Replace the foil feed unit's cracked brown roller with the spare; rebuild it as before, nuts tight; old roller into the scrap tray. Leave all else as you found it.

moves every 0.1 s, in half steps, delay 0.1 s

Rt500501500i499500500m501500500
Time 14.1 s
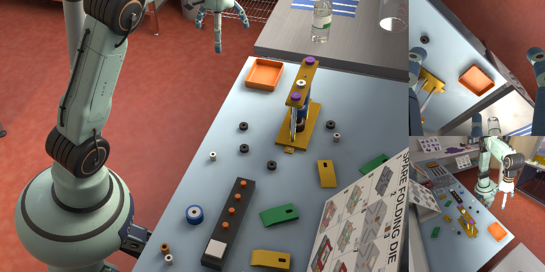C546 R498691541500600501510499599142t500418647i571541647m429541647e443628473

R500490500500508500500t500512500i490494500m510494500
R499474497500520500500
R502460475500546500500t500510499i491495499m509495499
R503452442500572500500t500507499i491495499m509495499
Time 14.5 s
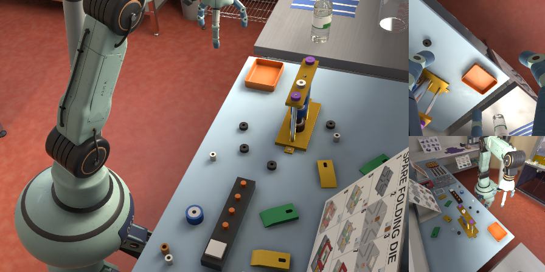C546 R498687539500600501528499596123t500430647i560535647m440535647e442627472

R505462410500588500500t500506500i490495500m510494500
R505482384500592500500t500505500i490494500m510494500
R507496370499592502500t500506500i489494500m511494500
R507500370499590502500t500507500i490494500m510494500
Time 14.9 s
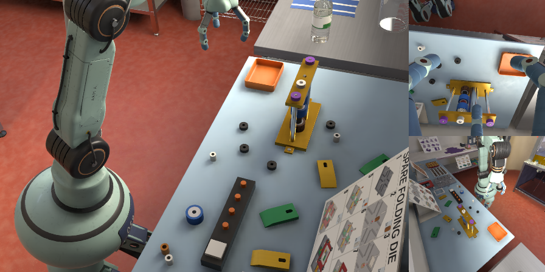C546 R500681516500600501582499557099t500438646i548528647m452528647e434621457

R507502370497592501500t500508500i490494500m510494500
R506500367497592501500t500509500i490494500m510494500
R508500369497592501500t500509500i490494500m510494500
R509500371497592501500t500509500i490494500m510494500
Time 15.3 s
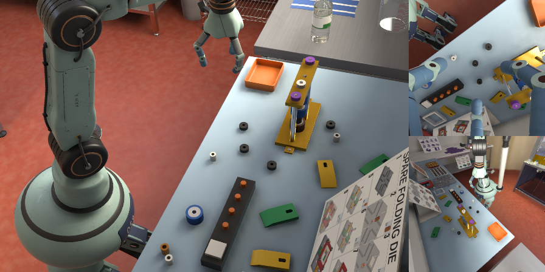C546 R501682487500600501600500491073t500449646i536521647m464521647e424618447

R507500373497590501500t500511500i490494500m511494500
R508500369497592501500t500512500i490494500m510494500
R507500370497590501500t500512500i496497500m505498500
R508500369497592501500t500512500i496498500m504498500
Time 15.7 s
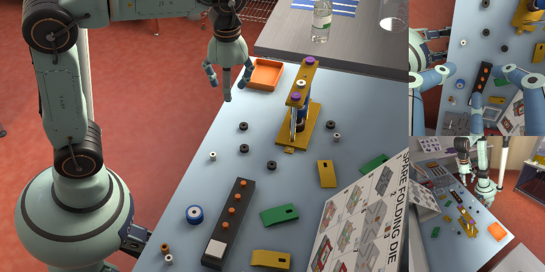C546 R503682458500600502570501429047t500463647i525515647m475514647e417617445

R509500371497590501500t500503500
R510500370496590499500t500510496i483490493m516490493
R511500368496592499500t500505500i499499500m501499500
R510502370497592501500t500511497i489494495m511494495
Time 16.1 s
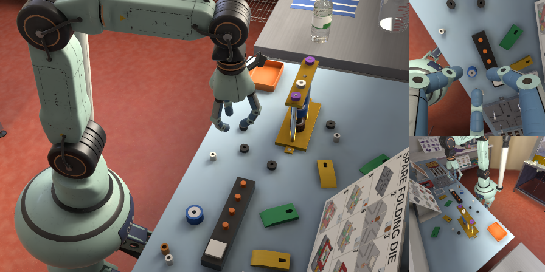C546 R505681429500600501508501400026t500474645i516509644m484509644e419617447

R508516383497590501500t500519493i481489489m519489489
R508536402496592502500t500498501i506504502m494504502
R506546437497576501500
R504544472497550501500t500489505
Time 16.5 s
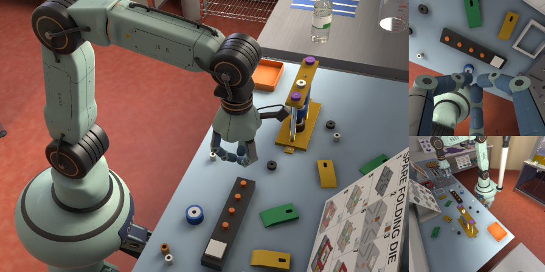C546 R506688409500600501446501416024t500478645i516509644m484509644e427619445

R501528491497526501500t500496502
R501514498
hold
hold
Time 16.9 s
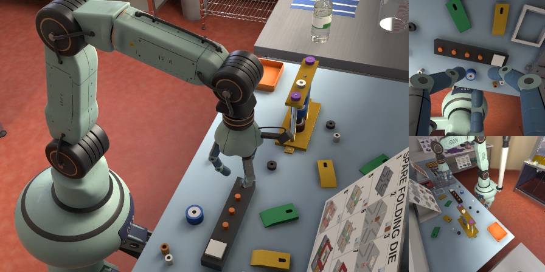C546 R506692407500600500437500422036t500473647i523513646m478513646e428619444

hold
B500501500
B500504500
B501508500
B501511500
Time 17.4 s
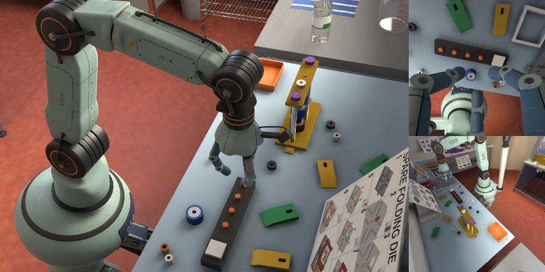C546 R506692409500600500437500422037t500473647i523513646m478513646e428619446

B501515500
B501519500
B502522500
B502525500
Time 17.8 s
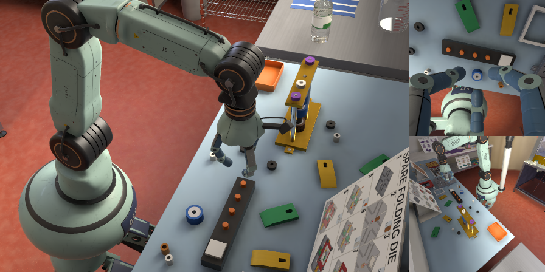C546 R508692417500600500437500422037t500473647i523513646m478513646e429619454

B502528500
B503530500
B503532500
B503534499
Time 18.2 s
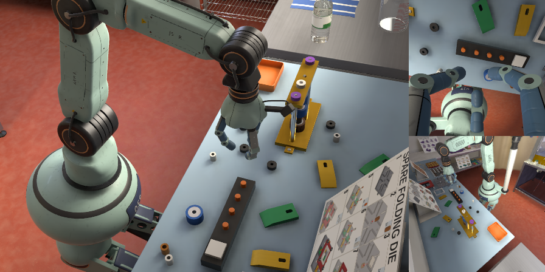C546 R510692430500600500437500422037t500473647i523513646m478513646e432619467

B503536499
B503537500
B503538500
B503539500
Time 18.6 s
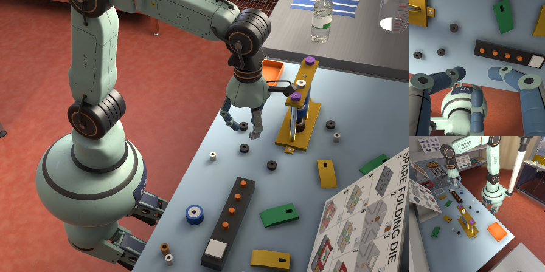C546 R513692445500600500437500422037t500473647i523513646m478513646e435619483

B503538500
B503537500
B503537500
B503536500
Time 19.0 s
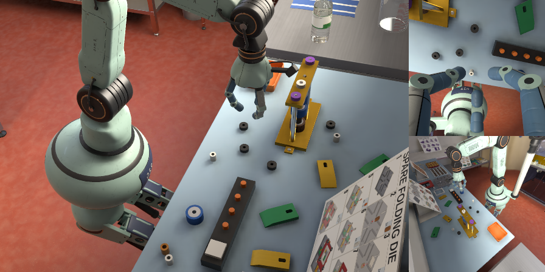C546 R516692462500600500437500422037t500473647i523513646m478513646e438619499

B502534500
B502533500
B502531500
B503528499
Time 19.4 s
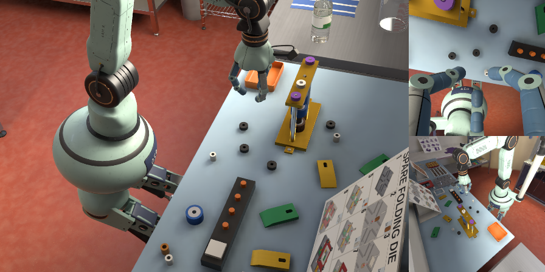C546 R519692477500600500437500422037t500473647i523513646m478513646e440619513

B502524499
B502522500
B502519500
B501515500
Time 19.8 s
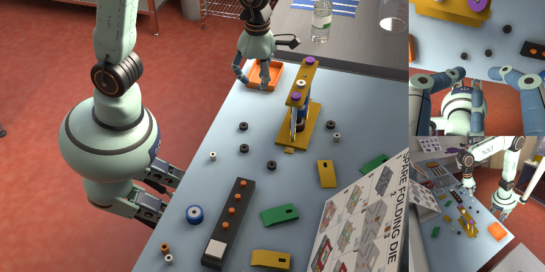C546 R520692486500600500437500423037t500473647i523513646m478513646e442619523

B501511500
B501508500
hold
hold
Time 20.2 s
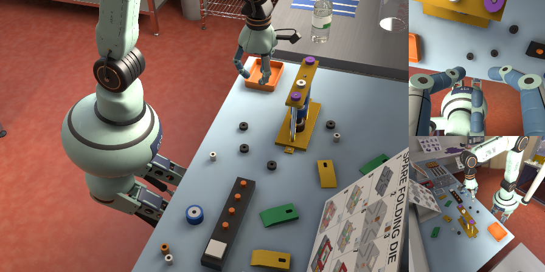C546 R521692490500600500437500423037t500473647i523513646m478513646e443619527

hold
hold
hold
R512500496
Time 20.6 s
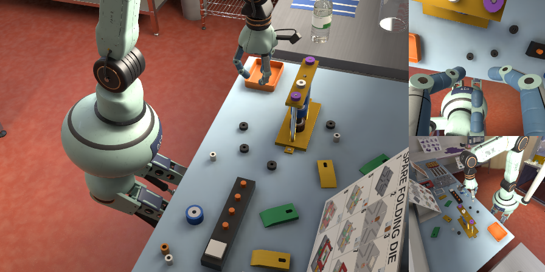C546 R521692489500600500437500423037t500473647i523513646m478513646e443619526

R528500490
R550500483
R568500478
R575500473
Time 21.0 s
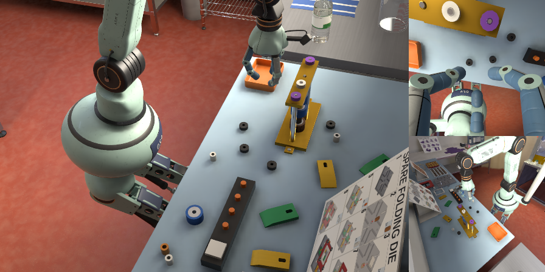C546 R531691486500600500437500423037t500473647i523513646m478513646e452622522

R573500474
R555500482
R537500488
R518498495
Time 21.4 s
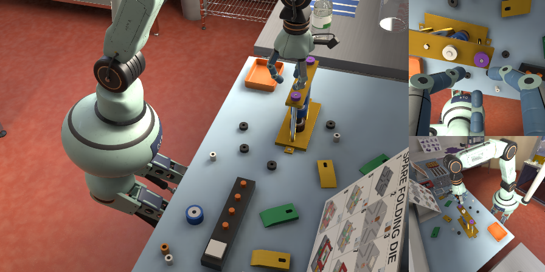C546 R543691482500600500437500422037t500473647i523513646m478513646e464628517

hold
hold
hold
R503508492
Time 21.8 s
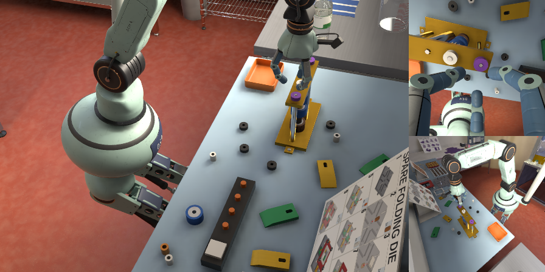C546 R544691482500600500437500422037t500473647i523513646m478513646e464628517

R506518487
R507532490
R502540497
R499536502
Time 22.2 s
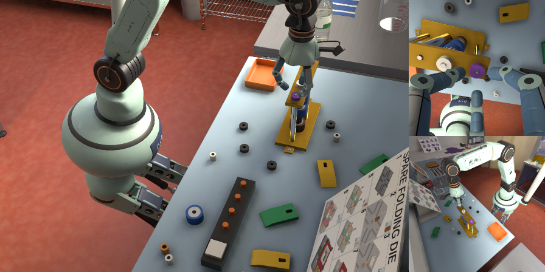C546 R545698480500600500437500423037t500473647i523513646m478513646e466629516

R499526502
R500514500
hold
hold
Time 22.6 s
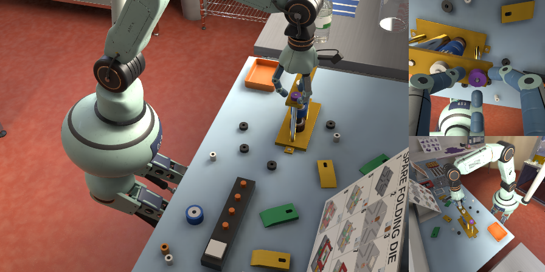C546 R545701480500600500437500423037t500473647i523513646m478513646e466629516

hold
R500502500
R500504500
R500506500
R500506500
R500506500
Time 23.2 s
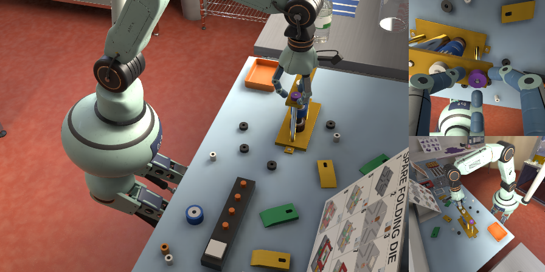C546 R545702480500600500437500423037t500473647i523513646m478513646e466630516

R500506500
R500506500
R500500500
hold
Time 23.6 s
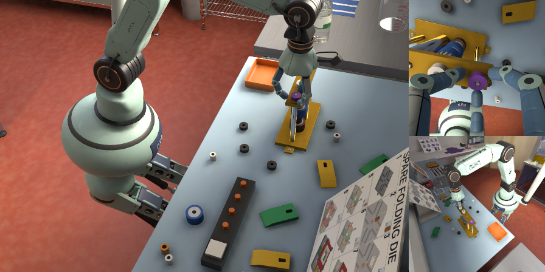C546 R545703480500600500437500423036t500474647i523514646m478513646e466630516

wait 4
R499498497500498500500t500504500i498498500m502498500
R499496497500496500500t500505500i497498500m503498500
R500496500500496500500t500505500i496498500m504498500
R500498500500494500500t500505500i496498500m504498500
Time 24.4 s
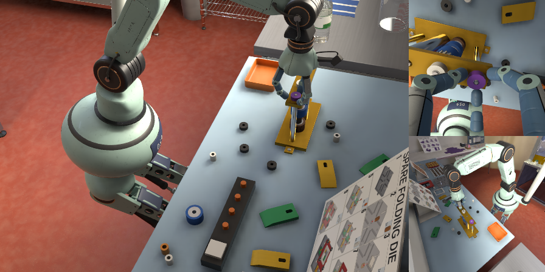C546 R545702480500600500438500421029t500478647i520512646m480512646e466630516

R500500500500490500500t500505500i496498500m504498500
R500500500500478500500t500501500i496498500m504498500
R500500500500446500500i501500500m504498500
R500500500500416500500i501500500m504498500
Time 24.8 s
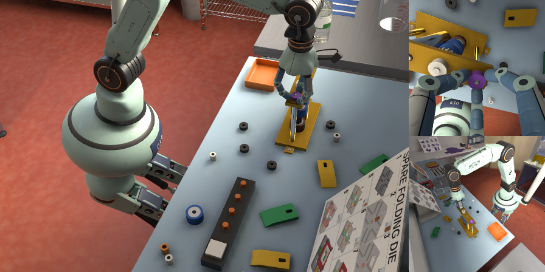C546 R545702480500600500457500410024t500479647i517511647m484509647e466630516

R500500500500402500500t500506498i495496498m504498498
R500500500501398498500t500514494i484490492m515492492
R501500498503398499500t500520490i476485485m524488484
R501498498502396501500t500521489i474484483m526487482
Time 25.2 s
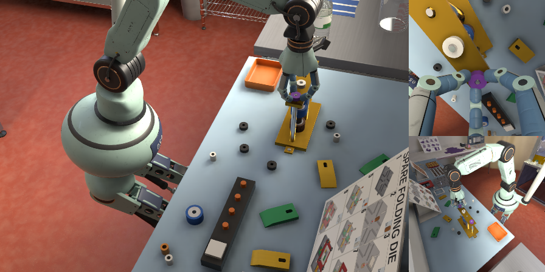C546 R545702480500600500531500405019t500483646i516510646m484506646e466629516

R500498500500398500500m526489483
R500498500500396500500
R500498500500396500500
R500498500502396501500i476483483
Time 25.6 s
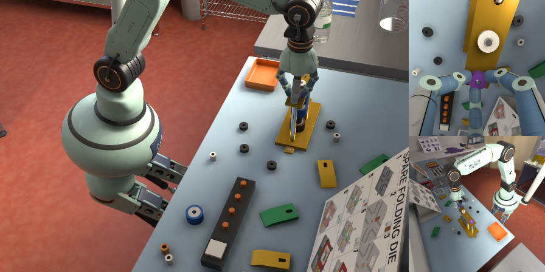C546 R545702479500600500593500463018t500484646i515511646m484506646e466629516

R500498500502396501500
R499498502500398500500
R499498502501396498500
R499498502502396501500
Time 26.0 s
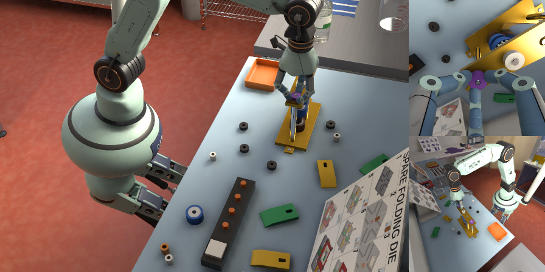C546 R545702479500600500596500529018t500484646i515511646m484506646e466629516

R499498502502398501500i476482483m527491483
R499498502500398500500
R498498503500398500500
R498498503502398501500
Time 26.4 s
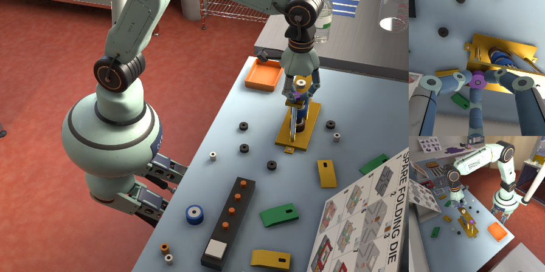C546 R545702479500600500548500588018t500484646i515511646m484506646e466630516

R496498502502396501500
R496498502501398498500
R496498502500398500500
R494498501502396501500
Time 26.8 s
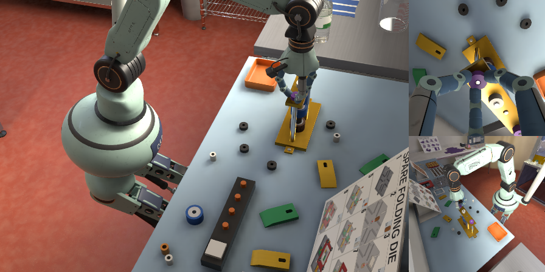C546 R546702480500600500473500596018t500484646i515511646m485506646e466630516

R494498501502396501500
R496498499500406500500m527492484
R496498499500442500500
hold
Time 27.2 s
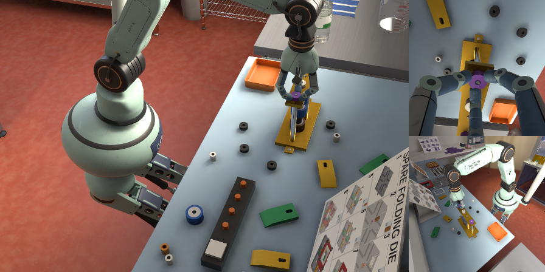C546 R546702480500600500421500561018t500483646i516510646m485506646e466630516

hold
R494498498500500500500
hold
hold
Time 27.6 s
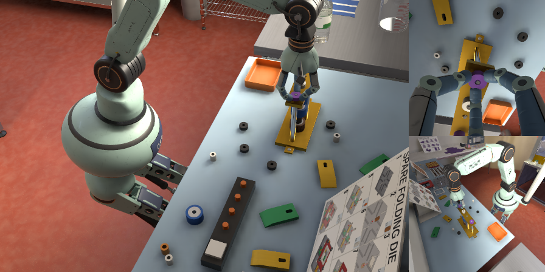C546 R546702480501600500420501559018t500483646i516510646m485507646e466629516

R497498498500504500500t500515492i481487488m520492489
R497498498500506500500t500505498i493495497m508498497
R497498498499510502500t500499500i501500500m499500500
R498498499501520503500t500497500i503502500m498501500
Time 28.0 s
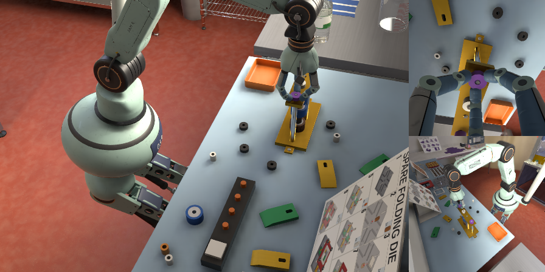C546 R546702480500600500422501562021t500482647i517511647m483507646e466630516

R498500499500556500500t500496500i504503500m496502500
R498500499500590500500t500494500i505503500m495504500
R498500499500606500500t500495500i503501500m496504500
R501500498499610502500t500497500m498503500
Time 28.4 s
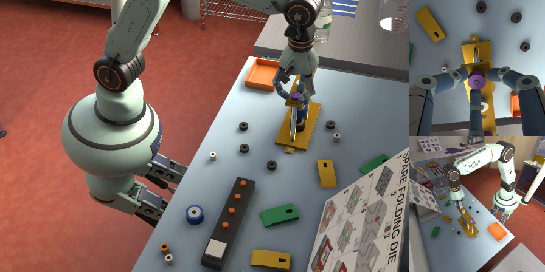C546 R545702480500600500468500595033t500476647i521513646m479511646e466630516

R500500500499612502500
R500500500498610499500m500501500
R500500500498608499500
R500500500499610502500
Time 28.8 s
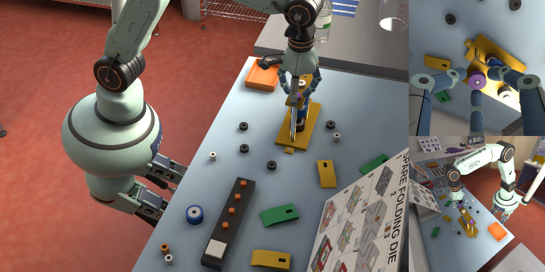C546 R545702479501600500549500587034t500475647i522513646m478512646e466629516

R502500501499610502500
R500500500500610500500
R500500500500608500500
R500500500500610500500
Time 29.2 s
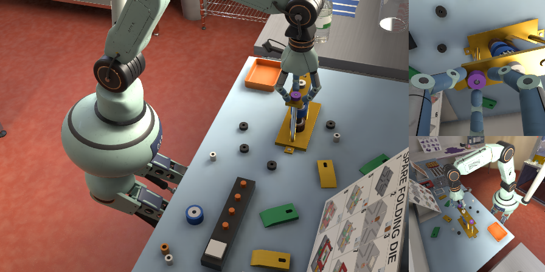C546 R545702480500600500597500523034t500475647i522513646m478512646e467630515

R500502500498610499500
R500500500497610501500
R500500500499610502500
R500500500500610500500
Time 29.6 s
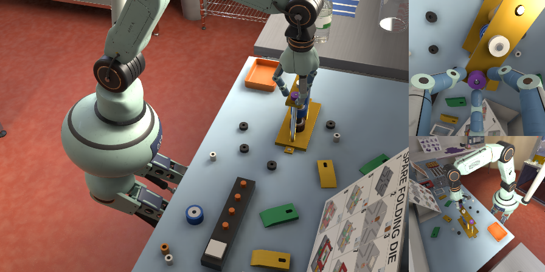C546 R545702480500600500583500444034t500475647i522513646m478512646e467630516

R500500500498610499500
R500500500498610499500
R500500500500608500500
R500500500500610500500
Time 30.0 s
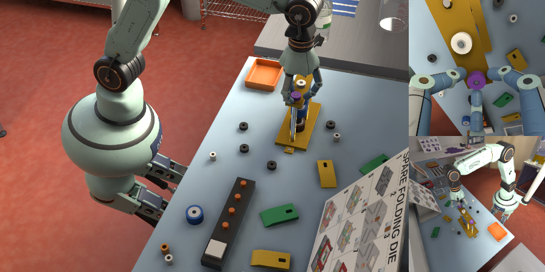C546 R545702480500600500514500401034t500475647i522513646m478512646e467630516

R500500500500610500500
R500500500497610501500
R500500500497610501500
R500500500500610500500
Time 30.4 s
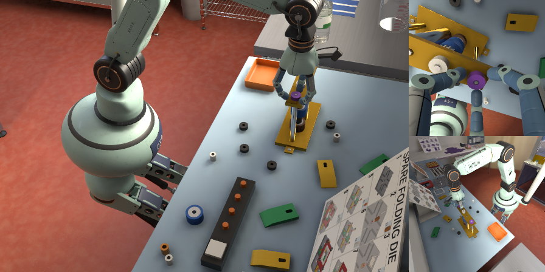C546 R545702480500600500429500430034t500475647i522513646m478512646e467630516

R500500500500610500500
R500500500497608501500
R500500500497608501500
R500500500500602500500
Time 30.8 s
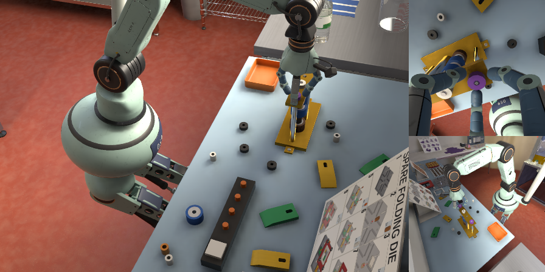C546 R545702480500600500400500494034t500475647i522513646m478512646e467630516

R500500500500564500500
R500500500500524500500
hold
hold
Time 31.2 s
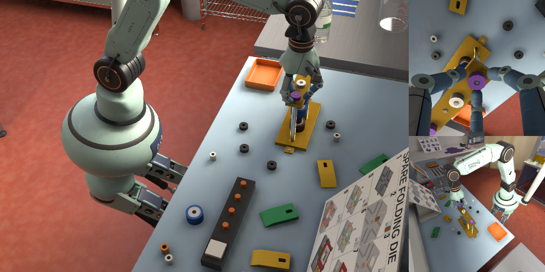C546 R545702480500600500403500523034t500475647i522513646m478512646e467630515

R500500500500496500500t500505500i496497500m504498500
R500500500500494500500
R499500502500490500500t500505500m504498500
R499500502500478500500t500505500i496498500m504498500
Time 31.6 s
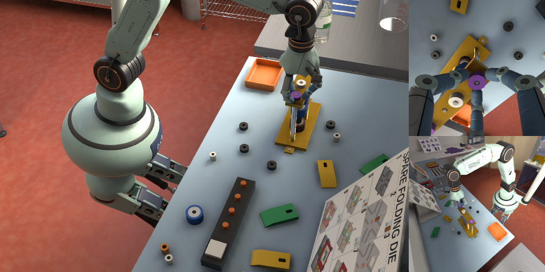C546 R545702480500600500402500519026t500479647i518510646m482510647e466630516

R500500500500444500500t500501500i496498500m504498500
R500500500500410500500i496498500m504498500
R500500500500394500500t500504498i497498498m504499498
R500500500501390498500t500510496i492494495m510496495
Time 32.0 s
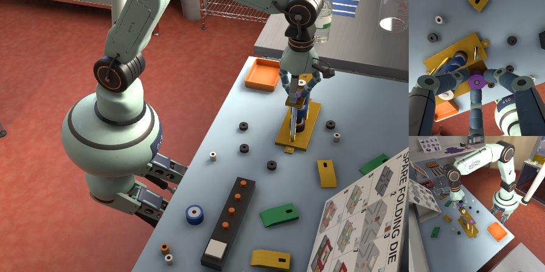C546 R545702480500600500408500462022t500480647i516510647m483508647e466630516

R501500498503390499500t500514494i486490491m516493491
R501498498502390501500t500513494i484489491m517493491
R501498498500390500500i485489491
R500498500501392498500m517494491
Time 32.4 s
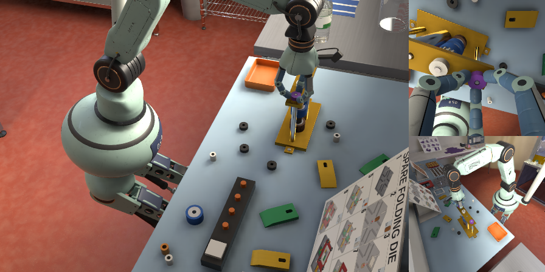C546 R545702480500600500466500406020t500482646i515510646m483507646e467630516

R500498500501390498500m518494491
R501498498500392500500
R501498498500392500500
R501498498502390501500
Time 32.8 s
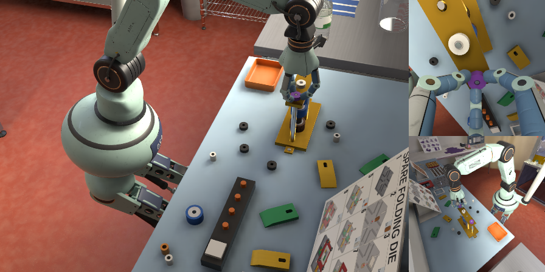C546 R545702480500600500546500411020t500482646i515510646m484507646e466630516

R500498500502390501500
R502498501500390500500i486488491m517495491
R502498501501390498500
R500498500503390499500
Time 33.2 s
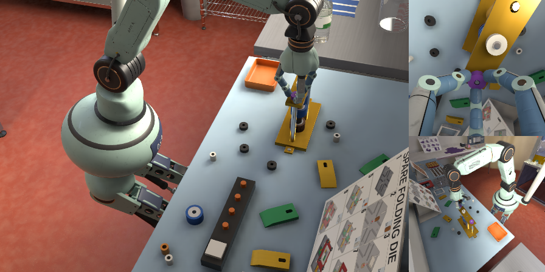C546 R545702480500600500597500474020t500482646i516509646m484508646e466630516

R500498500502390501500
R502498501500390500500
R501498503500390500500m517495492
R499498502500390500500
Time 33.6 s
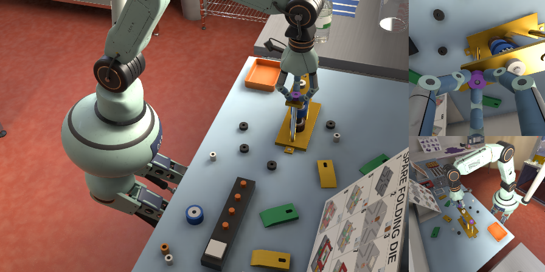C546 R545702479500600500585500553020t500482646i516509646m485508646e466630516

R499498502502390501500
R499498502502390501500
R499498502501390498500
R499498502501390498500
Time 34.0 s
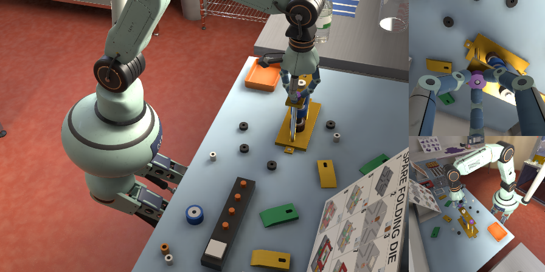C546 R546702480500600500518500598020t500482646i516509646m485508646e466630516

R497498501502390501500
R497498501502390501500
R497498501500390500500
R498498499500398500500
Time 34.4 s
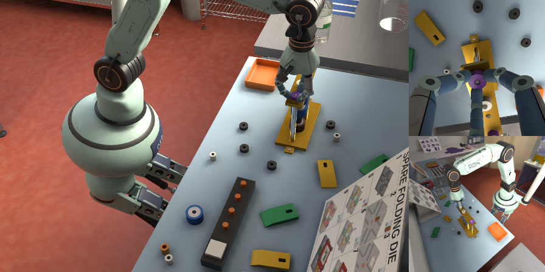C546 R546702480500600500439500579020t500482646i516509646m485509646e466630516

R498498499500438500500
R498498499500476500500
hold
Ri484489491m517495492
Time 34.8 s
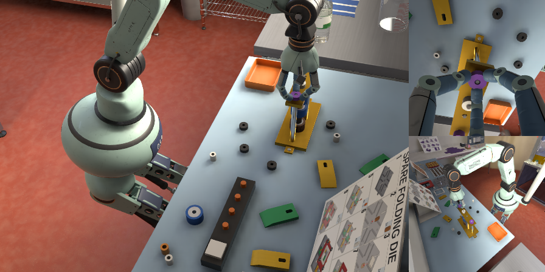C546 R546702480500600500419500559020t500482646i516509646m485509646e466630516

R498498499500502500500t500509496i488492493m513496494
R498498499500504500500t500503499i496497498m504499498
R498498499500506500500t500499500i501500500m499500500
R498498499500508500500t500497500i503501500m497501500
R498500499500518500500t500495500i504502500m496502500
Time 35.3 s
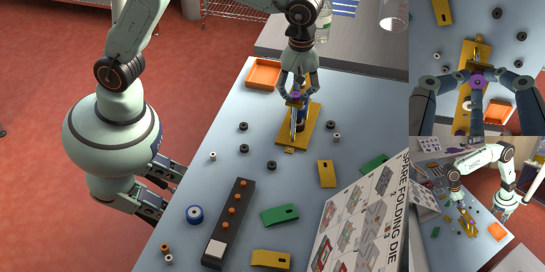C546 R545702480500600500421500561023t500481647i518510647m483509646e466630516

R498500499500554500500
R500500500500590500500m498502500
R500500500500606500500t500499500i501501500m498501500
R500500500499610502500t500499500m499501500
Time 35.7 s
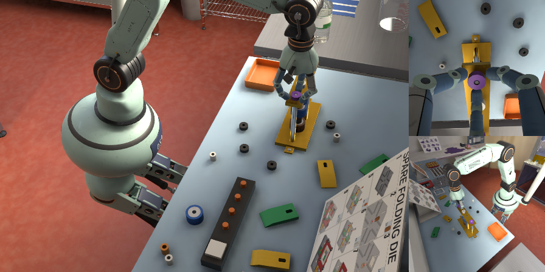C546 R545702480500600500459500591031t500476647i521512646m480511646e466630516

R500500500499608502500m499501500
R502500501498610499500t500499500
R500500500498610499500
R500500500500610500500
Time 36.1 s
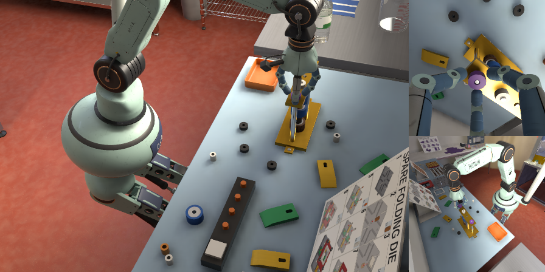C546 R545702480500600500540500592033t500475647i521512646m479512646e466629516

R500500500500608500500
R500500500499610502500
R500500500499610502500
R500500500500608500500
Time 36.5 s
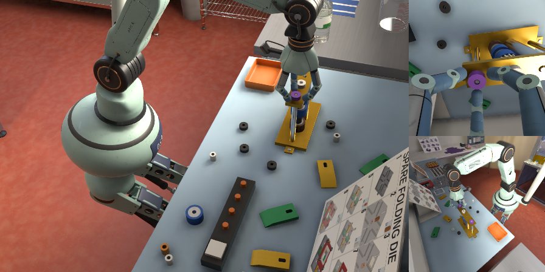C546 R545702480500600500597500523033t500475647i521512646m479512646e467630516

R500500500498610499500
R500500500498608499500
R500500500500608500500
R500500500500610500500
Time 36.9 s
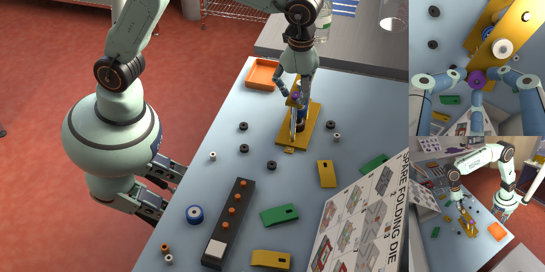C546 R545702480500600500588500453033t500475647i521512646m479512646e466630516

R500500500500610500500
R500500500499610502500
R500500500497610501500
R500500500498610499500
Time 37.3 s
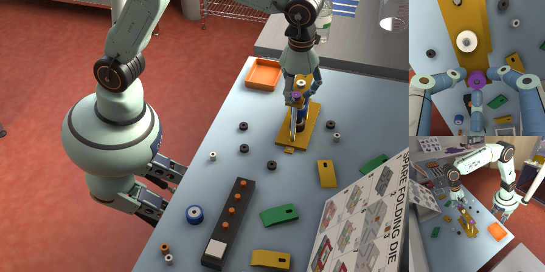C546 R545702480500600500525500403033t500475647i521512646m479512646e467630516

R500500500498610499500
R500500500500610500500
R500500500500608500500
R500500500499608502500
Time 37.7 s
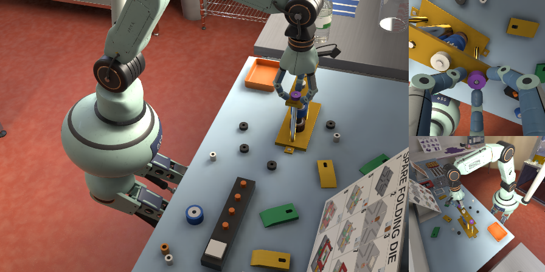C546 R545702480500600500445500417033t500475647i521512646m479512646e466630516

R500500500497608501500
R500500500498610499500
R500500500498608499500
R500500500500602500500
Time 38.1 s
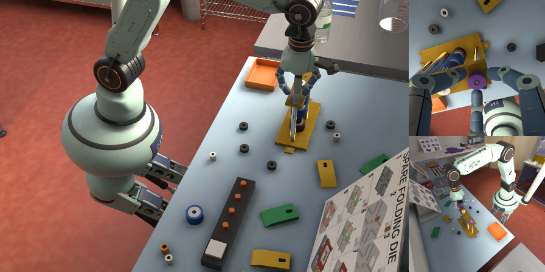C546 R545702480500600500401500484033t500475647i521512646m479512646e466630516

R500500500500564500500
R500500500
hold
hold
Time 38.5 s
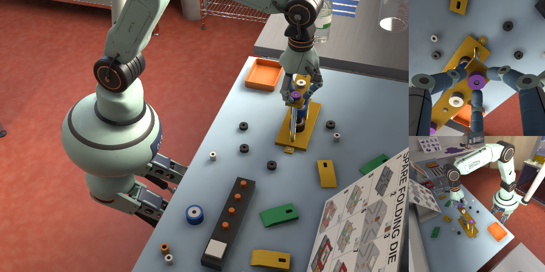C546 R545702480500600500403500522033t500475647i521512646m479512646e466630516

R500500500500498500500t500505500i496498500m504498500
R500500500500496500500
R500500500500490500500t500505500i496498500m504498500
R500500500500478500500t500505500i496498500m504498500
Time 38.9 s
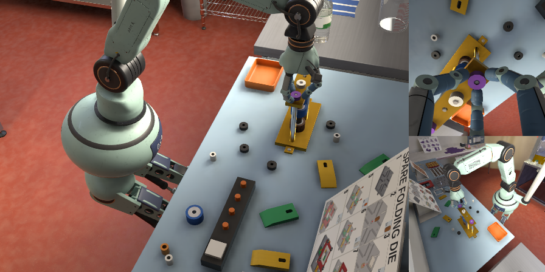C546 R545702480500600500402500519025t500480647i518510647m482511646e466630516

R500500500500444500500t500505500i496498500m504498500
R500500500502408501500t500501499i499499499m501499499
R499500502502392501500t500506497i493496496m507496496
R499500502500392500500t500511495i487492493m513493493
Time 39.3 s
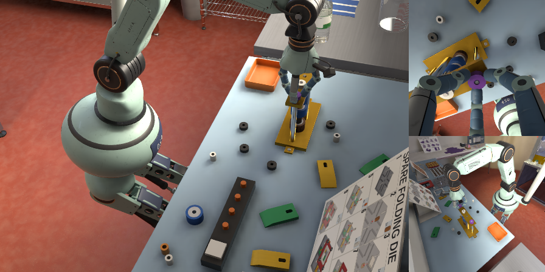C546 R545702480500600500408500460022t500481647i516510646m483509646e467630516

R499500502501392498500t500514493i484491491m516491491
R500500500503392499500t500513494i485491492
R498498499502388501500
R498498499500390500500
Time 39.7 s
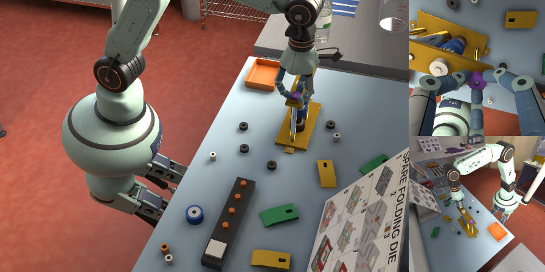C546 R545702480500600500466500406020t500482646i516509646m484509646e467630516

R498498499501390498500
R498498499501392498500
R500498500500392500500
R500498500502390501500
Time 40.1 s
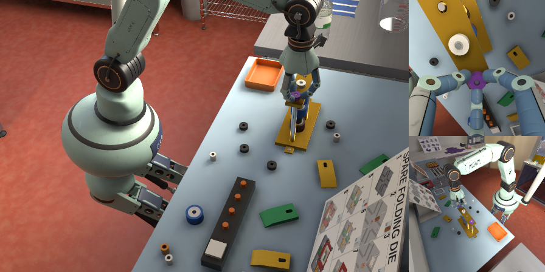C546 R545702480500600500547500411020t500482646i516509646m484509646e466629516

R498498499502390501500
R499498497500390500500
R501498498500390500500
R501498498500390500500
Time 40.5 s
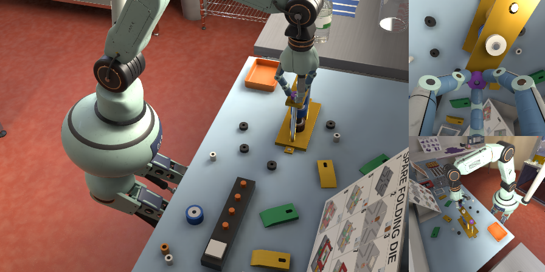C546 R545702480500600500597500474020t500482646i516509646m484509646e466630516

R501498498503392499500
R501498498503390499500
R501498498500390500500
R500498500500390500500
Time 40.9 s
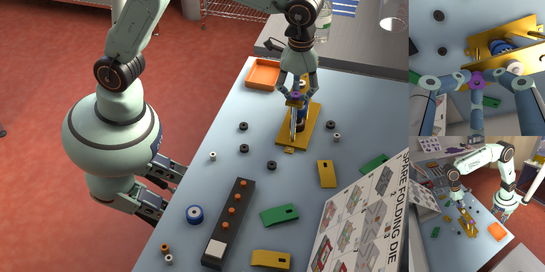C546 R545702480500600500585500553020t500482646i516509646m484509646e466630516

R502498501500390500500
R503498499501390498500
R500498500501392498500
R502498501500392500500
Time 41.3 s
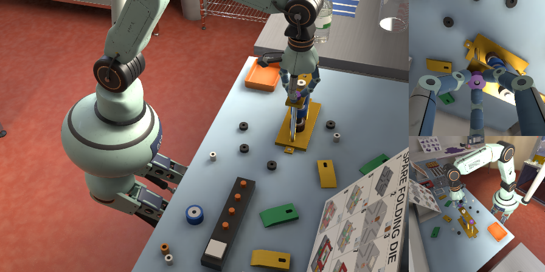C546 R545701480500600500518500598020t500482646i516509646m484509646e466629516

R502498501502390501500
R502498501502390501500
R502498501501390498500
R500498500501398498500
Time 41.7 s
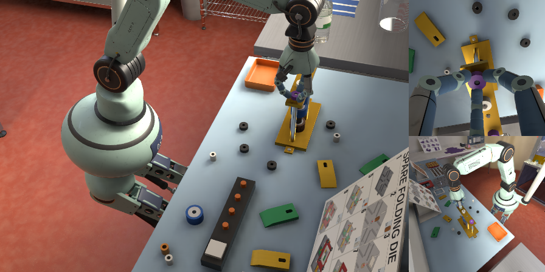C546 R545701479500600500440500580020t500482646i516509646m484509646e466630516

R499498502500438500500
R501498503500478500500
hold
hold
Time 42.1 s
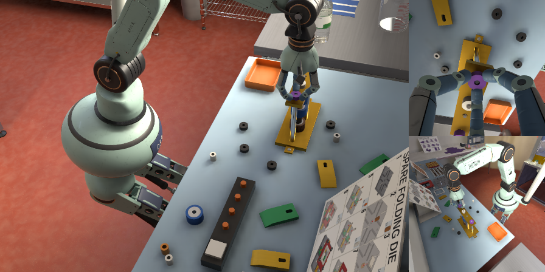C546 R545701480500600500420500560020t500482646i516509646m484509646e466630516

R500500500500502500500t500510495i488495494m511493494
R500498500500506500500t500503498i496498498m504498498
R499498502500510500500t500499500i501500500m499500500
R499500502500518500500t500497500i503501500m497501500
R500500500500554500500t500495500i504503500m496502500
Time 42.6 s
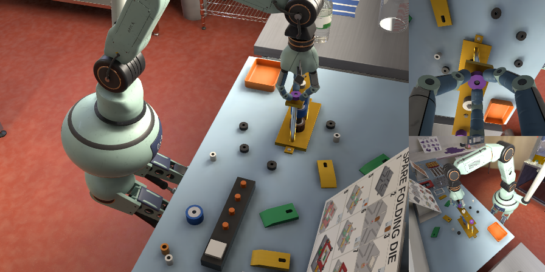C546 R545701480500600500423500564023t500480647i518509646m483510646e466629516

R500500500500590500500
R500500500499606502500t500497500
R500500500499610502500
R502500501498610499500t500499500
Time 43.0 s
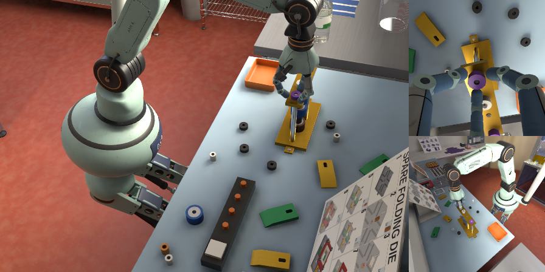C546 R545701480500600500479500598031t500476646i521512646m480512646e466630516

R500500500498610499500m499501500
R500500500500610500500
R500500500500610500500
R500500500499608502500i501501500
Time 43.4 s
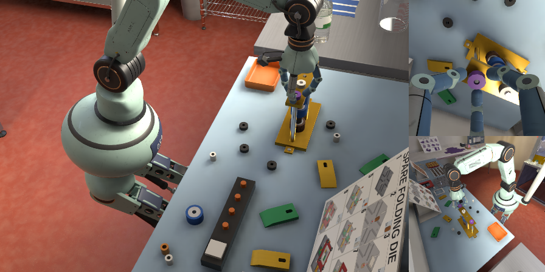C546 R545701480500600500558500581033t500475646i521512646m479513646e466629516

R500500500499608502500
R500500500500610500500
R500500500498610499500
R500500500498608499500
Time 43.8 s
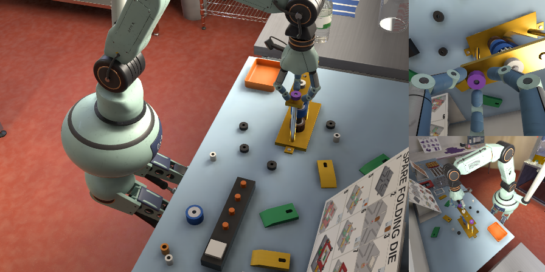C546 R545701480500600500599500513034t500475646i522513646m479513646e466630516

R500500500500610500500
R500500500500610500500
R500500500500610500500
R500500500499610502500
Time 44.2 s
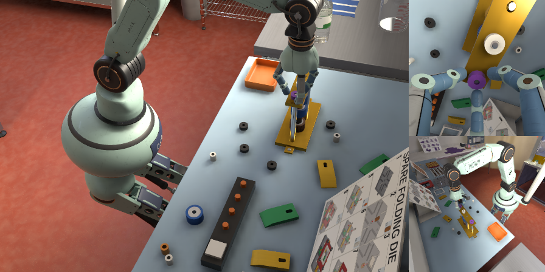C546 R545701480500600500576500435034t500475646i522513646m479513646e466630516

R500500500499608502500
R500500500498610499500
R500500500498610499500
R500500500498608499500
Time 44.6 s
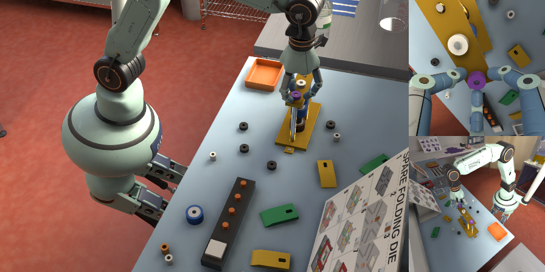C546 R545701480500600500504500400034t500475646i522513646m479513646e466630516

R500500500500610500500
R500500500500610500500
R500500500499610502500
R500500500499608502500
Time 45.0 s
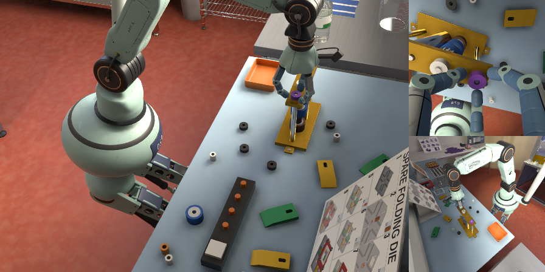C546 R545701480500600500429500429034t500475646i522513646m479513646e467630516

R500500500497610501500
R500500500498610499500
R500500500498602499500
R500500500500564500500
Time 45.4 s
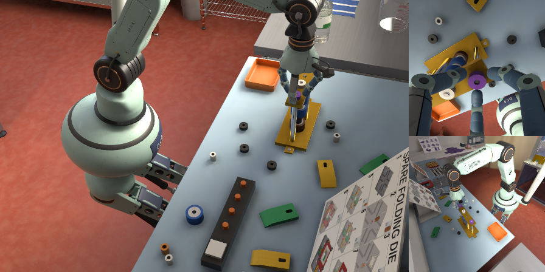C546 R545701480500600500400500504034t500475646i522513646m479513646e466630516

hold
hold
hold
Rt500505500i496498500m503498500
R500500500500496500500
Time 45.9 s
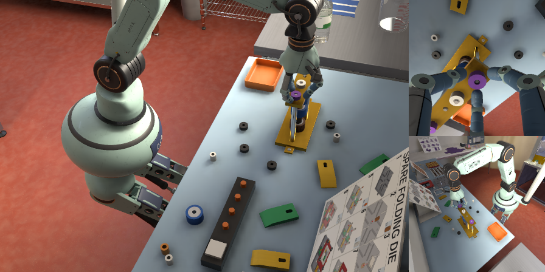C546 R545701480500600500402500522034t500475646i522513646m479513646e466630516

R500500500500490500500t500505500i496498500
R500500500500478500500t500505500i496498500m503498500
R500500500500444500500t500505500i496498500
R500500500500408500500t500499500i499499500m503498501
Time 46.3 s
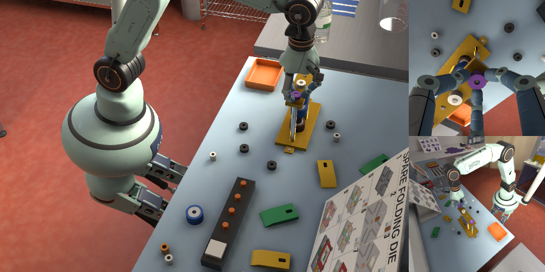C546 R545701480500600500400500508024t500481647i517511647m482510646e466630516

R500500500500392500500t500502499i499498499m501500500
R499500502502392501500t500507497i493494496m507497497
R500500500502392501500t500513495i487491493m512493493
R498500499503390499500t500515493i484490491m515491491
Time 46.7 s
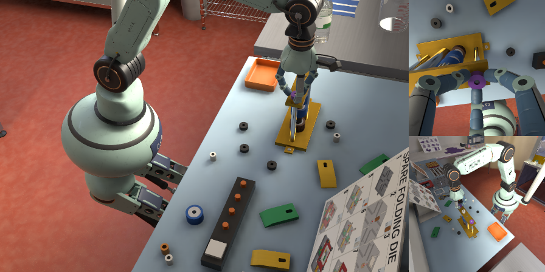C546 R546701480500600500424500435021t500482647i516510646m483510646e467630516

R497498501501388498500
R498498499500390500500i485491492
R498498499500390500500
R498498499502392501500
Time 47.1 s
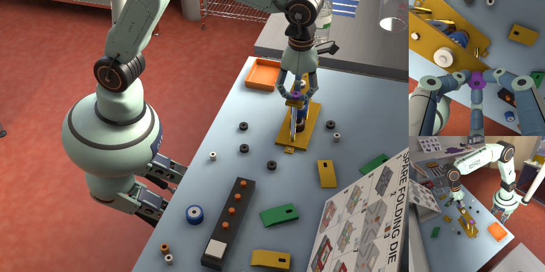C546 R546701480500600500497500400020t500483647i515509646m484509646e466630516

R498498499502392501500
R498498499500390500500
R499498497501390498500
R499498497502392501500
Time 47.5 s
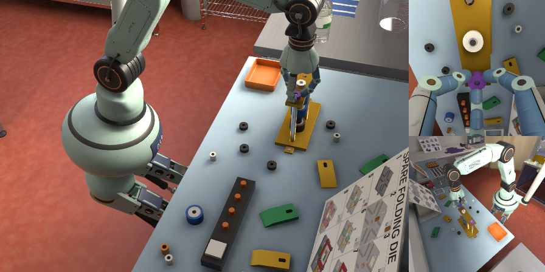C546 R545701480500600500572500430020t500483647i515509646m483509646e466629516

R499498497502392501500
R501498498500390500500
R501498498501390498500
R501498498501390498500
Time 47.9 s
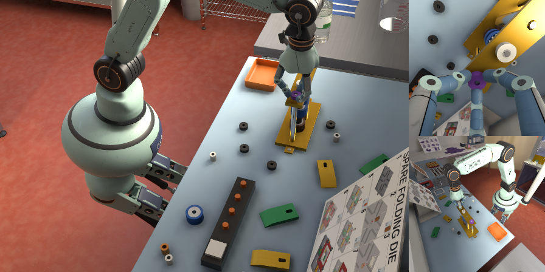C546 R545701480500600500600500505020t500483647i515509646m484509646e466630516

R501498498500390500500
R501498498500390500500
R503498499502390501500
R503498499502392501500
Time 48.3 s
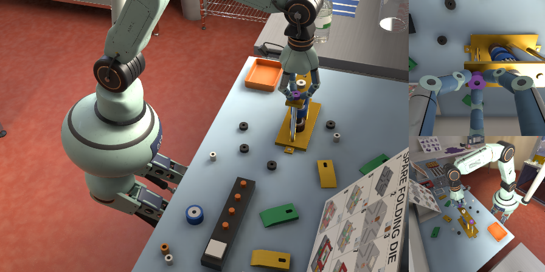C546 R545701480500600500564500577020t500483646i515509646m484509646e466630516

R502498501501390498500
R502498501501390498500
R502498501500390500500
R502498501500392500500
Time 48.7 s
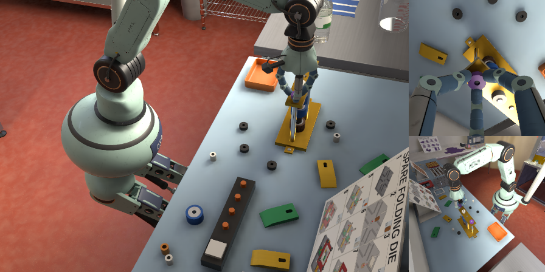C546 R545701479500600500487500599020t500483646i515509646m484509646e466630516

R502498501503390499500
R501498503503396499500
R501498503500436500500
R499498502500478500500
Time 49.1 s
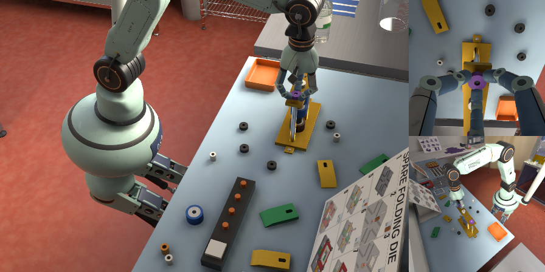C546 R545701479500600500423500563020t500483646i515509646m484509646e466630516

hold
hold
R499498502500502500500t500510495i489494494m511493494
R501498503500504500500t500503498i496498498m504497498
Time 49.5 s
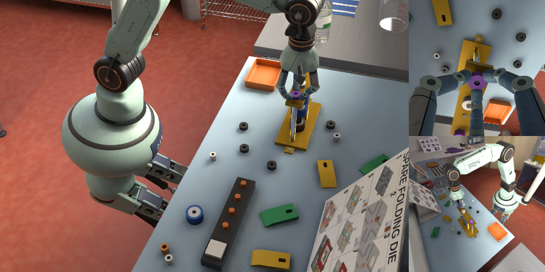C546 R545701479500600500420500560020t500483646i515509646m484509646e466630516

R501498503500510500500t500499500i501501500m499501500
R499498502500520500500t500497500i502502500m497502500
R500500500500554500500t500496500i503503500m496502500
R500500500500590500500t500494500i504503500m495503501
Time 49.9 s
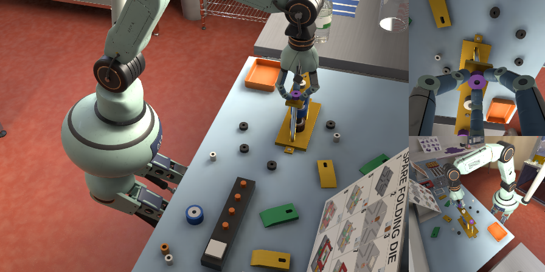C546 R545701480500600500429500570025t500480647i518510646m482511646e466630516

R500500500499606502500t500496500m498501501
R500500500497608501500
R500500500498608499500i501500500
R500500500500608500500
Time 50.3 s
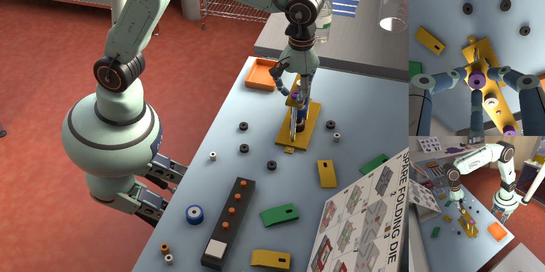C546 R545701480500600500500500600034t500475647i522513647m479512647e466629516

R500500500500610500500m499500500
R500500500499610502500
R500500500499610502500
R500500500498610499500
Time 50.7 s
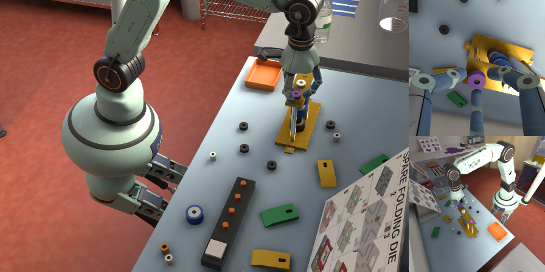C546 R545701480500600500573500568034t500475647i522513647m478512647e467630516

R500500500498610499500
R500500500500608500500
R500500500500610500500
R500500500499610502500
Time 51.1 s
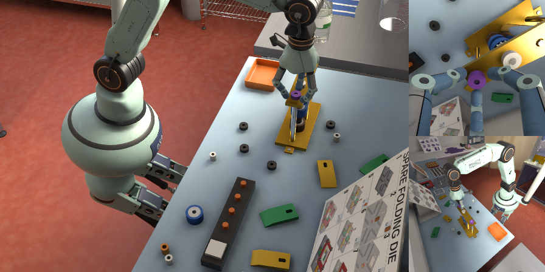C546 R545701480500600500600500492034t500475647i522513647m478512647e466630516

R500500500499610502500
R500500500498608499500
R500500500498610499500
R500500500498610499500
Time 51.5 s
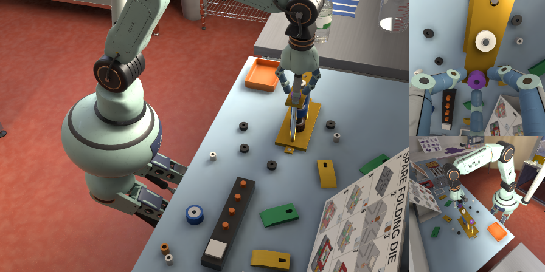C546 R545701480500600500562500421034t500475647i522513647m478512647e466630516

R500500500500610500500
R500500500500610500500
R500500500497610501500
R500500500497610501500
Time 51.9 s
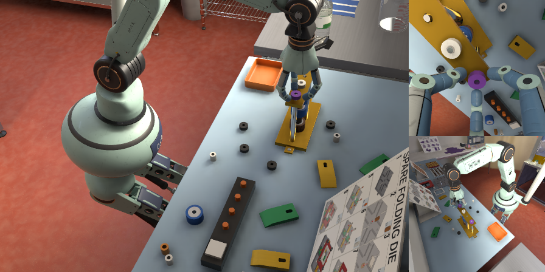C546 R545701480500600500483500401034t500475647i522513647m478512647e466630516

R500500500500608500500
R500500500500610500500
R500500500498608499500
R500500500497608501500
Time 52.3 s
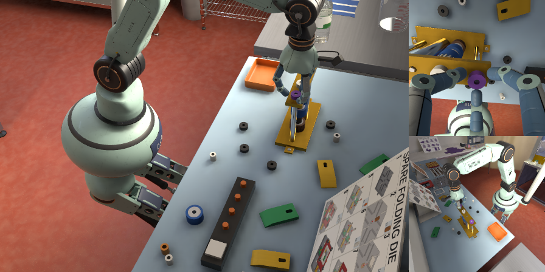C546 R545701480500600500416500446034t500475647i522513647m478512647e466630516

R500500500499610502500
R500500500500602500500
R500500500498562499500
R500500500498522499500
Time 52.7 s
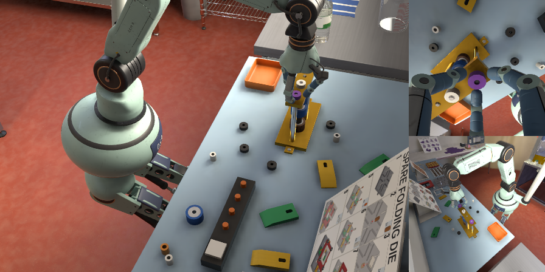C546 R545701480500600500402500518034t500475647i522513647m478512647e466630516

R500500500500504500500
hold
Rt500505500i496498500m505498500
R500500500500498500500
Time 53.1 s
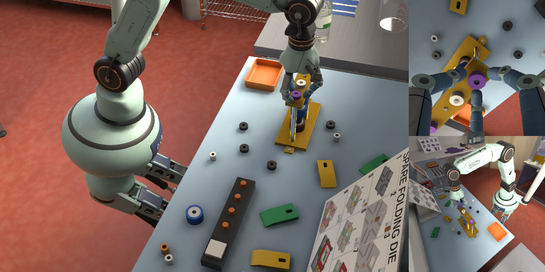C546 R545701480500600500403500523032t500476647i521512647m479512647e466630516

R500500500500494500500t500505500i496497500m505497500
R500500500500488500500t500505500i496497500m505497500
R500500500500478500500t500505500i496497500m501499500
R500500500500444500500t500500499i498499500
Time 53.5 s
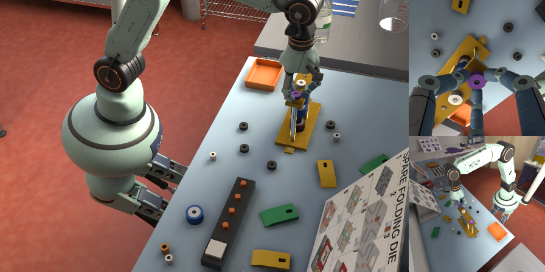C546 R545701480500600500401500513023t500481647i517510647m482510648e466630516

R500502500502410501500t500505497i494496497m509496496
R500502500502394501500t500510496i489493494m515493493
R500500500501390498500t500514494i484489491m519490490
R500500500501390498500
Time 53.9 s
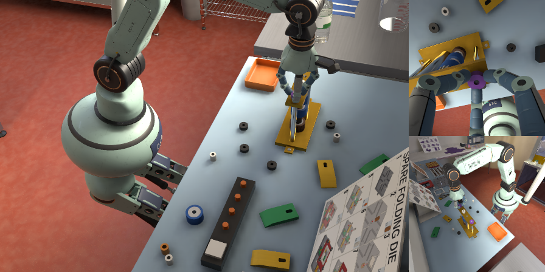C546 R545701480500600500418500442020t500482647i515510646m484509647e466630516

R500500500502392501500m517490490
R500500500502390501500i486490491
R500500500501390498500i486489491
R500498500501390498500
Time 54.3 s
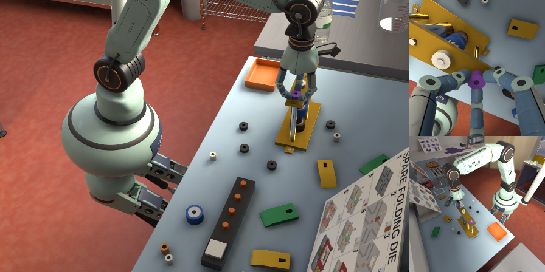C546 R545701480500600500486500401020t500482647i515510646m484509647e466630516

R500498500502390501500
R500500500502390501500
R500500500500390500500
R500498500500392500500
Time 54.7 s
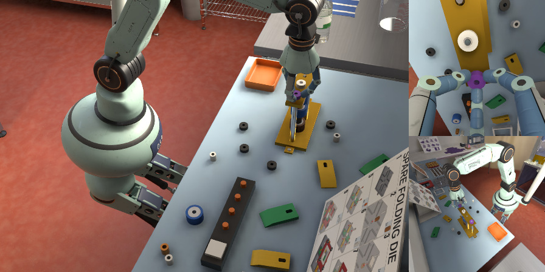C546 R545701480500600500564500423020t500482647i515509646m485509647e466630516

R500498500502390501500
R500500500503390499500
R500500500503390499500
R500498500500390500500m515490491
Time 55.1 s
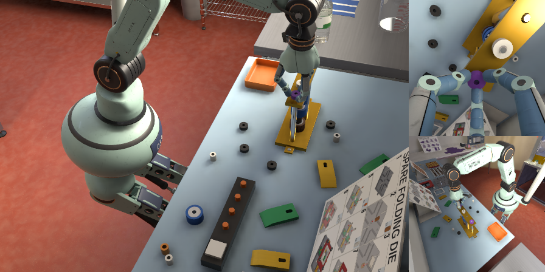C546 R545701480500600500600500495020t500482647i515509646m485509646e467630515

R500498500500392500500
R500498500500392500500
R498498499502390501500
R498498499503390499500
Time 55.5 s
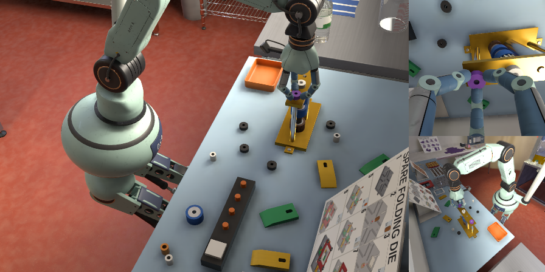C546 R545701480500600500572500570020t500482647i515509646m484509646e467630516

R500498500503390499500i486488491
R500498500500392500500
R500500500500392500500
R500498500500390500500
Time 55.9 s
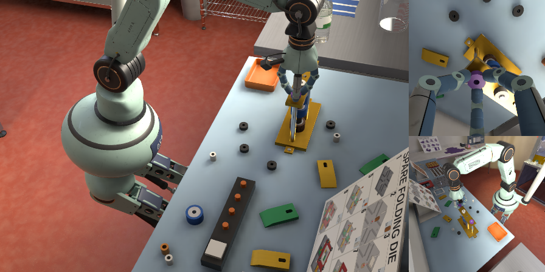C546 R545701480500600500498500600020t500482647i516508646m485509646e466630516

R500498500503390499500
R500498500503390499500
R500498500500398500500t500514493m514489492
R500498500500436500500
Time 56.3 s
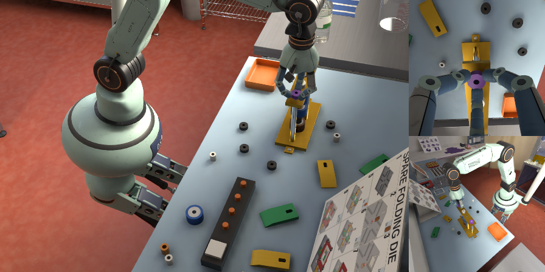C546 R545700480500600500426500567020t500482647i516508646m485509646e466630516

R500500500500478500500
Rt500512494i488491493m511491493
Rt500510496i491492495m509492496
R500496500
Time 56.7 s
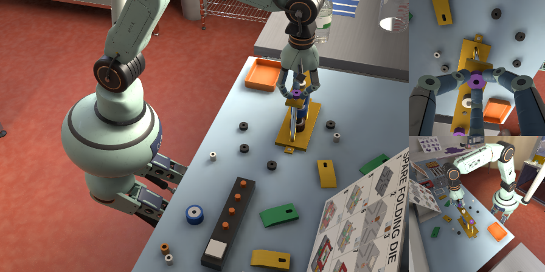C546 R545700480500600500420500560020t500481647i516508646m484509646e466630516

R500482500500502500500t500511495m509492495
R499468502500510500500
R493460514500542500500
R485466531500574500500
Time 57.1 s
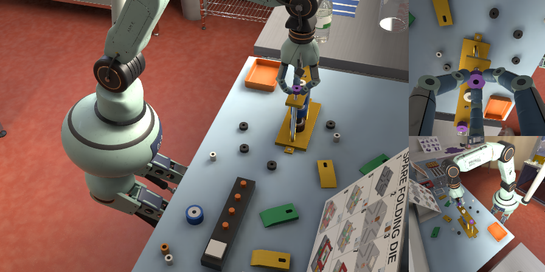C546 R545694481500600500429500571020t500481647i516508646m484508647e465629516

R472510556498590499500i490492494m510492494
R461556577497594501500t500513494i488491493m512491493
R454578587499594502500t500515493i487490492m513490492
R455586590500596500500i486490492m514489492
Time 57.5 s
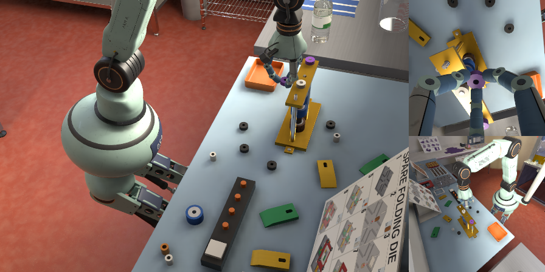C546 R537703496500600499491501600020t500481647i516508646m485508647e456623523

R455586590500596500500
R455588590500596500500m513489492
R456588584500594500500
R461586573500590500500
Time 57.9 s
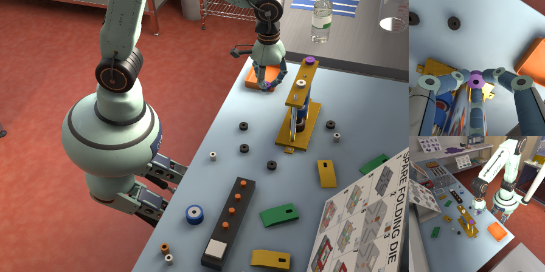C546 R527722516500600499558501581020t500481647i516508646m484508647e450621527

R473584552501582498500
R486578529501568498500
R494562513502544501500
R498542503502522501500
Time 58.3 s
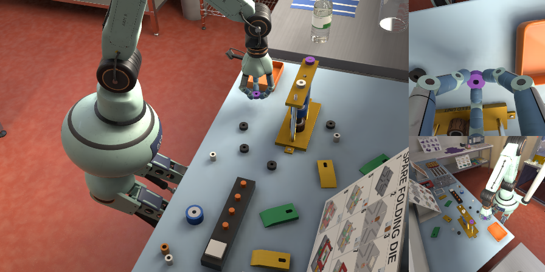C546 R523739524500600500590500544020t500481647i516508646m484508647e455623528

R500522500t500513494i489491494m511491494
R500506500t500511495i492492495m508492495
hold
Rt500512494
hold
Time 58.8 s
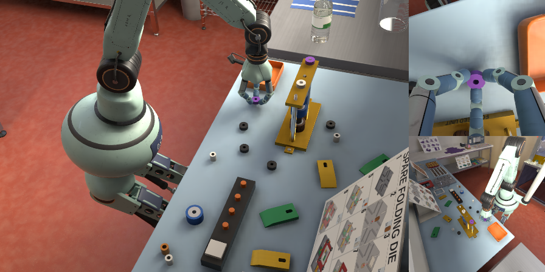C546 R523742524500600500591500540020t500481647i516508646m484508647e456624528

R500502500
R500506500
R500508500
R500508500
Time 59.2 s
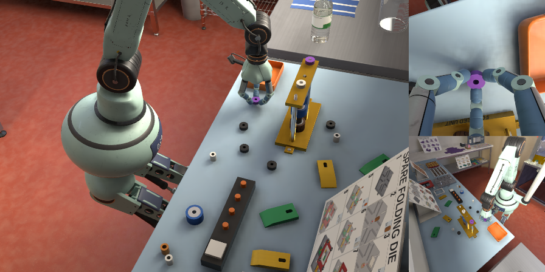C546 R523743524500600500591500541020t500481646i516508646m484508647e457624528

R500508500
R500506500
R500506500
R500506500
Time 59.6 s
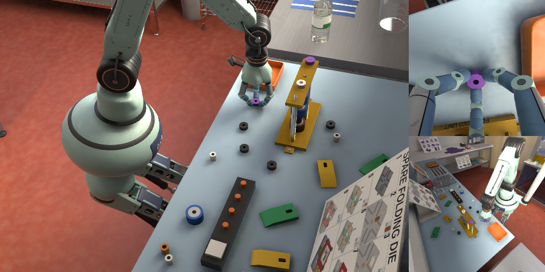C546 R523744524500600500591500541020t500481646i516508646m484508647e458624527

R500500500t500513494i490491494m510491494
Ri489491494
Rt500514494
Rt500513494
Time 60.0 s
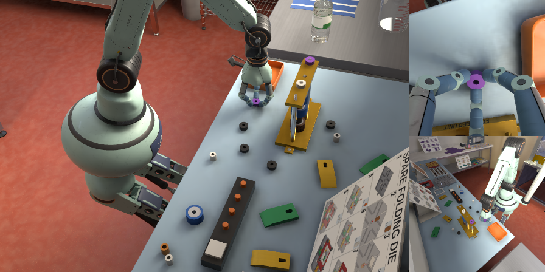C546 R523744524500600500591500541020t500481646i516508646m484508646e458624528

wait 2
R500500500500502500500t500511495i492492495m508492495
Rt500504498i497497498m503497498
Rt500499500i501500500m499500500
R500498500t500497500i502501500m498501500
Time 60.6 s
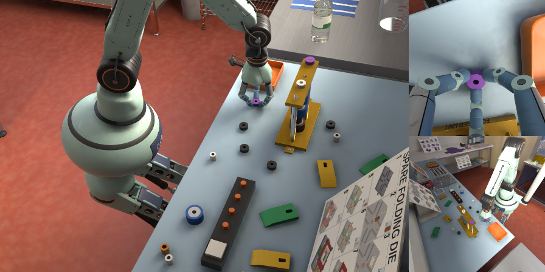C546 R523744524500600500592500540022t500480646i516508646m484508646e458624528

R500484500t500496500i504502500m496502500
R500466500500504500500t500493500i507504500m493505500
R504446498500524500500t500495500i505504500m494504500
R511428498498548499500t500498500m497503500
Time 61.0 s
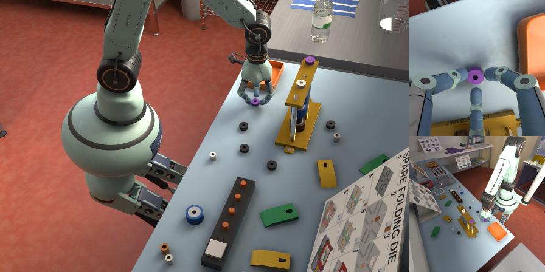C546 R523739524500600500593500536034t500474647i522511646m479512647e454622528

R528414494498572499500
R546406492499586502500
R565402488499594502500
R577400486500600500500
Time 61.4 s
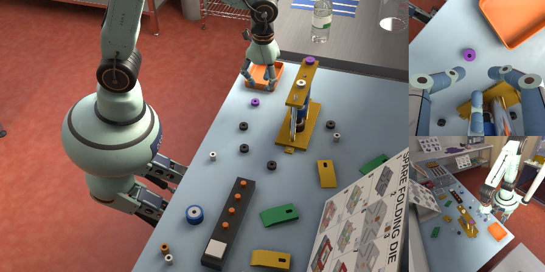C546 R531720522500600500598500482037t500473647i523513646m477513647e452622528

R580396484498604499500
R579398485498604499500
R578408487498602499500
R573424488500602500500
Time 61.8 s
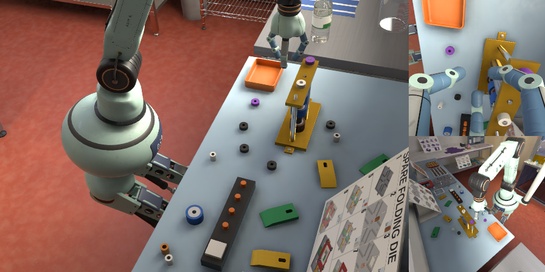C546 R547697519500600500557500418037t500473647i523513646m477513647e463627527

R559466491500602500500
R543508493498600499500
R525538495498584499500
R511552498498564499500
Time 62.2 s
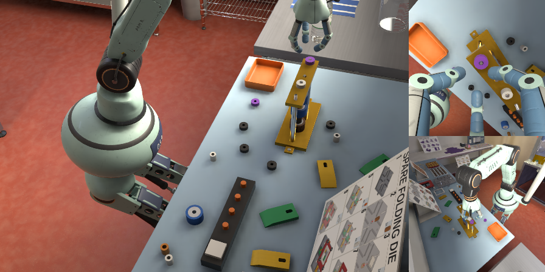C546 R559692517500600500486500401037t500473647i523513646m477513647e472632526

R503548499498534499500
R500534500
R500516500
R500504500500500500500
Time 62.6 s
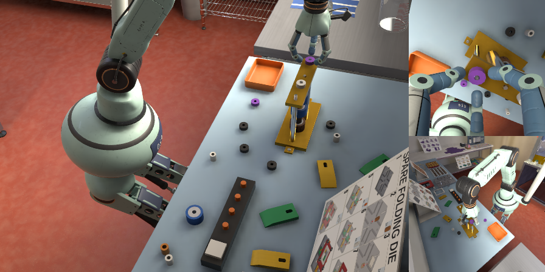C546 R559701517500600499465499406037t500473647i523513646m477513647e473632526

hold
hold
R503504499500498500500t500505500i497498500m504497500
R504508501500496500500
R504506501500496500500t500505500i497498500m504497500
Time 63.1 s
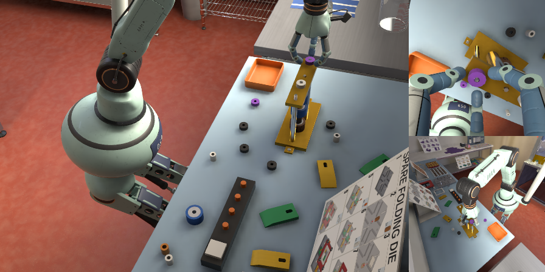C546 R560702517500600499466499406033t500476647i522512646m479512647e474633526

R502500501501494498500t500505500i496498500m505498500
R500498500501490498500t500505500m505498500
R500500500500478500500t500505500i496498500m505498500
R500500500500446500500t500500499i496498501m500500499
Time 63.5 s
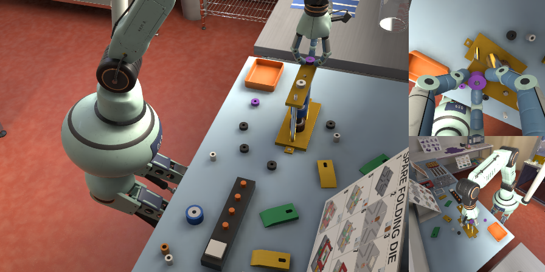C546 R560702517500600500472500404024t500481647i518510646m482510647e474633526

R500500500502414501500t500499499i496498500
R501500498502400501500t500506497i495497497m509496496
R500502500502398501500t500515494i486490491m519490491
R499500502500396500500t500522489i478485484m526486484
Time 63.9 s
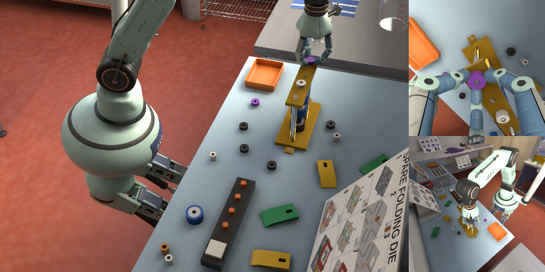C546 R560702517500600500535500406021t500481646i515511646m483509646e474633526

R500500500500398500500t500523489i477484484m526485483
R500500500502398501500m525484483
R500498500502396501500
R500500500500396500500t500522488i478483484
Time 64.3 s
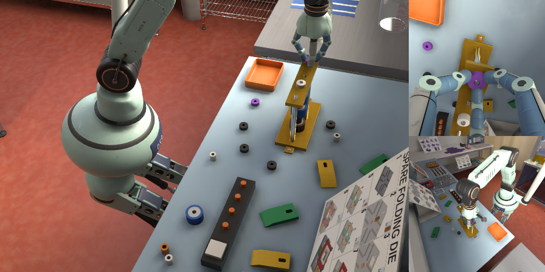C546 R560702517500600500590500457019t500483646i514511646m485509646e474633526

R500500500501398498500
R500500500502396501500
R502500501502398501500
R502500501502396501500
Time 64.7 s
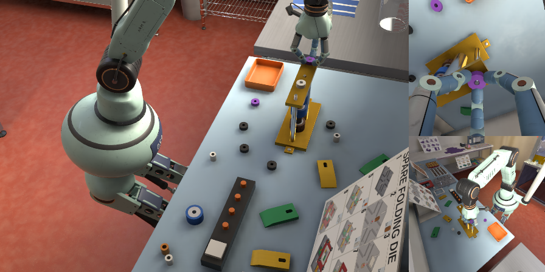C546 R560702517500600500594500533019t500483646i514511646m485509646e474633526

R500498500501398498500
R500500500501398498500
R500500500502398501500
R502500501502396501500
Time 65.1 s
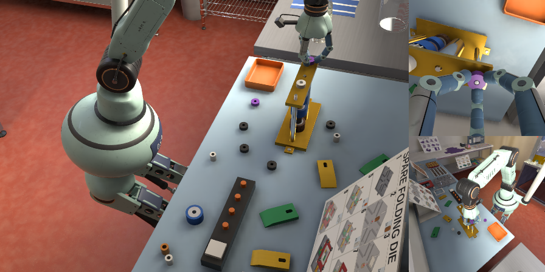C546 R560702517500600500544500590019t500483646i514511646m485509646e474633526

R502500501500396500500i479483484m524483483
R500498500500398500500
R500500500502398501500
R500500500502398501500
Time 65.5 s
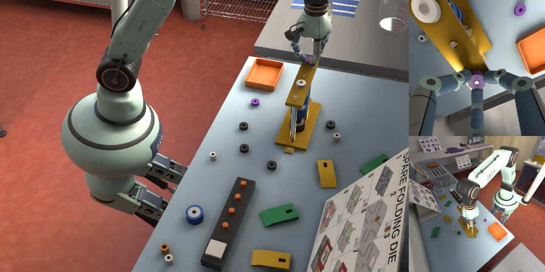C546 R560702517500600500469500595019t500483646i514511646m485509646e474633526

R500498500502396501500
R500498500502396501500
R500500500503404499500
R500500500501440498500
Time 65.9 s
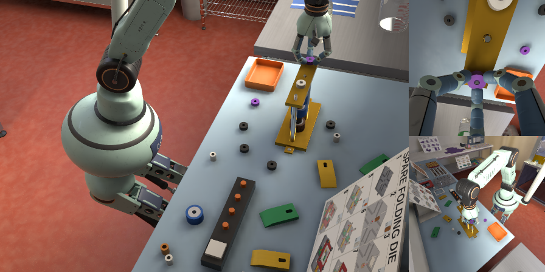C546 R560702517500600500411500546019t500483646i514511646m485509646e474633526

R500500500500478500500t500523487i479483485
Rt500520489i482484488m521484486
Rt500517492i487487492m516486490
Rt500513494i490490494m513489493
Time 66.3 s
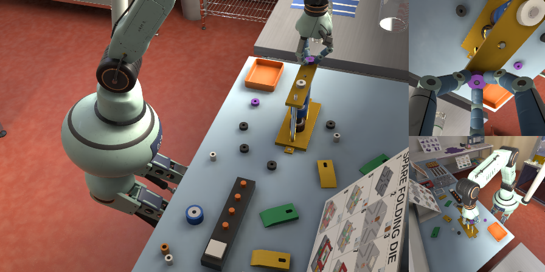C546 R560702517500600500405500530019t500483646i515511646m485509646e473633526

Rt500505498i496496498m505496498
R500500500500504500500t500499500i500501500m500501500
R500500500500510500500t500497500i502501500m498501500
R500500500500518500500t500495499i504502499m496502499
R500500500500552500500t500494499i506502499m495502499
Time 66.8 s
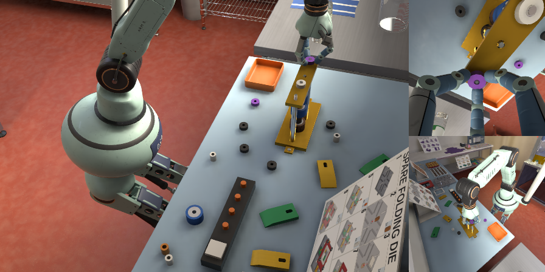C546 R560702517500600500406500535024t500480647i517512647m483511647e473633526

R500500500499590502500t500496500i504501500m495502500
R500500500497608501500m497501501
R502500501498608499500
R500500500498610499500
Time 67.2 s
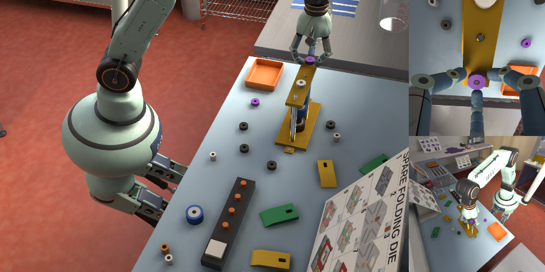C546 R560702517500600500447500585034t500475646i521513646m478513647e473633526

R501500498500610500500
R500500500500610500500i501499500
R500500500500610500500
R500500500498608499500
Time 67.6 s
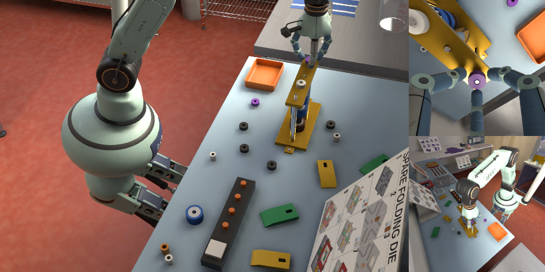C546 R560702517500600500527500596034t500475646i521513646m478513647e473633526

R500500500497610501500
R500500500500610500500
R500500500500610500500
R500500500500610500500
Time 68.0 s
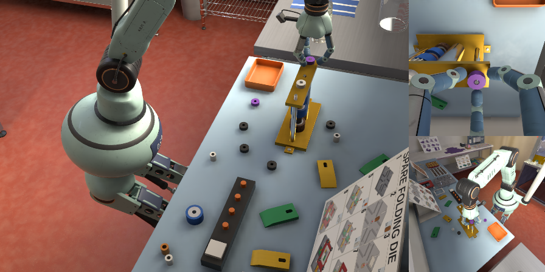C546 R560702517500600500589500545034t500475646i522512646m478513647e474633526

R500500500498608499500
R500500500498610499500
R500500500500610500500
R500500500500610500500
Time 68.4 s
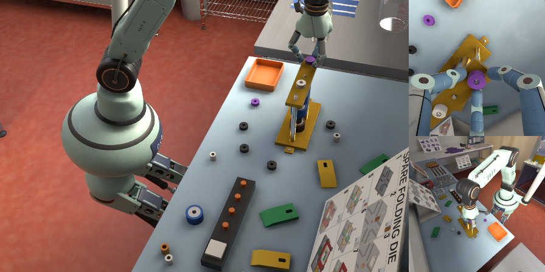C546 R560702517500600500594500465034t500475646i522512646m478513647e474633526

R500500500500610500500
R500500500498610499500
R500500500498610499500
R500500500500608500500
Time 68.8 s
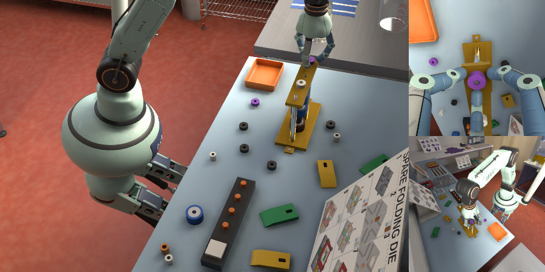C546 R560702517500600500537500407034t500475646i522512646m478513647e473633526

R500500500500608500500
R500500500497610501500
R500500500497610501500
R500500500498610499500
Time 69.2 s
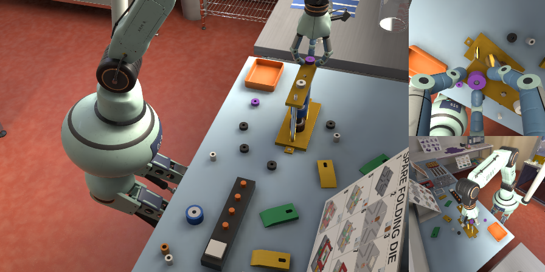C546 R560702517500600500457499410034t500475646i522512646m478513647e474633526

R500500500498610499500
R500500500500608500500
R500500500500602500500
R500500500498564499500
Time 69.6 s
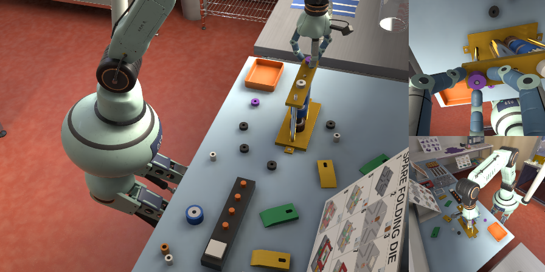C546 R560702517500600500405500470034t500475646i522512646m478513647e474633526

R500500500498524499500
R500500500500504500500
hold
Rt500505500i496498500m505497500
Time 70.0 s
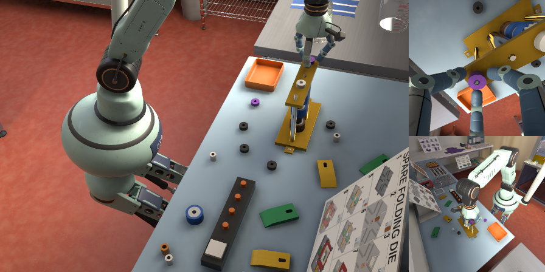C546 R560702517500600500401500489034t500475646i522512646m478513647e474633526

R500500500500498500500
R500500500500494500500t500505500m505497500
R500500500500488500500t500505500i496498500m505497499
R500500500500478500500t500505500i496498500m501499499
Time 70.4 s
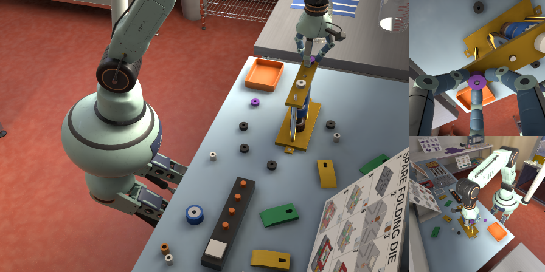C546 R560702517500600500401500486025t500480647i518510646m482510647e474633526

R500500500500444500500t500499500
R500500500502410501500t500503498i497498498m506498497
R500500500502394501500t500508496i492494495m513494495
R500500500502390501500t500514494i486490492m518492491
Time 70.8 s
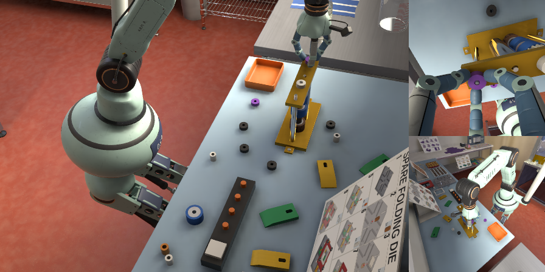C546 R560702517500600500420500440022t500481646i516510646m482509646e474633526

R500498500501390498500i486490492m519492491
R501498498501390498500
R501498498502390501500
R501500498502390501500
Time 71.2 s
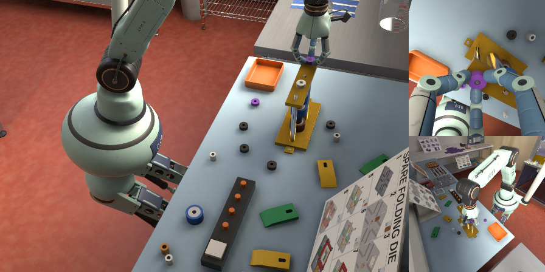C546 R560702517500600500490500401020t500483646i516510646m484508646e474633526

R501500498500390500500
R501498498501392498500
R503498499502390501500
R503498499502390501500
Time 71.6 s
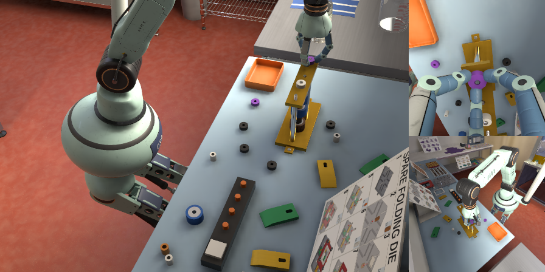C546 R560702517500600500566500425020t500482646i516509646m484508646e474633526

R502500501502390501500
R502498501501392498500
R502498501501390498500t500513494i485490492m517494492
R502500501502390501500
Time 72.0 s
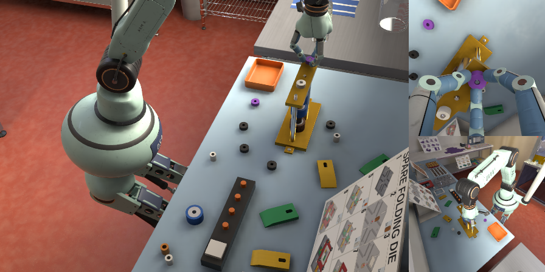C546 R560702517500600500600500498020t500482646i516509646m484508646e473633526

R502500501502392501500
R502498501500392500500
R499498502500390500500
R499500502502388501500
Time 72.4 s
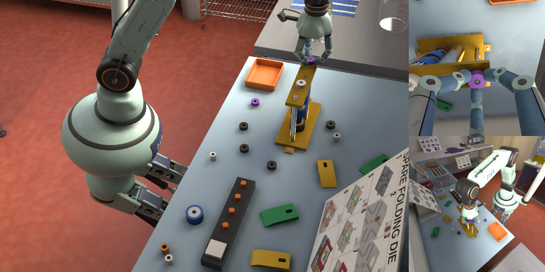C546 R560702517500600500570500572020t500482646i517509646m485508646e473633526

R499500502502390501500
R499498502502392501500
R499498502500390500500
R499500502500392500500
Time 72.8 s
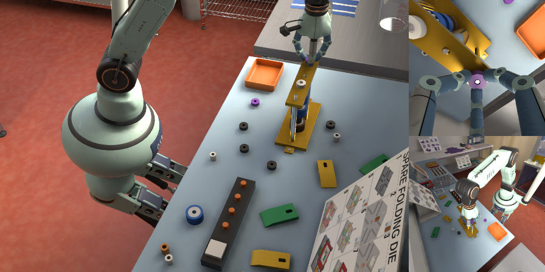C546 R560702517500600500494500600020t500483646i517509646m485509646e474633526

R497498501502390501500
R498498499502390501500
R498500499500392500500
R498498499500400500500
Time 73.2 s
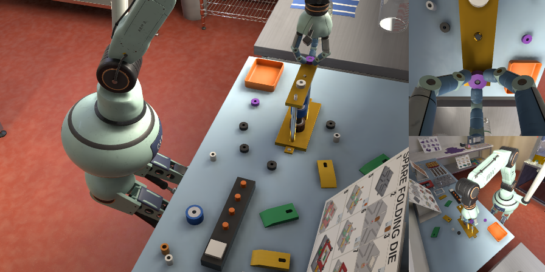C546 R560702517500600500423500563020t500483646i517509646m485509646e474633526

R498498499502436501500
R498500499500478500500
R498500499500496500500
hold
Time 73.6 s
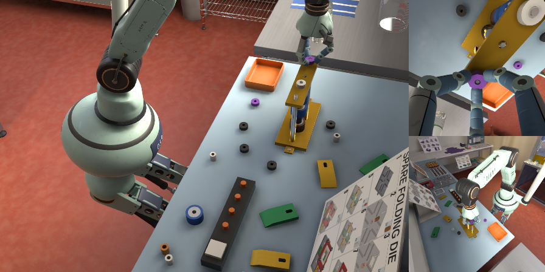C546 R560702517500600500404500529020t500483646i517509646m485509646e474633526

hold
R498498499500502500500t500509495i488492493m513495494
R498498499500506500500t500503499i496497498m504498498
R499500497500510500500t500499500i501501500m499501500
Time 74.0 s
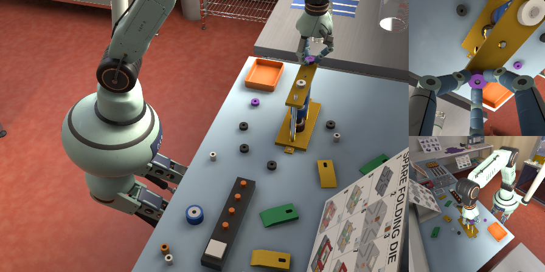C546 R560702517500600500405500530021t500482646i517509646m484509646e474633526

R499500497500520500500t500497500i503502500m497502500
R498500499500554500500t500495500i504503500m496502500
R500500500498590499500t500494500i505503500m495503500
R500500500498608499500i502502500
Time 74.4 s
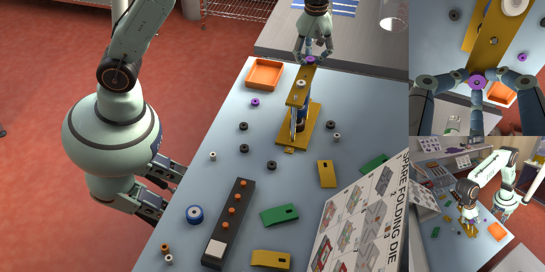C546 R560702517500600500423500564031t500477647i521512646m480511647e473633526

R500500500500610500500t500498500m498501500
R500500500499610502500
R500500500499612502500
R502500501498610499500
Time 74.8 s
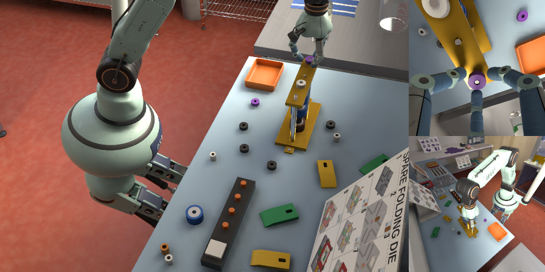C546 R560702517500600500497500600034t500475647i522513646m478513647e474633526

R500500500498608499500
R500500500500608500500
R500500500500610500500
R500500500500612500500
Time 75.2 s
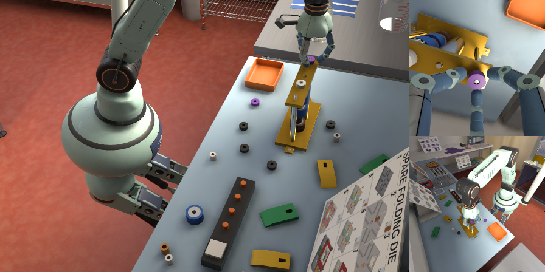C546 R560702517500600500571500571034t500475647i522513646m478513647e474633526

R500500500498612499500
R500500500497608501500
R500500500500608500500
R500500500500608500500
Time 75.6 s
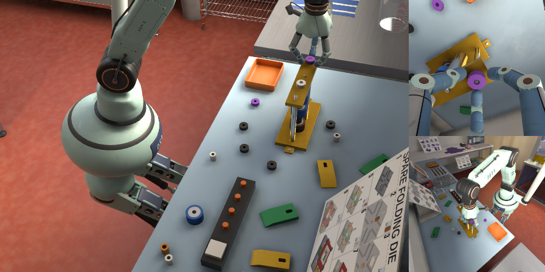C546 R560702517500600500600500495034t500475647i522513646m478513647e474633526

R500500500500610500500
R500500500498610499500
R500500500498610499500
R500500500500608500500
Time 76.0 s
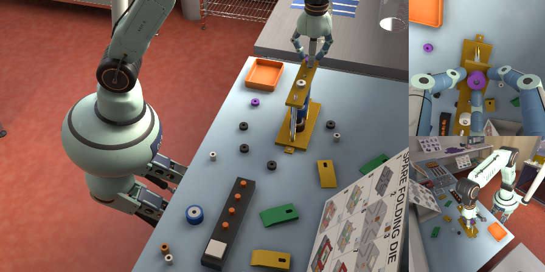C546 R560702517500600500564500423034t500475647i522513646m478513647e473633526

R500500500500610500500
R500500500498610499500
R500500500498610499500
R500500500500610500500
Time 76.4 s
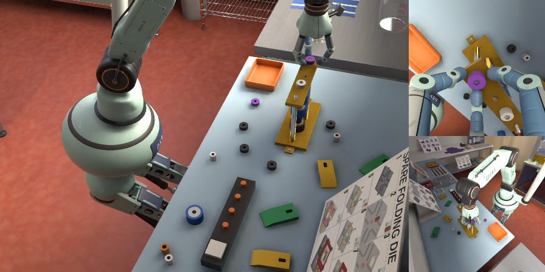C546 R560702517500600500486500401034t500475647i522513646m478513647e473633526

R500500500500610500500
R500500500497610501500
R500500500497608501500
R500500500500610500500
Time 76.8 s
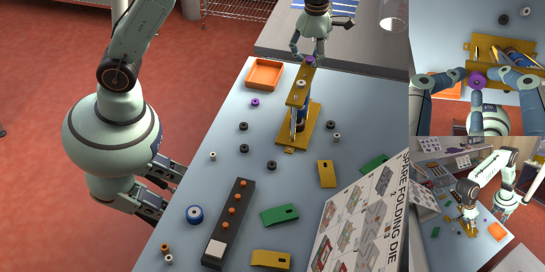C546 R560702517500600500418500443034t500475647i522513646m478513647e474633526

R500500500500602500500
R500500500498564499500
hold
R500500500500504500500
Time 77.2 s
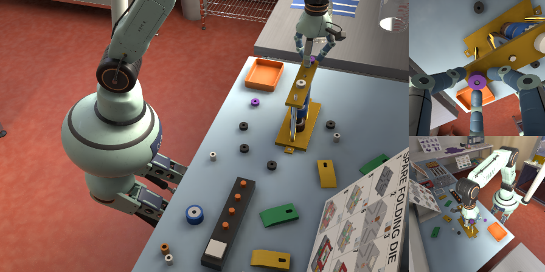C546 R560702517500600500401500489034t500475647i522513646m478513647e473633526

hold
R500500500
Rt500505500i496498500m505497500
R500500500500498500500
R500500500500494500500t500505500i496498500m505497500
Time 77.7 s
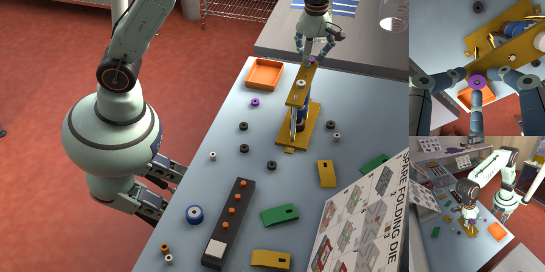C546 R560702517500600500401500489030t500477647i520512646m480511647e474633526

R500500500500488500500t500505500i496497500m505497500
R500500500500478500500t500505500i496497500m505497500
R500500500500444500500t500501499i499499499m502499499
R500500500502410501500t500506497i493496496m509496495
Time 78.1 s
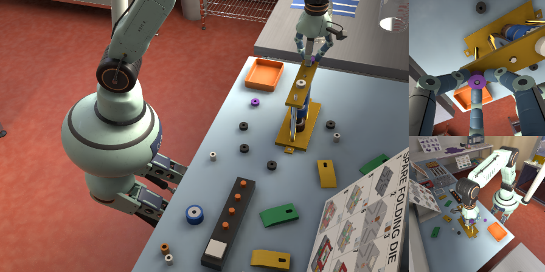C546 R560702517500600500403500475023t500481648i517510647m483509648e474633526

R500500500502394501500t500511495i488492493m515493492
R500500500500392500500t500514493i484491491m518491490
R498498499501390498500t500513494i485491492
R498498499503392499500
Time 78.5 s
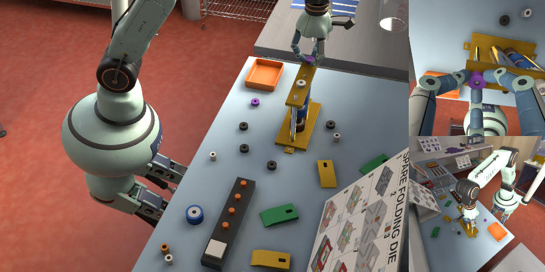C546 R560702517500600500451500413020t500482646i516509646m484509647e473633526

R498498499502392501500
R500498500500390500500
R500498500500390500500
R501498498502390501500
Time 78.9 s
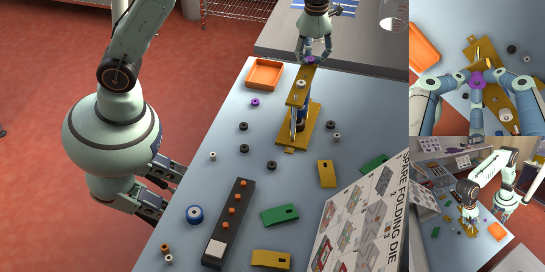C546 R560702517500600500530500405020t500482646i516509646m484509647e473633526

R501498498502392501500
R501498498502392501500
R500498500501392498500
R500498500501388498500
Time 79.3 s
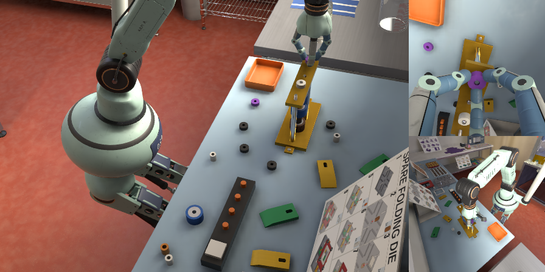C546 R560702517500600500590500457020t500482646i516509646m484508647e473633526

R501498498502390501500
R501498498502390501500
R501498498500390500500
R500498500500392500500i485494493
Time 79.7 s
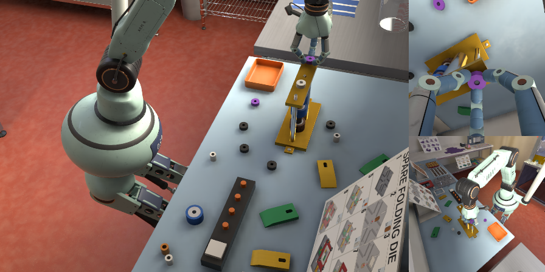C546 R560702517500600500593500538020t500482646i516509646m484509646e473633526

R502498501502390501500
R502498501502390501500
R500498500500390500500
R500498500501392498500
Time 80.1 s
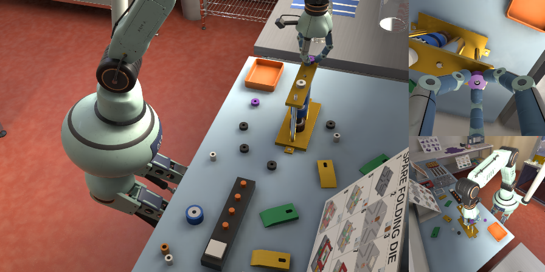C546 R560702517500600500535500594020t500482646i516509646m484509646e474633526

R502498501502390501500
R502498501502390501500
R500498500500390500500
R499498502501390498500
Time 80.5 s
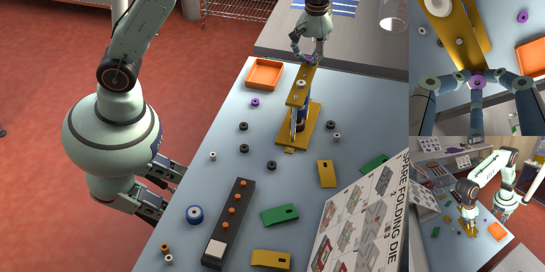C546 R560702517500600500454500589020t500482646i516510646m484509646e474633526

R499498502502392501500i486492492
R500498500502400501500
R499498502500436500500
hold
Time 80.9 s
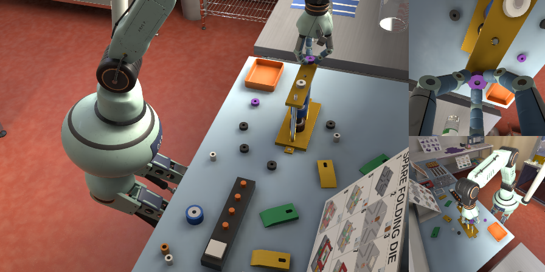C546 R560702517500600500406500533020t500482646i516510646m484509646e474633526

R500498500500496500500
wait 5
R499496502
hold
hold
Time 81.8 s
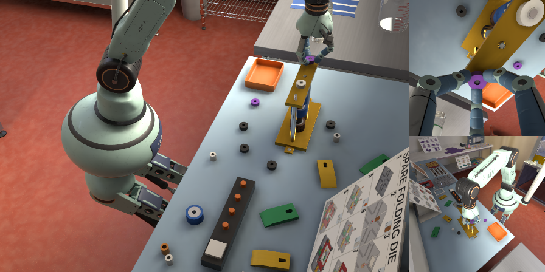C546 R560701517500600500404500529020t500482646i516509646m484509646e474633526

R498496499500502500500t500509495i489495494m513493493
R500496500500504500500t500503498i496498498m504497498
R499498502500508500500t500499500i501501500m499500500
R499498502500518500500t500497500i503502500m497501500
R500498500500554500500t500495500i504503500m496502500
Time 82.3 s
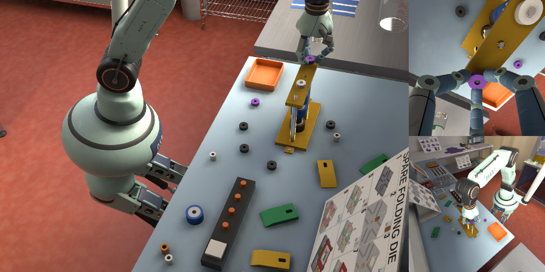C546 R560701517500600500406500534024t500480647i518510646m483510647e474633526

R500498500498590499500t500495500i504503500m495503500
R500500500498606499500i502502500
R500500500500610500500m498502500
R500502500500608500500
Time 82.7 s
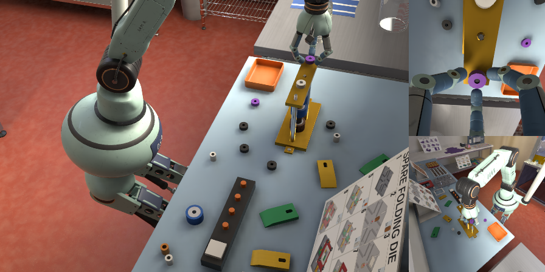C546 R560701517500600500447500585034t500475647i521513646m478512647e473633526

R500502500499610502500
R500500500499608502500
R500500500498608499500
R498500499498610499500
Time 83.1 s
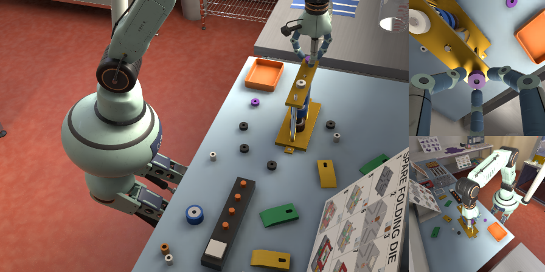C546 R560701517500600500527500596034t500475647i521513646m478513647e473633526

R498500499500610500500
R500500500500610500500
R502500501498608499500
R500500500498610499500
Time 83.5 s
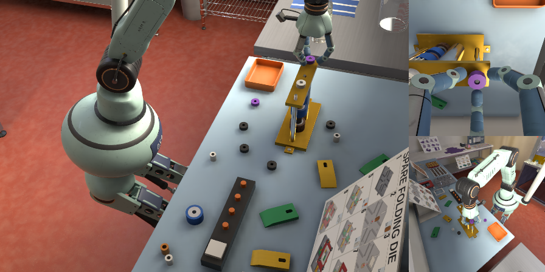C546 R560701517500600500589500546034t500475647i521513646m478513647e473633526

R500500500500612500500
R500500500500610500500
R500500500500608500500
R500500500500610500500
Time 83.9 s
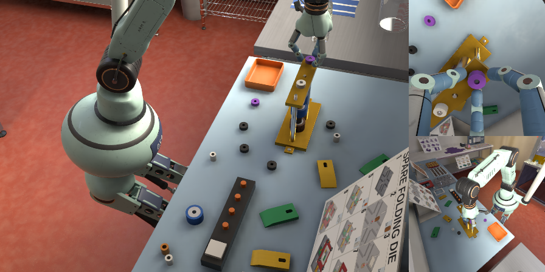C546 R560701517500600500594500465034t500475647i521513646m478513647e473633526

R500500500499610502500
R500500500497610501500
R500500500498610499500
R500500500498610499500
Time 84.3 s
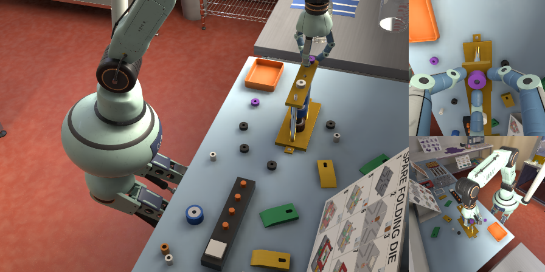C546 R560701517500600500537500407034t500475647i521513646m478513647e473633526

R500500500498608499500
R500500500498610499500
R500498500500608500500
R500500500500610500500
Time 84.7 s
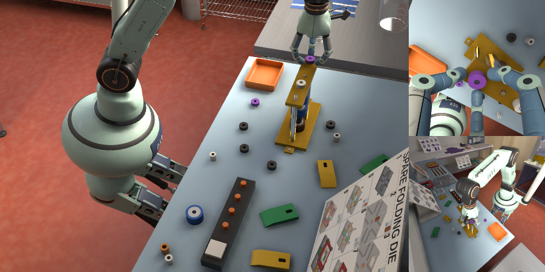C546 R560701517500600500457500410034t500475647i521513646m478513647e474633526

R500500500498610499500
R500500500498610499500
R500500500500602500500
R500500500500564500500
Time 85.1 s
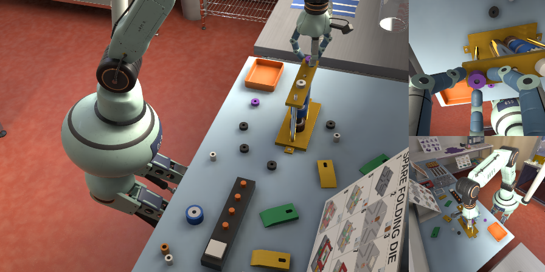C546 R560701517500600500405500470034t500475647i521513646m478513647e473633526

R500500500500522500500
R500500500500504500500
hold
hold
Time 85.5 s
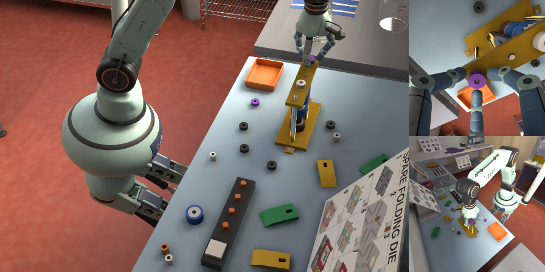C546 R560701517500600500401500489034t500475647i521513646m478513647e473633526

hold
hold
hold
R500502500
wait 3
R500500500500498500500t500505500i497497500m505497500
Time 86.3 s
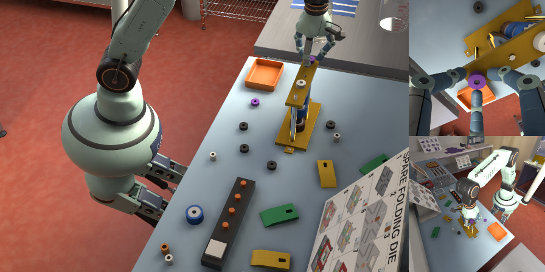C546 R560701517500600500401500488034t500475647i521513646m478513647e473633526

R500500500500494500500
R500500500500490500500t500505500i496498500m505497500
R500500500500478500500t500505500i496498500m505497500
R500500500500444500500t500505500i496498500m501499499
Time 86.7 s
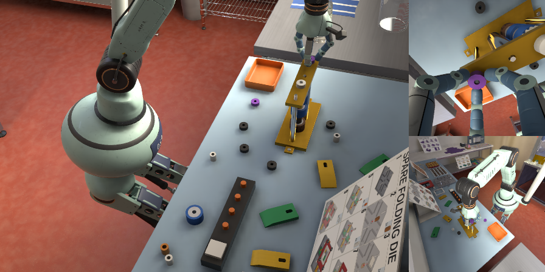C546 R560701517500600500402500479024t500481647i518510647m483510647e473633526

R500500500500410500500t500501500i499499500m503499499
R500500500500394500500t500505497i494495497m509496496
R500500500502392501500t500510495i488492493m515492493
R500500500502392501500t500513493i485490491m518491490
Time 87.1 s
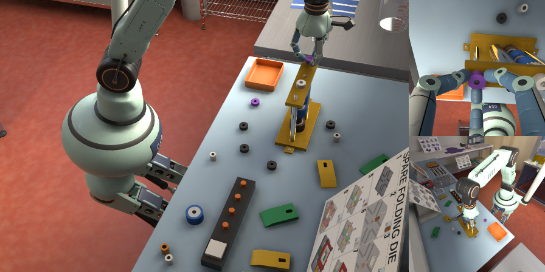C546 R560701517500600500442500419021t500482646i516510646m484509647e474633526

R500500500502390501500
R500500500500390500500t500512494
R500498500500390500500i486490492m516491491
R500498500502390501500
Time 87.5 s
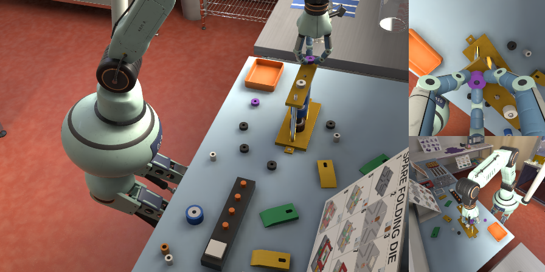C546 R560701517500600499521499402020t500482646i516510646m485509646e473633526

R500498500502392501500
R500498500503390499500
R500498500503392499500
R500498500502390501500
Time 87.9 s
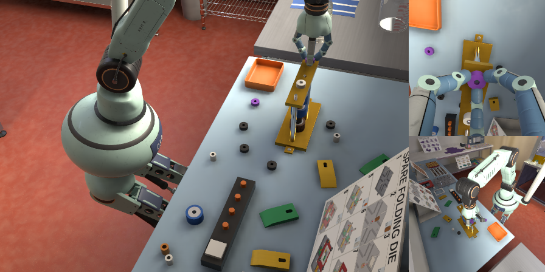C546 R560701517500600500586500449020t500482646i516510646m485509646e473633526

R500498500500390500500
R500498500500392500500
R500498500502392501500
R500500500502390501500
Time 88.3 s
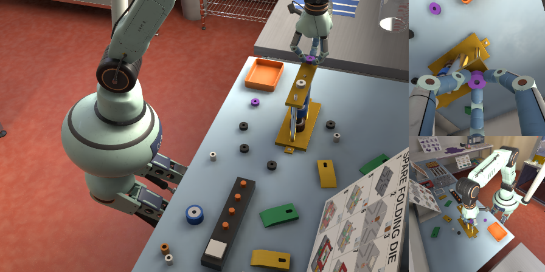C546 R560701517500600500596500528020t500482646i516510646m485509646e474633526

R500498500500390500500
R500498500500392500500
R500498500502390501500
R500498500502390501500
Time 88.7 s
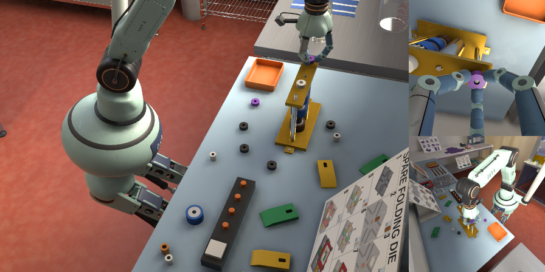C546 R560701517500600500545500589020t500482646i516510646m485509646e474633526

R500498500502390501500i487489492m515491492
R500498500500390500500
R500498500501390498500
R498498499502392501500
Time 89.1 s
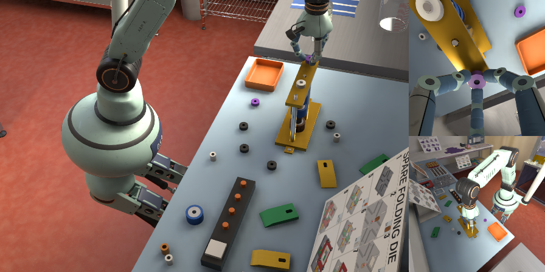C546 R560701517500600500465500594020t500482646i516509646m485509646e473633526

R500498500502390501500
R500498500500390500500
R500498500501400498500
R501498498500436500500
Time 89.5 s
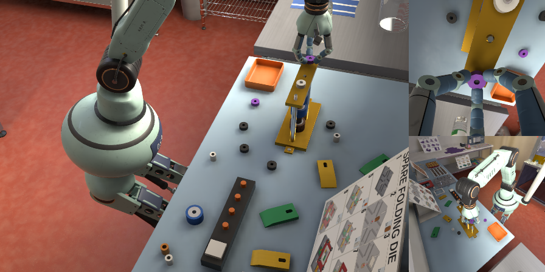C546 R560701517500600500408500540020t500482646i516509646m485509646e473633526

R501498498500476500500i486490492m514490492
hold
hold
R500500500500504500500t500509496i489492494m511492494
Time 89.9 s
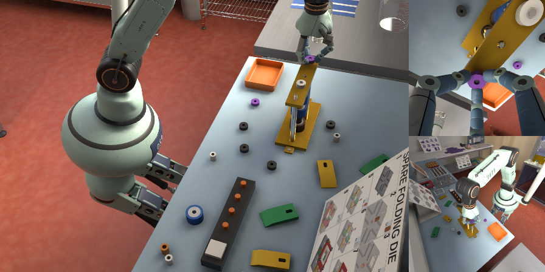C546 R560701517500600500404500529020t500482646i516509646m485509646e473633526

R500500500500506500500t500503498i496497498m504497498
R501498498500510500500t500499500i501501500m499501500
R501498498500520500500t500497500i503502500m497502500
R500500500500554500500t500496500i504502500m496502500
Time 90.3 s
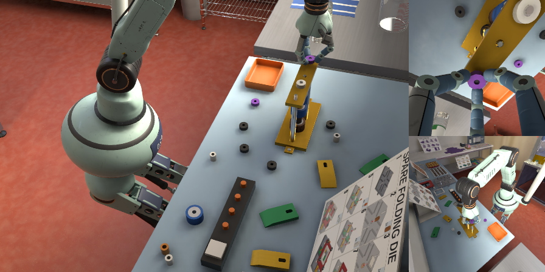C546 R560701517500600500407500538025t500480646i518510646m483511647e473633526

R500500500500590500500t500496500
R500500500497608501500i501501500m497501500
R500500500497608501500i501501500
R500500500500610500500t500499500
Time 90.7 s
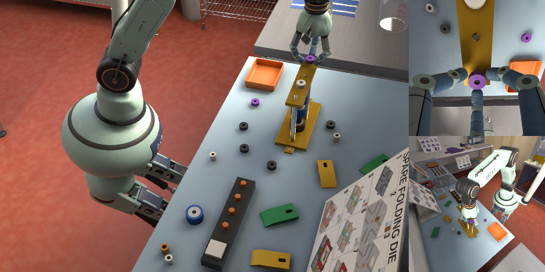C546 R560701517500600500457500590031t500476646i520512646m479512647e474633526

R500500500500610500500m499500500
R500500500498610499500
R500500500498610499500
R500500500500608500500
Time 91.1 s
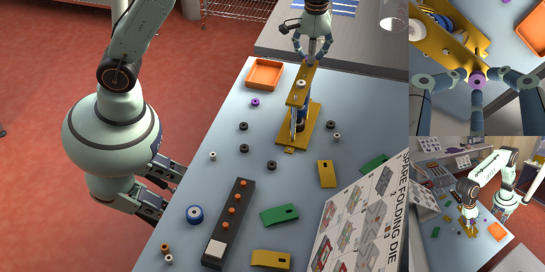C546 R560701517500600500538500593033t500476646i521512646m479512647e473633526

R500502500500608500500
R500502500500610500500
R500500500500610500500
R500500500499610502500
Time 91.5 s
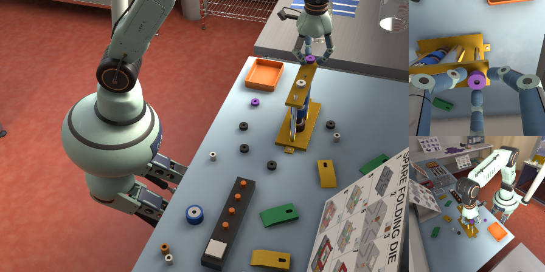C546 R560701517500600500594500535033t500476646i521512646m479512647e473633525

R500500500497610501500
R500500500498610499500
R500498500498610499500
R500498500500610500500
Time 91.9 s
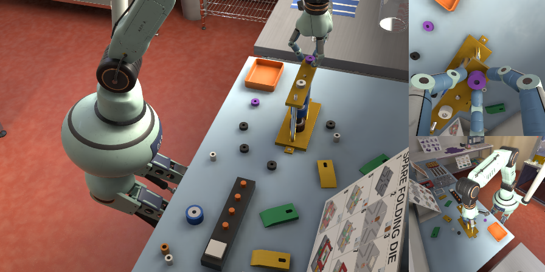C546 R560701517500600500589500455033t500476646i521512646m479512647e474633526

R500500500500610500500
R500500500498610499500
R500500500498610499500
R500500500498608499500
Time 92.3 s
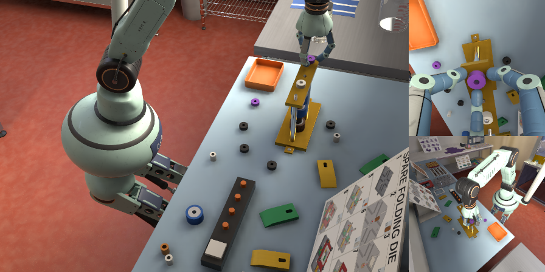C546 R560701517500600500526500404033t500476646i521512646m479512647e474633526

R500500500500608500500
R500500500500610500500
R500500500498612499500
R500500500498610499500
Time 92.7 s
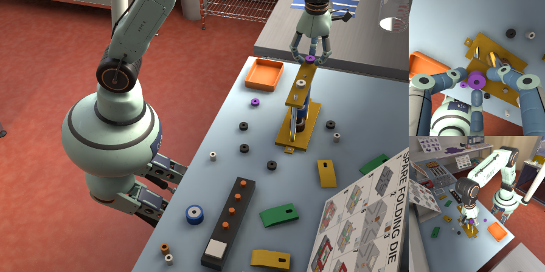C546 R560701517500600500447500415033t500476646i521512646m479512647e473633526

R500500500500610500500
R500500500500610500500
R500500500497602501500
R500500500497564501500
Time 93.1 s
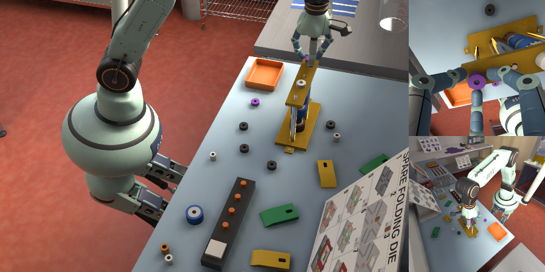C546 R560701517500600500402500480033t500476646i521512646m479512647e473633526

R500500500500522500500
hold
hold
R500500500500496500500t500504500i497498500m504497500
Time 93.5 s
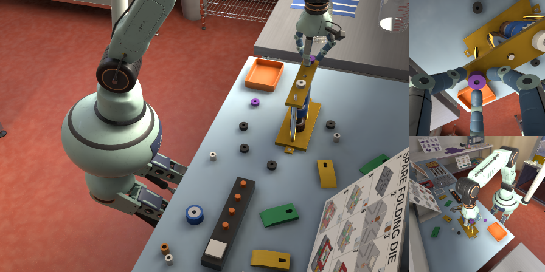C546 R560701517500600500401500490033t500476646i521512646m479512647e473633526

R500502500500494500500
R500502500500490500500t500504501i497498501m505497500
R500500500500478500500t500504501i497498501m505498500
R500500500500444500500t500505500i496498500m501500500
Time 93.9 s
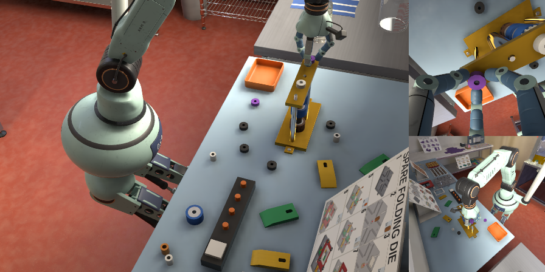C546 R560701517500600500402500480024t500480647i518510647m482510647e474633526

R500500500500410500500t500500499i495497499
R500500500502394501500t500504498m505498498
R498500499502390501500t500509496i491494495m512494494
R500500500502390501500t500514495i486490492m518491491
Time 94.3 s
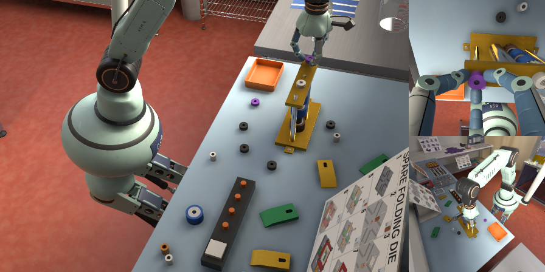C546 R560701517500600500442500419021t500481647i516510647m483509647e474633526

R500498500502392501500t500515494i484489491m519491490
R500498500503390499500i485489491
R500498500501390498500
R500498500500390500500
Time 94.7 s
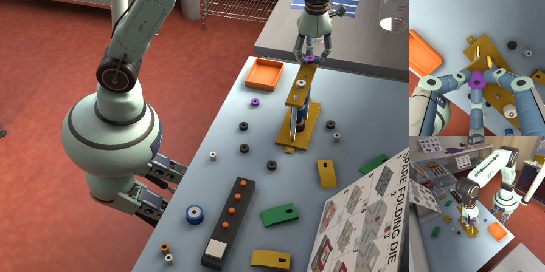C546 R560701517500600500519500402020t500482647i515510647m484509647e473633526

R500500500502388501500
R500498500502390501500
R500498500500390500500
R500498500500392500500
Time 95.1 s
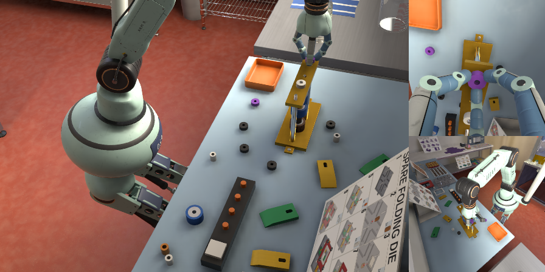C546 R560701517500600500586500449020t500483647i515510647m484509647e473633526

R500498500502392501500
R500498500502390501500
R500498500502390501500
R500498500502392501500
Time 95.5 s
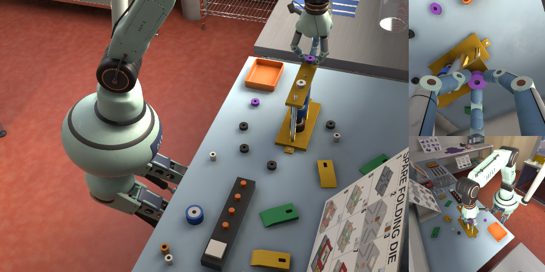C546 R560701517500600500596500528020t500483647i515510647m484509647e474633526

R500498500500390500500
R500498500501390498500
R500498500502390501500
R500500500502390501500
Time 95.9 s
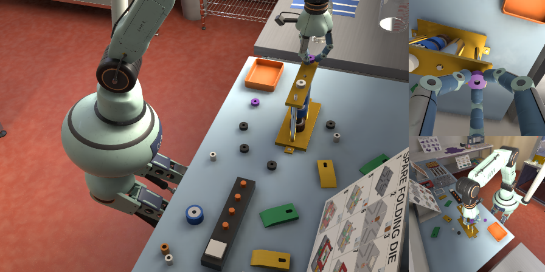C546 R560701517500600500544500590020t500483647i516509647m484509646e474633526

R500502500502392501500
R500498500500392500500
R500498500500390500500i484489490m516490491
R500498500500390500500
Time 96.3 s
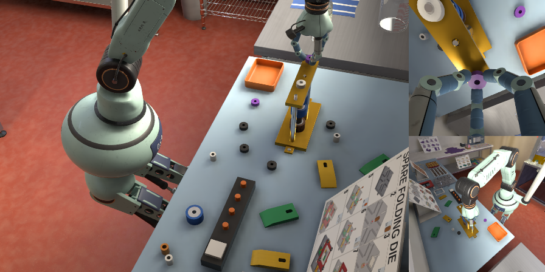C546 R560701517500600500464500593020t500482647i516509647m484509646e474633526

R500498500502392501500
R500498500502390501500
R500498500503398499500
R500498500501438498500
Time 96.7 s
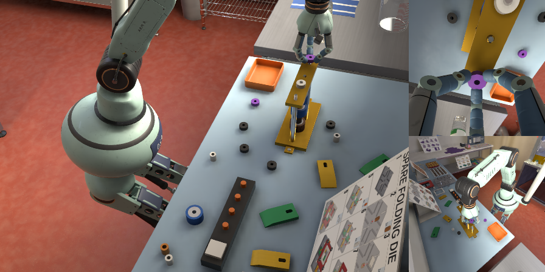C546 R560700517500600500408500539020t500482647i516509646m484509646e474633526

R498500499500478500500
Rt500512494i487490492m514491493
Rt500510495i489492494m512493494
R500498500
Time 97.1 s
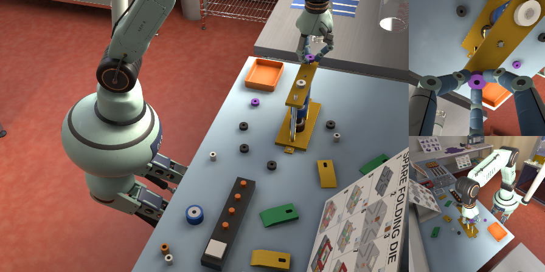C546 R560700517500600500404500529020t500482647i516509647m484509647e474633526

R500486500
R500470500500506500500
R493448503500534500500
R485442504498562499500
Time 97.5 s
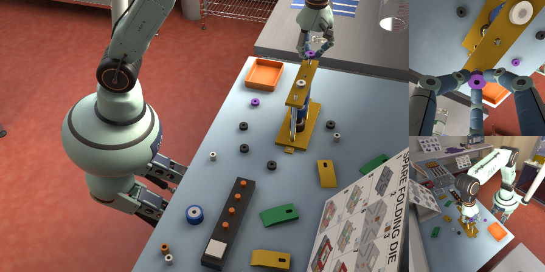C546 R559694517500600500408500540020t500482647i516509647m484509647e473632526

R468480508498580499500t500511495i488491493m512492494
R451532513500586500500t500512494i486490492m514491493
R441572516500582500500t500514494i485489491m515490492
R441592516499574502500t500514493i484489490m516490491
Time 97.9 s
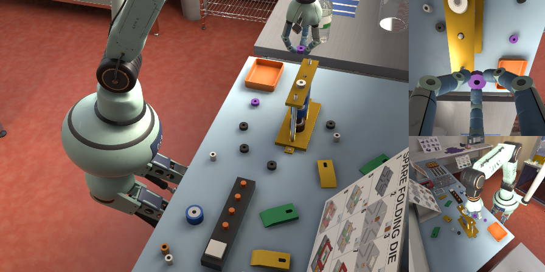C546 R550698520500600500448500585020t500482647i516509646m484508647e463627527

R442602515499570502500
R445606514500570500500
R453606512500568500500
R466604508500566500500
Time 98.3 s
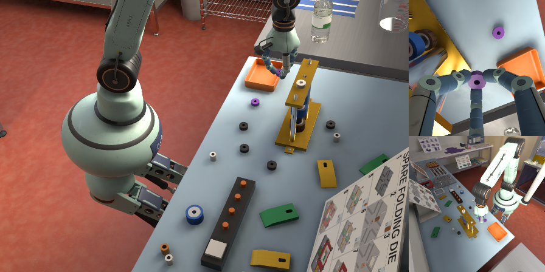C546 R538721523500600500498500600020t500482646i516509646m484508646e458624528

R479598506500562500500
R488586504500552500500
R494564501500532500500
R498538499500514500500
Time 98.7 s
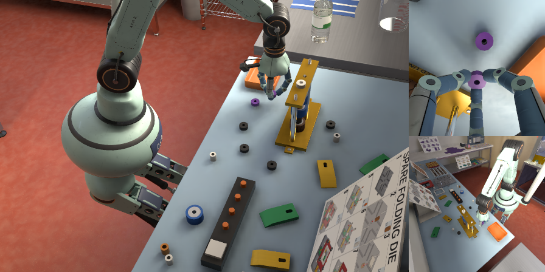C546 R535740524500600500535500594020t500482646i516509646m484508646e464627527

R500518500t500512495i487491493m514491493
Rt500510496i489492494m511493495
hold
hold
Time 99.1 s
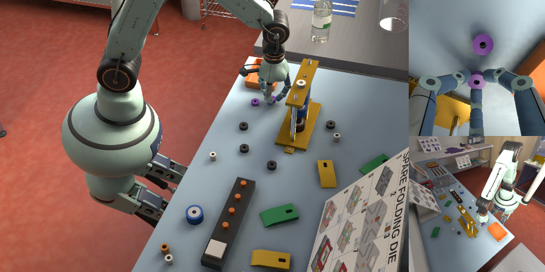C546 R535742524500600500537500593020t500482647i516509646m484508647e465628527

R500500500
R500504500
R500508500
R500508500
R500506500
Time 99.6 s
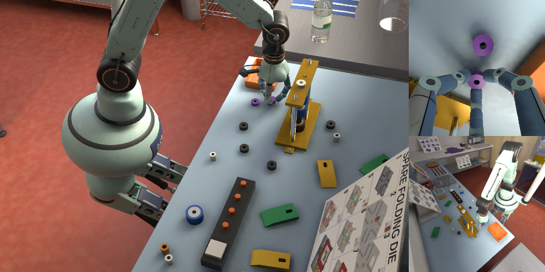C546 R535743524500600500536500593020t500482647i516509646m484508647e466628527

R500506500
R500506500
R500506500
R500500500t500512495m512492494
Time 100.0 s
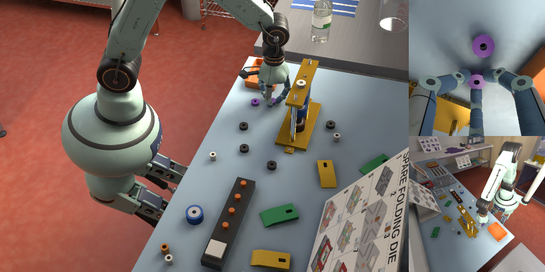C546 R535744524500600500536500593020t500482647i516509646m484508647e467628527

Ri487491493m513492493
hold
hold
hold
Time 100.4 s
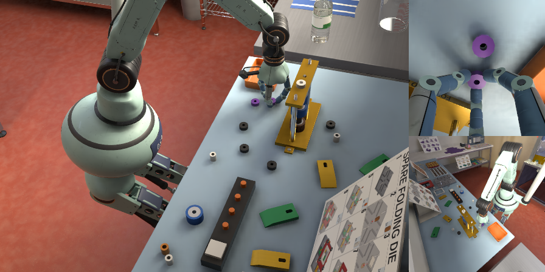C546 R535744524500600500536500593020t500482647i516509646m484508647e466628527

hold
Rt500510495i489492494m511493494
Rt500504498i495497498m505497498
Rt500499500i501500500m499500500
R500498500t500497500i502501500m498501500
R500484500t500496500i504502500m496502500
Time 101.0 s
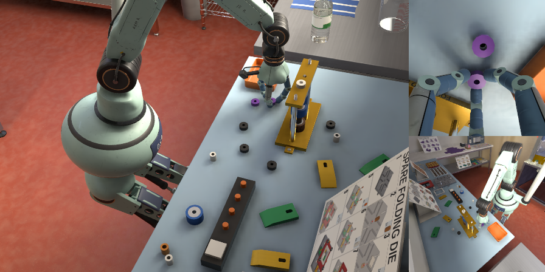C546 R535744524500600500536500593024t500480647i518510647m482509647e466628527

R500466500t500486499i512507499m488507499
R500436500t500476500i521513500m479513500
R501410498500502500500t500478500i520512500m480512500
R502394497500506500500i513508500m487508500
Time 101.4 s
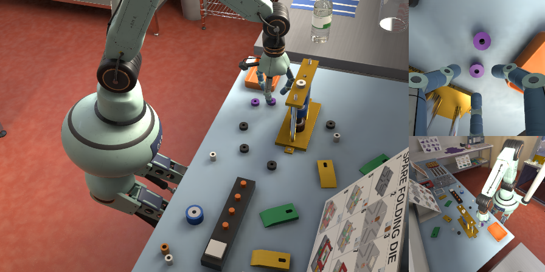C546 R535731523500600500537500593066t500458647i535520647m465520647e460625528

R504388493499510502500
R508388491499516502500i502501500
R512386486500522500500
R516386479500534500500
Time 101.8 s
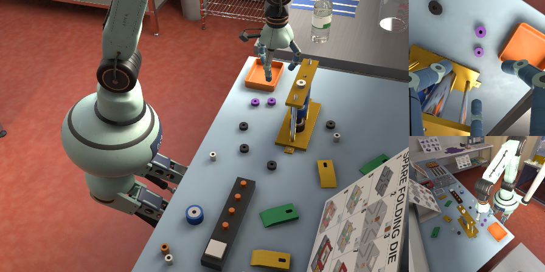C546 R537706522500600500547500588078t500453647i541523647m459523647e452622528

R523388472500548500500
R533404462499568502500
R540422450499586502500
R545450443500598500500
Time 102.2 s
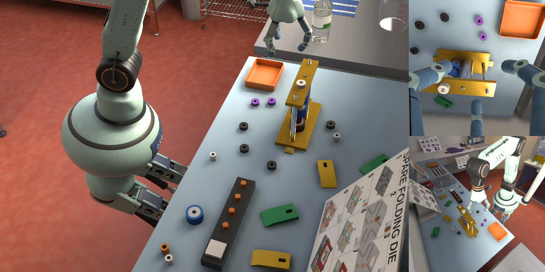C546 R543684513500600500583500555078t500453647i541523647m459523647e457624526

R546482442500600500500
R546512442497600501500
R545536443497596501500
R532566459498572499500
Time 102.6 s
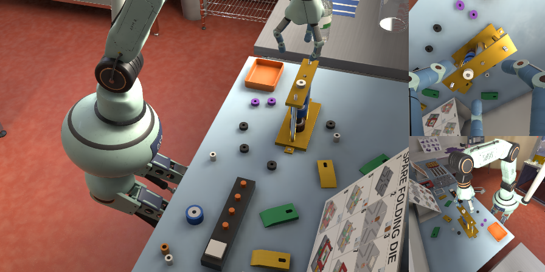C546 R553685501499600500599501484078t500453647i541523647m459523647e469630521

R518590473498546499500
R508582488498522499500
R502558497
R500540500501500498500
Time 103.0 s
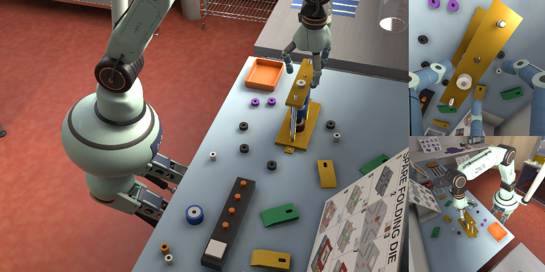C546 R555701497500600500593500463078t500453647i541523647m459523647e472632520

R500528500
R500514500
R500504500
hold
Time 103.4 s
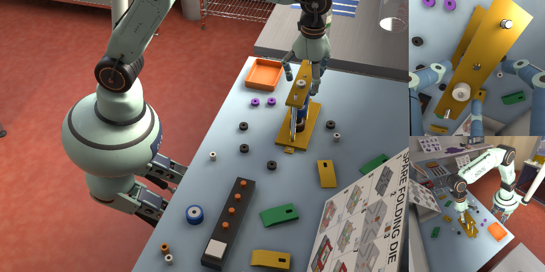C546 R555705497500600500593500464078t500453647i541523647m459523647e472632520

hold
R500504500t500512500i490494500m511495500
R501506503500502500500
Rt500512500i489494500m511494500
Rt500499500i489494500m511494500
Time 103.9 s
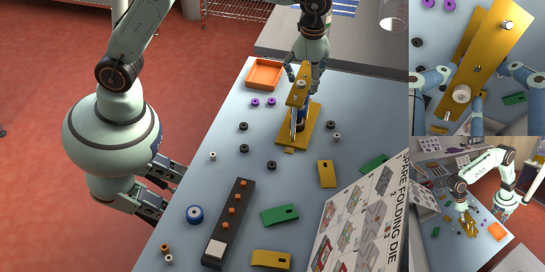C546 R555706498500600500593500463058t500462647i532519647m469519647e472632520

Ri501500500m511493500
Rt500507498i496497498m504496498
Rt500519495i488491494m509492494
R500500500500498500500t500525492i476485489m521486488
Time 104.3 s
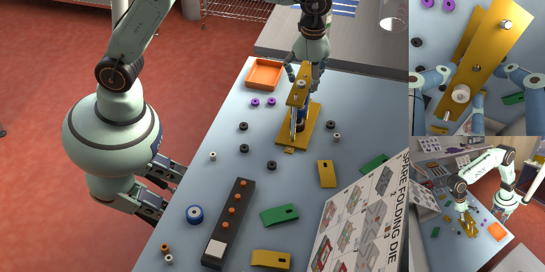C546 R555706498500600500593500463051t500462647i527517646m475517646e472632520

Rt500526491i476484488m524483486
Rt500526491i483484491m517484490
Ri487486492m512486492
Ri489486493m509486494
R500498500
R500488500
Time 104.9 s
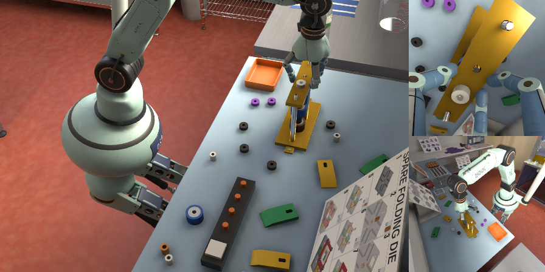C546 R555706498500600500593500464036t500462647i513516642m487516642e472632520

R500476500
R500466500i492485493m509485493
R500460500i491486493m509486493
R500460500
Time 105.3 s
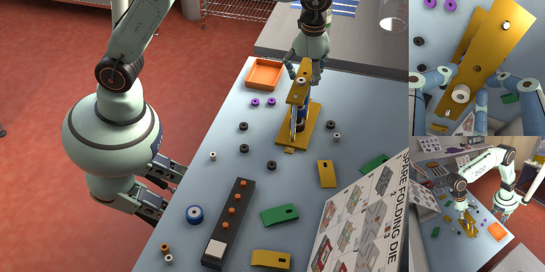C546 R556702498500600500593500464036t500462647i512516642m488516642e471632520

R502458501
R507450512500492500500
R512444525500482500500
R517454535499472502500
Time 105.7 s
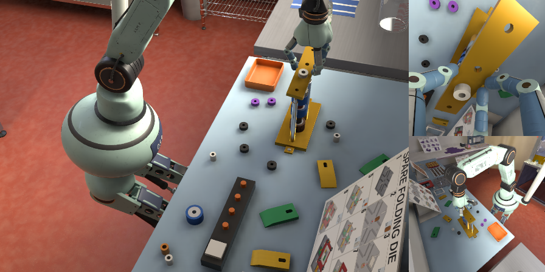C546 R557692499501600500595499468034t500463647i510517642m489516642e472632520

R522478543499464502500
R524496547500462500500
R525506550502462501500
R523510549502462501500
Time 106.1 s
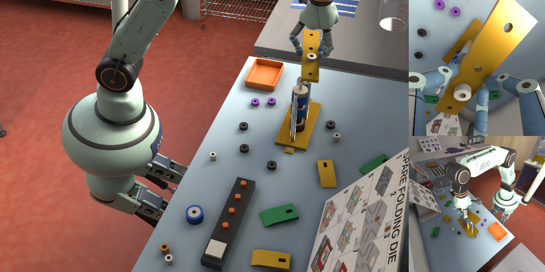C546 R561689509500600499600500493034t500463647i510517642m489516642e476635523

R524512547500462500500
R524514547500464500500
R524514547502464501500
R524518547502462501500
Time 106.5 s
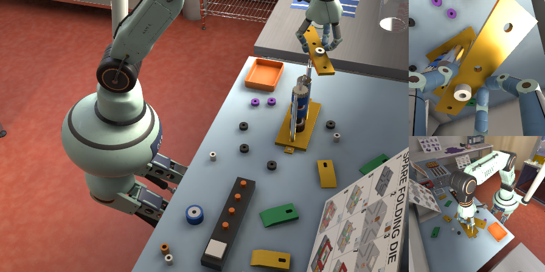C546 R567693519500600500598500522034t500463647i510517642m489516642e481639526

R525524545501462498500
R524528547501464498500
R522532546500464500500
R522540546500464500500
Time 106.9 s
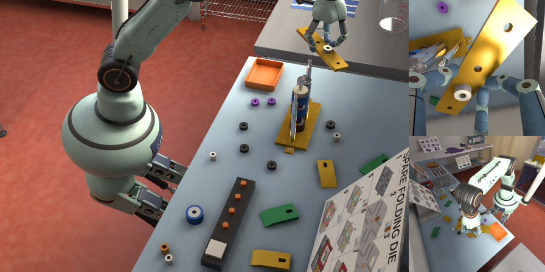C546 R572699530500600500588500548034t500463647i510517642m490516642e486643530

R522548546500464500500
R522562543500464500500
R522576543500466500500
R517588535500472500500
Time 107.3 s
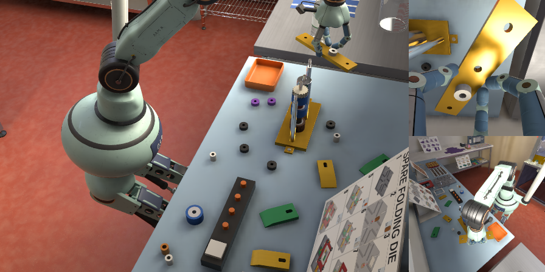C546 R578712540500600500571500571034t500463647i510517642m490516642e491649534

R513596528500478500500
R508596517500486500500
R503586509500492500500
R501566503
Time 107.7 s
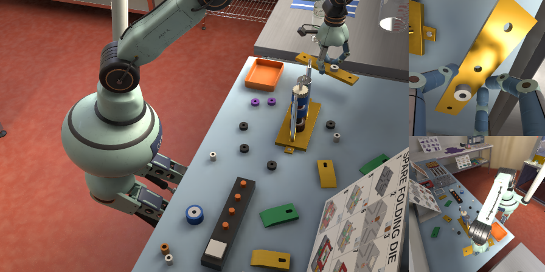C546 R580734545500600500560501580034t500463647i510517642m490516642e496654536

R500540500
R498514499
hold
hold
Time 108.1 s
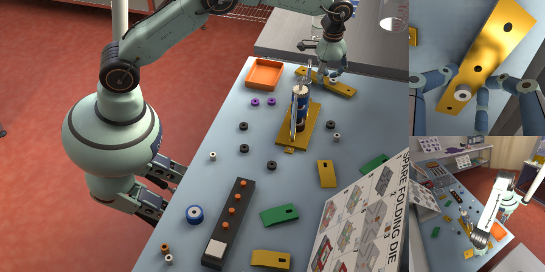C546 R581743545500600500559500581034t500463647i510517642m490516642e497656536

hold
hold
Rt500524491i494484493
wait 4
R499498502
R499502502
R498504499
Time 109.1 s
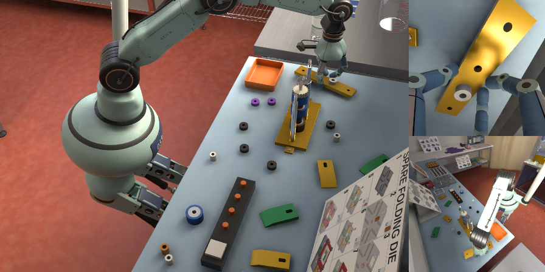C546 R580743545500600500559500580034t500463647i510517642m490516642e497656537

R498504499
R500504500i493485493
R500502500
R500502500
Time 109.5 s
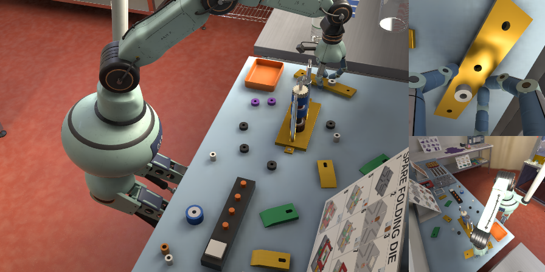C546 R580744545500600500559500580034t500463647i510517642m491517641e497656536

R500504500
R500496500
hold
Rt500525491i495486494
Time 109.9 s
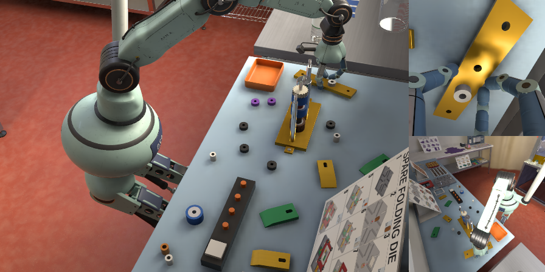C546 R580745545500600500559500580033t500463647i509516641m492516641e497656536

hold
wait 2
R499498502t500521493i495488495m505488495
R497502501t500509498i498495498m502495498
R498502499t500499500i501500500m499500500
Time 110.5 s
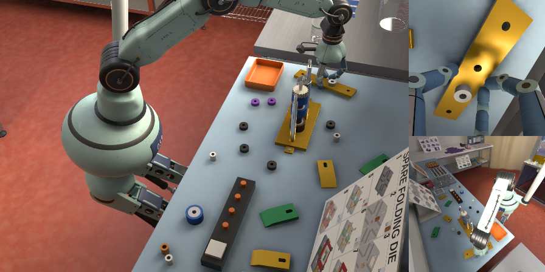C546 R580745545500600500559500580034t500463647i509517641m492517641e497656537

R500500500t500497500i503501500m497501500
R500486500t500496500i505503501m495503501
R500474500t500487500i522508504m478509504
R500468500t500490500i524507505m476507505
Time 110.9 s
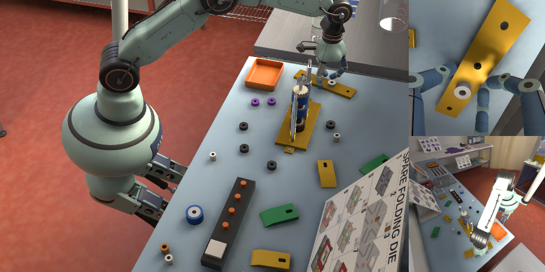C546 R580742545500600500559500580047t500456647i516520643m484520642e497656536

R500472500t500497500i521504504m478504504
R500484500t500503500i512501502m487501502
Ri506500501m493500501
Ri504500500
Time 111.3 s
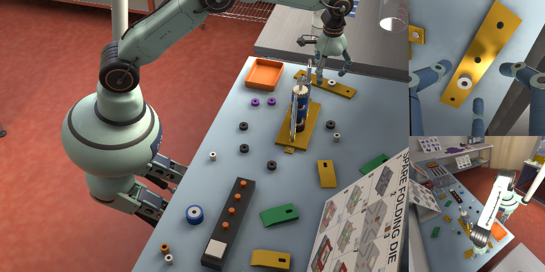C546 R580738545500600500559500581074t500454647i537523647m462524646e496655536

R500500500
hold
Rm499500500
hold
R500502500
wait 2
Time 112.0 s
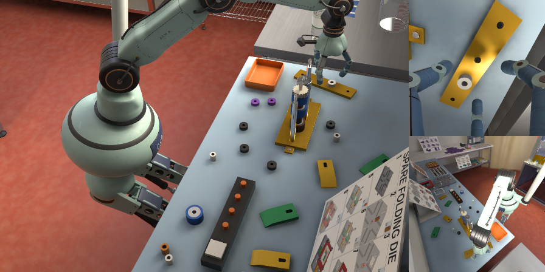C546 R580738545500600500559500580076t500454647i540523647m461523647e496655536

hold
R500484500500506500500t500512500i490494500m510494500
R500464500500514500500
R498438496500526500500t500507500i494496500m506496500
R495418489500538500500t500506498i494496498m506496498
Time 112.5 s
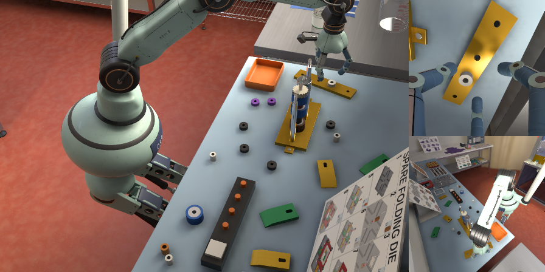C546 R580733545500600500565500576057t500464647i532519647m468519647e495653536

R489402481500548500500t500503500i497498500m503498500
R484400470500552500500t500506498i493496498m507496498
R477402456500558500500t500500501i500500501m500500501
R468412443500560500500i501500501
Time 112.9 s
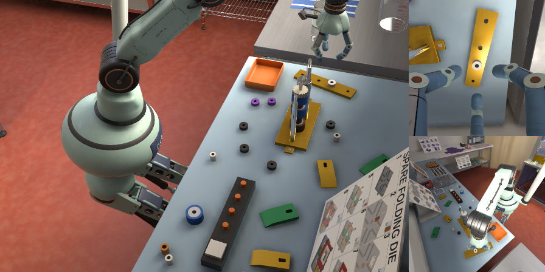C546 R577712540500600500588500547045t500469646i527516645m474515646e489646533

R460422430500560500500t500498501
R453434419499560502500
R447450410499558502500
R446464404499554502500
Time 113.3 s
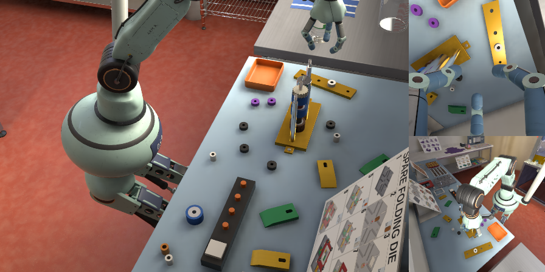C546 R568695524500600500600500503049t500467647i529516647m472517647e480637526

R442474399500552500500
R442486399500550500500
R447504410499550502500
R456526425499550502500
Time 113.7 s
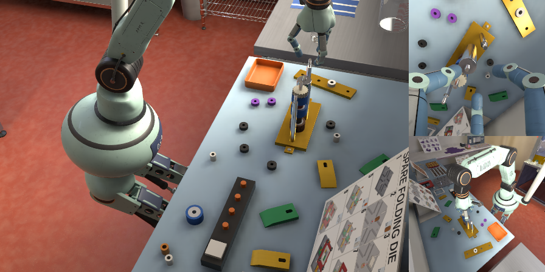C546 R556691502501600501593500464050t500467647i529516647m472517647e470631521

R473544453497540501500
R487554480497528501500
R498552496
R500546500500504500500
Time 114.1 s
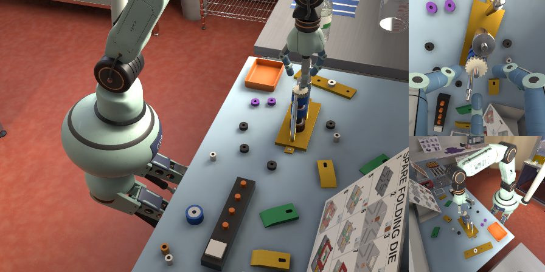C546 R551701493500600500580500440050t500467647i529516647m472517647e468630519

R500538500
R500530500
R499518502
R502506501
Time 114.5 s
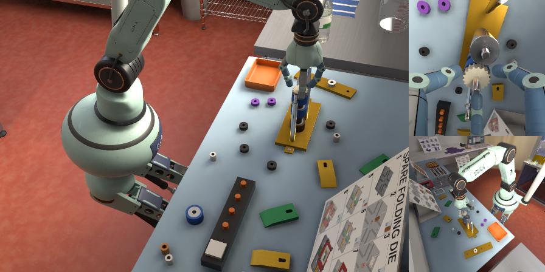C546 R551708493500600500580500439050t500467647i529516647m472517647e469630519

hold
R500500500
Rt500506500i495498500m505497500
R500502500
Rt500506500i495497500m505497500
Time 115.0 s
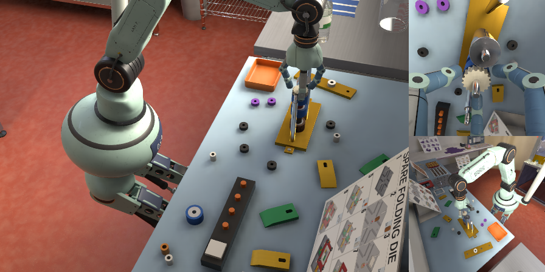C546 R551709493500600500580500440044t500470647i527515647m474515647e469631519

R500502500t500505500i495497500m505497500
Rt500502499i499499499m502499499
Rt500505498i495497498m506496498
Rt500508497i491495496m510494496
Rt500510496i489493495m512493494
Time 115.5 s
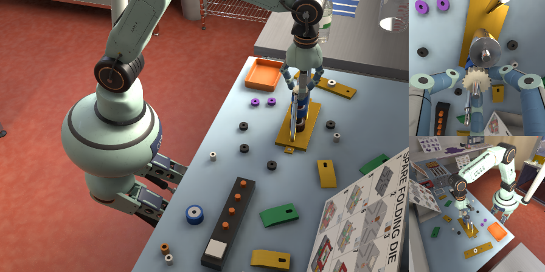C546 R551709493500600500580500440036t500474647i523513646m477514647e469631519

R500498500m511493495
R500484500t500507497i492495497m509494496
R500464500i492496497
R500440500500498500500
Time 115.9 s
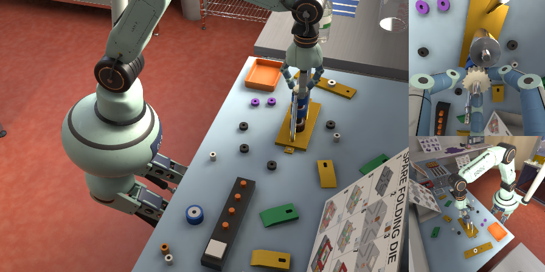C546 R551707493500600500580500440035t500474646i522513646m478513646e468630519

R497426501500496500500
R479438510500490500500
R461464520500484500500
R449526526500482500500
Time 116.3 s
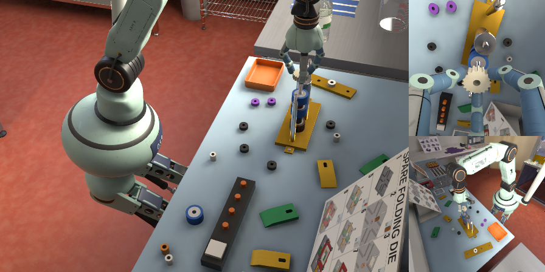C546 R548693494500600500583500444035t500474646i522513646m478513646e463627521

R445584528500484500500
R442610529502488501500
R442612529502488501500t500509497i490494496m510493496
R442610529500488500500t500510496i488494495m512492495
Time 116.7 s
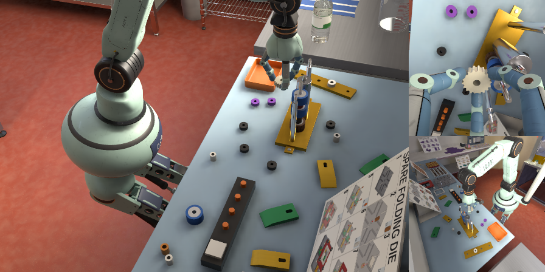C546 R536711500500600500589500454035t500474646i522513646m478513646e455623524

R445610528500488500500t500511496i488493495m513492494
R454604522500488500500
R468592515500490500500
R483568508
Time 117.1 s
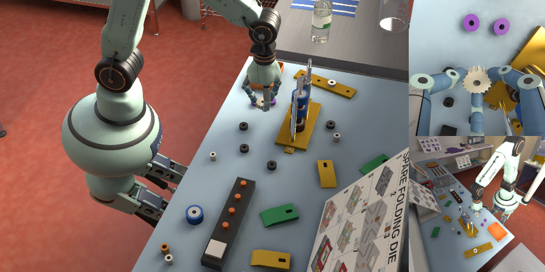C546 R525734506500600500592500462035t500475646i522513646m478513646e456623524

R496542502500498500500
R500520500
Rt500507498i492496497m508494497
hold
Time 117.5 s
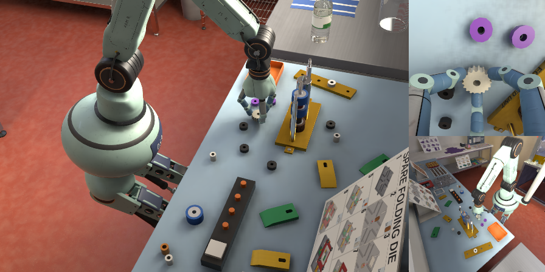C546 R524743506500600500593500464035t500475646i522513646m478513646e458625524

hold
R500500500m509494496
R500504500
R500508500
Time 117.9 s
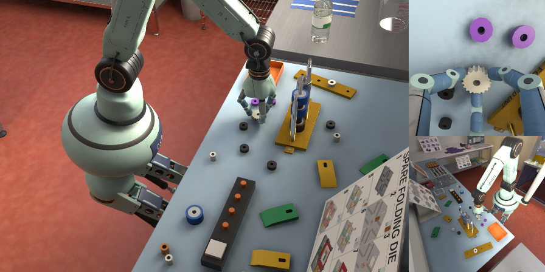C546 R524743506500600500593500463035t500474646i522513646m477513646e459625524

R500508500
R500508500
R500508500
R500506500
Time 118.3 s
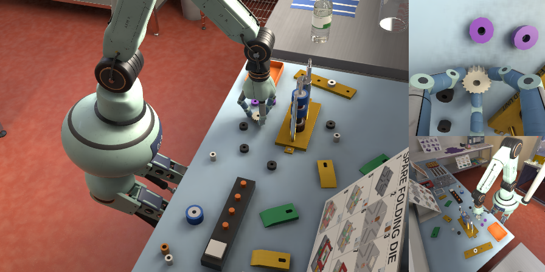C546 R524745506500600500593500463035t500474646i522513646m477513646e460625523

R500506500
R500500500t500509496i491494496m511493495
hold
hold
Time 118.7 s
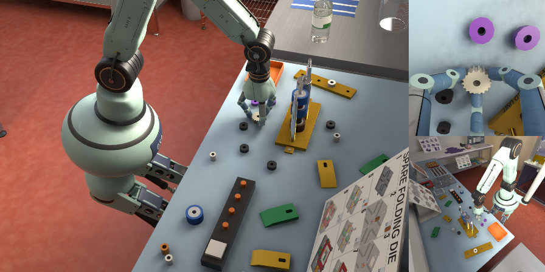C546 R524745506500600500593500463035t500474646i522513646m478513646e460625523

Rt500509497
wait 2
Rt500505498i495497498m506496498
Rt500501500i499500500m501500500
Rt500498500i502501500m498501500
R500498500t500496500i503502500m497502500
R500486500t500491500i508505500m492504500
R502468501503502499500t500489500i510506500m490505500
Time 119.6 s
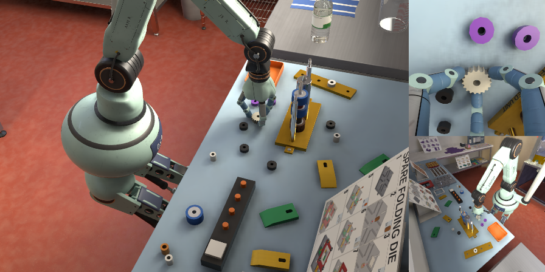C546 R524744506500600500593500463045t500469646i526515646m474515646e459625524

R505444496509518494500t500492500
R510424492518538488500m496502500
R523406484528556483500m499501500
R537396477537564481500
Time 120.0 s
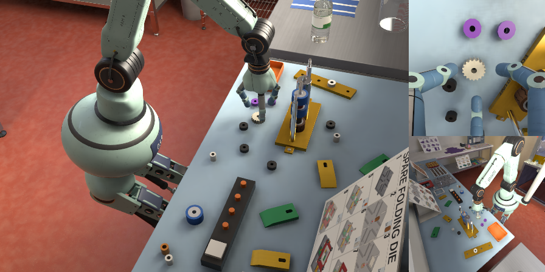C546 R526730505508599509584498446061t500461646i534520646m466519646e450621524

R545390472542568484500
R547390473544566488500
R547388473550566490500
R545390472554562495500
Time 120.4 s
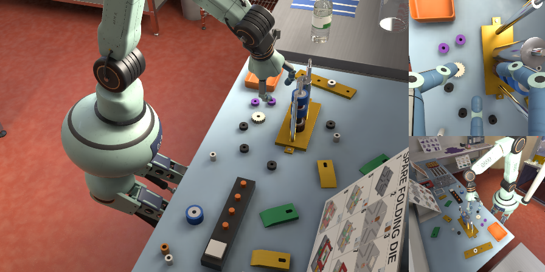C546 R536706500529591530548514413062t500461646i534520646m467519646e447620523

R545398472560560499500
R545410475565560503500
R540440476572560507500
R532480481579556511500
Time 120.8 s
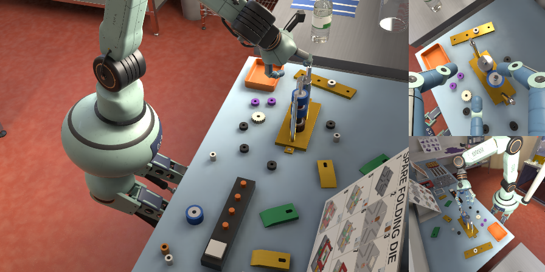C546 R546684495547572551507555417062t500461646i534520646m467519646e451622518

R524526485582550514500
R514558490575540514500
R506560494555528510500
R501544498533514508500
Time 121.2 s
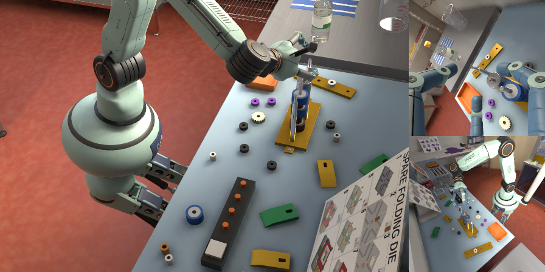C546 R550689493562543566478590462062t500461646i534520646m467519646e458627509

R500524500517506504500
R500508500
hold
hold
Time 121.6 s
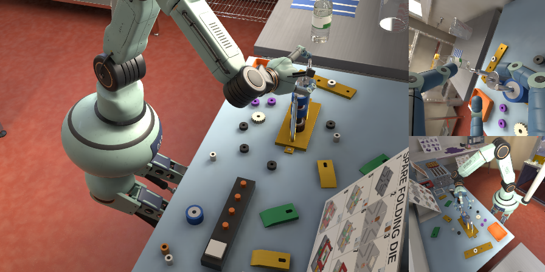C546 R550693493564537567474593473062t500461646i534520646m467519646e459628507

Rt500510500m499500500
Rt500517503
Rt500528494
Rt500536482
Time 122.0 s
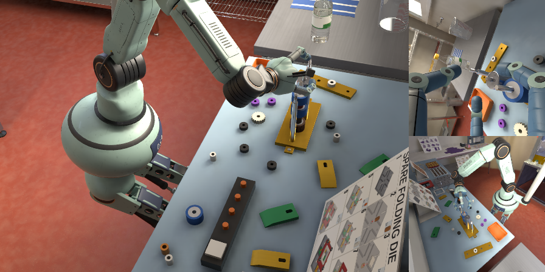C546 R550693493564537567474593473054t500474648i534520646m466519646e459628507

Rt500536473
Rt500528475
Rt500521478
Rt500515483
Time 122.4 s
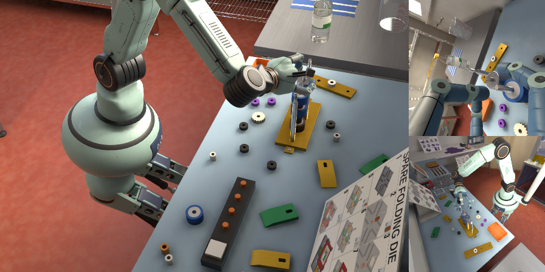C546 R550693493564538567474593473050t500520616i534520646m466519646e459628507

Rt500508486
Rt500503492
Rt500501495
Rt500500497
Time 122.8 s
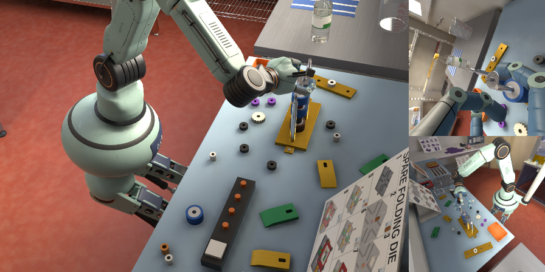C546 R550693493564538567474593473055t500528602i534520646m466519646e459628507

R500504500t500498499
R498514499t500498499
R498524499t500499498
R499538497t500500497
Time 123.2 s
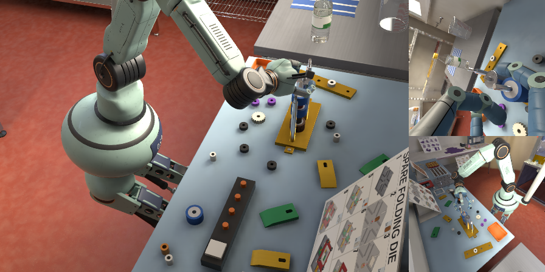C546 R550696492564538567474593473054t500527600i534520646m466519646e460628506

R498548499
R500550500
R500548500
R500542500t500500501
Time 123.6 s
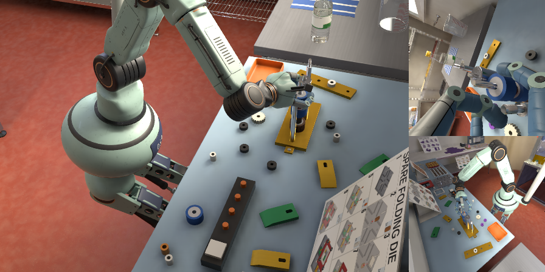C546 R550707492564537567474593473054t500527598i534520646m466519646e464632503

R500532500
R500518500t500501501
Rt500501502
Rt500501502
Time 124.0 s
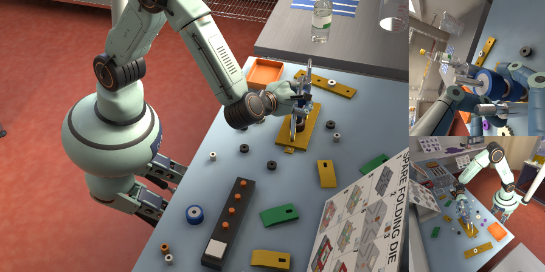C546 R550711492564538567474593473055t500528600i534520646m466519646e465633501

Rt500501502
Rt500500503i494496501m507497501
Rt500500502i496497502m505498502
Ri496497502m505498502
Ri495498502m504497502
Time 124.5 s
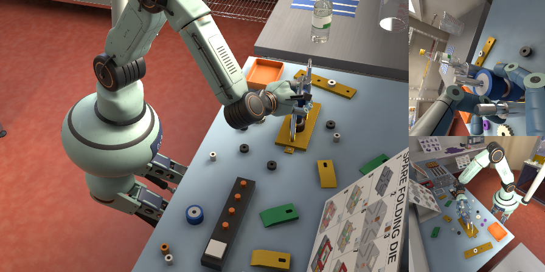C546 R550711492564538567474593473049t500528603i530517648m470517648e465633501

Ri495498501m504497501
Ri495498501m504497501
Ri495498501m505498501
Ri495498501m505498501
Ri495498501m505498501
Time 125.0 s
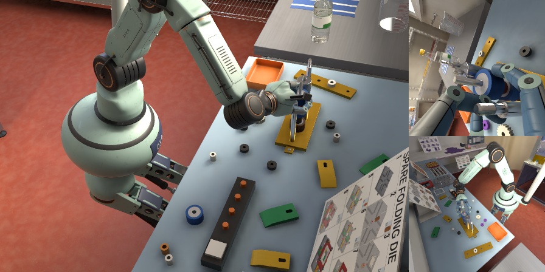C546 R550711492564538567474593473045t500528603i528516650m472515651e465633501

Ri494498501m507497500
Ri493498500
Rm507498499
hold
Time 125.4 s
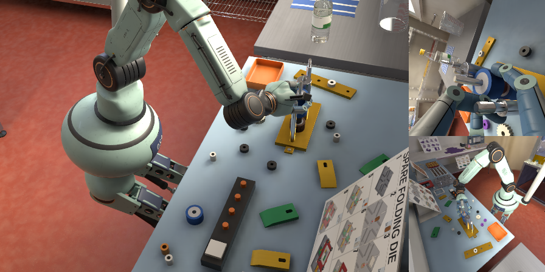C546 R550711492564538567474593473044t500528603i528516652m473515652e465633501

R502498504
R502484504
R502466504
R502440504
R502420501
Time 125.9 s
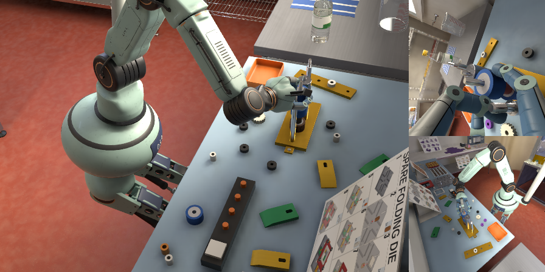C546 R550704492564538567474593473046t500528603i528518653m473517652e463631504

R499416502500502500500
R494422498500506500500
R468452479500512500500
R439484457500518500500
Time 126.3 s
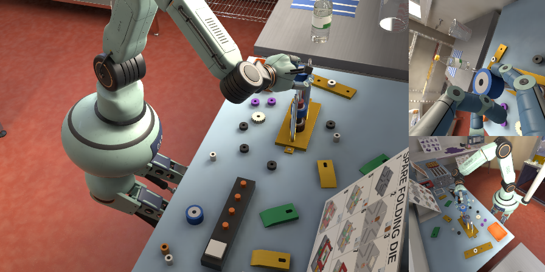C546 R547689490567538564472592474045t500528603i528516653m473515652e455625510

R422522444500520500500
R412552437500520500500
R409566435500518500500
R408568436500518500500
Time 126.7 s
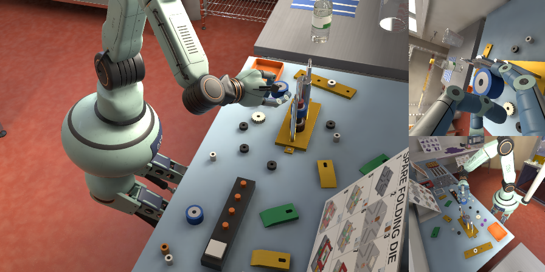C546 R529698476576538553469592478045t500528603i528516653m473515652e450624508

R408566436499518502500
R407568434499518502500
R409568435500518500500
R409568435500518500500
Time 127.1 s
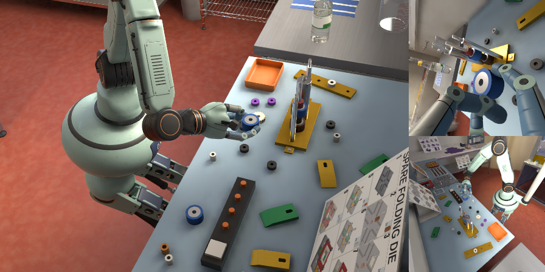C546 R509712462583538541466593483045t500528603i528516653m473515652e448627497

R413570440500518500500
R424572447500518500500
R446578462500516500500
R468576476500514500500
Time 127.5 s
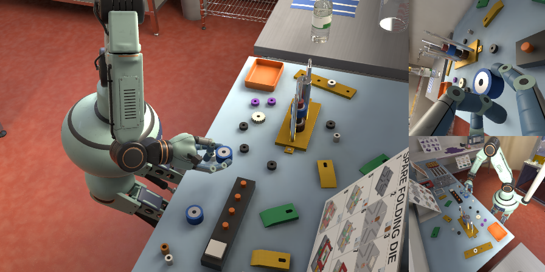C546 R493728450588537530465593488045t500528603i528516653m473515652e443634481

R487560491501508503500
R497542498499504502500
R499520502
R499506502
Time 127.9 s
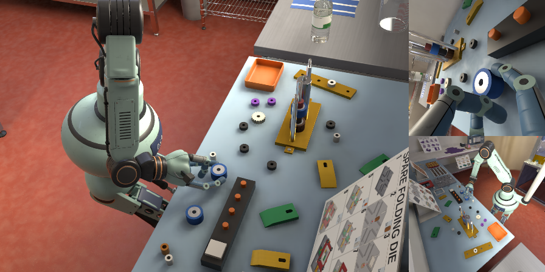C546 R491738449589537527464593489045t500528603i528516653m473515652e443638474

hold
hold
hold
R500504500
R500506500
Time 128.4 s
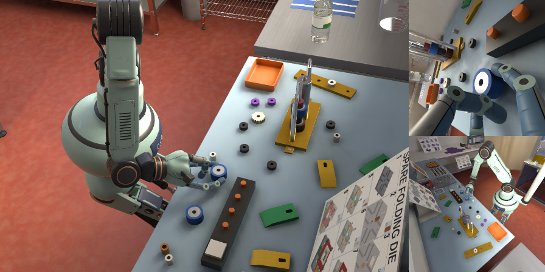C546 R491738449589537527464593489045t500528603i528516653m473515652e443639474

R501508498
R500508500
R500508500
R500506500
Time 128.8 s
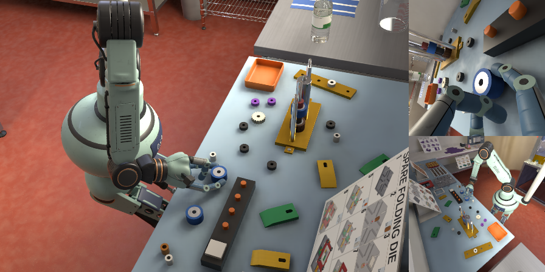C546 R491740449589537527464593489045t500528603i528516653m473515652e444640473

R500506500
R500506500
R500506500
hold
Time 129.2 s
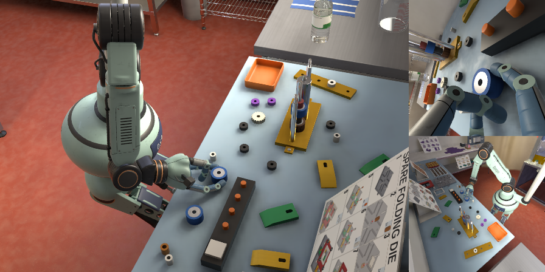C546 R491741449589537527464593489044t500528603i528514652m473514652e444640472

R500498500
hold
hold
hold
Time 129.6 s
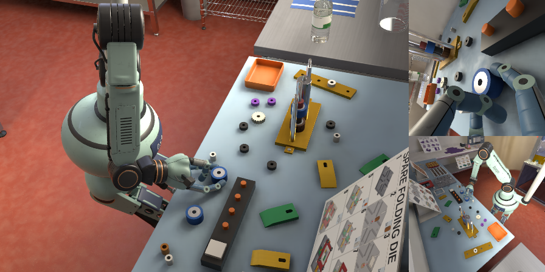C546 R491741449589538527464593489044t500528603i528514652m473514652e444640472

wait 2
Ri504503499m496503499
hold
Ri504503499m496503499
Ri504503499m496503499
Ri504503499m496503499
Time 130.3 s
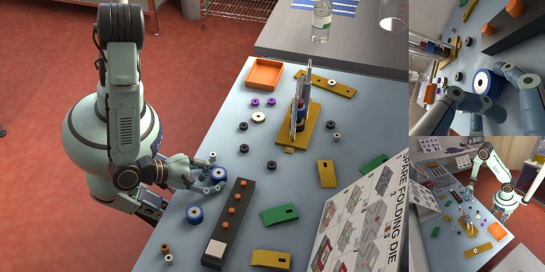C546 R491741449589537527464593489051t500528603i532517651m469517651e444640472

Ri504503498m496503498
Ri504503498m496503498
hold
Ri500501498m499501498
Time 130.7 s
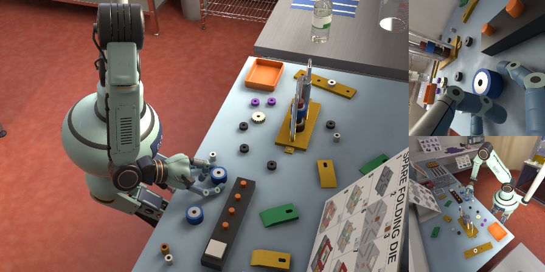C546 R491741449589537527464593489058t500528603i536521649m464520648e444640472

Ri499500498m501500498
Ri498499498m502499498
hold
R500498500
R500484500
R500466500
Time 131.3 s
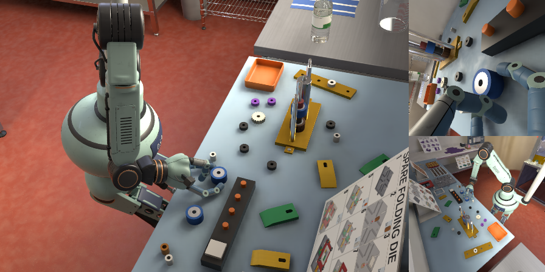C546 R491739449589538527464593489055t500528603i534520647m466519646e444639473

R502446501502498501500
R507432504502494501500
R525424517500488500500
R545424530500484500500
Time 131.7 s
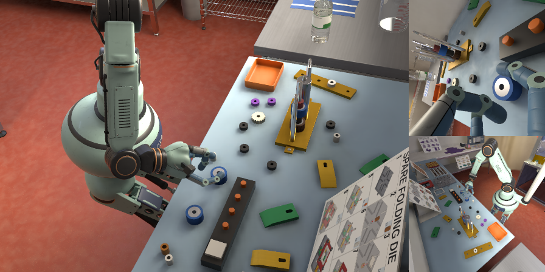C546 R493725451587538531464592488055t500528603i534520647m466519646e444632484

R567430547500482500500
R584436561500480500500
R593440566500480500500
R594442565500480500500
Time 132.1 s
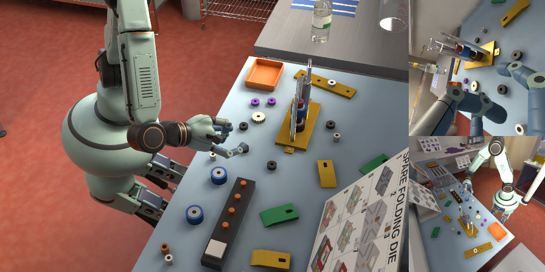C546 R511711463582539543465592482055t500528603i534520647m466519646e448626499

R594440565500482500500
R594440565501482498500
R593440566501480498500
R596442566501480498500
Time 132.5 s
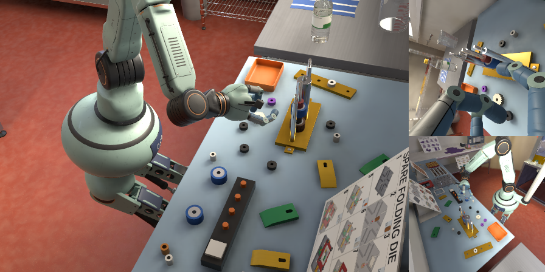C546 R531697478574539554468592477055t500528603i534520647m466519646e451624508

R594452565501480498500
R586470559501480498500
R560512540501482498500
R531554518502488497500
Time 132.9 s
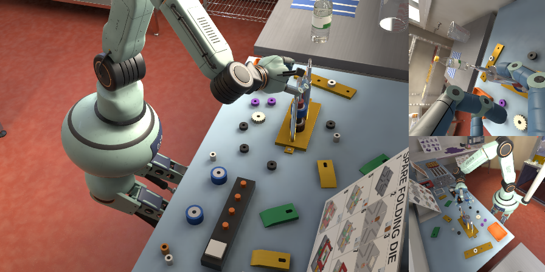C546 R548692491565539565472592473055t500528603i534520647m466519646e457627508

R512574503502494497500
R503576499
R500574500
R499574502
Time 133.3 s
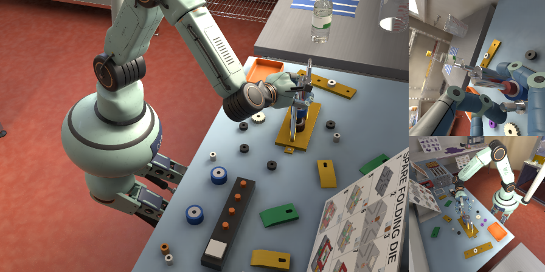C546 R550708492564537567474593473055t500528603i534520647m466519646e464632502

R500562500
R499542497
R498522499
hold
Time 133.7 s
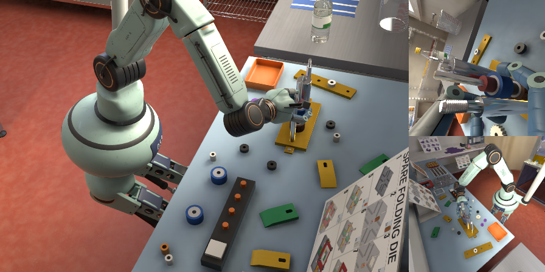C546 R550718492564537567474593473055t500528603i534520647m466519646e468636498

hold
R500500500
Ri492495500m509495500
Ri494497502m506497502
Ri494497502m506497502
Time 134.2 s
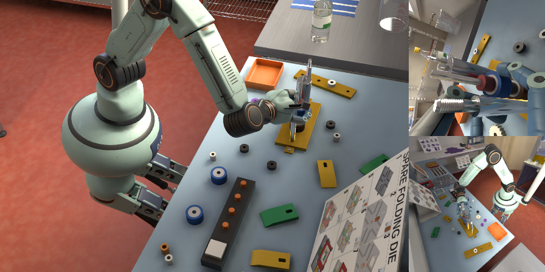C546 R550718492564537567474593473049t500528603i531518647m470517647e468636498

Ri494497502m506497502
Ri494497502m506497502
Ri493496501m506496501
Ri492495500m508495500
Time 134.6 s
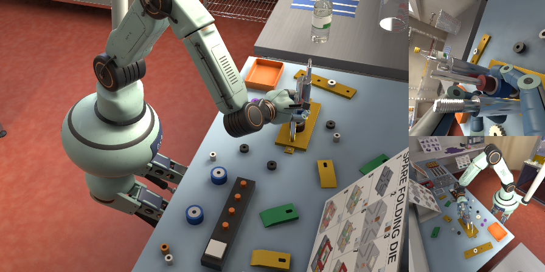C546 R550718492564537567474593473040t500528603i524514650m476514650e468636498

Ri491494498m509494498
Ri490494498m510494498
Ri490494497m510494497
Ri489495497m511496497
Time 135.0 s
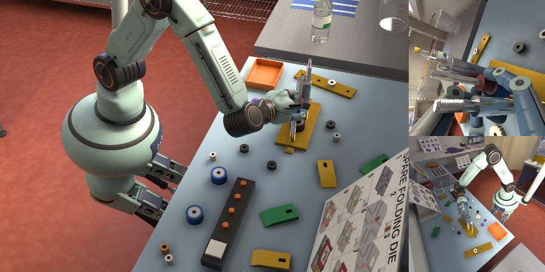C546 R550718492564537567474593473028t500528603i518509650m483508649e468636498

hold
Ri489498497m510499497
R502498501
R502486501
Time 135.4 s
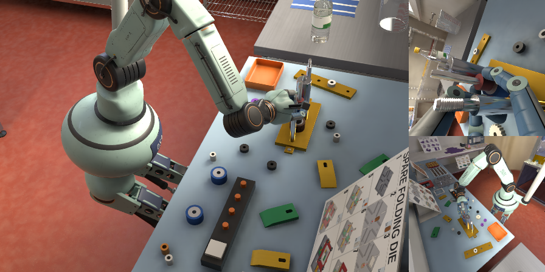C546 R549718491564537567474593473027t500528603i517507650m484507650e468636498

R501468503i489498496
R501444503
R502426501
R502416501
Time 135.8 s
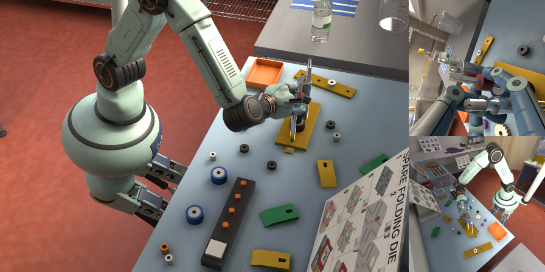C546 R549709492564537567474593473027t500528603i517507650m484507650e464632503

R501416503
R497422505500498500500
R487436513500496500500
R460482531500492500500
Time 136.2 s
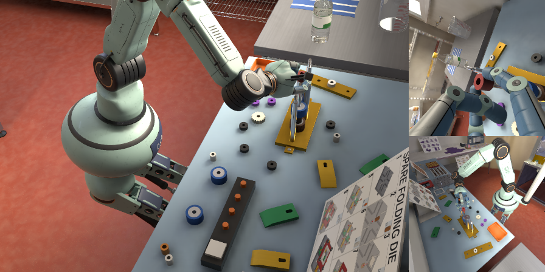C546 R549692493563538568474593472027t500528603i517507650m484507650e457627509

R437532552500492500500
R427560560500492500500
R425572563500492500500
R426578561500492500500
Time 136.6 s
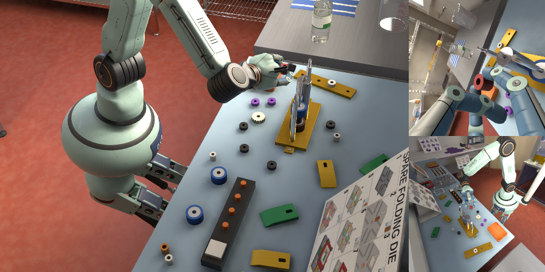C546 R535699504560538571476593471027t500528603i517507650m484507650e453624514

R424578560500492500500
R424576560500490500500
R427576560499490502500
R435578555501492503500
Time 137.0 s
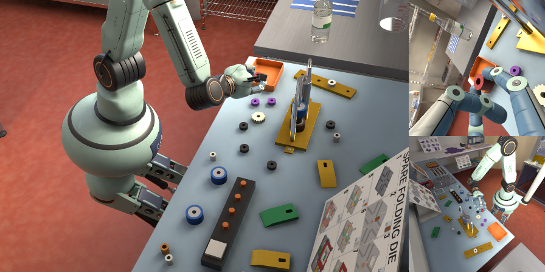C546 R518716517556537574478593470027t500528603i517507650m484507650e453624513

R442580548502492501500
R460578531500494500500
R479572517499494502500
R493554507
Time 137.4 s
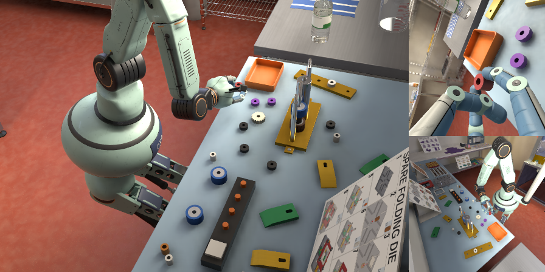C546 R508733526552537577479593469027t500528603i517507650m484507650e462630504

R499538502
R500520500
hold
hold
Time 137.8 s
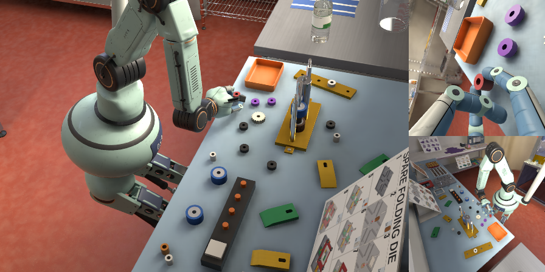C546 R507741527551537577479593469027t500528603i517507650m484507650e466633501

hold
Rt500500499
R500504500i493499498m506499498
R500506500
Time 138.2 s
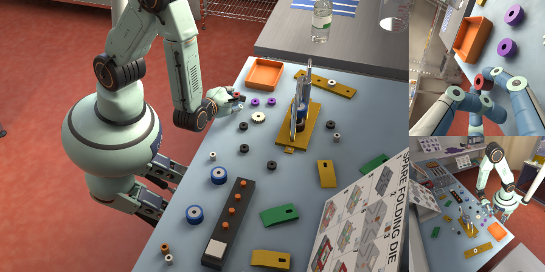C546 R507741527551538577479593469027t500528602i517507650m483507650e466634501

R500508500
R500508500t500500501
R500508500
R500506500
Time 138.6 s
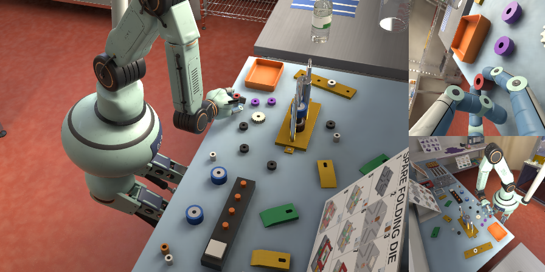C546 R507742527551538577479593469027t500528603i517507650m483507650e467635499

R500506500
R500506500
R501506498
hold
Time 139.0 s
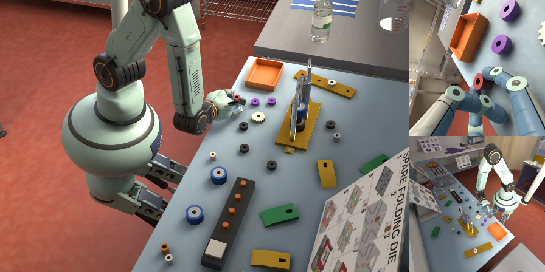C546 R507744526551538577479593469027t500528603i517506650m483506650e468636499

R500498500
hold
hold
hold
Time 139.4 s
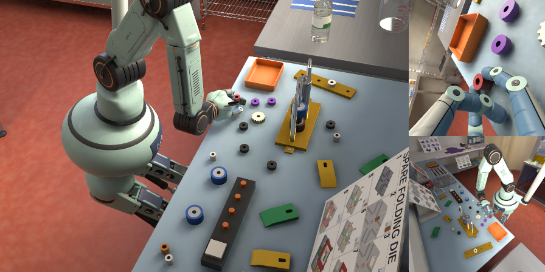C546 R507743526551538577479593469027t500528603i517507650m483506650e468635499

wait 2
Ri502501500m498501500
hold
Ri502501500m498501500
Ri502502500m498502500
Rt500500499
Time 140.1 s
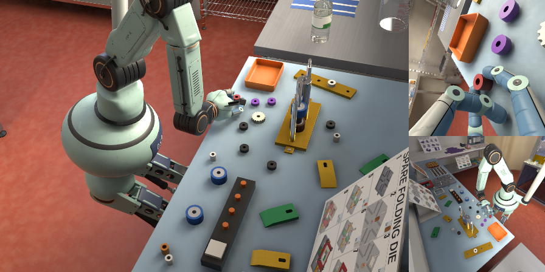C546 R507743526551538577479593469032t500528603i520508650m480508650e468635499

Ri502503500m499503500
Ri501503500m499503500
Ri501503500m499503500
Rt500500501i502502500m498503500
Ri502502500
Rm498502499
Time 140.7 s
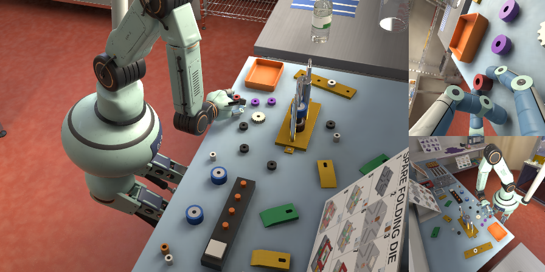C546 R507743526551538577479593469035t500528602i521512650m478512650e468635499

Rt500500499i502502500m498502500
R500498500i504504499m495503499
R500486500i503505499
R500470500t500500501i503505499m496503499
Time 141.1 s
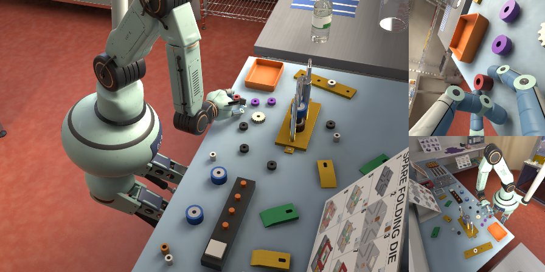C546 R507742526551538577479593469041t500528602i524515649m474515649e467634500

R505448496t500500501i504503499m496503499
R512430489500502500500i505501498m496503498
R535418473500504500500i505501499m495502499
R555414457500506500500i505502499m495503499
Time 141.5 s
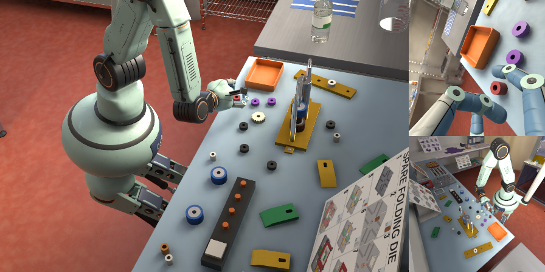C546 R511728523552538576478592469048t500528603i529517647m470518647e457626509

R567414446501506498500i505503499
R569414443501506498500i504502499
R571412444500508500500
R571412444500508500500
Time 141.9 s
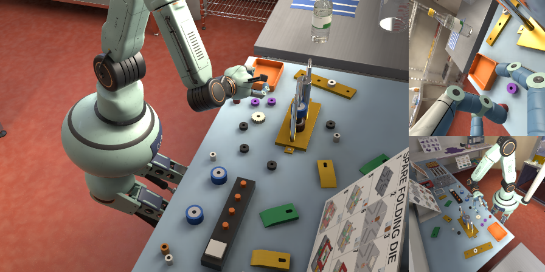C546 R526709511555539574477592469055t500528603i534520647m466520647e452623514

R571412444501508498500
R572416442501508498500
R575422442501510498500
R572442442501510498500
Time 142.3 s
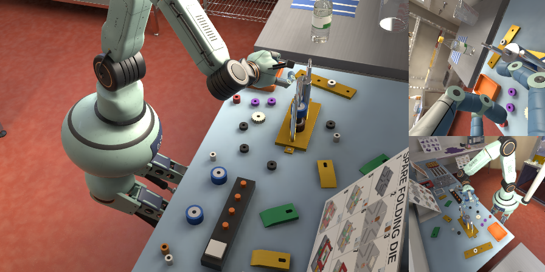C546 R542690499559538571475592471055t500528603i534520647m466520647e454624512

R556500455501510498500
R535560473501510498500
R515582488
R502578497
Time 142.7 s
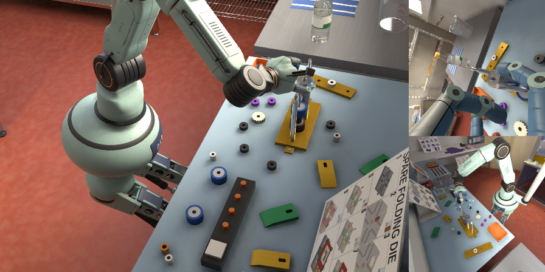C546 R550697492563538568474593473055t500528603i534520647m466520647e461629506

R499574502
R499572502
R499572502
R500570500
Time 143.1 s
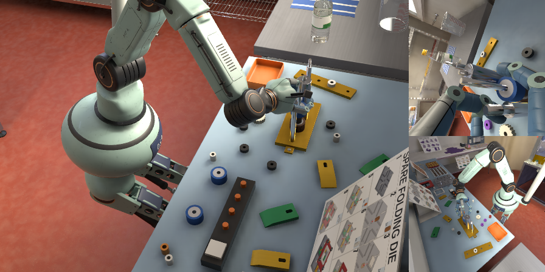C546 R550713492564537568474593473055t500528603i534520647m466520647e466634500

R500558500
R498542499
R498522499
hold
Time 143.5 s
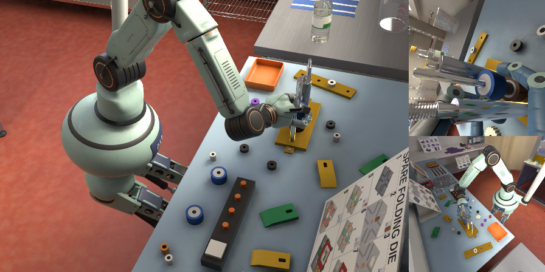C546 R550723492564537567474593473055t500528603i534520647m466520647e470638497

hold
hold
Ri496497502m504497502
hold
Ri496497502m504497502
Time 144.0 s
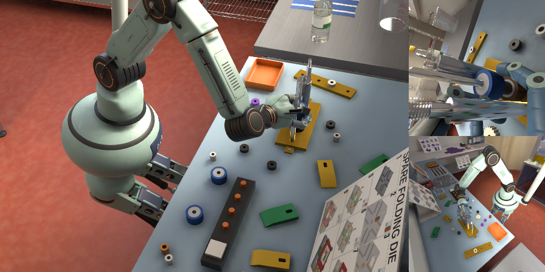C546 R550723492564538567474593473052t500528603i532518648m468518648e470638497

Ri495498502m505497502
Ri495498502
Ri495497501m505497501
Ri494497501m506497501
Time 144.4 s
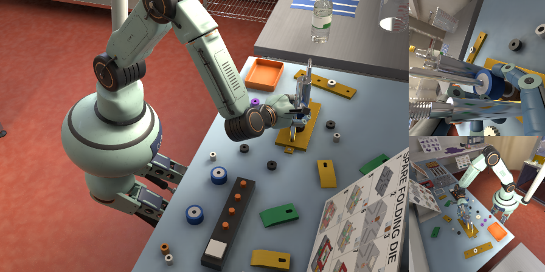C546 R550723492564538567474593473046t500528603i528516651m472516651e470638497

Ri494496500m506497500
Ri492496499m508497499
hold
Ri493498499
hold
R501496503
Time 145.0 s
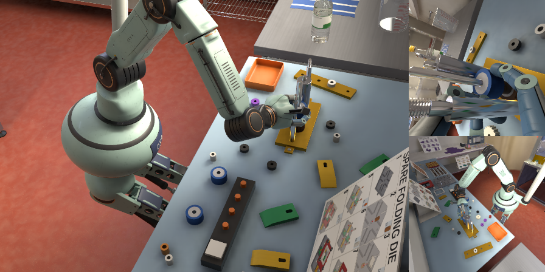C546 R550723492564538567474593473044t500528603i528515652m473515651e470638497

R501482503
R502464501
R502440501
R502420501
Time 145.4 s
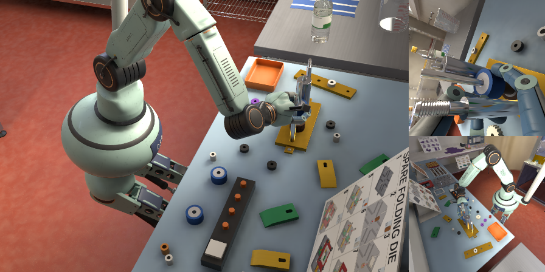C546 R550717492564538567474593473045t500528603i528516652m473516652e467635500

R501408503
R502408501
R502410501500502500500
R497418498500506500500
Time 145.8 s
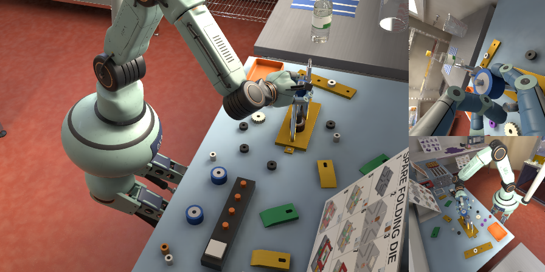C546 R550696492564538567474592472045t500528603i528516652m473515652e460628507

R472440484500514500500
R445466464500520500500
R423504446499522502500
R409540438499522502500
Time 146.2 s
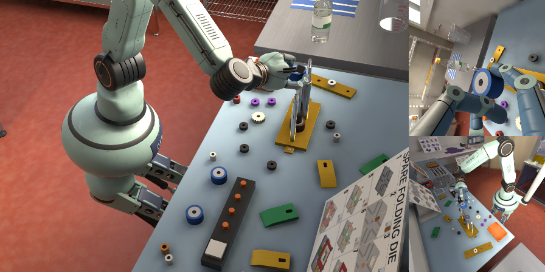C546 R542688486571539559470592475044t500528603i528515652m473514652e451623512

R403556433500522500500
R403558433500522500500
R403558433499522502500
R404558431499522502500
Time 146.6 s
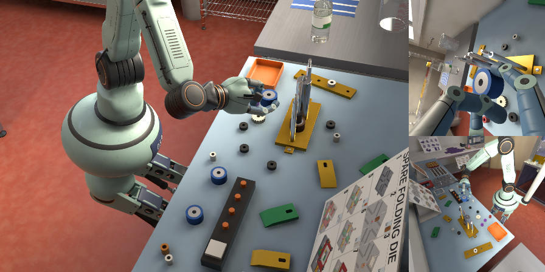C546 R521699471580539546466592481044t500528603i528515652m473514652e447623508

R404558431499522502500
R402560430500522500500
R403558433500522500500
R403560433500522500500
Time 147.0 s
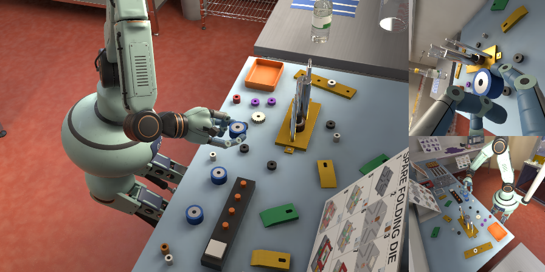C546 R500712456587539531464592487044t500528603i528515652m473514652e443626496

R408562436500522500500
R416566439500522500500
R438574456500520500500
R465576477500516500500
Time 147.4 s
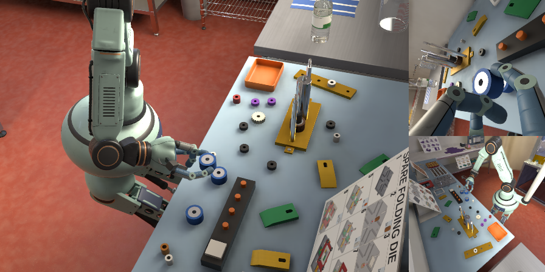C546 R481725442591538517463593493044t500528603i528515652m473514652e436633480

R487562491500510500500
R495542497
R500522500500502500500
R500506500
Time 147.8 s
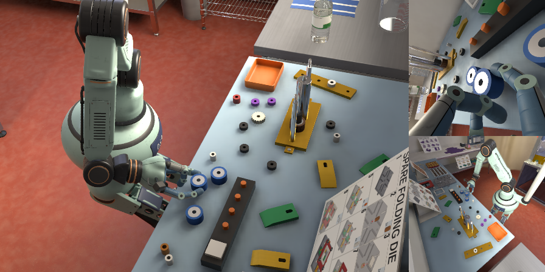C546 R478737440592537511463593495044t500528603i528515652m473514652e435638472

hold
hold
R500500500
R500504500
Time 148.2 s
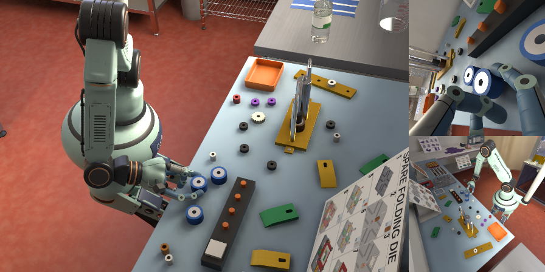C546 R478738440592537511463593496044t500528603i528515652m473514652e435638472

R500508500
R500508500
R500508500
R500508500
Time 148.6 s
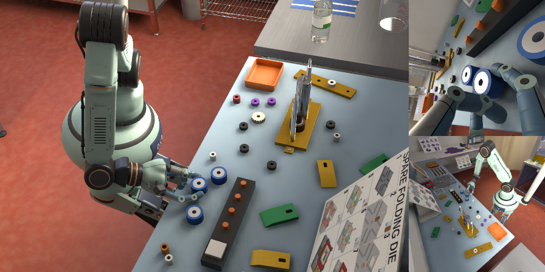C546 R478739440592537511463593496044t500528603i528515652m473514652e435639471

R500508500
R500506500
R500506500
R500506500
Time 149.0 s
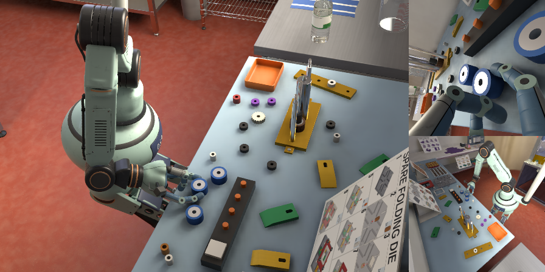C546 R478741440592537511463593495044t500528603i528514652m473514652e435640470

R500500500
hold
hold
hold
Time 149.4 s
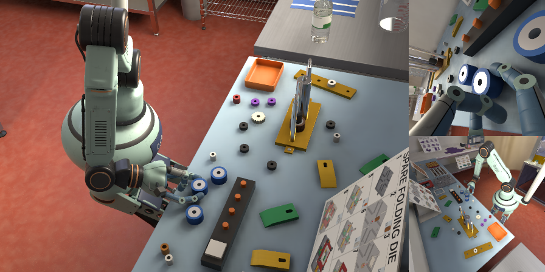C546 R478741440592537511463593496043t500528603i528514652m473513651e435640470

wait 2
Ri498501500m502500500
Ri506504500m494504500
hold
Ri504503499m496503499
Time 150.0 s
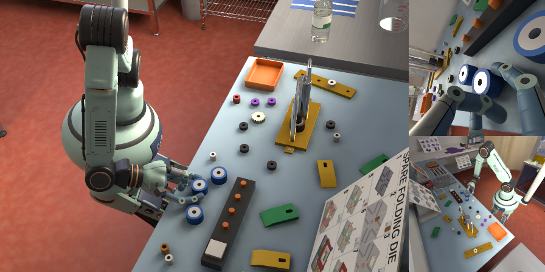C546 R478741440592537511463593496049t500528603i532516652m469516652e435640470

Ri504503499m496503499
Ri504504499m496504499
Ri504504498m496504498
Ri504503498m496503498
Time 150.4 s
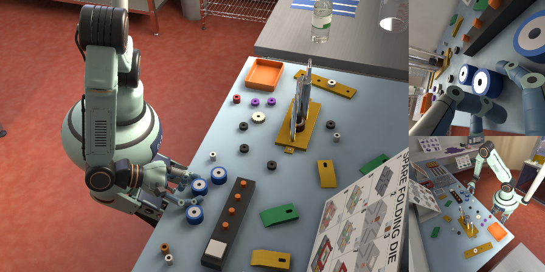C546 R478741440592537511463593496057t500528603i536520650m465520650e435640470

Ri502502498m498502498
Ri500500498m501500498
Ri498499498
Ri497499499m502499499
Ri498499499
R500498500
R500484500m501500499
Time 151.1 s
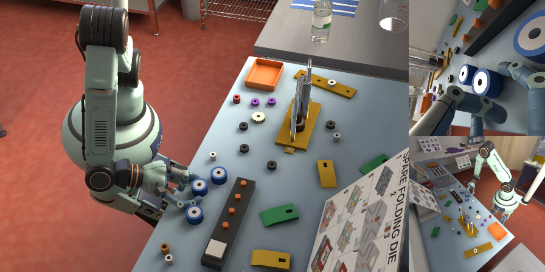C546 R478741440592537511463593496056t500528603i535520647m465520647e435640470

R500468500
R502448501499496502500
R507434504499492502500
R523426515500488500500
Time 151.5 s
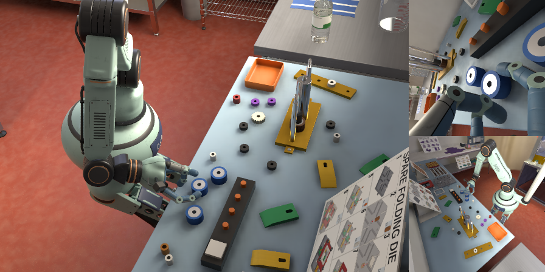C546 R478732440592538512462592494055t500528603i534520647m466520646e435634478

R543428529502482501500
R566438546501480503500
R586444559499478502500
R594450565500478500500
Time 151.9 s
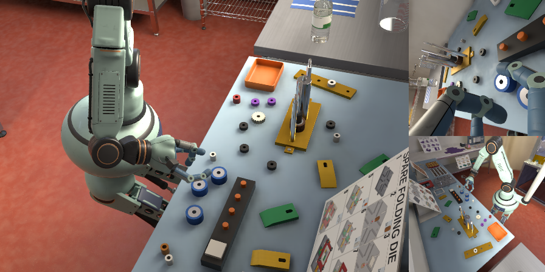C546 R489717448589540524462592490055t500528603i534520647m466520646e442627493

R596450566501478498500
R594452565501478498500
R594452565500478500500
R594452565500478500500
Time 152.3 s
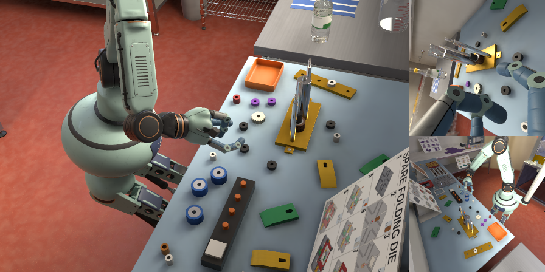C546 R510706463583540539464592483055t500528603i534520647m466520646e447624505

R594452565501478498500
R596450566501478498500
R594452565501478498500
R597454564502478497500
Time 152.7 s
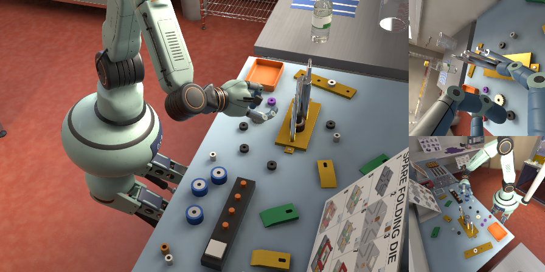C546 R531695478575540552467592477055t500528603i534520647m466520646e450623511

R592464561502480497500
R572500548502480497500
R548540529502480497500
R526564512501486498500
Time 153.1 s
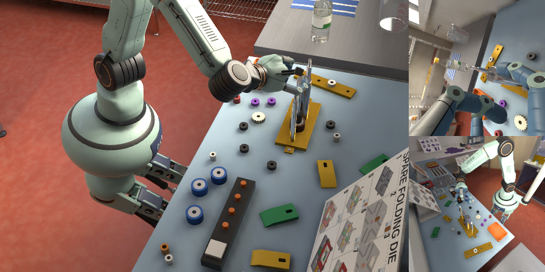C546 R548692491566538564472592473055t500528603i534520647m466520646e458627508

R508572503
R498574499
R498574499
R500574500
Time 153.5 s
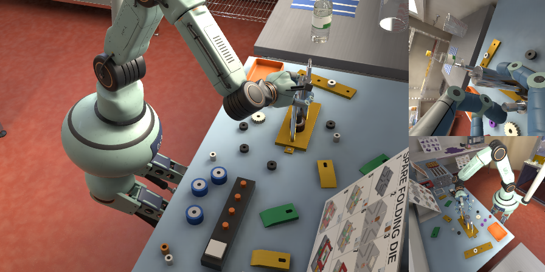C546 R550707492564538567474593473055t500528603i534520647m466520646e465633502

R500574500500500500500
R500572500
R500570500
R498558499
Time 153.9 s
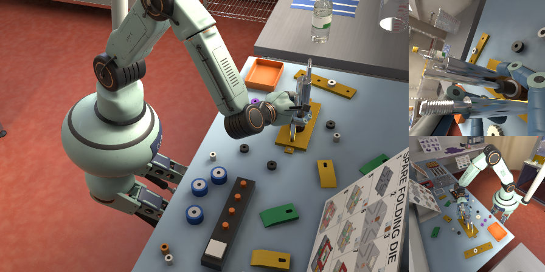C546 R550724492564537567474593473055t500528603i534520647m466520646e471639496

R498540499
R500520500
hold
R500500500
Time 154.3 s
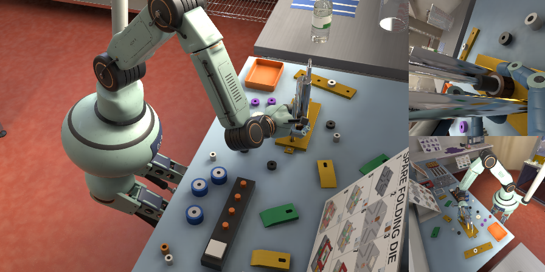C546 R550731492564538567474593473055t500528603i534520647m466520646e473642494

hold
Ri492495500m508495501
Ri494497502m506496502
Ri494497502m506496502
Ri494497502m506497502
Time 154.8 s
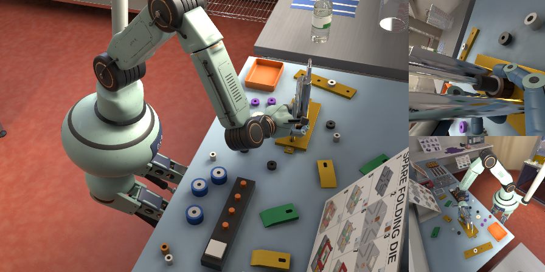C546 R550731492564538567474593473047t500528603i529517648m472516648e473642494

Ri494496502m506497502
Ri493496501m507496501
Ri492495500m508495500
Ri490494498m509494498
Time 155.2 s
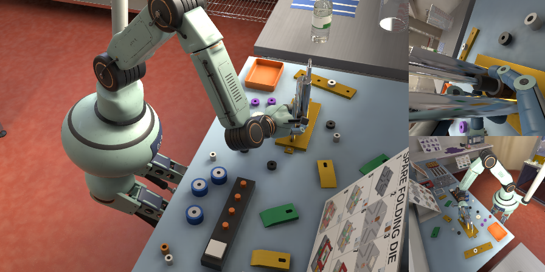C546 R550731492564538567474593473035t500528603i521512650m479512650e473642494

Ri490494497m510494497
Ri489494497m510494497
Ri488495496m511495497
Rm511497497
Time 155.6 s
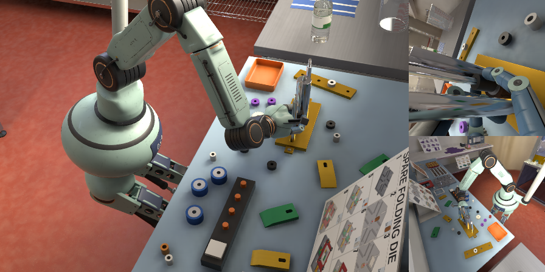C546 R550731491564538567474593473027t500528603i517507650m483507649e473642494

Ri489498496
R501498503m511499496
R502484501
R502464501
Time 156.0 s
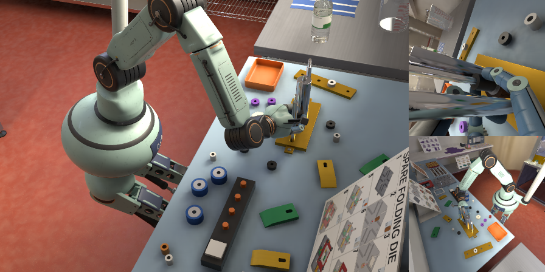C546 R550730491564538567474593473027t500528603i517507650m483507650e473641494

R500440500
R500422500
R502414501
R502412501
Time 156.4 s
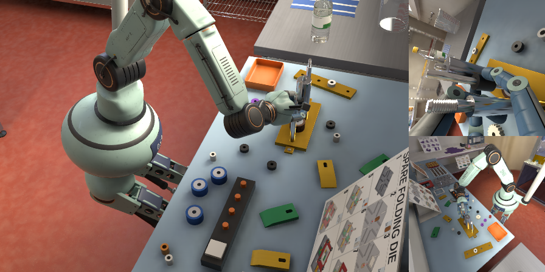C546 R550714491564538567474592472027t500528603i517507650m483507650e466634500

R500412500
R500412500
R499418502
R494426501
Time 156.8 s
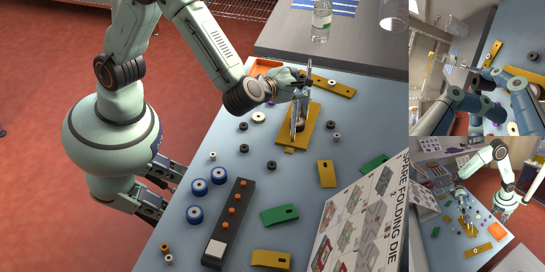C546 R549695492564538567474592473027t500528603i517507650m483507650e459628506

R465458503
R431496507
R411538511
R402568510
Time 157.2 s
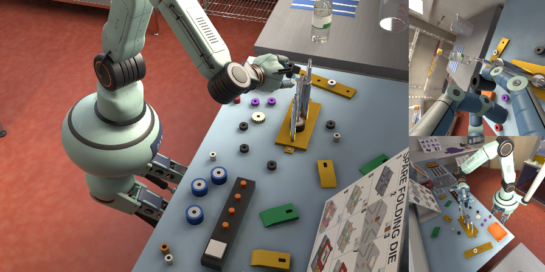C546 R537693493564538567474593473027t500528603i517507650m483507650e453624511

R400580510
R399582512
R399582512500498500500
R400584510
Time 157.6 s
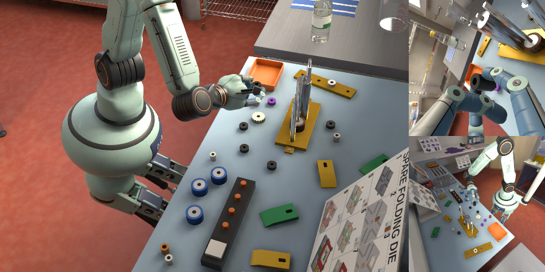C546 R515711495564537567474593473027t500528603i517507650m483507650e451624508

R407584510
R417586510
R442584507
R468580505
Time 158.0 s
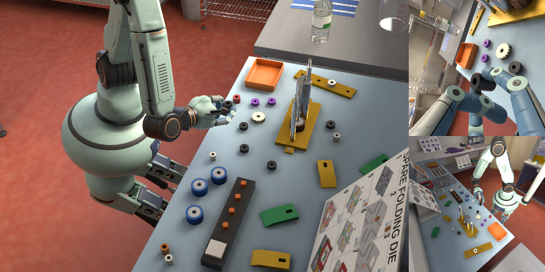C546 R497729497564537567475593473027t500528603i517507650m483507650e452629496

R487562501
R496542499
R498522499
R500506500
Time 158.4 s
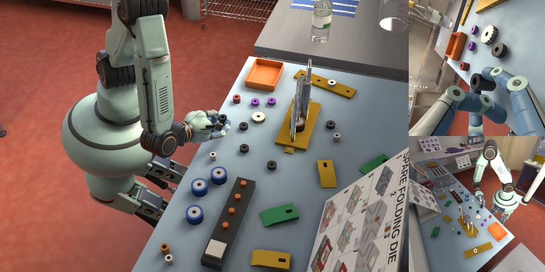C546 R495739497564537567474593473027t500528603i517507650m483507650e455635487

hold
hold
R500502500
R500504500
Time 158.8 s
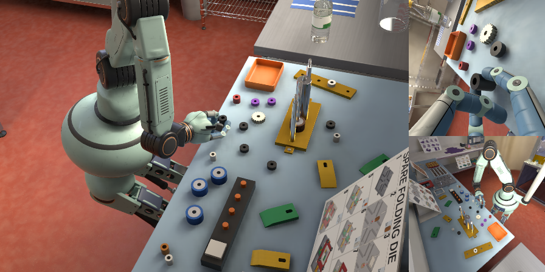C546 R495739497564538567474593472027t500528603i517507650m483507650e455634487

R500506500
R500508500
R500508500
R500508500
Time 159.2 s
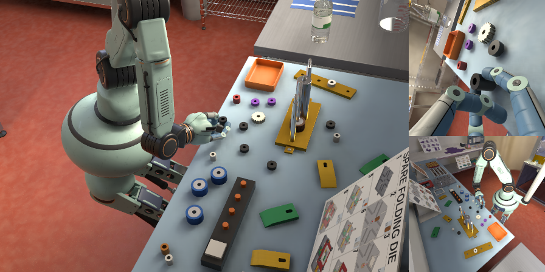C546 R495740497564538567474593472027t500528603i517507650m483507650e456635486

R500508500
R500506500
R500506500
R500506500
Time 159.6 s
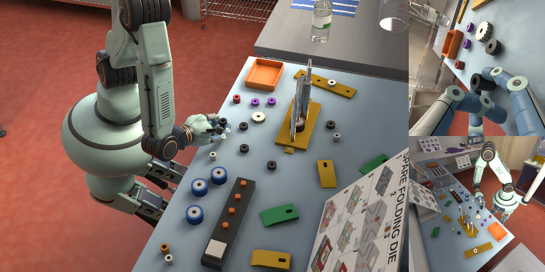C546 R495742497564538567474593473027t500528603i517507649m483507650e457636485

hold
R500498500
R500498500
hold
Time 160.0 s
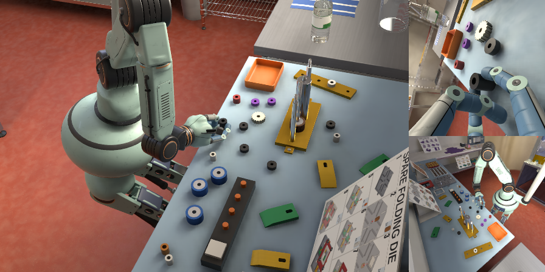C546 R495742497564538567474593472026t500528603i517506649m483506649e457636485

hold
hold
hold
Ri507504500m493504500
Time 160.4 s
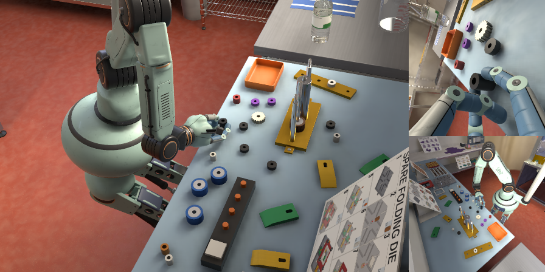C546 R495742497564538567474593472026t500528603i517506649m483506649e457637485

Ri506503499m494503499
Ri506503499m494503499
Ri506504499m494504499
Ri505506499m495506499
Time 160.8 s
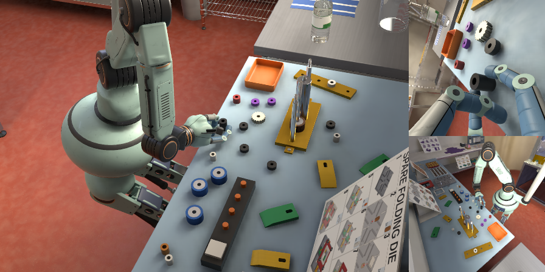C546 R495742497564538567474593472036t500528603i523510648m477510648e457637485

Ri505506499m495506499
Ri506506499m494506499
Ri507506499m492505499
Ri506505500m493504500
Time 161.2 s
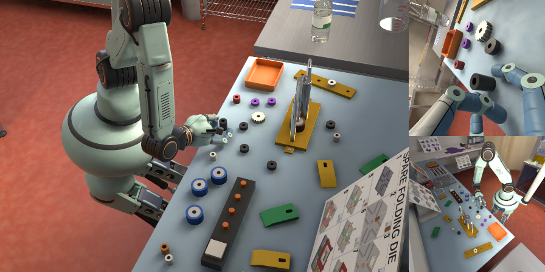C546 R495742497564538567474593472048t500528603i530517647m470517647e457637485

Ri504503500m496503500
Ri503502500
Ri504502500
R500498500i505503499
R500486500i505504499
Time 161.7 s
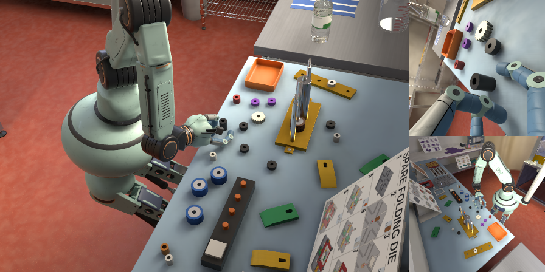C546 R495742497564538567474593472056t500528603i535520647m466519647e456636485

R500470500i502503500
R500448500i498500501
R503434499i497498501
R516426498
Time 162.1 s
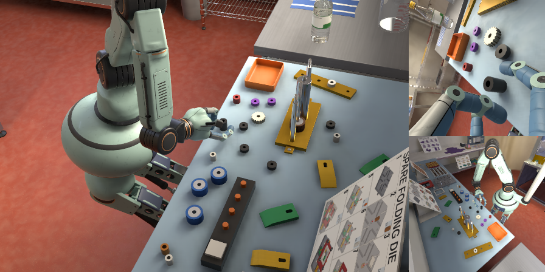C546 R496731497564538567474592472057t500528603i536521647m466520647e452630494

R533422498i498498500
R560422497
R582424492
R596428489
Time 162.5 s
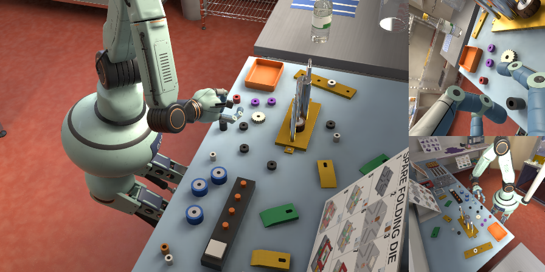C546 R508714496563538567474592472055t500528603i534520647m466520647e450624507

R601430488
R603428489
R603428489
R604430488
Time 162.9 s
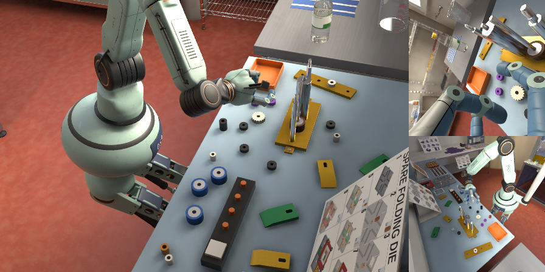C546 R530698494563538568474592472055t500528603i534520647m466520647e452624511

R601438488
R585474491
R565516493
R536548493
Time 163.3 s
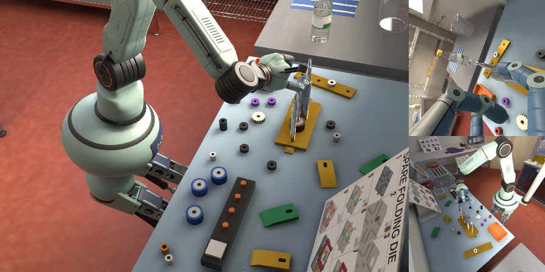C546 R548692493563538568474593473055t500528603i534520647m466520647e458627508

R512568496
R500572500
R499574502
R500574500
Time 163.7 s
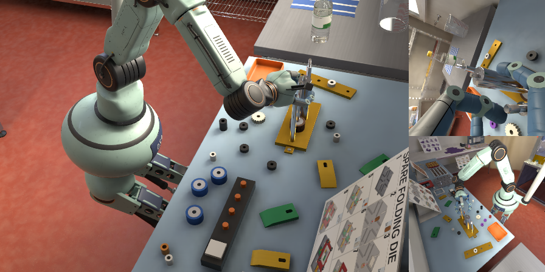C546 R550707492564537568475593473055t500528603i534520647m466520647e464632503

R500574500
R500572500
R498572499
R498572499
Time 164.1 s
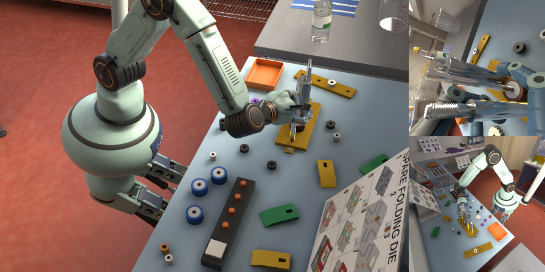C546 R550723492564537568475593473055t500528603i534520647m466520647e470638497

R500568500
R500556500
R500540500
R500520500
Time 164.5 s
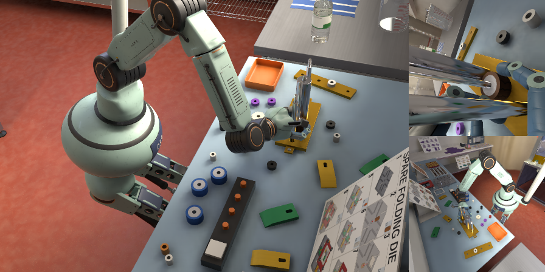C546 R550735492564537567474593473055t500528603i534520647m466520647e475644492

R500506500
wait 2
Ri495497502m504497502
hold
Rm505498502
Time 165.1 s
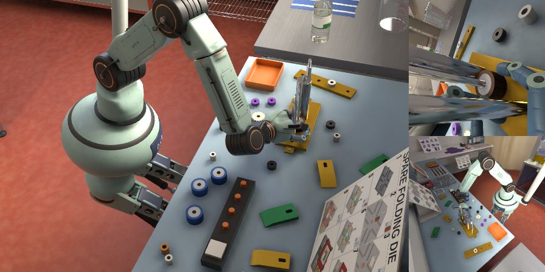C546 R550736492564537567474593473053t500528603i532519648m467518648e475645492

Ri495497502m505498502
Ri495497501m505498501
Ri495497501m505497501
Ri494497500m506496500
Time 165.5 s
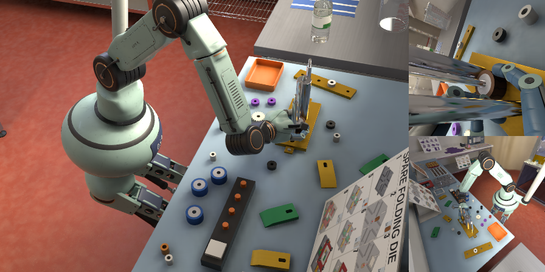C546 R550736492564537567474593473046t500528603i528516650m472516650e475645492

Ri493497500m506496500
Ri492497499m508496499
hold
hold
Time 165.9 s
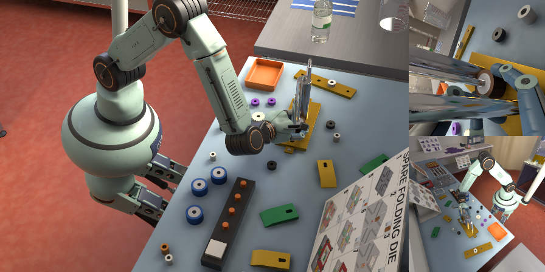C546 R550736492564538567474593473044t500528603i528515651m473515651e475645492

Rm507497499
R501498503
R501484503
R502468501
R501444503
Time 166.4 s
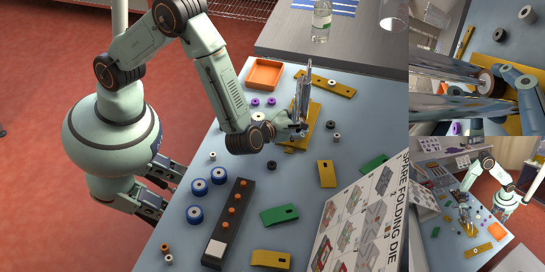C546 R550734492564538567474593473045t500528603i527516651m473516652e474643493

R501422503
R501412503
R502412501
R502412501
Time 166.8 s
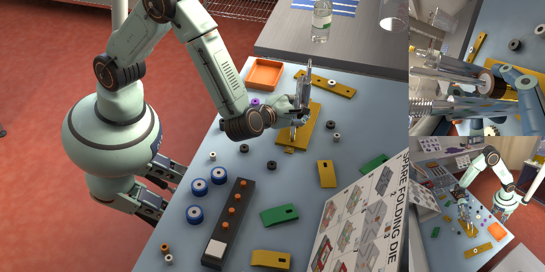C546 R550718492564538567474593472045t500528603i527516651m473516652e467635500

R502412501
R502412501
R501412503
R501416506499502502500
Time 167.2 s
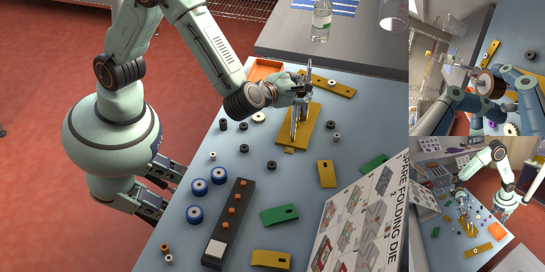C546 R550697492564538567474593472045t500528603i527516651m472515652e460629506

R498426513497502505500
R488458543492504509500
R479492575489506512500
R471526598488506514500
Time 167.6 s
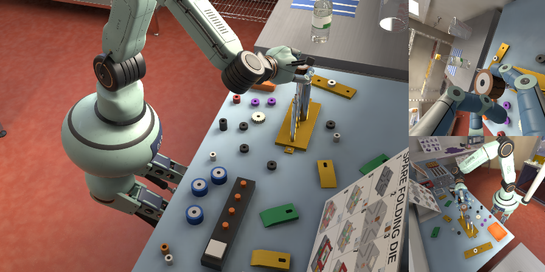C546 R549687498563544564469590469044t500528603i527515651m472514652e451623517

R468550606488506514500
R468560606489506512500
R468562606489506512500
R468560606488506514500
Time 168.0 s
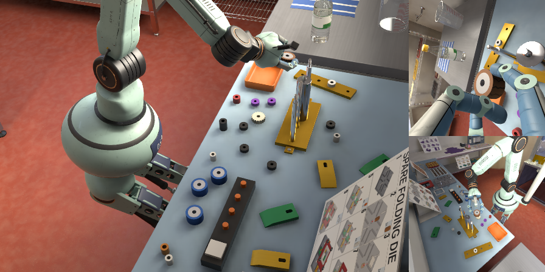C546 R542698521562555556459584464044t500528603i527515651m472514652e440618528

R468560606488506514500
R469560602489506512500
R470562595489506512500
R479566575489506512500
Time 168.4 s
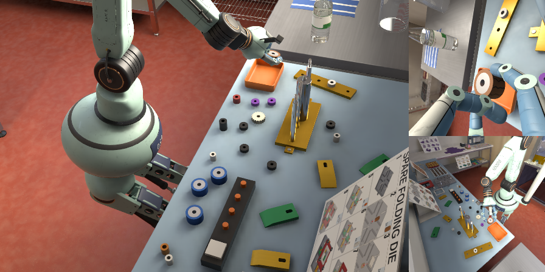C546 R535712544559565548449576460044t500528603i527515651m472514652e432617530

R486570551491506511500
R492560526493504507500
R496540509495502504500
R499520502
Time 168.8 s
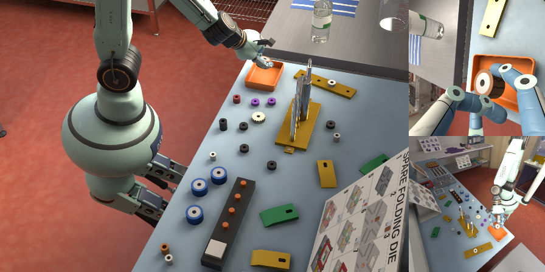C546 R532726554556571542443570457044t500528603i527515651m472514652e438618529

R500506500
hold
hold
R500500500
R500502500
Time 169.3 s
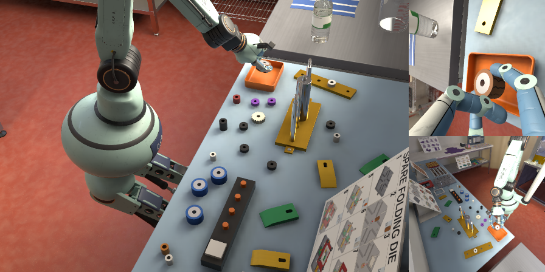C546 R532728554556572541442570457044t500528603i527515651m472514652e438618529

R500506500
R501506498
R501506498
R501508498
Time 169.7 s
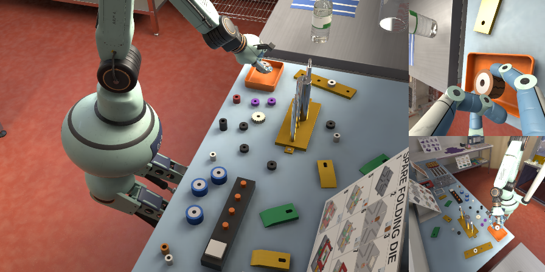C546 R532729553556572541442570457044t500528603i527515651m472514652e440618529

R500510500
R500512500
R499512497
R499510497
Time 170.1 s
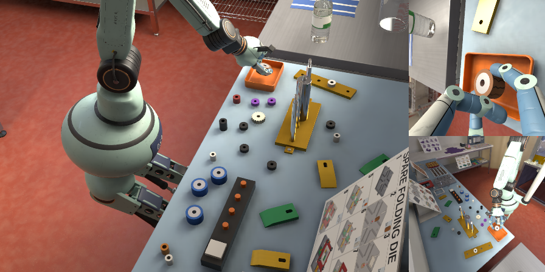C546 R532731553556572541442570457044t500528603i527515651m472514652e442619528

R501510498
R501510498
R501510498
R498510499
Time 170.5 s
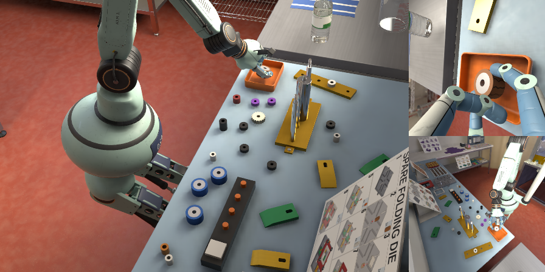C546 R533733553556572541442570457044t500528603i527515651m472514652e444619528

R498510499
R501510498
R501510498
R500510500
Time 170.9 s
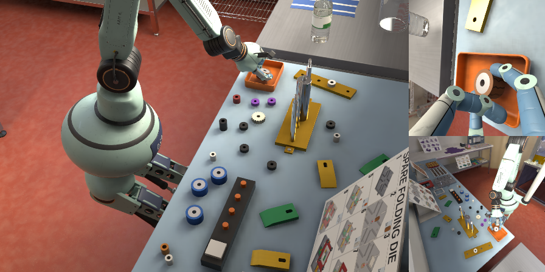C546 R533736553556572541442569457044t500528603i527515651m472514652e447620528

R500508500
R500508500
R500500500
hold
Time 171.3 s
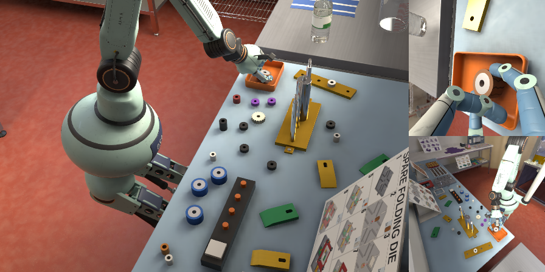C546 R532737552556572541442569457043t500528603i527514651m472513652e448620528

hold
hold
hold
hold
Ri504503500m496503500
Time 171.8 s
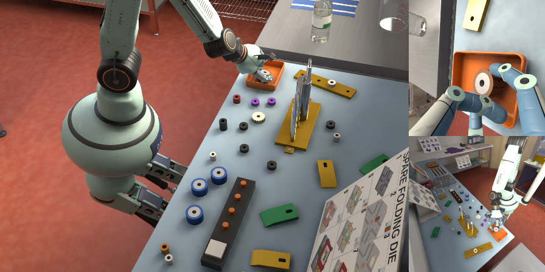C546 R533737552556572541442569457043t500528603i527514651m472513652e448620528

Ri506504500m494504500
Rm495504499
Ri504502499m496503499
Rm497503499
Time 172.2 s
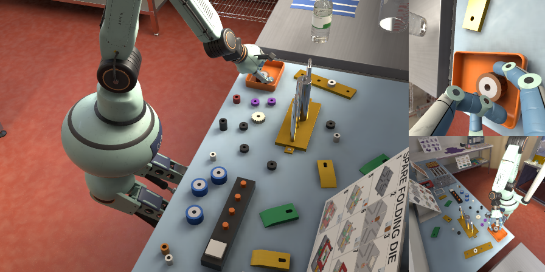C546 R533737552556572541442569457051t500528603i532517651m467516651e448620528

Ri499500498m496504498
Rm497505498
Rm498505498
Rm501504499
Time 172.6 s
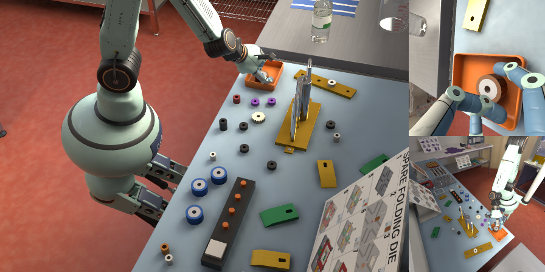C546 R533737552556572541442569457052t500528603i531517649m466518648e448620528

Rm503502501
Rm506500502
hold
R500498500m505499501
R500484500m503498501
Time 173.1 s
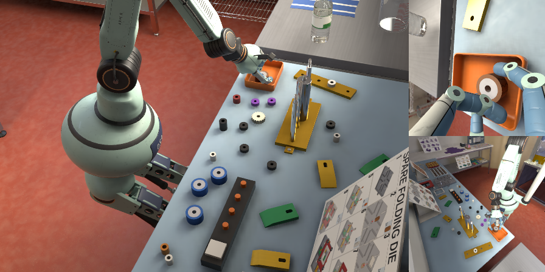C546 R532737552556572541442569457050t500528603i531517649m470518650e447620528

R500466500m500497500
R499446497500502500500m497499499
R497434491501506498500i501501499m495502499
R484436463501510496500m496503499
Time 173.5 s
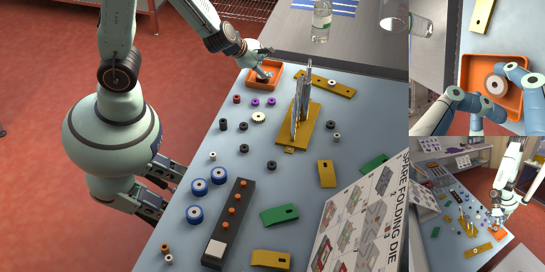C546 R532728552557572541442570458049t500528603i531517649m470516650e437618529

R470448432500514493500i501501498m496503498
R461472407501516491500
R453490390501516491500m499501498
R451498381502518494500m501500499
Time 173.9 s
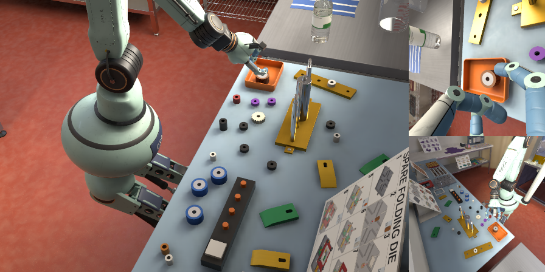C546 R525719536565568535442573465053t500528603i532518647m466519648e424616534

R450500383502518494500i500501500m501500499
R450500380500516493500
R451500379501516491500
R451500381501516491500
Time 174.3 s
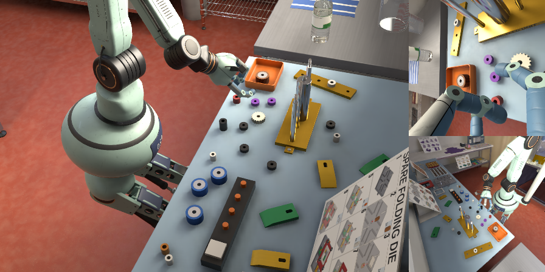C546 R515718509572564527442577472052t500528603i532519647m467519647e429617538

R451500379501516491500
R449500378501516491500
R451500379501516491500
R451498379501516491500
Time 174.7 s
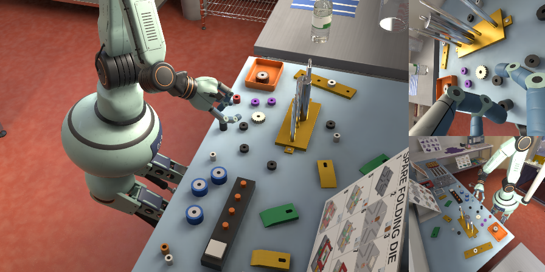C546 R503717483579558520445581480053t500528603i532519647m467519647e439618527

R451498379502516489500
R452500377502516489500
R452500377502516489500
R451500379502516489500
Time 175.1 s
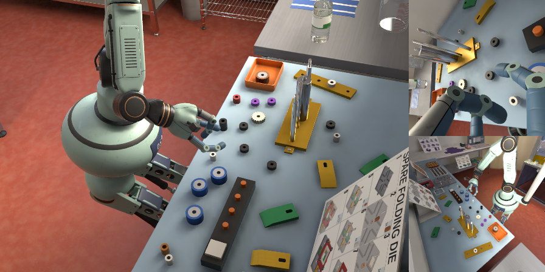C546 R493717456585552512449585488052t500528603i532519647m467519647e441622507

R449502378502516489500
R451508381502516489500
R453520387503516488500
R463550411503518488500
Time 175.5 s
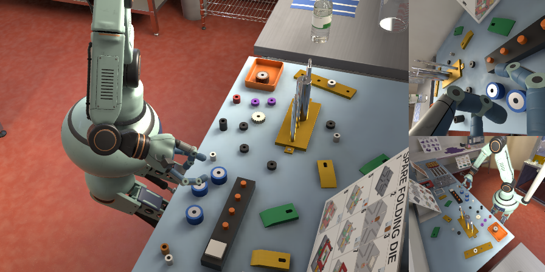C546 R482718430589545503455589496053t500528603i532519647m467519647e436629486

R474574437503518488500
R488568468501512491500
R497548491501508496500
R500524500
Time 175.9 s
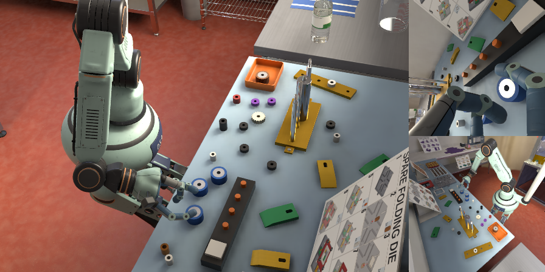C546 R477730418592538495462593502053t500528603i532519647m467519647e434638472

hold
R500502500
hold
hold
R496504499
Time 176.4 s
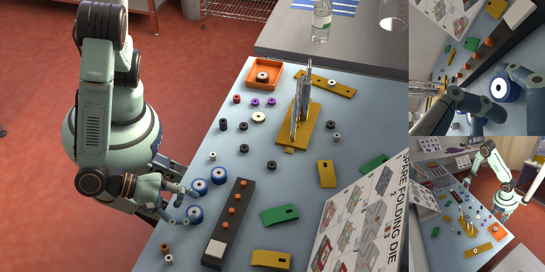C546 R477733419592538494462593502053t500528603i532519647m467519647e434638471

R492512497
R492524497
R496534499
R498532499
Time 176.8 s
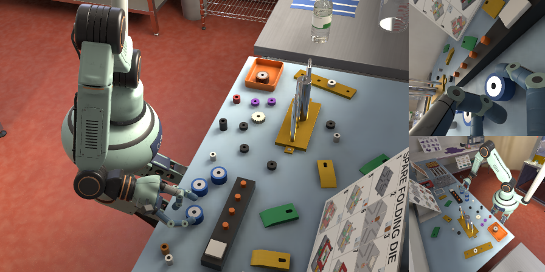C546 R475736418592538494462593502053t500528603i532519647m467519647e433641468

R500522500
hold
hold
hold
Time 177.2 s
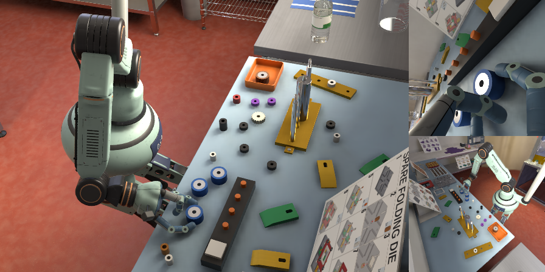C546 R475740418592538494462593502052t500528603i532519647m467519647e433643466

Ri493496500m507496500
Ri496497502m505498502
Ri496497502m505498502
Ri496497502m505498502
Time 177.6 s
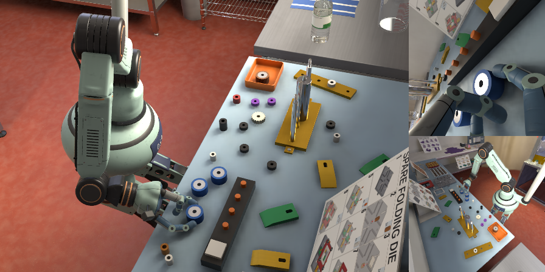C546 R475740418592538494462593502047t500528603i529517649m471516649e433643466

hold
Ri495498501m505498501
Ri494499501m505498501
hold
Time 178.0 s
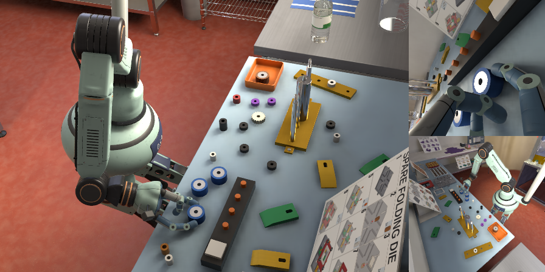C546 R475740418592538494462593502045t500528603i528515651m473515651e433643466

Ri492499500m507498500
Rm508498499
hold
hold
R500484500500498500500
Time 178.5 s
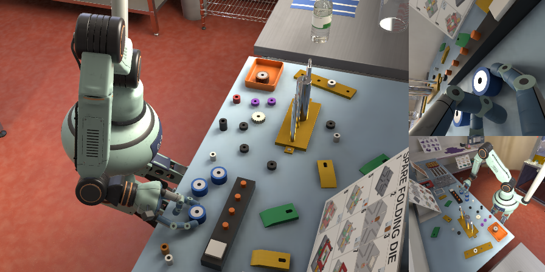C546 R475740418592538494462593502044t500528603i528515652m473515652e433643466

R503466502500496500500
R512444511500490500500
R523430523501484503500
R548430544501478503500
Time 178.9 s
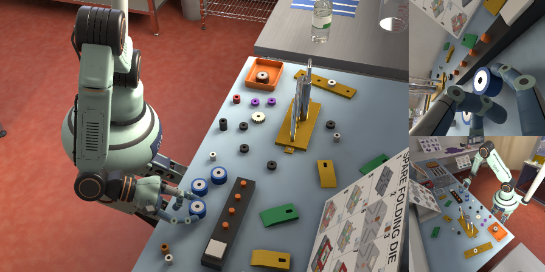C546 R477731420592538499462592500044t500528603i528516653m473515652e434637473

R568438564499476502500
R579442576499476502500
R584444580501474503500
R585446582502474501500
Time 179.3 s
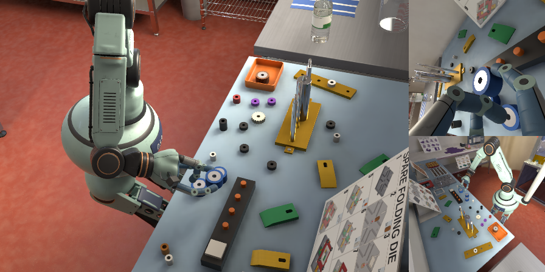C546 R492718435590540515460591493044t500528603i528516653m473515652e442629488

R584446580500476500500
R582446579500476500500
R584446580501474498500
R582446579501474498500
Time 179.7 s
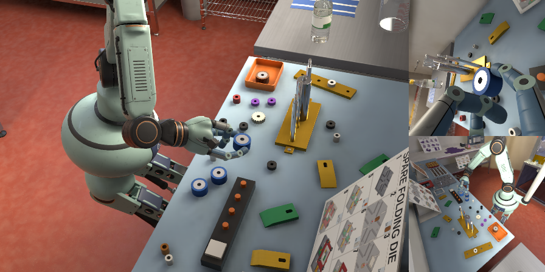C546 R511705453585541532461591486044t500528603i528516653m473515652e447625502

R582446579501476498500
R584446580501476498500
R585448578501476498500
R585446578502476497500
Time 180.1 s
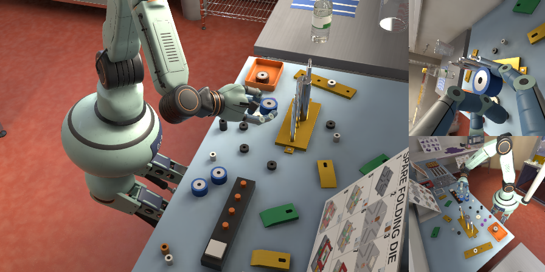C546 R529694472578541547465591479044t500528603i528516653m473515652e449623510

R583452577502476497500
R576478567502474497500
R563508554503474495500
R536528529502482497500
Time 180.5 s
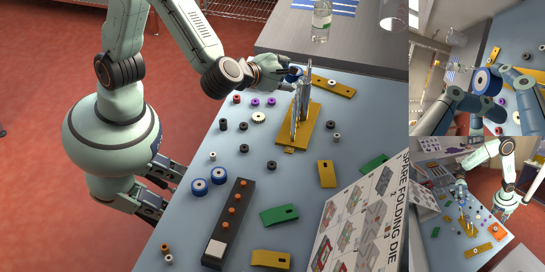C546 R546687488568539562471592474044t500528603i528516653m473515652e455625510

R512534511502490497500
R502522501
hold
R500502500500500500500
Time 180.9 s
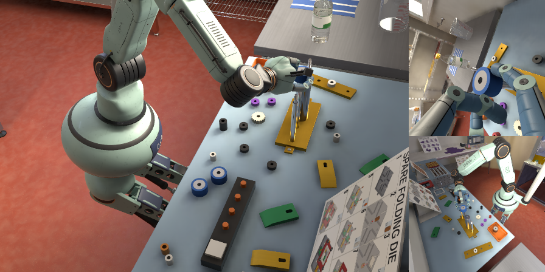C546 R549692491564537567474593473044t500528603i528516653m473515652e458628507

R500500500
hold
R498502499501500498500
R498506499502500497500
R498508499502500494500
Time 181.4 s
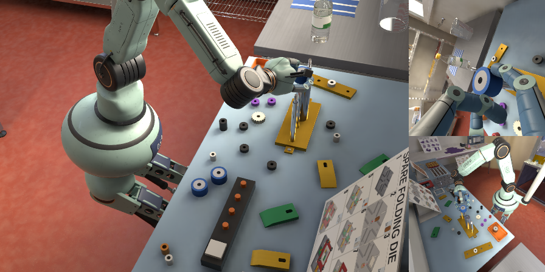C546 R549692491564536568476593474044t500528603i528516653m473515652e459628507

R498508499502500494500
R498510499
R498510499
R500508500
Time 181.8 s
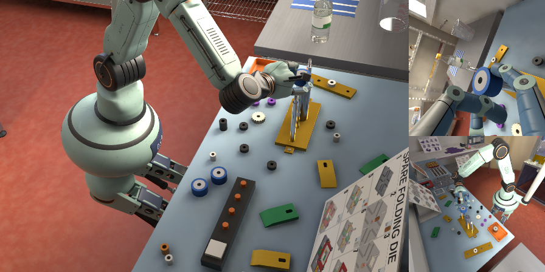C546 R549694491565534568478594474044t500528603i528516653m473515652e460629505

R499508502
R499508502
R500506500
hold
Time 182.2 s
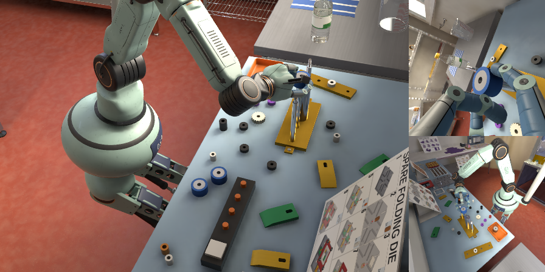C546 R549696491565534568478594474044t500528603i528516653m473514652e460629505

hold
hold
R500516500
R500534500
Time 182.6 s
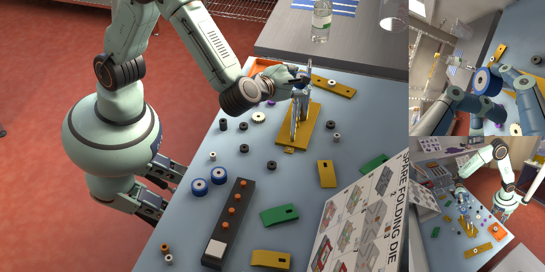C546 R549697491565534568478594474044t500528603i528516653m473514652e461629505

R500554500
R500566500
R498572499
R500574500
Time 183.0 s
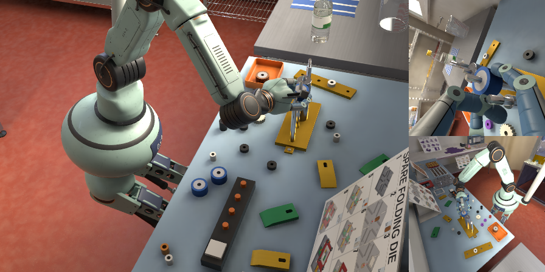C546 R549711491565534568478594475044t500528603i528516653m473514652e465634500

R500574500500500500500
R500574500
R500572500
R500570500
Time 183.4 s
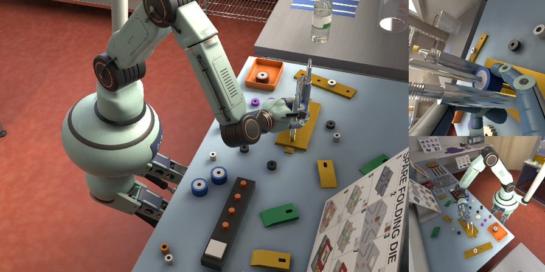C546 R549728491565533568478594475044t500528603i528516653m473514652e472641493

R500558500
R498542499
R498520499
R500506500
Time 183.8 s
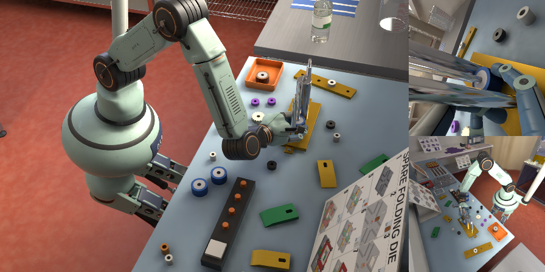C546 R548737490565533568478594475044t500528603i528516653m473514652e476646489

hold
hold
Ri505503499m495503499
hold
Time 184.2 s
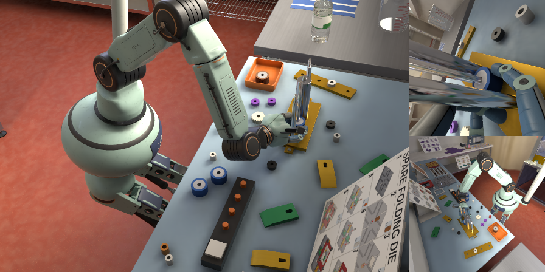C546 R549737491565534568478594474046t500528603i529516652m473515652e476646490

hold
Ri504503499m496503499
Ri504503499m496503499
Ri504503498m496503498
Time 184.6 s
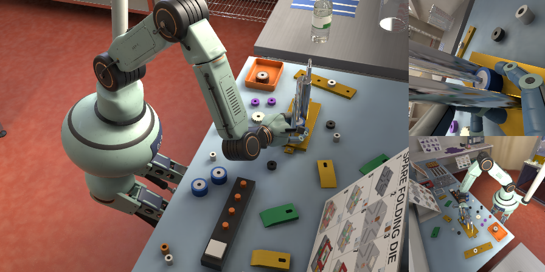C546 R549737491565534568478594474054t500528603i534520651m467518650e476646490

Ri504502498m496503498
hold
Ri500500498m500500498
hold
Ri498499499m502499499
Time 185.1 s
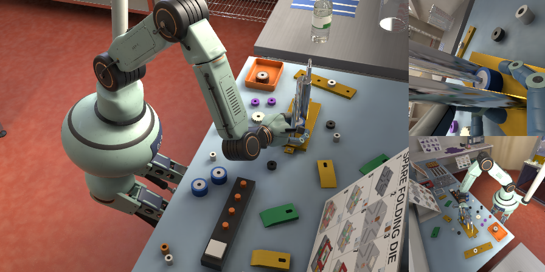C546 R549737491565534568478594474057t500528603i536521648m465520647e476646490

Ri498499499
R500498500i498499499
R500484500m500500499
R500466500
R500442500
R500424500
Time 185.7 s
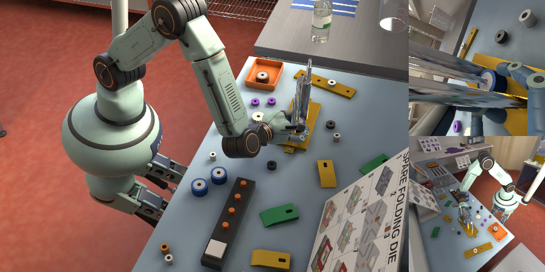C546 R549732490565534568478594474055t500528603i534520647m466520646e473642492

R500414500
R500412500
R500414500
R500414500
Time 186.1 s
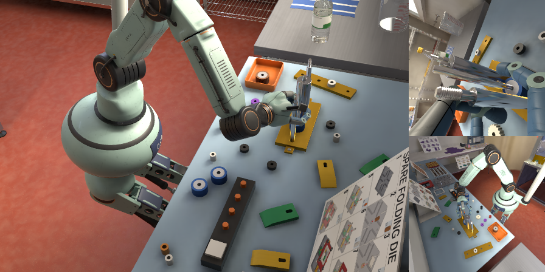C546 R549713491565534568478594474055t500528603i534520647m466520646e465633500

R500416500
R498416499
R487424501
R472440503500500500500
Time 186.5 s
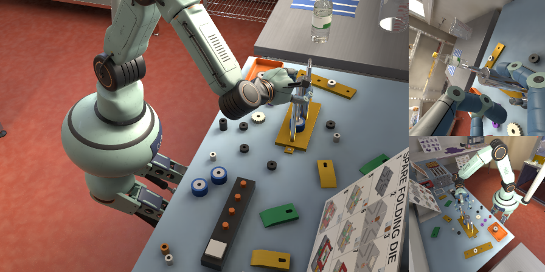C546 R548694490565534568478594474055t500528603i534520647m466520646e458628506

R440488508
R411540511501500503500
R399566515
R397574514499498502500
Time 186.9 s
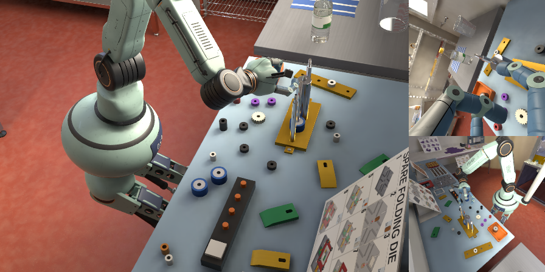C546 R533695492565535567477594475055t500528603i534520647m466520646e452624510

R397578514499498502500
R396580515
R399578515498498503500
R405578514
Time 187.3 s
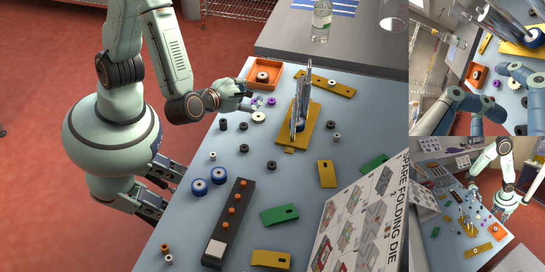C546 R508714495565536567476593474055t500528603i534520647m466520646e450624506

R426580511
R450578507501498503500
R473564504
R492544502
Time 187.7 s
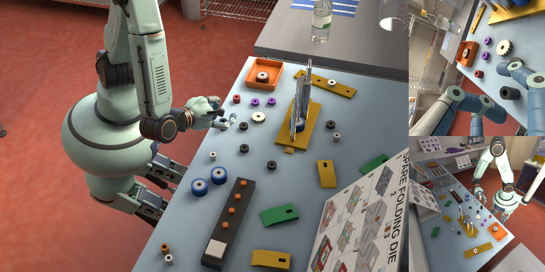C546 R496729497565536567475593474055t500528603i534520647m466520646e452630494

R497524501
hold
R500500500499500502500
hold
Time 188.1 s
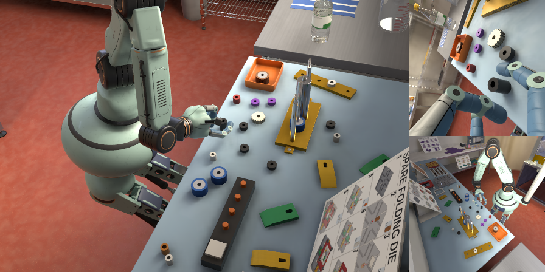C546 R495733497564537568475593473055t500528603i534520647m466520646e453631492

R500502500
R500516500
R500528500
R500534500
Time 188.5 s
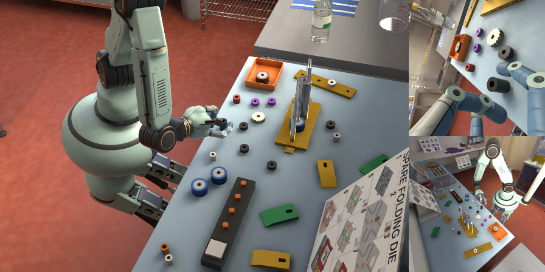C546 R495735497564537567474593473055t500528603i534520647m466520646e454633489

R500534500
R500520500
hold
R500500500
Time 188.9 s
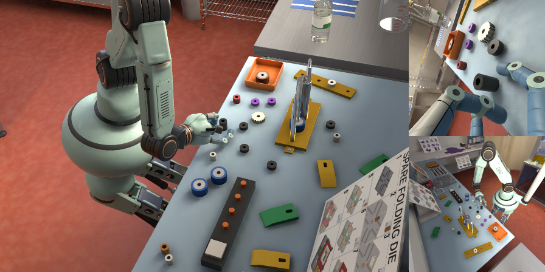C546 R495741497564537568474593473055t500528603i534520647m466520646e456636485

hold
Ri492495500m508495501
Ri494497502m506497502
Ri494497502m506497502
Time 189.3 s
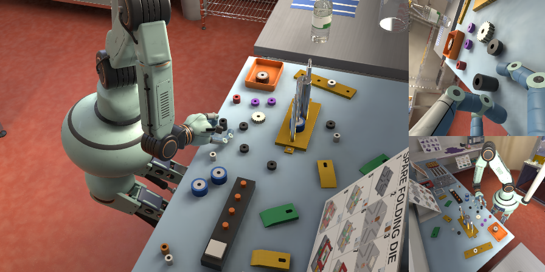C546 R495741497564537567474593473050t500528603i531518647m469518647e456636485

Ri494497502m506497502
Ri494496502m506497502
Ri493496501m506496501
Ri491495499m508495500
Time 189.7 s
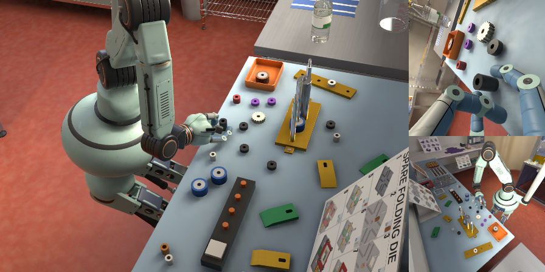C546 R495741497564537567474593473040t500528603i524514650m475515650e456636485

Ri490494498m509494499
Ri490494497m510494498
Ri490494497m510494497
Ri489495496m512495496
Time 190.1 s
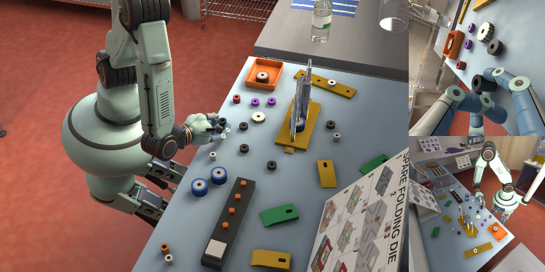C546 R495741497564537567474593473028t500528603i517508649m482509650e456636485

Rm511497496
Ri489499497
R500498500
R500484500
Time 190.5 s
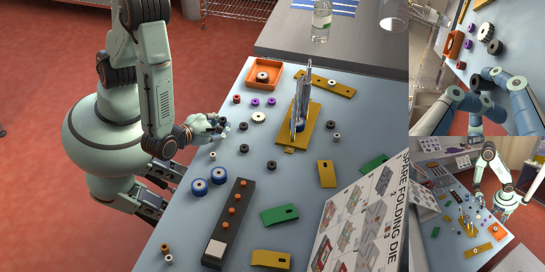C546 R495741497564537567474593473027t500528603i516506649m483507649e456636485

R503466499i489499496
R512444501
R526428498
R552418494
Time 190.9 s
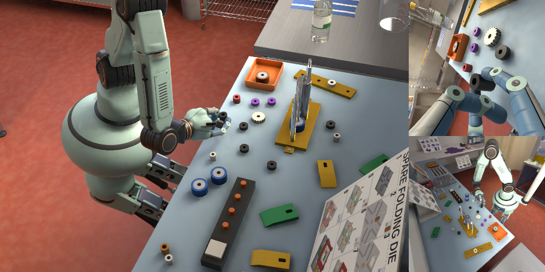C546 R497732497564537567474593473027t500528603i516506650m483507649e453629496

R576414490500500500500
R589416489
R596416489
R597416488
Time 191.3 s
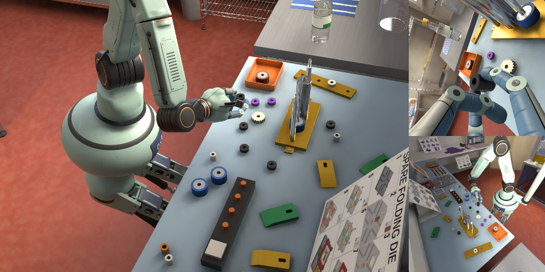C546 R514713495563538567474592472027t500528603i516506650m483507649e451624508

R597418488
R599416489
R597422488
R591448489
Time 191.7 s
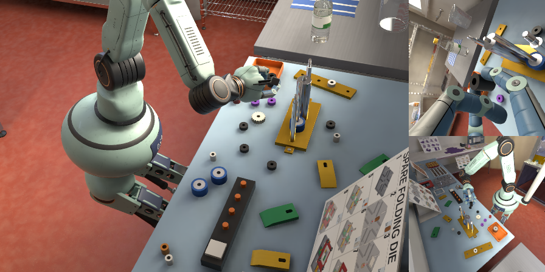C546 R535694493563538568474593473027t500528603i516506650m483507649e453625511

R580478488
R549510492
R518528495
R503524499
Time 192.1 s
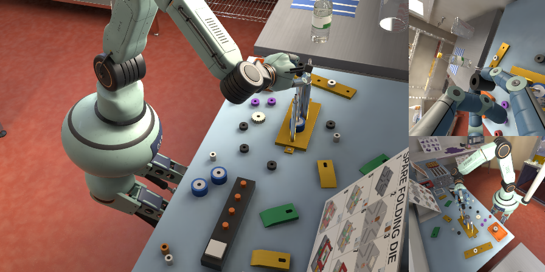C546 R549691491563537568474593473027t500528603i516506650m483507649e459628507

hold
hold
hold
hold
R501502498499500502500
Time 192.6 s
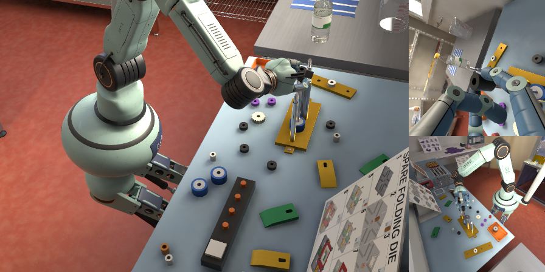C546 R549693491564537567474593473027t500528603i516506650m483507649e459628507

R501506498498500503500
R501508498498500503500
R503508499496500502500
R502508501
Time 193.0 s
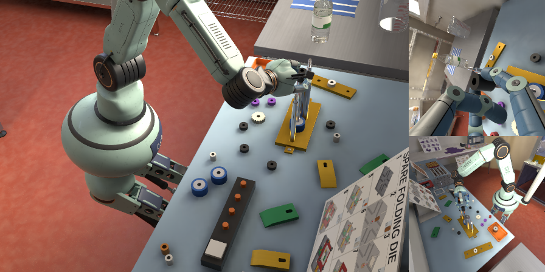C546 R550694491563539567473592472027t500528603i516506650m483507649e459628507

R500510500499500502500
R500510500
R500508500
R500506500
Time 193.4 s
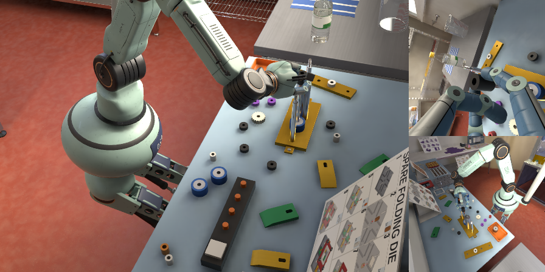C546 R550697491563541566472591471027t500528603i516506649m483507649e460628506

R500506500
hold
hold
hold
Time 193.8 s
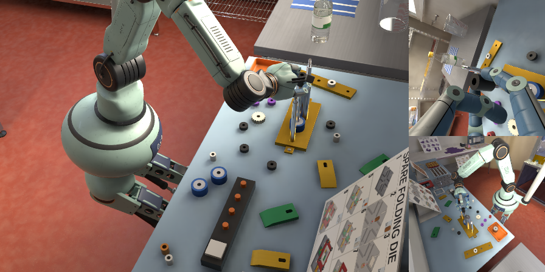C546 R550698491563541566472591471027t500528603i516506649m483506649e460629506

R500516500
R500536500
R500556500
R500572500
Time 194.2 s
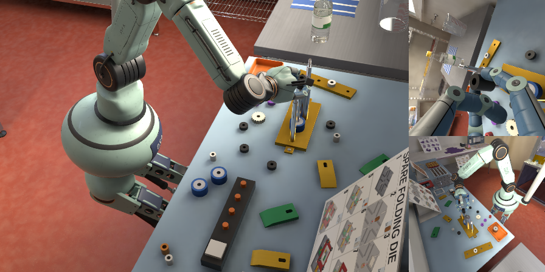C546 R550703491563540566472591471027t500528603i516506649m483506649e463631504

R500576500
R500578500
R500578500
R498574499
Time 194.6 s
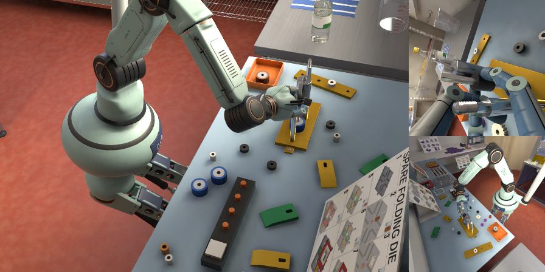C546 R550720491563540567472591471027t500528603i516506649m483507649e469637498

R498560499
R500542500
R500524500
hold
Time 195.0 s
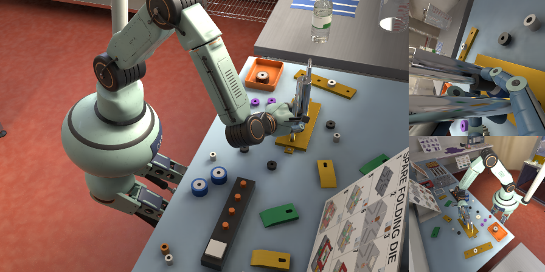C546 R550732491563540566472591471027t500528603i516506649m483506649e473641494

R500500500
hold
Ri507504500m492504500
Ri506503499m494503499
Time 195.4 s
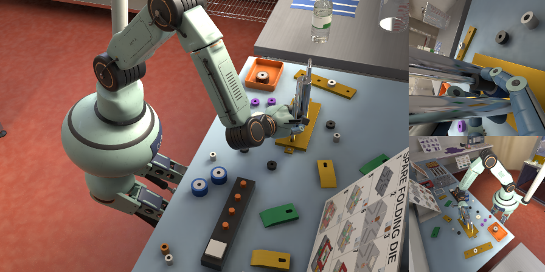C546 R550732491563541566472591471028t500528603i517507649m481507649e473641494

Ri506503499m494503499
Ri506504499m494505499
Ri505505499m495506499
Ri505506499m495506499
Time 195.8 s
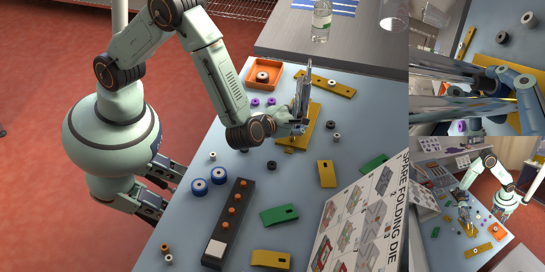C546 R550732491563541566472591471040t500528603i524511648m474513648e473641494

Ri506506499m494506499
Ri507505499m493505499
Ri507505500
Ri505503500
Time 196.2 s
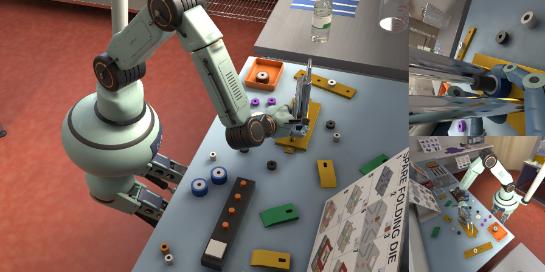C546 R550732491563541566472591471052t500528603i531518647m467519647e473641494

hold
hold
hold
R500484500
R500462500
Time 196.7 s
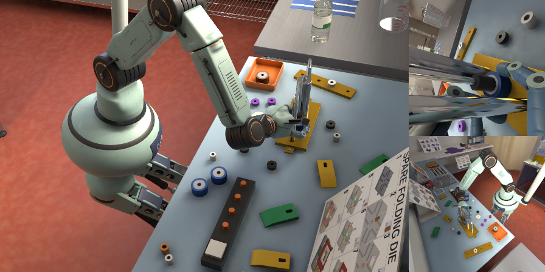C546 R550731491563541566472591471055t500528603i534520647m466519647e472641494

R500438500
R500422500
R501412498
R500410500
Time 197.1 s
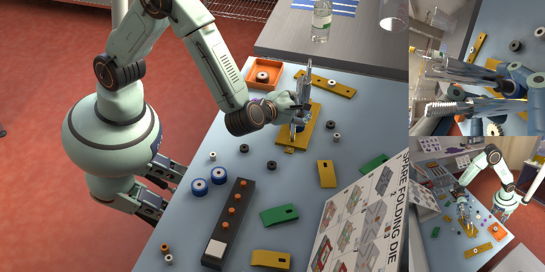C546 R550714491563541566471591471055t500528603i534520647m466519647e466634501

R500410500
R498410499
R495418497500502500500
R486430488500506500500
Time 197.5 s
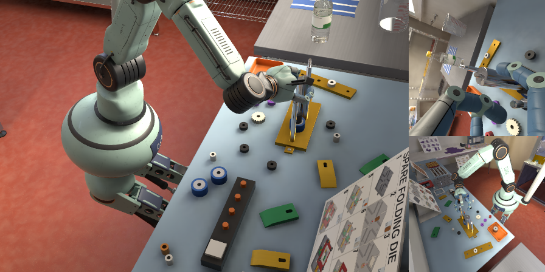C546 R549695491563541566471591471055t500528603i534520647m466519647e459628507

R456464468501510498500
R424502447501512498500
R406530435501512498500
R401548429501510498500
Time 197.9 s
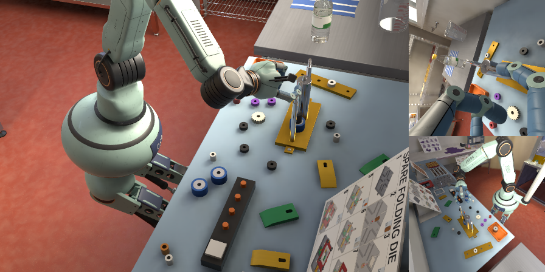C546 R535693480569540560470592474055t500528603i534519647m466519647e452625508

R401554429500510500500
R401556429500512500500
R399556431500512500500
R399554431501510498500
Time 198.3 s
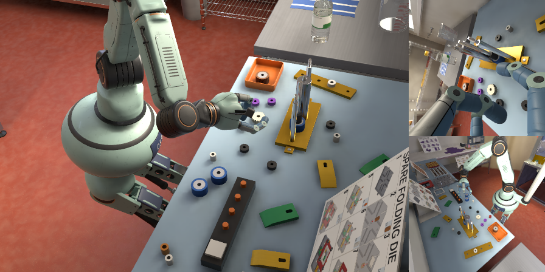C546 R513704465575539554468592477055t500528603i534520647m466519647e449627498

R401554429501510498500
R399556428500510500500
R401556429500510500500
R404558431500512500500
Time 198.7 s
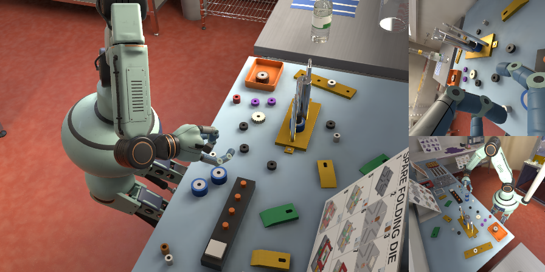C546 R491716449579538548468592480055t500528603i534520647m466519647e443632483

R422566444500510500500
R444574461500510500500
R470564480500508500500
R488546492
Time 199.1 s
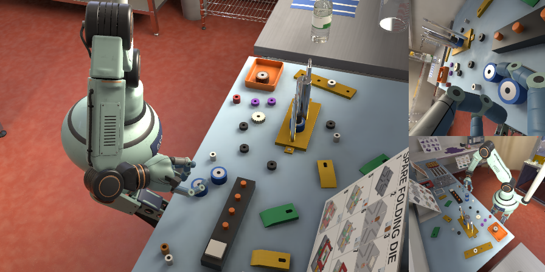C546 R479730440583537542467593483055t500528603i534520647m466519647e437641470

R498526499
R500508500
hold
hold
R500514500
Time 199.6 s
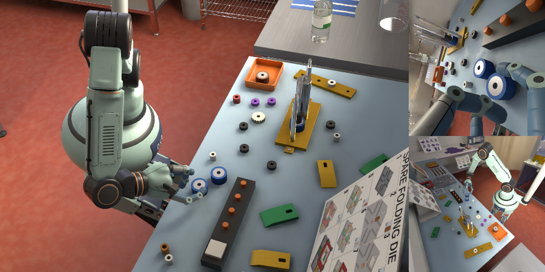C546 R478733440583538541467593483055t500528603i534520647m466519647e437642468

R500528500
R501532498
R503530499500502500500
R502520501
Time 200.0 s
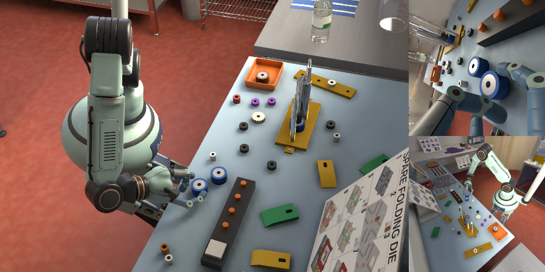C546 R478739439583538541467593483055t500528603i534520647m466519647e437646464

R499506502500500500500
hold
hold
Ri493496500m507496500
Ri496497502m505498502
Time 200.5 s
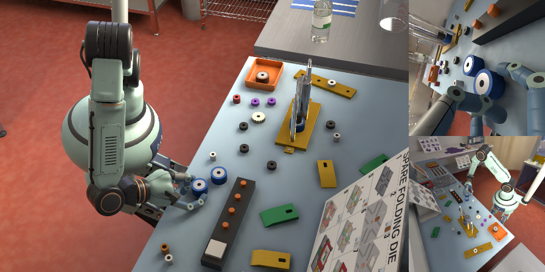C546 R478740440583537541466593483055t500528603i534519647m466519647e437646464

Ri496497502m505498502
Ri495498502m505498502
Ri495498501m504497501
Ri495498501m504497501
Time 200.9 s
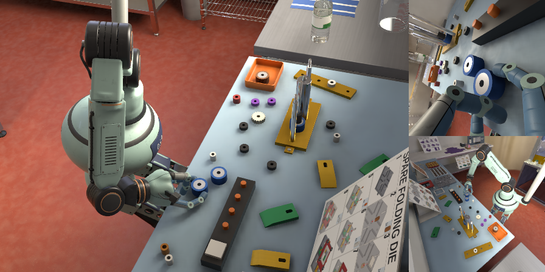C546 R478740440583538541466593483047t500528603i529516649m472517649e437646464

Ri495498501m505497501
Ri495499501m505498501
Ri493499501m506499501
Ri492498500m508498500
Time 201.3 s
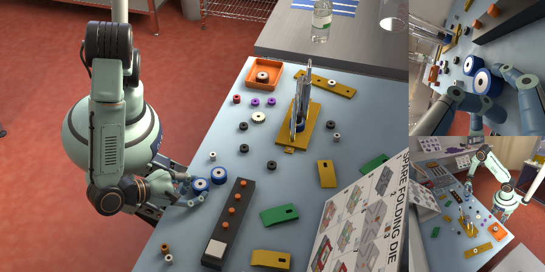C546 R478740440583538541466593483045t500528603i528515652m472515652e437646464

hold
hold
R501484498
R503464499500498500500
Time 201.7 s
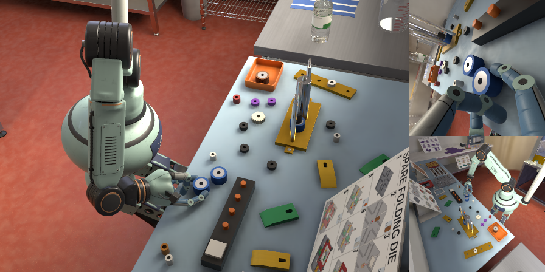C546 R478739440583537541466593483045t500528603i527515653m472515653e437645465

R510434507500494500500
R522412517500492500500
R546406533500490500500
R567416547500488500500
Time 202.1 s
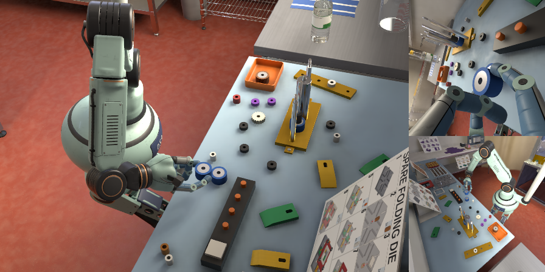C546 R484722443581538545467592481045t500528603i528515653m472515653e440636476

R583430560500488500500
R591440565500488500500
R593444566501490498500
R594446567501490498500
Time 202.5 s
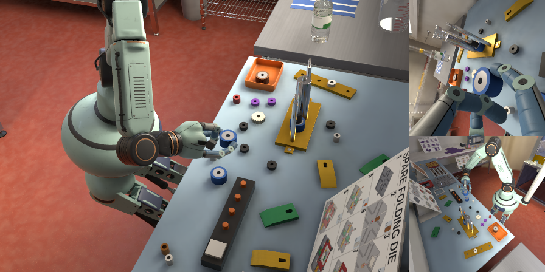C546 R503708458576538552469592478045t500528603i528515653m472515653e447629492

R594446567500490500500
R597444567500490500500
R596444566501490498500
R596446566501490498500
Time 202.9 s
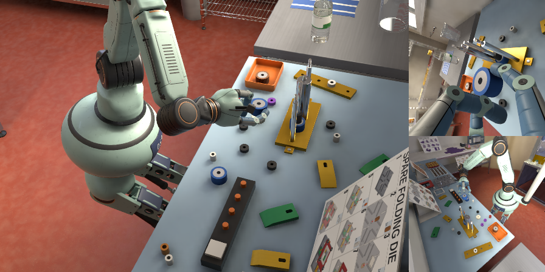C546 R524696473571538558470592476045t500528603i528515653m472515653e451625504

R594446567501490498500
R594452565501490498500
R583478555501490498500
R570506546501490498500
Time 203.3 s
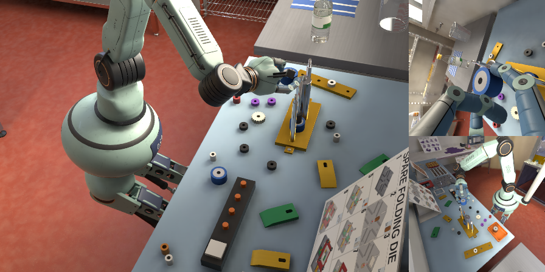C546 R544686487566538565473593474045t500528603i528515653m472515653e454625509

R543528526500492500500
R514534507
R501524498501500498500
hold
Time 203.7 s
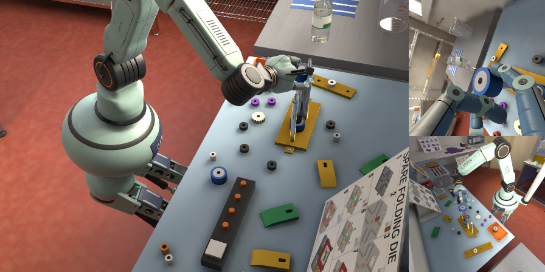C546 R549692491564537567474593473045t500528603i528515653m472515653e458628507

R500502500
hold
hold
R498502499501500498500
R498506499
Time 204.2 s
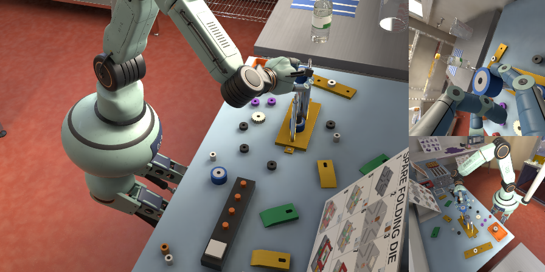C546 R549692491564537567475593473045t500528603i528515653m472515653e459628507

R498508499502500497500
R500508500503500495500
R500508500
R500510500
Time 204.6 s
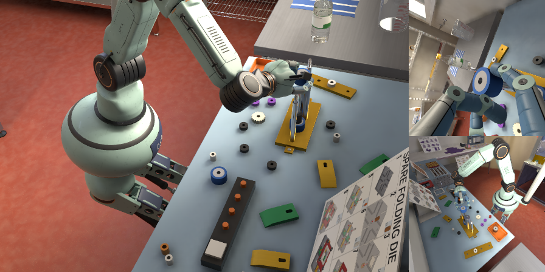C546 R549694491565534568477594475045t500528603i528515653m472515653e459628506

R500510500
R500508500
R500506500
R500506500
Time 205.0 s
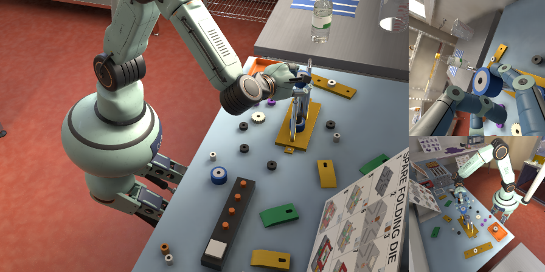C546 R549696491565534568477594475045t500528603i528515653m472515653e460629505

hold
hold
hold
R500512500
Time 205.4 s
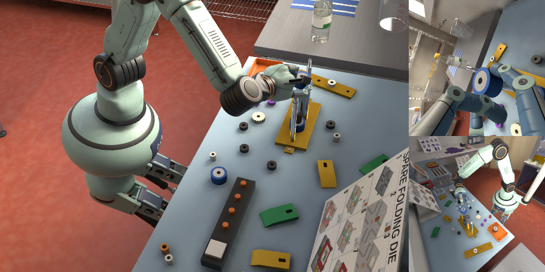C546 R549696491565534568477594475045t500528603i528515653m472515653e460629505

R500524500
R500540500
R500554500
R500562500
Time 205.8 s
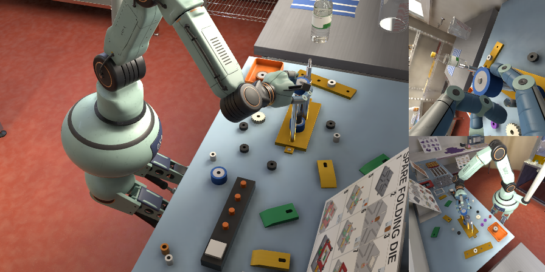C546 R549705491565534568477594475045t500528603i528515653m472515653e463632502

R500562500
R498562499
R500560500
R500546500
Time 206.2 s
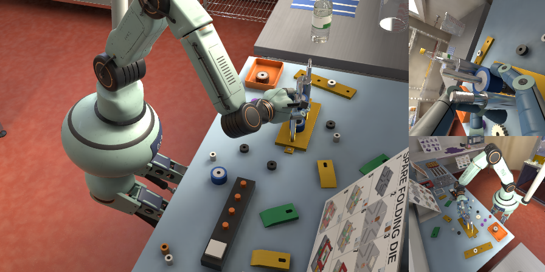C546 R549718491565534568477594475045t500528603i528515653m472515653e468637497

R500530500
R500514500500500500500
R500504500
hold
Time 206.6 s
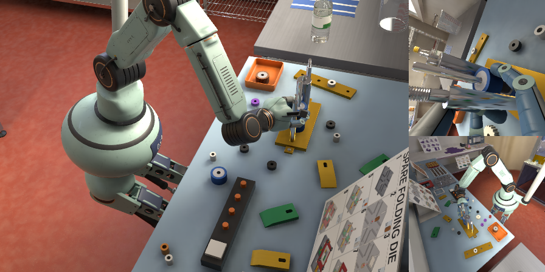C546 R549723491565534568477594475045t500528603i528515653m472515653e470639495

hold
Ri504503499m496503499
hold
Ri504503499m496503499
Ri504503499m496503499
Ri504503499m496503499
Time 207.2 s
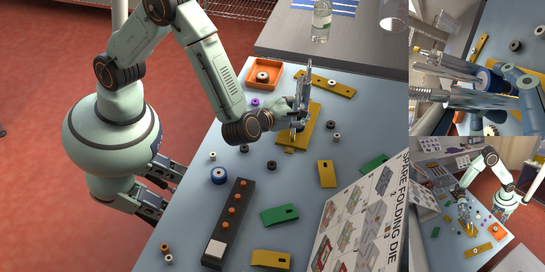C546 R549722491565534568477594475051t500528603i531518652m468518652e470639495

Ri504503498m496503498
Ri505502498m496503498
Ri504502498
Ri501501498m499501498
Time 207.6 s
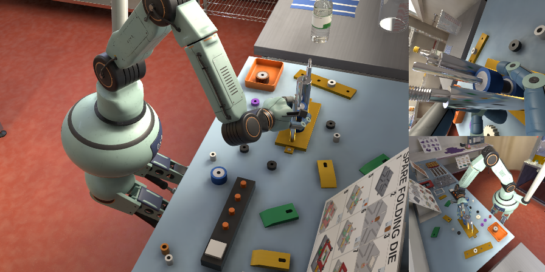C546 R549722491565534568477594475058t500528603i536521650m464521650e470639495

Ri499500498m501499498
Ri498499498
Ri498499499m502499499
R500498500
R500486500
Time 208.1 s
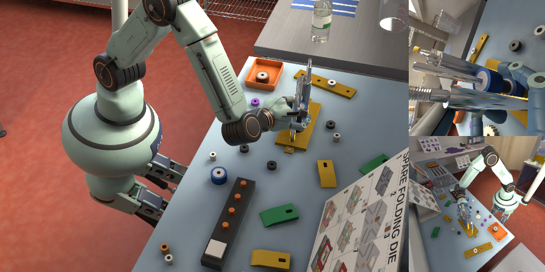C546 R549722491565534568477594475056t500528603i535520647m465520647e470638495

R500468500
R500444500
R500426500
R500416500
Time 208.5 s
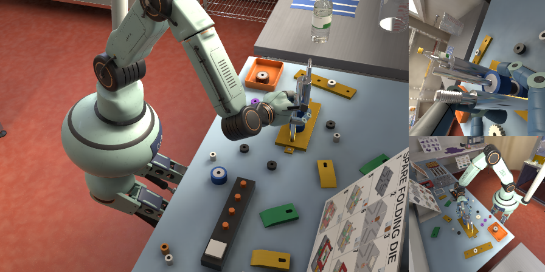C546 R549713491565534568477594475056t500528603i535520647m466520647e466634500

R500416500
R498420499
R496426502
R478450519500496500500
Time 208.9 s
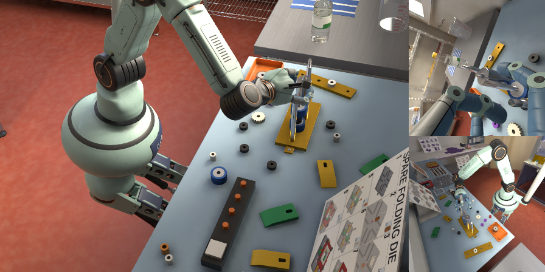C546 R549695491565534568477594475056t500528603i535520647m466520647e459628506

R457480539499492502500
R441522552499490502500
R430558562500492500500
R425574566500492500500
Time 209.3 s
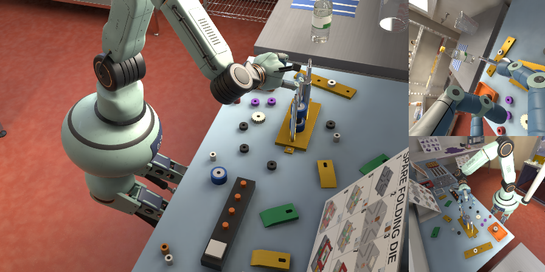C546 R538695500561535571478594473056t500528603i535520647m466520647e453624512

R425576566499492502500
R425576566499490502500
R425576566499490502500
R427576562498492503500
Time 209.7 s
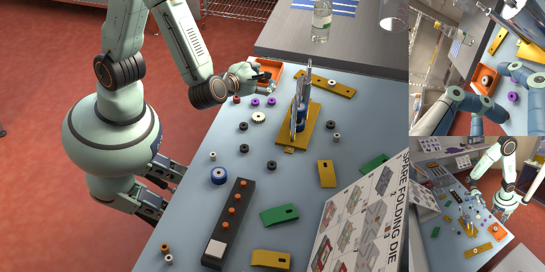C546 R522711514558535574479594472056t500528603i535520647m466520647e452623514

R431576560498492503500
R449576545499492502500
R467576528499492502500
R483562515
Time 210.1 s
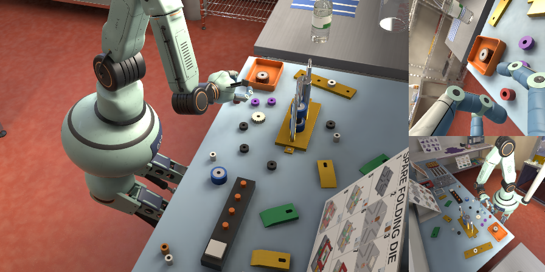C546 R509728526553536576480593470056t500528603i535520647m466520647e458627508

R494542506499496502500
R499522502
hold
hold
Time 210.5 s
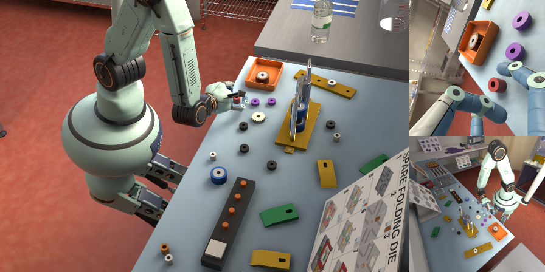C546 R507736527551537577480593469056t500528603i535520647m466520647e463631504

hold
Ri492495500m508495500
hold
hold
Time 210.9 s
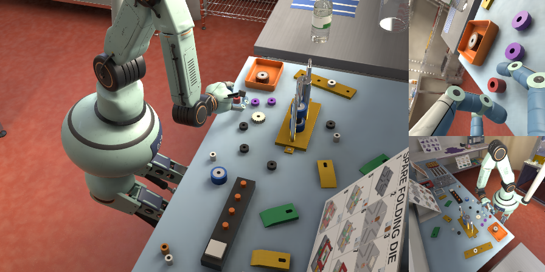C546 R507736527551537577480593469050t500528603i531518647m469518647e463630504

hold
hold
hold
hold
hold
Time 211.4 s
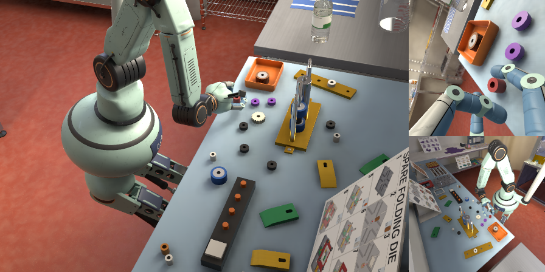C546 R507736527551537577480593469044t500528603i527515647m474515647e463630504

hold
R500512500
R500524500
R500528500
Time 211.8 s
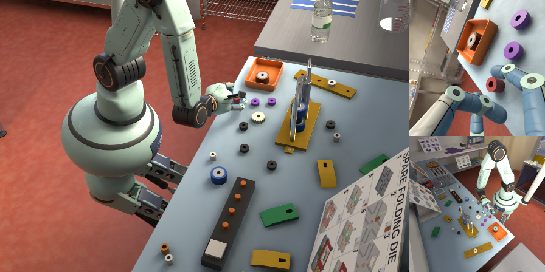C546 R507739527551537577480593469044t500528603i527515647m474515647e465632502

R500526500
R500518500
hold
hold
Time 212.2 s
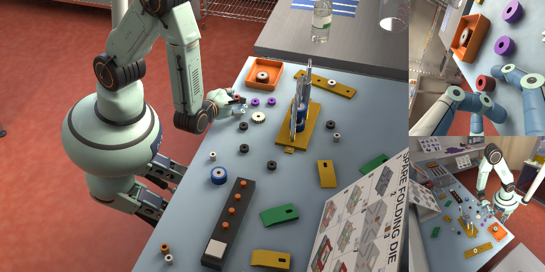C546 R507743527551537577480593469043t500528603i527515647m474515647e467635499

hold
Ri494497502m506497502
hold
Ri494497501m506497501
Ri493496500m507496500
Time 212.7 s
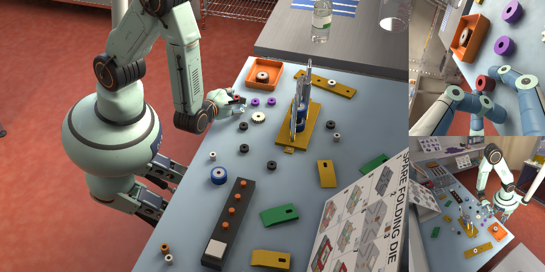C546 R507743527551537577479593469036t500528603i521512649m479513649e467635499

Ri492495499m508495499
Ri492495499m508495499
Ri491495498m509495498
Ri489496497m511496497
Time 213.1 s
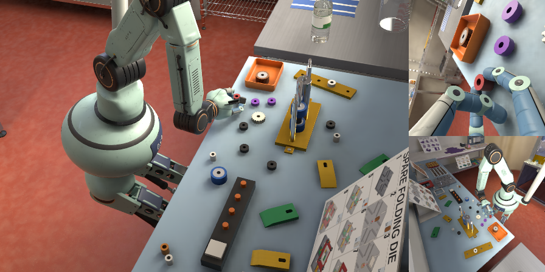C546 R507743527551537577479593469028t500528603i517508649m483508649e467635499

Ri489497497
Ri489499497
hold
hold
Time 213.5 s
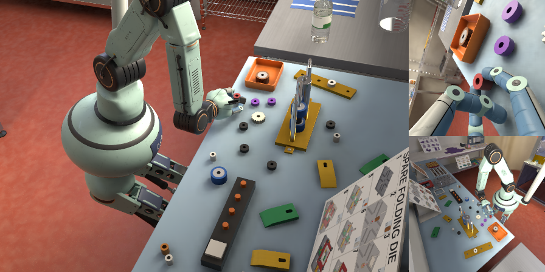C546 R507743527551537577479593469027t500528603i517507650m483507650e467635499

R500484500
R501464498500502500500
R508442491500504500500
R521426483500504500500
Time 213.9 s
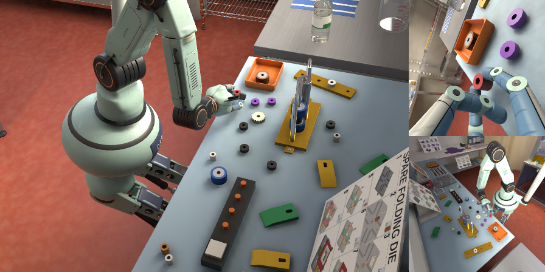C546 R508735526552538576479593469027t500528603i517507650m483507650e462630505

R541416467500506500500
R559416450502506501500
R569416440502506501500
R574418436500508500500
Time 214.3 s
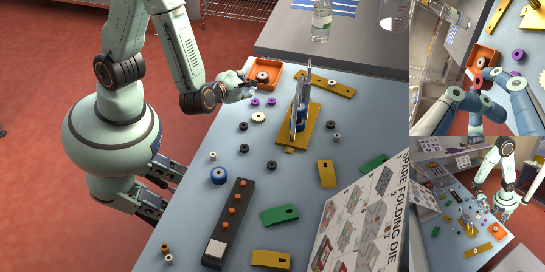C546 R520717516555538574477592470027t500528603i517507650m483507650e454624513

R575418437501508498500
R578416434501508498500
R576416435501508498500
R574422436501510498500
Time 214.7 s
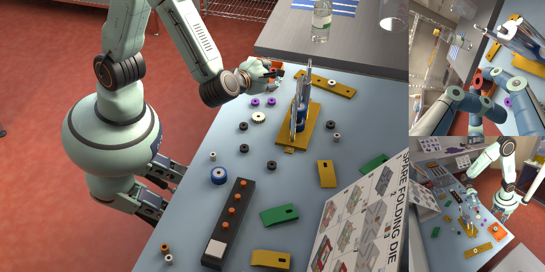C546 R537698502559538571475593471027t500528603i517507650m483507650e454624512

R569448440501510498500
R560480449501510498500
R540510469
R514528490498504499500
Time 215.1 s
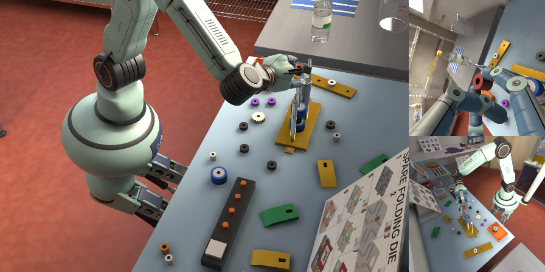C546 R549692491563537568474593473027t500528603i517507650m483507650e459628507

R501522498498504499500
hold
hold
hold
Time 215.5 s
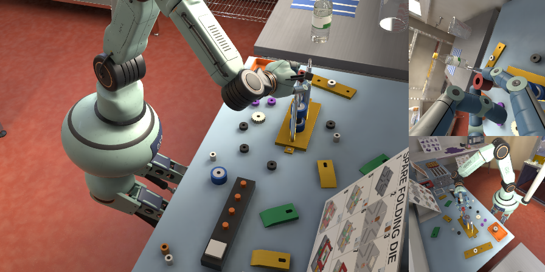C546 R549695491564538567474593473027t500528603i517507650m483507650e459628506

hold
R500504500
R500506500
R500508500498500499500
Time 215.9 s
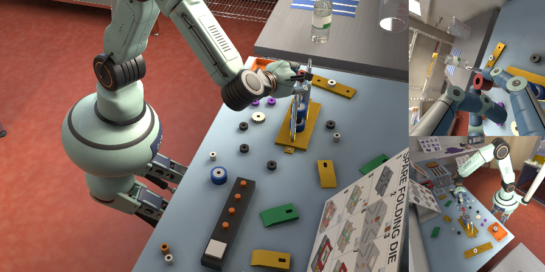C546 R549695491564538567474593473027t500528603i517507650m483507650e460628506

R499508502
R499508502498500499500
R500510500
R500510500
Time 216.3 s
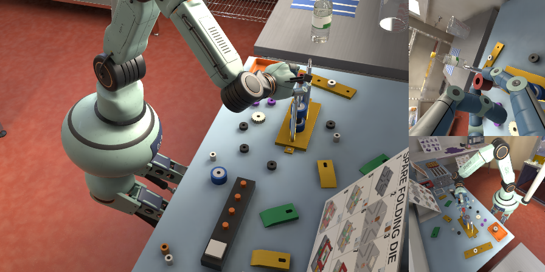C546 R549697491564538567475593472027t500528603i517507650m483507650e460629506

R500510500
R500508500
hold
R500502500
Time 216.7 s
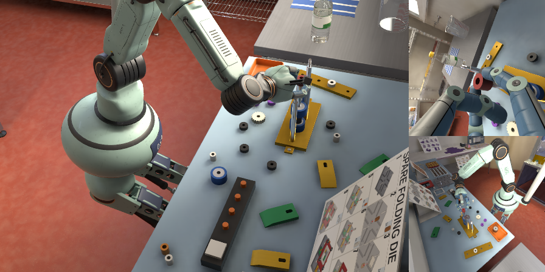C546 R549699491564538567475593472027t500528603i517507650m483507650e460629505

hold
hold
hold
R500512500
R500526500
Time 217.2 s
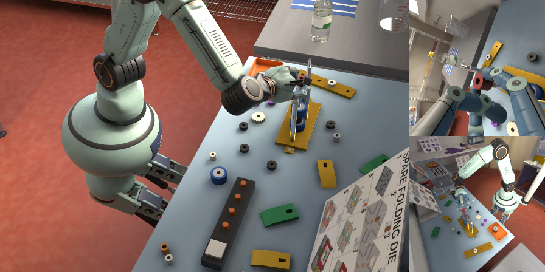C546 R549700491564538566475593472027t500528603i517507650m483507650e461629505

R500542500
R500554500
R500562500
R501560498
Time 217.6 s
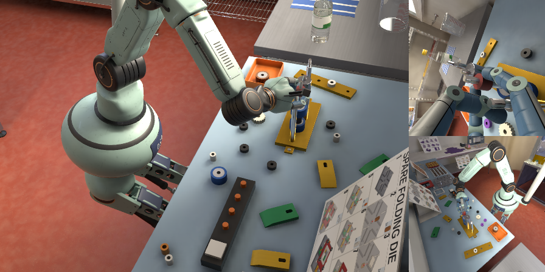C546 R549711491564538567475593472027t500528603i517507650m483507650e465633501

R500548500
R500530500
R500516500
hold
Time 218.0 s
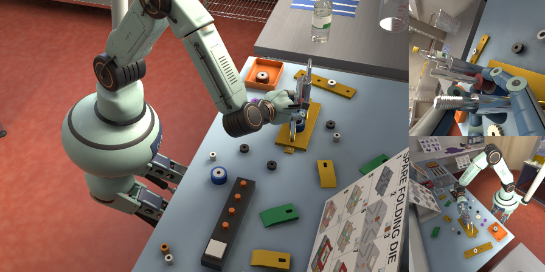C546 R549719491564538567475593472027t500528603i517507650m483507650e468636498

hold
hold
Ri508504500m492504500
Ri506503499m494503499
Ri506504499m494503499
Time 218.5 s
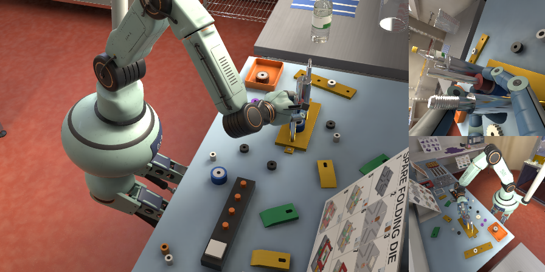C546 R549719491564538567475592472033t500528603i520509649m479509649e468636498

Ri506504499m494504499
Ri505505499m495505499
Ri505505499m495506499
Ri506505499m494506499
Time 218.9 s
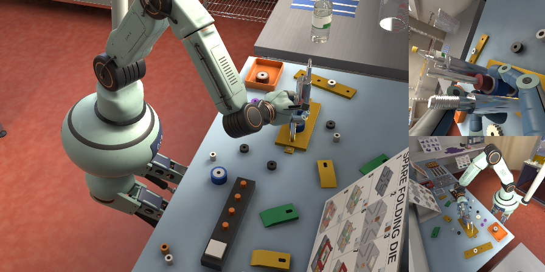C546 R549719491564538567475592472043t500528603i526514648m474514648e468636498

Ri507505499m493505499
Ri506504499m494504499
hold
hold
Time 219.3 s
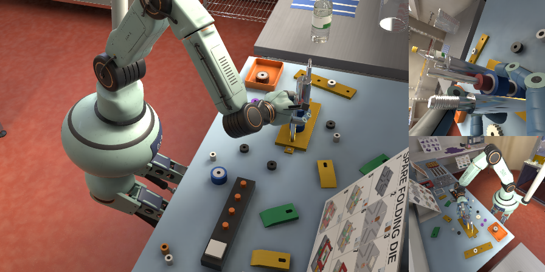C546 R549719491564538567475592472054t500528603i533519647m466519647e468636498

hold
R500484500
R500464500
R500440500
R500422500
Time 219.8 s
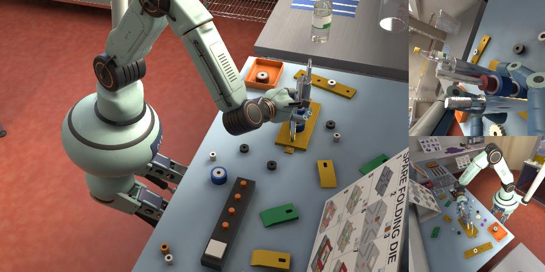C546 R549712491564538566475592471055t500528603i534519647m466519647e465633501

R500414500
R498416499
R490422493500504500500
R475438483500510500500
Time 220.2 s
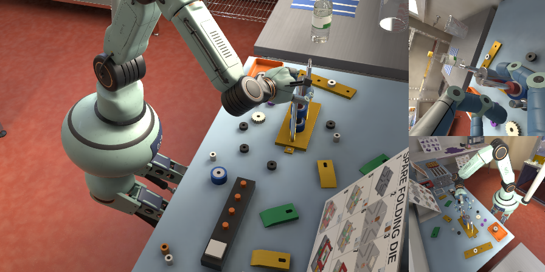C546 R549695491565538566475592471055t500528603i534519647m466519647e458627507

R445482464500512500500
R421526442502512501500
R410552433503514499500
R407560434500514500500
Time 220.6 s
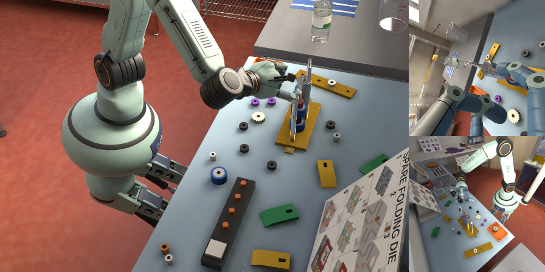C546 R536694481570538560472592474055t500528603i534519647m466519647e453625507

R406562435500512500500
R406562435502512501500
R407562434502512501500
R407562434500512500500
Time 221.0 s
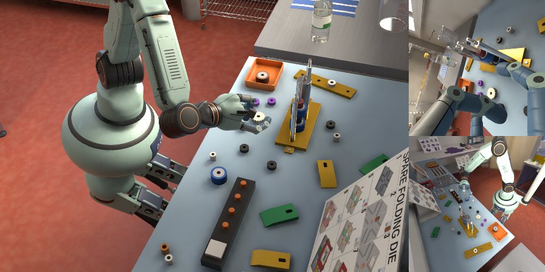C546 R515707466576538553469593478055t500528603i534519647m466519647e450628496

R409564435499512502500
R412566437499512502500
R431570452502510501500
R453574466502510501500
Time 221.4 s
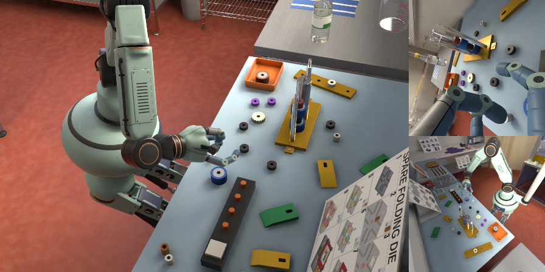C546 R496721453581537545468593481055t500528603i534519647m466519647e445634481

R473564482500508500500
R490546493
R498522499499502502500
hold
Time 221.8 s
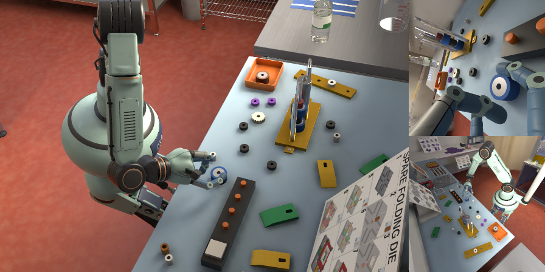C546 R491733449583537542467593483055t500528603i534519647m466519647e444639474

hold
hold
R500514500
R500528500
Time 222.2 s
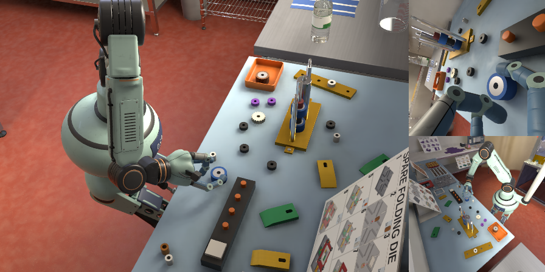C546 R491733449583538541466593483055t500528603i534519647m466519647e444639473

R500534500
R502532501
R502520501
hold
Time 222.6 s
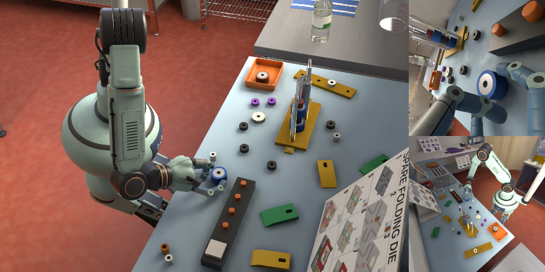C546 R492740449583537541466593483055t500528603i534519647m466519647e445643470

hold
hold
Ri496497502m505498502
hold
Ri495498502m504497502
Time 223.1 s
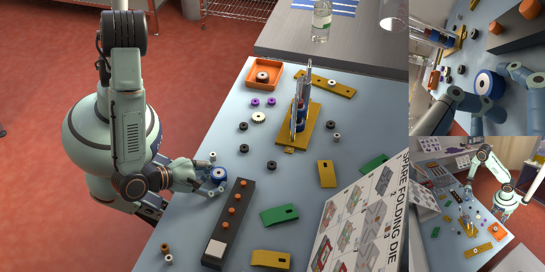C546 R492740449583538541466593483052t500528603i532518648m468519648e445643470

Ri495498502m504497502
Ri495498501m504497501
Ri495497501m505497501
Ri495497501m506497500
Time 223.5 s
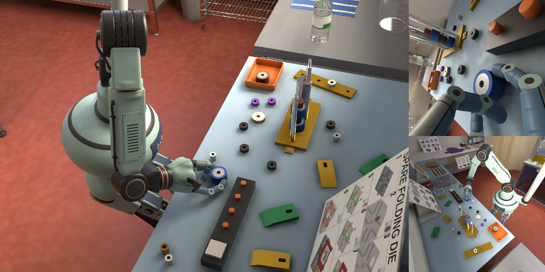C546 R492740449583538541466593483046t500528603i528516650m472516650e445643470

Ri495497501m507497500
Ri493497500m508497500
Rm507498499
hold
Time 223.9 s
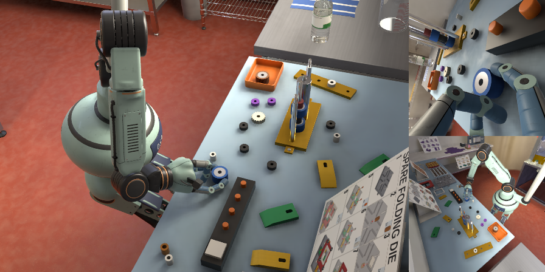C546 R492740449583538541466593483044t500528603i528515652m473514652e445643470

hold
R500484500
R500464500500498500500
R502436501500496500500
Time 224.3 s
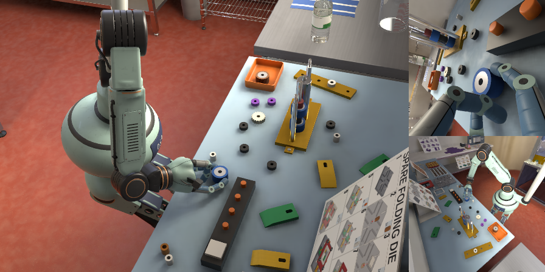C546 R492737449583538542466593483044t500528603i528514653m473514651e445641472

R505412503500494500500
R512400508500492500500
R518394512500490500500
R528394519501490498500
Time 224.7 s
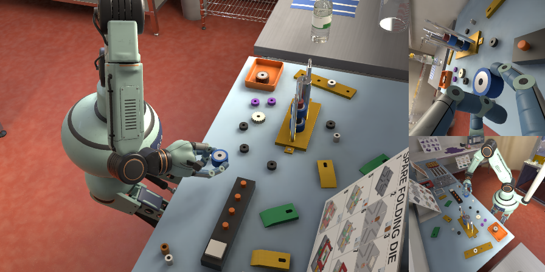C546 R493719450581538545467592481044t500528603i528514653m473514651e444631485

R537394527501490498500
R549402535500490500500
R559410541500488500500
R569422548501488498500
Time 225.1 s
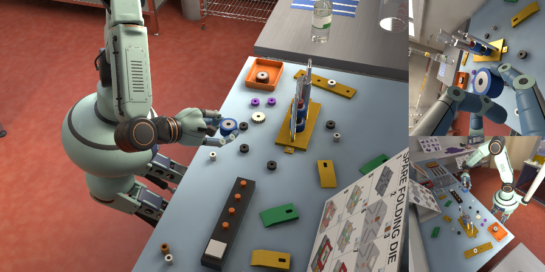C546 R502696457577539551468592478044t500528603i528514653m473514651e445625500

R577432554501490498500
R583444560501490498500
R589454564501490498500
R596464566501490498500
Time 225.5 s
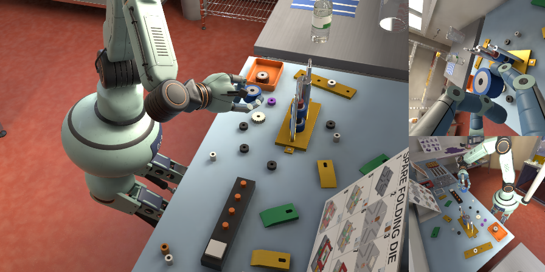C546 R520682470572538558470592476044t500528603i528514653m473514651e447623509

R599476568501492498500
R596492569500492500500
R591510565500492500500
R572544548501492498500
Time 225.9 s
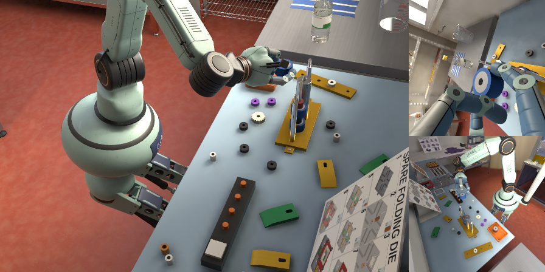C546 R541678485567538563472592474044t500528603i528514653m473514651e452624512

R548570532501492498500
R524566514501494498500
R507546504
R500524500
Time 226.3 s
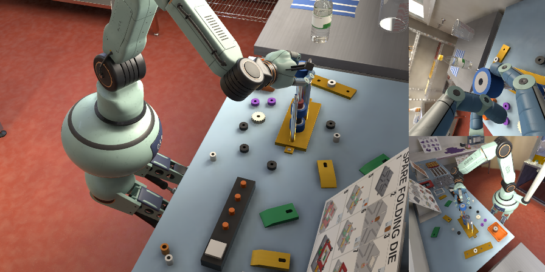C546 R550690492564537567474593473044t500528603i528514653m473514651e458627508

R498508499
hold
hold
hold
R500504500
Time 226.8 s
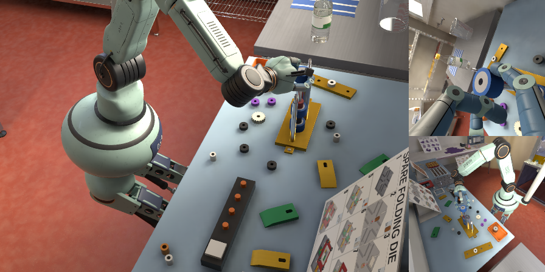C546 R549692492564537567474593473044t500528603i528514653m473514651e458627507

R500506500
R498508499501500498500
R498508499
R500510500501500498500
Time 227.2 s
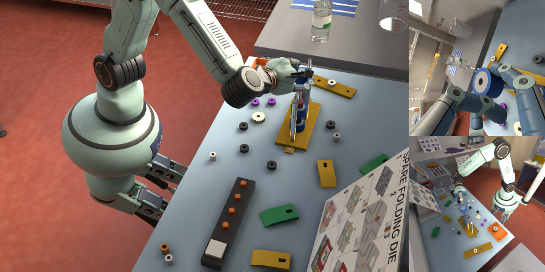C546 R549693492564537567475593474044t500528603i528514653m473514651e459628507

R500510500
R500508500
R500508500
R499508502
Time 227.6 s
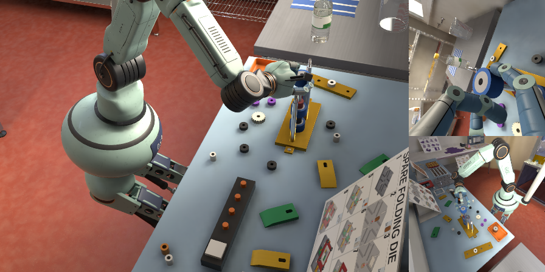C546 R549695492565536567475593474044t500528603i528514653m473514651e460628506

R500506500
hold
hold
hold
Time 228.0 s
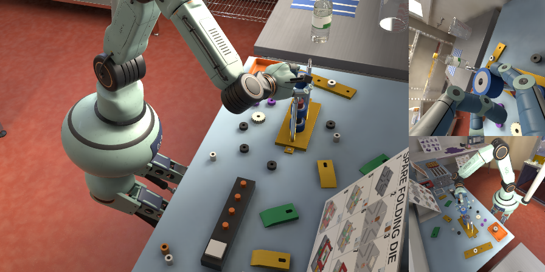C546 R549696492564536567475593474044t500528603i528514653m473514651e460629506

hold
R497514501
R498530499
R500548500
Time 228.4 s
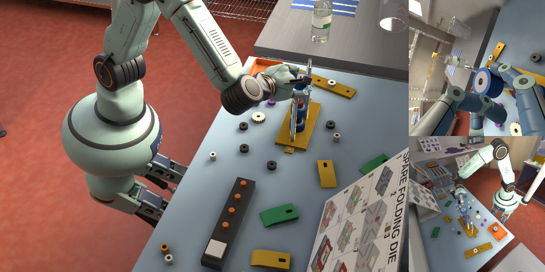C546 R549699491565536567475593474044t500528603i528514653m474514651e461629505

R500558500
R500552500
R500538500
R500518500
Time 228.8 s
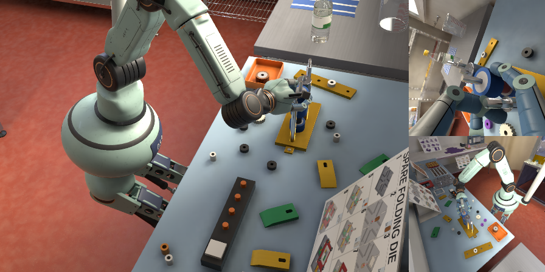C546 R549710491564536567475593474044t500528603i528514653m474514651e465633501

R500506500
hold
hold
Ri505503500m494504500
Ri504503499m496503499
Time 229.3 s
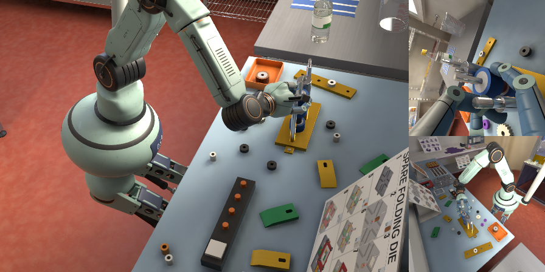C546 R549711491564536567475593474045t500528603i529514653m473515651e465633501

Ri504503499m496503499
Ri504503499m496503499
Ri504504499m496503499
Ri504504498m496503498
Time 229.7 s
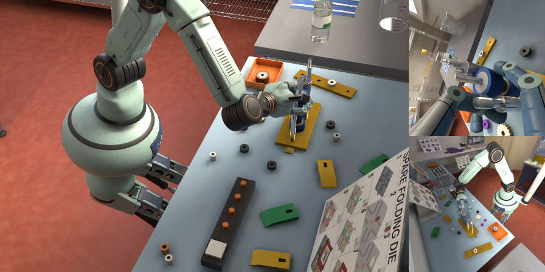C546 R549711491564536567475593474053t500528603i534518651m467519650e465633501

Ri504503498m496502498
Ri503502498m498501498
Ri501501498m500500498
Ri499500499
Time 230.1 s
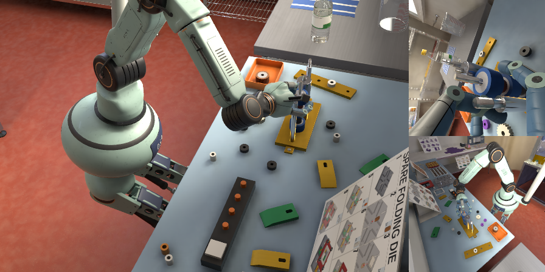C546 R549711491564536567475593474058t500528603i537521648m465520647e465633501

Ri498499498
Ri497499499
R500498500i498499499
R500484500
R500466500
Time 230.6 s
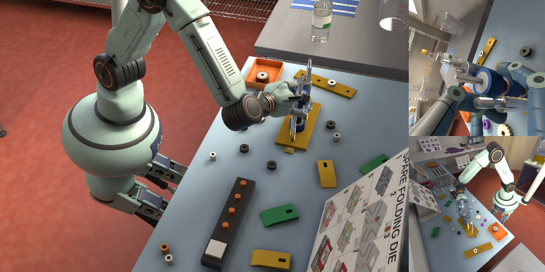C546 R549710491564536567475593474056t500528603i534520647m466520647e465633501

R500444500
R500430500
R500438500
R500458500
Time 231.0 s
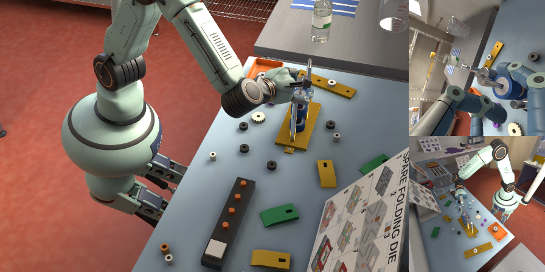C546 R549697492564536567475593474055t500528603i534520647m466520647e460629506

R500480500
R500492500
hold
hold
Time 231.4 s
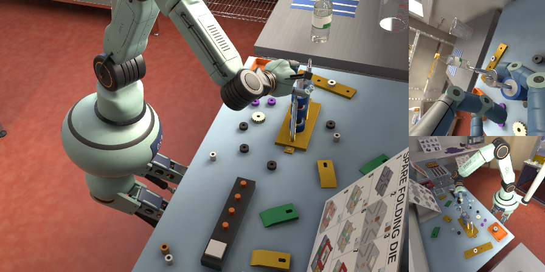C546 R549694492564536567475593474056t500528603i534520647m466520647e459628507

R500486500488496497500t500489517i492495500m509495500
R497470501473490494500t500455540i494497500m506497500
R491458506450478488500t500447539
R485460512430466487500t500456523
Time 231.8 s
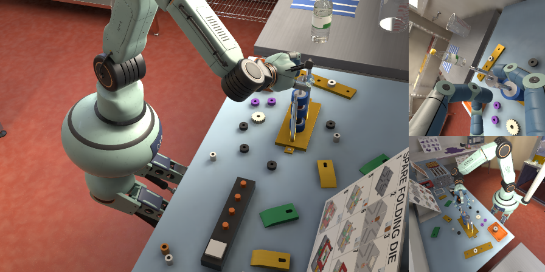C546 R548689492561547564483587453034t500492639i529517647m471517647e456625511

R472490520422456487500t500476507
R462530525421448489500
R454566530426442492500
R448588535428438496500t500498500
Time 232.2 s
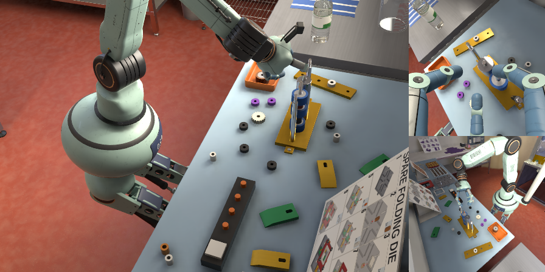C546 R540694497545576548516546412049t500468647i528517647m471517647e448621521

R444598537434434502500
R444602537438430507500
R453604531442426512500
R463602523448426516500
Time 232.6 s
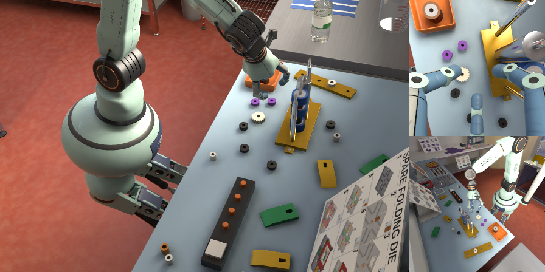C546 R528717504523594524561505421050t500467646i528517647m471517647e445620525

R476600518456428519500
R485594512462434521500
R494568506475454517500
R498544503485470512500
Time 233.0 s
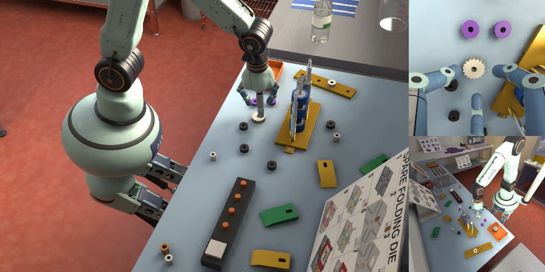C546 R524737506503600503591499458050t500467646i528517647m471517647e454623524

R497520501494486506500
R498506499
hold
hold
R500510500
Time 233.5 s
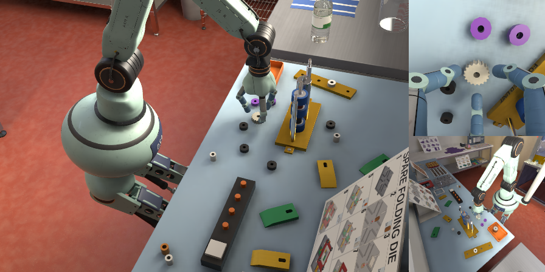C546 R524740506500600500593500463050t500467646i528517647m471517647e457624524

R499520502
R500522500
R500520500
R500512500
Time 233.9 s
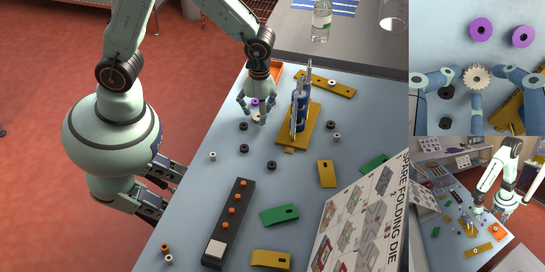C546 R524744506500600500593500463050t500467646i528517647m471517647e459625523

hold
hold
Rt500506500i495497500m505497500
Rt500510500
Rt500505500i495497500m505497500
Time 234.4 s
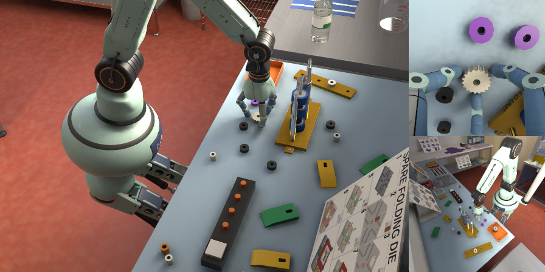C546 R524745506500600500593500463044t500470647i526516647m474515647e460625523

Rt500505500i495497500m505497500
Rt500502500i497498499m503498499
Rt500506498i492495497m508496497
Rt500510496i487492494m513493494
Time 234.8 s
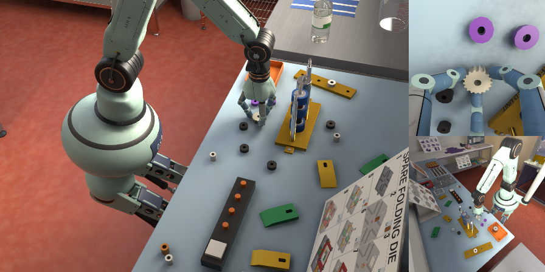C546 R524745506500600500593500463037t500475647i523514647m476514647e460625523

Rt500511495i486492493m514492493
R500488500m513492494
R500472500
R504450498500504500500
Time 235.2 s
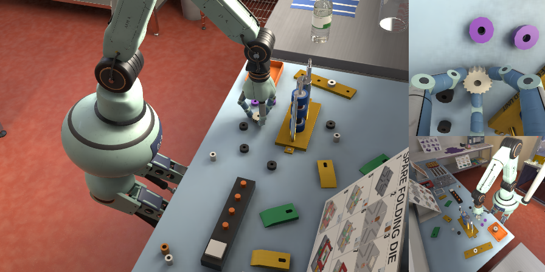C546 R524743506500600500593500463035t500476646i522513646m477513646e458624524

R511432495499508502500
R522418488499508502500
R534408484500508500500
R543402478500510500500
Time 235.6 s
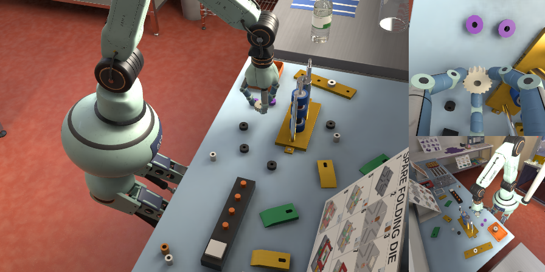C546 R527727505500600500591500459035t500476646i522513646m477513646e453622525

R551398474500512500500
R554398473500510500500
R554400473500510500500
R554400473500512500500
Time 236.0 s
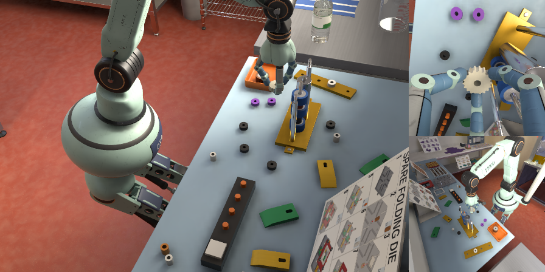C546 R538704499500600500588500452035t500476646i522513646m477513646e457624523

R554412473500512500500
R550458475500514500500
R542512480500516500500
R525534488500512500500
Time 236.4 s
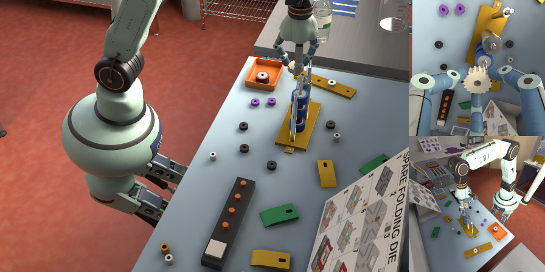C546 R548691494500600500582500443035t500476646i522513646m477513646e466629520

R509532497
R500518500
hold
hold
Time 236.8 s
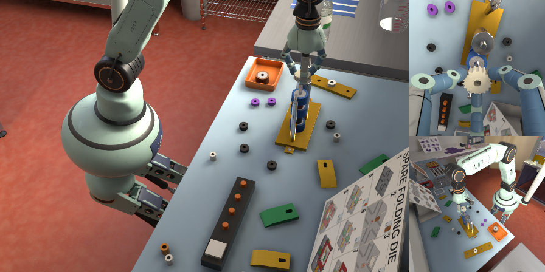C546 R551696493500600500580500440035t500476646i522513646m477513646e468630519

R500502500
R500504500
R500506500i488492495
R500508500501500503500
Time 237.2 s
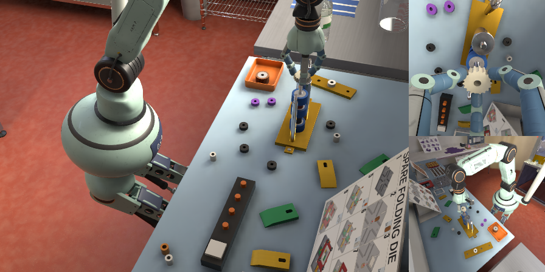C546 R551697493500600500580500440035t500476646i522513646m477513646e468630519

R499508502
R499508502
R500510500
R500510500
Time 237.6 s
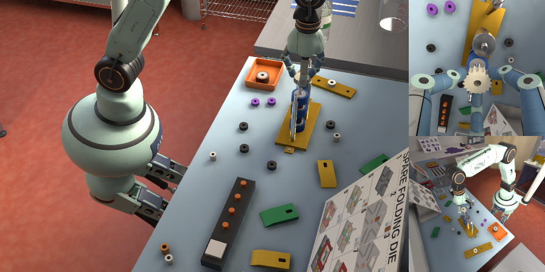C546 R550699493499600500580501440035t500476646i523513646m477513646e468630519

R500510500
R500506500
R500506500
hold
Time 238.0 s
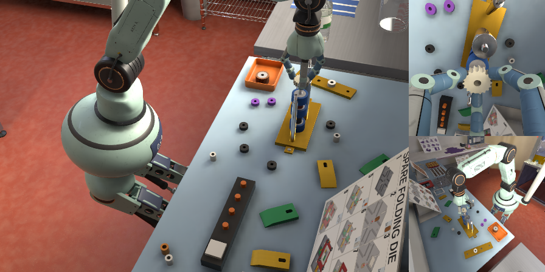C546 R550701493499600500580501440035t500476646i523513646m477513646e468630519

hold
hold
R500508500
R500518500
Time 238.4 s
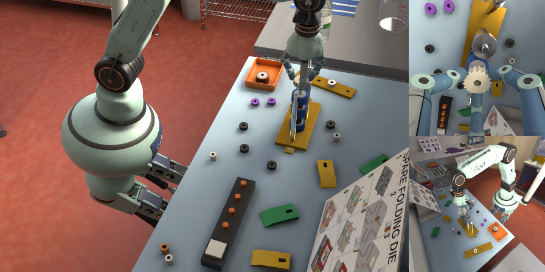C546 R550701493499600500580501440035t500476646i523513646m477513646e468630519

R500528500
R500530500
R500528500
R500522500
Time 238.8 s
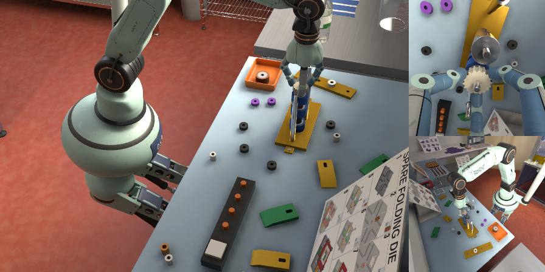C546 R550708493499600500580501440035t500475646i523513646m477513646e469631519

R499512502
R500504500
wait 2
Rt500508497i490494496m509494496
Rt500503499i497498499m503498499
Rt500499500i501500500m499501500
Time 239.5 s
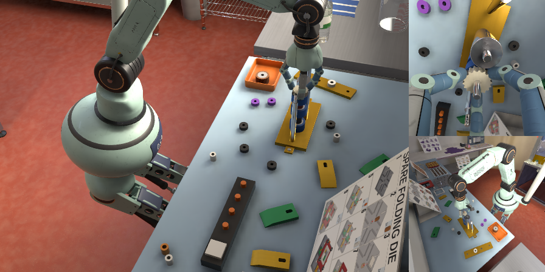C546 R550709493499600500580501440036t500475646i523513647m477513646e469631519

R500498500t500497500i503501500m498502500
R500484500t500495500i504502500m496502500
R500464500t500491500i507504500m493504500
R500444500500498500500t500493500i505504500m495503500
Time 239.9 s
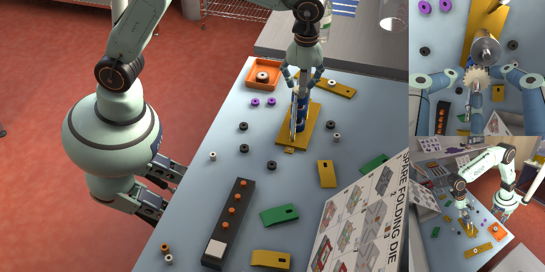C546 R550705493499600500580501440046t500469646i527515647m473516646e469630519

R502428504500492500500i503502500
R513428520500476500500
R526440541500458500500
R543470572502450501500
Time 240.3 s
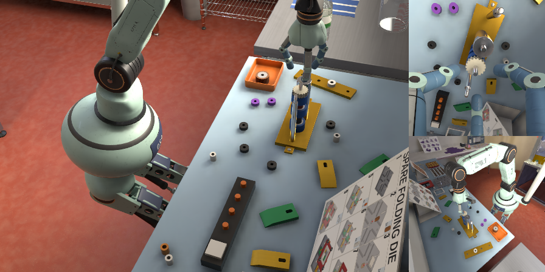C546 R553690498499600500589501455054t500465646i530517647m470517646e469631520

R558502596502448501500
R565522605500446500500
R565532608501444498500
R560546602501442498500
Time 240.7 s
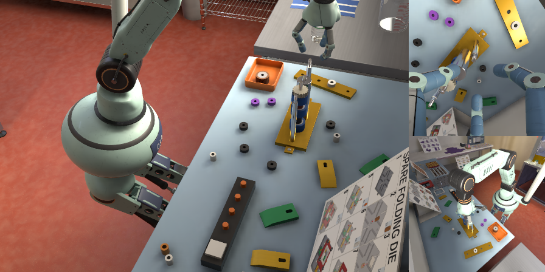C546 R566694520499600500600501495054t500465646i530517647m470518646e480638526

R555560594503440499500
R550574584503438499500
R543588572501438498500
R533600555501438498500
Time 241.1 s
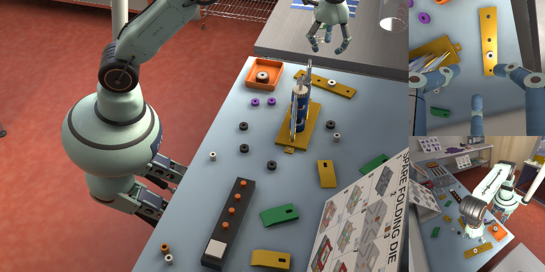C546 R577710539499600499591501541054t500465646i530517647m470518646e491648533

R522606539501442498500
R515606524501448498500
R509596516503454499500
R504574508503466499500
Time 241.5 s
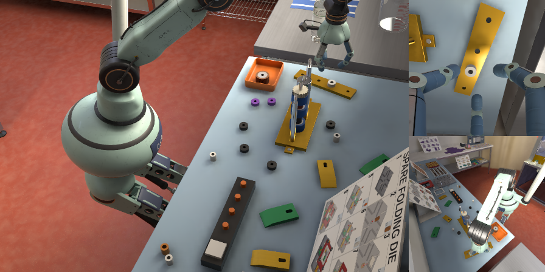C546 R581732545499600500568501573054t500465646i530517647m470518646e496655536

R501550503501478498500
R498524499
hold
R500498500500500500500
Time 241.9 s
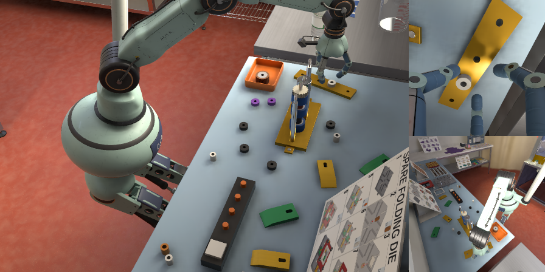C546 R581739545500600500560500580054t500465646i530517647m470518646e497656536

hold
R500500500t500494500i505503500m494503500
R500502500t500488500i510506500m489506500
R500506500
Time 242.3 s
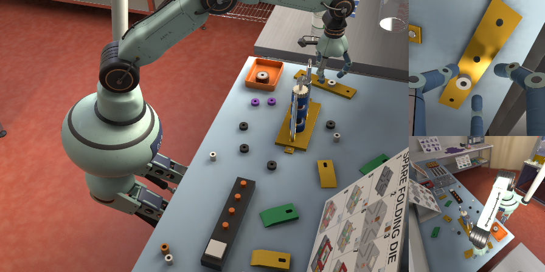C546 R581739545500600500560500580064t500459646i534520647m465520647e497656536

R500508500i506504500
R500508500
R497508501
R497510501
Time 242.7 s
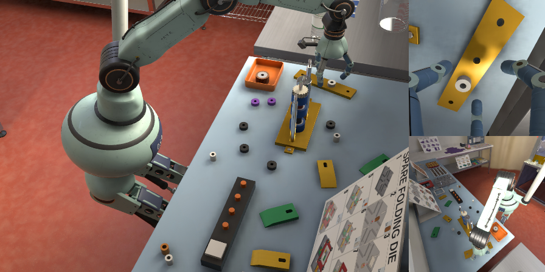C546 R581741545500600500560500580077t500453646i540523647m459523646e497656536

R499512502
R500512500
R500510500
R500510500
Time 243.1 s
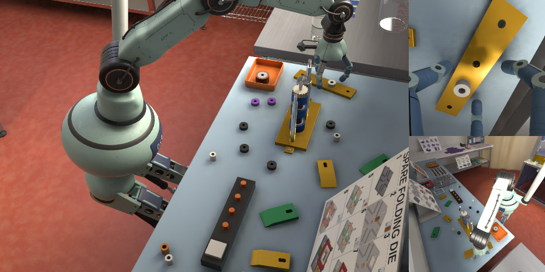C546 R581743545500600500560500580077t500453646i540523647m459523646e498657536

R499510502
R499510502
R500508500
R500506500
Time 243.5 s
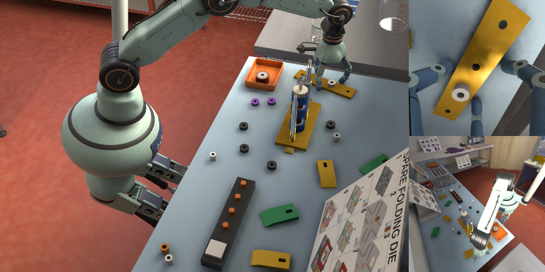C546 R581745546500600500560500580077t500453646i540523647m459523646e498657537

R498508499
R500500500
Ri501500500
hold
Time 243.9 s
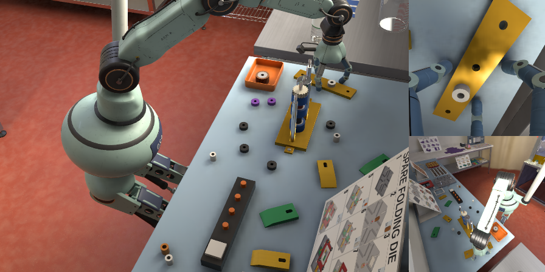C546 R581745546500600500560500580078t500453646i541524647m459524646e498657537

hold
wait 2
R500502500t500512500i490494500m510494500
R498504499
R498504499t500512500i490494500m510494500
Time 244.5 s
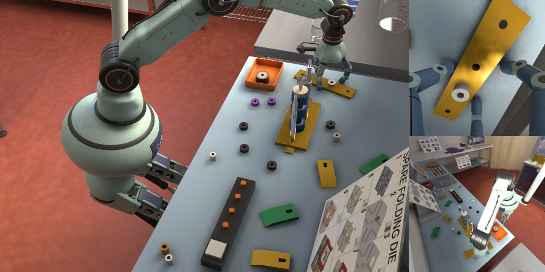C546 R581745546500600500560500580064t500460647i535520647m464521646e498657537

Rt500498500i489494500m510494500
Ri501500500m510494500
Rt500510497i492494497m508495497
Rt500521495i482489492m516490493
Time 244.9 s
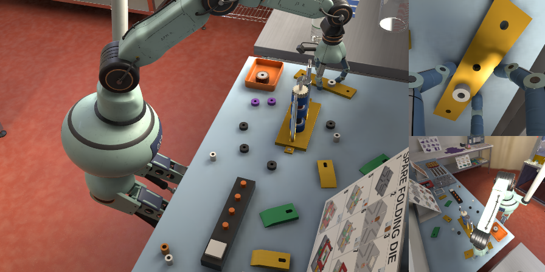C546 R581745546500600500560500580055t500460647i530517646m473517646e498657537

Rt500527491i474485487m523486488
Rt500525492i480485490m520485490
Rt500526491i484485491m516485491
Ri490486494m511486493
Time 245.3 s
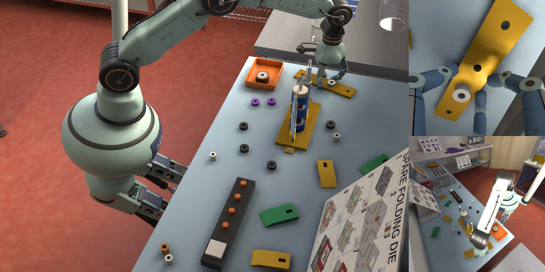C546 R580745546500600500560500580039t500463646i514517642m484516642e498657537

hold
R500500500
R502492501
R502480501i491485494m511485493
R500458500
R499438497i490484492
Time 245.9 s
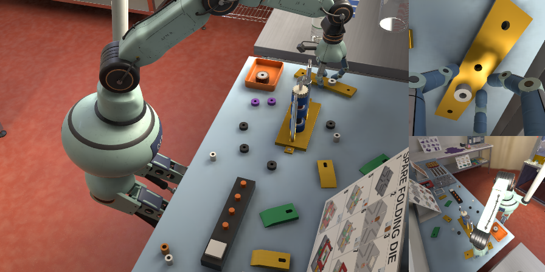C546 R581742546500600500560500580038t500464646i515517643m484517643e497656536

R498416496498504499500
R496396492500508500500
R493388486500512500500
R488390478500516500500
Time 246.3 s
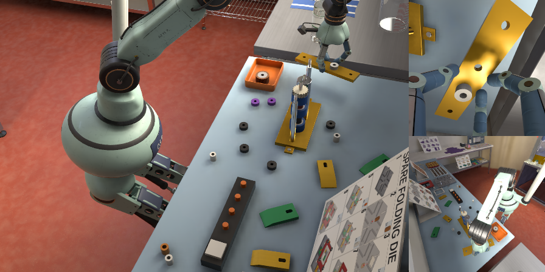C546 R580721544500600500564500576038t500464646i515517643m484517643e493651535

R484396470499522502500i490483492m510483492
R479402462499528502500
R478416457500532500500
R477428456500536500500
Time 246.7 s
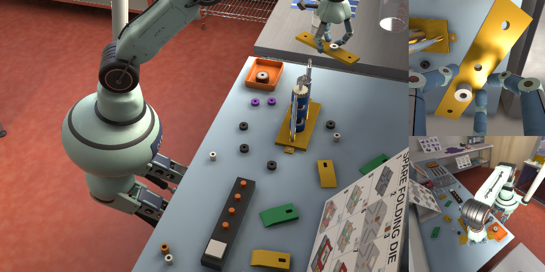C546 R576701536500600501578500562038t500464646i514517643m484517643e489646532

R475442455497536501500
R475452455497536501500
R475460455500536500500i491482491
R475466455500536500500
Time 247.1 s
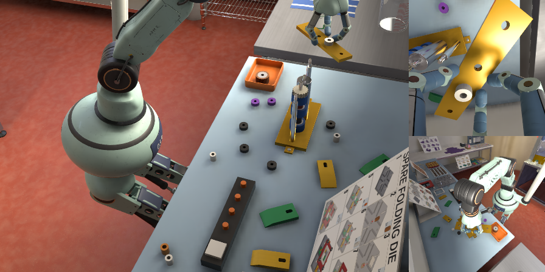C546 R571691526500600500592500538038t500464646i514517643m484517643e484641528

R473472453499536502500
R473476453499536502500m509482491
R475480455500536500500
R474482452500536500500
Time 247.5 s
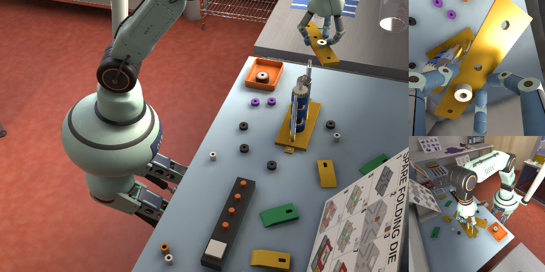C546 R565686516500600500599500512038t500464646i514517643m484517643e479637525

R473484453499536502500
R475486455499538502500
R473492453499538502500
R474498452497536501500
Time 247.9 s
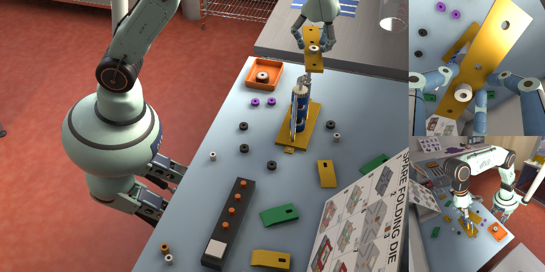C546 R560684505500600500599500483038t500464646i514517643m484517643e475634522

R475518457498532499500
R480538465500528500500
R487542480499516502500
R494534494499506502500
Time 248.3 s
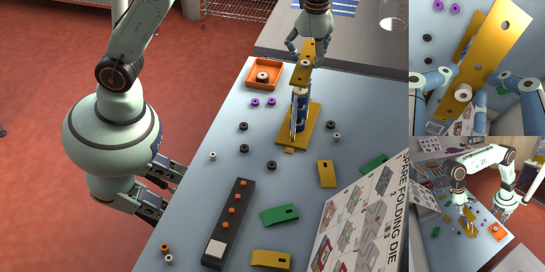C546 R556692498500600500593500464038t500464646i514517643m484517643e471632520

R497516501t500525492i492481492m509482492
R500502500
hold
hold
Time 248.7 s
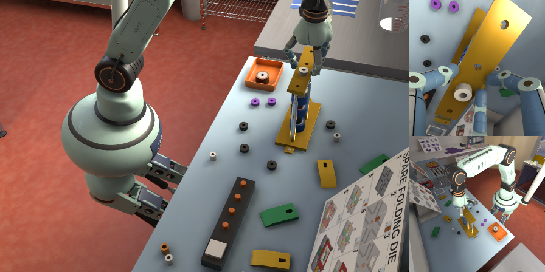C546 R556695498500600499593500463038t500463647i515516643m485516643e471632520

hold
R497498501501500498500
R497500501t500526491m507482492
R497502501499500497500
R497504501499500494500
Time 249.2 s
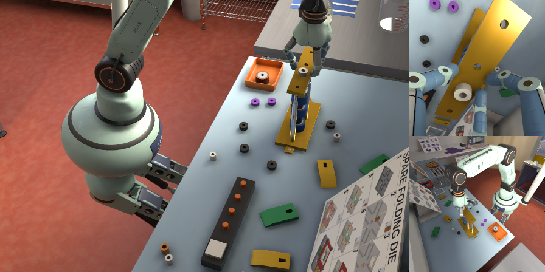C546 R555695498501600500593499463038t500463647i515516643m485516643e470631520

R496506499499502494500
R496504499
R498504499499500497500
R500506500
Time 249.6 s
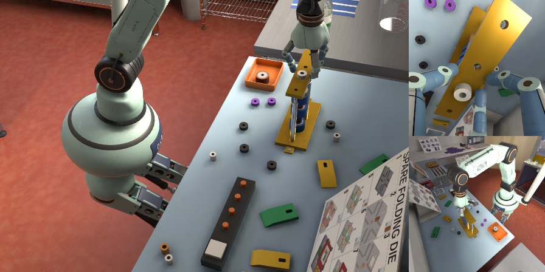C546 R555697498504600499593496462038t500463647i515516643m485516643e468630521

R499506502
R499506502
R500506500
R498506499
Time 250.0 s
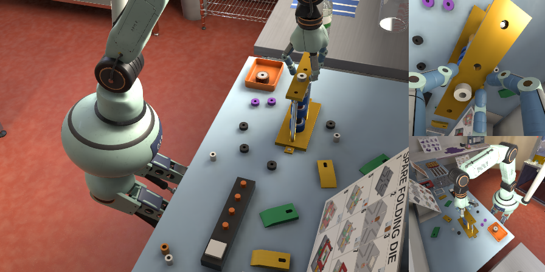C546 R555700498505600499593495463038t500463647i515516643m485516643e468630521

R498506499
R499504502i493481492m506482492
R499504502
R500506500
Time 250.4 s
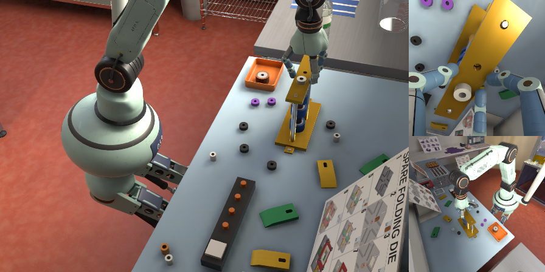C546 R555702498505600499593495463038t500463647i515516643m485516643e468630521

R498506499
R498506499
R499504502
R499502502
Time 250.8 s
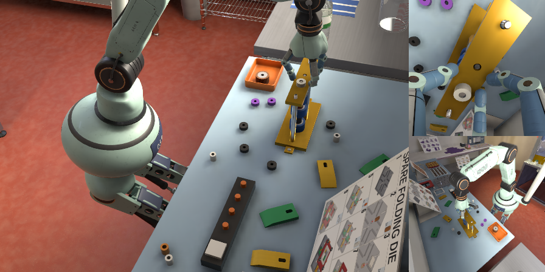C546 R555704497505600499593495463038t500463647i514516643m484516643e468630521

R500500500
R500500500
hold
Ri494481492m505481493
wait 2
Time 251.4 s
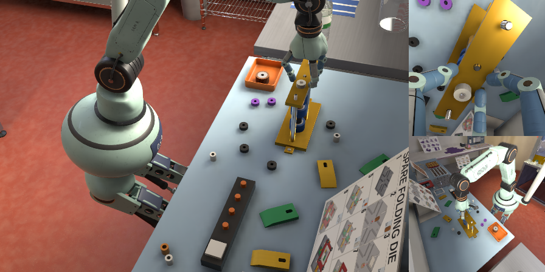C546 R555705498505600499593495463038t500462647i514515643m484515643e469630521

R500496500
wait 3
R500502500t500516496i494492496m505492496
R498504499t500503499i499498499m501498499
Rt500498500i502501500m498501500
R500502500t500496500i504501500m496501500
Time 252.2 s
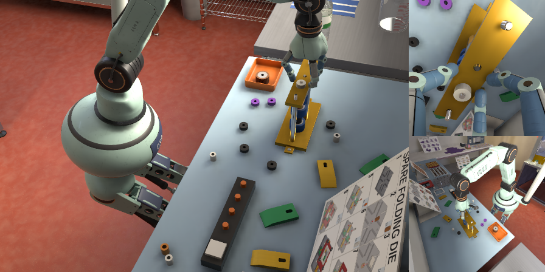C546 R555705498505600499593495463039t500462647i514516643m484516643e469630521

R500490500t500493500i512505502m488505502
R500476500t500487499i524510503m477509503
R500468500t500493500i520506503m481506503
R500470500t500500499
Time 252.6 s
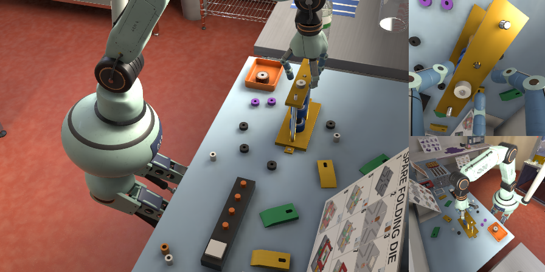C546 R555702498505600499593495463067t500451647i531522645m469522646e468630521

R500482500t500504500i505500501
R500494500m498500500
Ri502500500
hold
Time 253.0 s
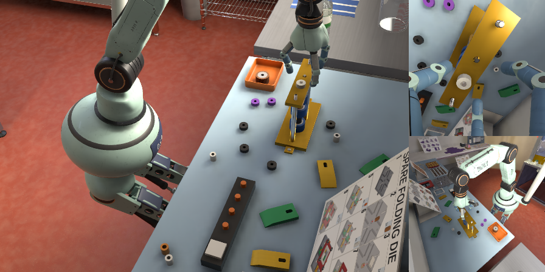C546 R555698498505600499593495463076t500454646i540523646m461523646e468630521

R500496500t500506500i495496500m505496500
R500482500t500512500i490494500m510494500
R499462502500498500500t500512500i490494500m510494500
R497432505500492500500t500512500i490494500m510494500
R492408512500480500500t500505500i496497500m504498500
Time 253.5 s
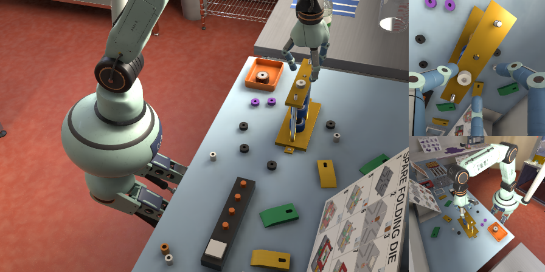C546 R555692498505600499593495464054t500466647i531518647m470518646e467629521

R480410527499452502500t500505499i494496499m506496499
R467428543498424503500t500504500i496498500m503498500
R459466554497408505500i496498500m504498500
R456504559497398505500t500502499i496498499m503498499
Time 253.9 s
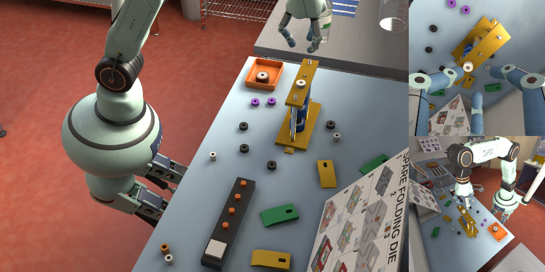C546 R549675505504600499600496506040t500473646i524514646m475514646e461626524

R457542558499398504500t500509497i489494496m511493496
R459568554501404506500t500502499i497498499m502498499
R465592546501418506500t500506498i493496497m507496497
R472608534501436503500t500496502i505503502m495503502
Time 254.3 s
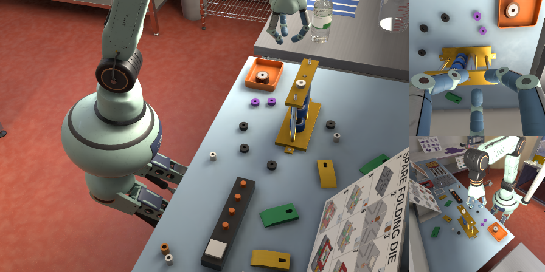C546 R540686517501600499570500572026t500478645i518510644m482510644e452622527

R479616524502454501500t500496502
R485618519502466501500i506503503m495503503
R491618513502478501500
R494616508500486500500
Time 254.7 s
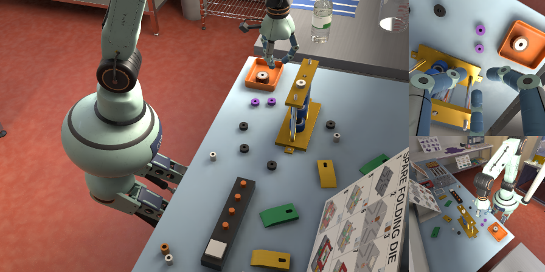C546 R536711523500600500543500590035t500475646i522513646m478513646e454623528

R494608506500490500500
R495596504500494500500
R499576502
R500552500
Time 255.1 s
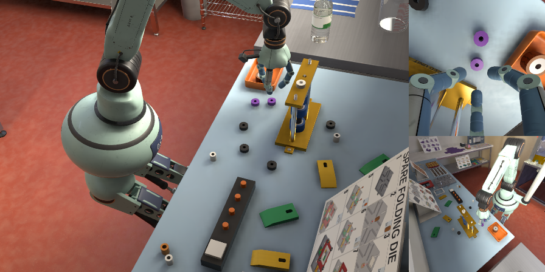C546 R535734524499600500537500593035t500474646i523513647m477513647e462626528

R498528499
hold
hold
hold
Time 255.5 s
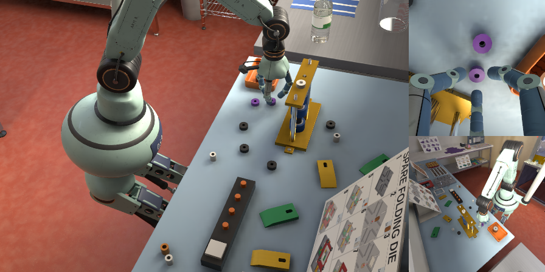C546 R535740524500600500537500593035t500474646i523513647m477513647e464627527

R502510501
R502520501
R500522500
R500520500
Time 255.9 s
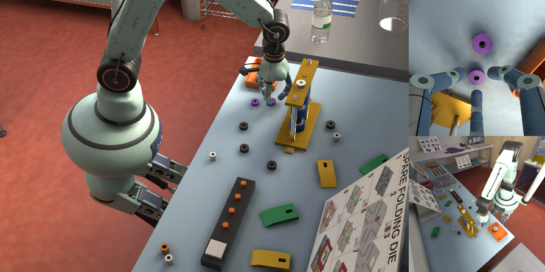C546 R535743524500600500537500593035t500474646i523513647m477513647e466628527

R500514500
hold
hold
hold
Rt500510500i491495500m509495500
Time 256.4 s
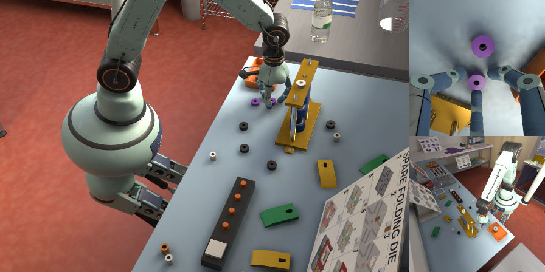C546 R535745524500600500537500593035t500474646i523513647m477513647e467628527

Rt500503499i495498498m505498498
Rt500503500i496498500m504498500
Rt500501500i498499500m502499500
Rt500506499i493496498m507496498
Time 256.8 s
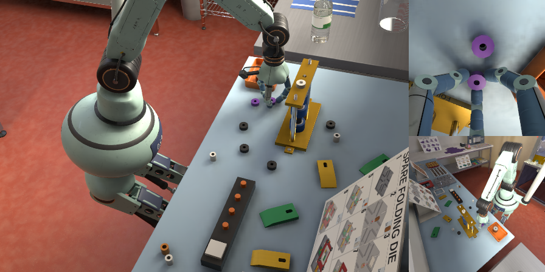C546 R535745524500600500537500593025t500480646i518510647m482510647e467628527

Rt500510496i488493494m512493494
Rt500511495i486492492m513492492
R500498500m513493493
R500484500500496500500i487493493
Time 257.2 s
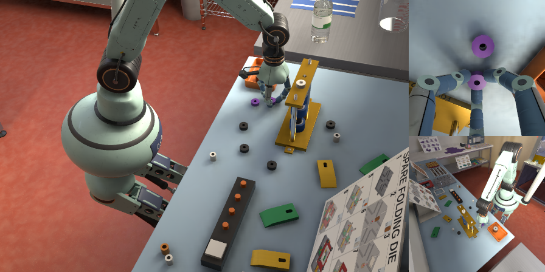C546 R535745524500600500537500593020t500482646i516509646m484509646e467628527

R500464500500488500500m512494494
R503432499500472500500
R507408497500458500500
R516390494500448500500
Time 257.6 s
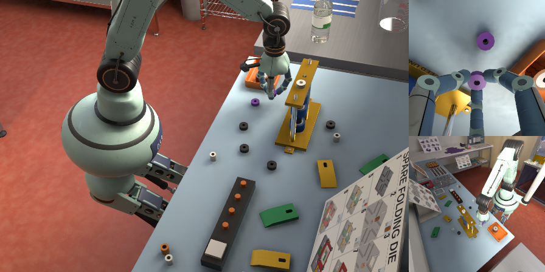C546 R536731523500600500518500598020t500482646i516509646m484509646e460625528

R526386493502444501500
R534384492502444501500
R544386488500442500500
R552386487500440500500
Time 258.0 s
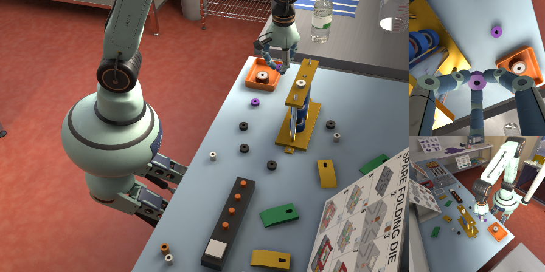C546 R543705522500600500475500597020t500482646i516509646m484509646e458624527

R559392484502438501500
R564408483502428501500
R564438483500416500500
R549500487500414500500
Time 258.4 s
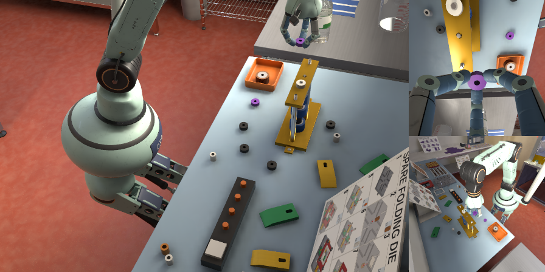C546 R556685518500600500428500569020t500482646i516509646m484509646e469630526

R530554494500422500500
R514564497500448500500
R506548499500472500500
R501524498
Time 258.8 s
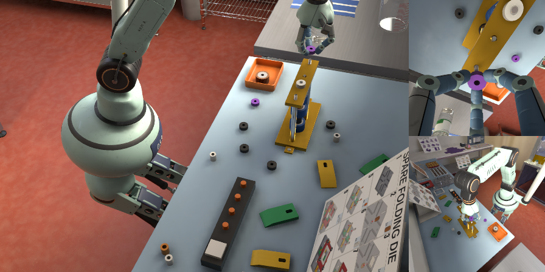C546 R560696517499600500406500534020t500482646i516509646m484509646e474633526

R500508500501498498500
R500500500
hold
R500500500498500499500
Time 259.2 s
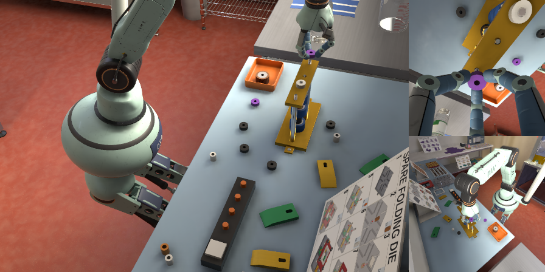C546 R560697517500600500406500533020t500482646i516509646m484509646e473633525

R500504500495500497500
R499508502493500496500
R499510502493500496500
R499510502
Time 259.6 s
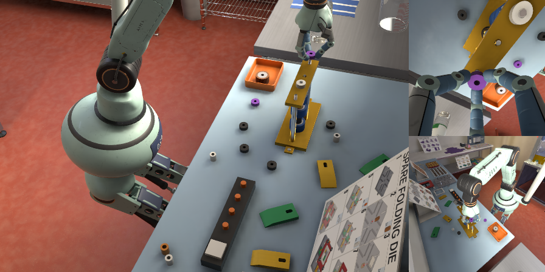C546 R560698517503600496406504533020t500482646i516509646m484509646e471631526

R500510500
R500512500
R500512500
R500510500
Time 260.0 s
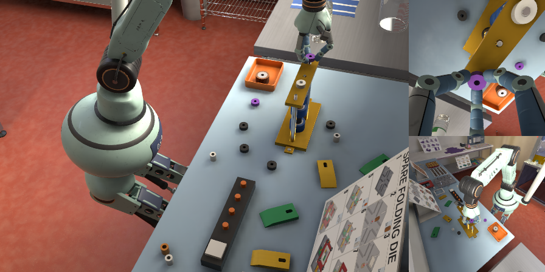C546 R560701517503600496406504533020t500482646i516509646m484509646e471631526

R500508500
R500506500i488492494m512494495
hold
hold
R500500500
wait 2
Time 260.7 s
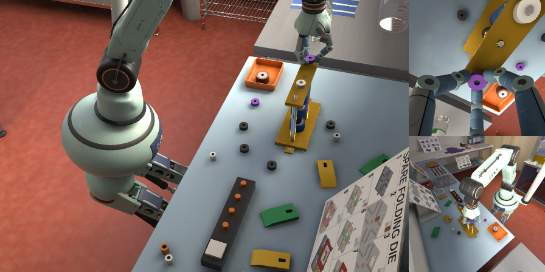C546 R560702517503600496406504533020t500482646i516509646m484509646e471631527

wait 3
R501502498505502503500t500511495i486491492m514493493
R502502497508504506500i485490491
R501502498507510504500t500512494m515493492
R499502497502522501500
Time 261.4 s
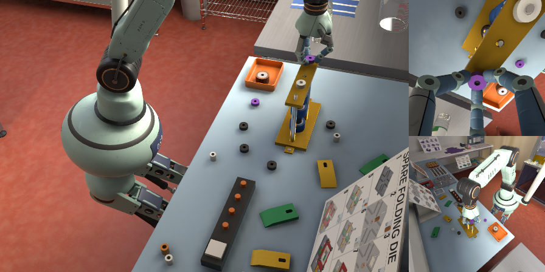C546 R560702517500600500407500537020t500482646i516509646m485509646e473633526

R501502498500556500500
R500502500499590502500
R498502499499604502500
R498502499498608499500
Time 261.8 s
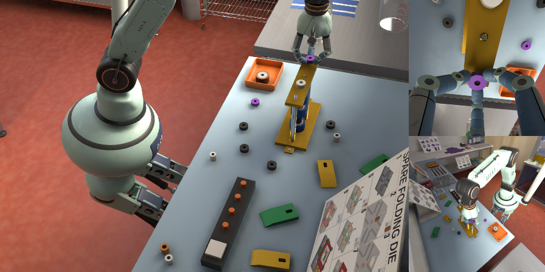C546 R560702517500600500451500587020t500482645i517509646m485510646e474633526

R498502499498610499500t500511495i484492492m514492493
R498502499500608500500
R498502499500608500500
R499502502500610500500
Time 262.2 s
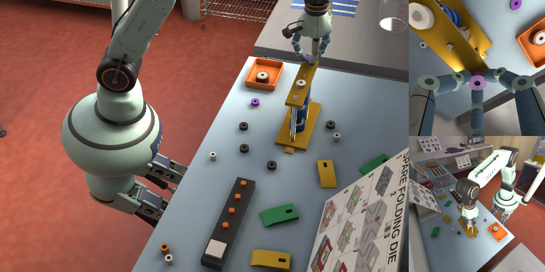C546 R560702517500600500520500598020t500482645i516509646m485510646e473633526

R499502502500608500500
R499502502499608502500
R499502502499608502500
R499502502498610499500
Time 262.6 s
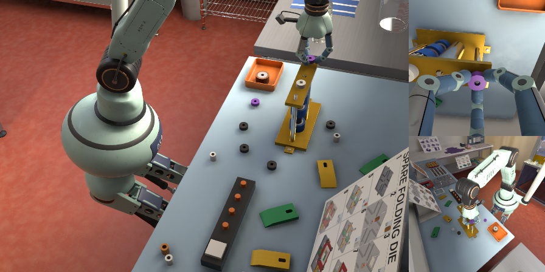C546 R560702517500600500586500552020t500482645i516509646m485509646e474633526

R499502502498606499500
R501502503500608500500
R502502501500608500500
R502502501498608499500
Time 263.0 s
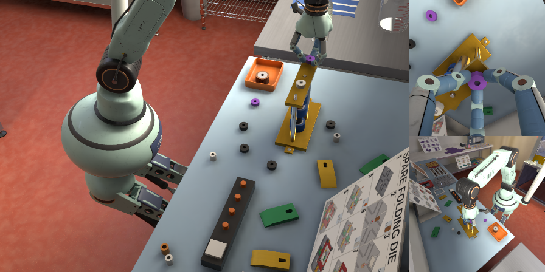C546 R560702517500600500597500474020t500482645i516509646m485509646e474633525

R502502501498608499500
R502502501500608500500
R502502501500608500500i484492492m514491492
R502502501498608499500
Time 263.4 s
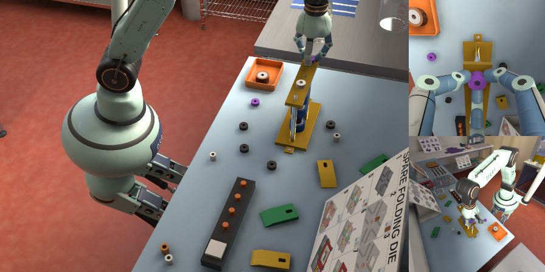C546 R560702517500600500547500412020t500482645i516509646m485509646e474633526

R502502501498606499500
R502502501500608500500
R503502499500608500500
R503502499498608499500
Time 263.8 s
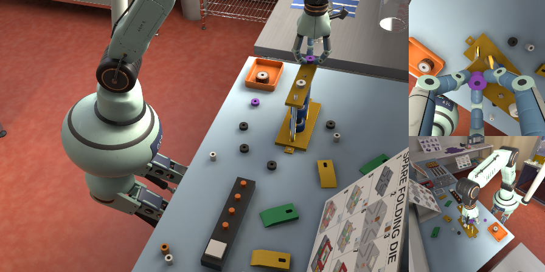C546 R560702517500600500468500405020t500482645i516509646m484509646e474633526

R501502498497608501500
R501502498500610500500
R501502498500608500500
R500502500498600499500
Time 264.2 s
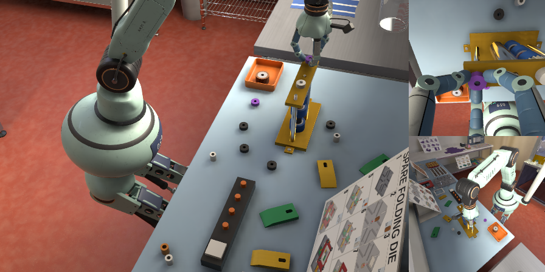C546 R560702517500600501409500459020t500482645i516509646m484509646e473633525

R500502500497562501500
R501502498500524500500
Rm515493492
hold
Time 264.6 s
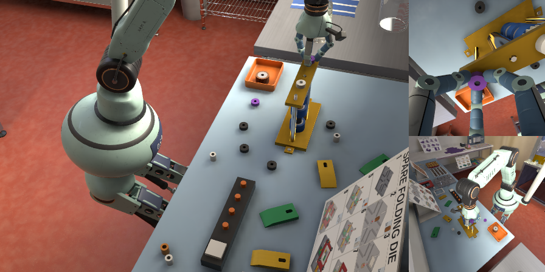C546 R560702517500600500401500485020t500482645i516510646m484509646e473633526

Rt500508496i488493494m512494494
R501498498499498502500t500503499i496498498m504498498
R501496498499494502500t500499500i501500500m499500500
R500496500500490500500t500497500i503502500m497501500
R498496499501482498500t500496500i503502500m497501500
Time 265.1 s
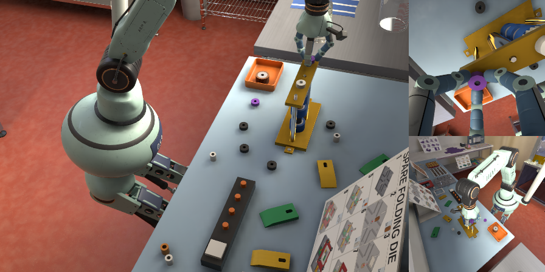C546 R560702517500600500402500482024t500480646i517511646m482510647e474633526

R498498499500446500500
R500500500502410501500i502501500m498501500
R502500501502396501500t500498500i502500500m498501500
R500500500500392500500t500498501i502500500
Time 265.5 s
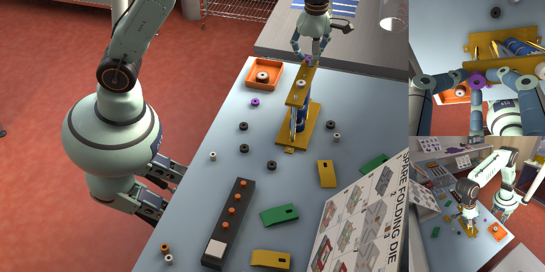C546 R560701517500600500427500432030t500477646i520512646m479511646e474633526

R500500500501390498500t500498501m499501500
R500500500503390499500
R500500500502392501500
R500500500500392500500
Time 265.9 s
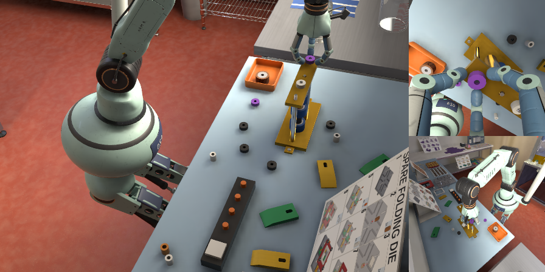C546 R560701517500600500501500400033t500476647i521512646m479512647e473633526

R500500500500390500500
R500500500502392501500
R500500500502392501500
R500500500502390501500
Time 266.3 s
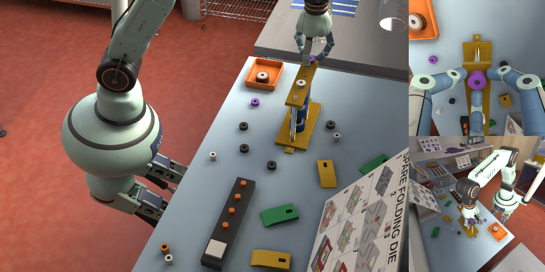C546 R560701517500600500574500433033t500476647i521512646m478512647e473633526

R500500500500390500500
R500500500500392500500
R500500500502392501500
R500500500502390501500
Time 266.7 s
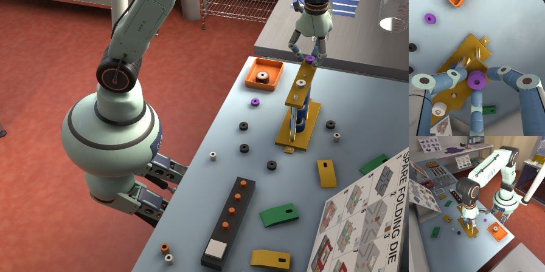C546 R560701517500600500600500509033t500476647i521512646m478512647e473633526

R500500500502392501500
R500500500502390501500
R500500500500390500500
R500500500501392498500
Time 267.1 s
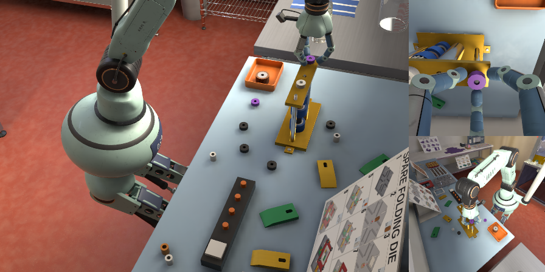C546 R560701517500600500561500579033t500476647i521512646m478512647e474633526

R500500500503392499500
R500500500502390501500
R500500500500390500500
R500500500500392500500
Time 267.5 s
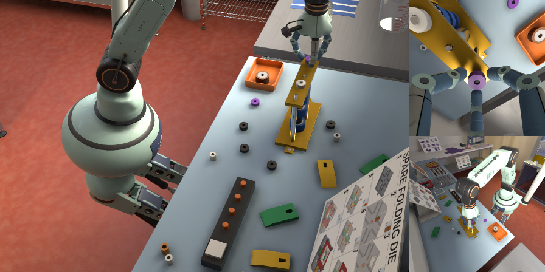C546 R560701517500600500484500599033t500476647i521512646m478512647e473633526

R500500500500390500500
R500500500502392501500
R500500500502390501500
R500500500501398498500
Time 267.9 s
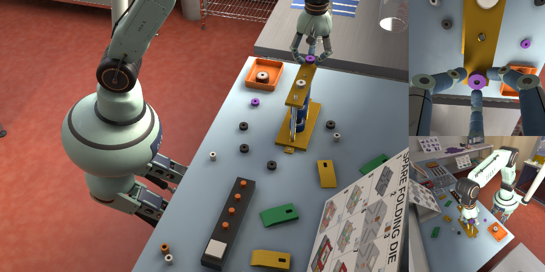C546 R560701517499600500416499555033t500476647i521512646m478512647e474633526

R500500500501436498500
hold
hold
hold
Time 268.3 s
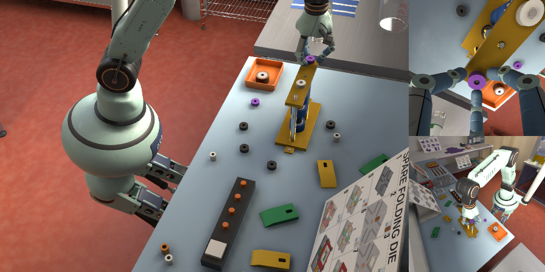C546 R560701517500600500404500529033t500476647i521512646m478512647e473633526

R500500500500502500500t500505500i496498500m504498500
R500500500500504500500
R500500500500510500500t500505500i496498500m504498500
R500500500500522500500t500505500i496498500m504498500
R500500500500556500500t500505500i499499500m504498500
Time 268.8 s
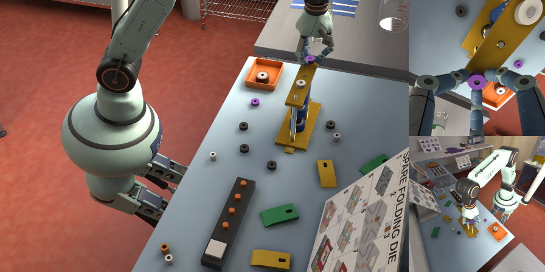C546 R560701517500600500406500535024t500481647i518510647m482510647e473633525

R500500500499592502500t500501499i499499499m501499499
R500500500497606501500t500506497i492496496m507495496
R500500500498608499500t500511495i485493493m513491493
R500500500498608499500t500513494i482492491m515489491
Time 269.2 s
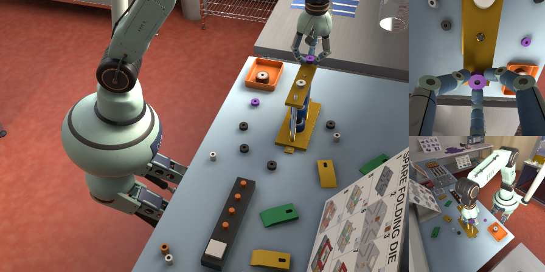C546 R560701517500600500449500586022t500482647i518509646m484510646e473633526

R500500500500610500500
R500500500500610500500i484492492
R500500500500610500500
R500500500500610500500
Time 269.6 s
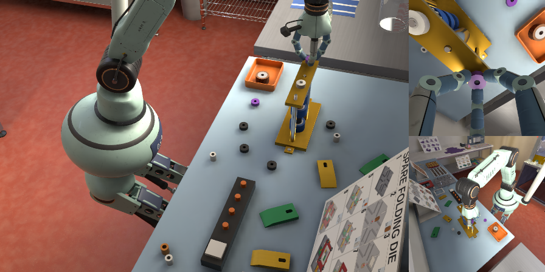C546 R560702517500600500529500596020t500483646i516509646m485510646e473633525

R500500500497608501500
R500498500497610501500
R500500500500610500500
R500500500500610500500
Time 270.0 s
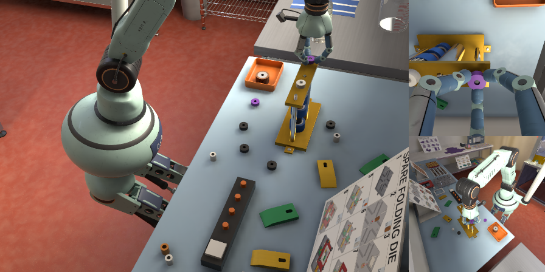C546 R560702517500600500590500544020t500482646i516509646m485510646e474633526

R500498500498608499500
R500500500498610499500
R500500500498610499500
R500500500500610500500
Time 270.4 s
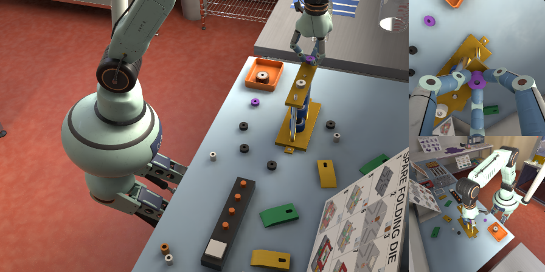C546 R560702517500600500593500464020t500482646i516509646m485510646e473633526

R500500500500608500500
R500500500498608499500
R500500500498610499500
R500500500500610500500
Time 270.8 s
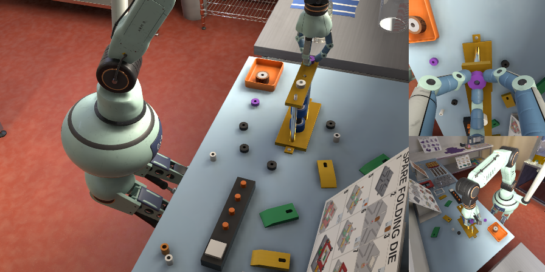C546 R560702517500600500537500407020t500482646i516509646m485510646e473633526

R501500498500610500500
R501500498497610501500t500513494i485491492m513489492
R500500500497608501500
R500500500500610500500
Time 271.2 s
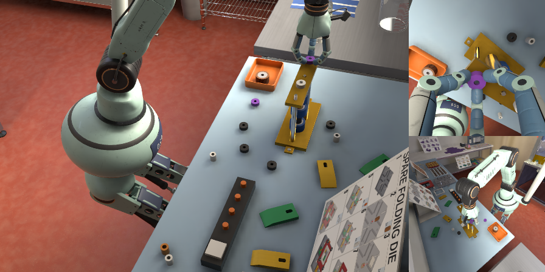C546 R560702517500600500456500410020t500482646i516509646m484509646e474633526

R500500500500610500500
R500500500498608499500
R500500500497600501500
R500500500500564500500
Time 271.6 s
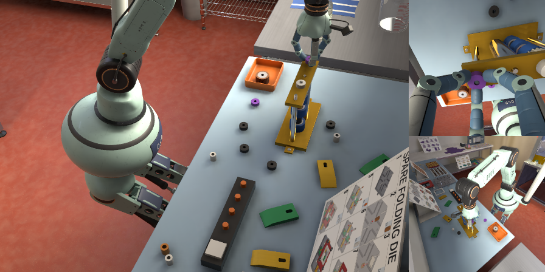C546 R560702517500600500405500470020t500482646i516509646m484509646e474633526

R500500500500522500500
hold
hold
Rt500510495i489494494m510492494
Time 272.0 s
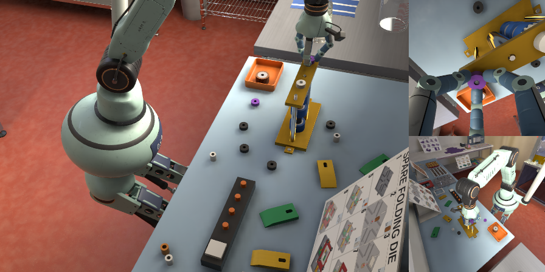C546 R560702517500600500401500488020t500482646i516509646m484509646e473633526

R500500500500496500500t500503498i496498498m504497498
R500500500500492500500t500499500i501500500m499500500
R500500500500482500500t500497500i503501500m497501500
R500500500500446500500t500495500i504502500m496502500
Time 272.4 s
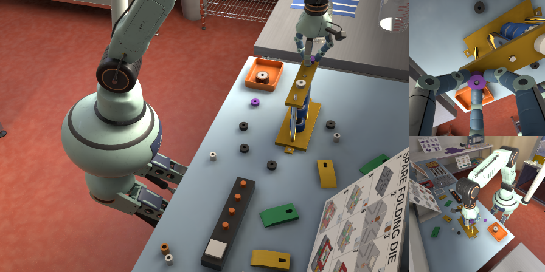C546 R560702517500600500402500481024t500480647i518510646m482510646e473633526

R500500500502410501500t500494500i505503500m496503500
R500500500502392501500t500496500i503502500
R500500500500390500500
R500500500500390500500
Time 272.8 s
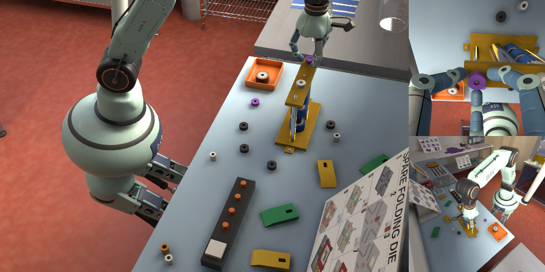C546 R560702517500600500440500420034t500475647i522512646m478512646e473633526

R500500500502390501500
R500500500502392501500
R500500500503392499500
R500498500503390499500
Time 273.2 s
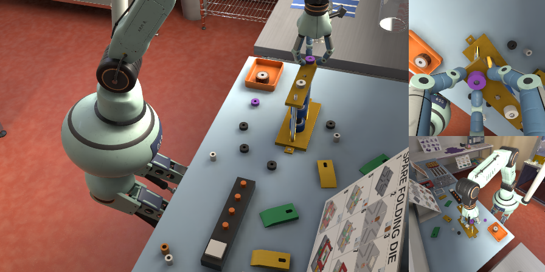C546 R560702517500600500518500402034t500475646i522513646m478513646e473633526

R500500500500390500500
R500500500500390500500
R500500500502388501500
R501500498502390501500
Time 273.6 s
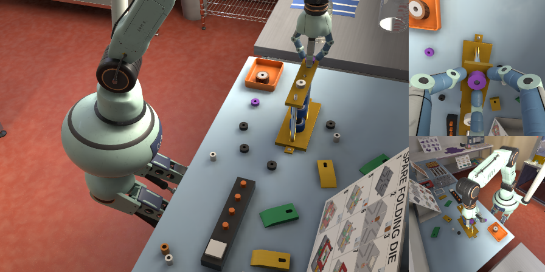C546 R560702517500600500585500447034t500475646i522513646m478513646e473633526

R500500500502390501500
R500500500500392500500
R500500500500390500500
R500500500502390501500
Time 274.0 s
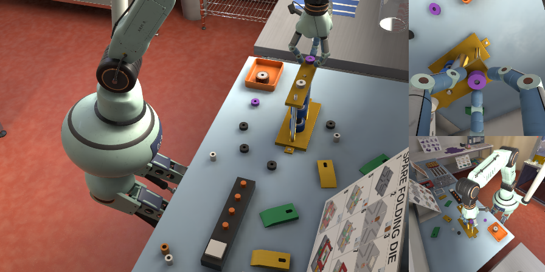C546 R560702517500600500596500528034t500475646i522513646m478513646e473633526

R500500500502392501500
R500500500502390501500
R500500500500392500500
R500500500501390498500
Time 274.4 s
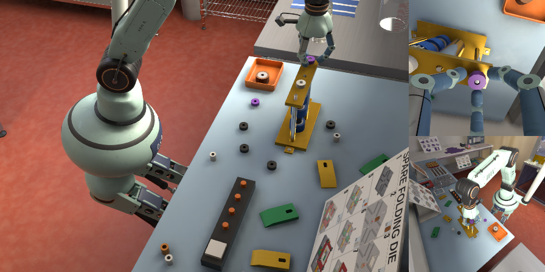C546 R560702517500600500545500589034t500475646i522513646m478513646e474633526

R500500500503392499500
R500500500502392501500
R500500500500390500500
R500500500500390500500
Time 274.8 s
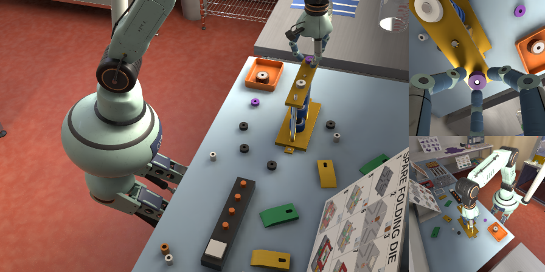C546 R560702517500600500465500594034t500475646i522513646m478513646e474633525

R500500500500390500500
R500500500502390501500
R500500500502398501500
R500500500500438500500
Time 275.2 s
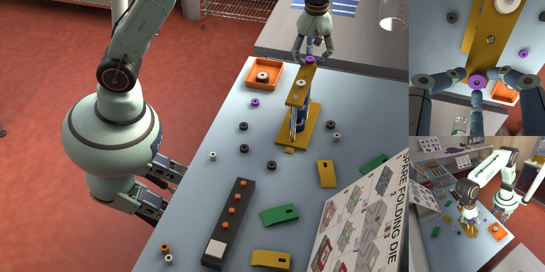C546 R560702517499600500408499540034t500475646i522513646m478513646e474633526

R500500500501476498500
hold
R500500500500500500500
Rt500505500i497498500m504498500
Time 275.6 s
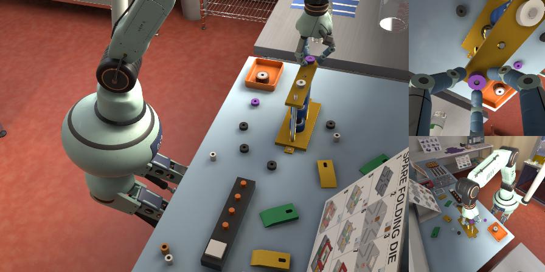C546 R560702517500600500405500530034t500475646i522513646m478513646e474633525

R500500500500502500500
R500500500500506500500t500505500i497498500m504498500
R500500500500512500500t500505500i497498500m504498500
R500500500500522500500t500502500i497498500m504498500
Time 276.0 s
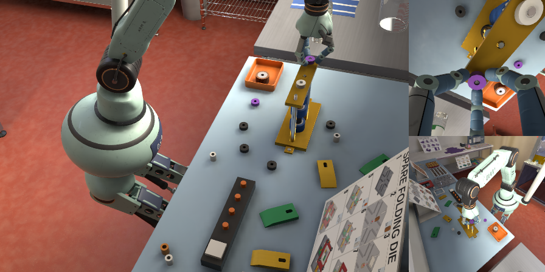C546 R560702517500600500406500534025t500480647i518510646m482510646e474633525

R500500500500556500500t500499500i496498500m504497500
R500500500498590499500t500502499i499500500m501499499
R500500500497606501500t500507497i494498497m506495496
R500500500499608502500t500512495i488494494m512492493
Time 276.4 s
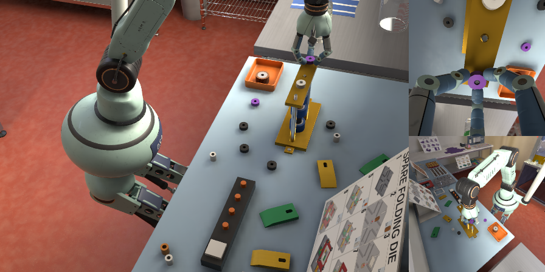C546 R560702517500600500441500581022t500481646i518509646m484511647e474633526

R500500500500608500500t500514494i484492491m516489491
R500500500498610499500
R502500501498612499500
R502500501500608500500i484494492
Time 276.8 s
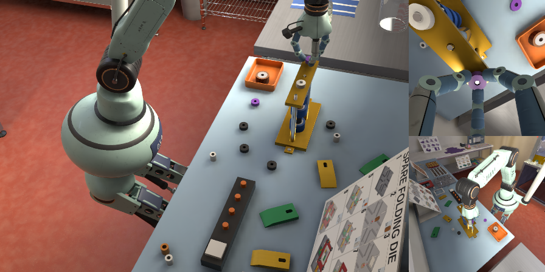C546 R560702517500600500520500598020t500483646i517507646m485510646e474633526

R502500501500608500500
R502500501498610499500
R502500501498610499500
R502500501500608500500
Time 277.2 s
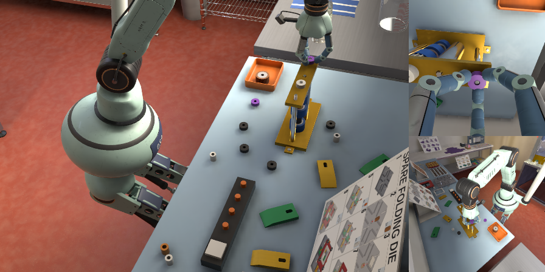C546 R560702517500600500585500552020t500483646i517507646m485510646e473633526

R502500501500608500500
R501500498500610500500
R501500498498610499500i484496493
R501500498498610499500
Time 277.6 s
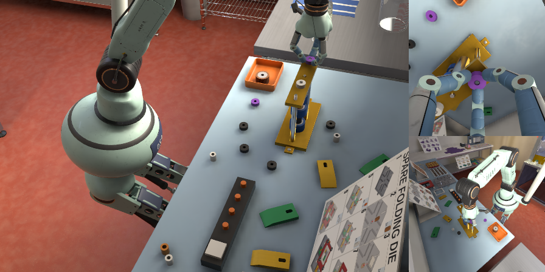C546 R560702517500600500596500473020t500483646i517507646m485510646e473633526

R501500498500610500500
R501500498500610500500
R501500498498610499500
R501500498498610499500
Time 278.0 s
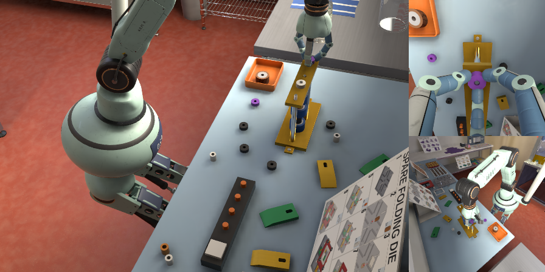C546 R560702517500600500546500411020t500483646i516508646m485510646e473633526

R501500498500610500500
R501500498499608502500
R500500500497610501500
R500500500498610499500
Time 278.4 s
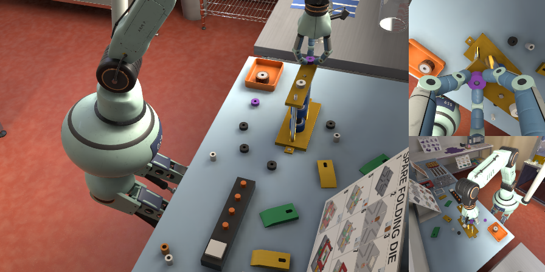C546 R560702517500600500466500406020t500483646i516508646m484510646e474633526

R498500499498610499500
R498500499498610499500
R500500500500610500500
R500500500500600500500
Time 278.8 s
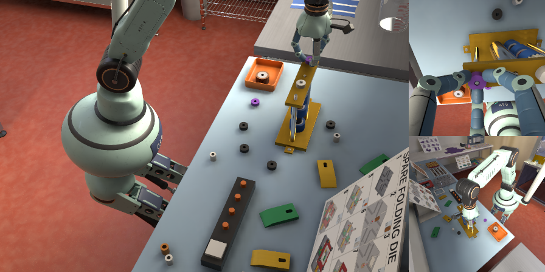C546 R560702517500600500407500462020t500483646i516508646m485510646e474633525

R500500500499562502500
R499500502499524502500
hold
hold
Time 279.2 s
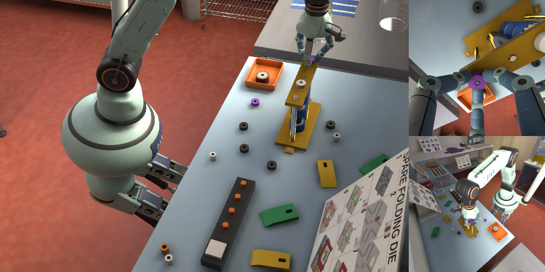C546 R560702517500600500401500490020t500483646i516508646m485510646e474633526

R500500500500496500500t500509496i488496495m512492494
R500500500500494500500t500503498i496499498m504497498
R499500502500492500500t500499500i501500500m499500500
R499500502500482500500t500497500i503501500m498502500
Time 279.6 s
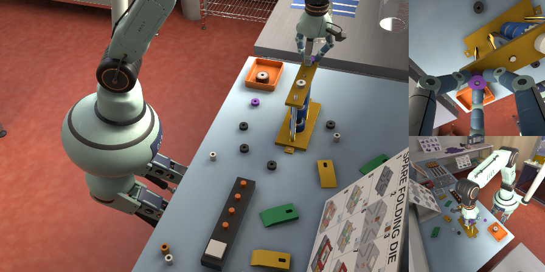C546 R560702517500600500401500486022t500482646i517509646m484511647e474633526

R500500500500446500500t500495500i504502500m496503500
R500500500500410500500t500494500i505503500m495502500
R500500500503394499500i503502500m496501500
R500500500503390499500t500498500m498500500
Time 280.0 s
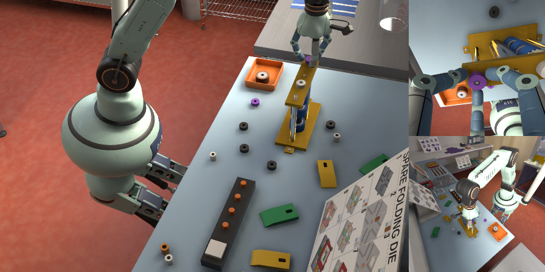C546 R560702517500600500425500434033t500475646i522511646m479513647e474633526

R500500500500390500500
R500500500500390500500i500501500
R500500500502390501500
R498500499502390501500
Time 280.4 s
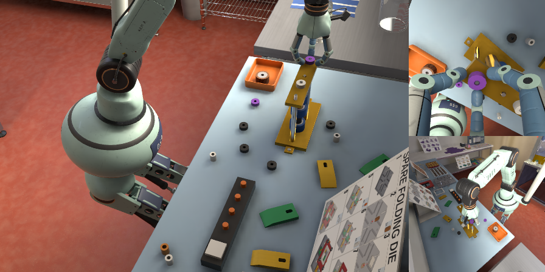C546 R560702517500600500498500400034t500475646i522512646m479513647e474633526

R500500500502392501500
R500500500502390501500
R500500500503390499500
R500500500501392498500
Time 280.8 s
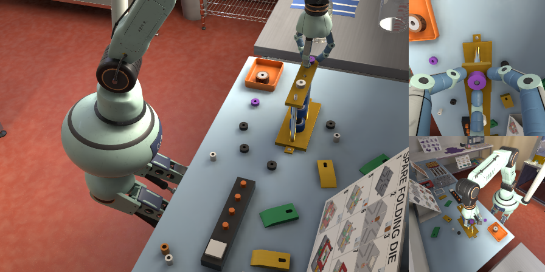C546 R560702517500600500573500432034t500475646i522512646m479513647e474633526

R500500500500392500500
R500500500502390501500
R500500500502390501500
R500500500500390500500
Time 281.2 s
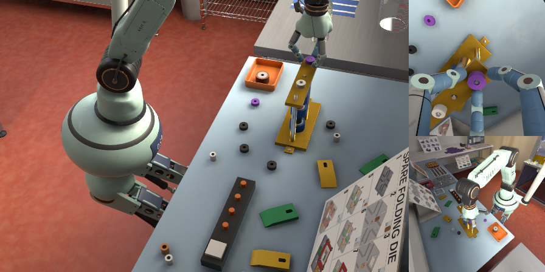C546 R560702517500600500600500507034t500475646i522512646m478513647e474633526

R500500500500390500500
R500500500502388501500
R500500500502390501500
R500500500500390500500
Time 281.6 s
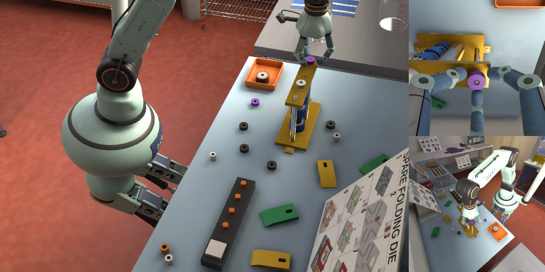C546 R560702517500600500562500578034t500475646i522512646m478513647e474633526

R500500500500390500500
R500500500502390501500
R500500500502392501500
R500500500503390499500
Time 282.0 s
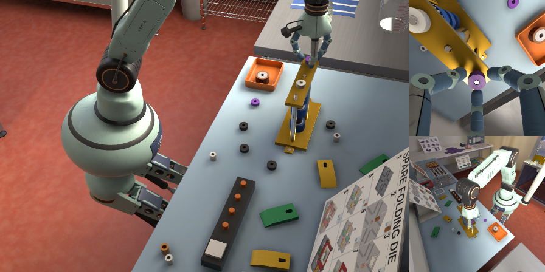C546 R560702517500600500484500599034t500475646i522512646m478513647e474633526

R500500500501390498500
R500500500500390500500
R500500500500390500500
R500500500502398501500
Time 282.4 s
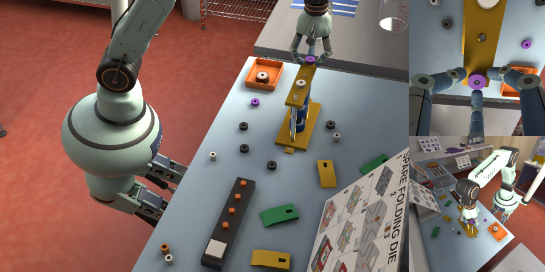C546 R560702517500600500417500555034t500475646i522512646m478513647e474633526

R500500500502436501500
R500500500500478500500
R500500500
hold
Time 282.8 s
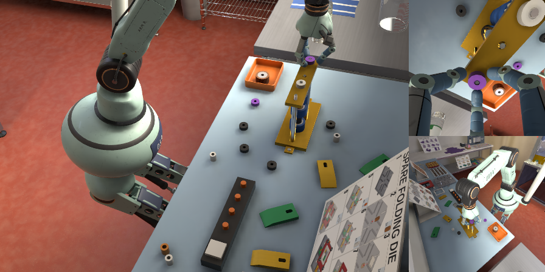C546 R560702517500600500404500529034t500475646i522512646m478513647e474633526

Rt500504500i497498500m504497500
R500500500500502500500
R500500500500506500500t500504500i497498500m504497500
R500500500500512500500t500504500i496498500m505497500
R500500500500522500500t500504501m505497500
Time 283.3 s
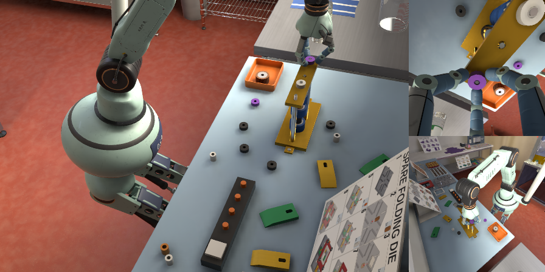C546 R560702517500600500405500532026t500479646i519511646m482510647e474633526

R500500500500556500500t500499500i496498500m501500499
R501500498498590499500t500502499i499500500m503498499
R501502498498606499500t500510496i489495495m512492494
R500500500500610500500t500518492i480490488m522487487
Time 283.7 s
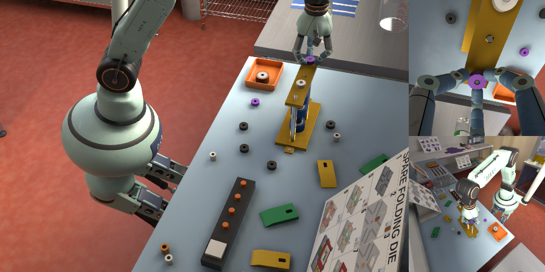C546 R560702517500600500432500574023t500481647i518509647m484510647e474633526

R500500500500608500500t500521489i474486483m527483481
R500500500498610499500i474488483
R499500502497610501500
R499500502499610502500i473490484m524482482
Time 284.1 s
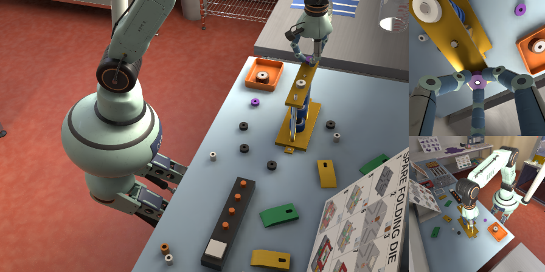C546 R560702517500600500508500600019t500483646i517506646m487511646e473633526

R500500500500608500500
R500500500500608500500
R502500501500610500500
R502500501498612499500i473491484m524482482
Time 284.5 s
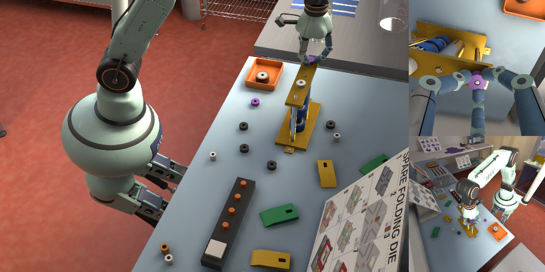C546 R560702517500600500579500562019t500483646i517506645m486510646e474633525

R502500501498608499500
R502500501500608500500
R502500501500610500500
R502500501498612499500i474492485m525482482
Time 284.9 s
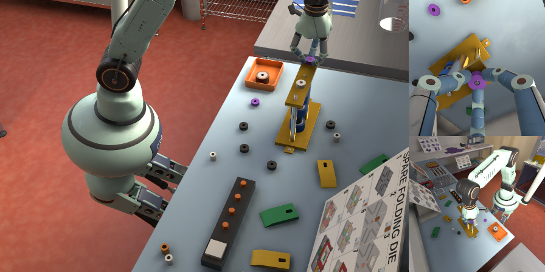C546 R560702517500600500599500484019t500483646i517507645m486510646e474633526

R502500501498610499500
R501500498500610500500
R501500498500610500500
R501500498498610499500
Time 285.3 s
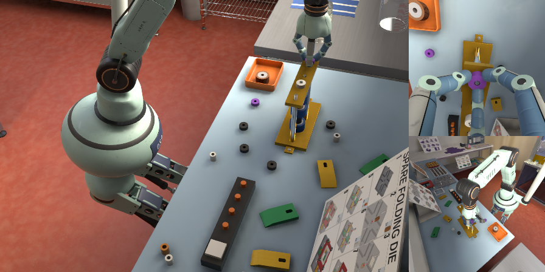C546 R560702517500600500555500417019t500483646i516507645m486510647e474633526

R501500498498610499500
R501500498498610499500
R501500498500610500500
R500500500500608500500i474492485
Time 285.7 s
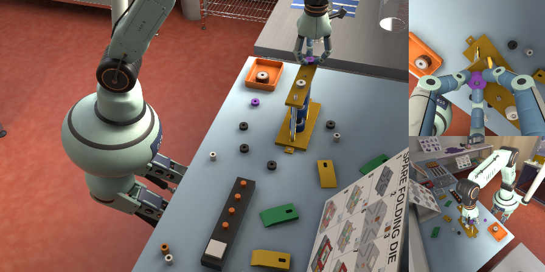C546 R560702517500600500476500403019t500483646i516507645m485510647e474633526

R500500500497610501500
R500500500497610501500
R500500500498610499500
R498500499498600499500
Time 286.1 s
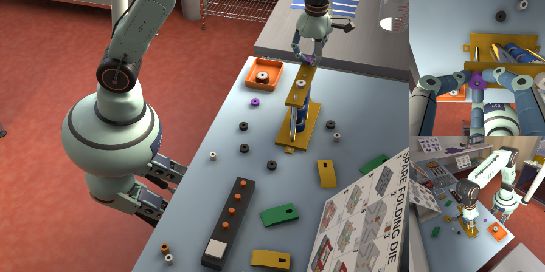C546 R560702517500600500412500452019t500483646i516508645m485510647e474633526

R498500499500564500500
Ri473493485m525482481
hold
Rt500518490i476494487m523483483
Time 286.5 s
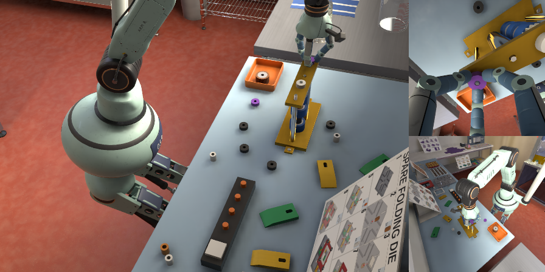C546 R560702517500600500401500489019t500483646i516508645m485510647e474633525

Rt500514493i482493491m519486488
Rt500505498i493498498m507495497
R499500502500496500500t500499500i501500500m500501500
R500500500500490500500t500497500i503501500m498502500
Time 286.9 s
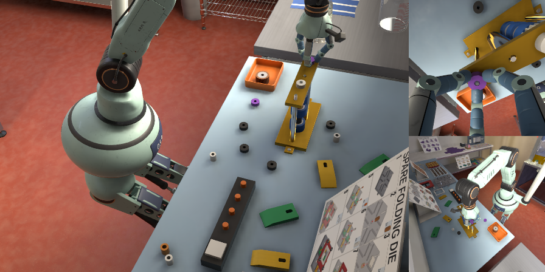C546 R560702517500600500401500488021t500482646i516508646m484510647e474633525

R500500500500480500500t500496500i504502500m496503500
R500500500500446500500t500495500i505504500m495503499
R500500500500410500500t500496500i503503500
R500500500500394500500m498501500
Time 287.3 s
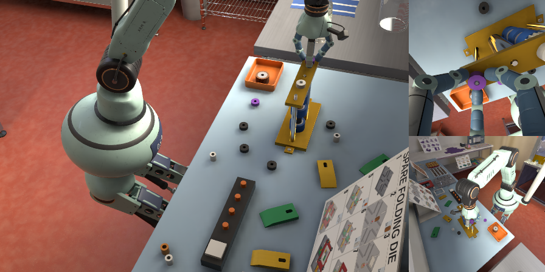C546 R560702517500600500409500459031t500477646i521511646m480513647e474633526

R500500500502392501500m499500500
R500500500502392501500
R500500500503390499500
R500500500501388498500
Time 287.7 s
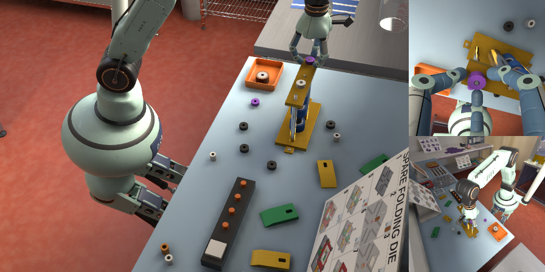C546 R560702517500600500467500406034t500475646i522512646m478513646e474633525

R500500500500388500500
R500500500502390501500
R500500500502392501500
R500500500500392500500
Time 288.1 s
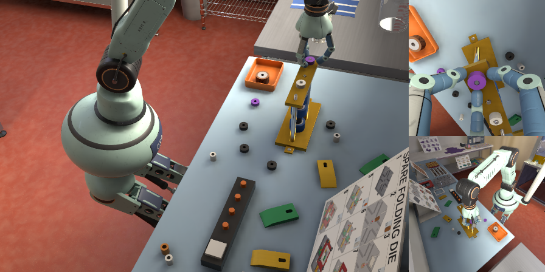C546 R560702517500600500548500412034t500475646i522512646m478513646e474633526

R500500500500392500500
R500500500502390501500
R500500500502390501500
R500500500502390501500
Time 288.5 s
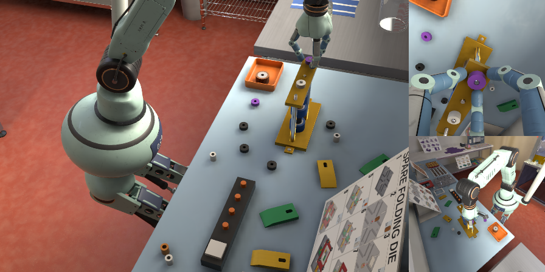C546 R560702517500600500597500476034t500475646i522512646m478513646e474633526

R500500500502390501500
R500500500500390500500
R500500500501390498500
R500500500502392501500
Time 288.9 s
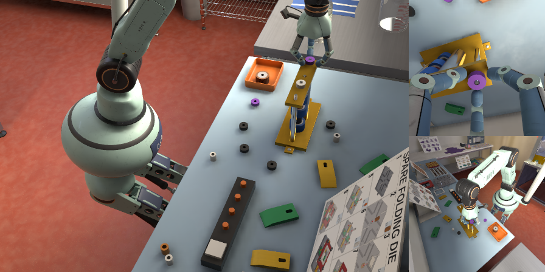C546 R560702517500600500583500555034t500475646i522512646m478513646e473633526

R500500500502392501500
R500500500500390500500
R500500500500390500500
R500500500502390501500
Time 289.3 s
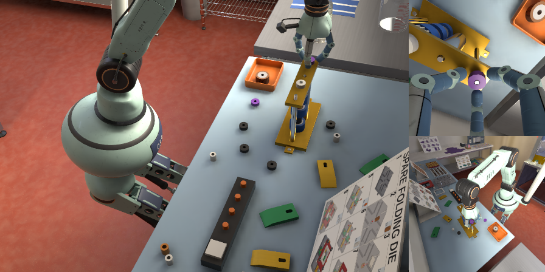C546 R560702517500600500516500599034t500475646i522512646m478513646e474633526

R500500500502390501500
R500500500501390498500
R500500500501390498500
R500500500500388500500
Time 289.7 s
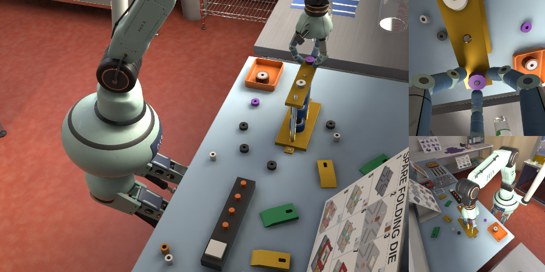C546 R560702517500600500438500579034t500475646i522512646m478513646e473633526

R500500500502398501500
R500500500502436501500
hold
hold
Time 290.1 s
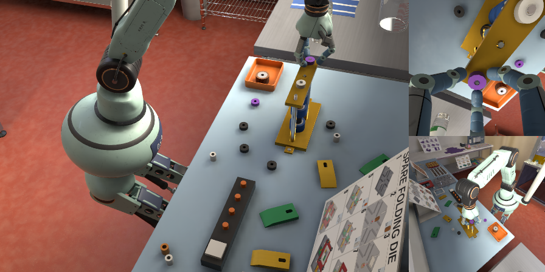C546 R560702517500600500405500530034t500475646i522512646m478513646e474633525

hold
Rt500504500i497498500m504497500
R500500500498504499500
R500500500498512499500t500504500m504497500
R500500500500522500500t500504500i497498500m504498500
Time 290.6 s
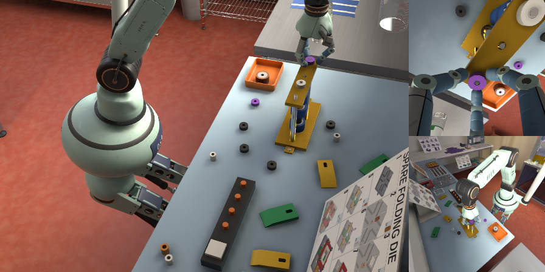C546 R560702517500600500405500532027t500479646i519511646m481511647e473633526

R500500500500556500500t500504500i497498500m504498500
R500500500500590500500t500499500i497498501m501500500
R500500500500606500500t500501499i499500500m502499499
R500500500500610500500t500509496i489496495m511493494
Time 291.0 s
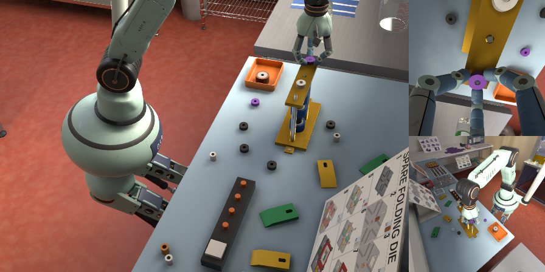C546 R560702517500600500432500574024t500480647i518509647m483511647e474633525

R500500500497610501500t500517492i479490488m521487487
R500500500497610501500t500521489i474487482m526484482
R502498501500608500500i475488483
R500498500500608500500t500519490i475489484
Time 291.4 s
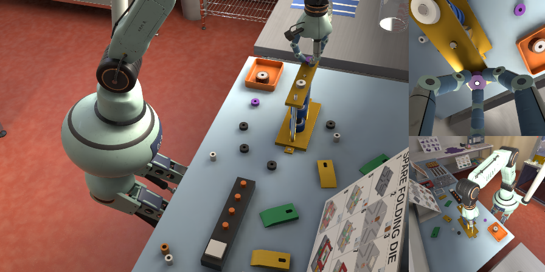C546 R560702517500600500508500600019t500483645i517506646m486510646e474633526

R500498500498610499500
R502498501498610499500i474490484m524483483
R502498501500610500500
R502498501500610500500
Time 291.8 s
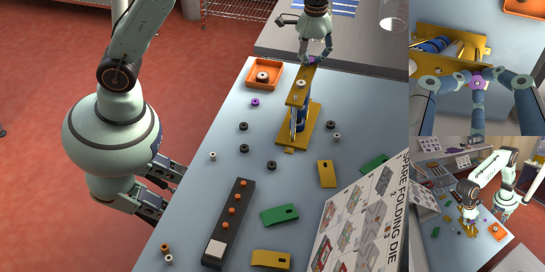C546 R560702517500600500579500562019t500483646i517506645m486510646e474633526

R502498501498610499500
R502498501498608499500i474491485m524483483
R500498500500610500500
R501498498500610500500
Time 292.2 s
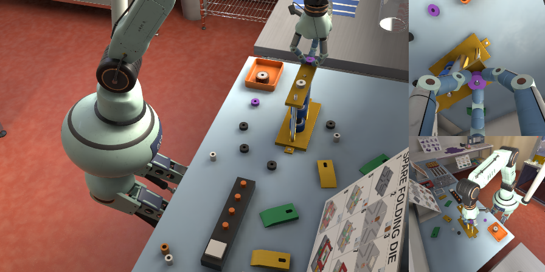C546 R560703517500600500599500483019t500483646i517507645m485510646e474633526

R501498498498608499500
R500498500498610499500
R500498500498610499500
R501498498498610499500i474492485
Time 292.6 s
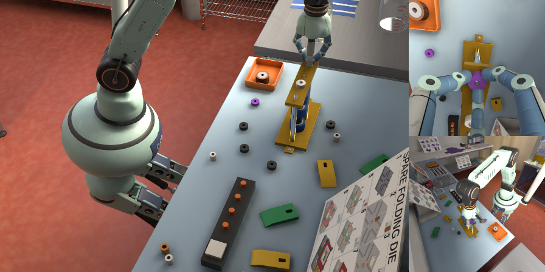C546 R560703517500600500555500417019t500483645i517506645m486511646e474633526

R501498498498612499500
R501498498500610500500i472495485m522480483
R501498498500610500500m520478483
R503498499498606499500i470497484m517475484
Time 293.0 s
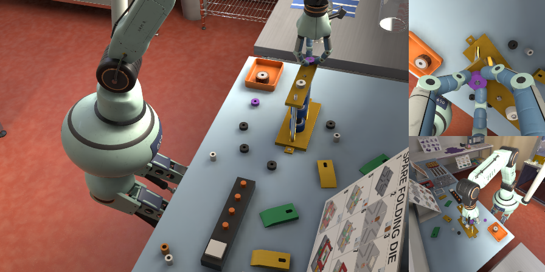C546 R560703517500600500476500403020t500483646i519504646m490515645e474633526

R500500500500490500500
Rt500520489i471501486m514470484
Ri473501487m516470483
hold
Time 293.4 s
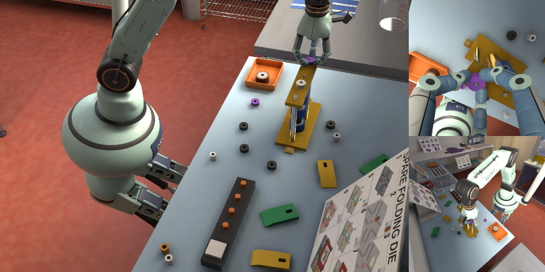C546 R561703517500600500470500405018t500483646i515504645m487515646e474633525

hold
R497498501500500500500i475499487m518470481
hold
Ri476500488m518469481
hold
R499500502500500500500
Ri478500489m518468481
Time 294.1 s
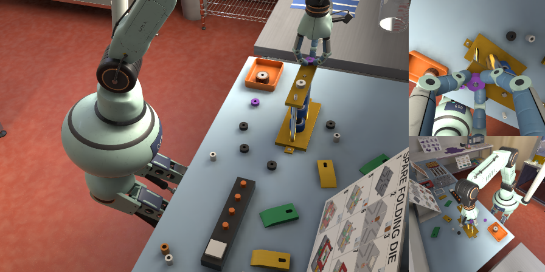C546 R561703517500600500469500405018t500483646i513506645m486514646e474633525

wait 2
Rt501521488i479500490m518468480
R500500500
hold
Ri481501491
R499500502
Rt500515493i489497495m513478489
R495500504t500504499i497500499m503494498
R492500504t500498500i501501500m499501500
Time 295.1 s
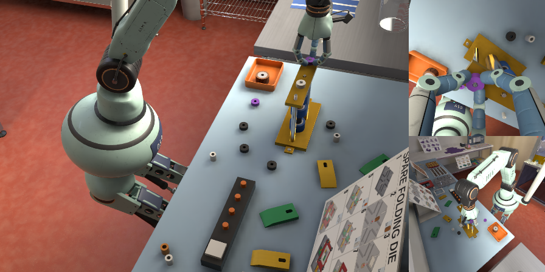C546 R561702517500600500470500405019t500482646i513506645m485514647e474633525

R493502503502500501500t500497500i502502500m496501500
R493498503t500494499i504504499m493501500
R497484501t500493500i505505500m492500500
R497464501500490500500t500496500i505506500m495499500
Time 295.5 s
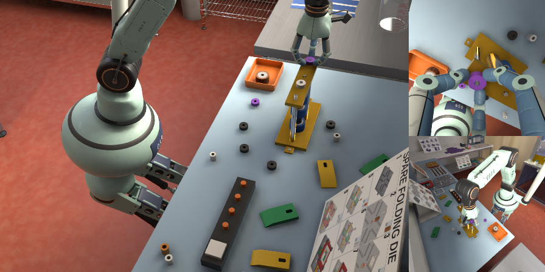C546 R560702517499600501470500405030t500477646i519510645m481515647e474633525

R496442499500460500500i504503501m498498500
R489436502500432500500i502501501
R478456504500414500500
R465488506502404501500m500499500
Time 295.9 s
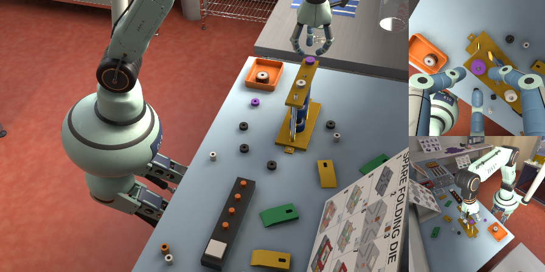C546 R558690518500600500506500400036t500474646i523513646m478514647e471631526

R451528508502404501500
R438560510502404501500
R432578512503404499500
R429586513503402499500
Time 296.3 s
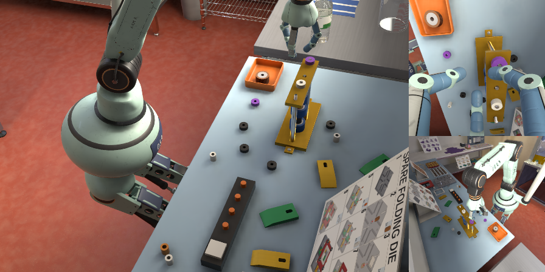C546 R547698519500600500571500429036t500474646i523513646m477513647e459625527

R428590515500402500500
R429588513500402500500
R430588511502404501500
R438588510502406501500
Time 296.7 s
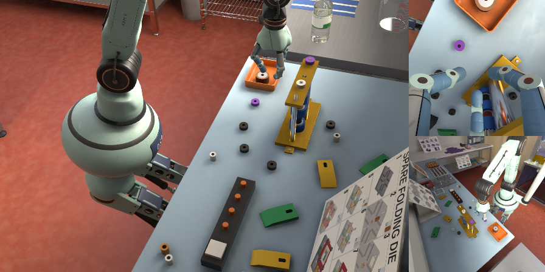C546 R531718522500600500600500496036t500474646i523513646m477513647e450621528

R454586508502412501500
R470578506502424501500
R486558503500448500500
R496536499500468500500
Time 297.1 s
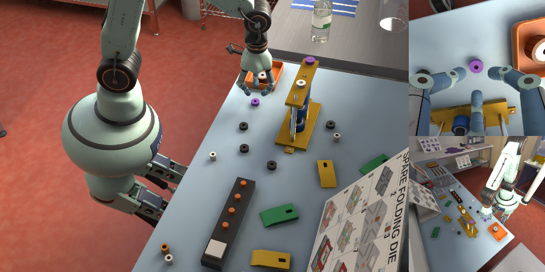C546 R522736524500600500584500554036t500474646i523513646m477513647e453622528

R500516500500484500500
hold
R500500500
hold
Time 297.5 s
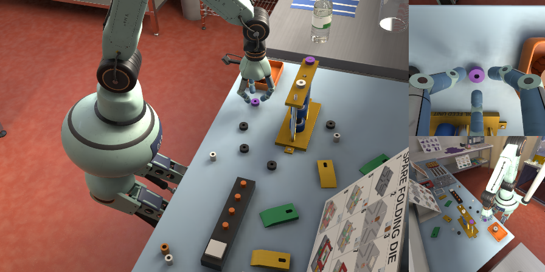C546 R522739524500600500578500562036t500474646i523513646m477513647e454622528

R500502500
R500512500
R500522500
R500524500
R500520500
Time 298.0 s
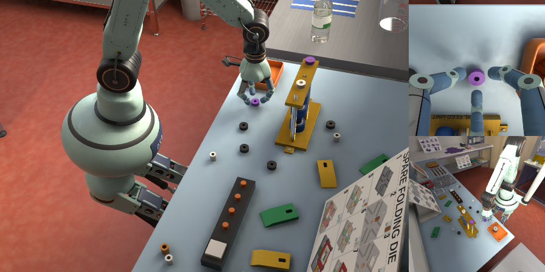C546 R522743524500600500578500562036t500474646i523513646m477513647e456623528

R500512500
hold
hold
Rt500501500i498499500m502499500
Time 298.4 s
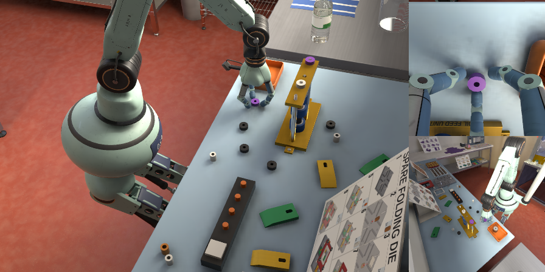C546 R522745524500600500578500562036t500474646i523513646m477513647e457624528

Rt500508500i493496500m507496500
Rt500503499i496497498m505497498
Rt500503500i497498500m504498500
Rt500504500i496498500m504498500
Rt500503501i497499501
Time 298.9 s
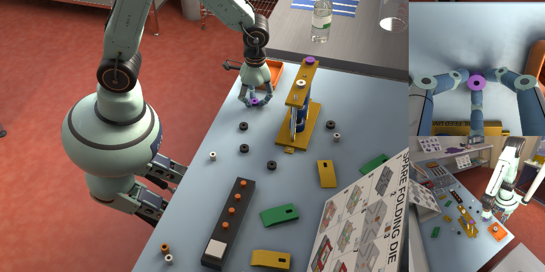C546 R522745524500600500578500562025t500479646i518510646m483510646e457624528

Rt500499500i500501500m501500500
R500498500t500503498i495497497m506497497
R501484498500494500500t500507496i490494494m511494494
R503464495500486500500t500510495i487492493m513492492
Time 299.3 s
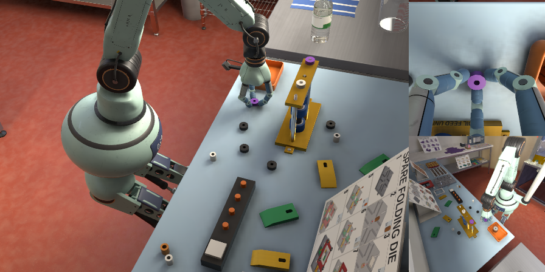C546 R522744524500600500578500563022t500480646i517509646m484509646e456623528

R510438478500468500500t500509496m513492493
R520416458500448500500i488494495
R531406442500438500500m512493494
R539402430500432500500
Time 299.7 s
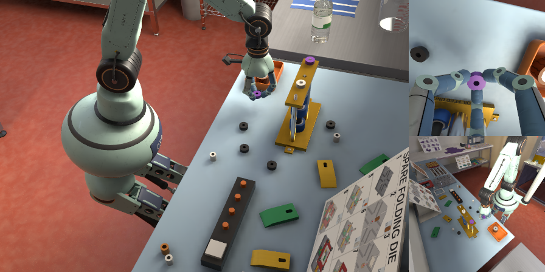C546 R525729517500600500556500583020t500481645i516508646m485509646e451621527

R541402424500430500500
R542400422500430500500
R541402424500430500500
R541402424500430500500
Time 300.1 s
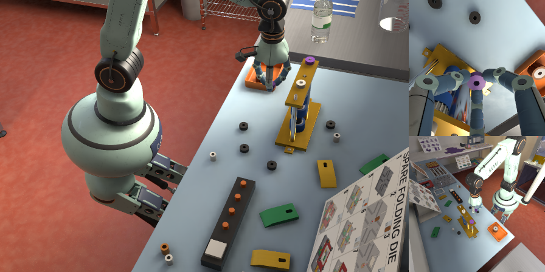C546 R534707501500600500507500600020t500481645i516508646m485509646e453623524

R542406422500428500500
R541420424500424500500
R533472436500416500500
R525522452500414500500
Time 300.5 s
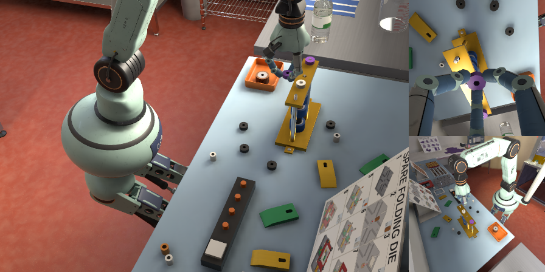C546 R542688485500600500453500588020t500481645i516508646m485509646e463627518

R515542474500438500500
R506540492498468499500
R500524500498486499500
Ri487495494m512492494
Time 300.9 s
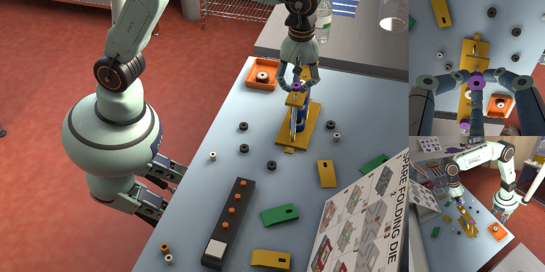C546 R545696480500600500422500563020t500481645i516508646m485509646e466629516

R502500501
hold
R500502500
R500504500
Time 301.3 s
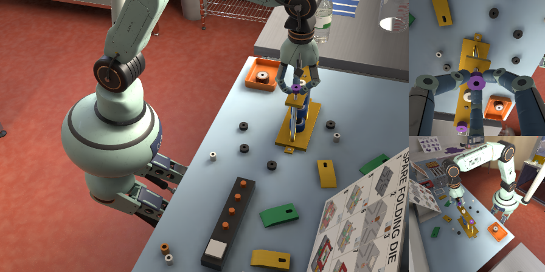C546 R545697480500600500422500563020t500481645i515509646m484508646e466629516

R501506498
R501508498499500502500
R500510500
R500510500
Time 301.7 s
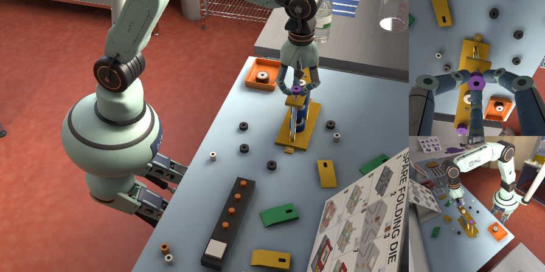C546 R545698480499600500422500563020t500481645i515509646m484508646e466629516

R500510500i489494494m514493493
R500510500
R500508500
R500508500
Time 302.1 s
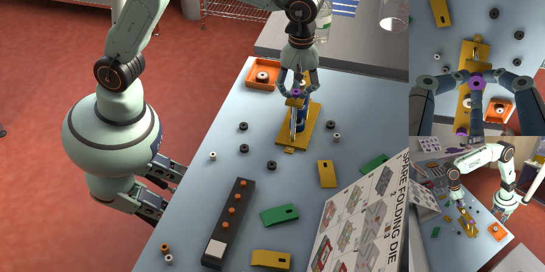C546 R545700480499600499422500563020t500481645i515509646m484509646e466630516

R500508500
R500508500
hold
R500500500
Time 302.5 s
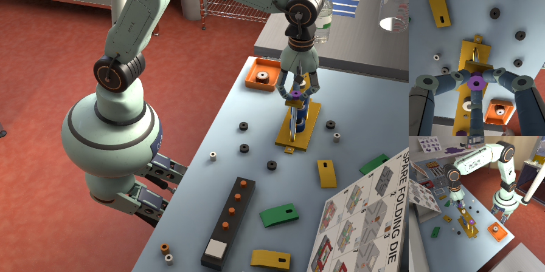C546 R545702480499600499422500563020t500481645i516509646m484509646e466630516

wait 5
Rt500510496i488493493m515492492
R500502500501504498500i487493493
R500502500501510498500m516491491
R500502500500522500500i486493493
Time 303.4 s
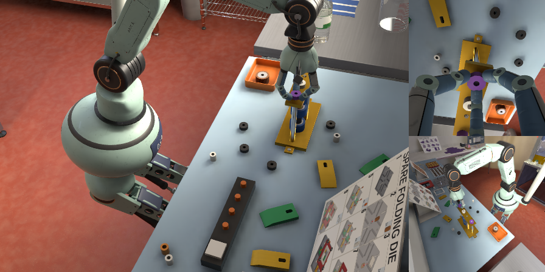C546 R545702480500600500424500565020t500481645i516508645m484509646e466629516

R500502500500556500500
R500502500500590500500
R500502500499606502500
R500502500499608502500
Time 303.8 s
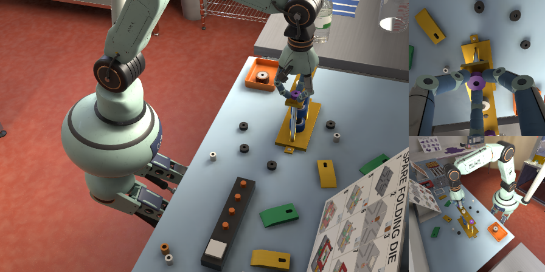C546 R545702480500600500473500596020t500481645i516508645m485509646e466630516

R500502500500610500500
R498502499500608500500
R498502499499610502500
R498502499499608502500
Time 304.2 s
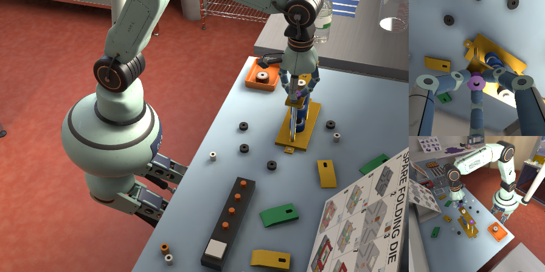C546 R545702480500600500552500585020t500482645i516508645m485509646e466630516

R498502499499608502500
R498502499500608500500
R498502499500608500500
R498502499499610502500
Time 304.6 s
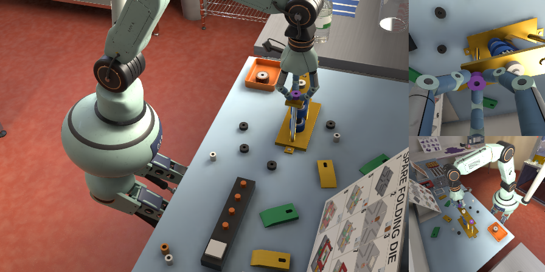C546 R545702480500600500598500521020t500482645i516508646m485510646e466630516

R498502499499608502500
R497502501497608501500i485494492m514489491
R497502501498610499500
R498502499500610500500
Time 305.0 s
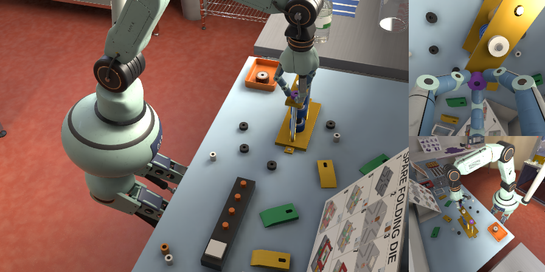C546 R545702480500600500582500443020t500482645i516509645m485509646e466629516

R498502499500610500500
R498502499499608502500
R497502501499608502500
R497502501500608500500
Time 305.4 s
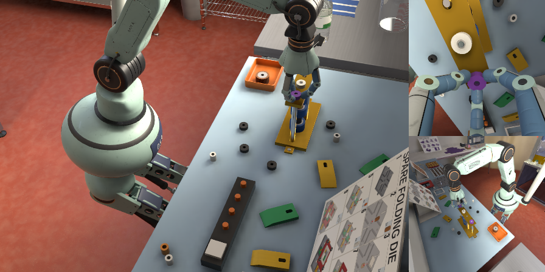C546 R545702480500600500514500401020t500482645i516509645m485509646e466630516

R497502501500608500500
R497502501499608502500
R499502502499610502500
R499502502497608501500
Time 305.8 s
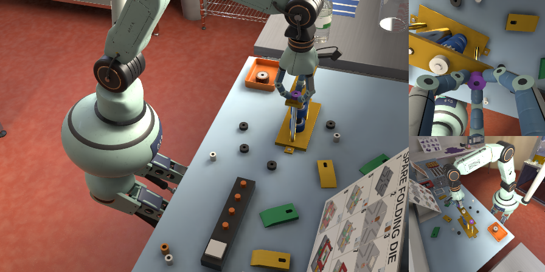C546 R545702480500600500429500429020t500481645i516508645m485509645e466630516

R497502501497608501500
R499502502500608500500
R500502500500610500500
R499502502499602502500
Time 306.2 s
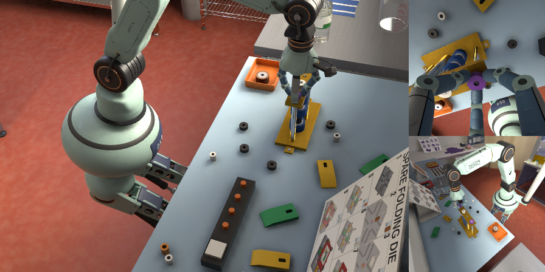C546 R545702480500600500400500494020t500481645i516508645m485509645e466630516

R499502502499562502500
hold
hold
R500502500500500500500t500511495i485495493m514490492
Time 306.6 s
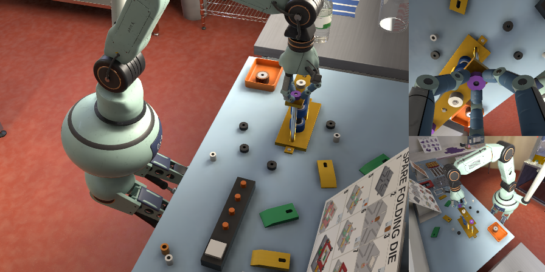C546 R545702480500600500402500521020t500481646i516508645m485508645e466630516

hold
Rt500508496i488496495m511493494
R499498502500496500500t500503499i496498498m504497498
R499494502500494500500t500499500i501500500m499500500
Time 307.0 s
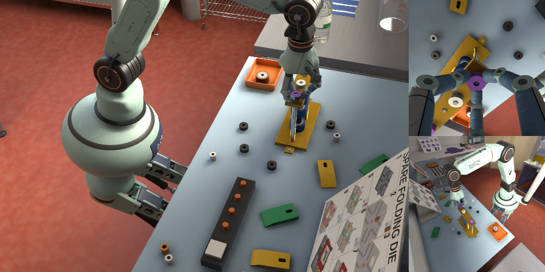C546 R545702480500600500402500521021t500481645i516509645m484509646e466629516

R500494500500490500500t500497500i503501500m498502500
R500496500500480500500t500497500m498502500
R500498500502446501500i502501500
R500500500502412501500i501501500
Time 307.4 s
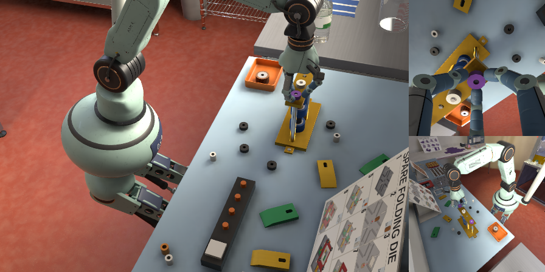C546 R545701480500600500400500500027t500477646i519510645m482510646e466630516

R500502500501394498500i502502500m498501500
R499500502501390498500t500499501i502502501m497502501
R500498500500390500500
R500500500500392500500t500499500
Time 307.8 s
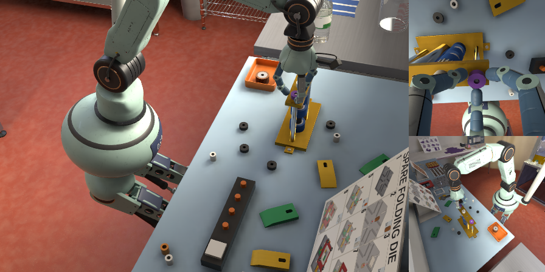C546 R545701480500600500431500427032t500476647i521512646m479512647e466629516

R500502500502390501500t500499500
R500500500503390499500
R501500498503390499500
R500500500500392500500
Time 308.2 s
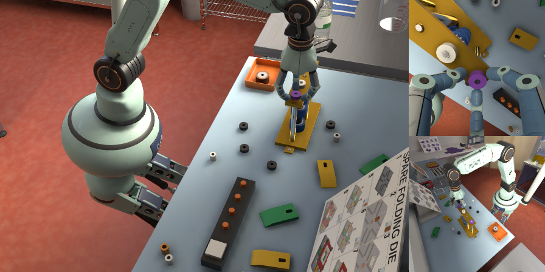C546 R545701480500600500507500400033t500475647i521512646m479512647e466630516

R500500500500390500500
R500500500503390499500i501501500
R500500500503390499500
R500500500500390500500
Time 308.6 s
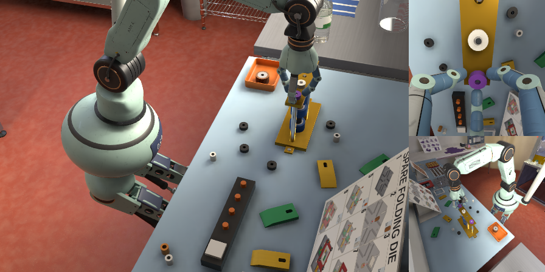C546 R545701480500600501578500438033t500475647i522512646m479512647e466630516

R500500500500390500500
R500500500500392500500
R500500500503390499500
R500500500503392499500
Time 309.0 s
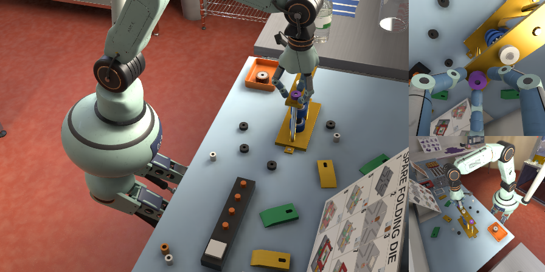C546 R545701480500600500599500515034t500475647i522513646m479512647e466629516

R500500500500390500500
R500500500500392500500
R502500501500390500500
R500500500500392500500
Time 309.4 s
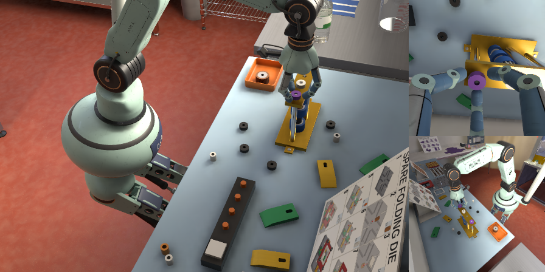C546 R545701480500600500556500583034t500475647i522513646m479512647e466630516

R500500500503390499500
R500500500503390499500
R500500500500392500500
R500500500500390500500
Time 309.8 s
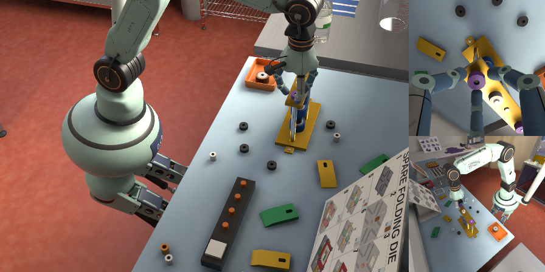C546 R545701480500600500477500597034t500475647i522513646m479512647e466630516

R500500500501390498500
R500500500501398498500
R500500500500436500500
hold
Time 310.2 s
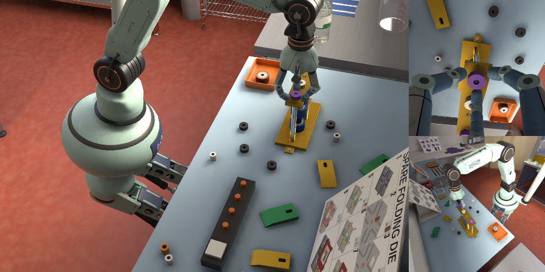C546 R545701480500600500420500561034t500475647i522513646m479512647e466630516

R500500500
R500500500500500500500
hold
R500500500t500505500i496498500m505497500
R500500500500502500500
R500500500500506500500t500505500i496498500m505497500
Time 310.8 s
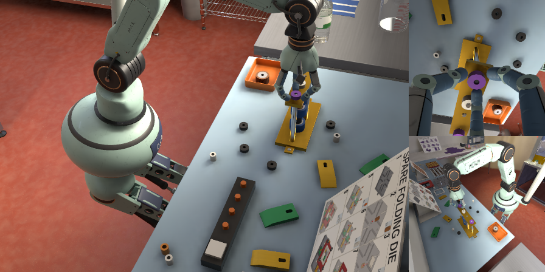C546 R545701480500600500420500560027t500479647i520511647m482510647e466630516

R500500500500510500500t500505500i496498500m505497500
R500500500500522500500t500500499i496498500m501500499
R500500500500556500500t500499499i496497500
R498502499500590500500t500504499i497498499m505496498
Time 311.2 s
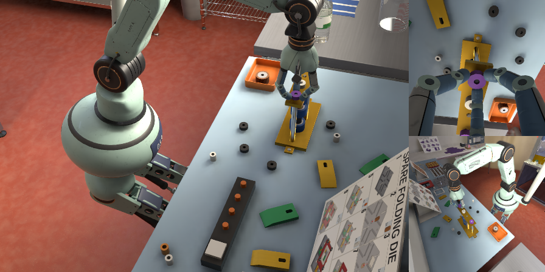C546 R545701480500600500436500577024t500479647i517509647m483511647e466630516

R500502500499606502500t500510497i491496496m511492495
R502500501499608502500t500514495i485494492m517489492
R500500500497608501500t500514494i483494491m518487490
R500500500498608499500m516487490
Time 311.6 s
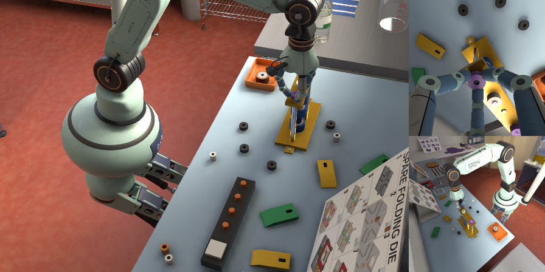C546 R545701480500600500511500599020t500482646i516507646m485511647e466630516

R500500500500608500500
R500500500500610500500i483495491
R500500500499610502500
R500500500499608502500
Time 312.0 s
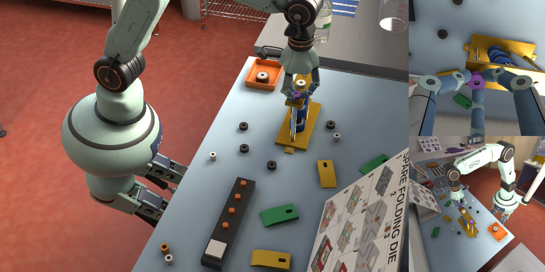C546 R545701480500600500581500559019t500482646i516507646m485510647e466630516

R500500500499608502500
R500500500498608499500i483496491m516486490
R500500500498610499500
R498500499500610500500
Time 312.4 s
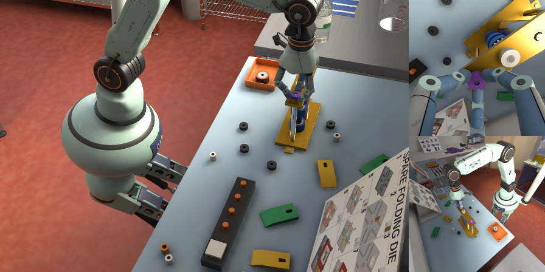C546 R545701480500600500598500482019t500482646i516508646m485510647e466629516

R498500499500610500500
R498500499499610502500
R498500499499610502500
R498500499500608500500i482496491m515485490
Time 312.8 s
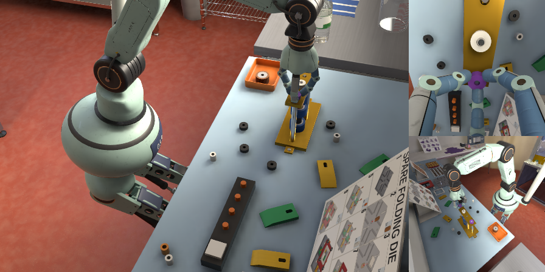C546 R545701480500600500553500415020t500482646i516508646m485510647e467630516

R498500499498608499500
R498500499498610499500
R497500501500610500500
R497500501500610500500
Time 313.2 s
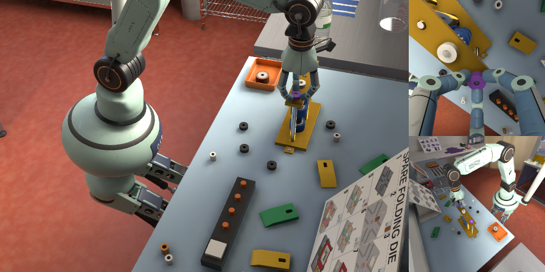C546 R545701480500600500474500403020t500482646i515509646m484510647e466630516

R497500501499612502500
R497500501499610502500
R497500501500608500500
R497500501498610499500
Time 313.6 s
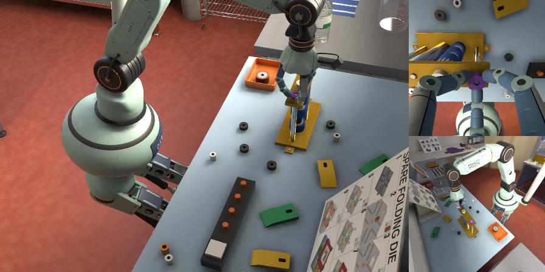C546 R545702479500600500411500455020t500482646i515508646m484509647e466630515

R499500502497608501500
R498500503499602502500
R499500502500564500500
hold
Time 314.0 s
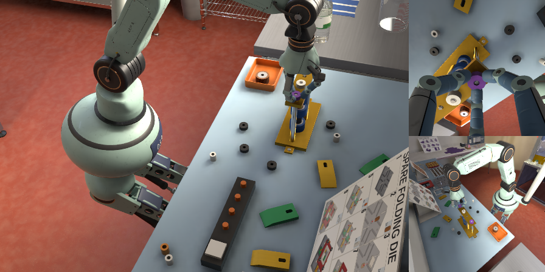C546 R545702479500600500402500521020t500482646i515509646m484509647e466630516

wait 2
Rt500507497i491498496m509493495
R499500502500496500500t500499500i500499500m501500500
R499500502500490500500t500498500i502501500m498501500
R501500503500480500500t500496500i503502500m497502500
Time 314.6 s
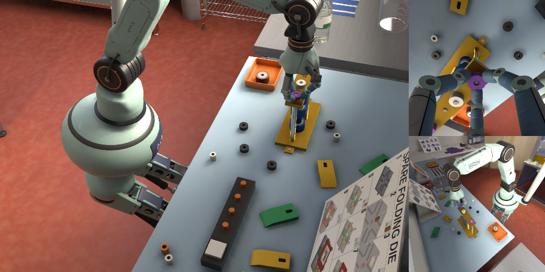C546 R545701479500600500402500520022t500481647i516509646m483510647e466629516

R501500503502446501500t500495500i505504500m494503500
R499500502502410501500t500495499i505504500m496502499
R500500500500394500500t500497500i503502501
R500500500500390500500t500499500
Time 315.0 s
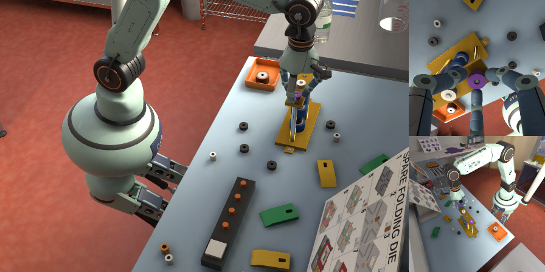C546 R545702480500600500404500472033t500475646i521512646m478512647e466630516

R500500500501390498500
R500500500503390499500
R498500499502392501500
R500500500500392500500
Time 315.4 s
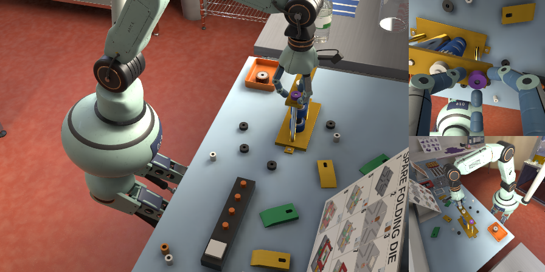C546 R545701480500600500456500410034t500475647i522513647m478513646e466630516

R500500500501390498500
R500500500503390499500
R501500498502390501500
R501500498500388500500
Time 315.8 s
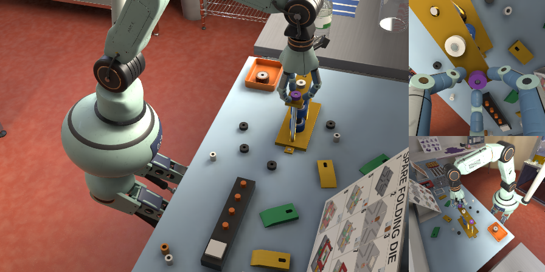C546 R545702480500600500536500407034t500475647i522513647m478513646e466630516

R500500500501390498500
R499500502503390499500
R500500500502390501500
R500500500500392500500
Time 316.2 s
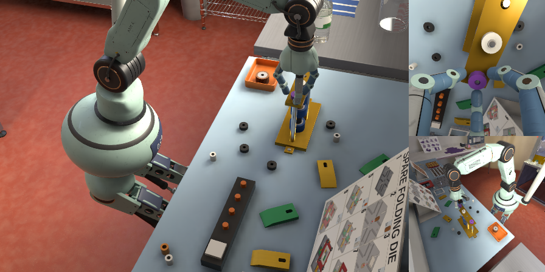C546 R545701480500600500593500463034t500475647i522513647m478513646e466630516

R500500500501390498500
R500500500503390499500
R500500500502392501500
R500500500500390500500
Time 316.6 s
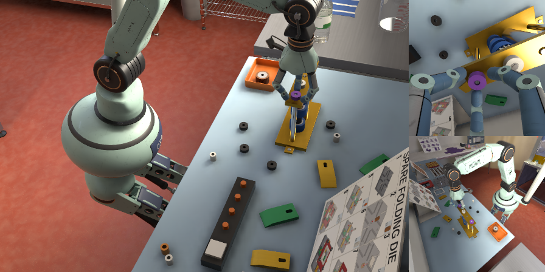C546 R545702480500600501590500544034t500475647i522513647m478513646e466630516

R500500500501390498500
R500500500501390498500
R500500500500392500500
R500500500500390500500
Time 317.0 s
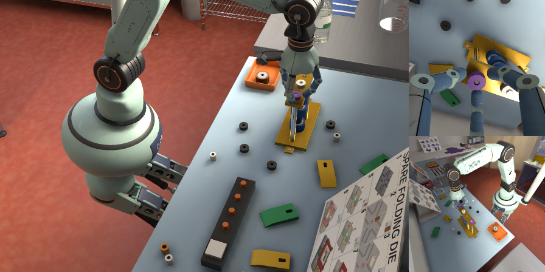C546 R545702480500600500528500596034t500475647i522513647m478513646e466630516

R500500500500390500500
R500500500500390500500
R500500500503392499500
R500500500503398499500
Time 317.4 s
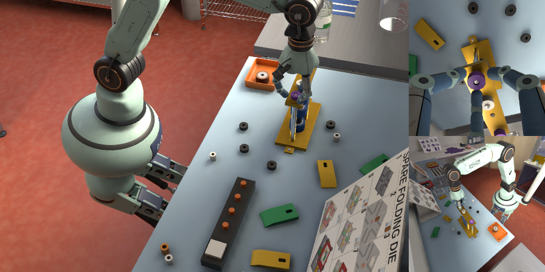C546 R545701480500600500449500586034t500475647i522513647m478513646e466630516

R500500500500436500500
R500500500500478500500
hold
R500500500
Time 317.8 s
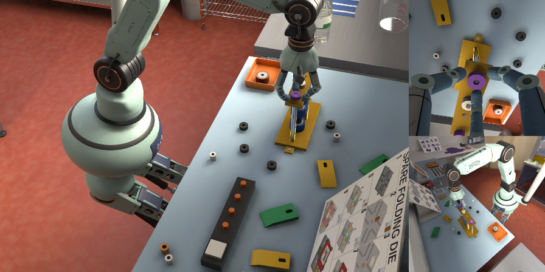C546 R545702480500600500420500560034t500475647i522513647m478513646e466630516

Rt500505500i495497499m504498500
R500500500500502500500
R500500500500504500500t500505500i495497500
R500500500500510500500t500505500i496498500m504498500
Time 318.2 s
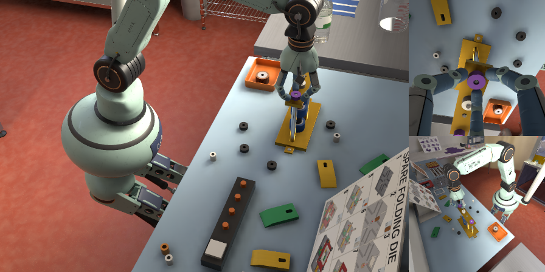C546 R545702480500600500421500561026t500479647i518510646m481511646e466630516

R500500500498522499500t500503500i496498500m504498500
R500500500498558499500t500500499i500499500m504498500
R500500500499590502500t500505497i494496497m505496497
R500502500499606502500t500511495i487493493m510493494
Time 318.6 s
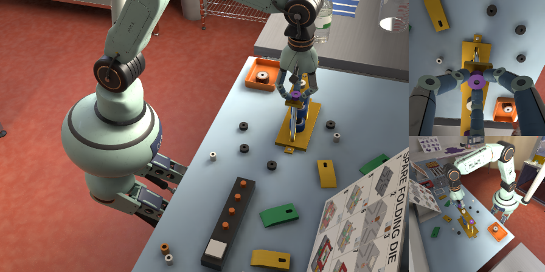C546 R545701480500600500443500582023t500480647i517509647m483510647e466630516

R500502500500610500500t500515494i482491490m515490491
R500500500500610500500
R500500500499610502500m514491492
R500500500497610501500
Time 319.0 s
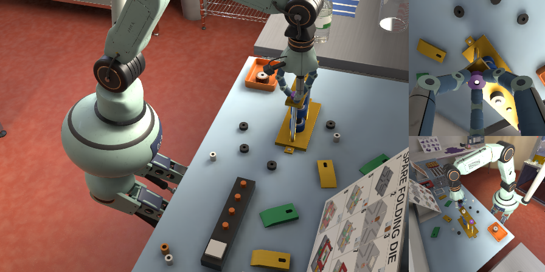C546 R545702480500600500521500598020t500482646i515509646m484509646e467630516

R500500500498610499500
R500500500500610500500
R500500500500610500500
R500500500499608502500
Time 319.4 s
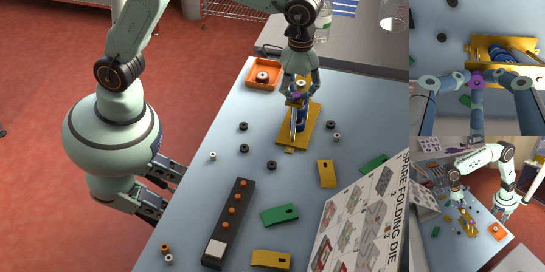C546 R545702480500600500587500550020t500482646i515509646m484509646e466630516

R500500500499608502500
R500500500498610499500
R500500500498612499500
R500500500500610500500
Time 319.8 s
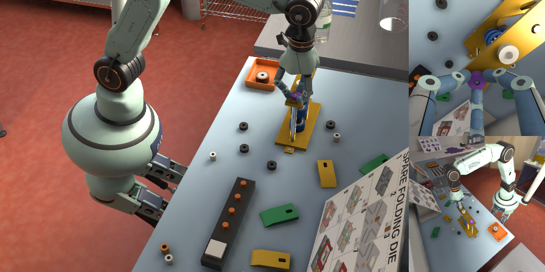C546 R545702480500600500595500470020t500482646i515509646m484509646e466630516

R500500500500608500500
R500500500499608502500
R500500500499610502500
R500500500497610501500
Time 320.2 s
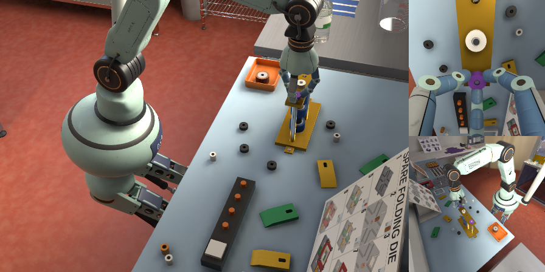C546 R545702480500600500543501410020t500482646i515509646m484510646e467630515

R500500500498610499500
R500500500498608499500
R500500500499608502500
R500500500499610502500
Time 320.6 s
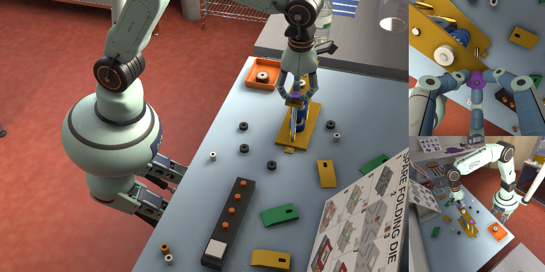C546 R545702480500600500463500407020t500482646i515509646m484509646e467630516

R500500500498612499500
R500500500498610499500
R500500500499610502500
R500500500499610502500
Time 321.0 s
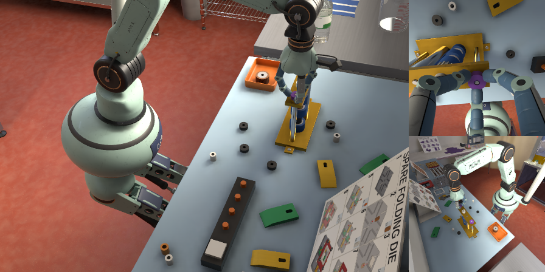C546 R545702480500600500407500464020t500482646i515509646m484509646e467630516

R500500500500602500500
R499500502500564500500
hold
R500500500500504500500
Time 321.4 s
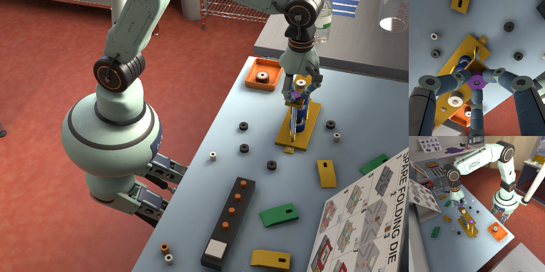C546 R545702480500600500403500522020t500482646i515509646m484509646e466630516

hold
hold
R500500500500498500500t500509496i487493494m511493495
R499500502500494500500t500503499i496497498m504498498
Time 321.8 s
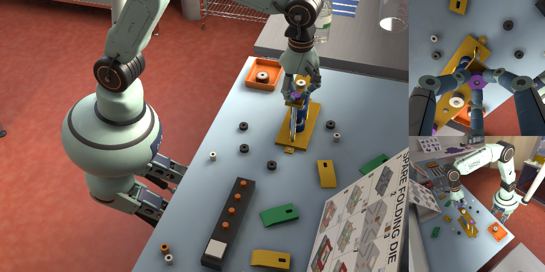C546 R545702480500600500403500523020t500482646i515509646m484509646e466630516

R499500502500490500500t500499500i501500500m499500500
R500500500500482500500t500497500i503502500m497502500
R500500500500446500500t500495500i504502500m496503500
R500500500500410500500i503502500
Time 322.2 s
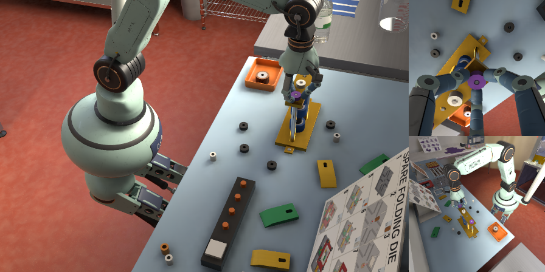C546 R545702480500600500401500510026t500479647i518510647m482511646e466630516

R500500500502394501500i503502500m498501500
R500500500502392501500
R500500500501390498500
R500500500501390498500m499500500
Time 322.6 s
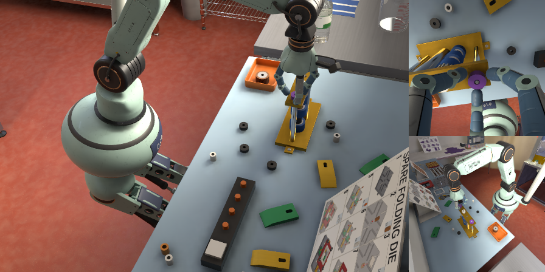C546 R545702480500600500430500429032t500476647i521512647m479512646e466630516

R500500500500390500500
R500500500502390501500t500499500
R500500500502390501500
R501500498501392498500
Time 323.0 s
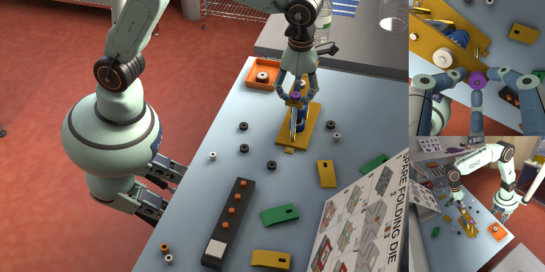C546 R545702480500600500496500400033t500475647i521513647m478512646e467630516

R500500500501392498500
R500500500502390501500
R500500500502390501500
R500500500503390499500
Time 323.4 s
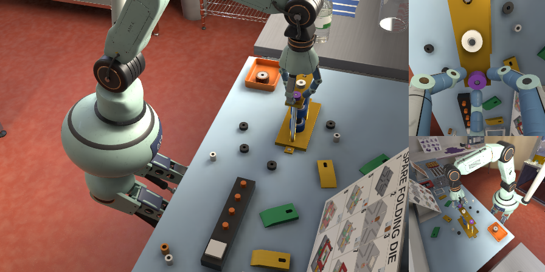C546 R545702480500600500570500429034t500475647i521513647m478512646e467630516

R500500500501390498500
R500500500500388500500
R500500500500390500500
R500500500502390501500
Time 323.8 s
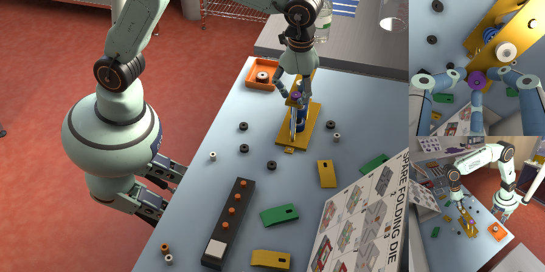C546 R545702480500600500600500504034t500475647i521513647m478512646e466630516

R500500500502390501500
R500500500501392498500
R500500500501392498500
R500500500500390500500
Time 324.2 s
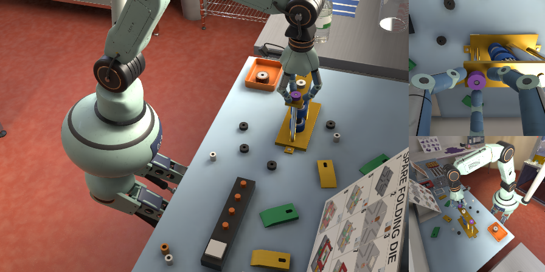C546 R545702480500600500564500576034t500475647i521513647m478512646e466630516

R500500500500390500500
R500500500502392501500
R500500500502392501500
R500500500501390498500
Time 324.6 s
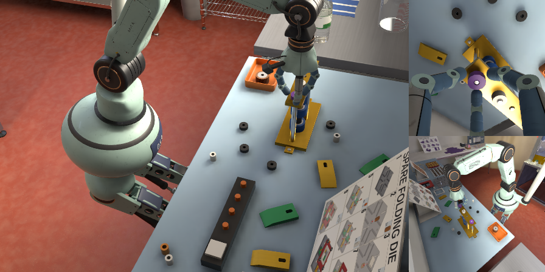C546 R545702480499600500488500599034t500475647i521513647m478512646e467630515

R500500500501390498500
R500500500501398498500
R500500500500436500500
hold
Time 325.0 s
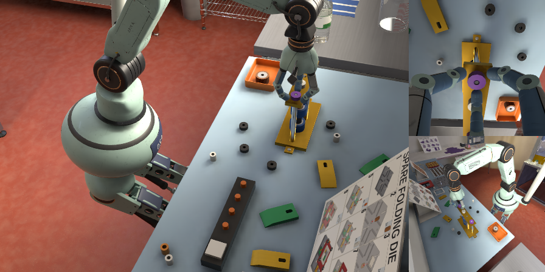C546 R545702480500600500423500563034t500475647i521513647m478512646e466630516

R500500500500496500500
hold
R500500500
Rt500505500i496497500m504498500
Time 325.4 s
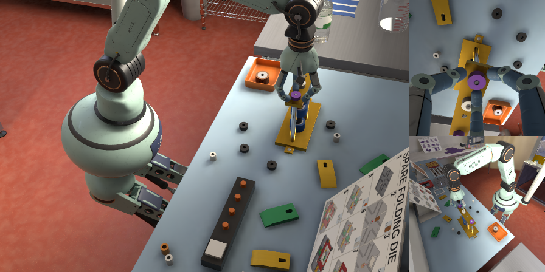C546 R545702480500600500420500559034t500475647i521513647m478512646e466630516

R500500500500502500500
R500500500500506500500t500506500i496497500
R500500500500512500500t500505500i495497500m504498500
R500500500500522500500t500506500i498499500m504498500
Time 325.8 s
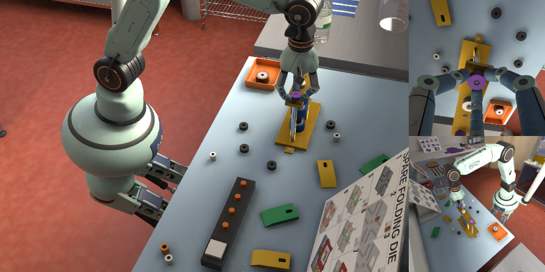C546 R545702480500600500423500563024t500481647i517510647m482510646e466630516

R500500500500556500500t500500499i500500499m504498500
R500500500500590500500t500508496i489494495m509494496
R500502500499604502500t500516492i480489489m517489490
R500500500499610502500t500523488i472485482m524484483
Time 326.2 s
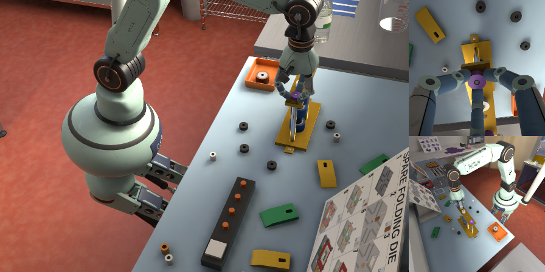C546 R545702480500600500470500595020t500482647i516509646m485510646e467630516

R500500500497610501500m524484483
R500500500498610499500m523484483
R500500500500610500500
R500500500500610500500i475485483
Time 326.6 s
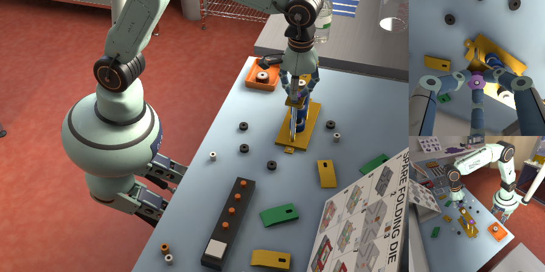C546 R545702480500600500550500587019t500483646i515509646m485510646e466630516

R500500500499610502500
R500500500499610502500
R500500500500610500500
R500500500498610499500
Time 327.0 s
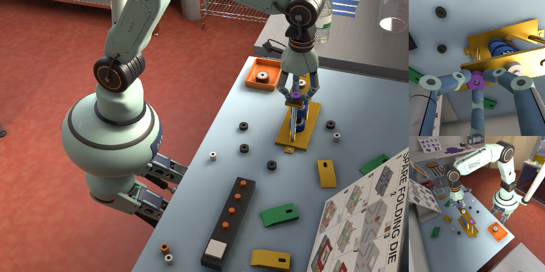C546 R545702480500600500598500521019t500483646i515509646m486510646e467630515

R500500500497608501500m522483484
R500500500499610502500
R500500500500610500500
R499500502498610499500
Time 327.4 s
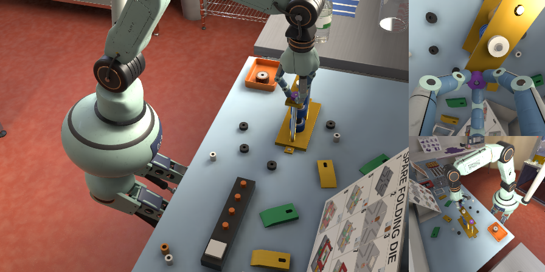C546 R545702480500600500582500443019t500482647i515509646m485510646e467630515

R499500502498610499500
R500500500499608502500
R500500500499608502500
R499500502498610499500
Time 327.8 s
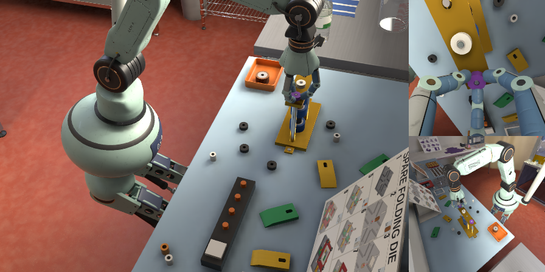C546 R545702480500600500514500401019t500483646i515509646m485510646e467630515

R499500502498610499500
R500500500499610502500i475484483m522482483
R500500500499610502500
R499500502498610499500
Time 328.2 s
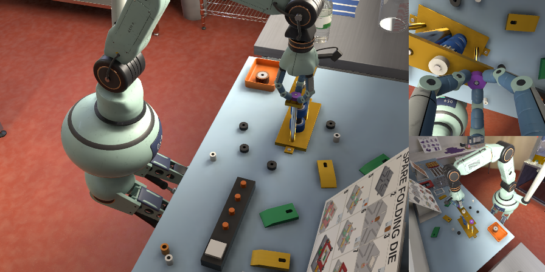C546 R545702480500600500437500422019t500482646i515509646m485509646e467630516

R499500502498610499500
R500500500499610502500
R502500501499610502500
R502500501500604500500
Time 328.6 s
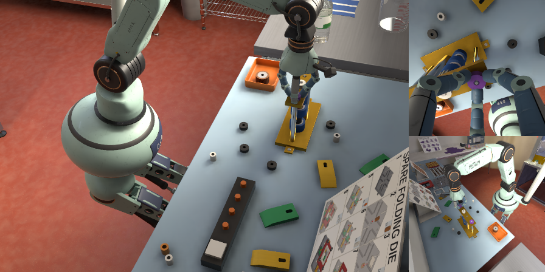C546 R545702480500600500400500494019t500483646i515509646m485510646e466630516

R500500500500564500500
R500500500500522500500
Rt500519490i479486486m519483486
Rt500515492i483488490m514485490
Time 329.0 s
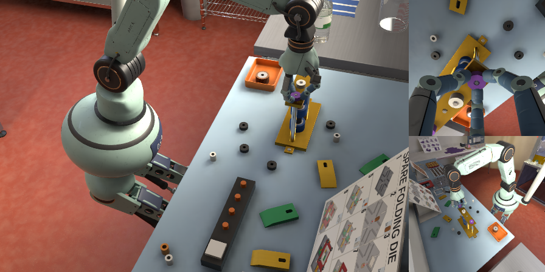C546 R545702480500600500403500523019t500482647i515509646m485509646e466630516

Rt500512495i487491493m511490493
Rt500504498i495497498m504496498
R502500501500496500500t500499500i501501500m500501500
R502500501500492500500t500497500i502502500m498502500
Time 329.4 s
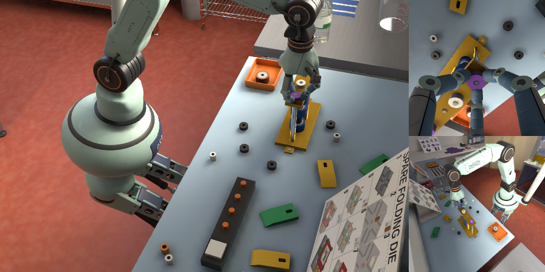C546 R545702480500600500402500520023t500480647i517510647m484510646e466630516

R500500500500482500500t500496500i504502500m496502500
R500500500502446501500t500495500i505502500m495503500
R500500500502410501500m496502500
R500500500500394500500i502501500m498501500
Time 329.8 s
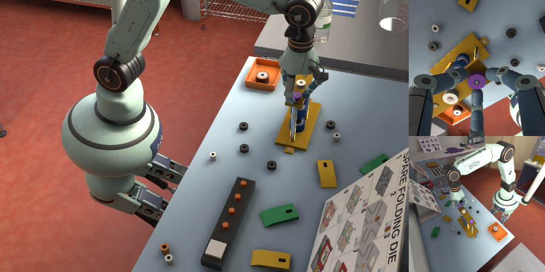C546 R545702480500600500402500482033t500476647i521512647m479513646e467630516

R500500500501392498500
R500500500501392498500
R500500500500390500500
R500500500502390501500
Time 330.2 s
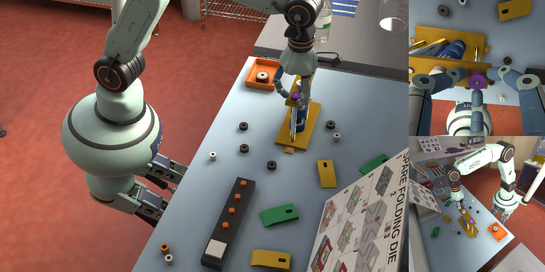C546 R545702480500600500446500416034t500475647i522512647m479513646e466630516

R500500500502390501500
R501500498501388498500
R500500500501392498500
R500500500502392501500
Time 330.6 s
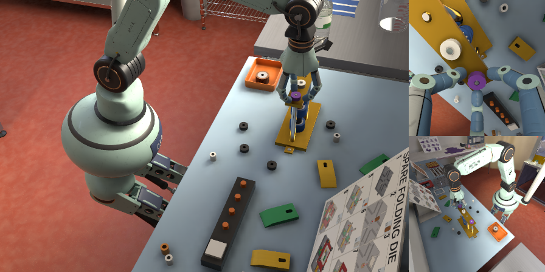C546 R545702480500600500526500403034t500475647i522512647m479513646e466630516

R500500500502390501500
R500500500501390498500
R500500500501390498500
R500500500502390501500
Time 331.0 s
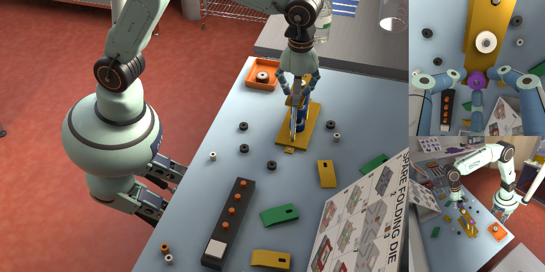C546 R545702480501600500589500454034t500475647i522512647m479513646e466630516

R500500500502392501500
R500500500500390500500
R500500500500390500500
R500500500501390498500
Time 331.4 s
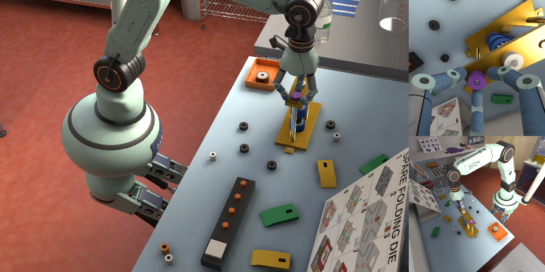C546 R545702480500600500594500534034t500475647i522512647m479513646e467630516

R500500500503390499500
R500500500500392500500
R500500500500392500500
R500500500500390500500
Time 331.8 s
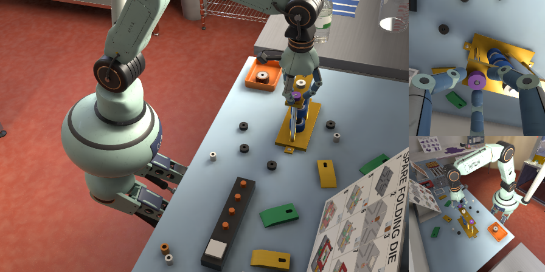C546 R545702480500600500539500592034t500475647i522512647m479513646e466630516

R500500500502390501500
R500500500502392501500
R500500500501388498500
R500500500501390498500
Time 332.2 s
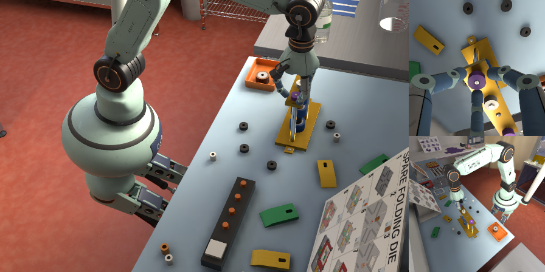C546 R545702480500600500458500591034t500475647i522512647m479513646e467630516

R500500500500398500500
R500500500500436500500
hold
hold
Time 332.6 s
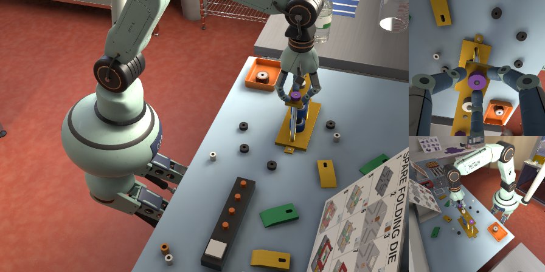C546 R545702480500600500420500560034t500475647i522512647m479513646e466630516

hold
R500500500500502500500t500506500i496498500m503497500
R500500500500504500500
R500500500500510500500t500506500i495498500m504498500
R500500500500522500500t500501500i495497500m504498500
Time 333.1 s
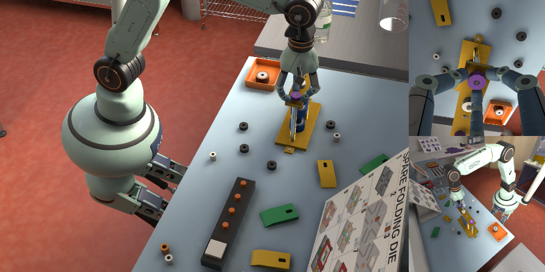C546 R545702480500600500422500562026t500479647i519511647m481511646e466630516

R500500500500556500500i496497500m504498500
R500500500500590500500i500500499m504498500
R502500501500606500500t500510496i489495494m509494495
R502502501499608502500t500517492i480490488m518488489
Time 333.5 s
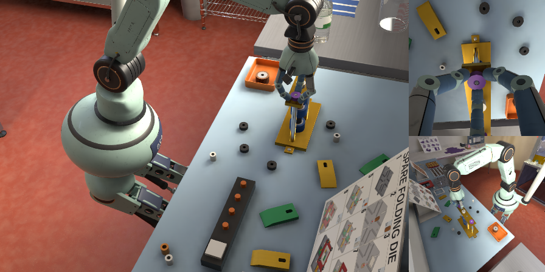C546 R545702480500600500461500592023t500480647i518508647m484511647e466630516

R500500500499610502500t500523488i472486482m525484482
R500500500498610499500m524484483
R500500500498610499500t500521489
R502498501499608502500
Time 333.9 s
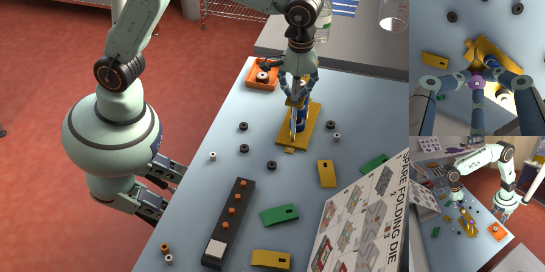C546 R545702480500600500542500591019t500483646i516507646m486511646e466629516

R502498501499608502500i473488483
R500498500500608500500
R500498500498610499500
R500498500498610499500
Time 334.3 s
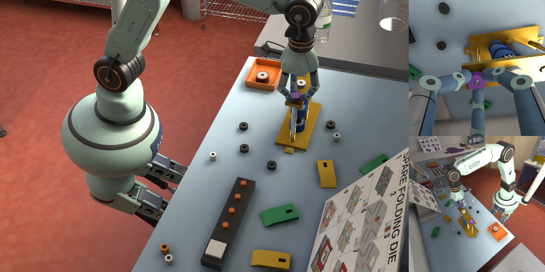C546 R545702480500600500595500532019t500483646i516507646m486511646e466630516

R500498500500610500500
R501498498500608500500
R500498500499610502500
R500498500499610502500
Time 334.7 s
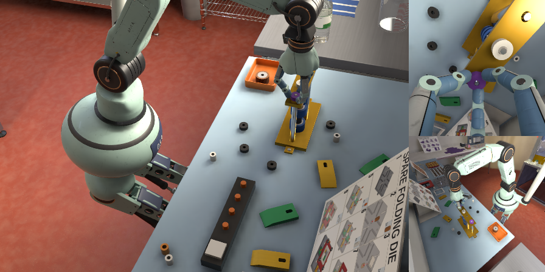C546 R545702480500600500588500452019t500483646i516507646m486511646e467630516

R500498500500608500500
R498498499498610499500t500515492i479493489m516486489
R500498500497610501500t500514493i479495490m514485490
R500498500499610502500t500517491i475494487m515483488
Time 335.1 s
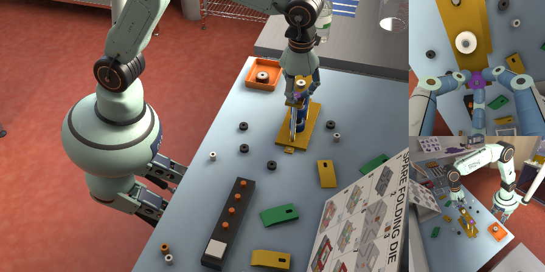C546 R545702480500600500524500403020t500483646i518506646m488513646e467630516

R500498500500610500500t500519490i472493485m517480486
R500498500498606499500t500521488i470493482m518477484
R500500500500486500500i468494483m515475485
Ri471499484m514471484
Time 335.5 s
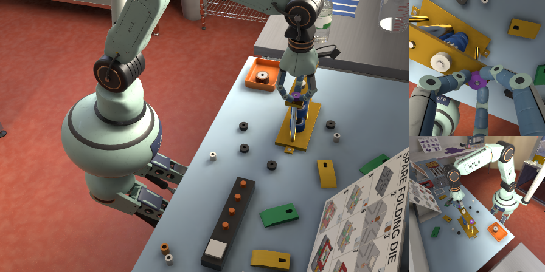C546 R546703480500600500456500410018t500483646i516501645m491517645e467630515

Rt500520489i472499485m515471484
hold
hold
R497498501500500500500
Rm517471483
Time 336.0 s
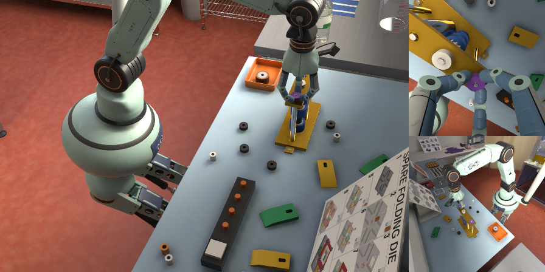C546 R546702480500600500479500402018t500483646i513505645m486515646e467630515

Ri475498486
hold
R499500502500500500500t500521489i475499487m517470482
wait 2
R497500501i477500487m518469481
hold
R499500502
Rt500522488i478500489m518469481
hold
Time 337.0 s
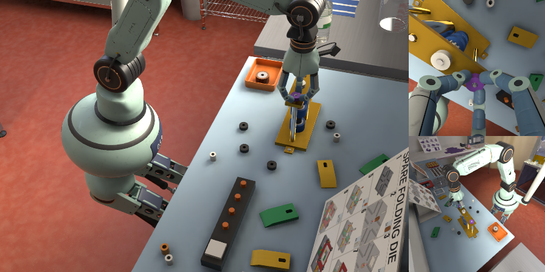C546 R546702479500600500479500402018t500483646i511507645m485514646e467630515

R499500502
Rt500514493i487499494m513480489
R493500503t500502499i498500499m502496499
R491500503502500501500t500498500i501501500m499501500
R491500503502498501500t500496500i502502500m496501500
R493494503t500493500i506505500m492502500
R496480502t500479500i518513500m480507500
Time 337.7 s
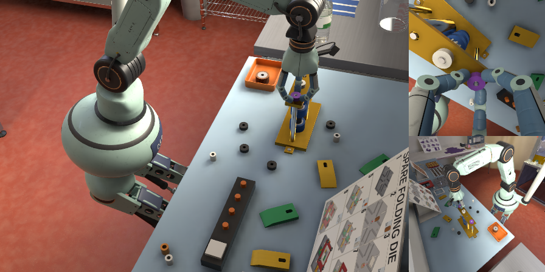C546 R546702480500600501479501402026t500479646i517508646m483515646e467630516

R497460501t500479500i524517499m481507500
R492438504i517511500
R477428513i507504500m494501500
R451430527
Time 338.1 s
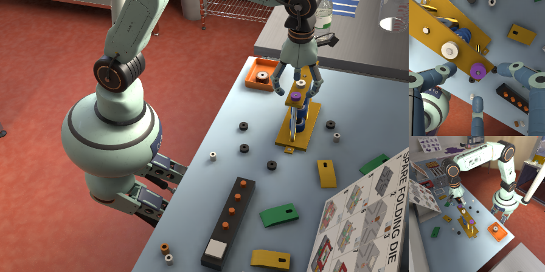C546 R544692481500600501480501402070t500458647i538523646m464522647e463628517

R430436540
R415446549
R412462550
R415484549
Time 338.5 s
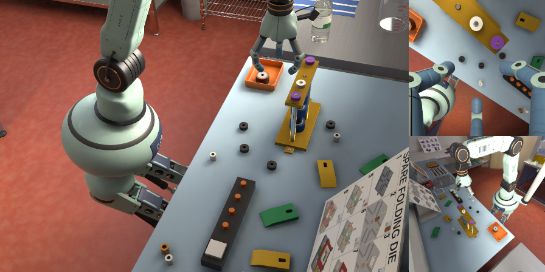C546 R528679490500600500480501402070t500457646i537522646m463521647e446620525

R430508540
R461526522
R488530507
R500518500
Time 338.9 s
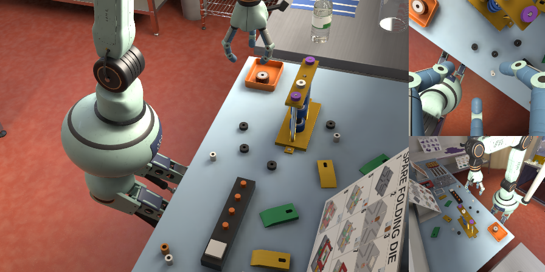C546 R516681497500600501480501402070t500457646i537522646m463521647e436618530

hold
hold
hold
R503484499500498500500t500509500i492495500m508495500
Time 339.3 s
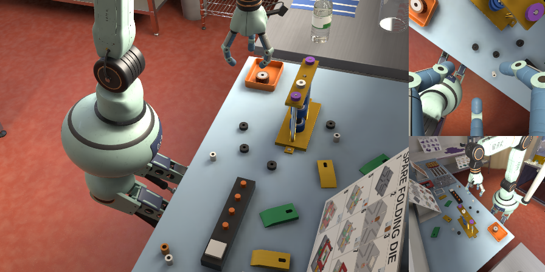C546 R516683496500600501480501402070t500457646i537522646m463521647e436618530

R511470495500494500500t500512500i490494500m510494500
R539474478500486500500t500512500i490494500m511494500
R568492459500480500500t500507500i491494500m506497500
R590520447500478500500t500510497i488493496m513493495
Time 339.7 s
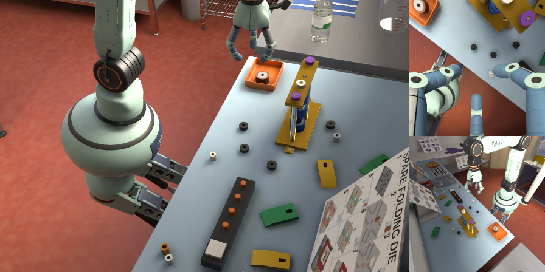C546 R522678493500600501487501401047t500469647i528516646m473516647e444620526

R598546443500478500500t500504500i498498500m504498500
R585562451500480500500t500509497i490494496m512493495
R569570462498482499500t500520491i476486487m524486486
R540568476498486499500t500503499i496498499m504498499
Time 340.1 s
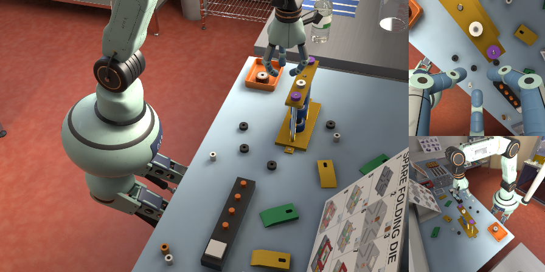C546 R541688482499600501503501400024t500479644i517510643m484509643e463628517

R518562491498488499500t500491504i510506505m489506506
R504546498i515509508
R500532500t500493503m490506504
R500516500
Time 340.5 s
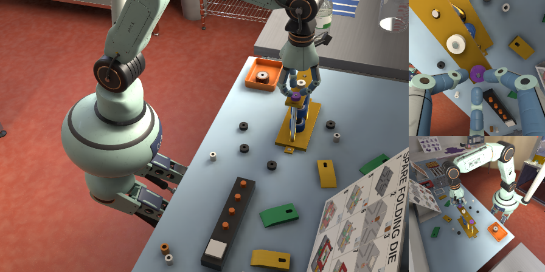C546 R545700480499600500509500400031t500475646i520512646m480511646e466630516

hold
hold
hold
R500504500t500505500i496498500m504498500
R500506500501502498500
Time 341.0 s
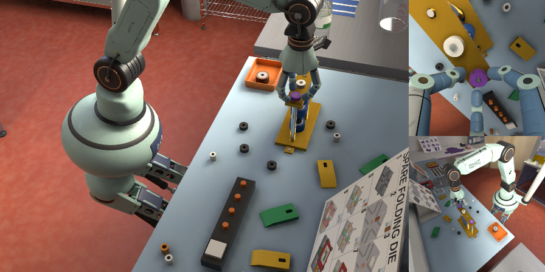C546 R545701480499600500509500400035t500474647i522513647m478513646e466630516

R500504500501504498500t500505500i495497500m504497500
R500500500500504500500t500505500i495497500m504497500
R500500500500506500500t500505500i500500499m504497500
R500502500500510500500t500505500i500500499m504498500
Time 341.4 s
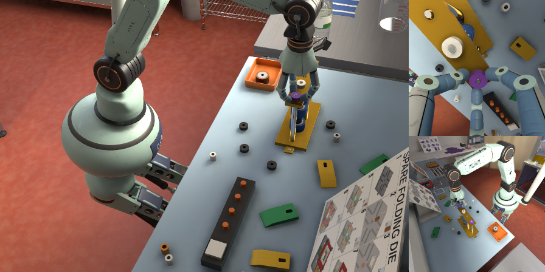C546 R545702480500600500507500400024t500481647i519511647m483510647e466629516

R500500500500516500500t500501500i497499499m501500500
R500500500500520500500t500508496i486492495m510494495
R500502500500522500500t500515492i477487488m519489488
R500500500499522502500t500518490i475486485m522487486
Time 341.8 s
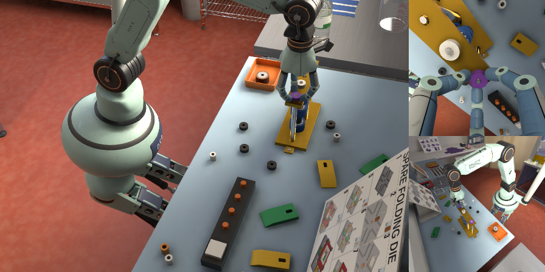C546 R545702480500600500494500400020t500483647i518510647m485509646e466629516

R500500500499524502500i475487485
R501500498500524500500t500519489i472487483m521486485
R501500498500522500500t500520489i470487482m521485485
R501500498498522499500
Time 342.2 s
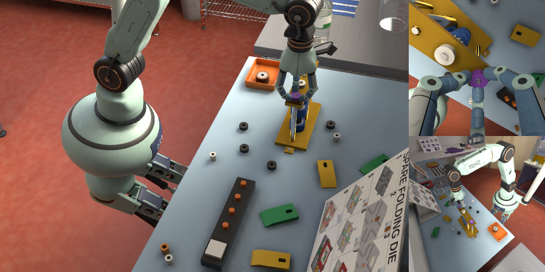C546 R545702480499600500477500403019t500484646i519507647m488509645e466630516

R501498498498518499500i469489482
R501498498500512500500i469490482m519483485
R502500497500508500500
R501500498500498500500i468492482m517482486
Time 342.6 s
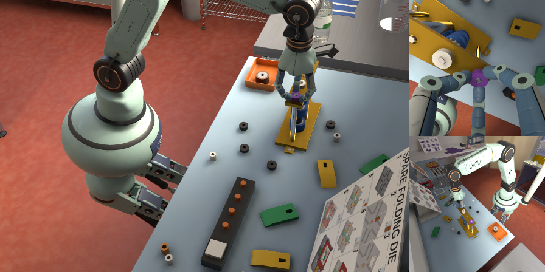C546 R544702480500600500467500406019t500484646i520506647m489510645e466629516

hold
Rt501520489i467493482
hold
Rt501520489m517481486
Rt501512494i479495491m512490492
Rt500502499i496499499m502498499
Rt500498500i501501500m499501500
Rt500496500i503502500m497501500
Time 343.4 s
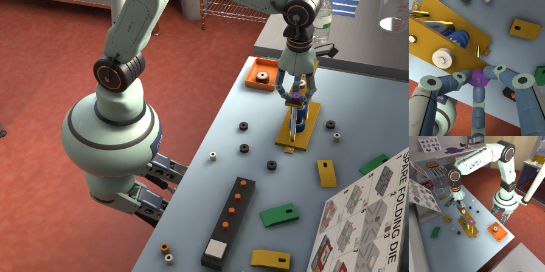C546 R544702480500600500468500405021t500483646i522507647m488511646e466629516

R501496498t500493500i505505500m492503500
R500480500t500492500i504506500m490503501
R501462503500496500500t500495500i500504500m493502501
R505444511500488500500i498502499m496500500
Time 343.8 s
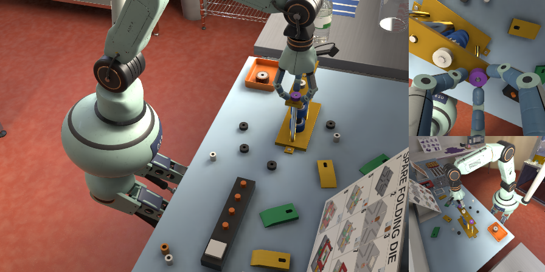C546 R545699480500600500468500405036t500475646i526512647m480513646e465629516

R513438530500482500500
R527454564500474500500i498500500m499499500
R541474594500470500500
R548492609500470500500
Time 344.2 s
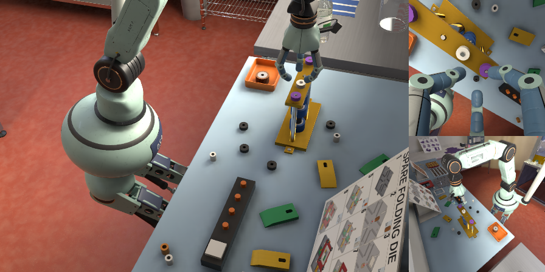C546 R549688490500600500484500401036t500474646i523513647m478513646e467629519

R550506610500470500500
R543522601500470500500
R533538580502472501500
R519550544503476499500
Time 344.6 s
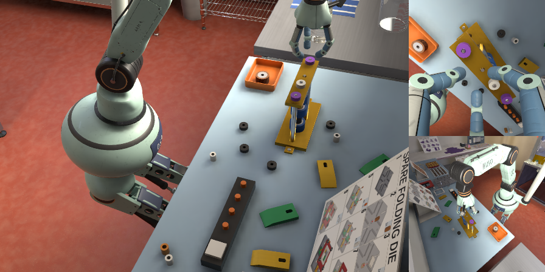C546 R559691513499600499507499400036t500474646i523513647m477513646e473633525

R507552514501484498500
R501540503
R499526502
R500512500
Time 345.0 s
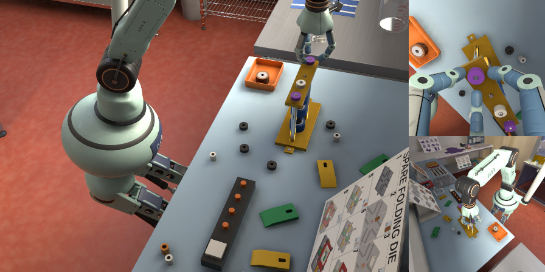C546 R560701517500600499516499401036t500474646i523513647m477513646e474633526

hold
hold
R498502499t500503500i496498500m503499500
R498504499500502500500t500504500i495497500m504498500
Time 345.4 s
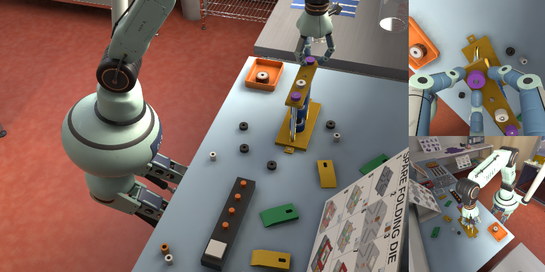C546 R560702517500600499516499401035t500474646i522512647m478513646e474633526

R500504500500504500500t500504500i495497500m504498500
R500502500500504500500t500504500i495497499m504498500
R500500500500506500500t500504500i495497499m504498500
R500500500500510500500t500504500i498499500m504498500
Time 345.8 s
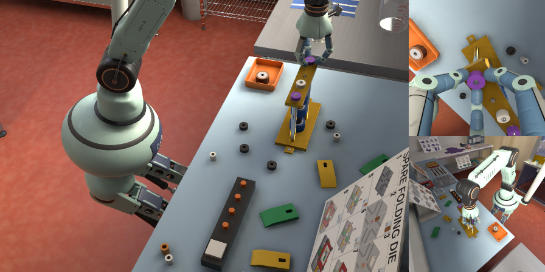C546 R560702517500600499513499401024t500479647i517509647m483510647e474633526

R500500500500516500500t500499500i499500500m504497500
R500500500500520500500t500507497i490495495m509494496
R500502500500522500500t500514493i481490489m516490490
R500500500500524500500t500516492i480489488m517489488
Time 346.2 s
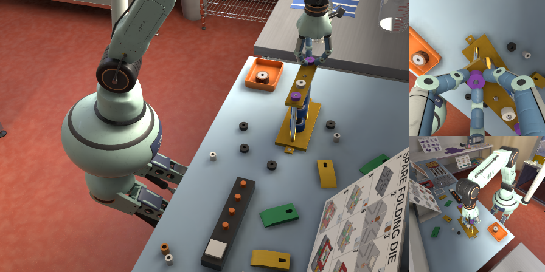C546 R560702517500600500499500400020t500481646i515508646m485510646e474633526

R502500501500524500500t500515493i482490489m516488489
R502500501500522500500t500516492i479489487m517486488
R502498501500522500500t500518491i476489485m519483486
R502498501500522500500t500520489i473488483m520481484
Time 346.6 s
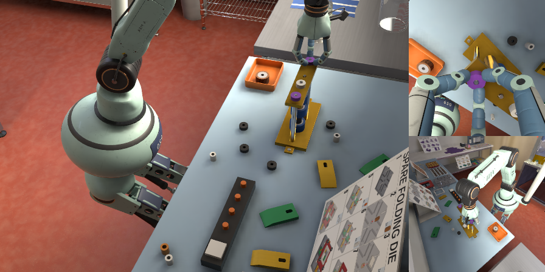C546 R560702517500600500482500402019t500481646i516507646m488512645e474633526

R502498501500518500500i473489483
R503498499500512500500m518479485
R500500500500498500500t500520490i472490483
hold
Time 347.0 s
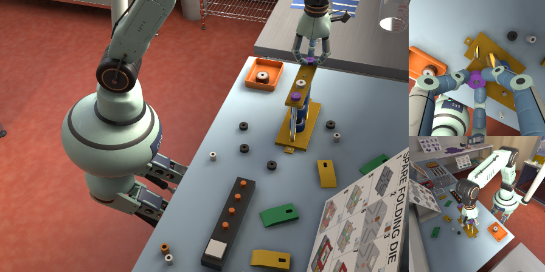C546 R560703517499600500476500403019t500481646i517506646m489512645e474633525

Ri471491483m516478485
hold
Rm516477485
Rt500516492i477491487m515482488
Rt500506497i490497496m506493496
R502500501t500499500i501500500m499500500
Rt500497500i502502500m497501500
R502498501t500495500i503503500m496502500
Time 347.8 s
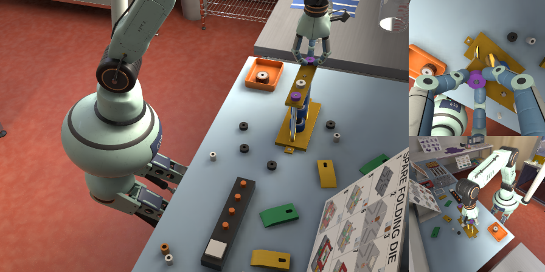C546 R560702517500600500477500403024t500479646i519507646m487514646e474633525

R500486500t500484500i514510500m483506500
R500468500t500479500i519514500m473511499
R494446501t500484500i515511500m480507500
R483432503m490503500
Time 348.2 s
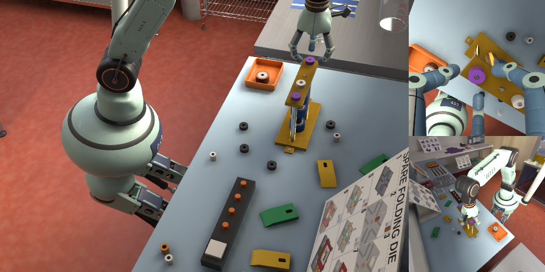C546 R560696517500600500476500403065t500459646i535519646m465522646e473632526

R457430510m498500501
R431434517i501501500
R412442521
R404452522
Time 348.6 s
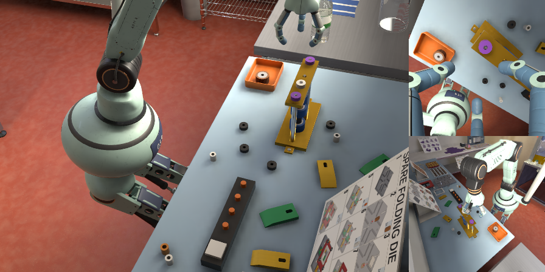C546 R546681520500600500476500403070t500457646i537521646m463522647e460625527

R406474522
R415500520
R445520514
R477530506
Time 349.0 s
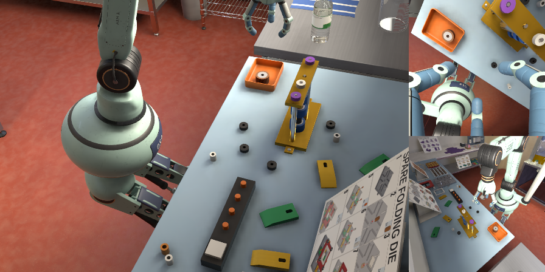C546 R529680524500600500476500403070t500457646i537521646m463522647e442619528

R497524501
hold
hold
hold
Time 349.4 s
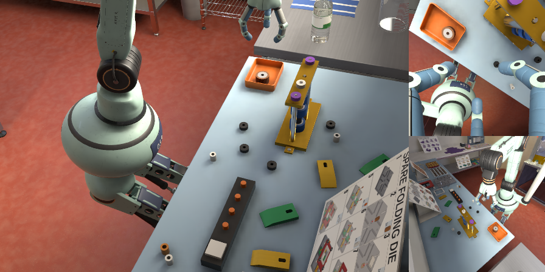C546 R528683525499600500476500403070t500457646i537521646m463522647e441619528

hold
hold
hold
hold
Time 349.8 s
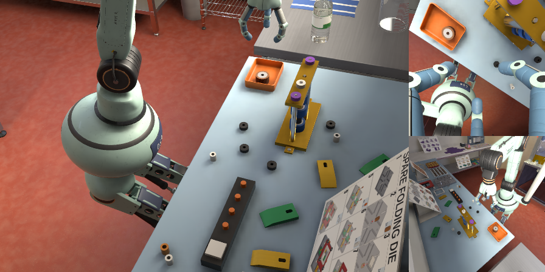C546 R528683525499600500476500403070t500457646i537521646m463522647e442619528

hold
hold
hold
hold
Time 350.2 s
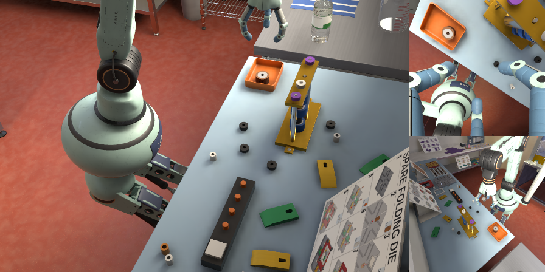C546 R528683525499600500476500403070t500457646i537521646m463522647e442619528

done
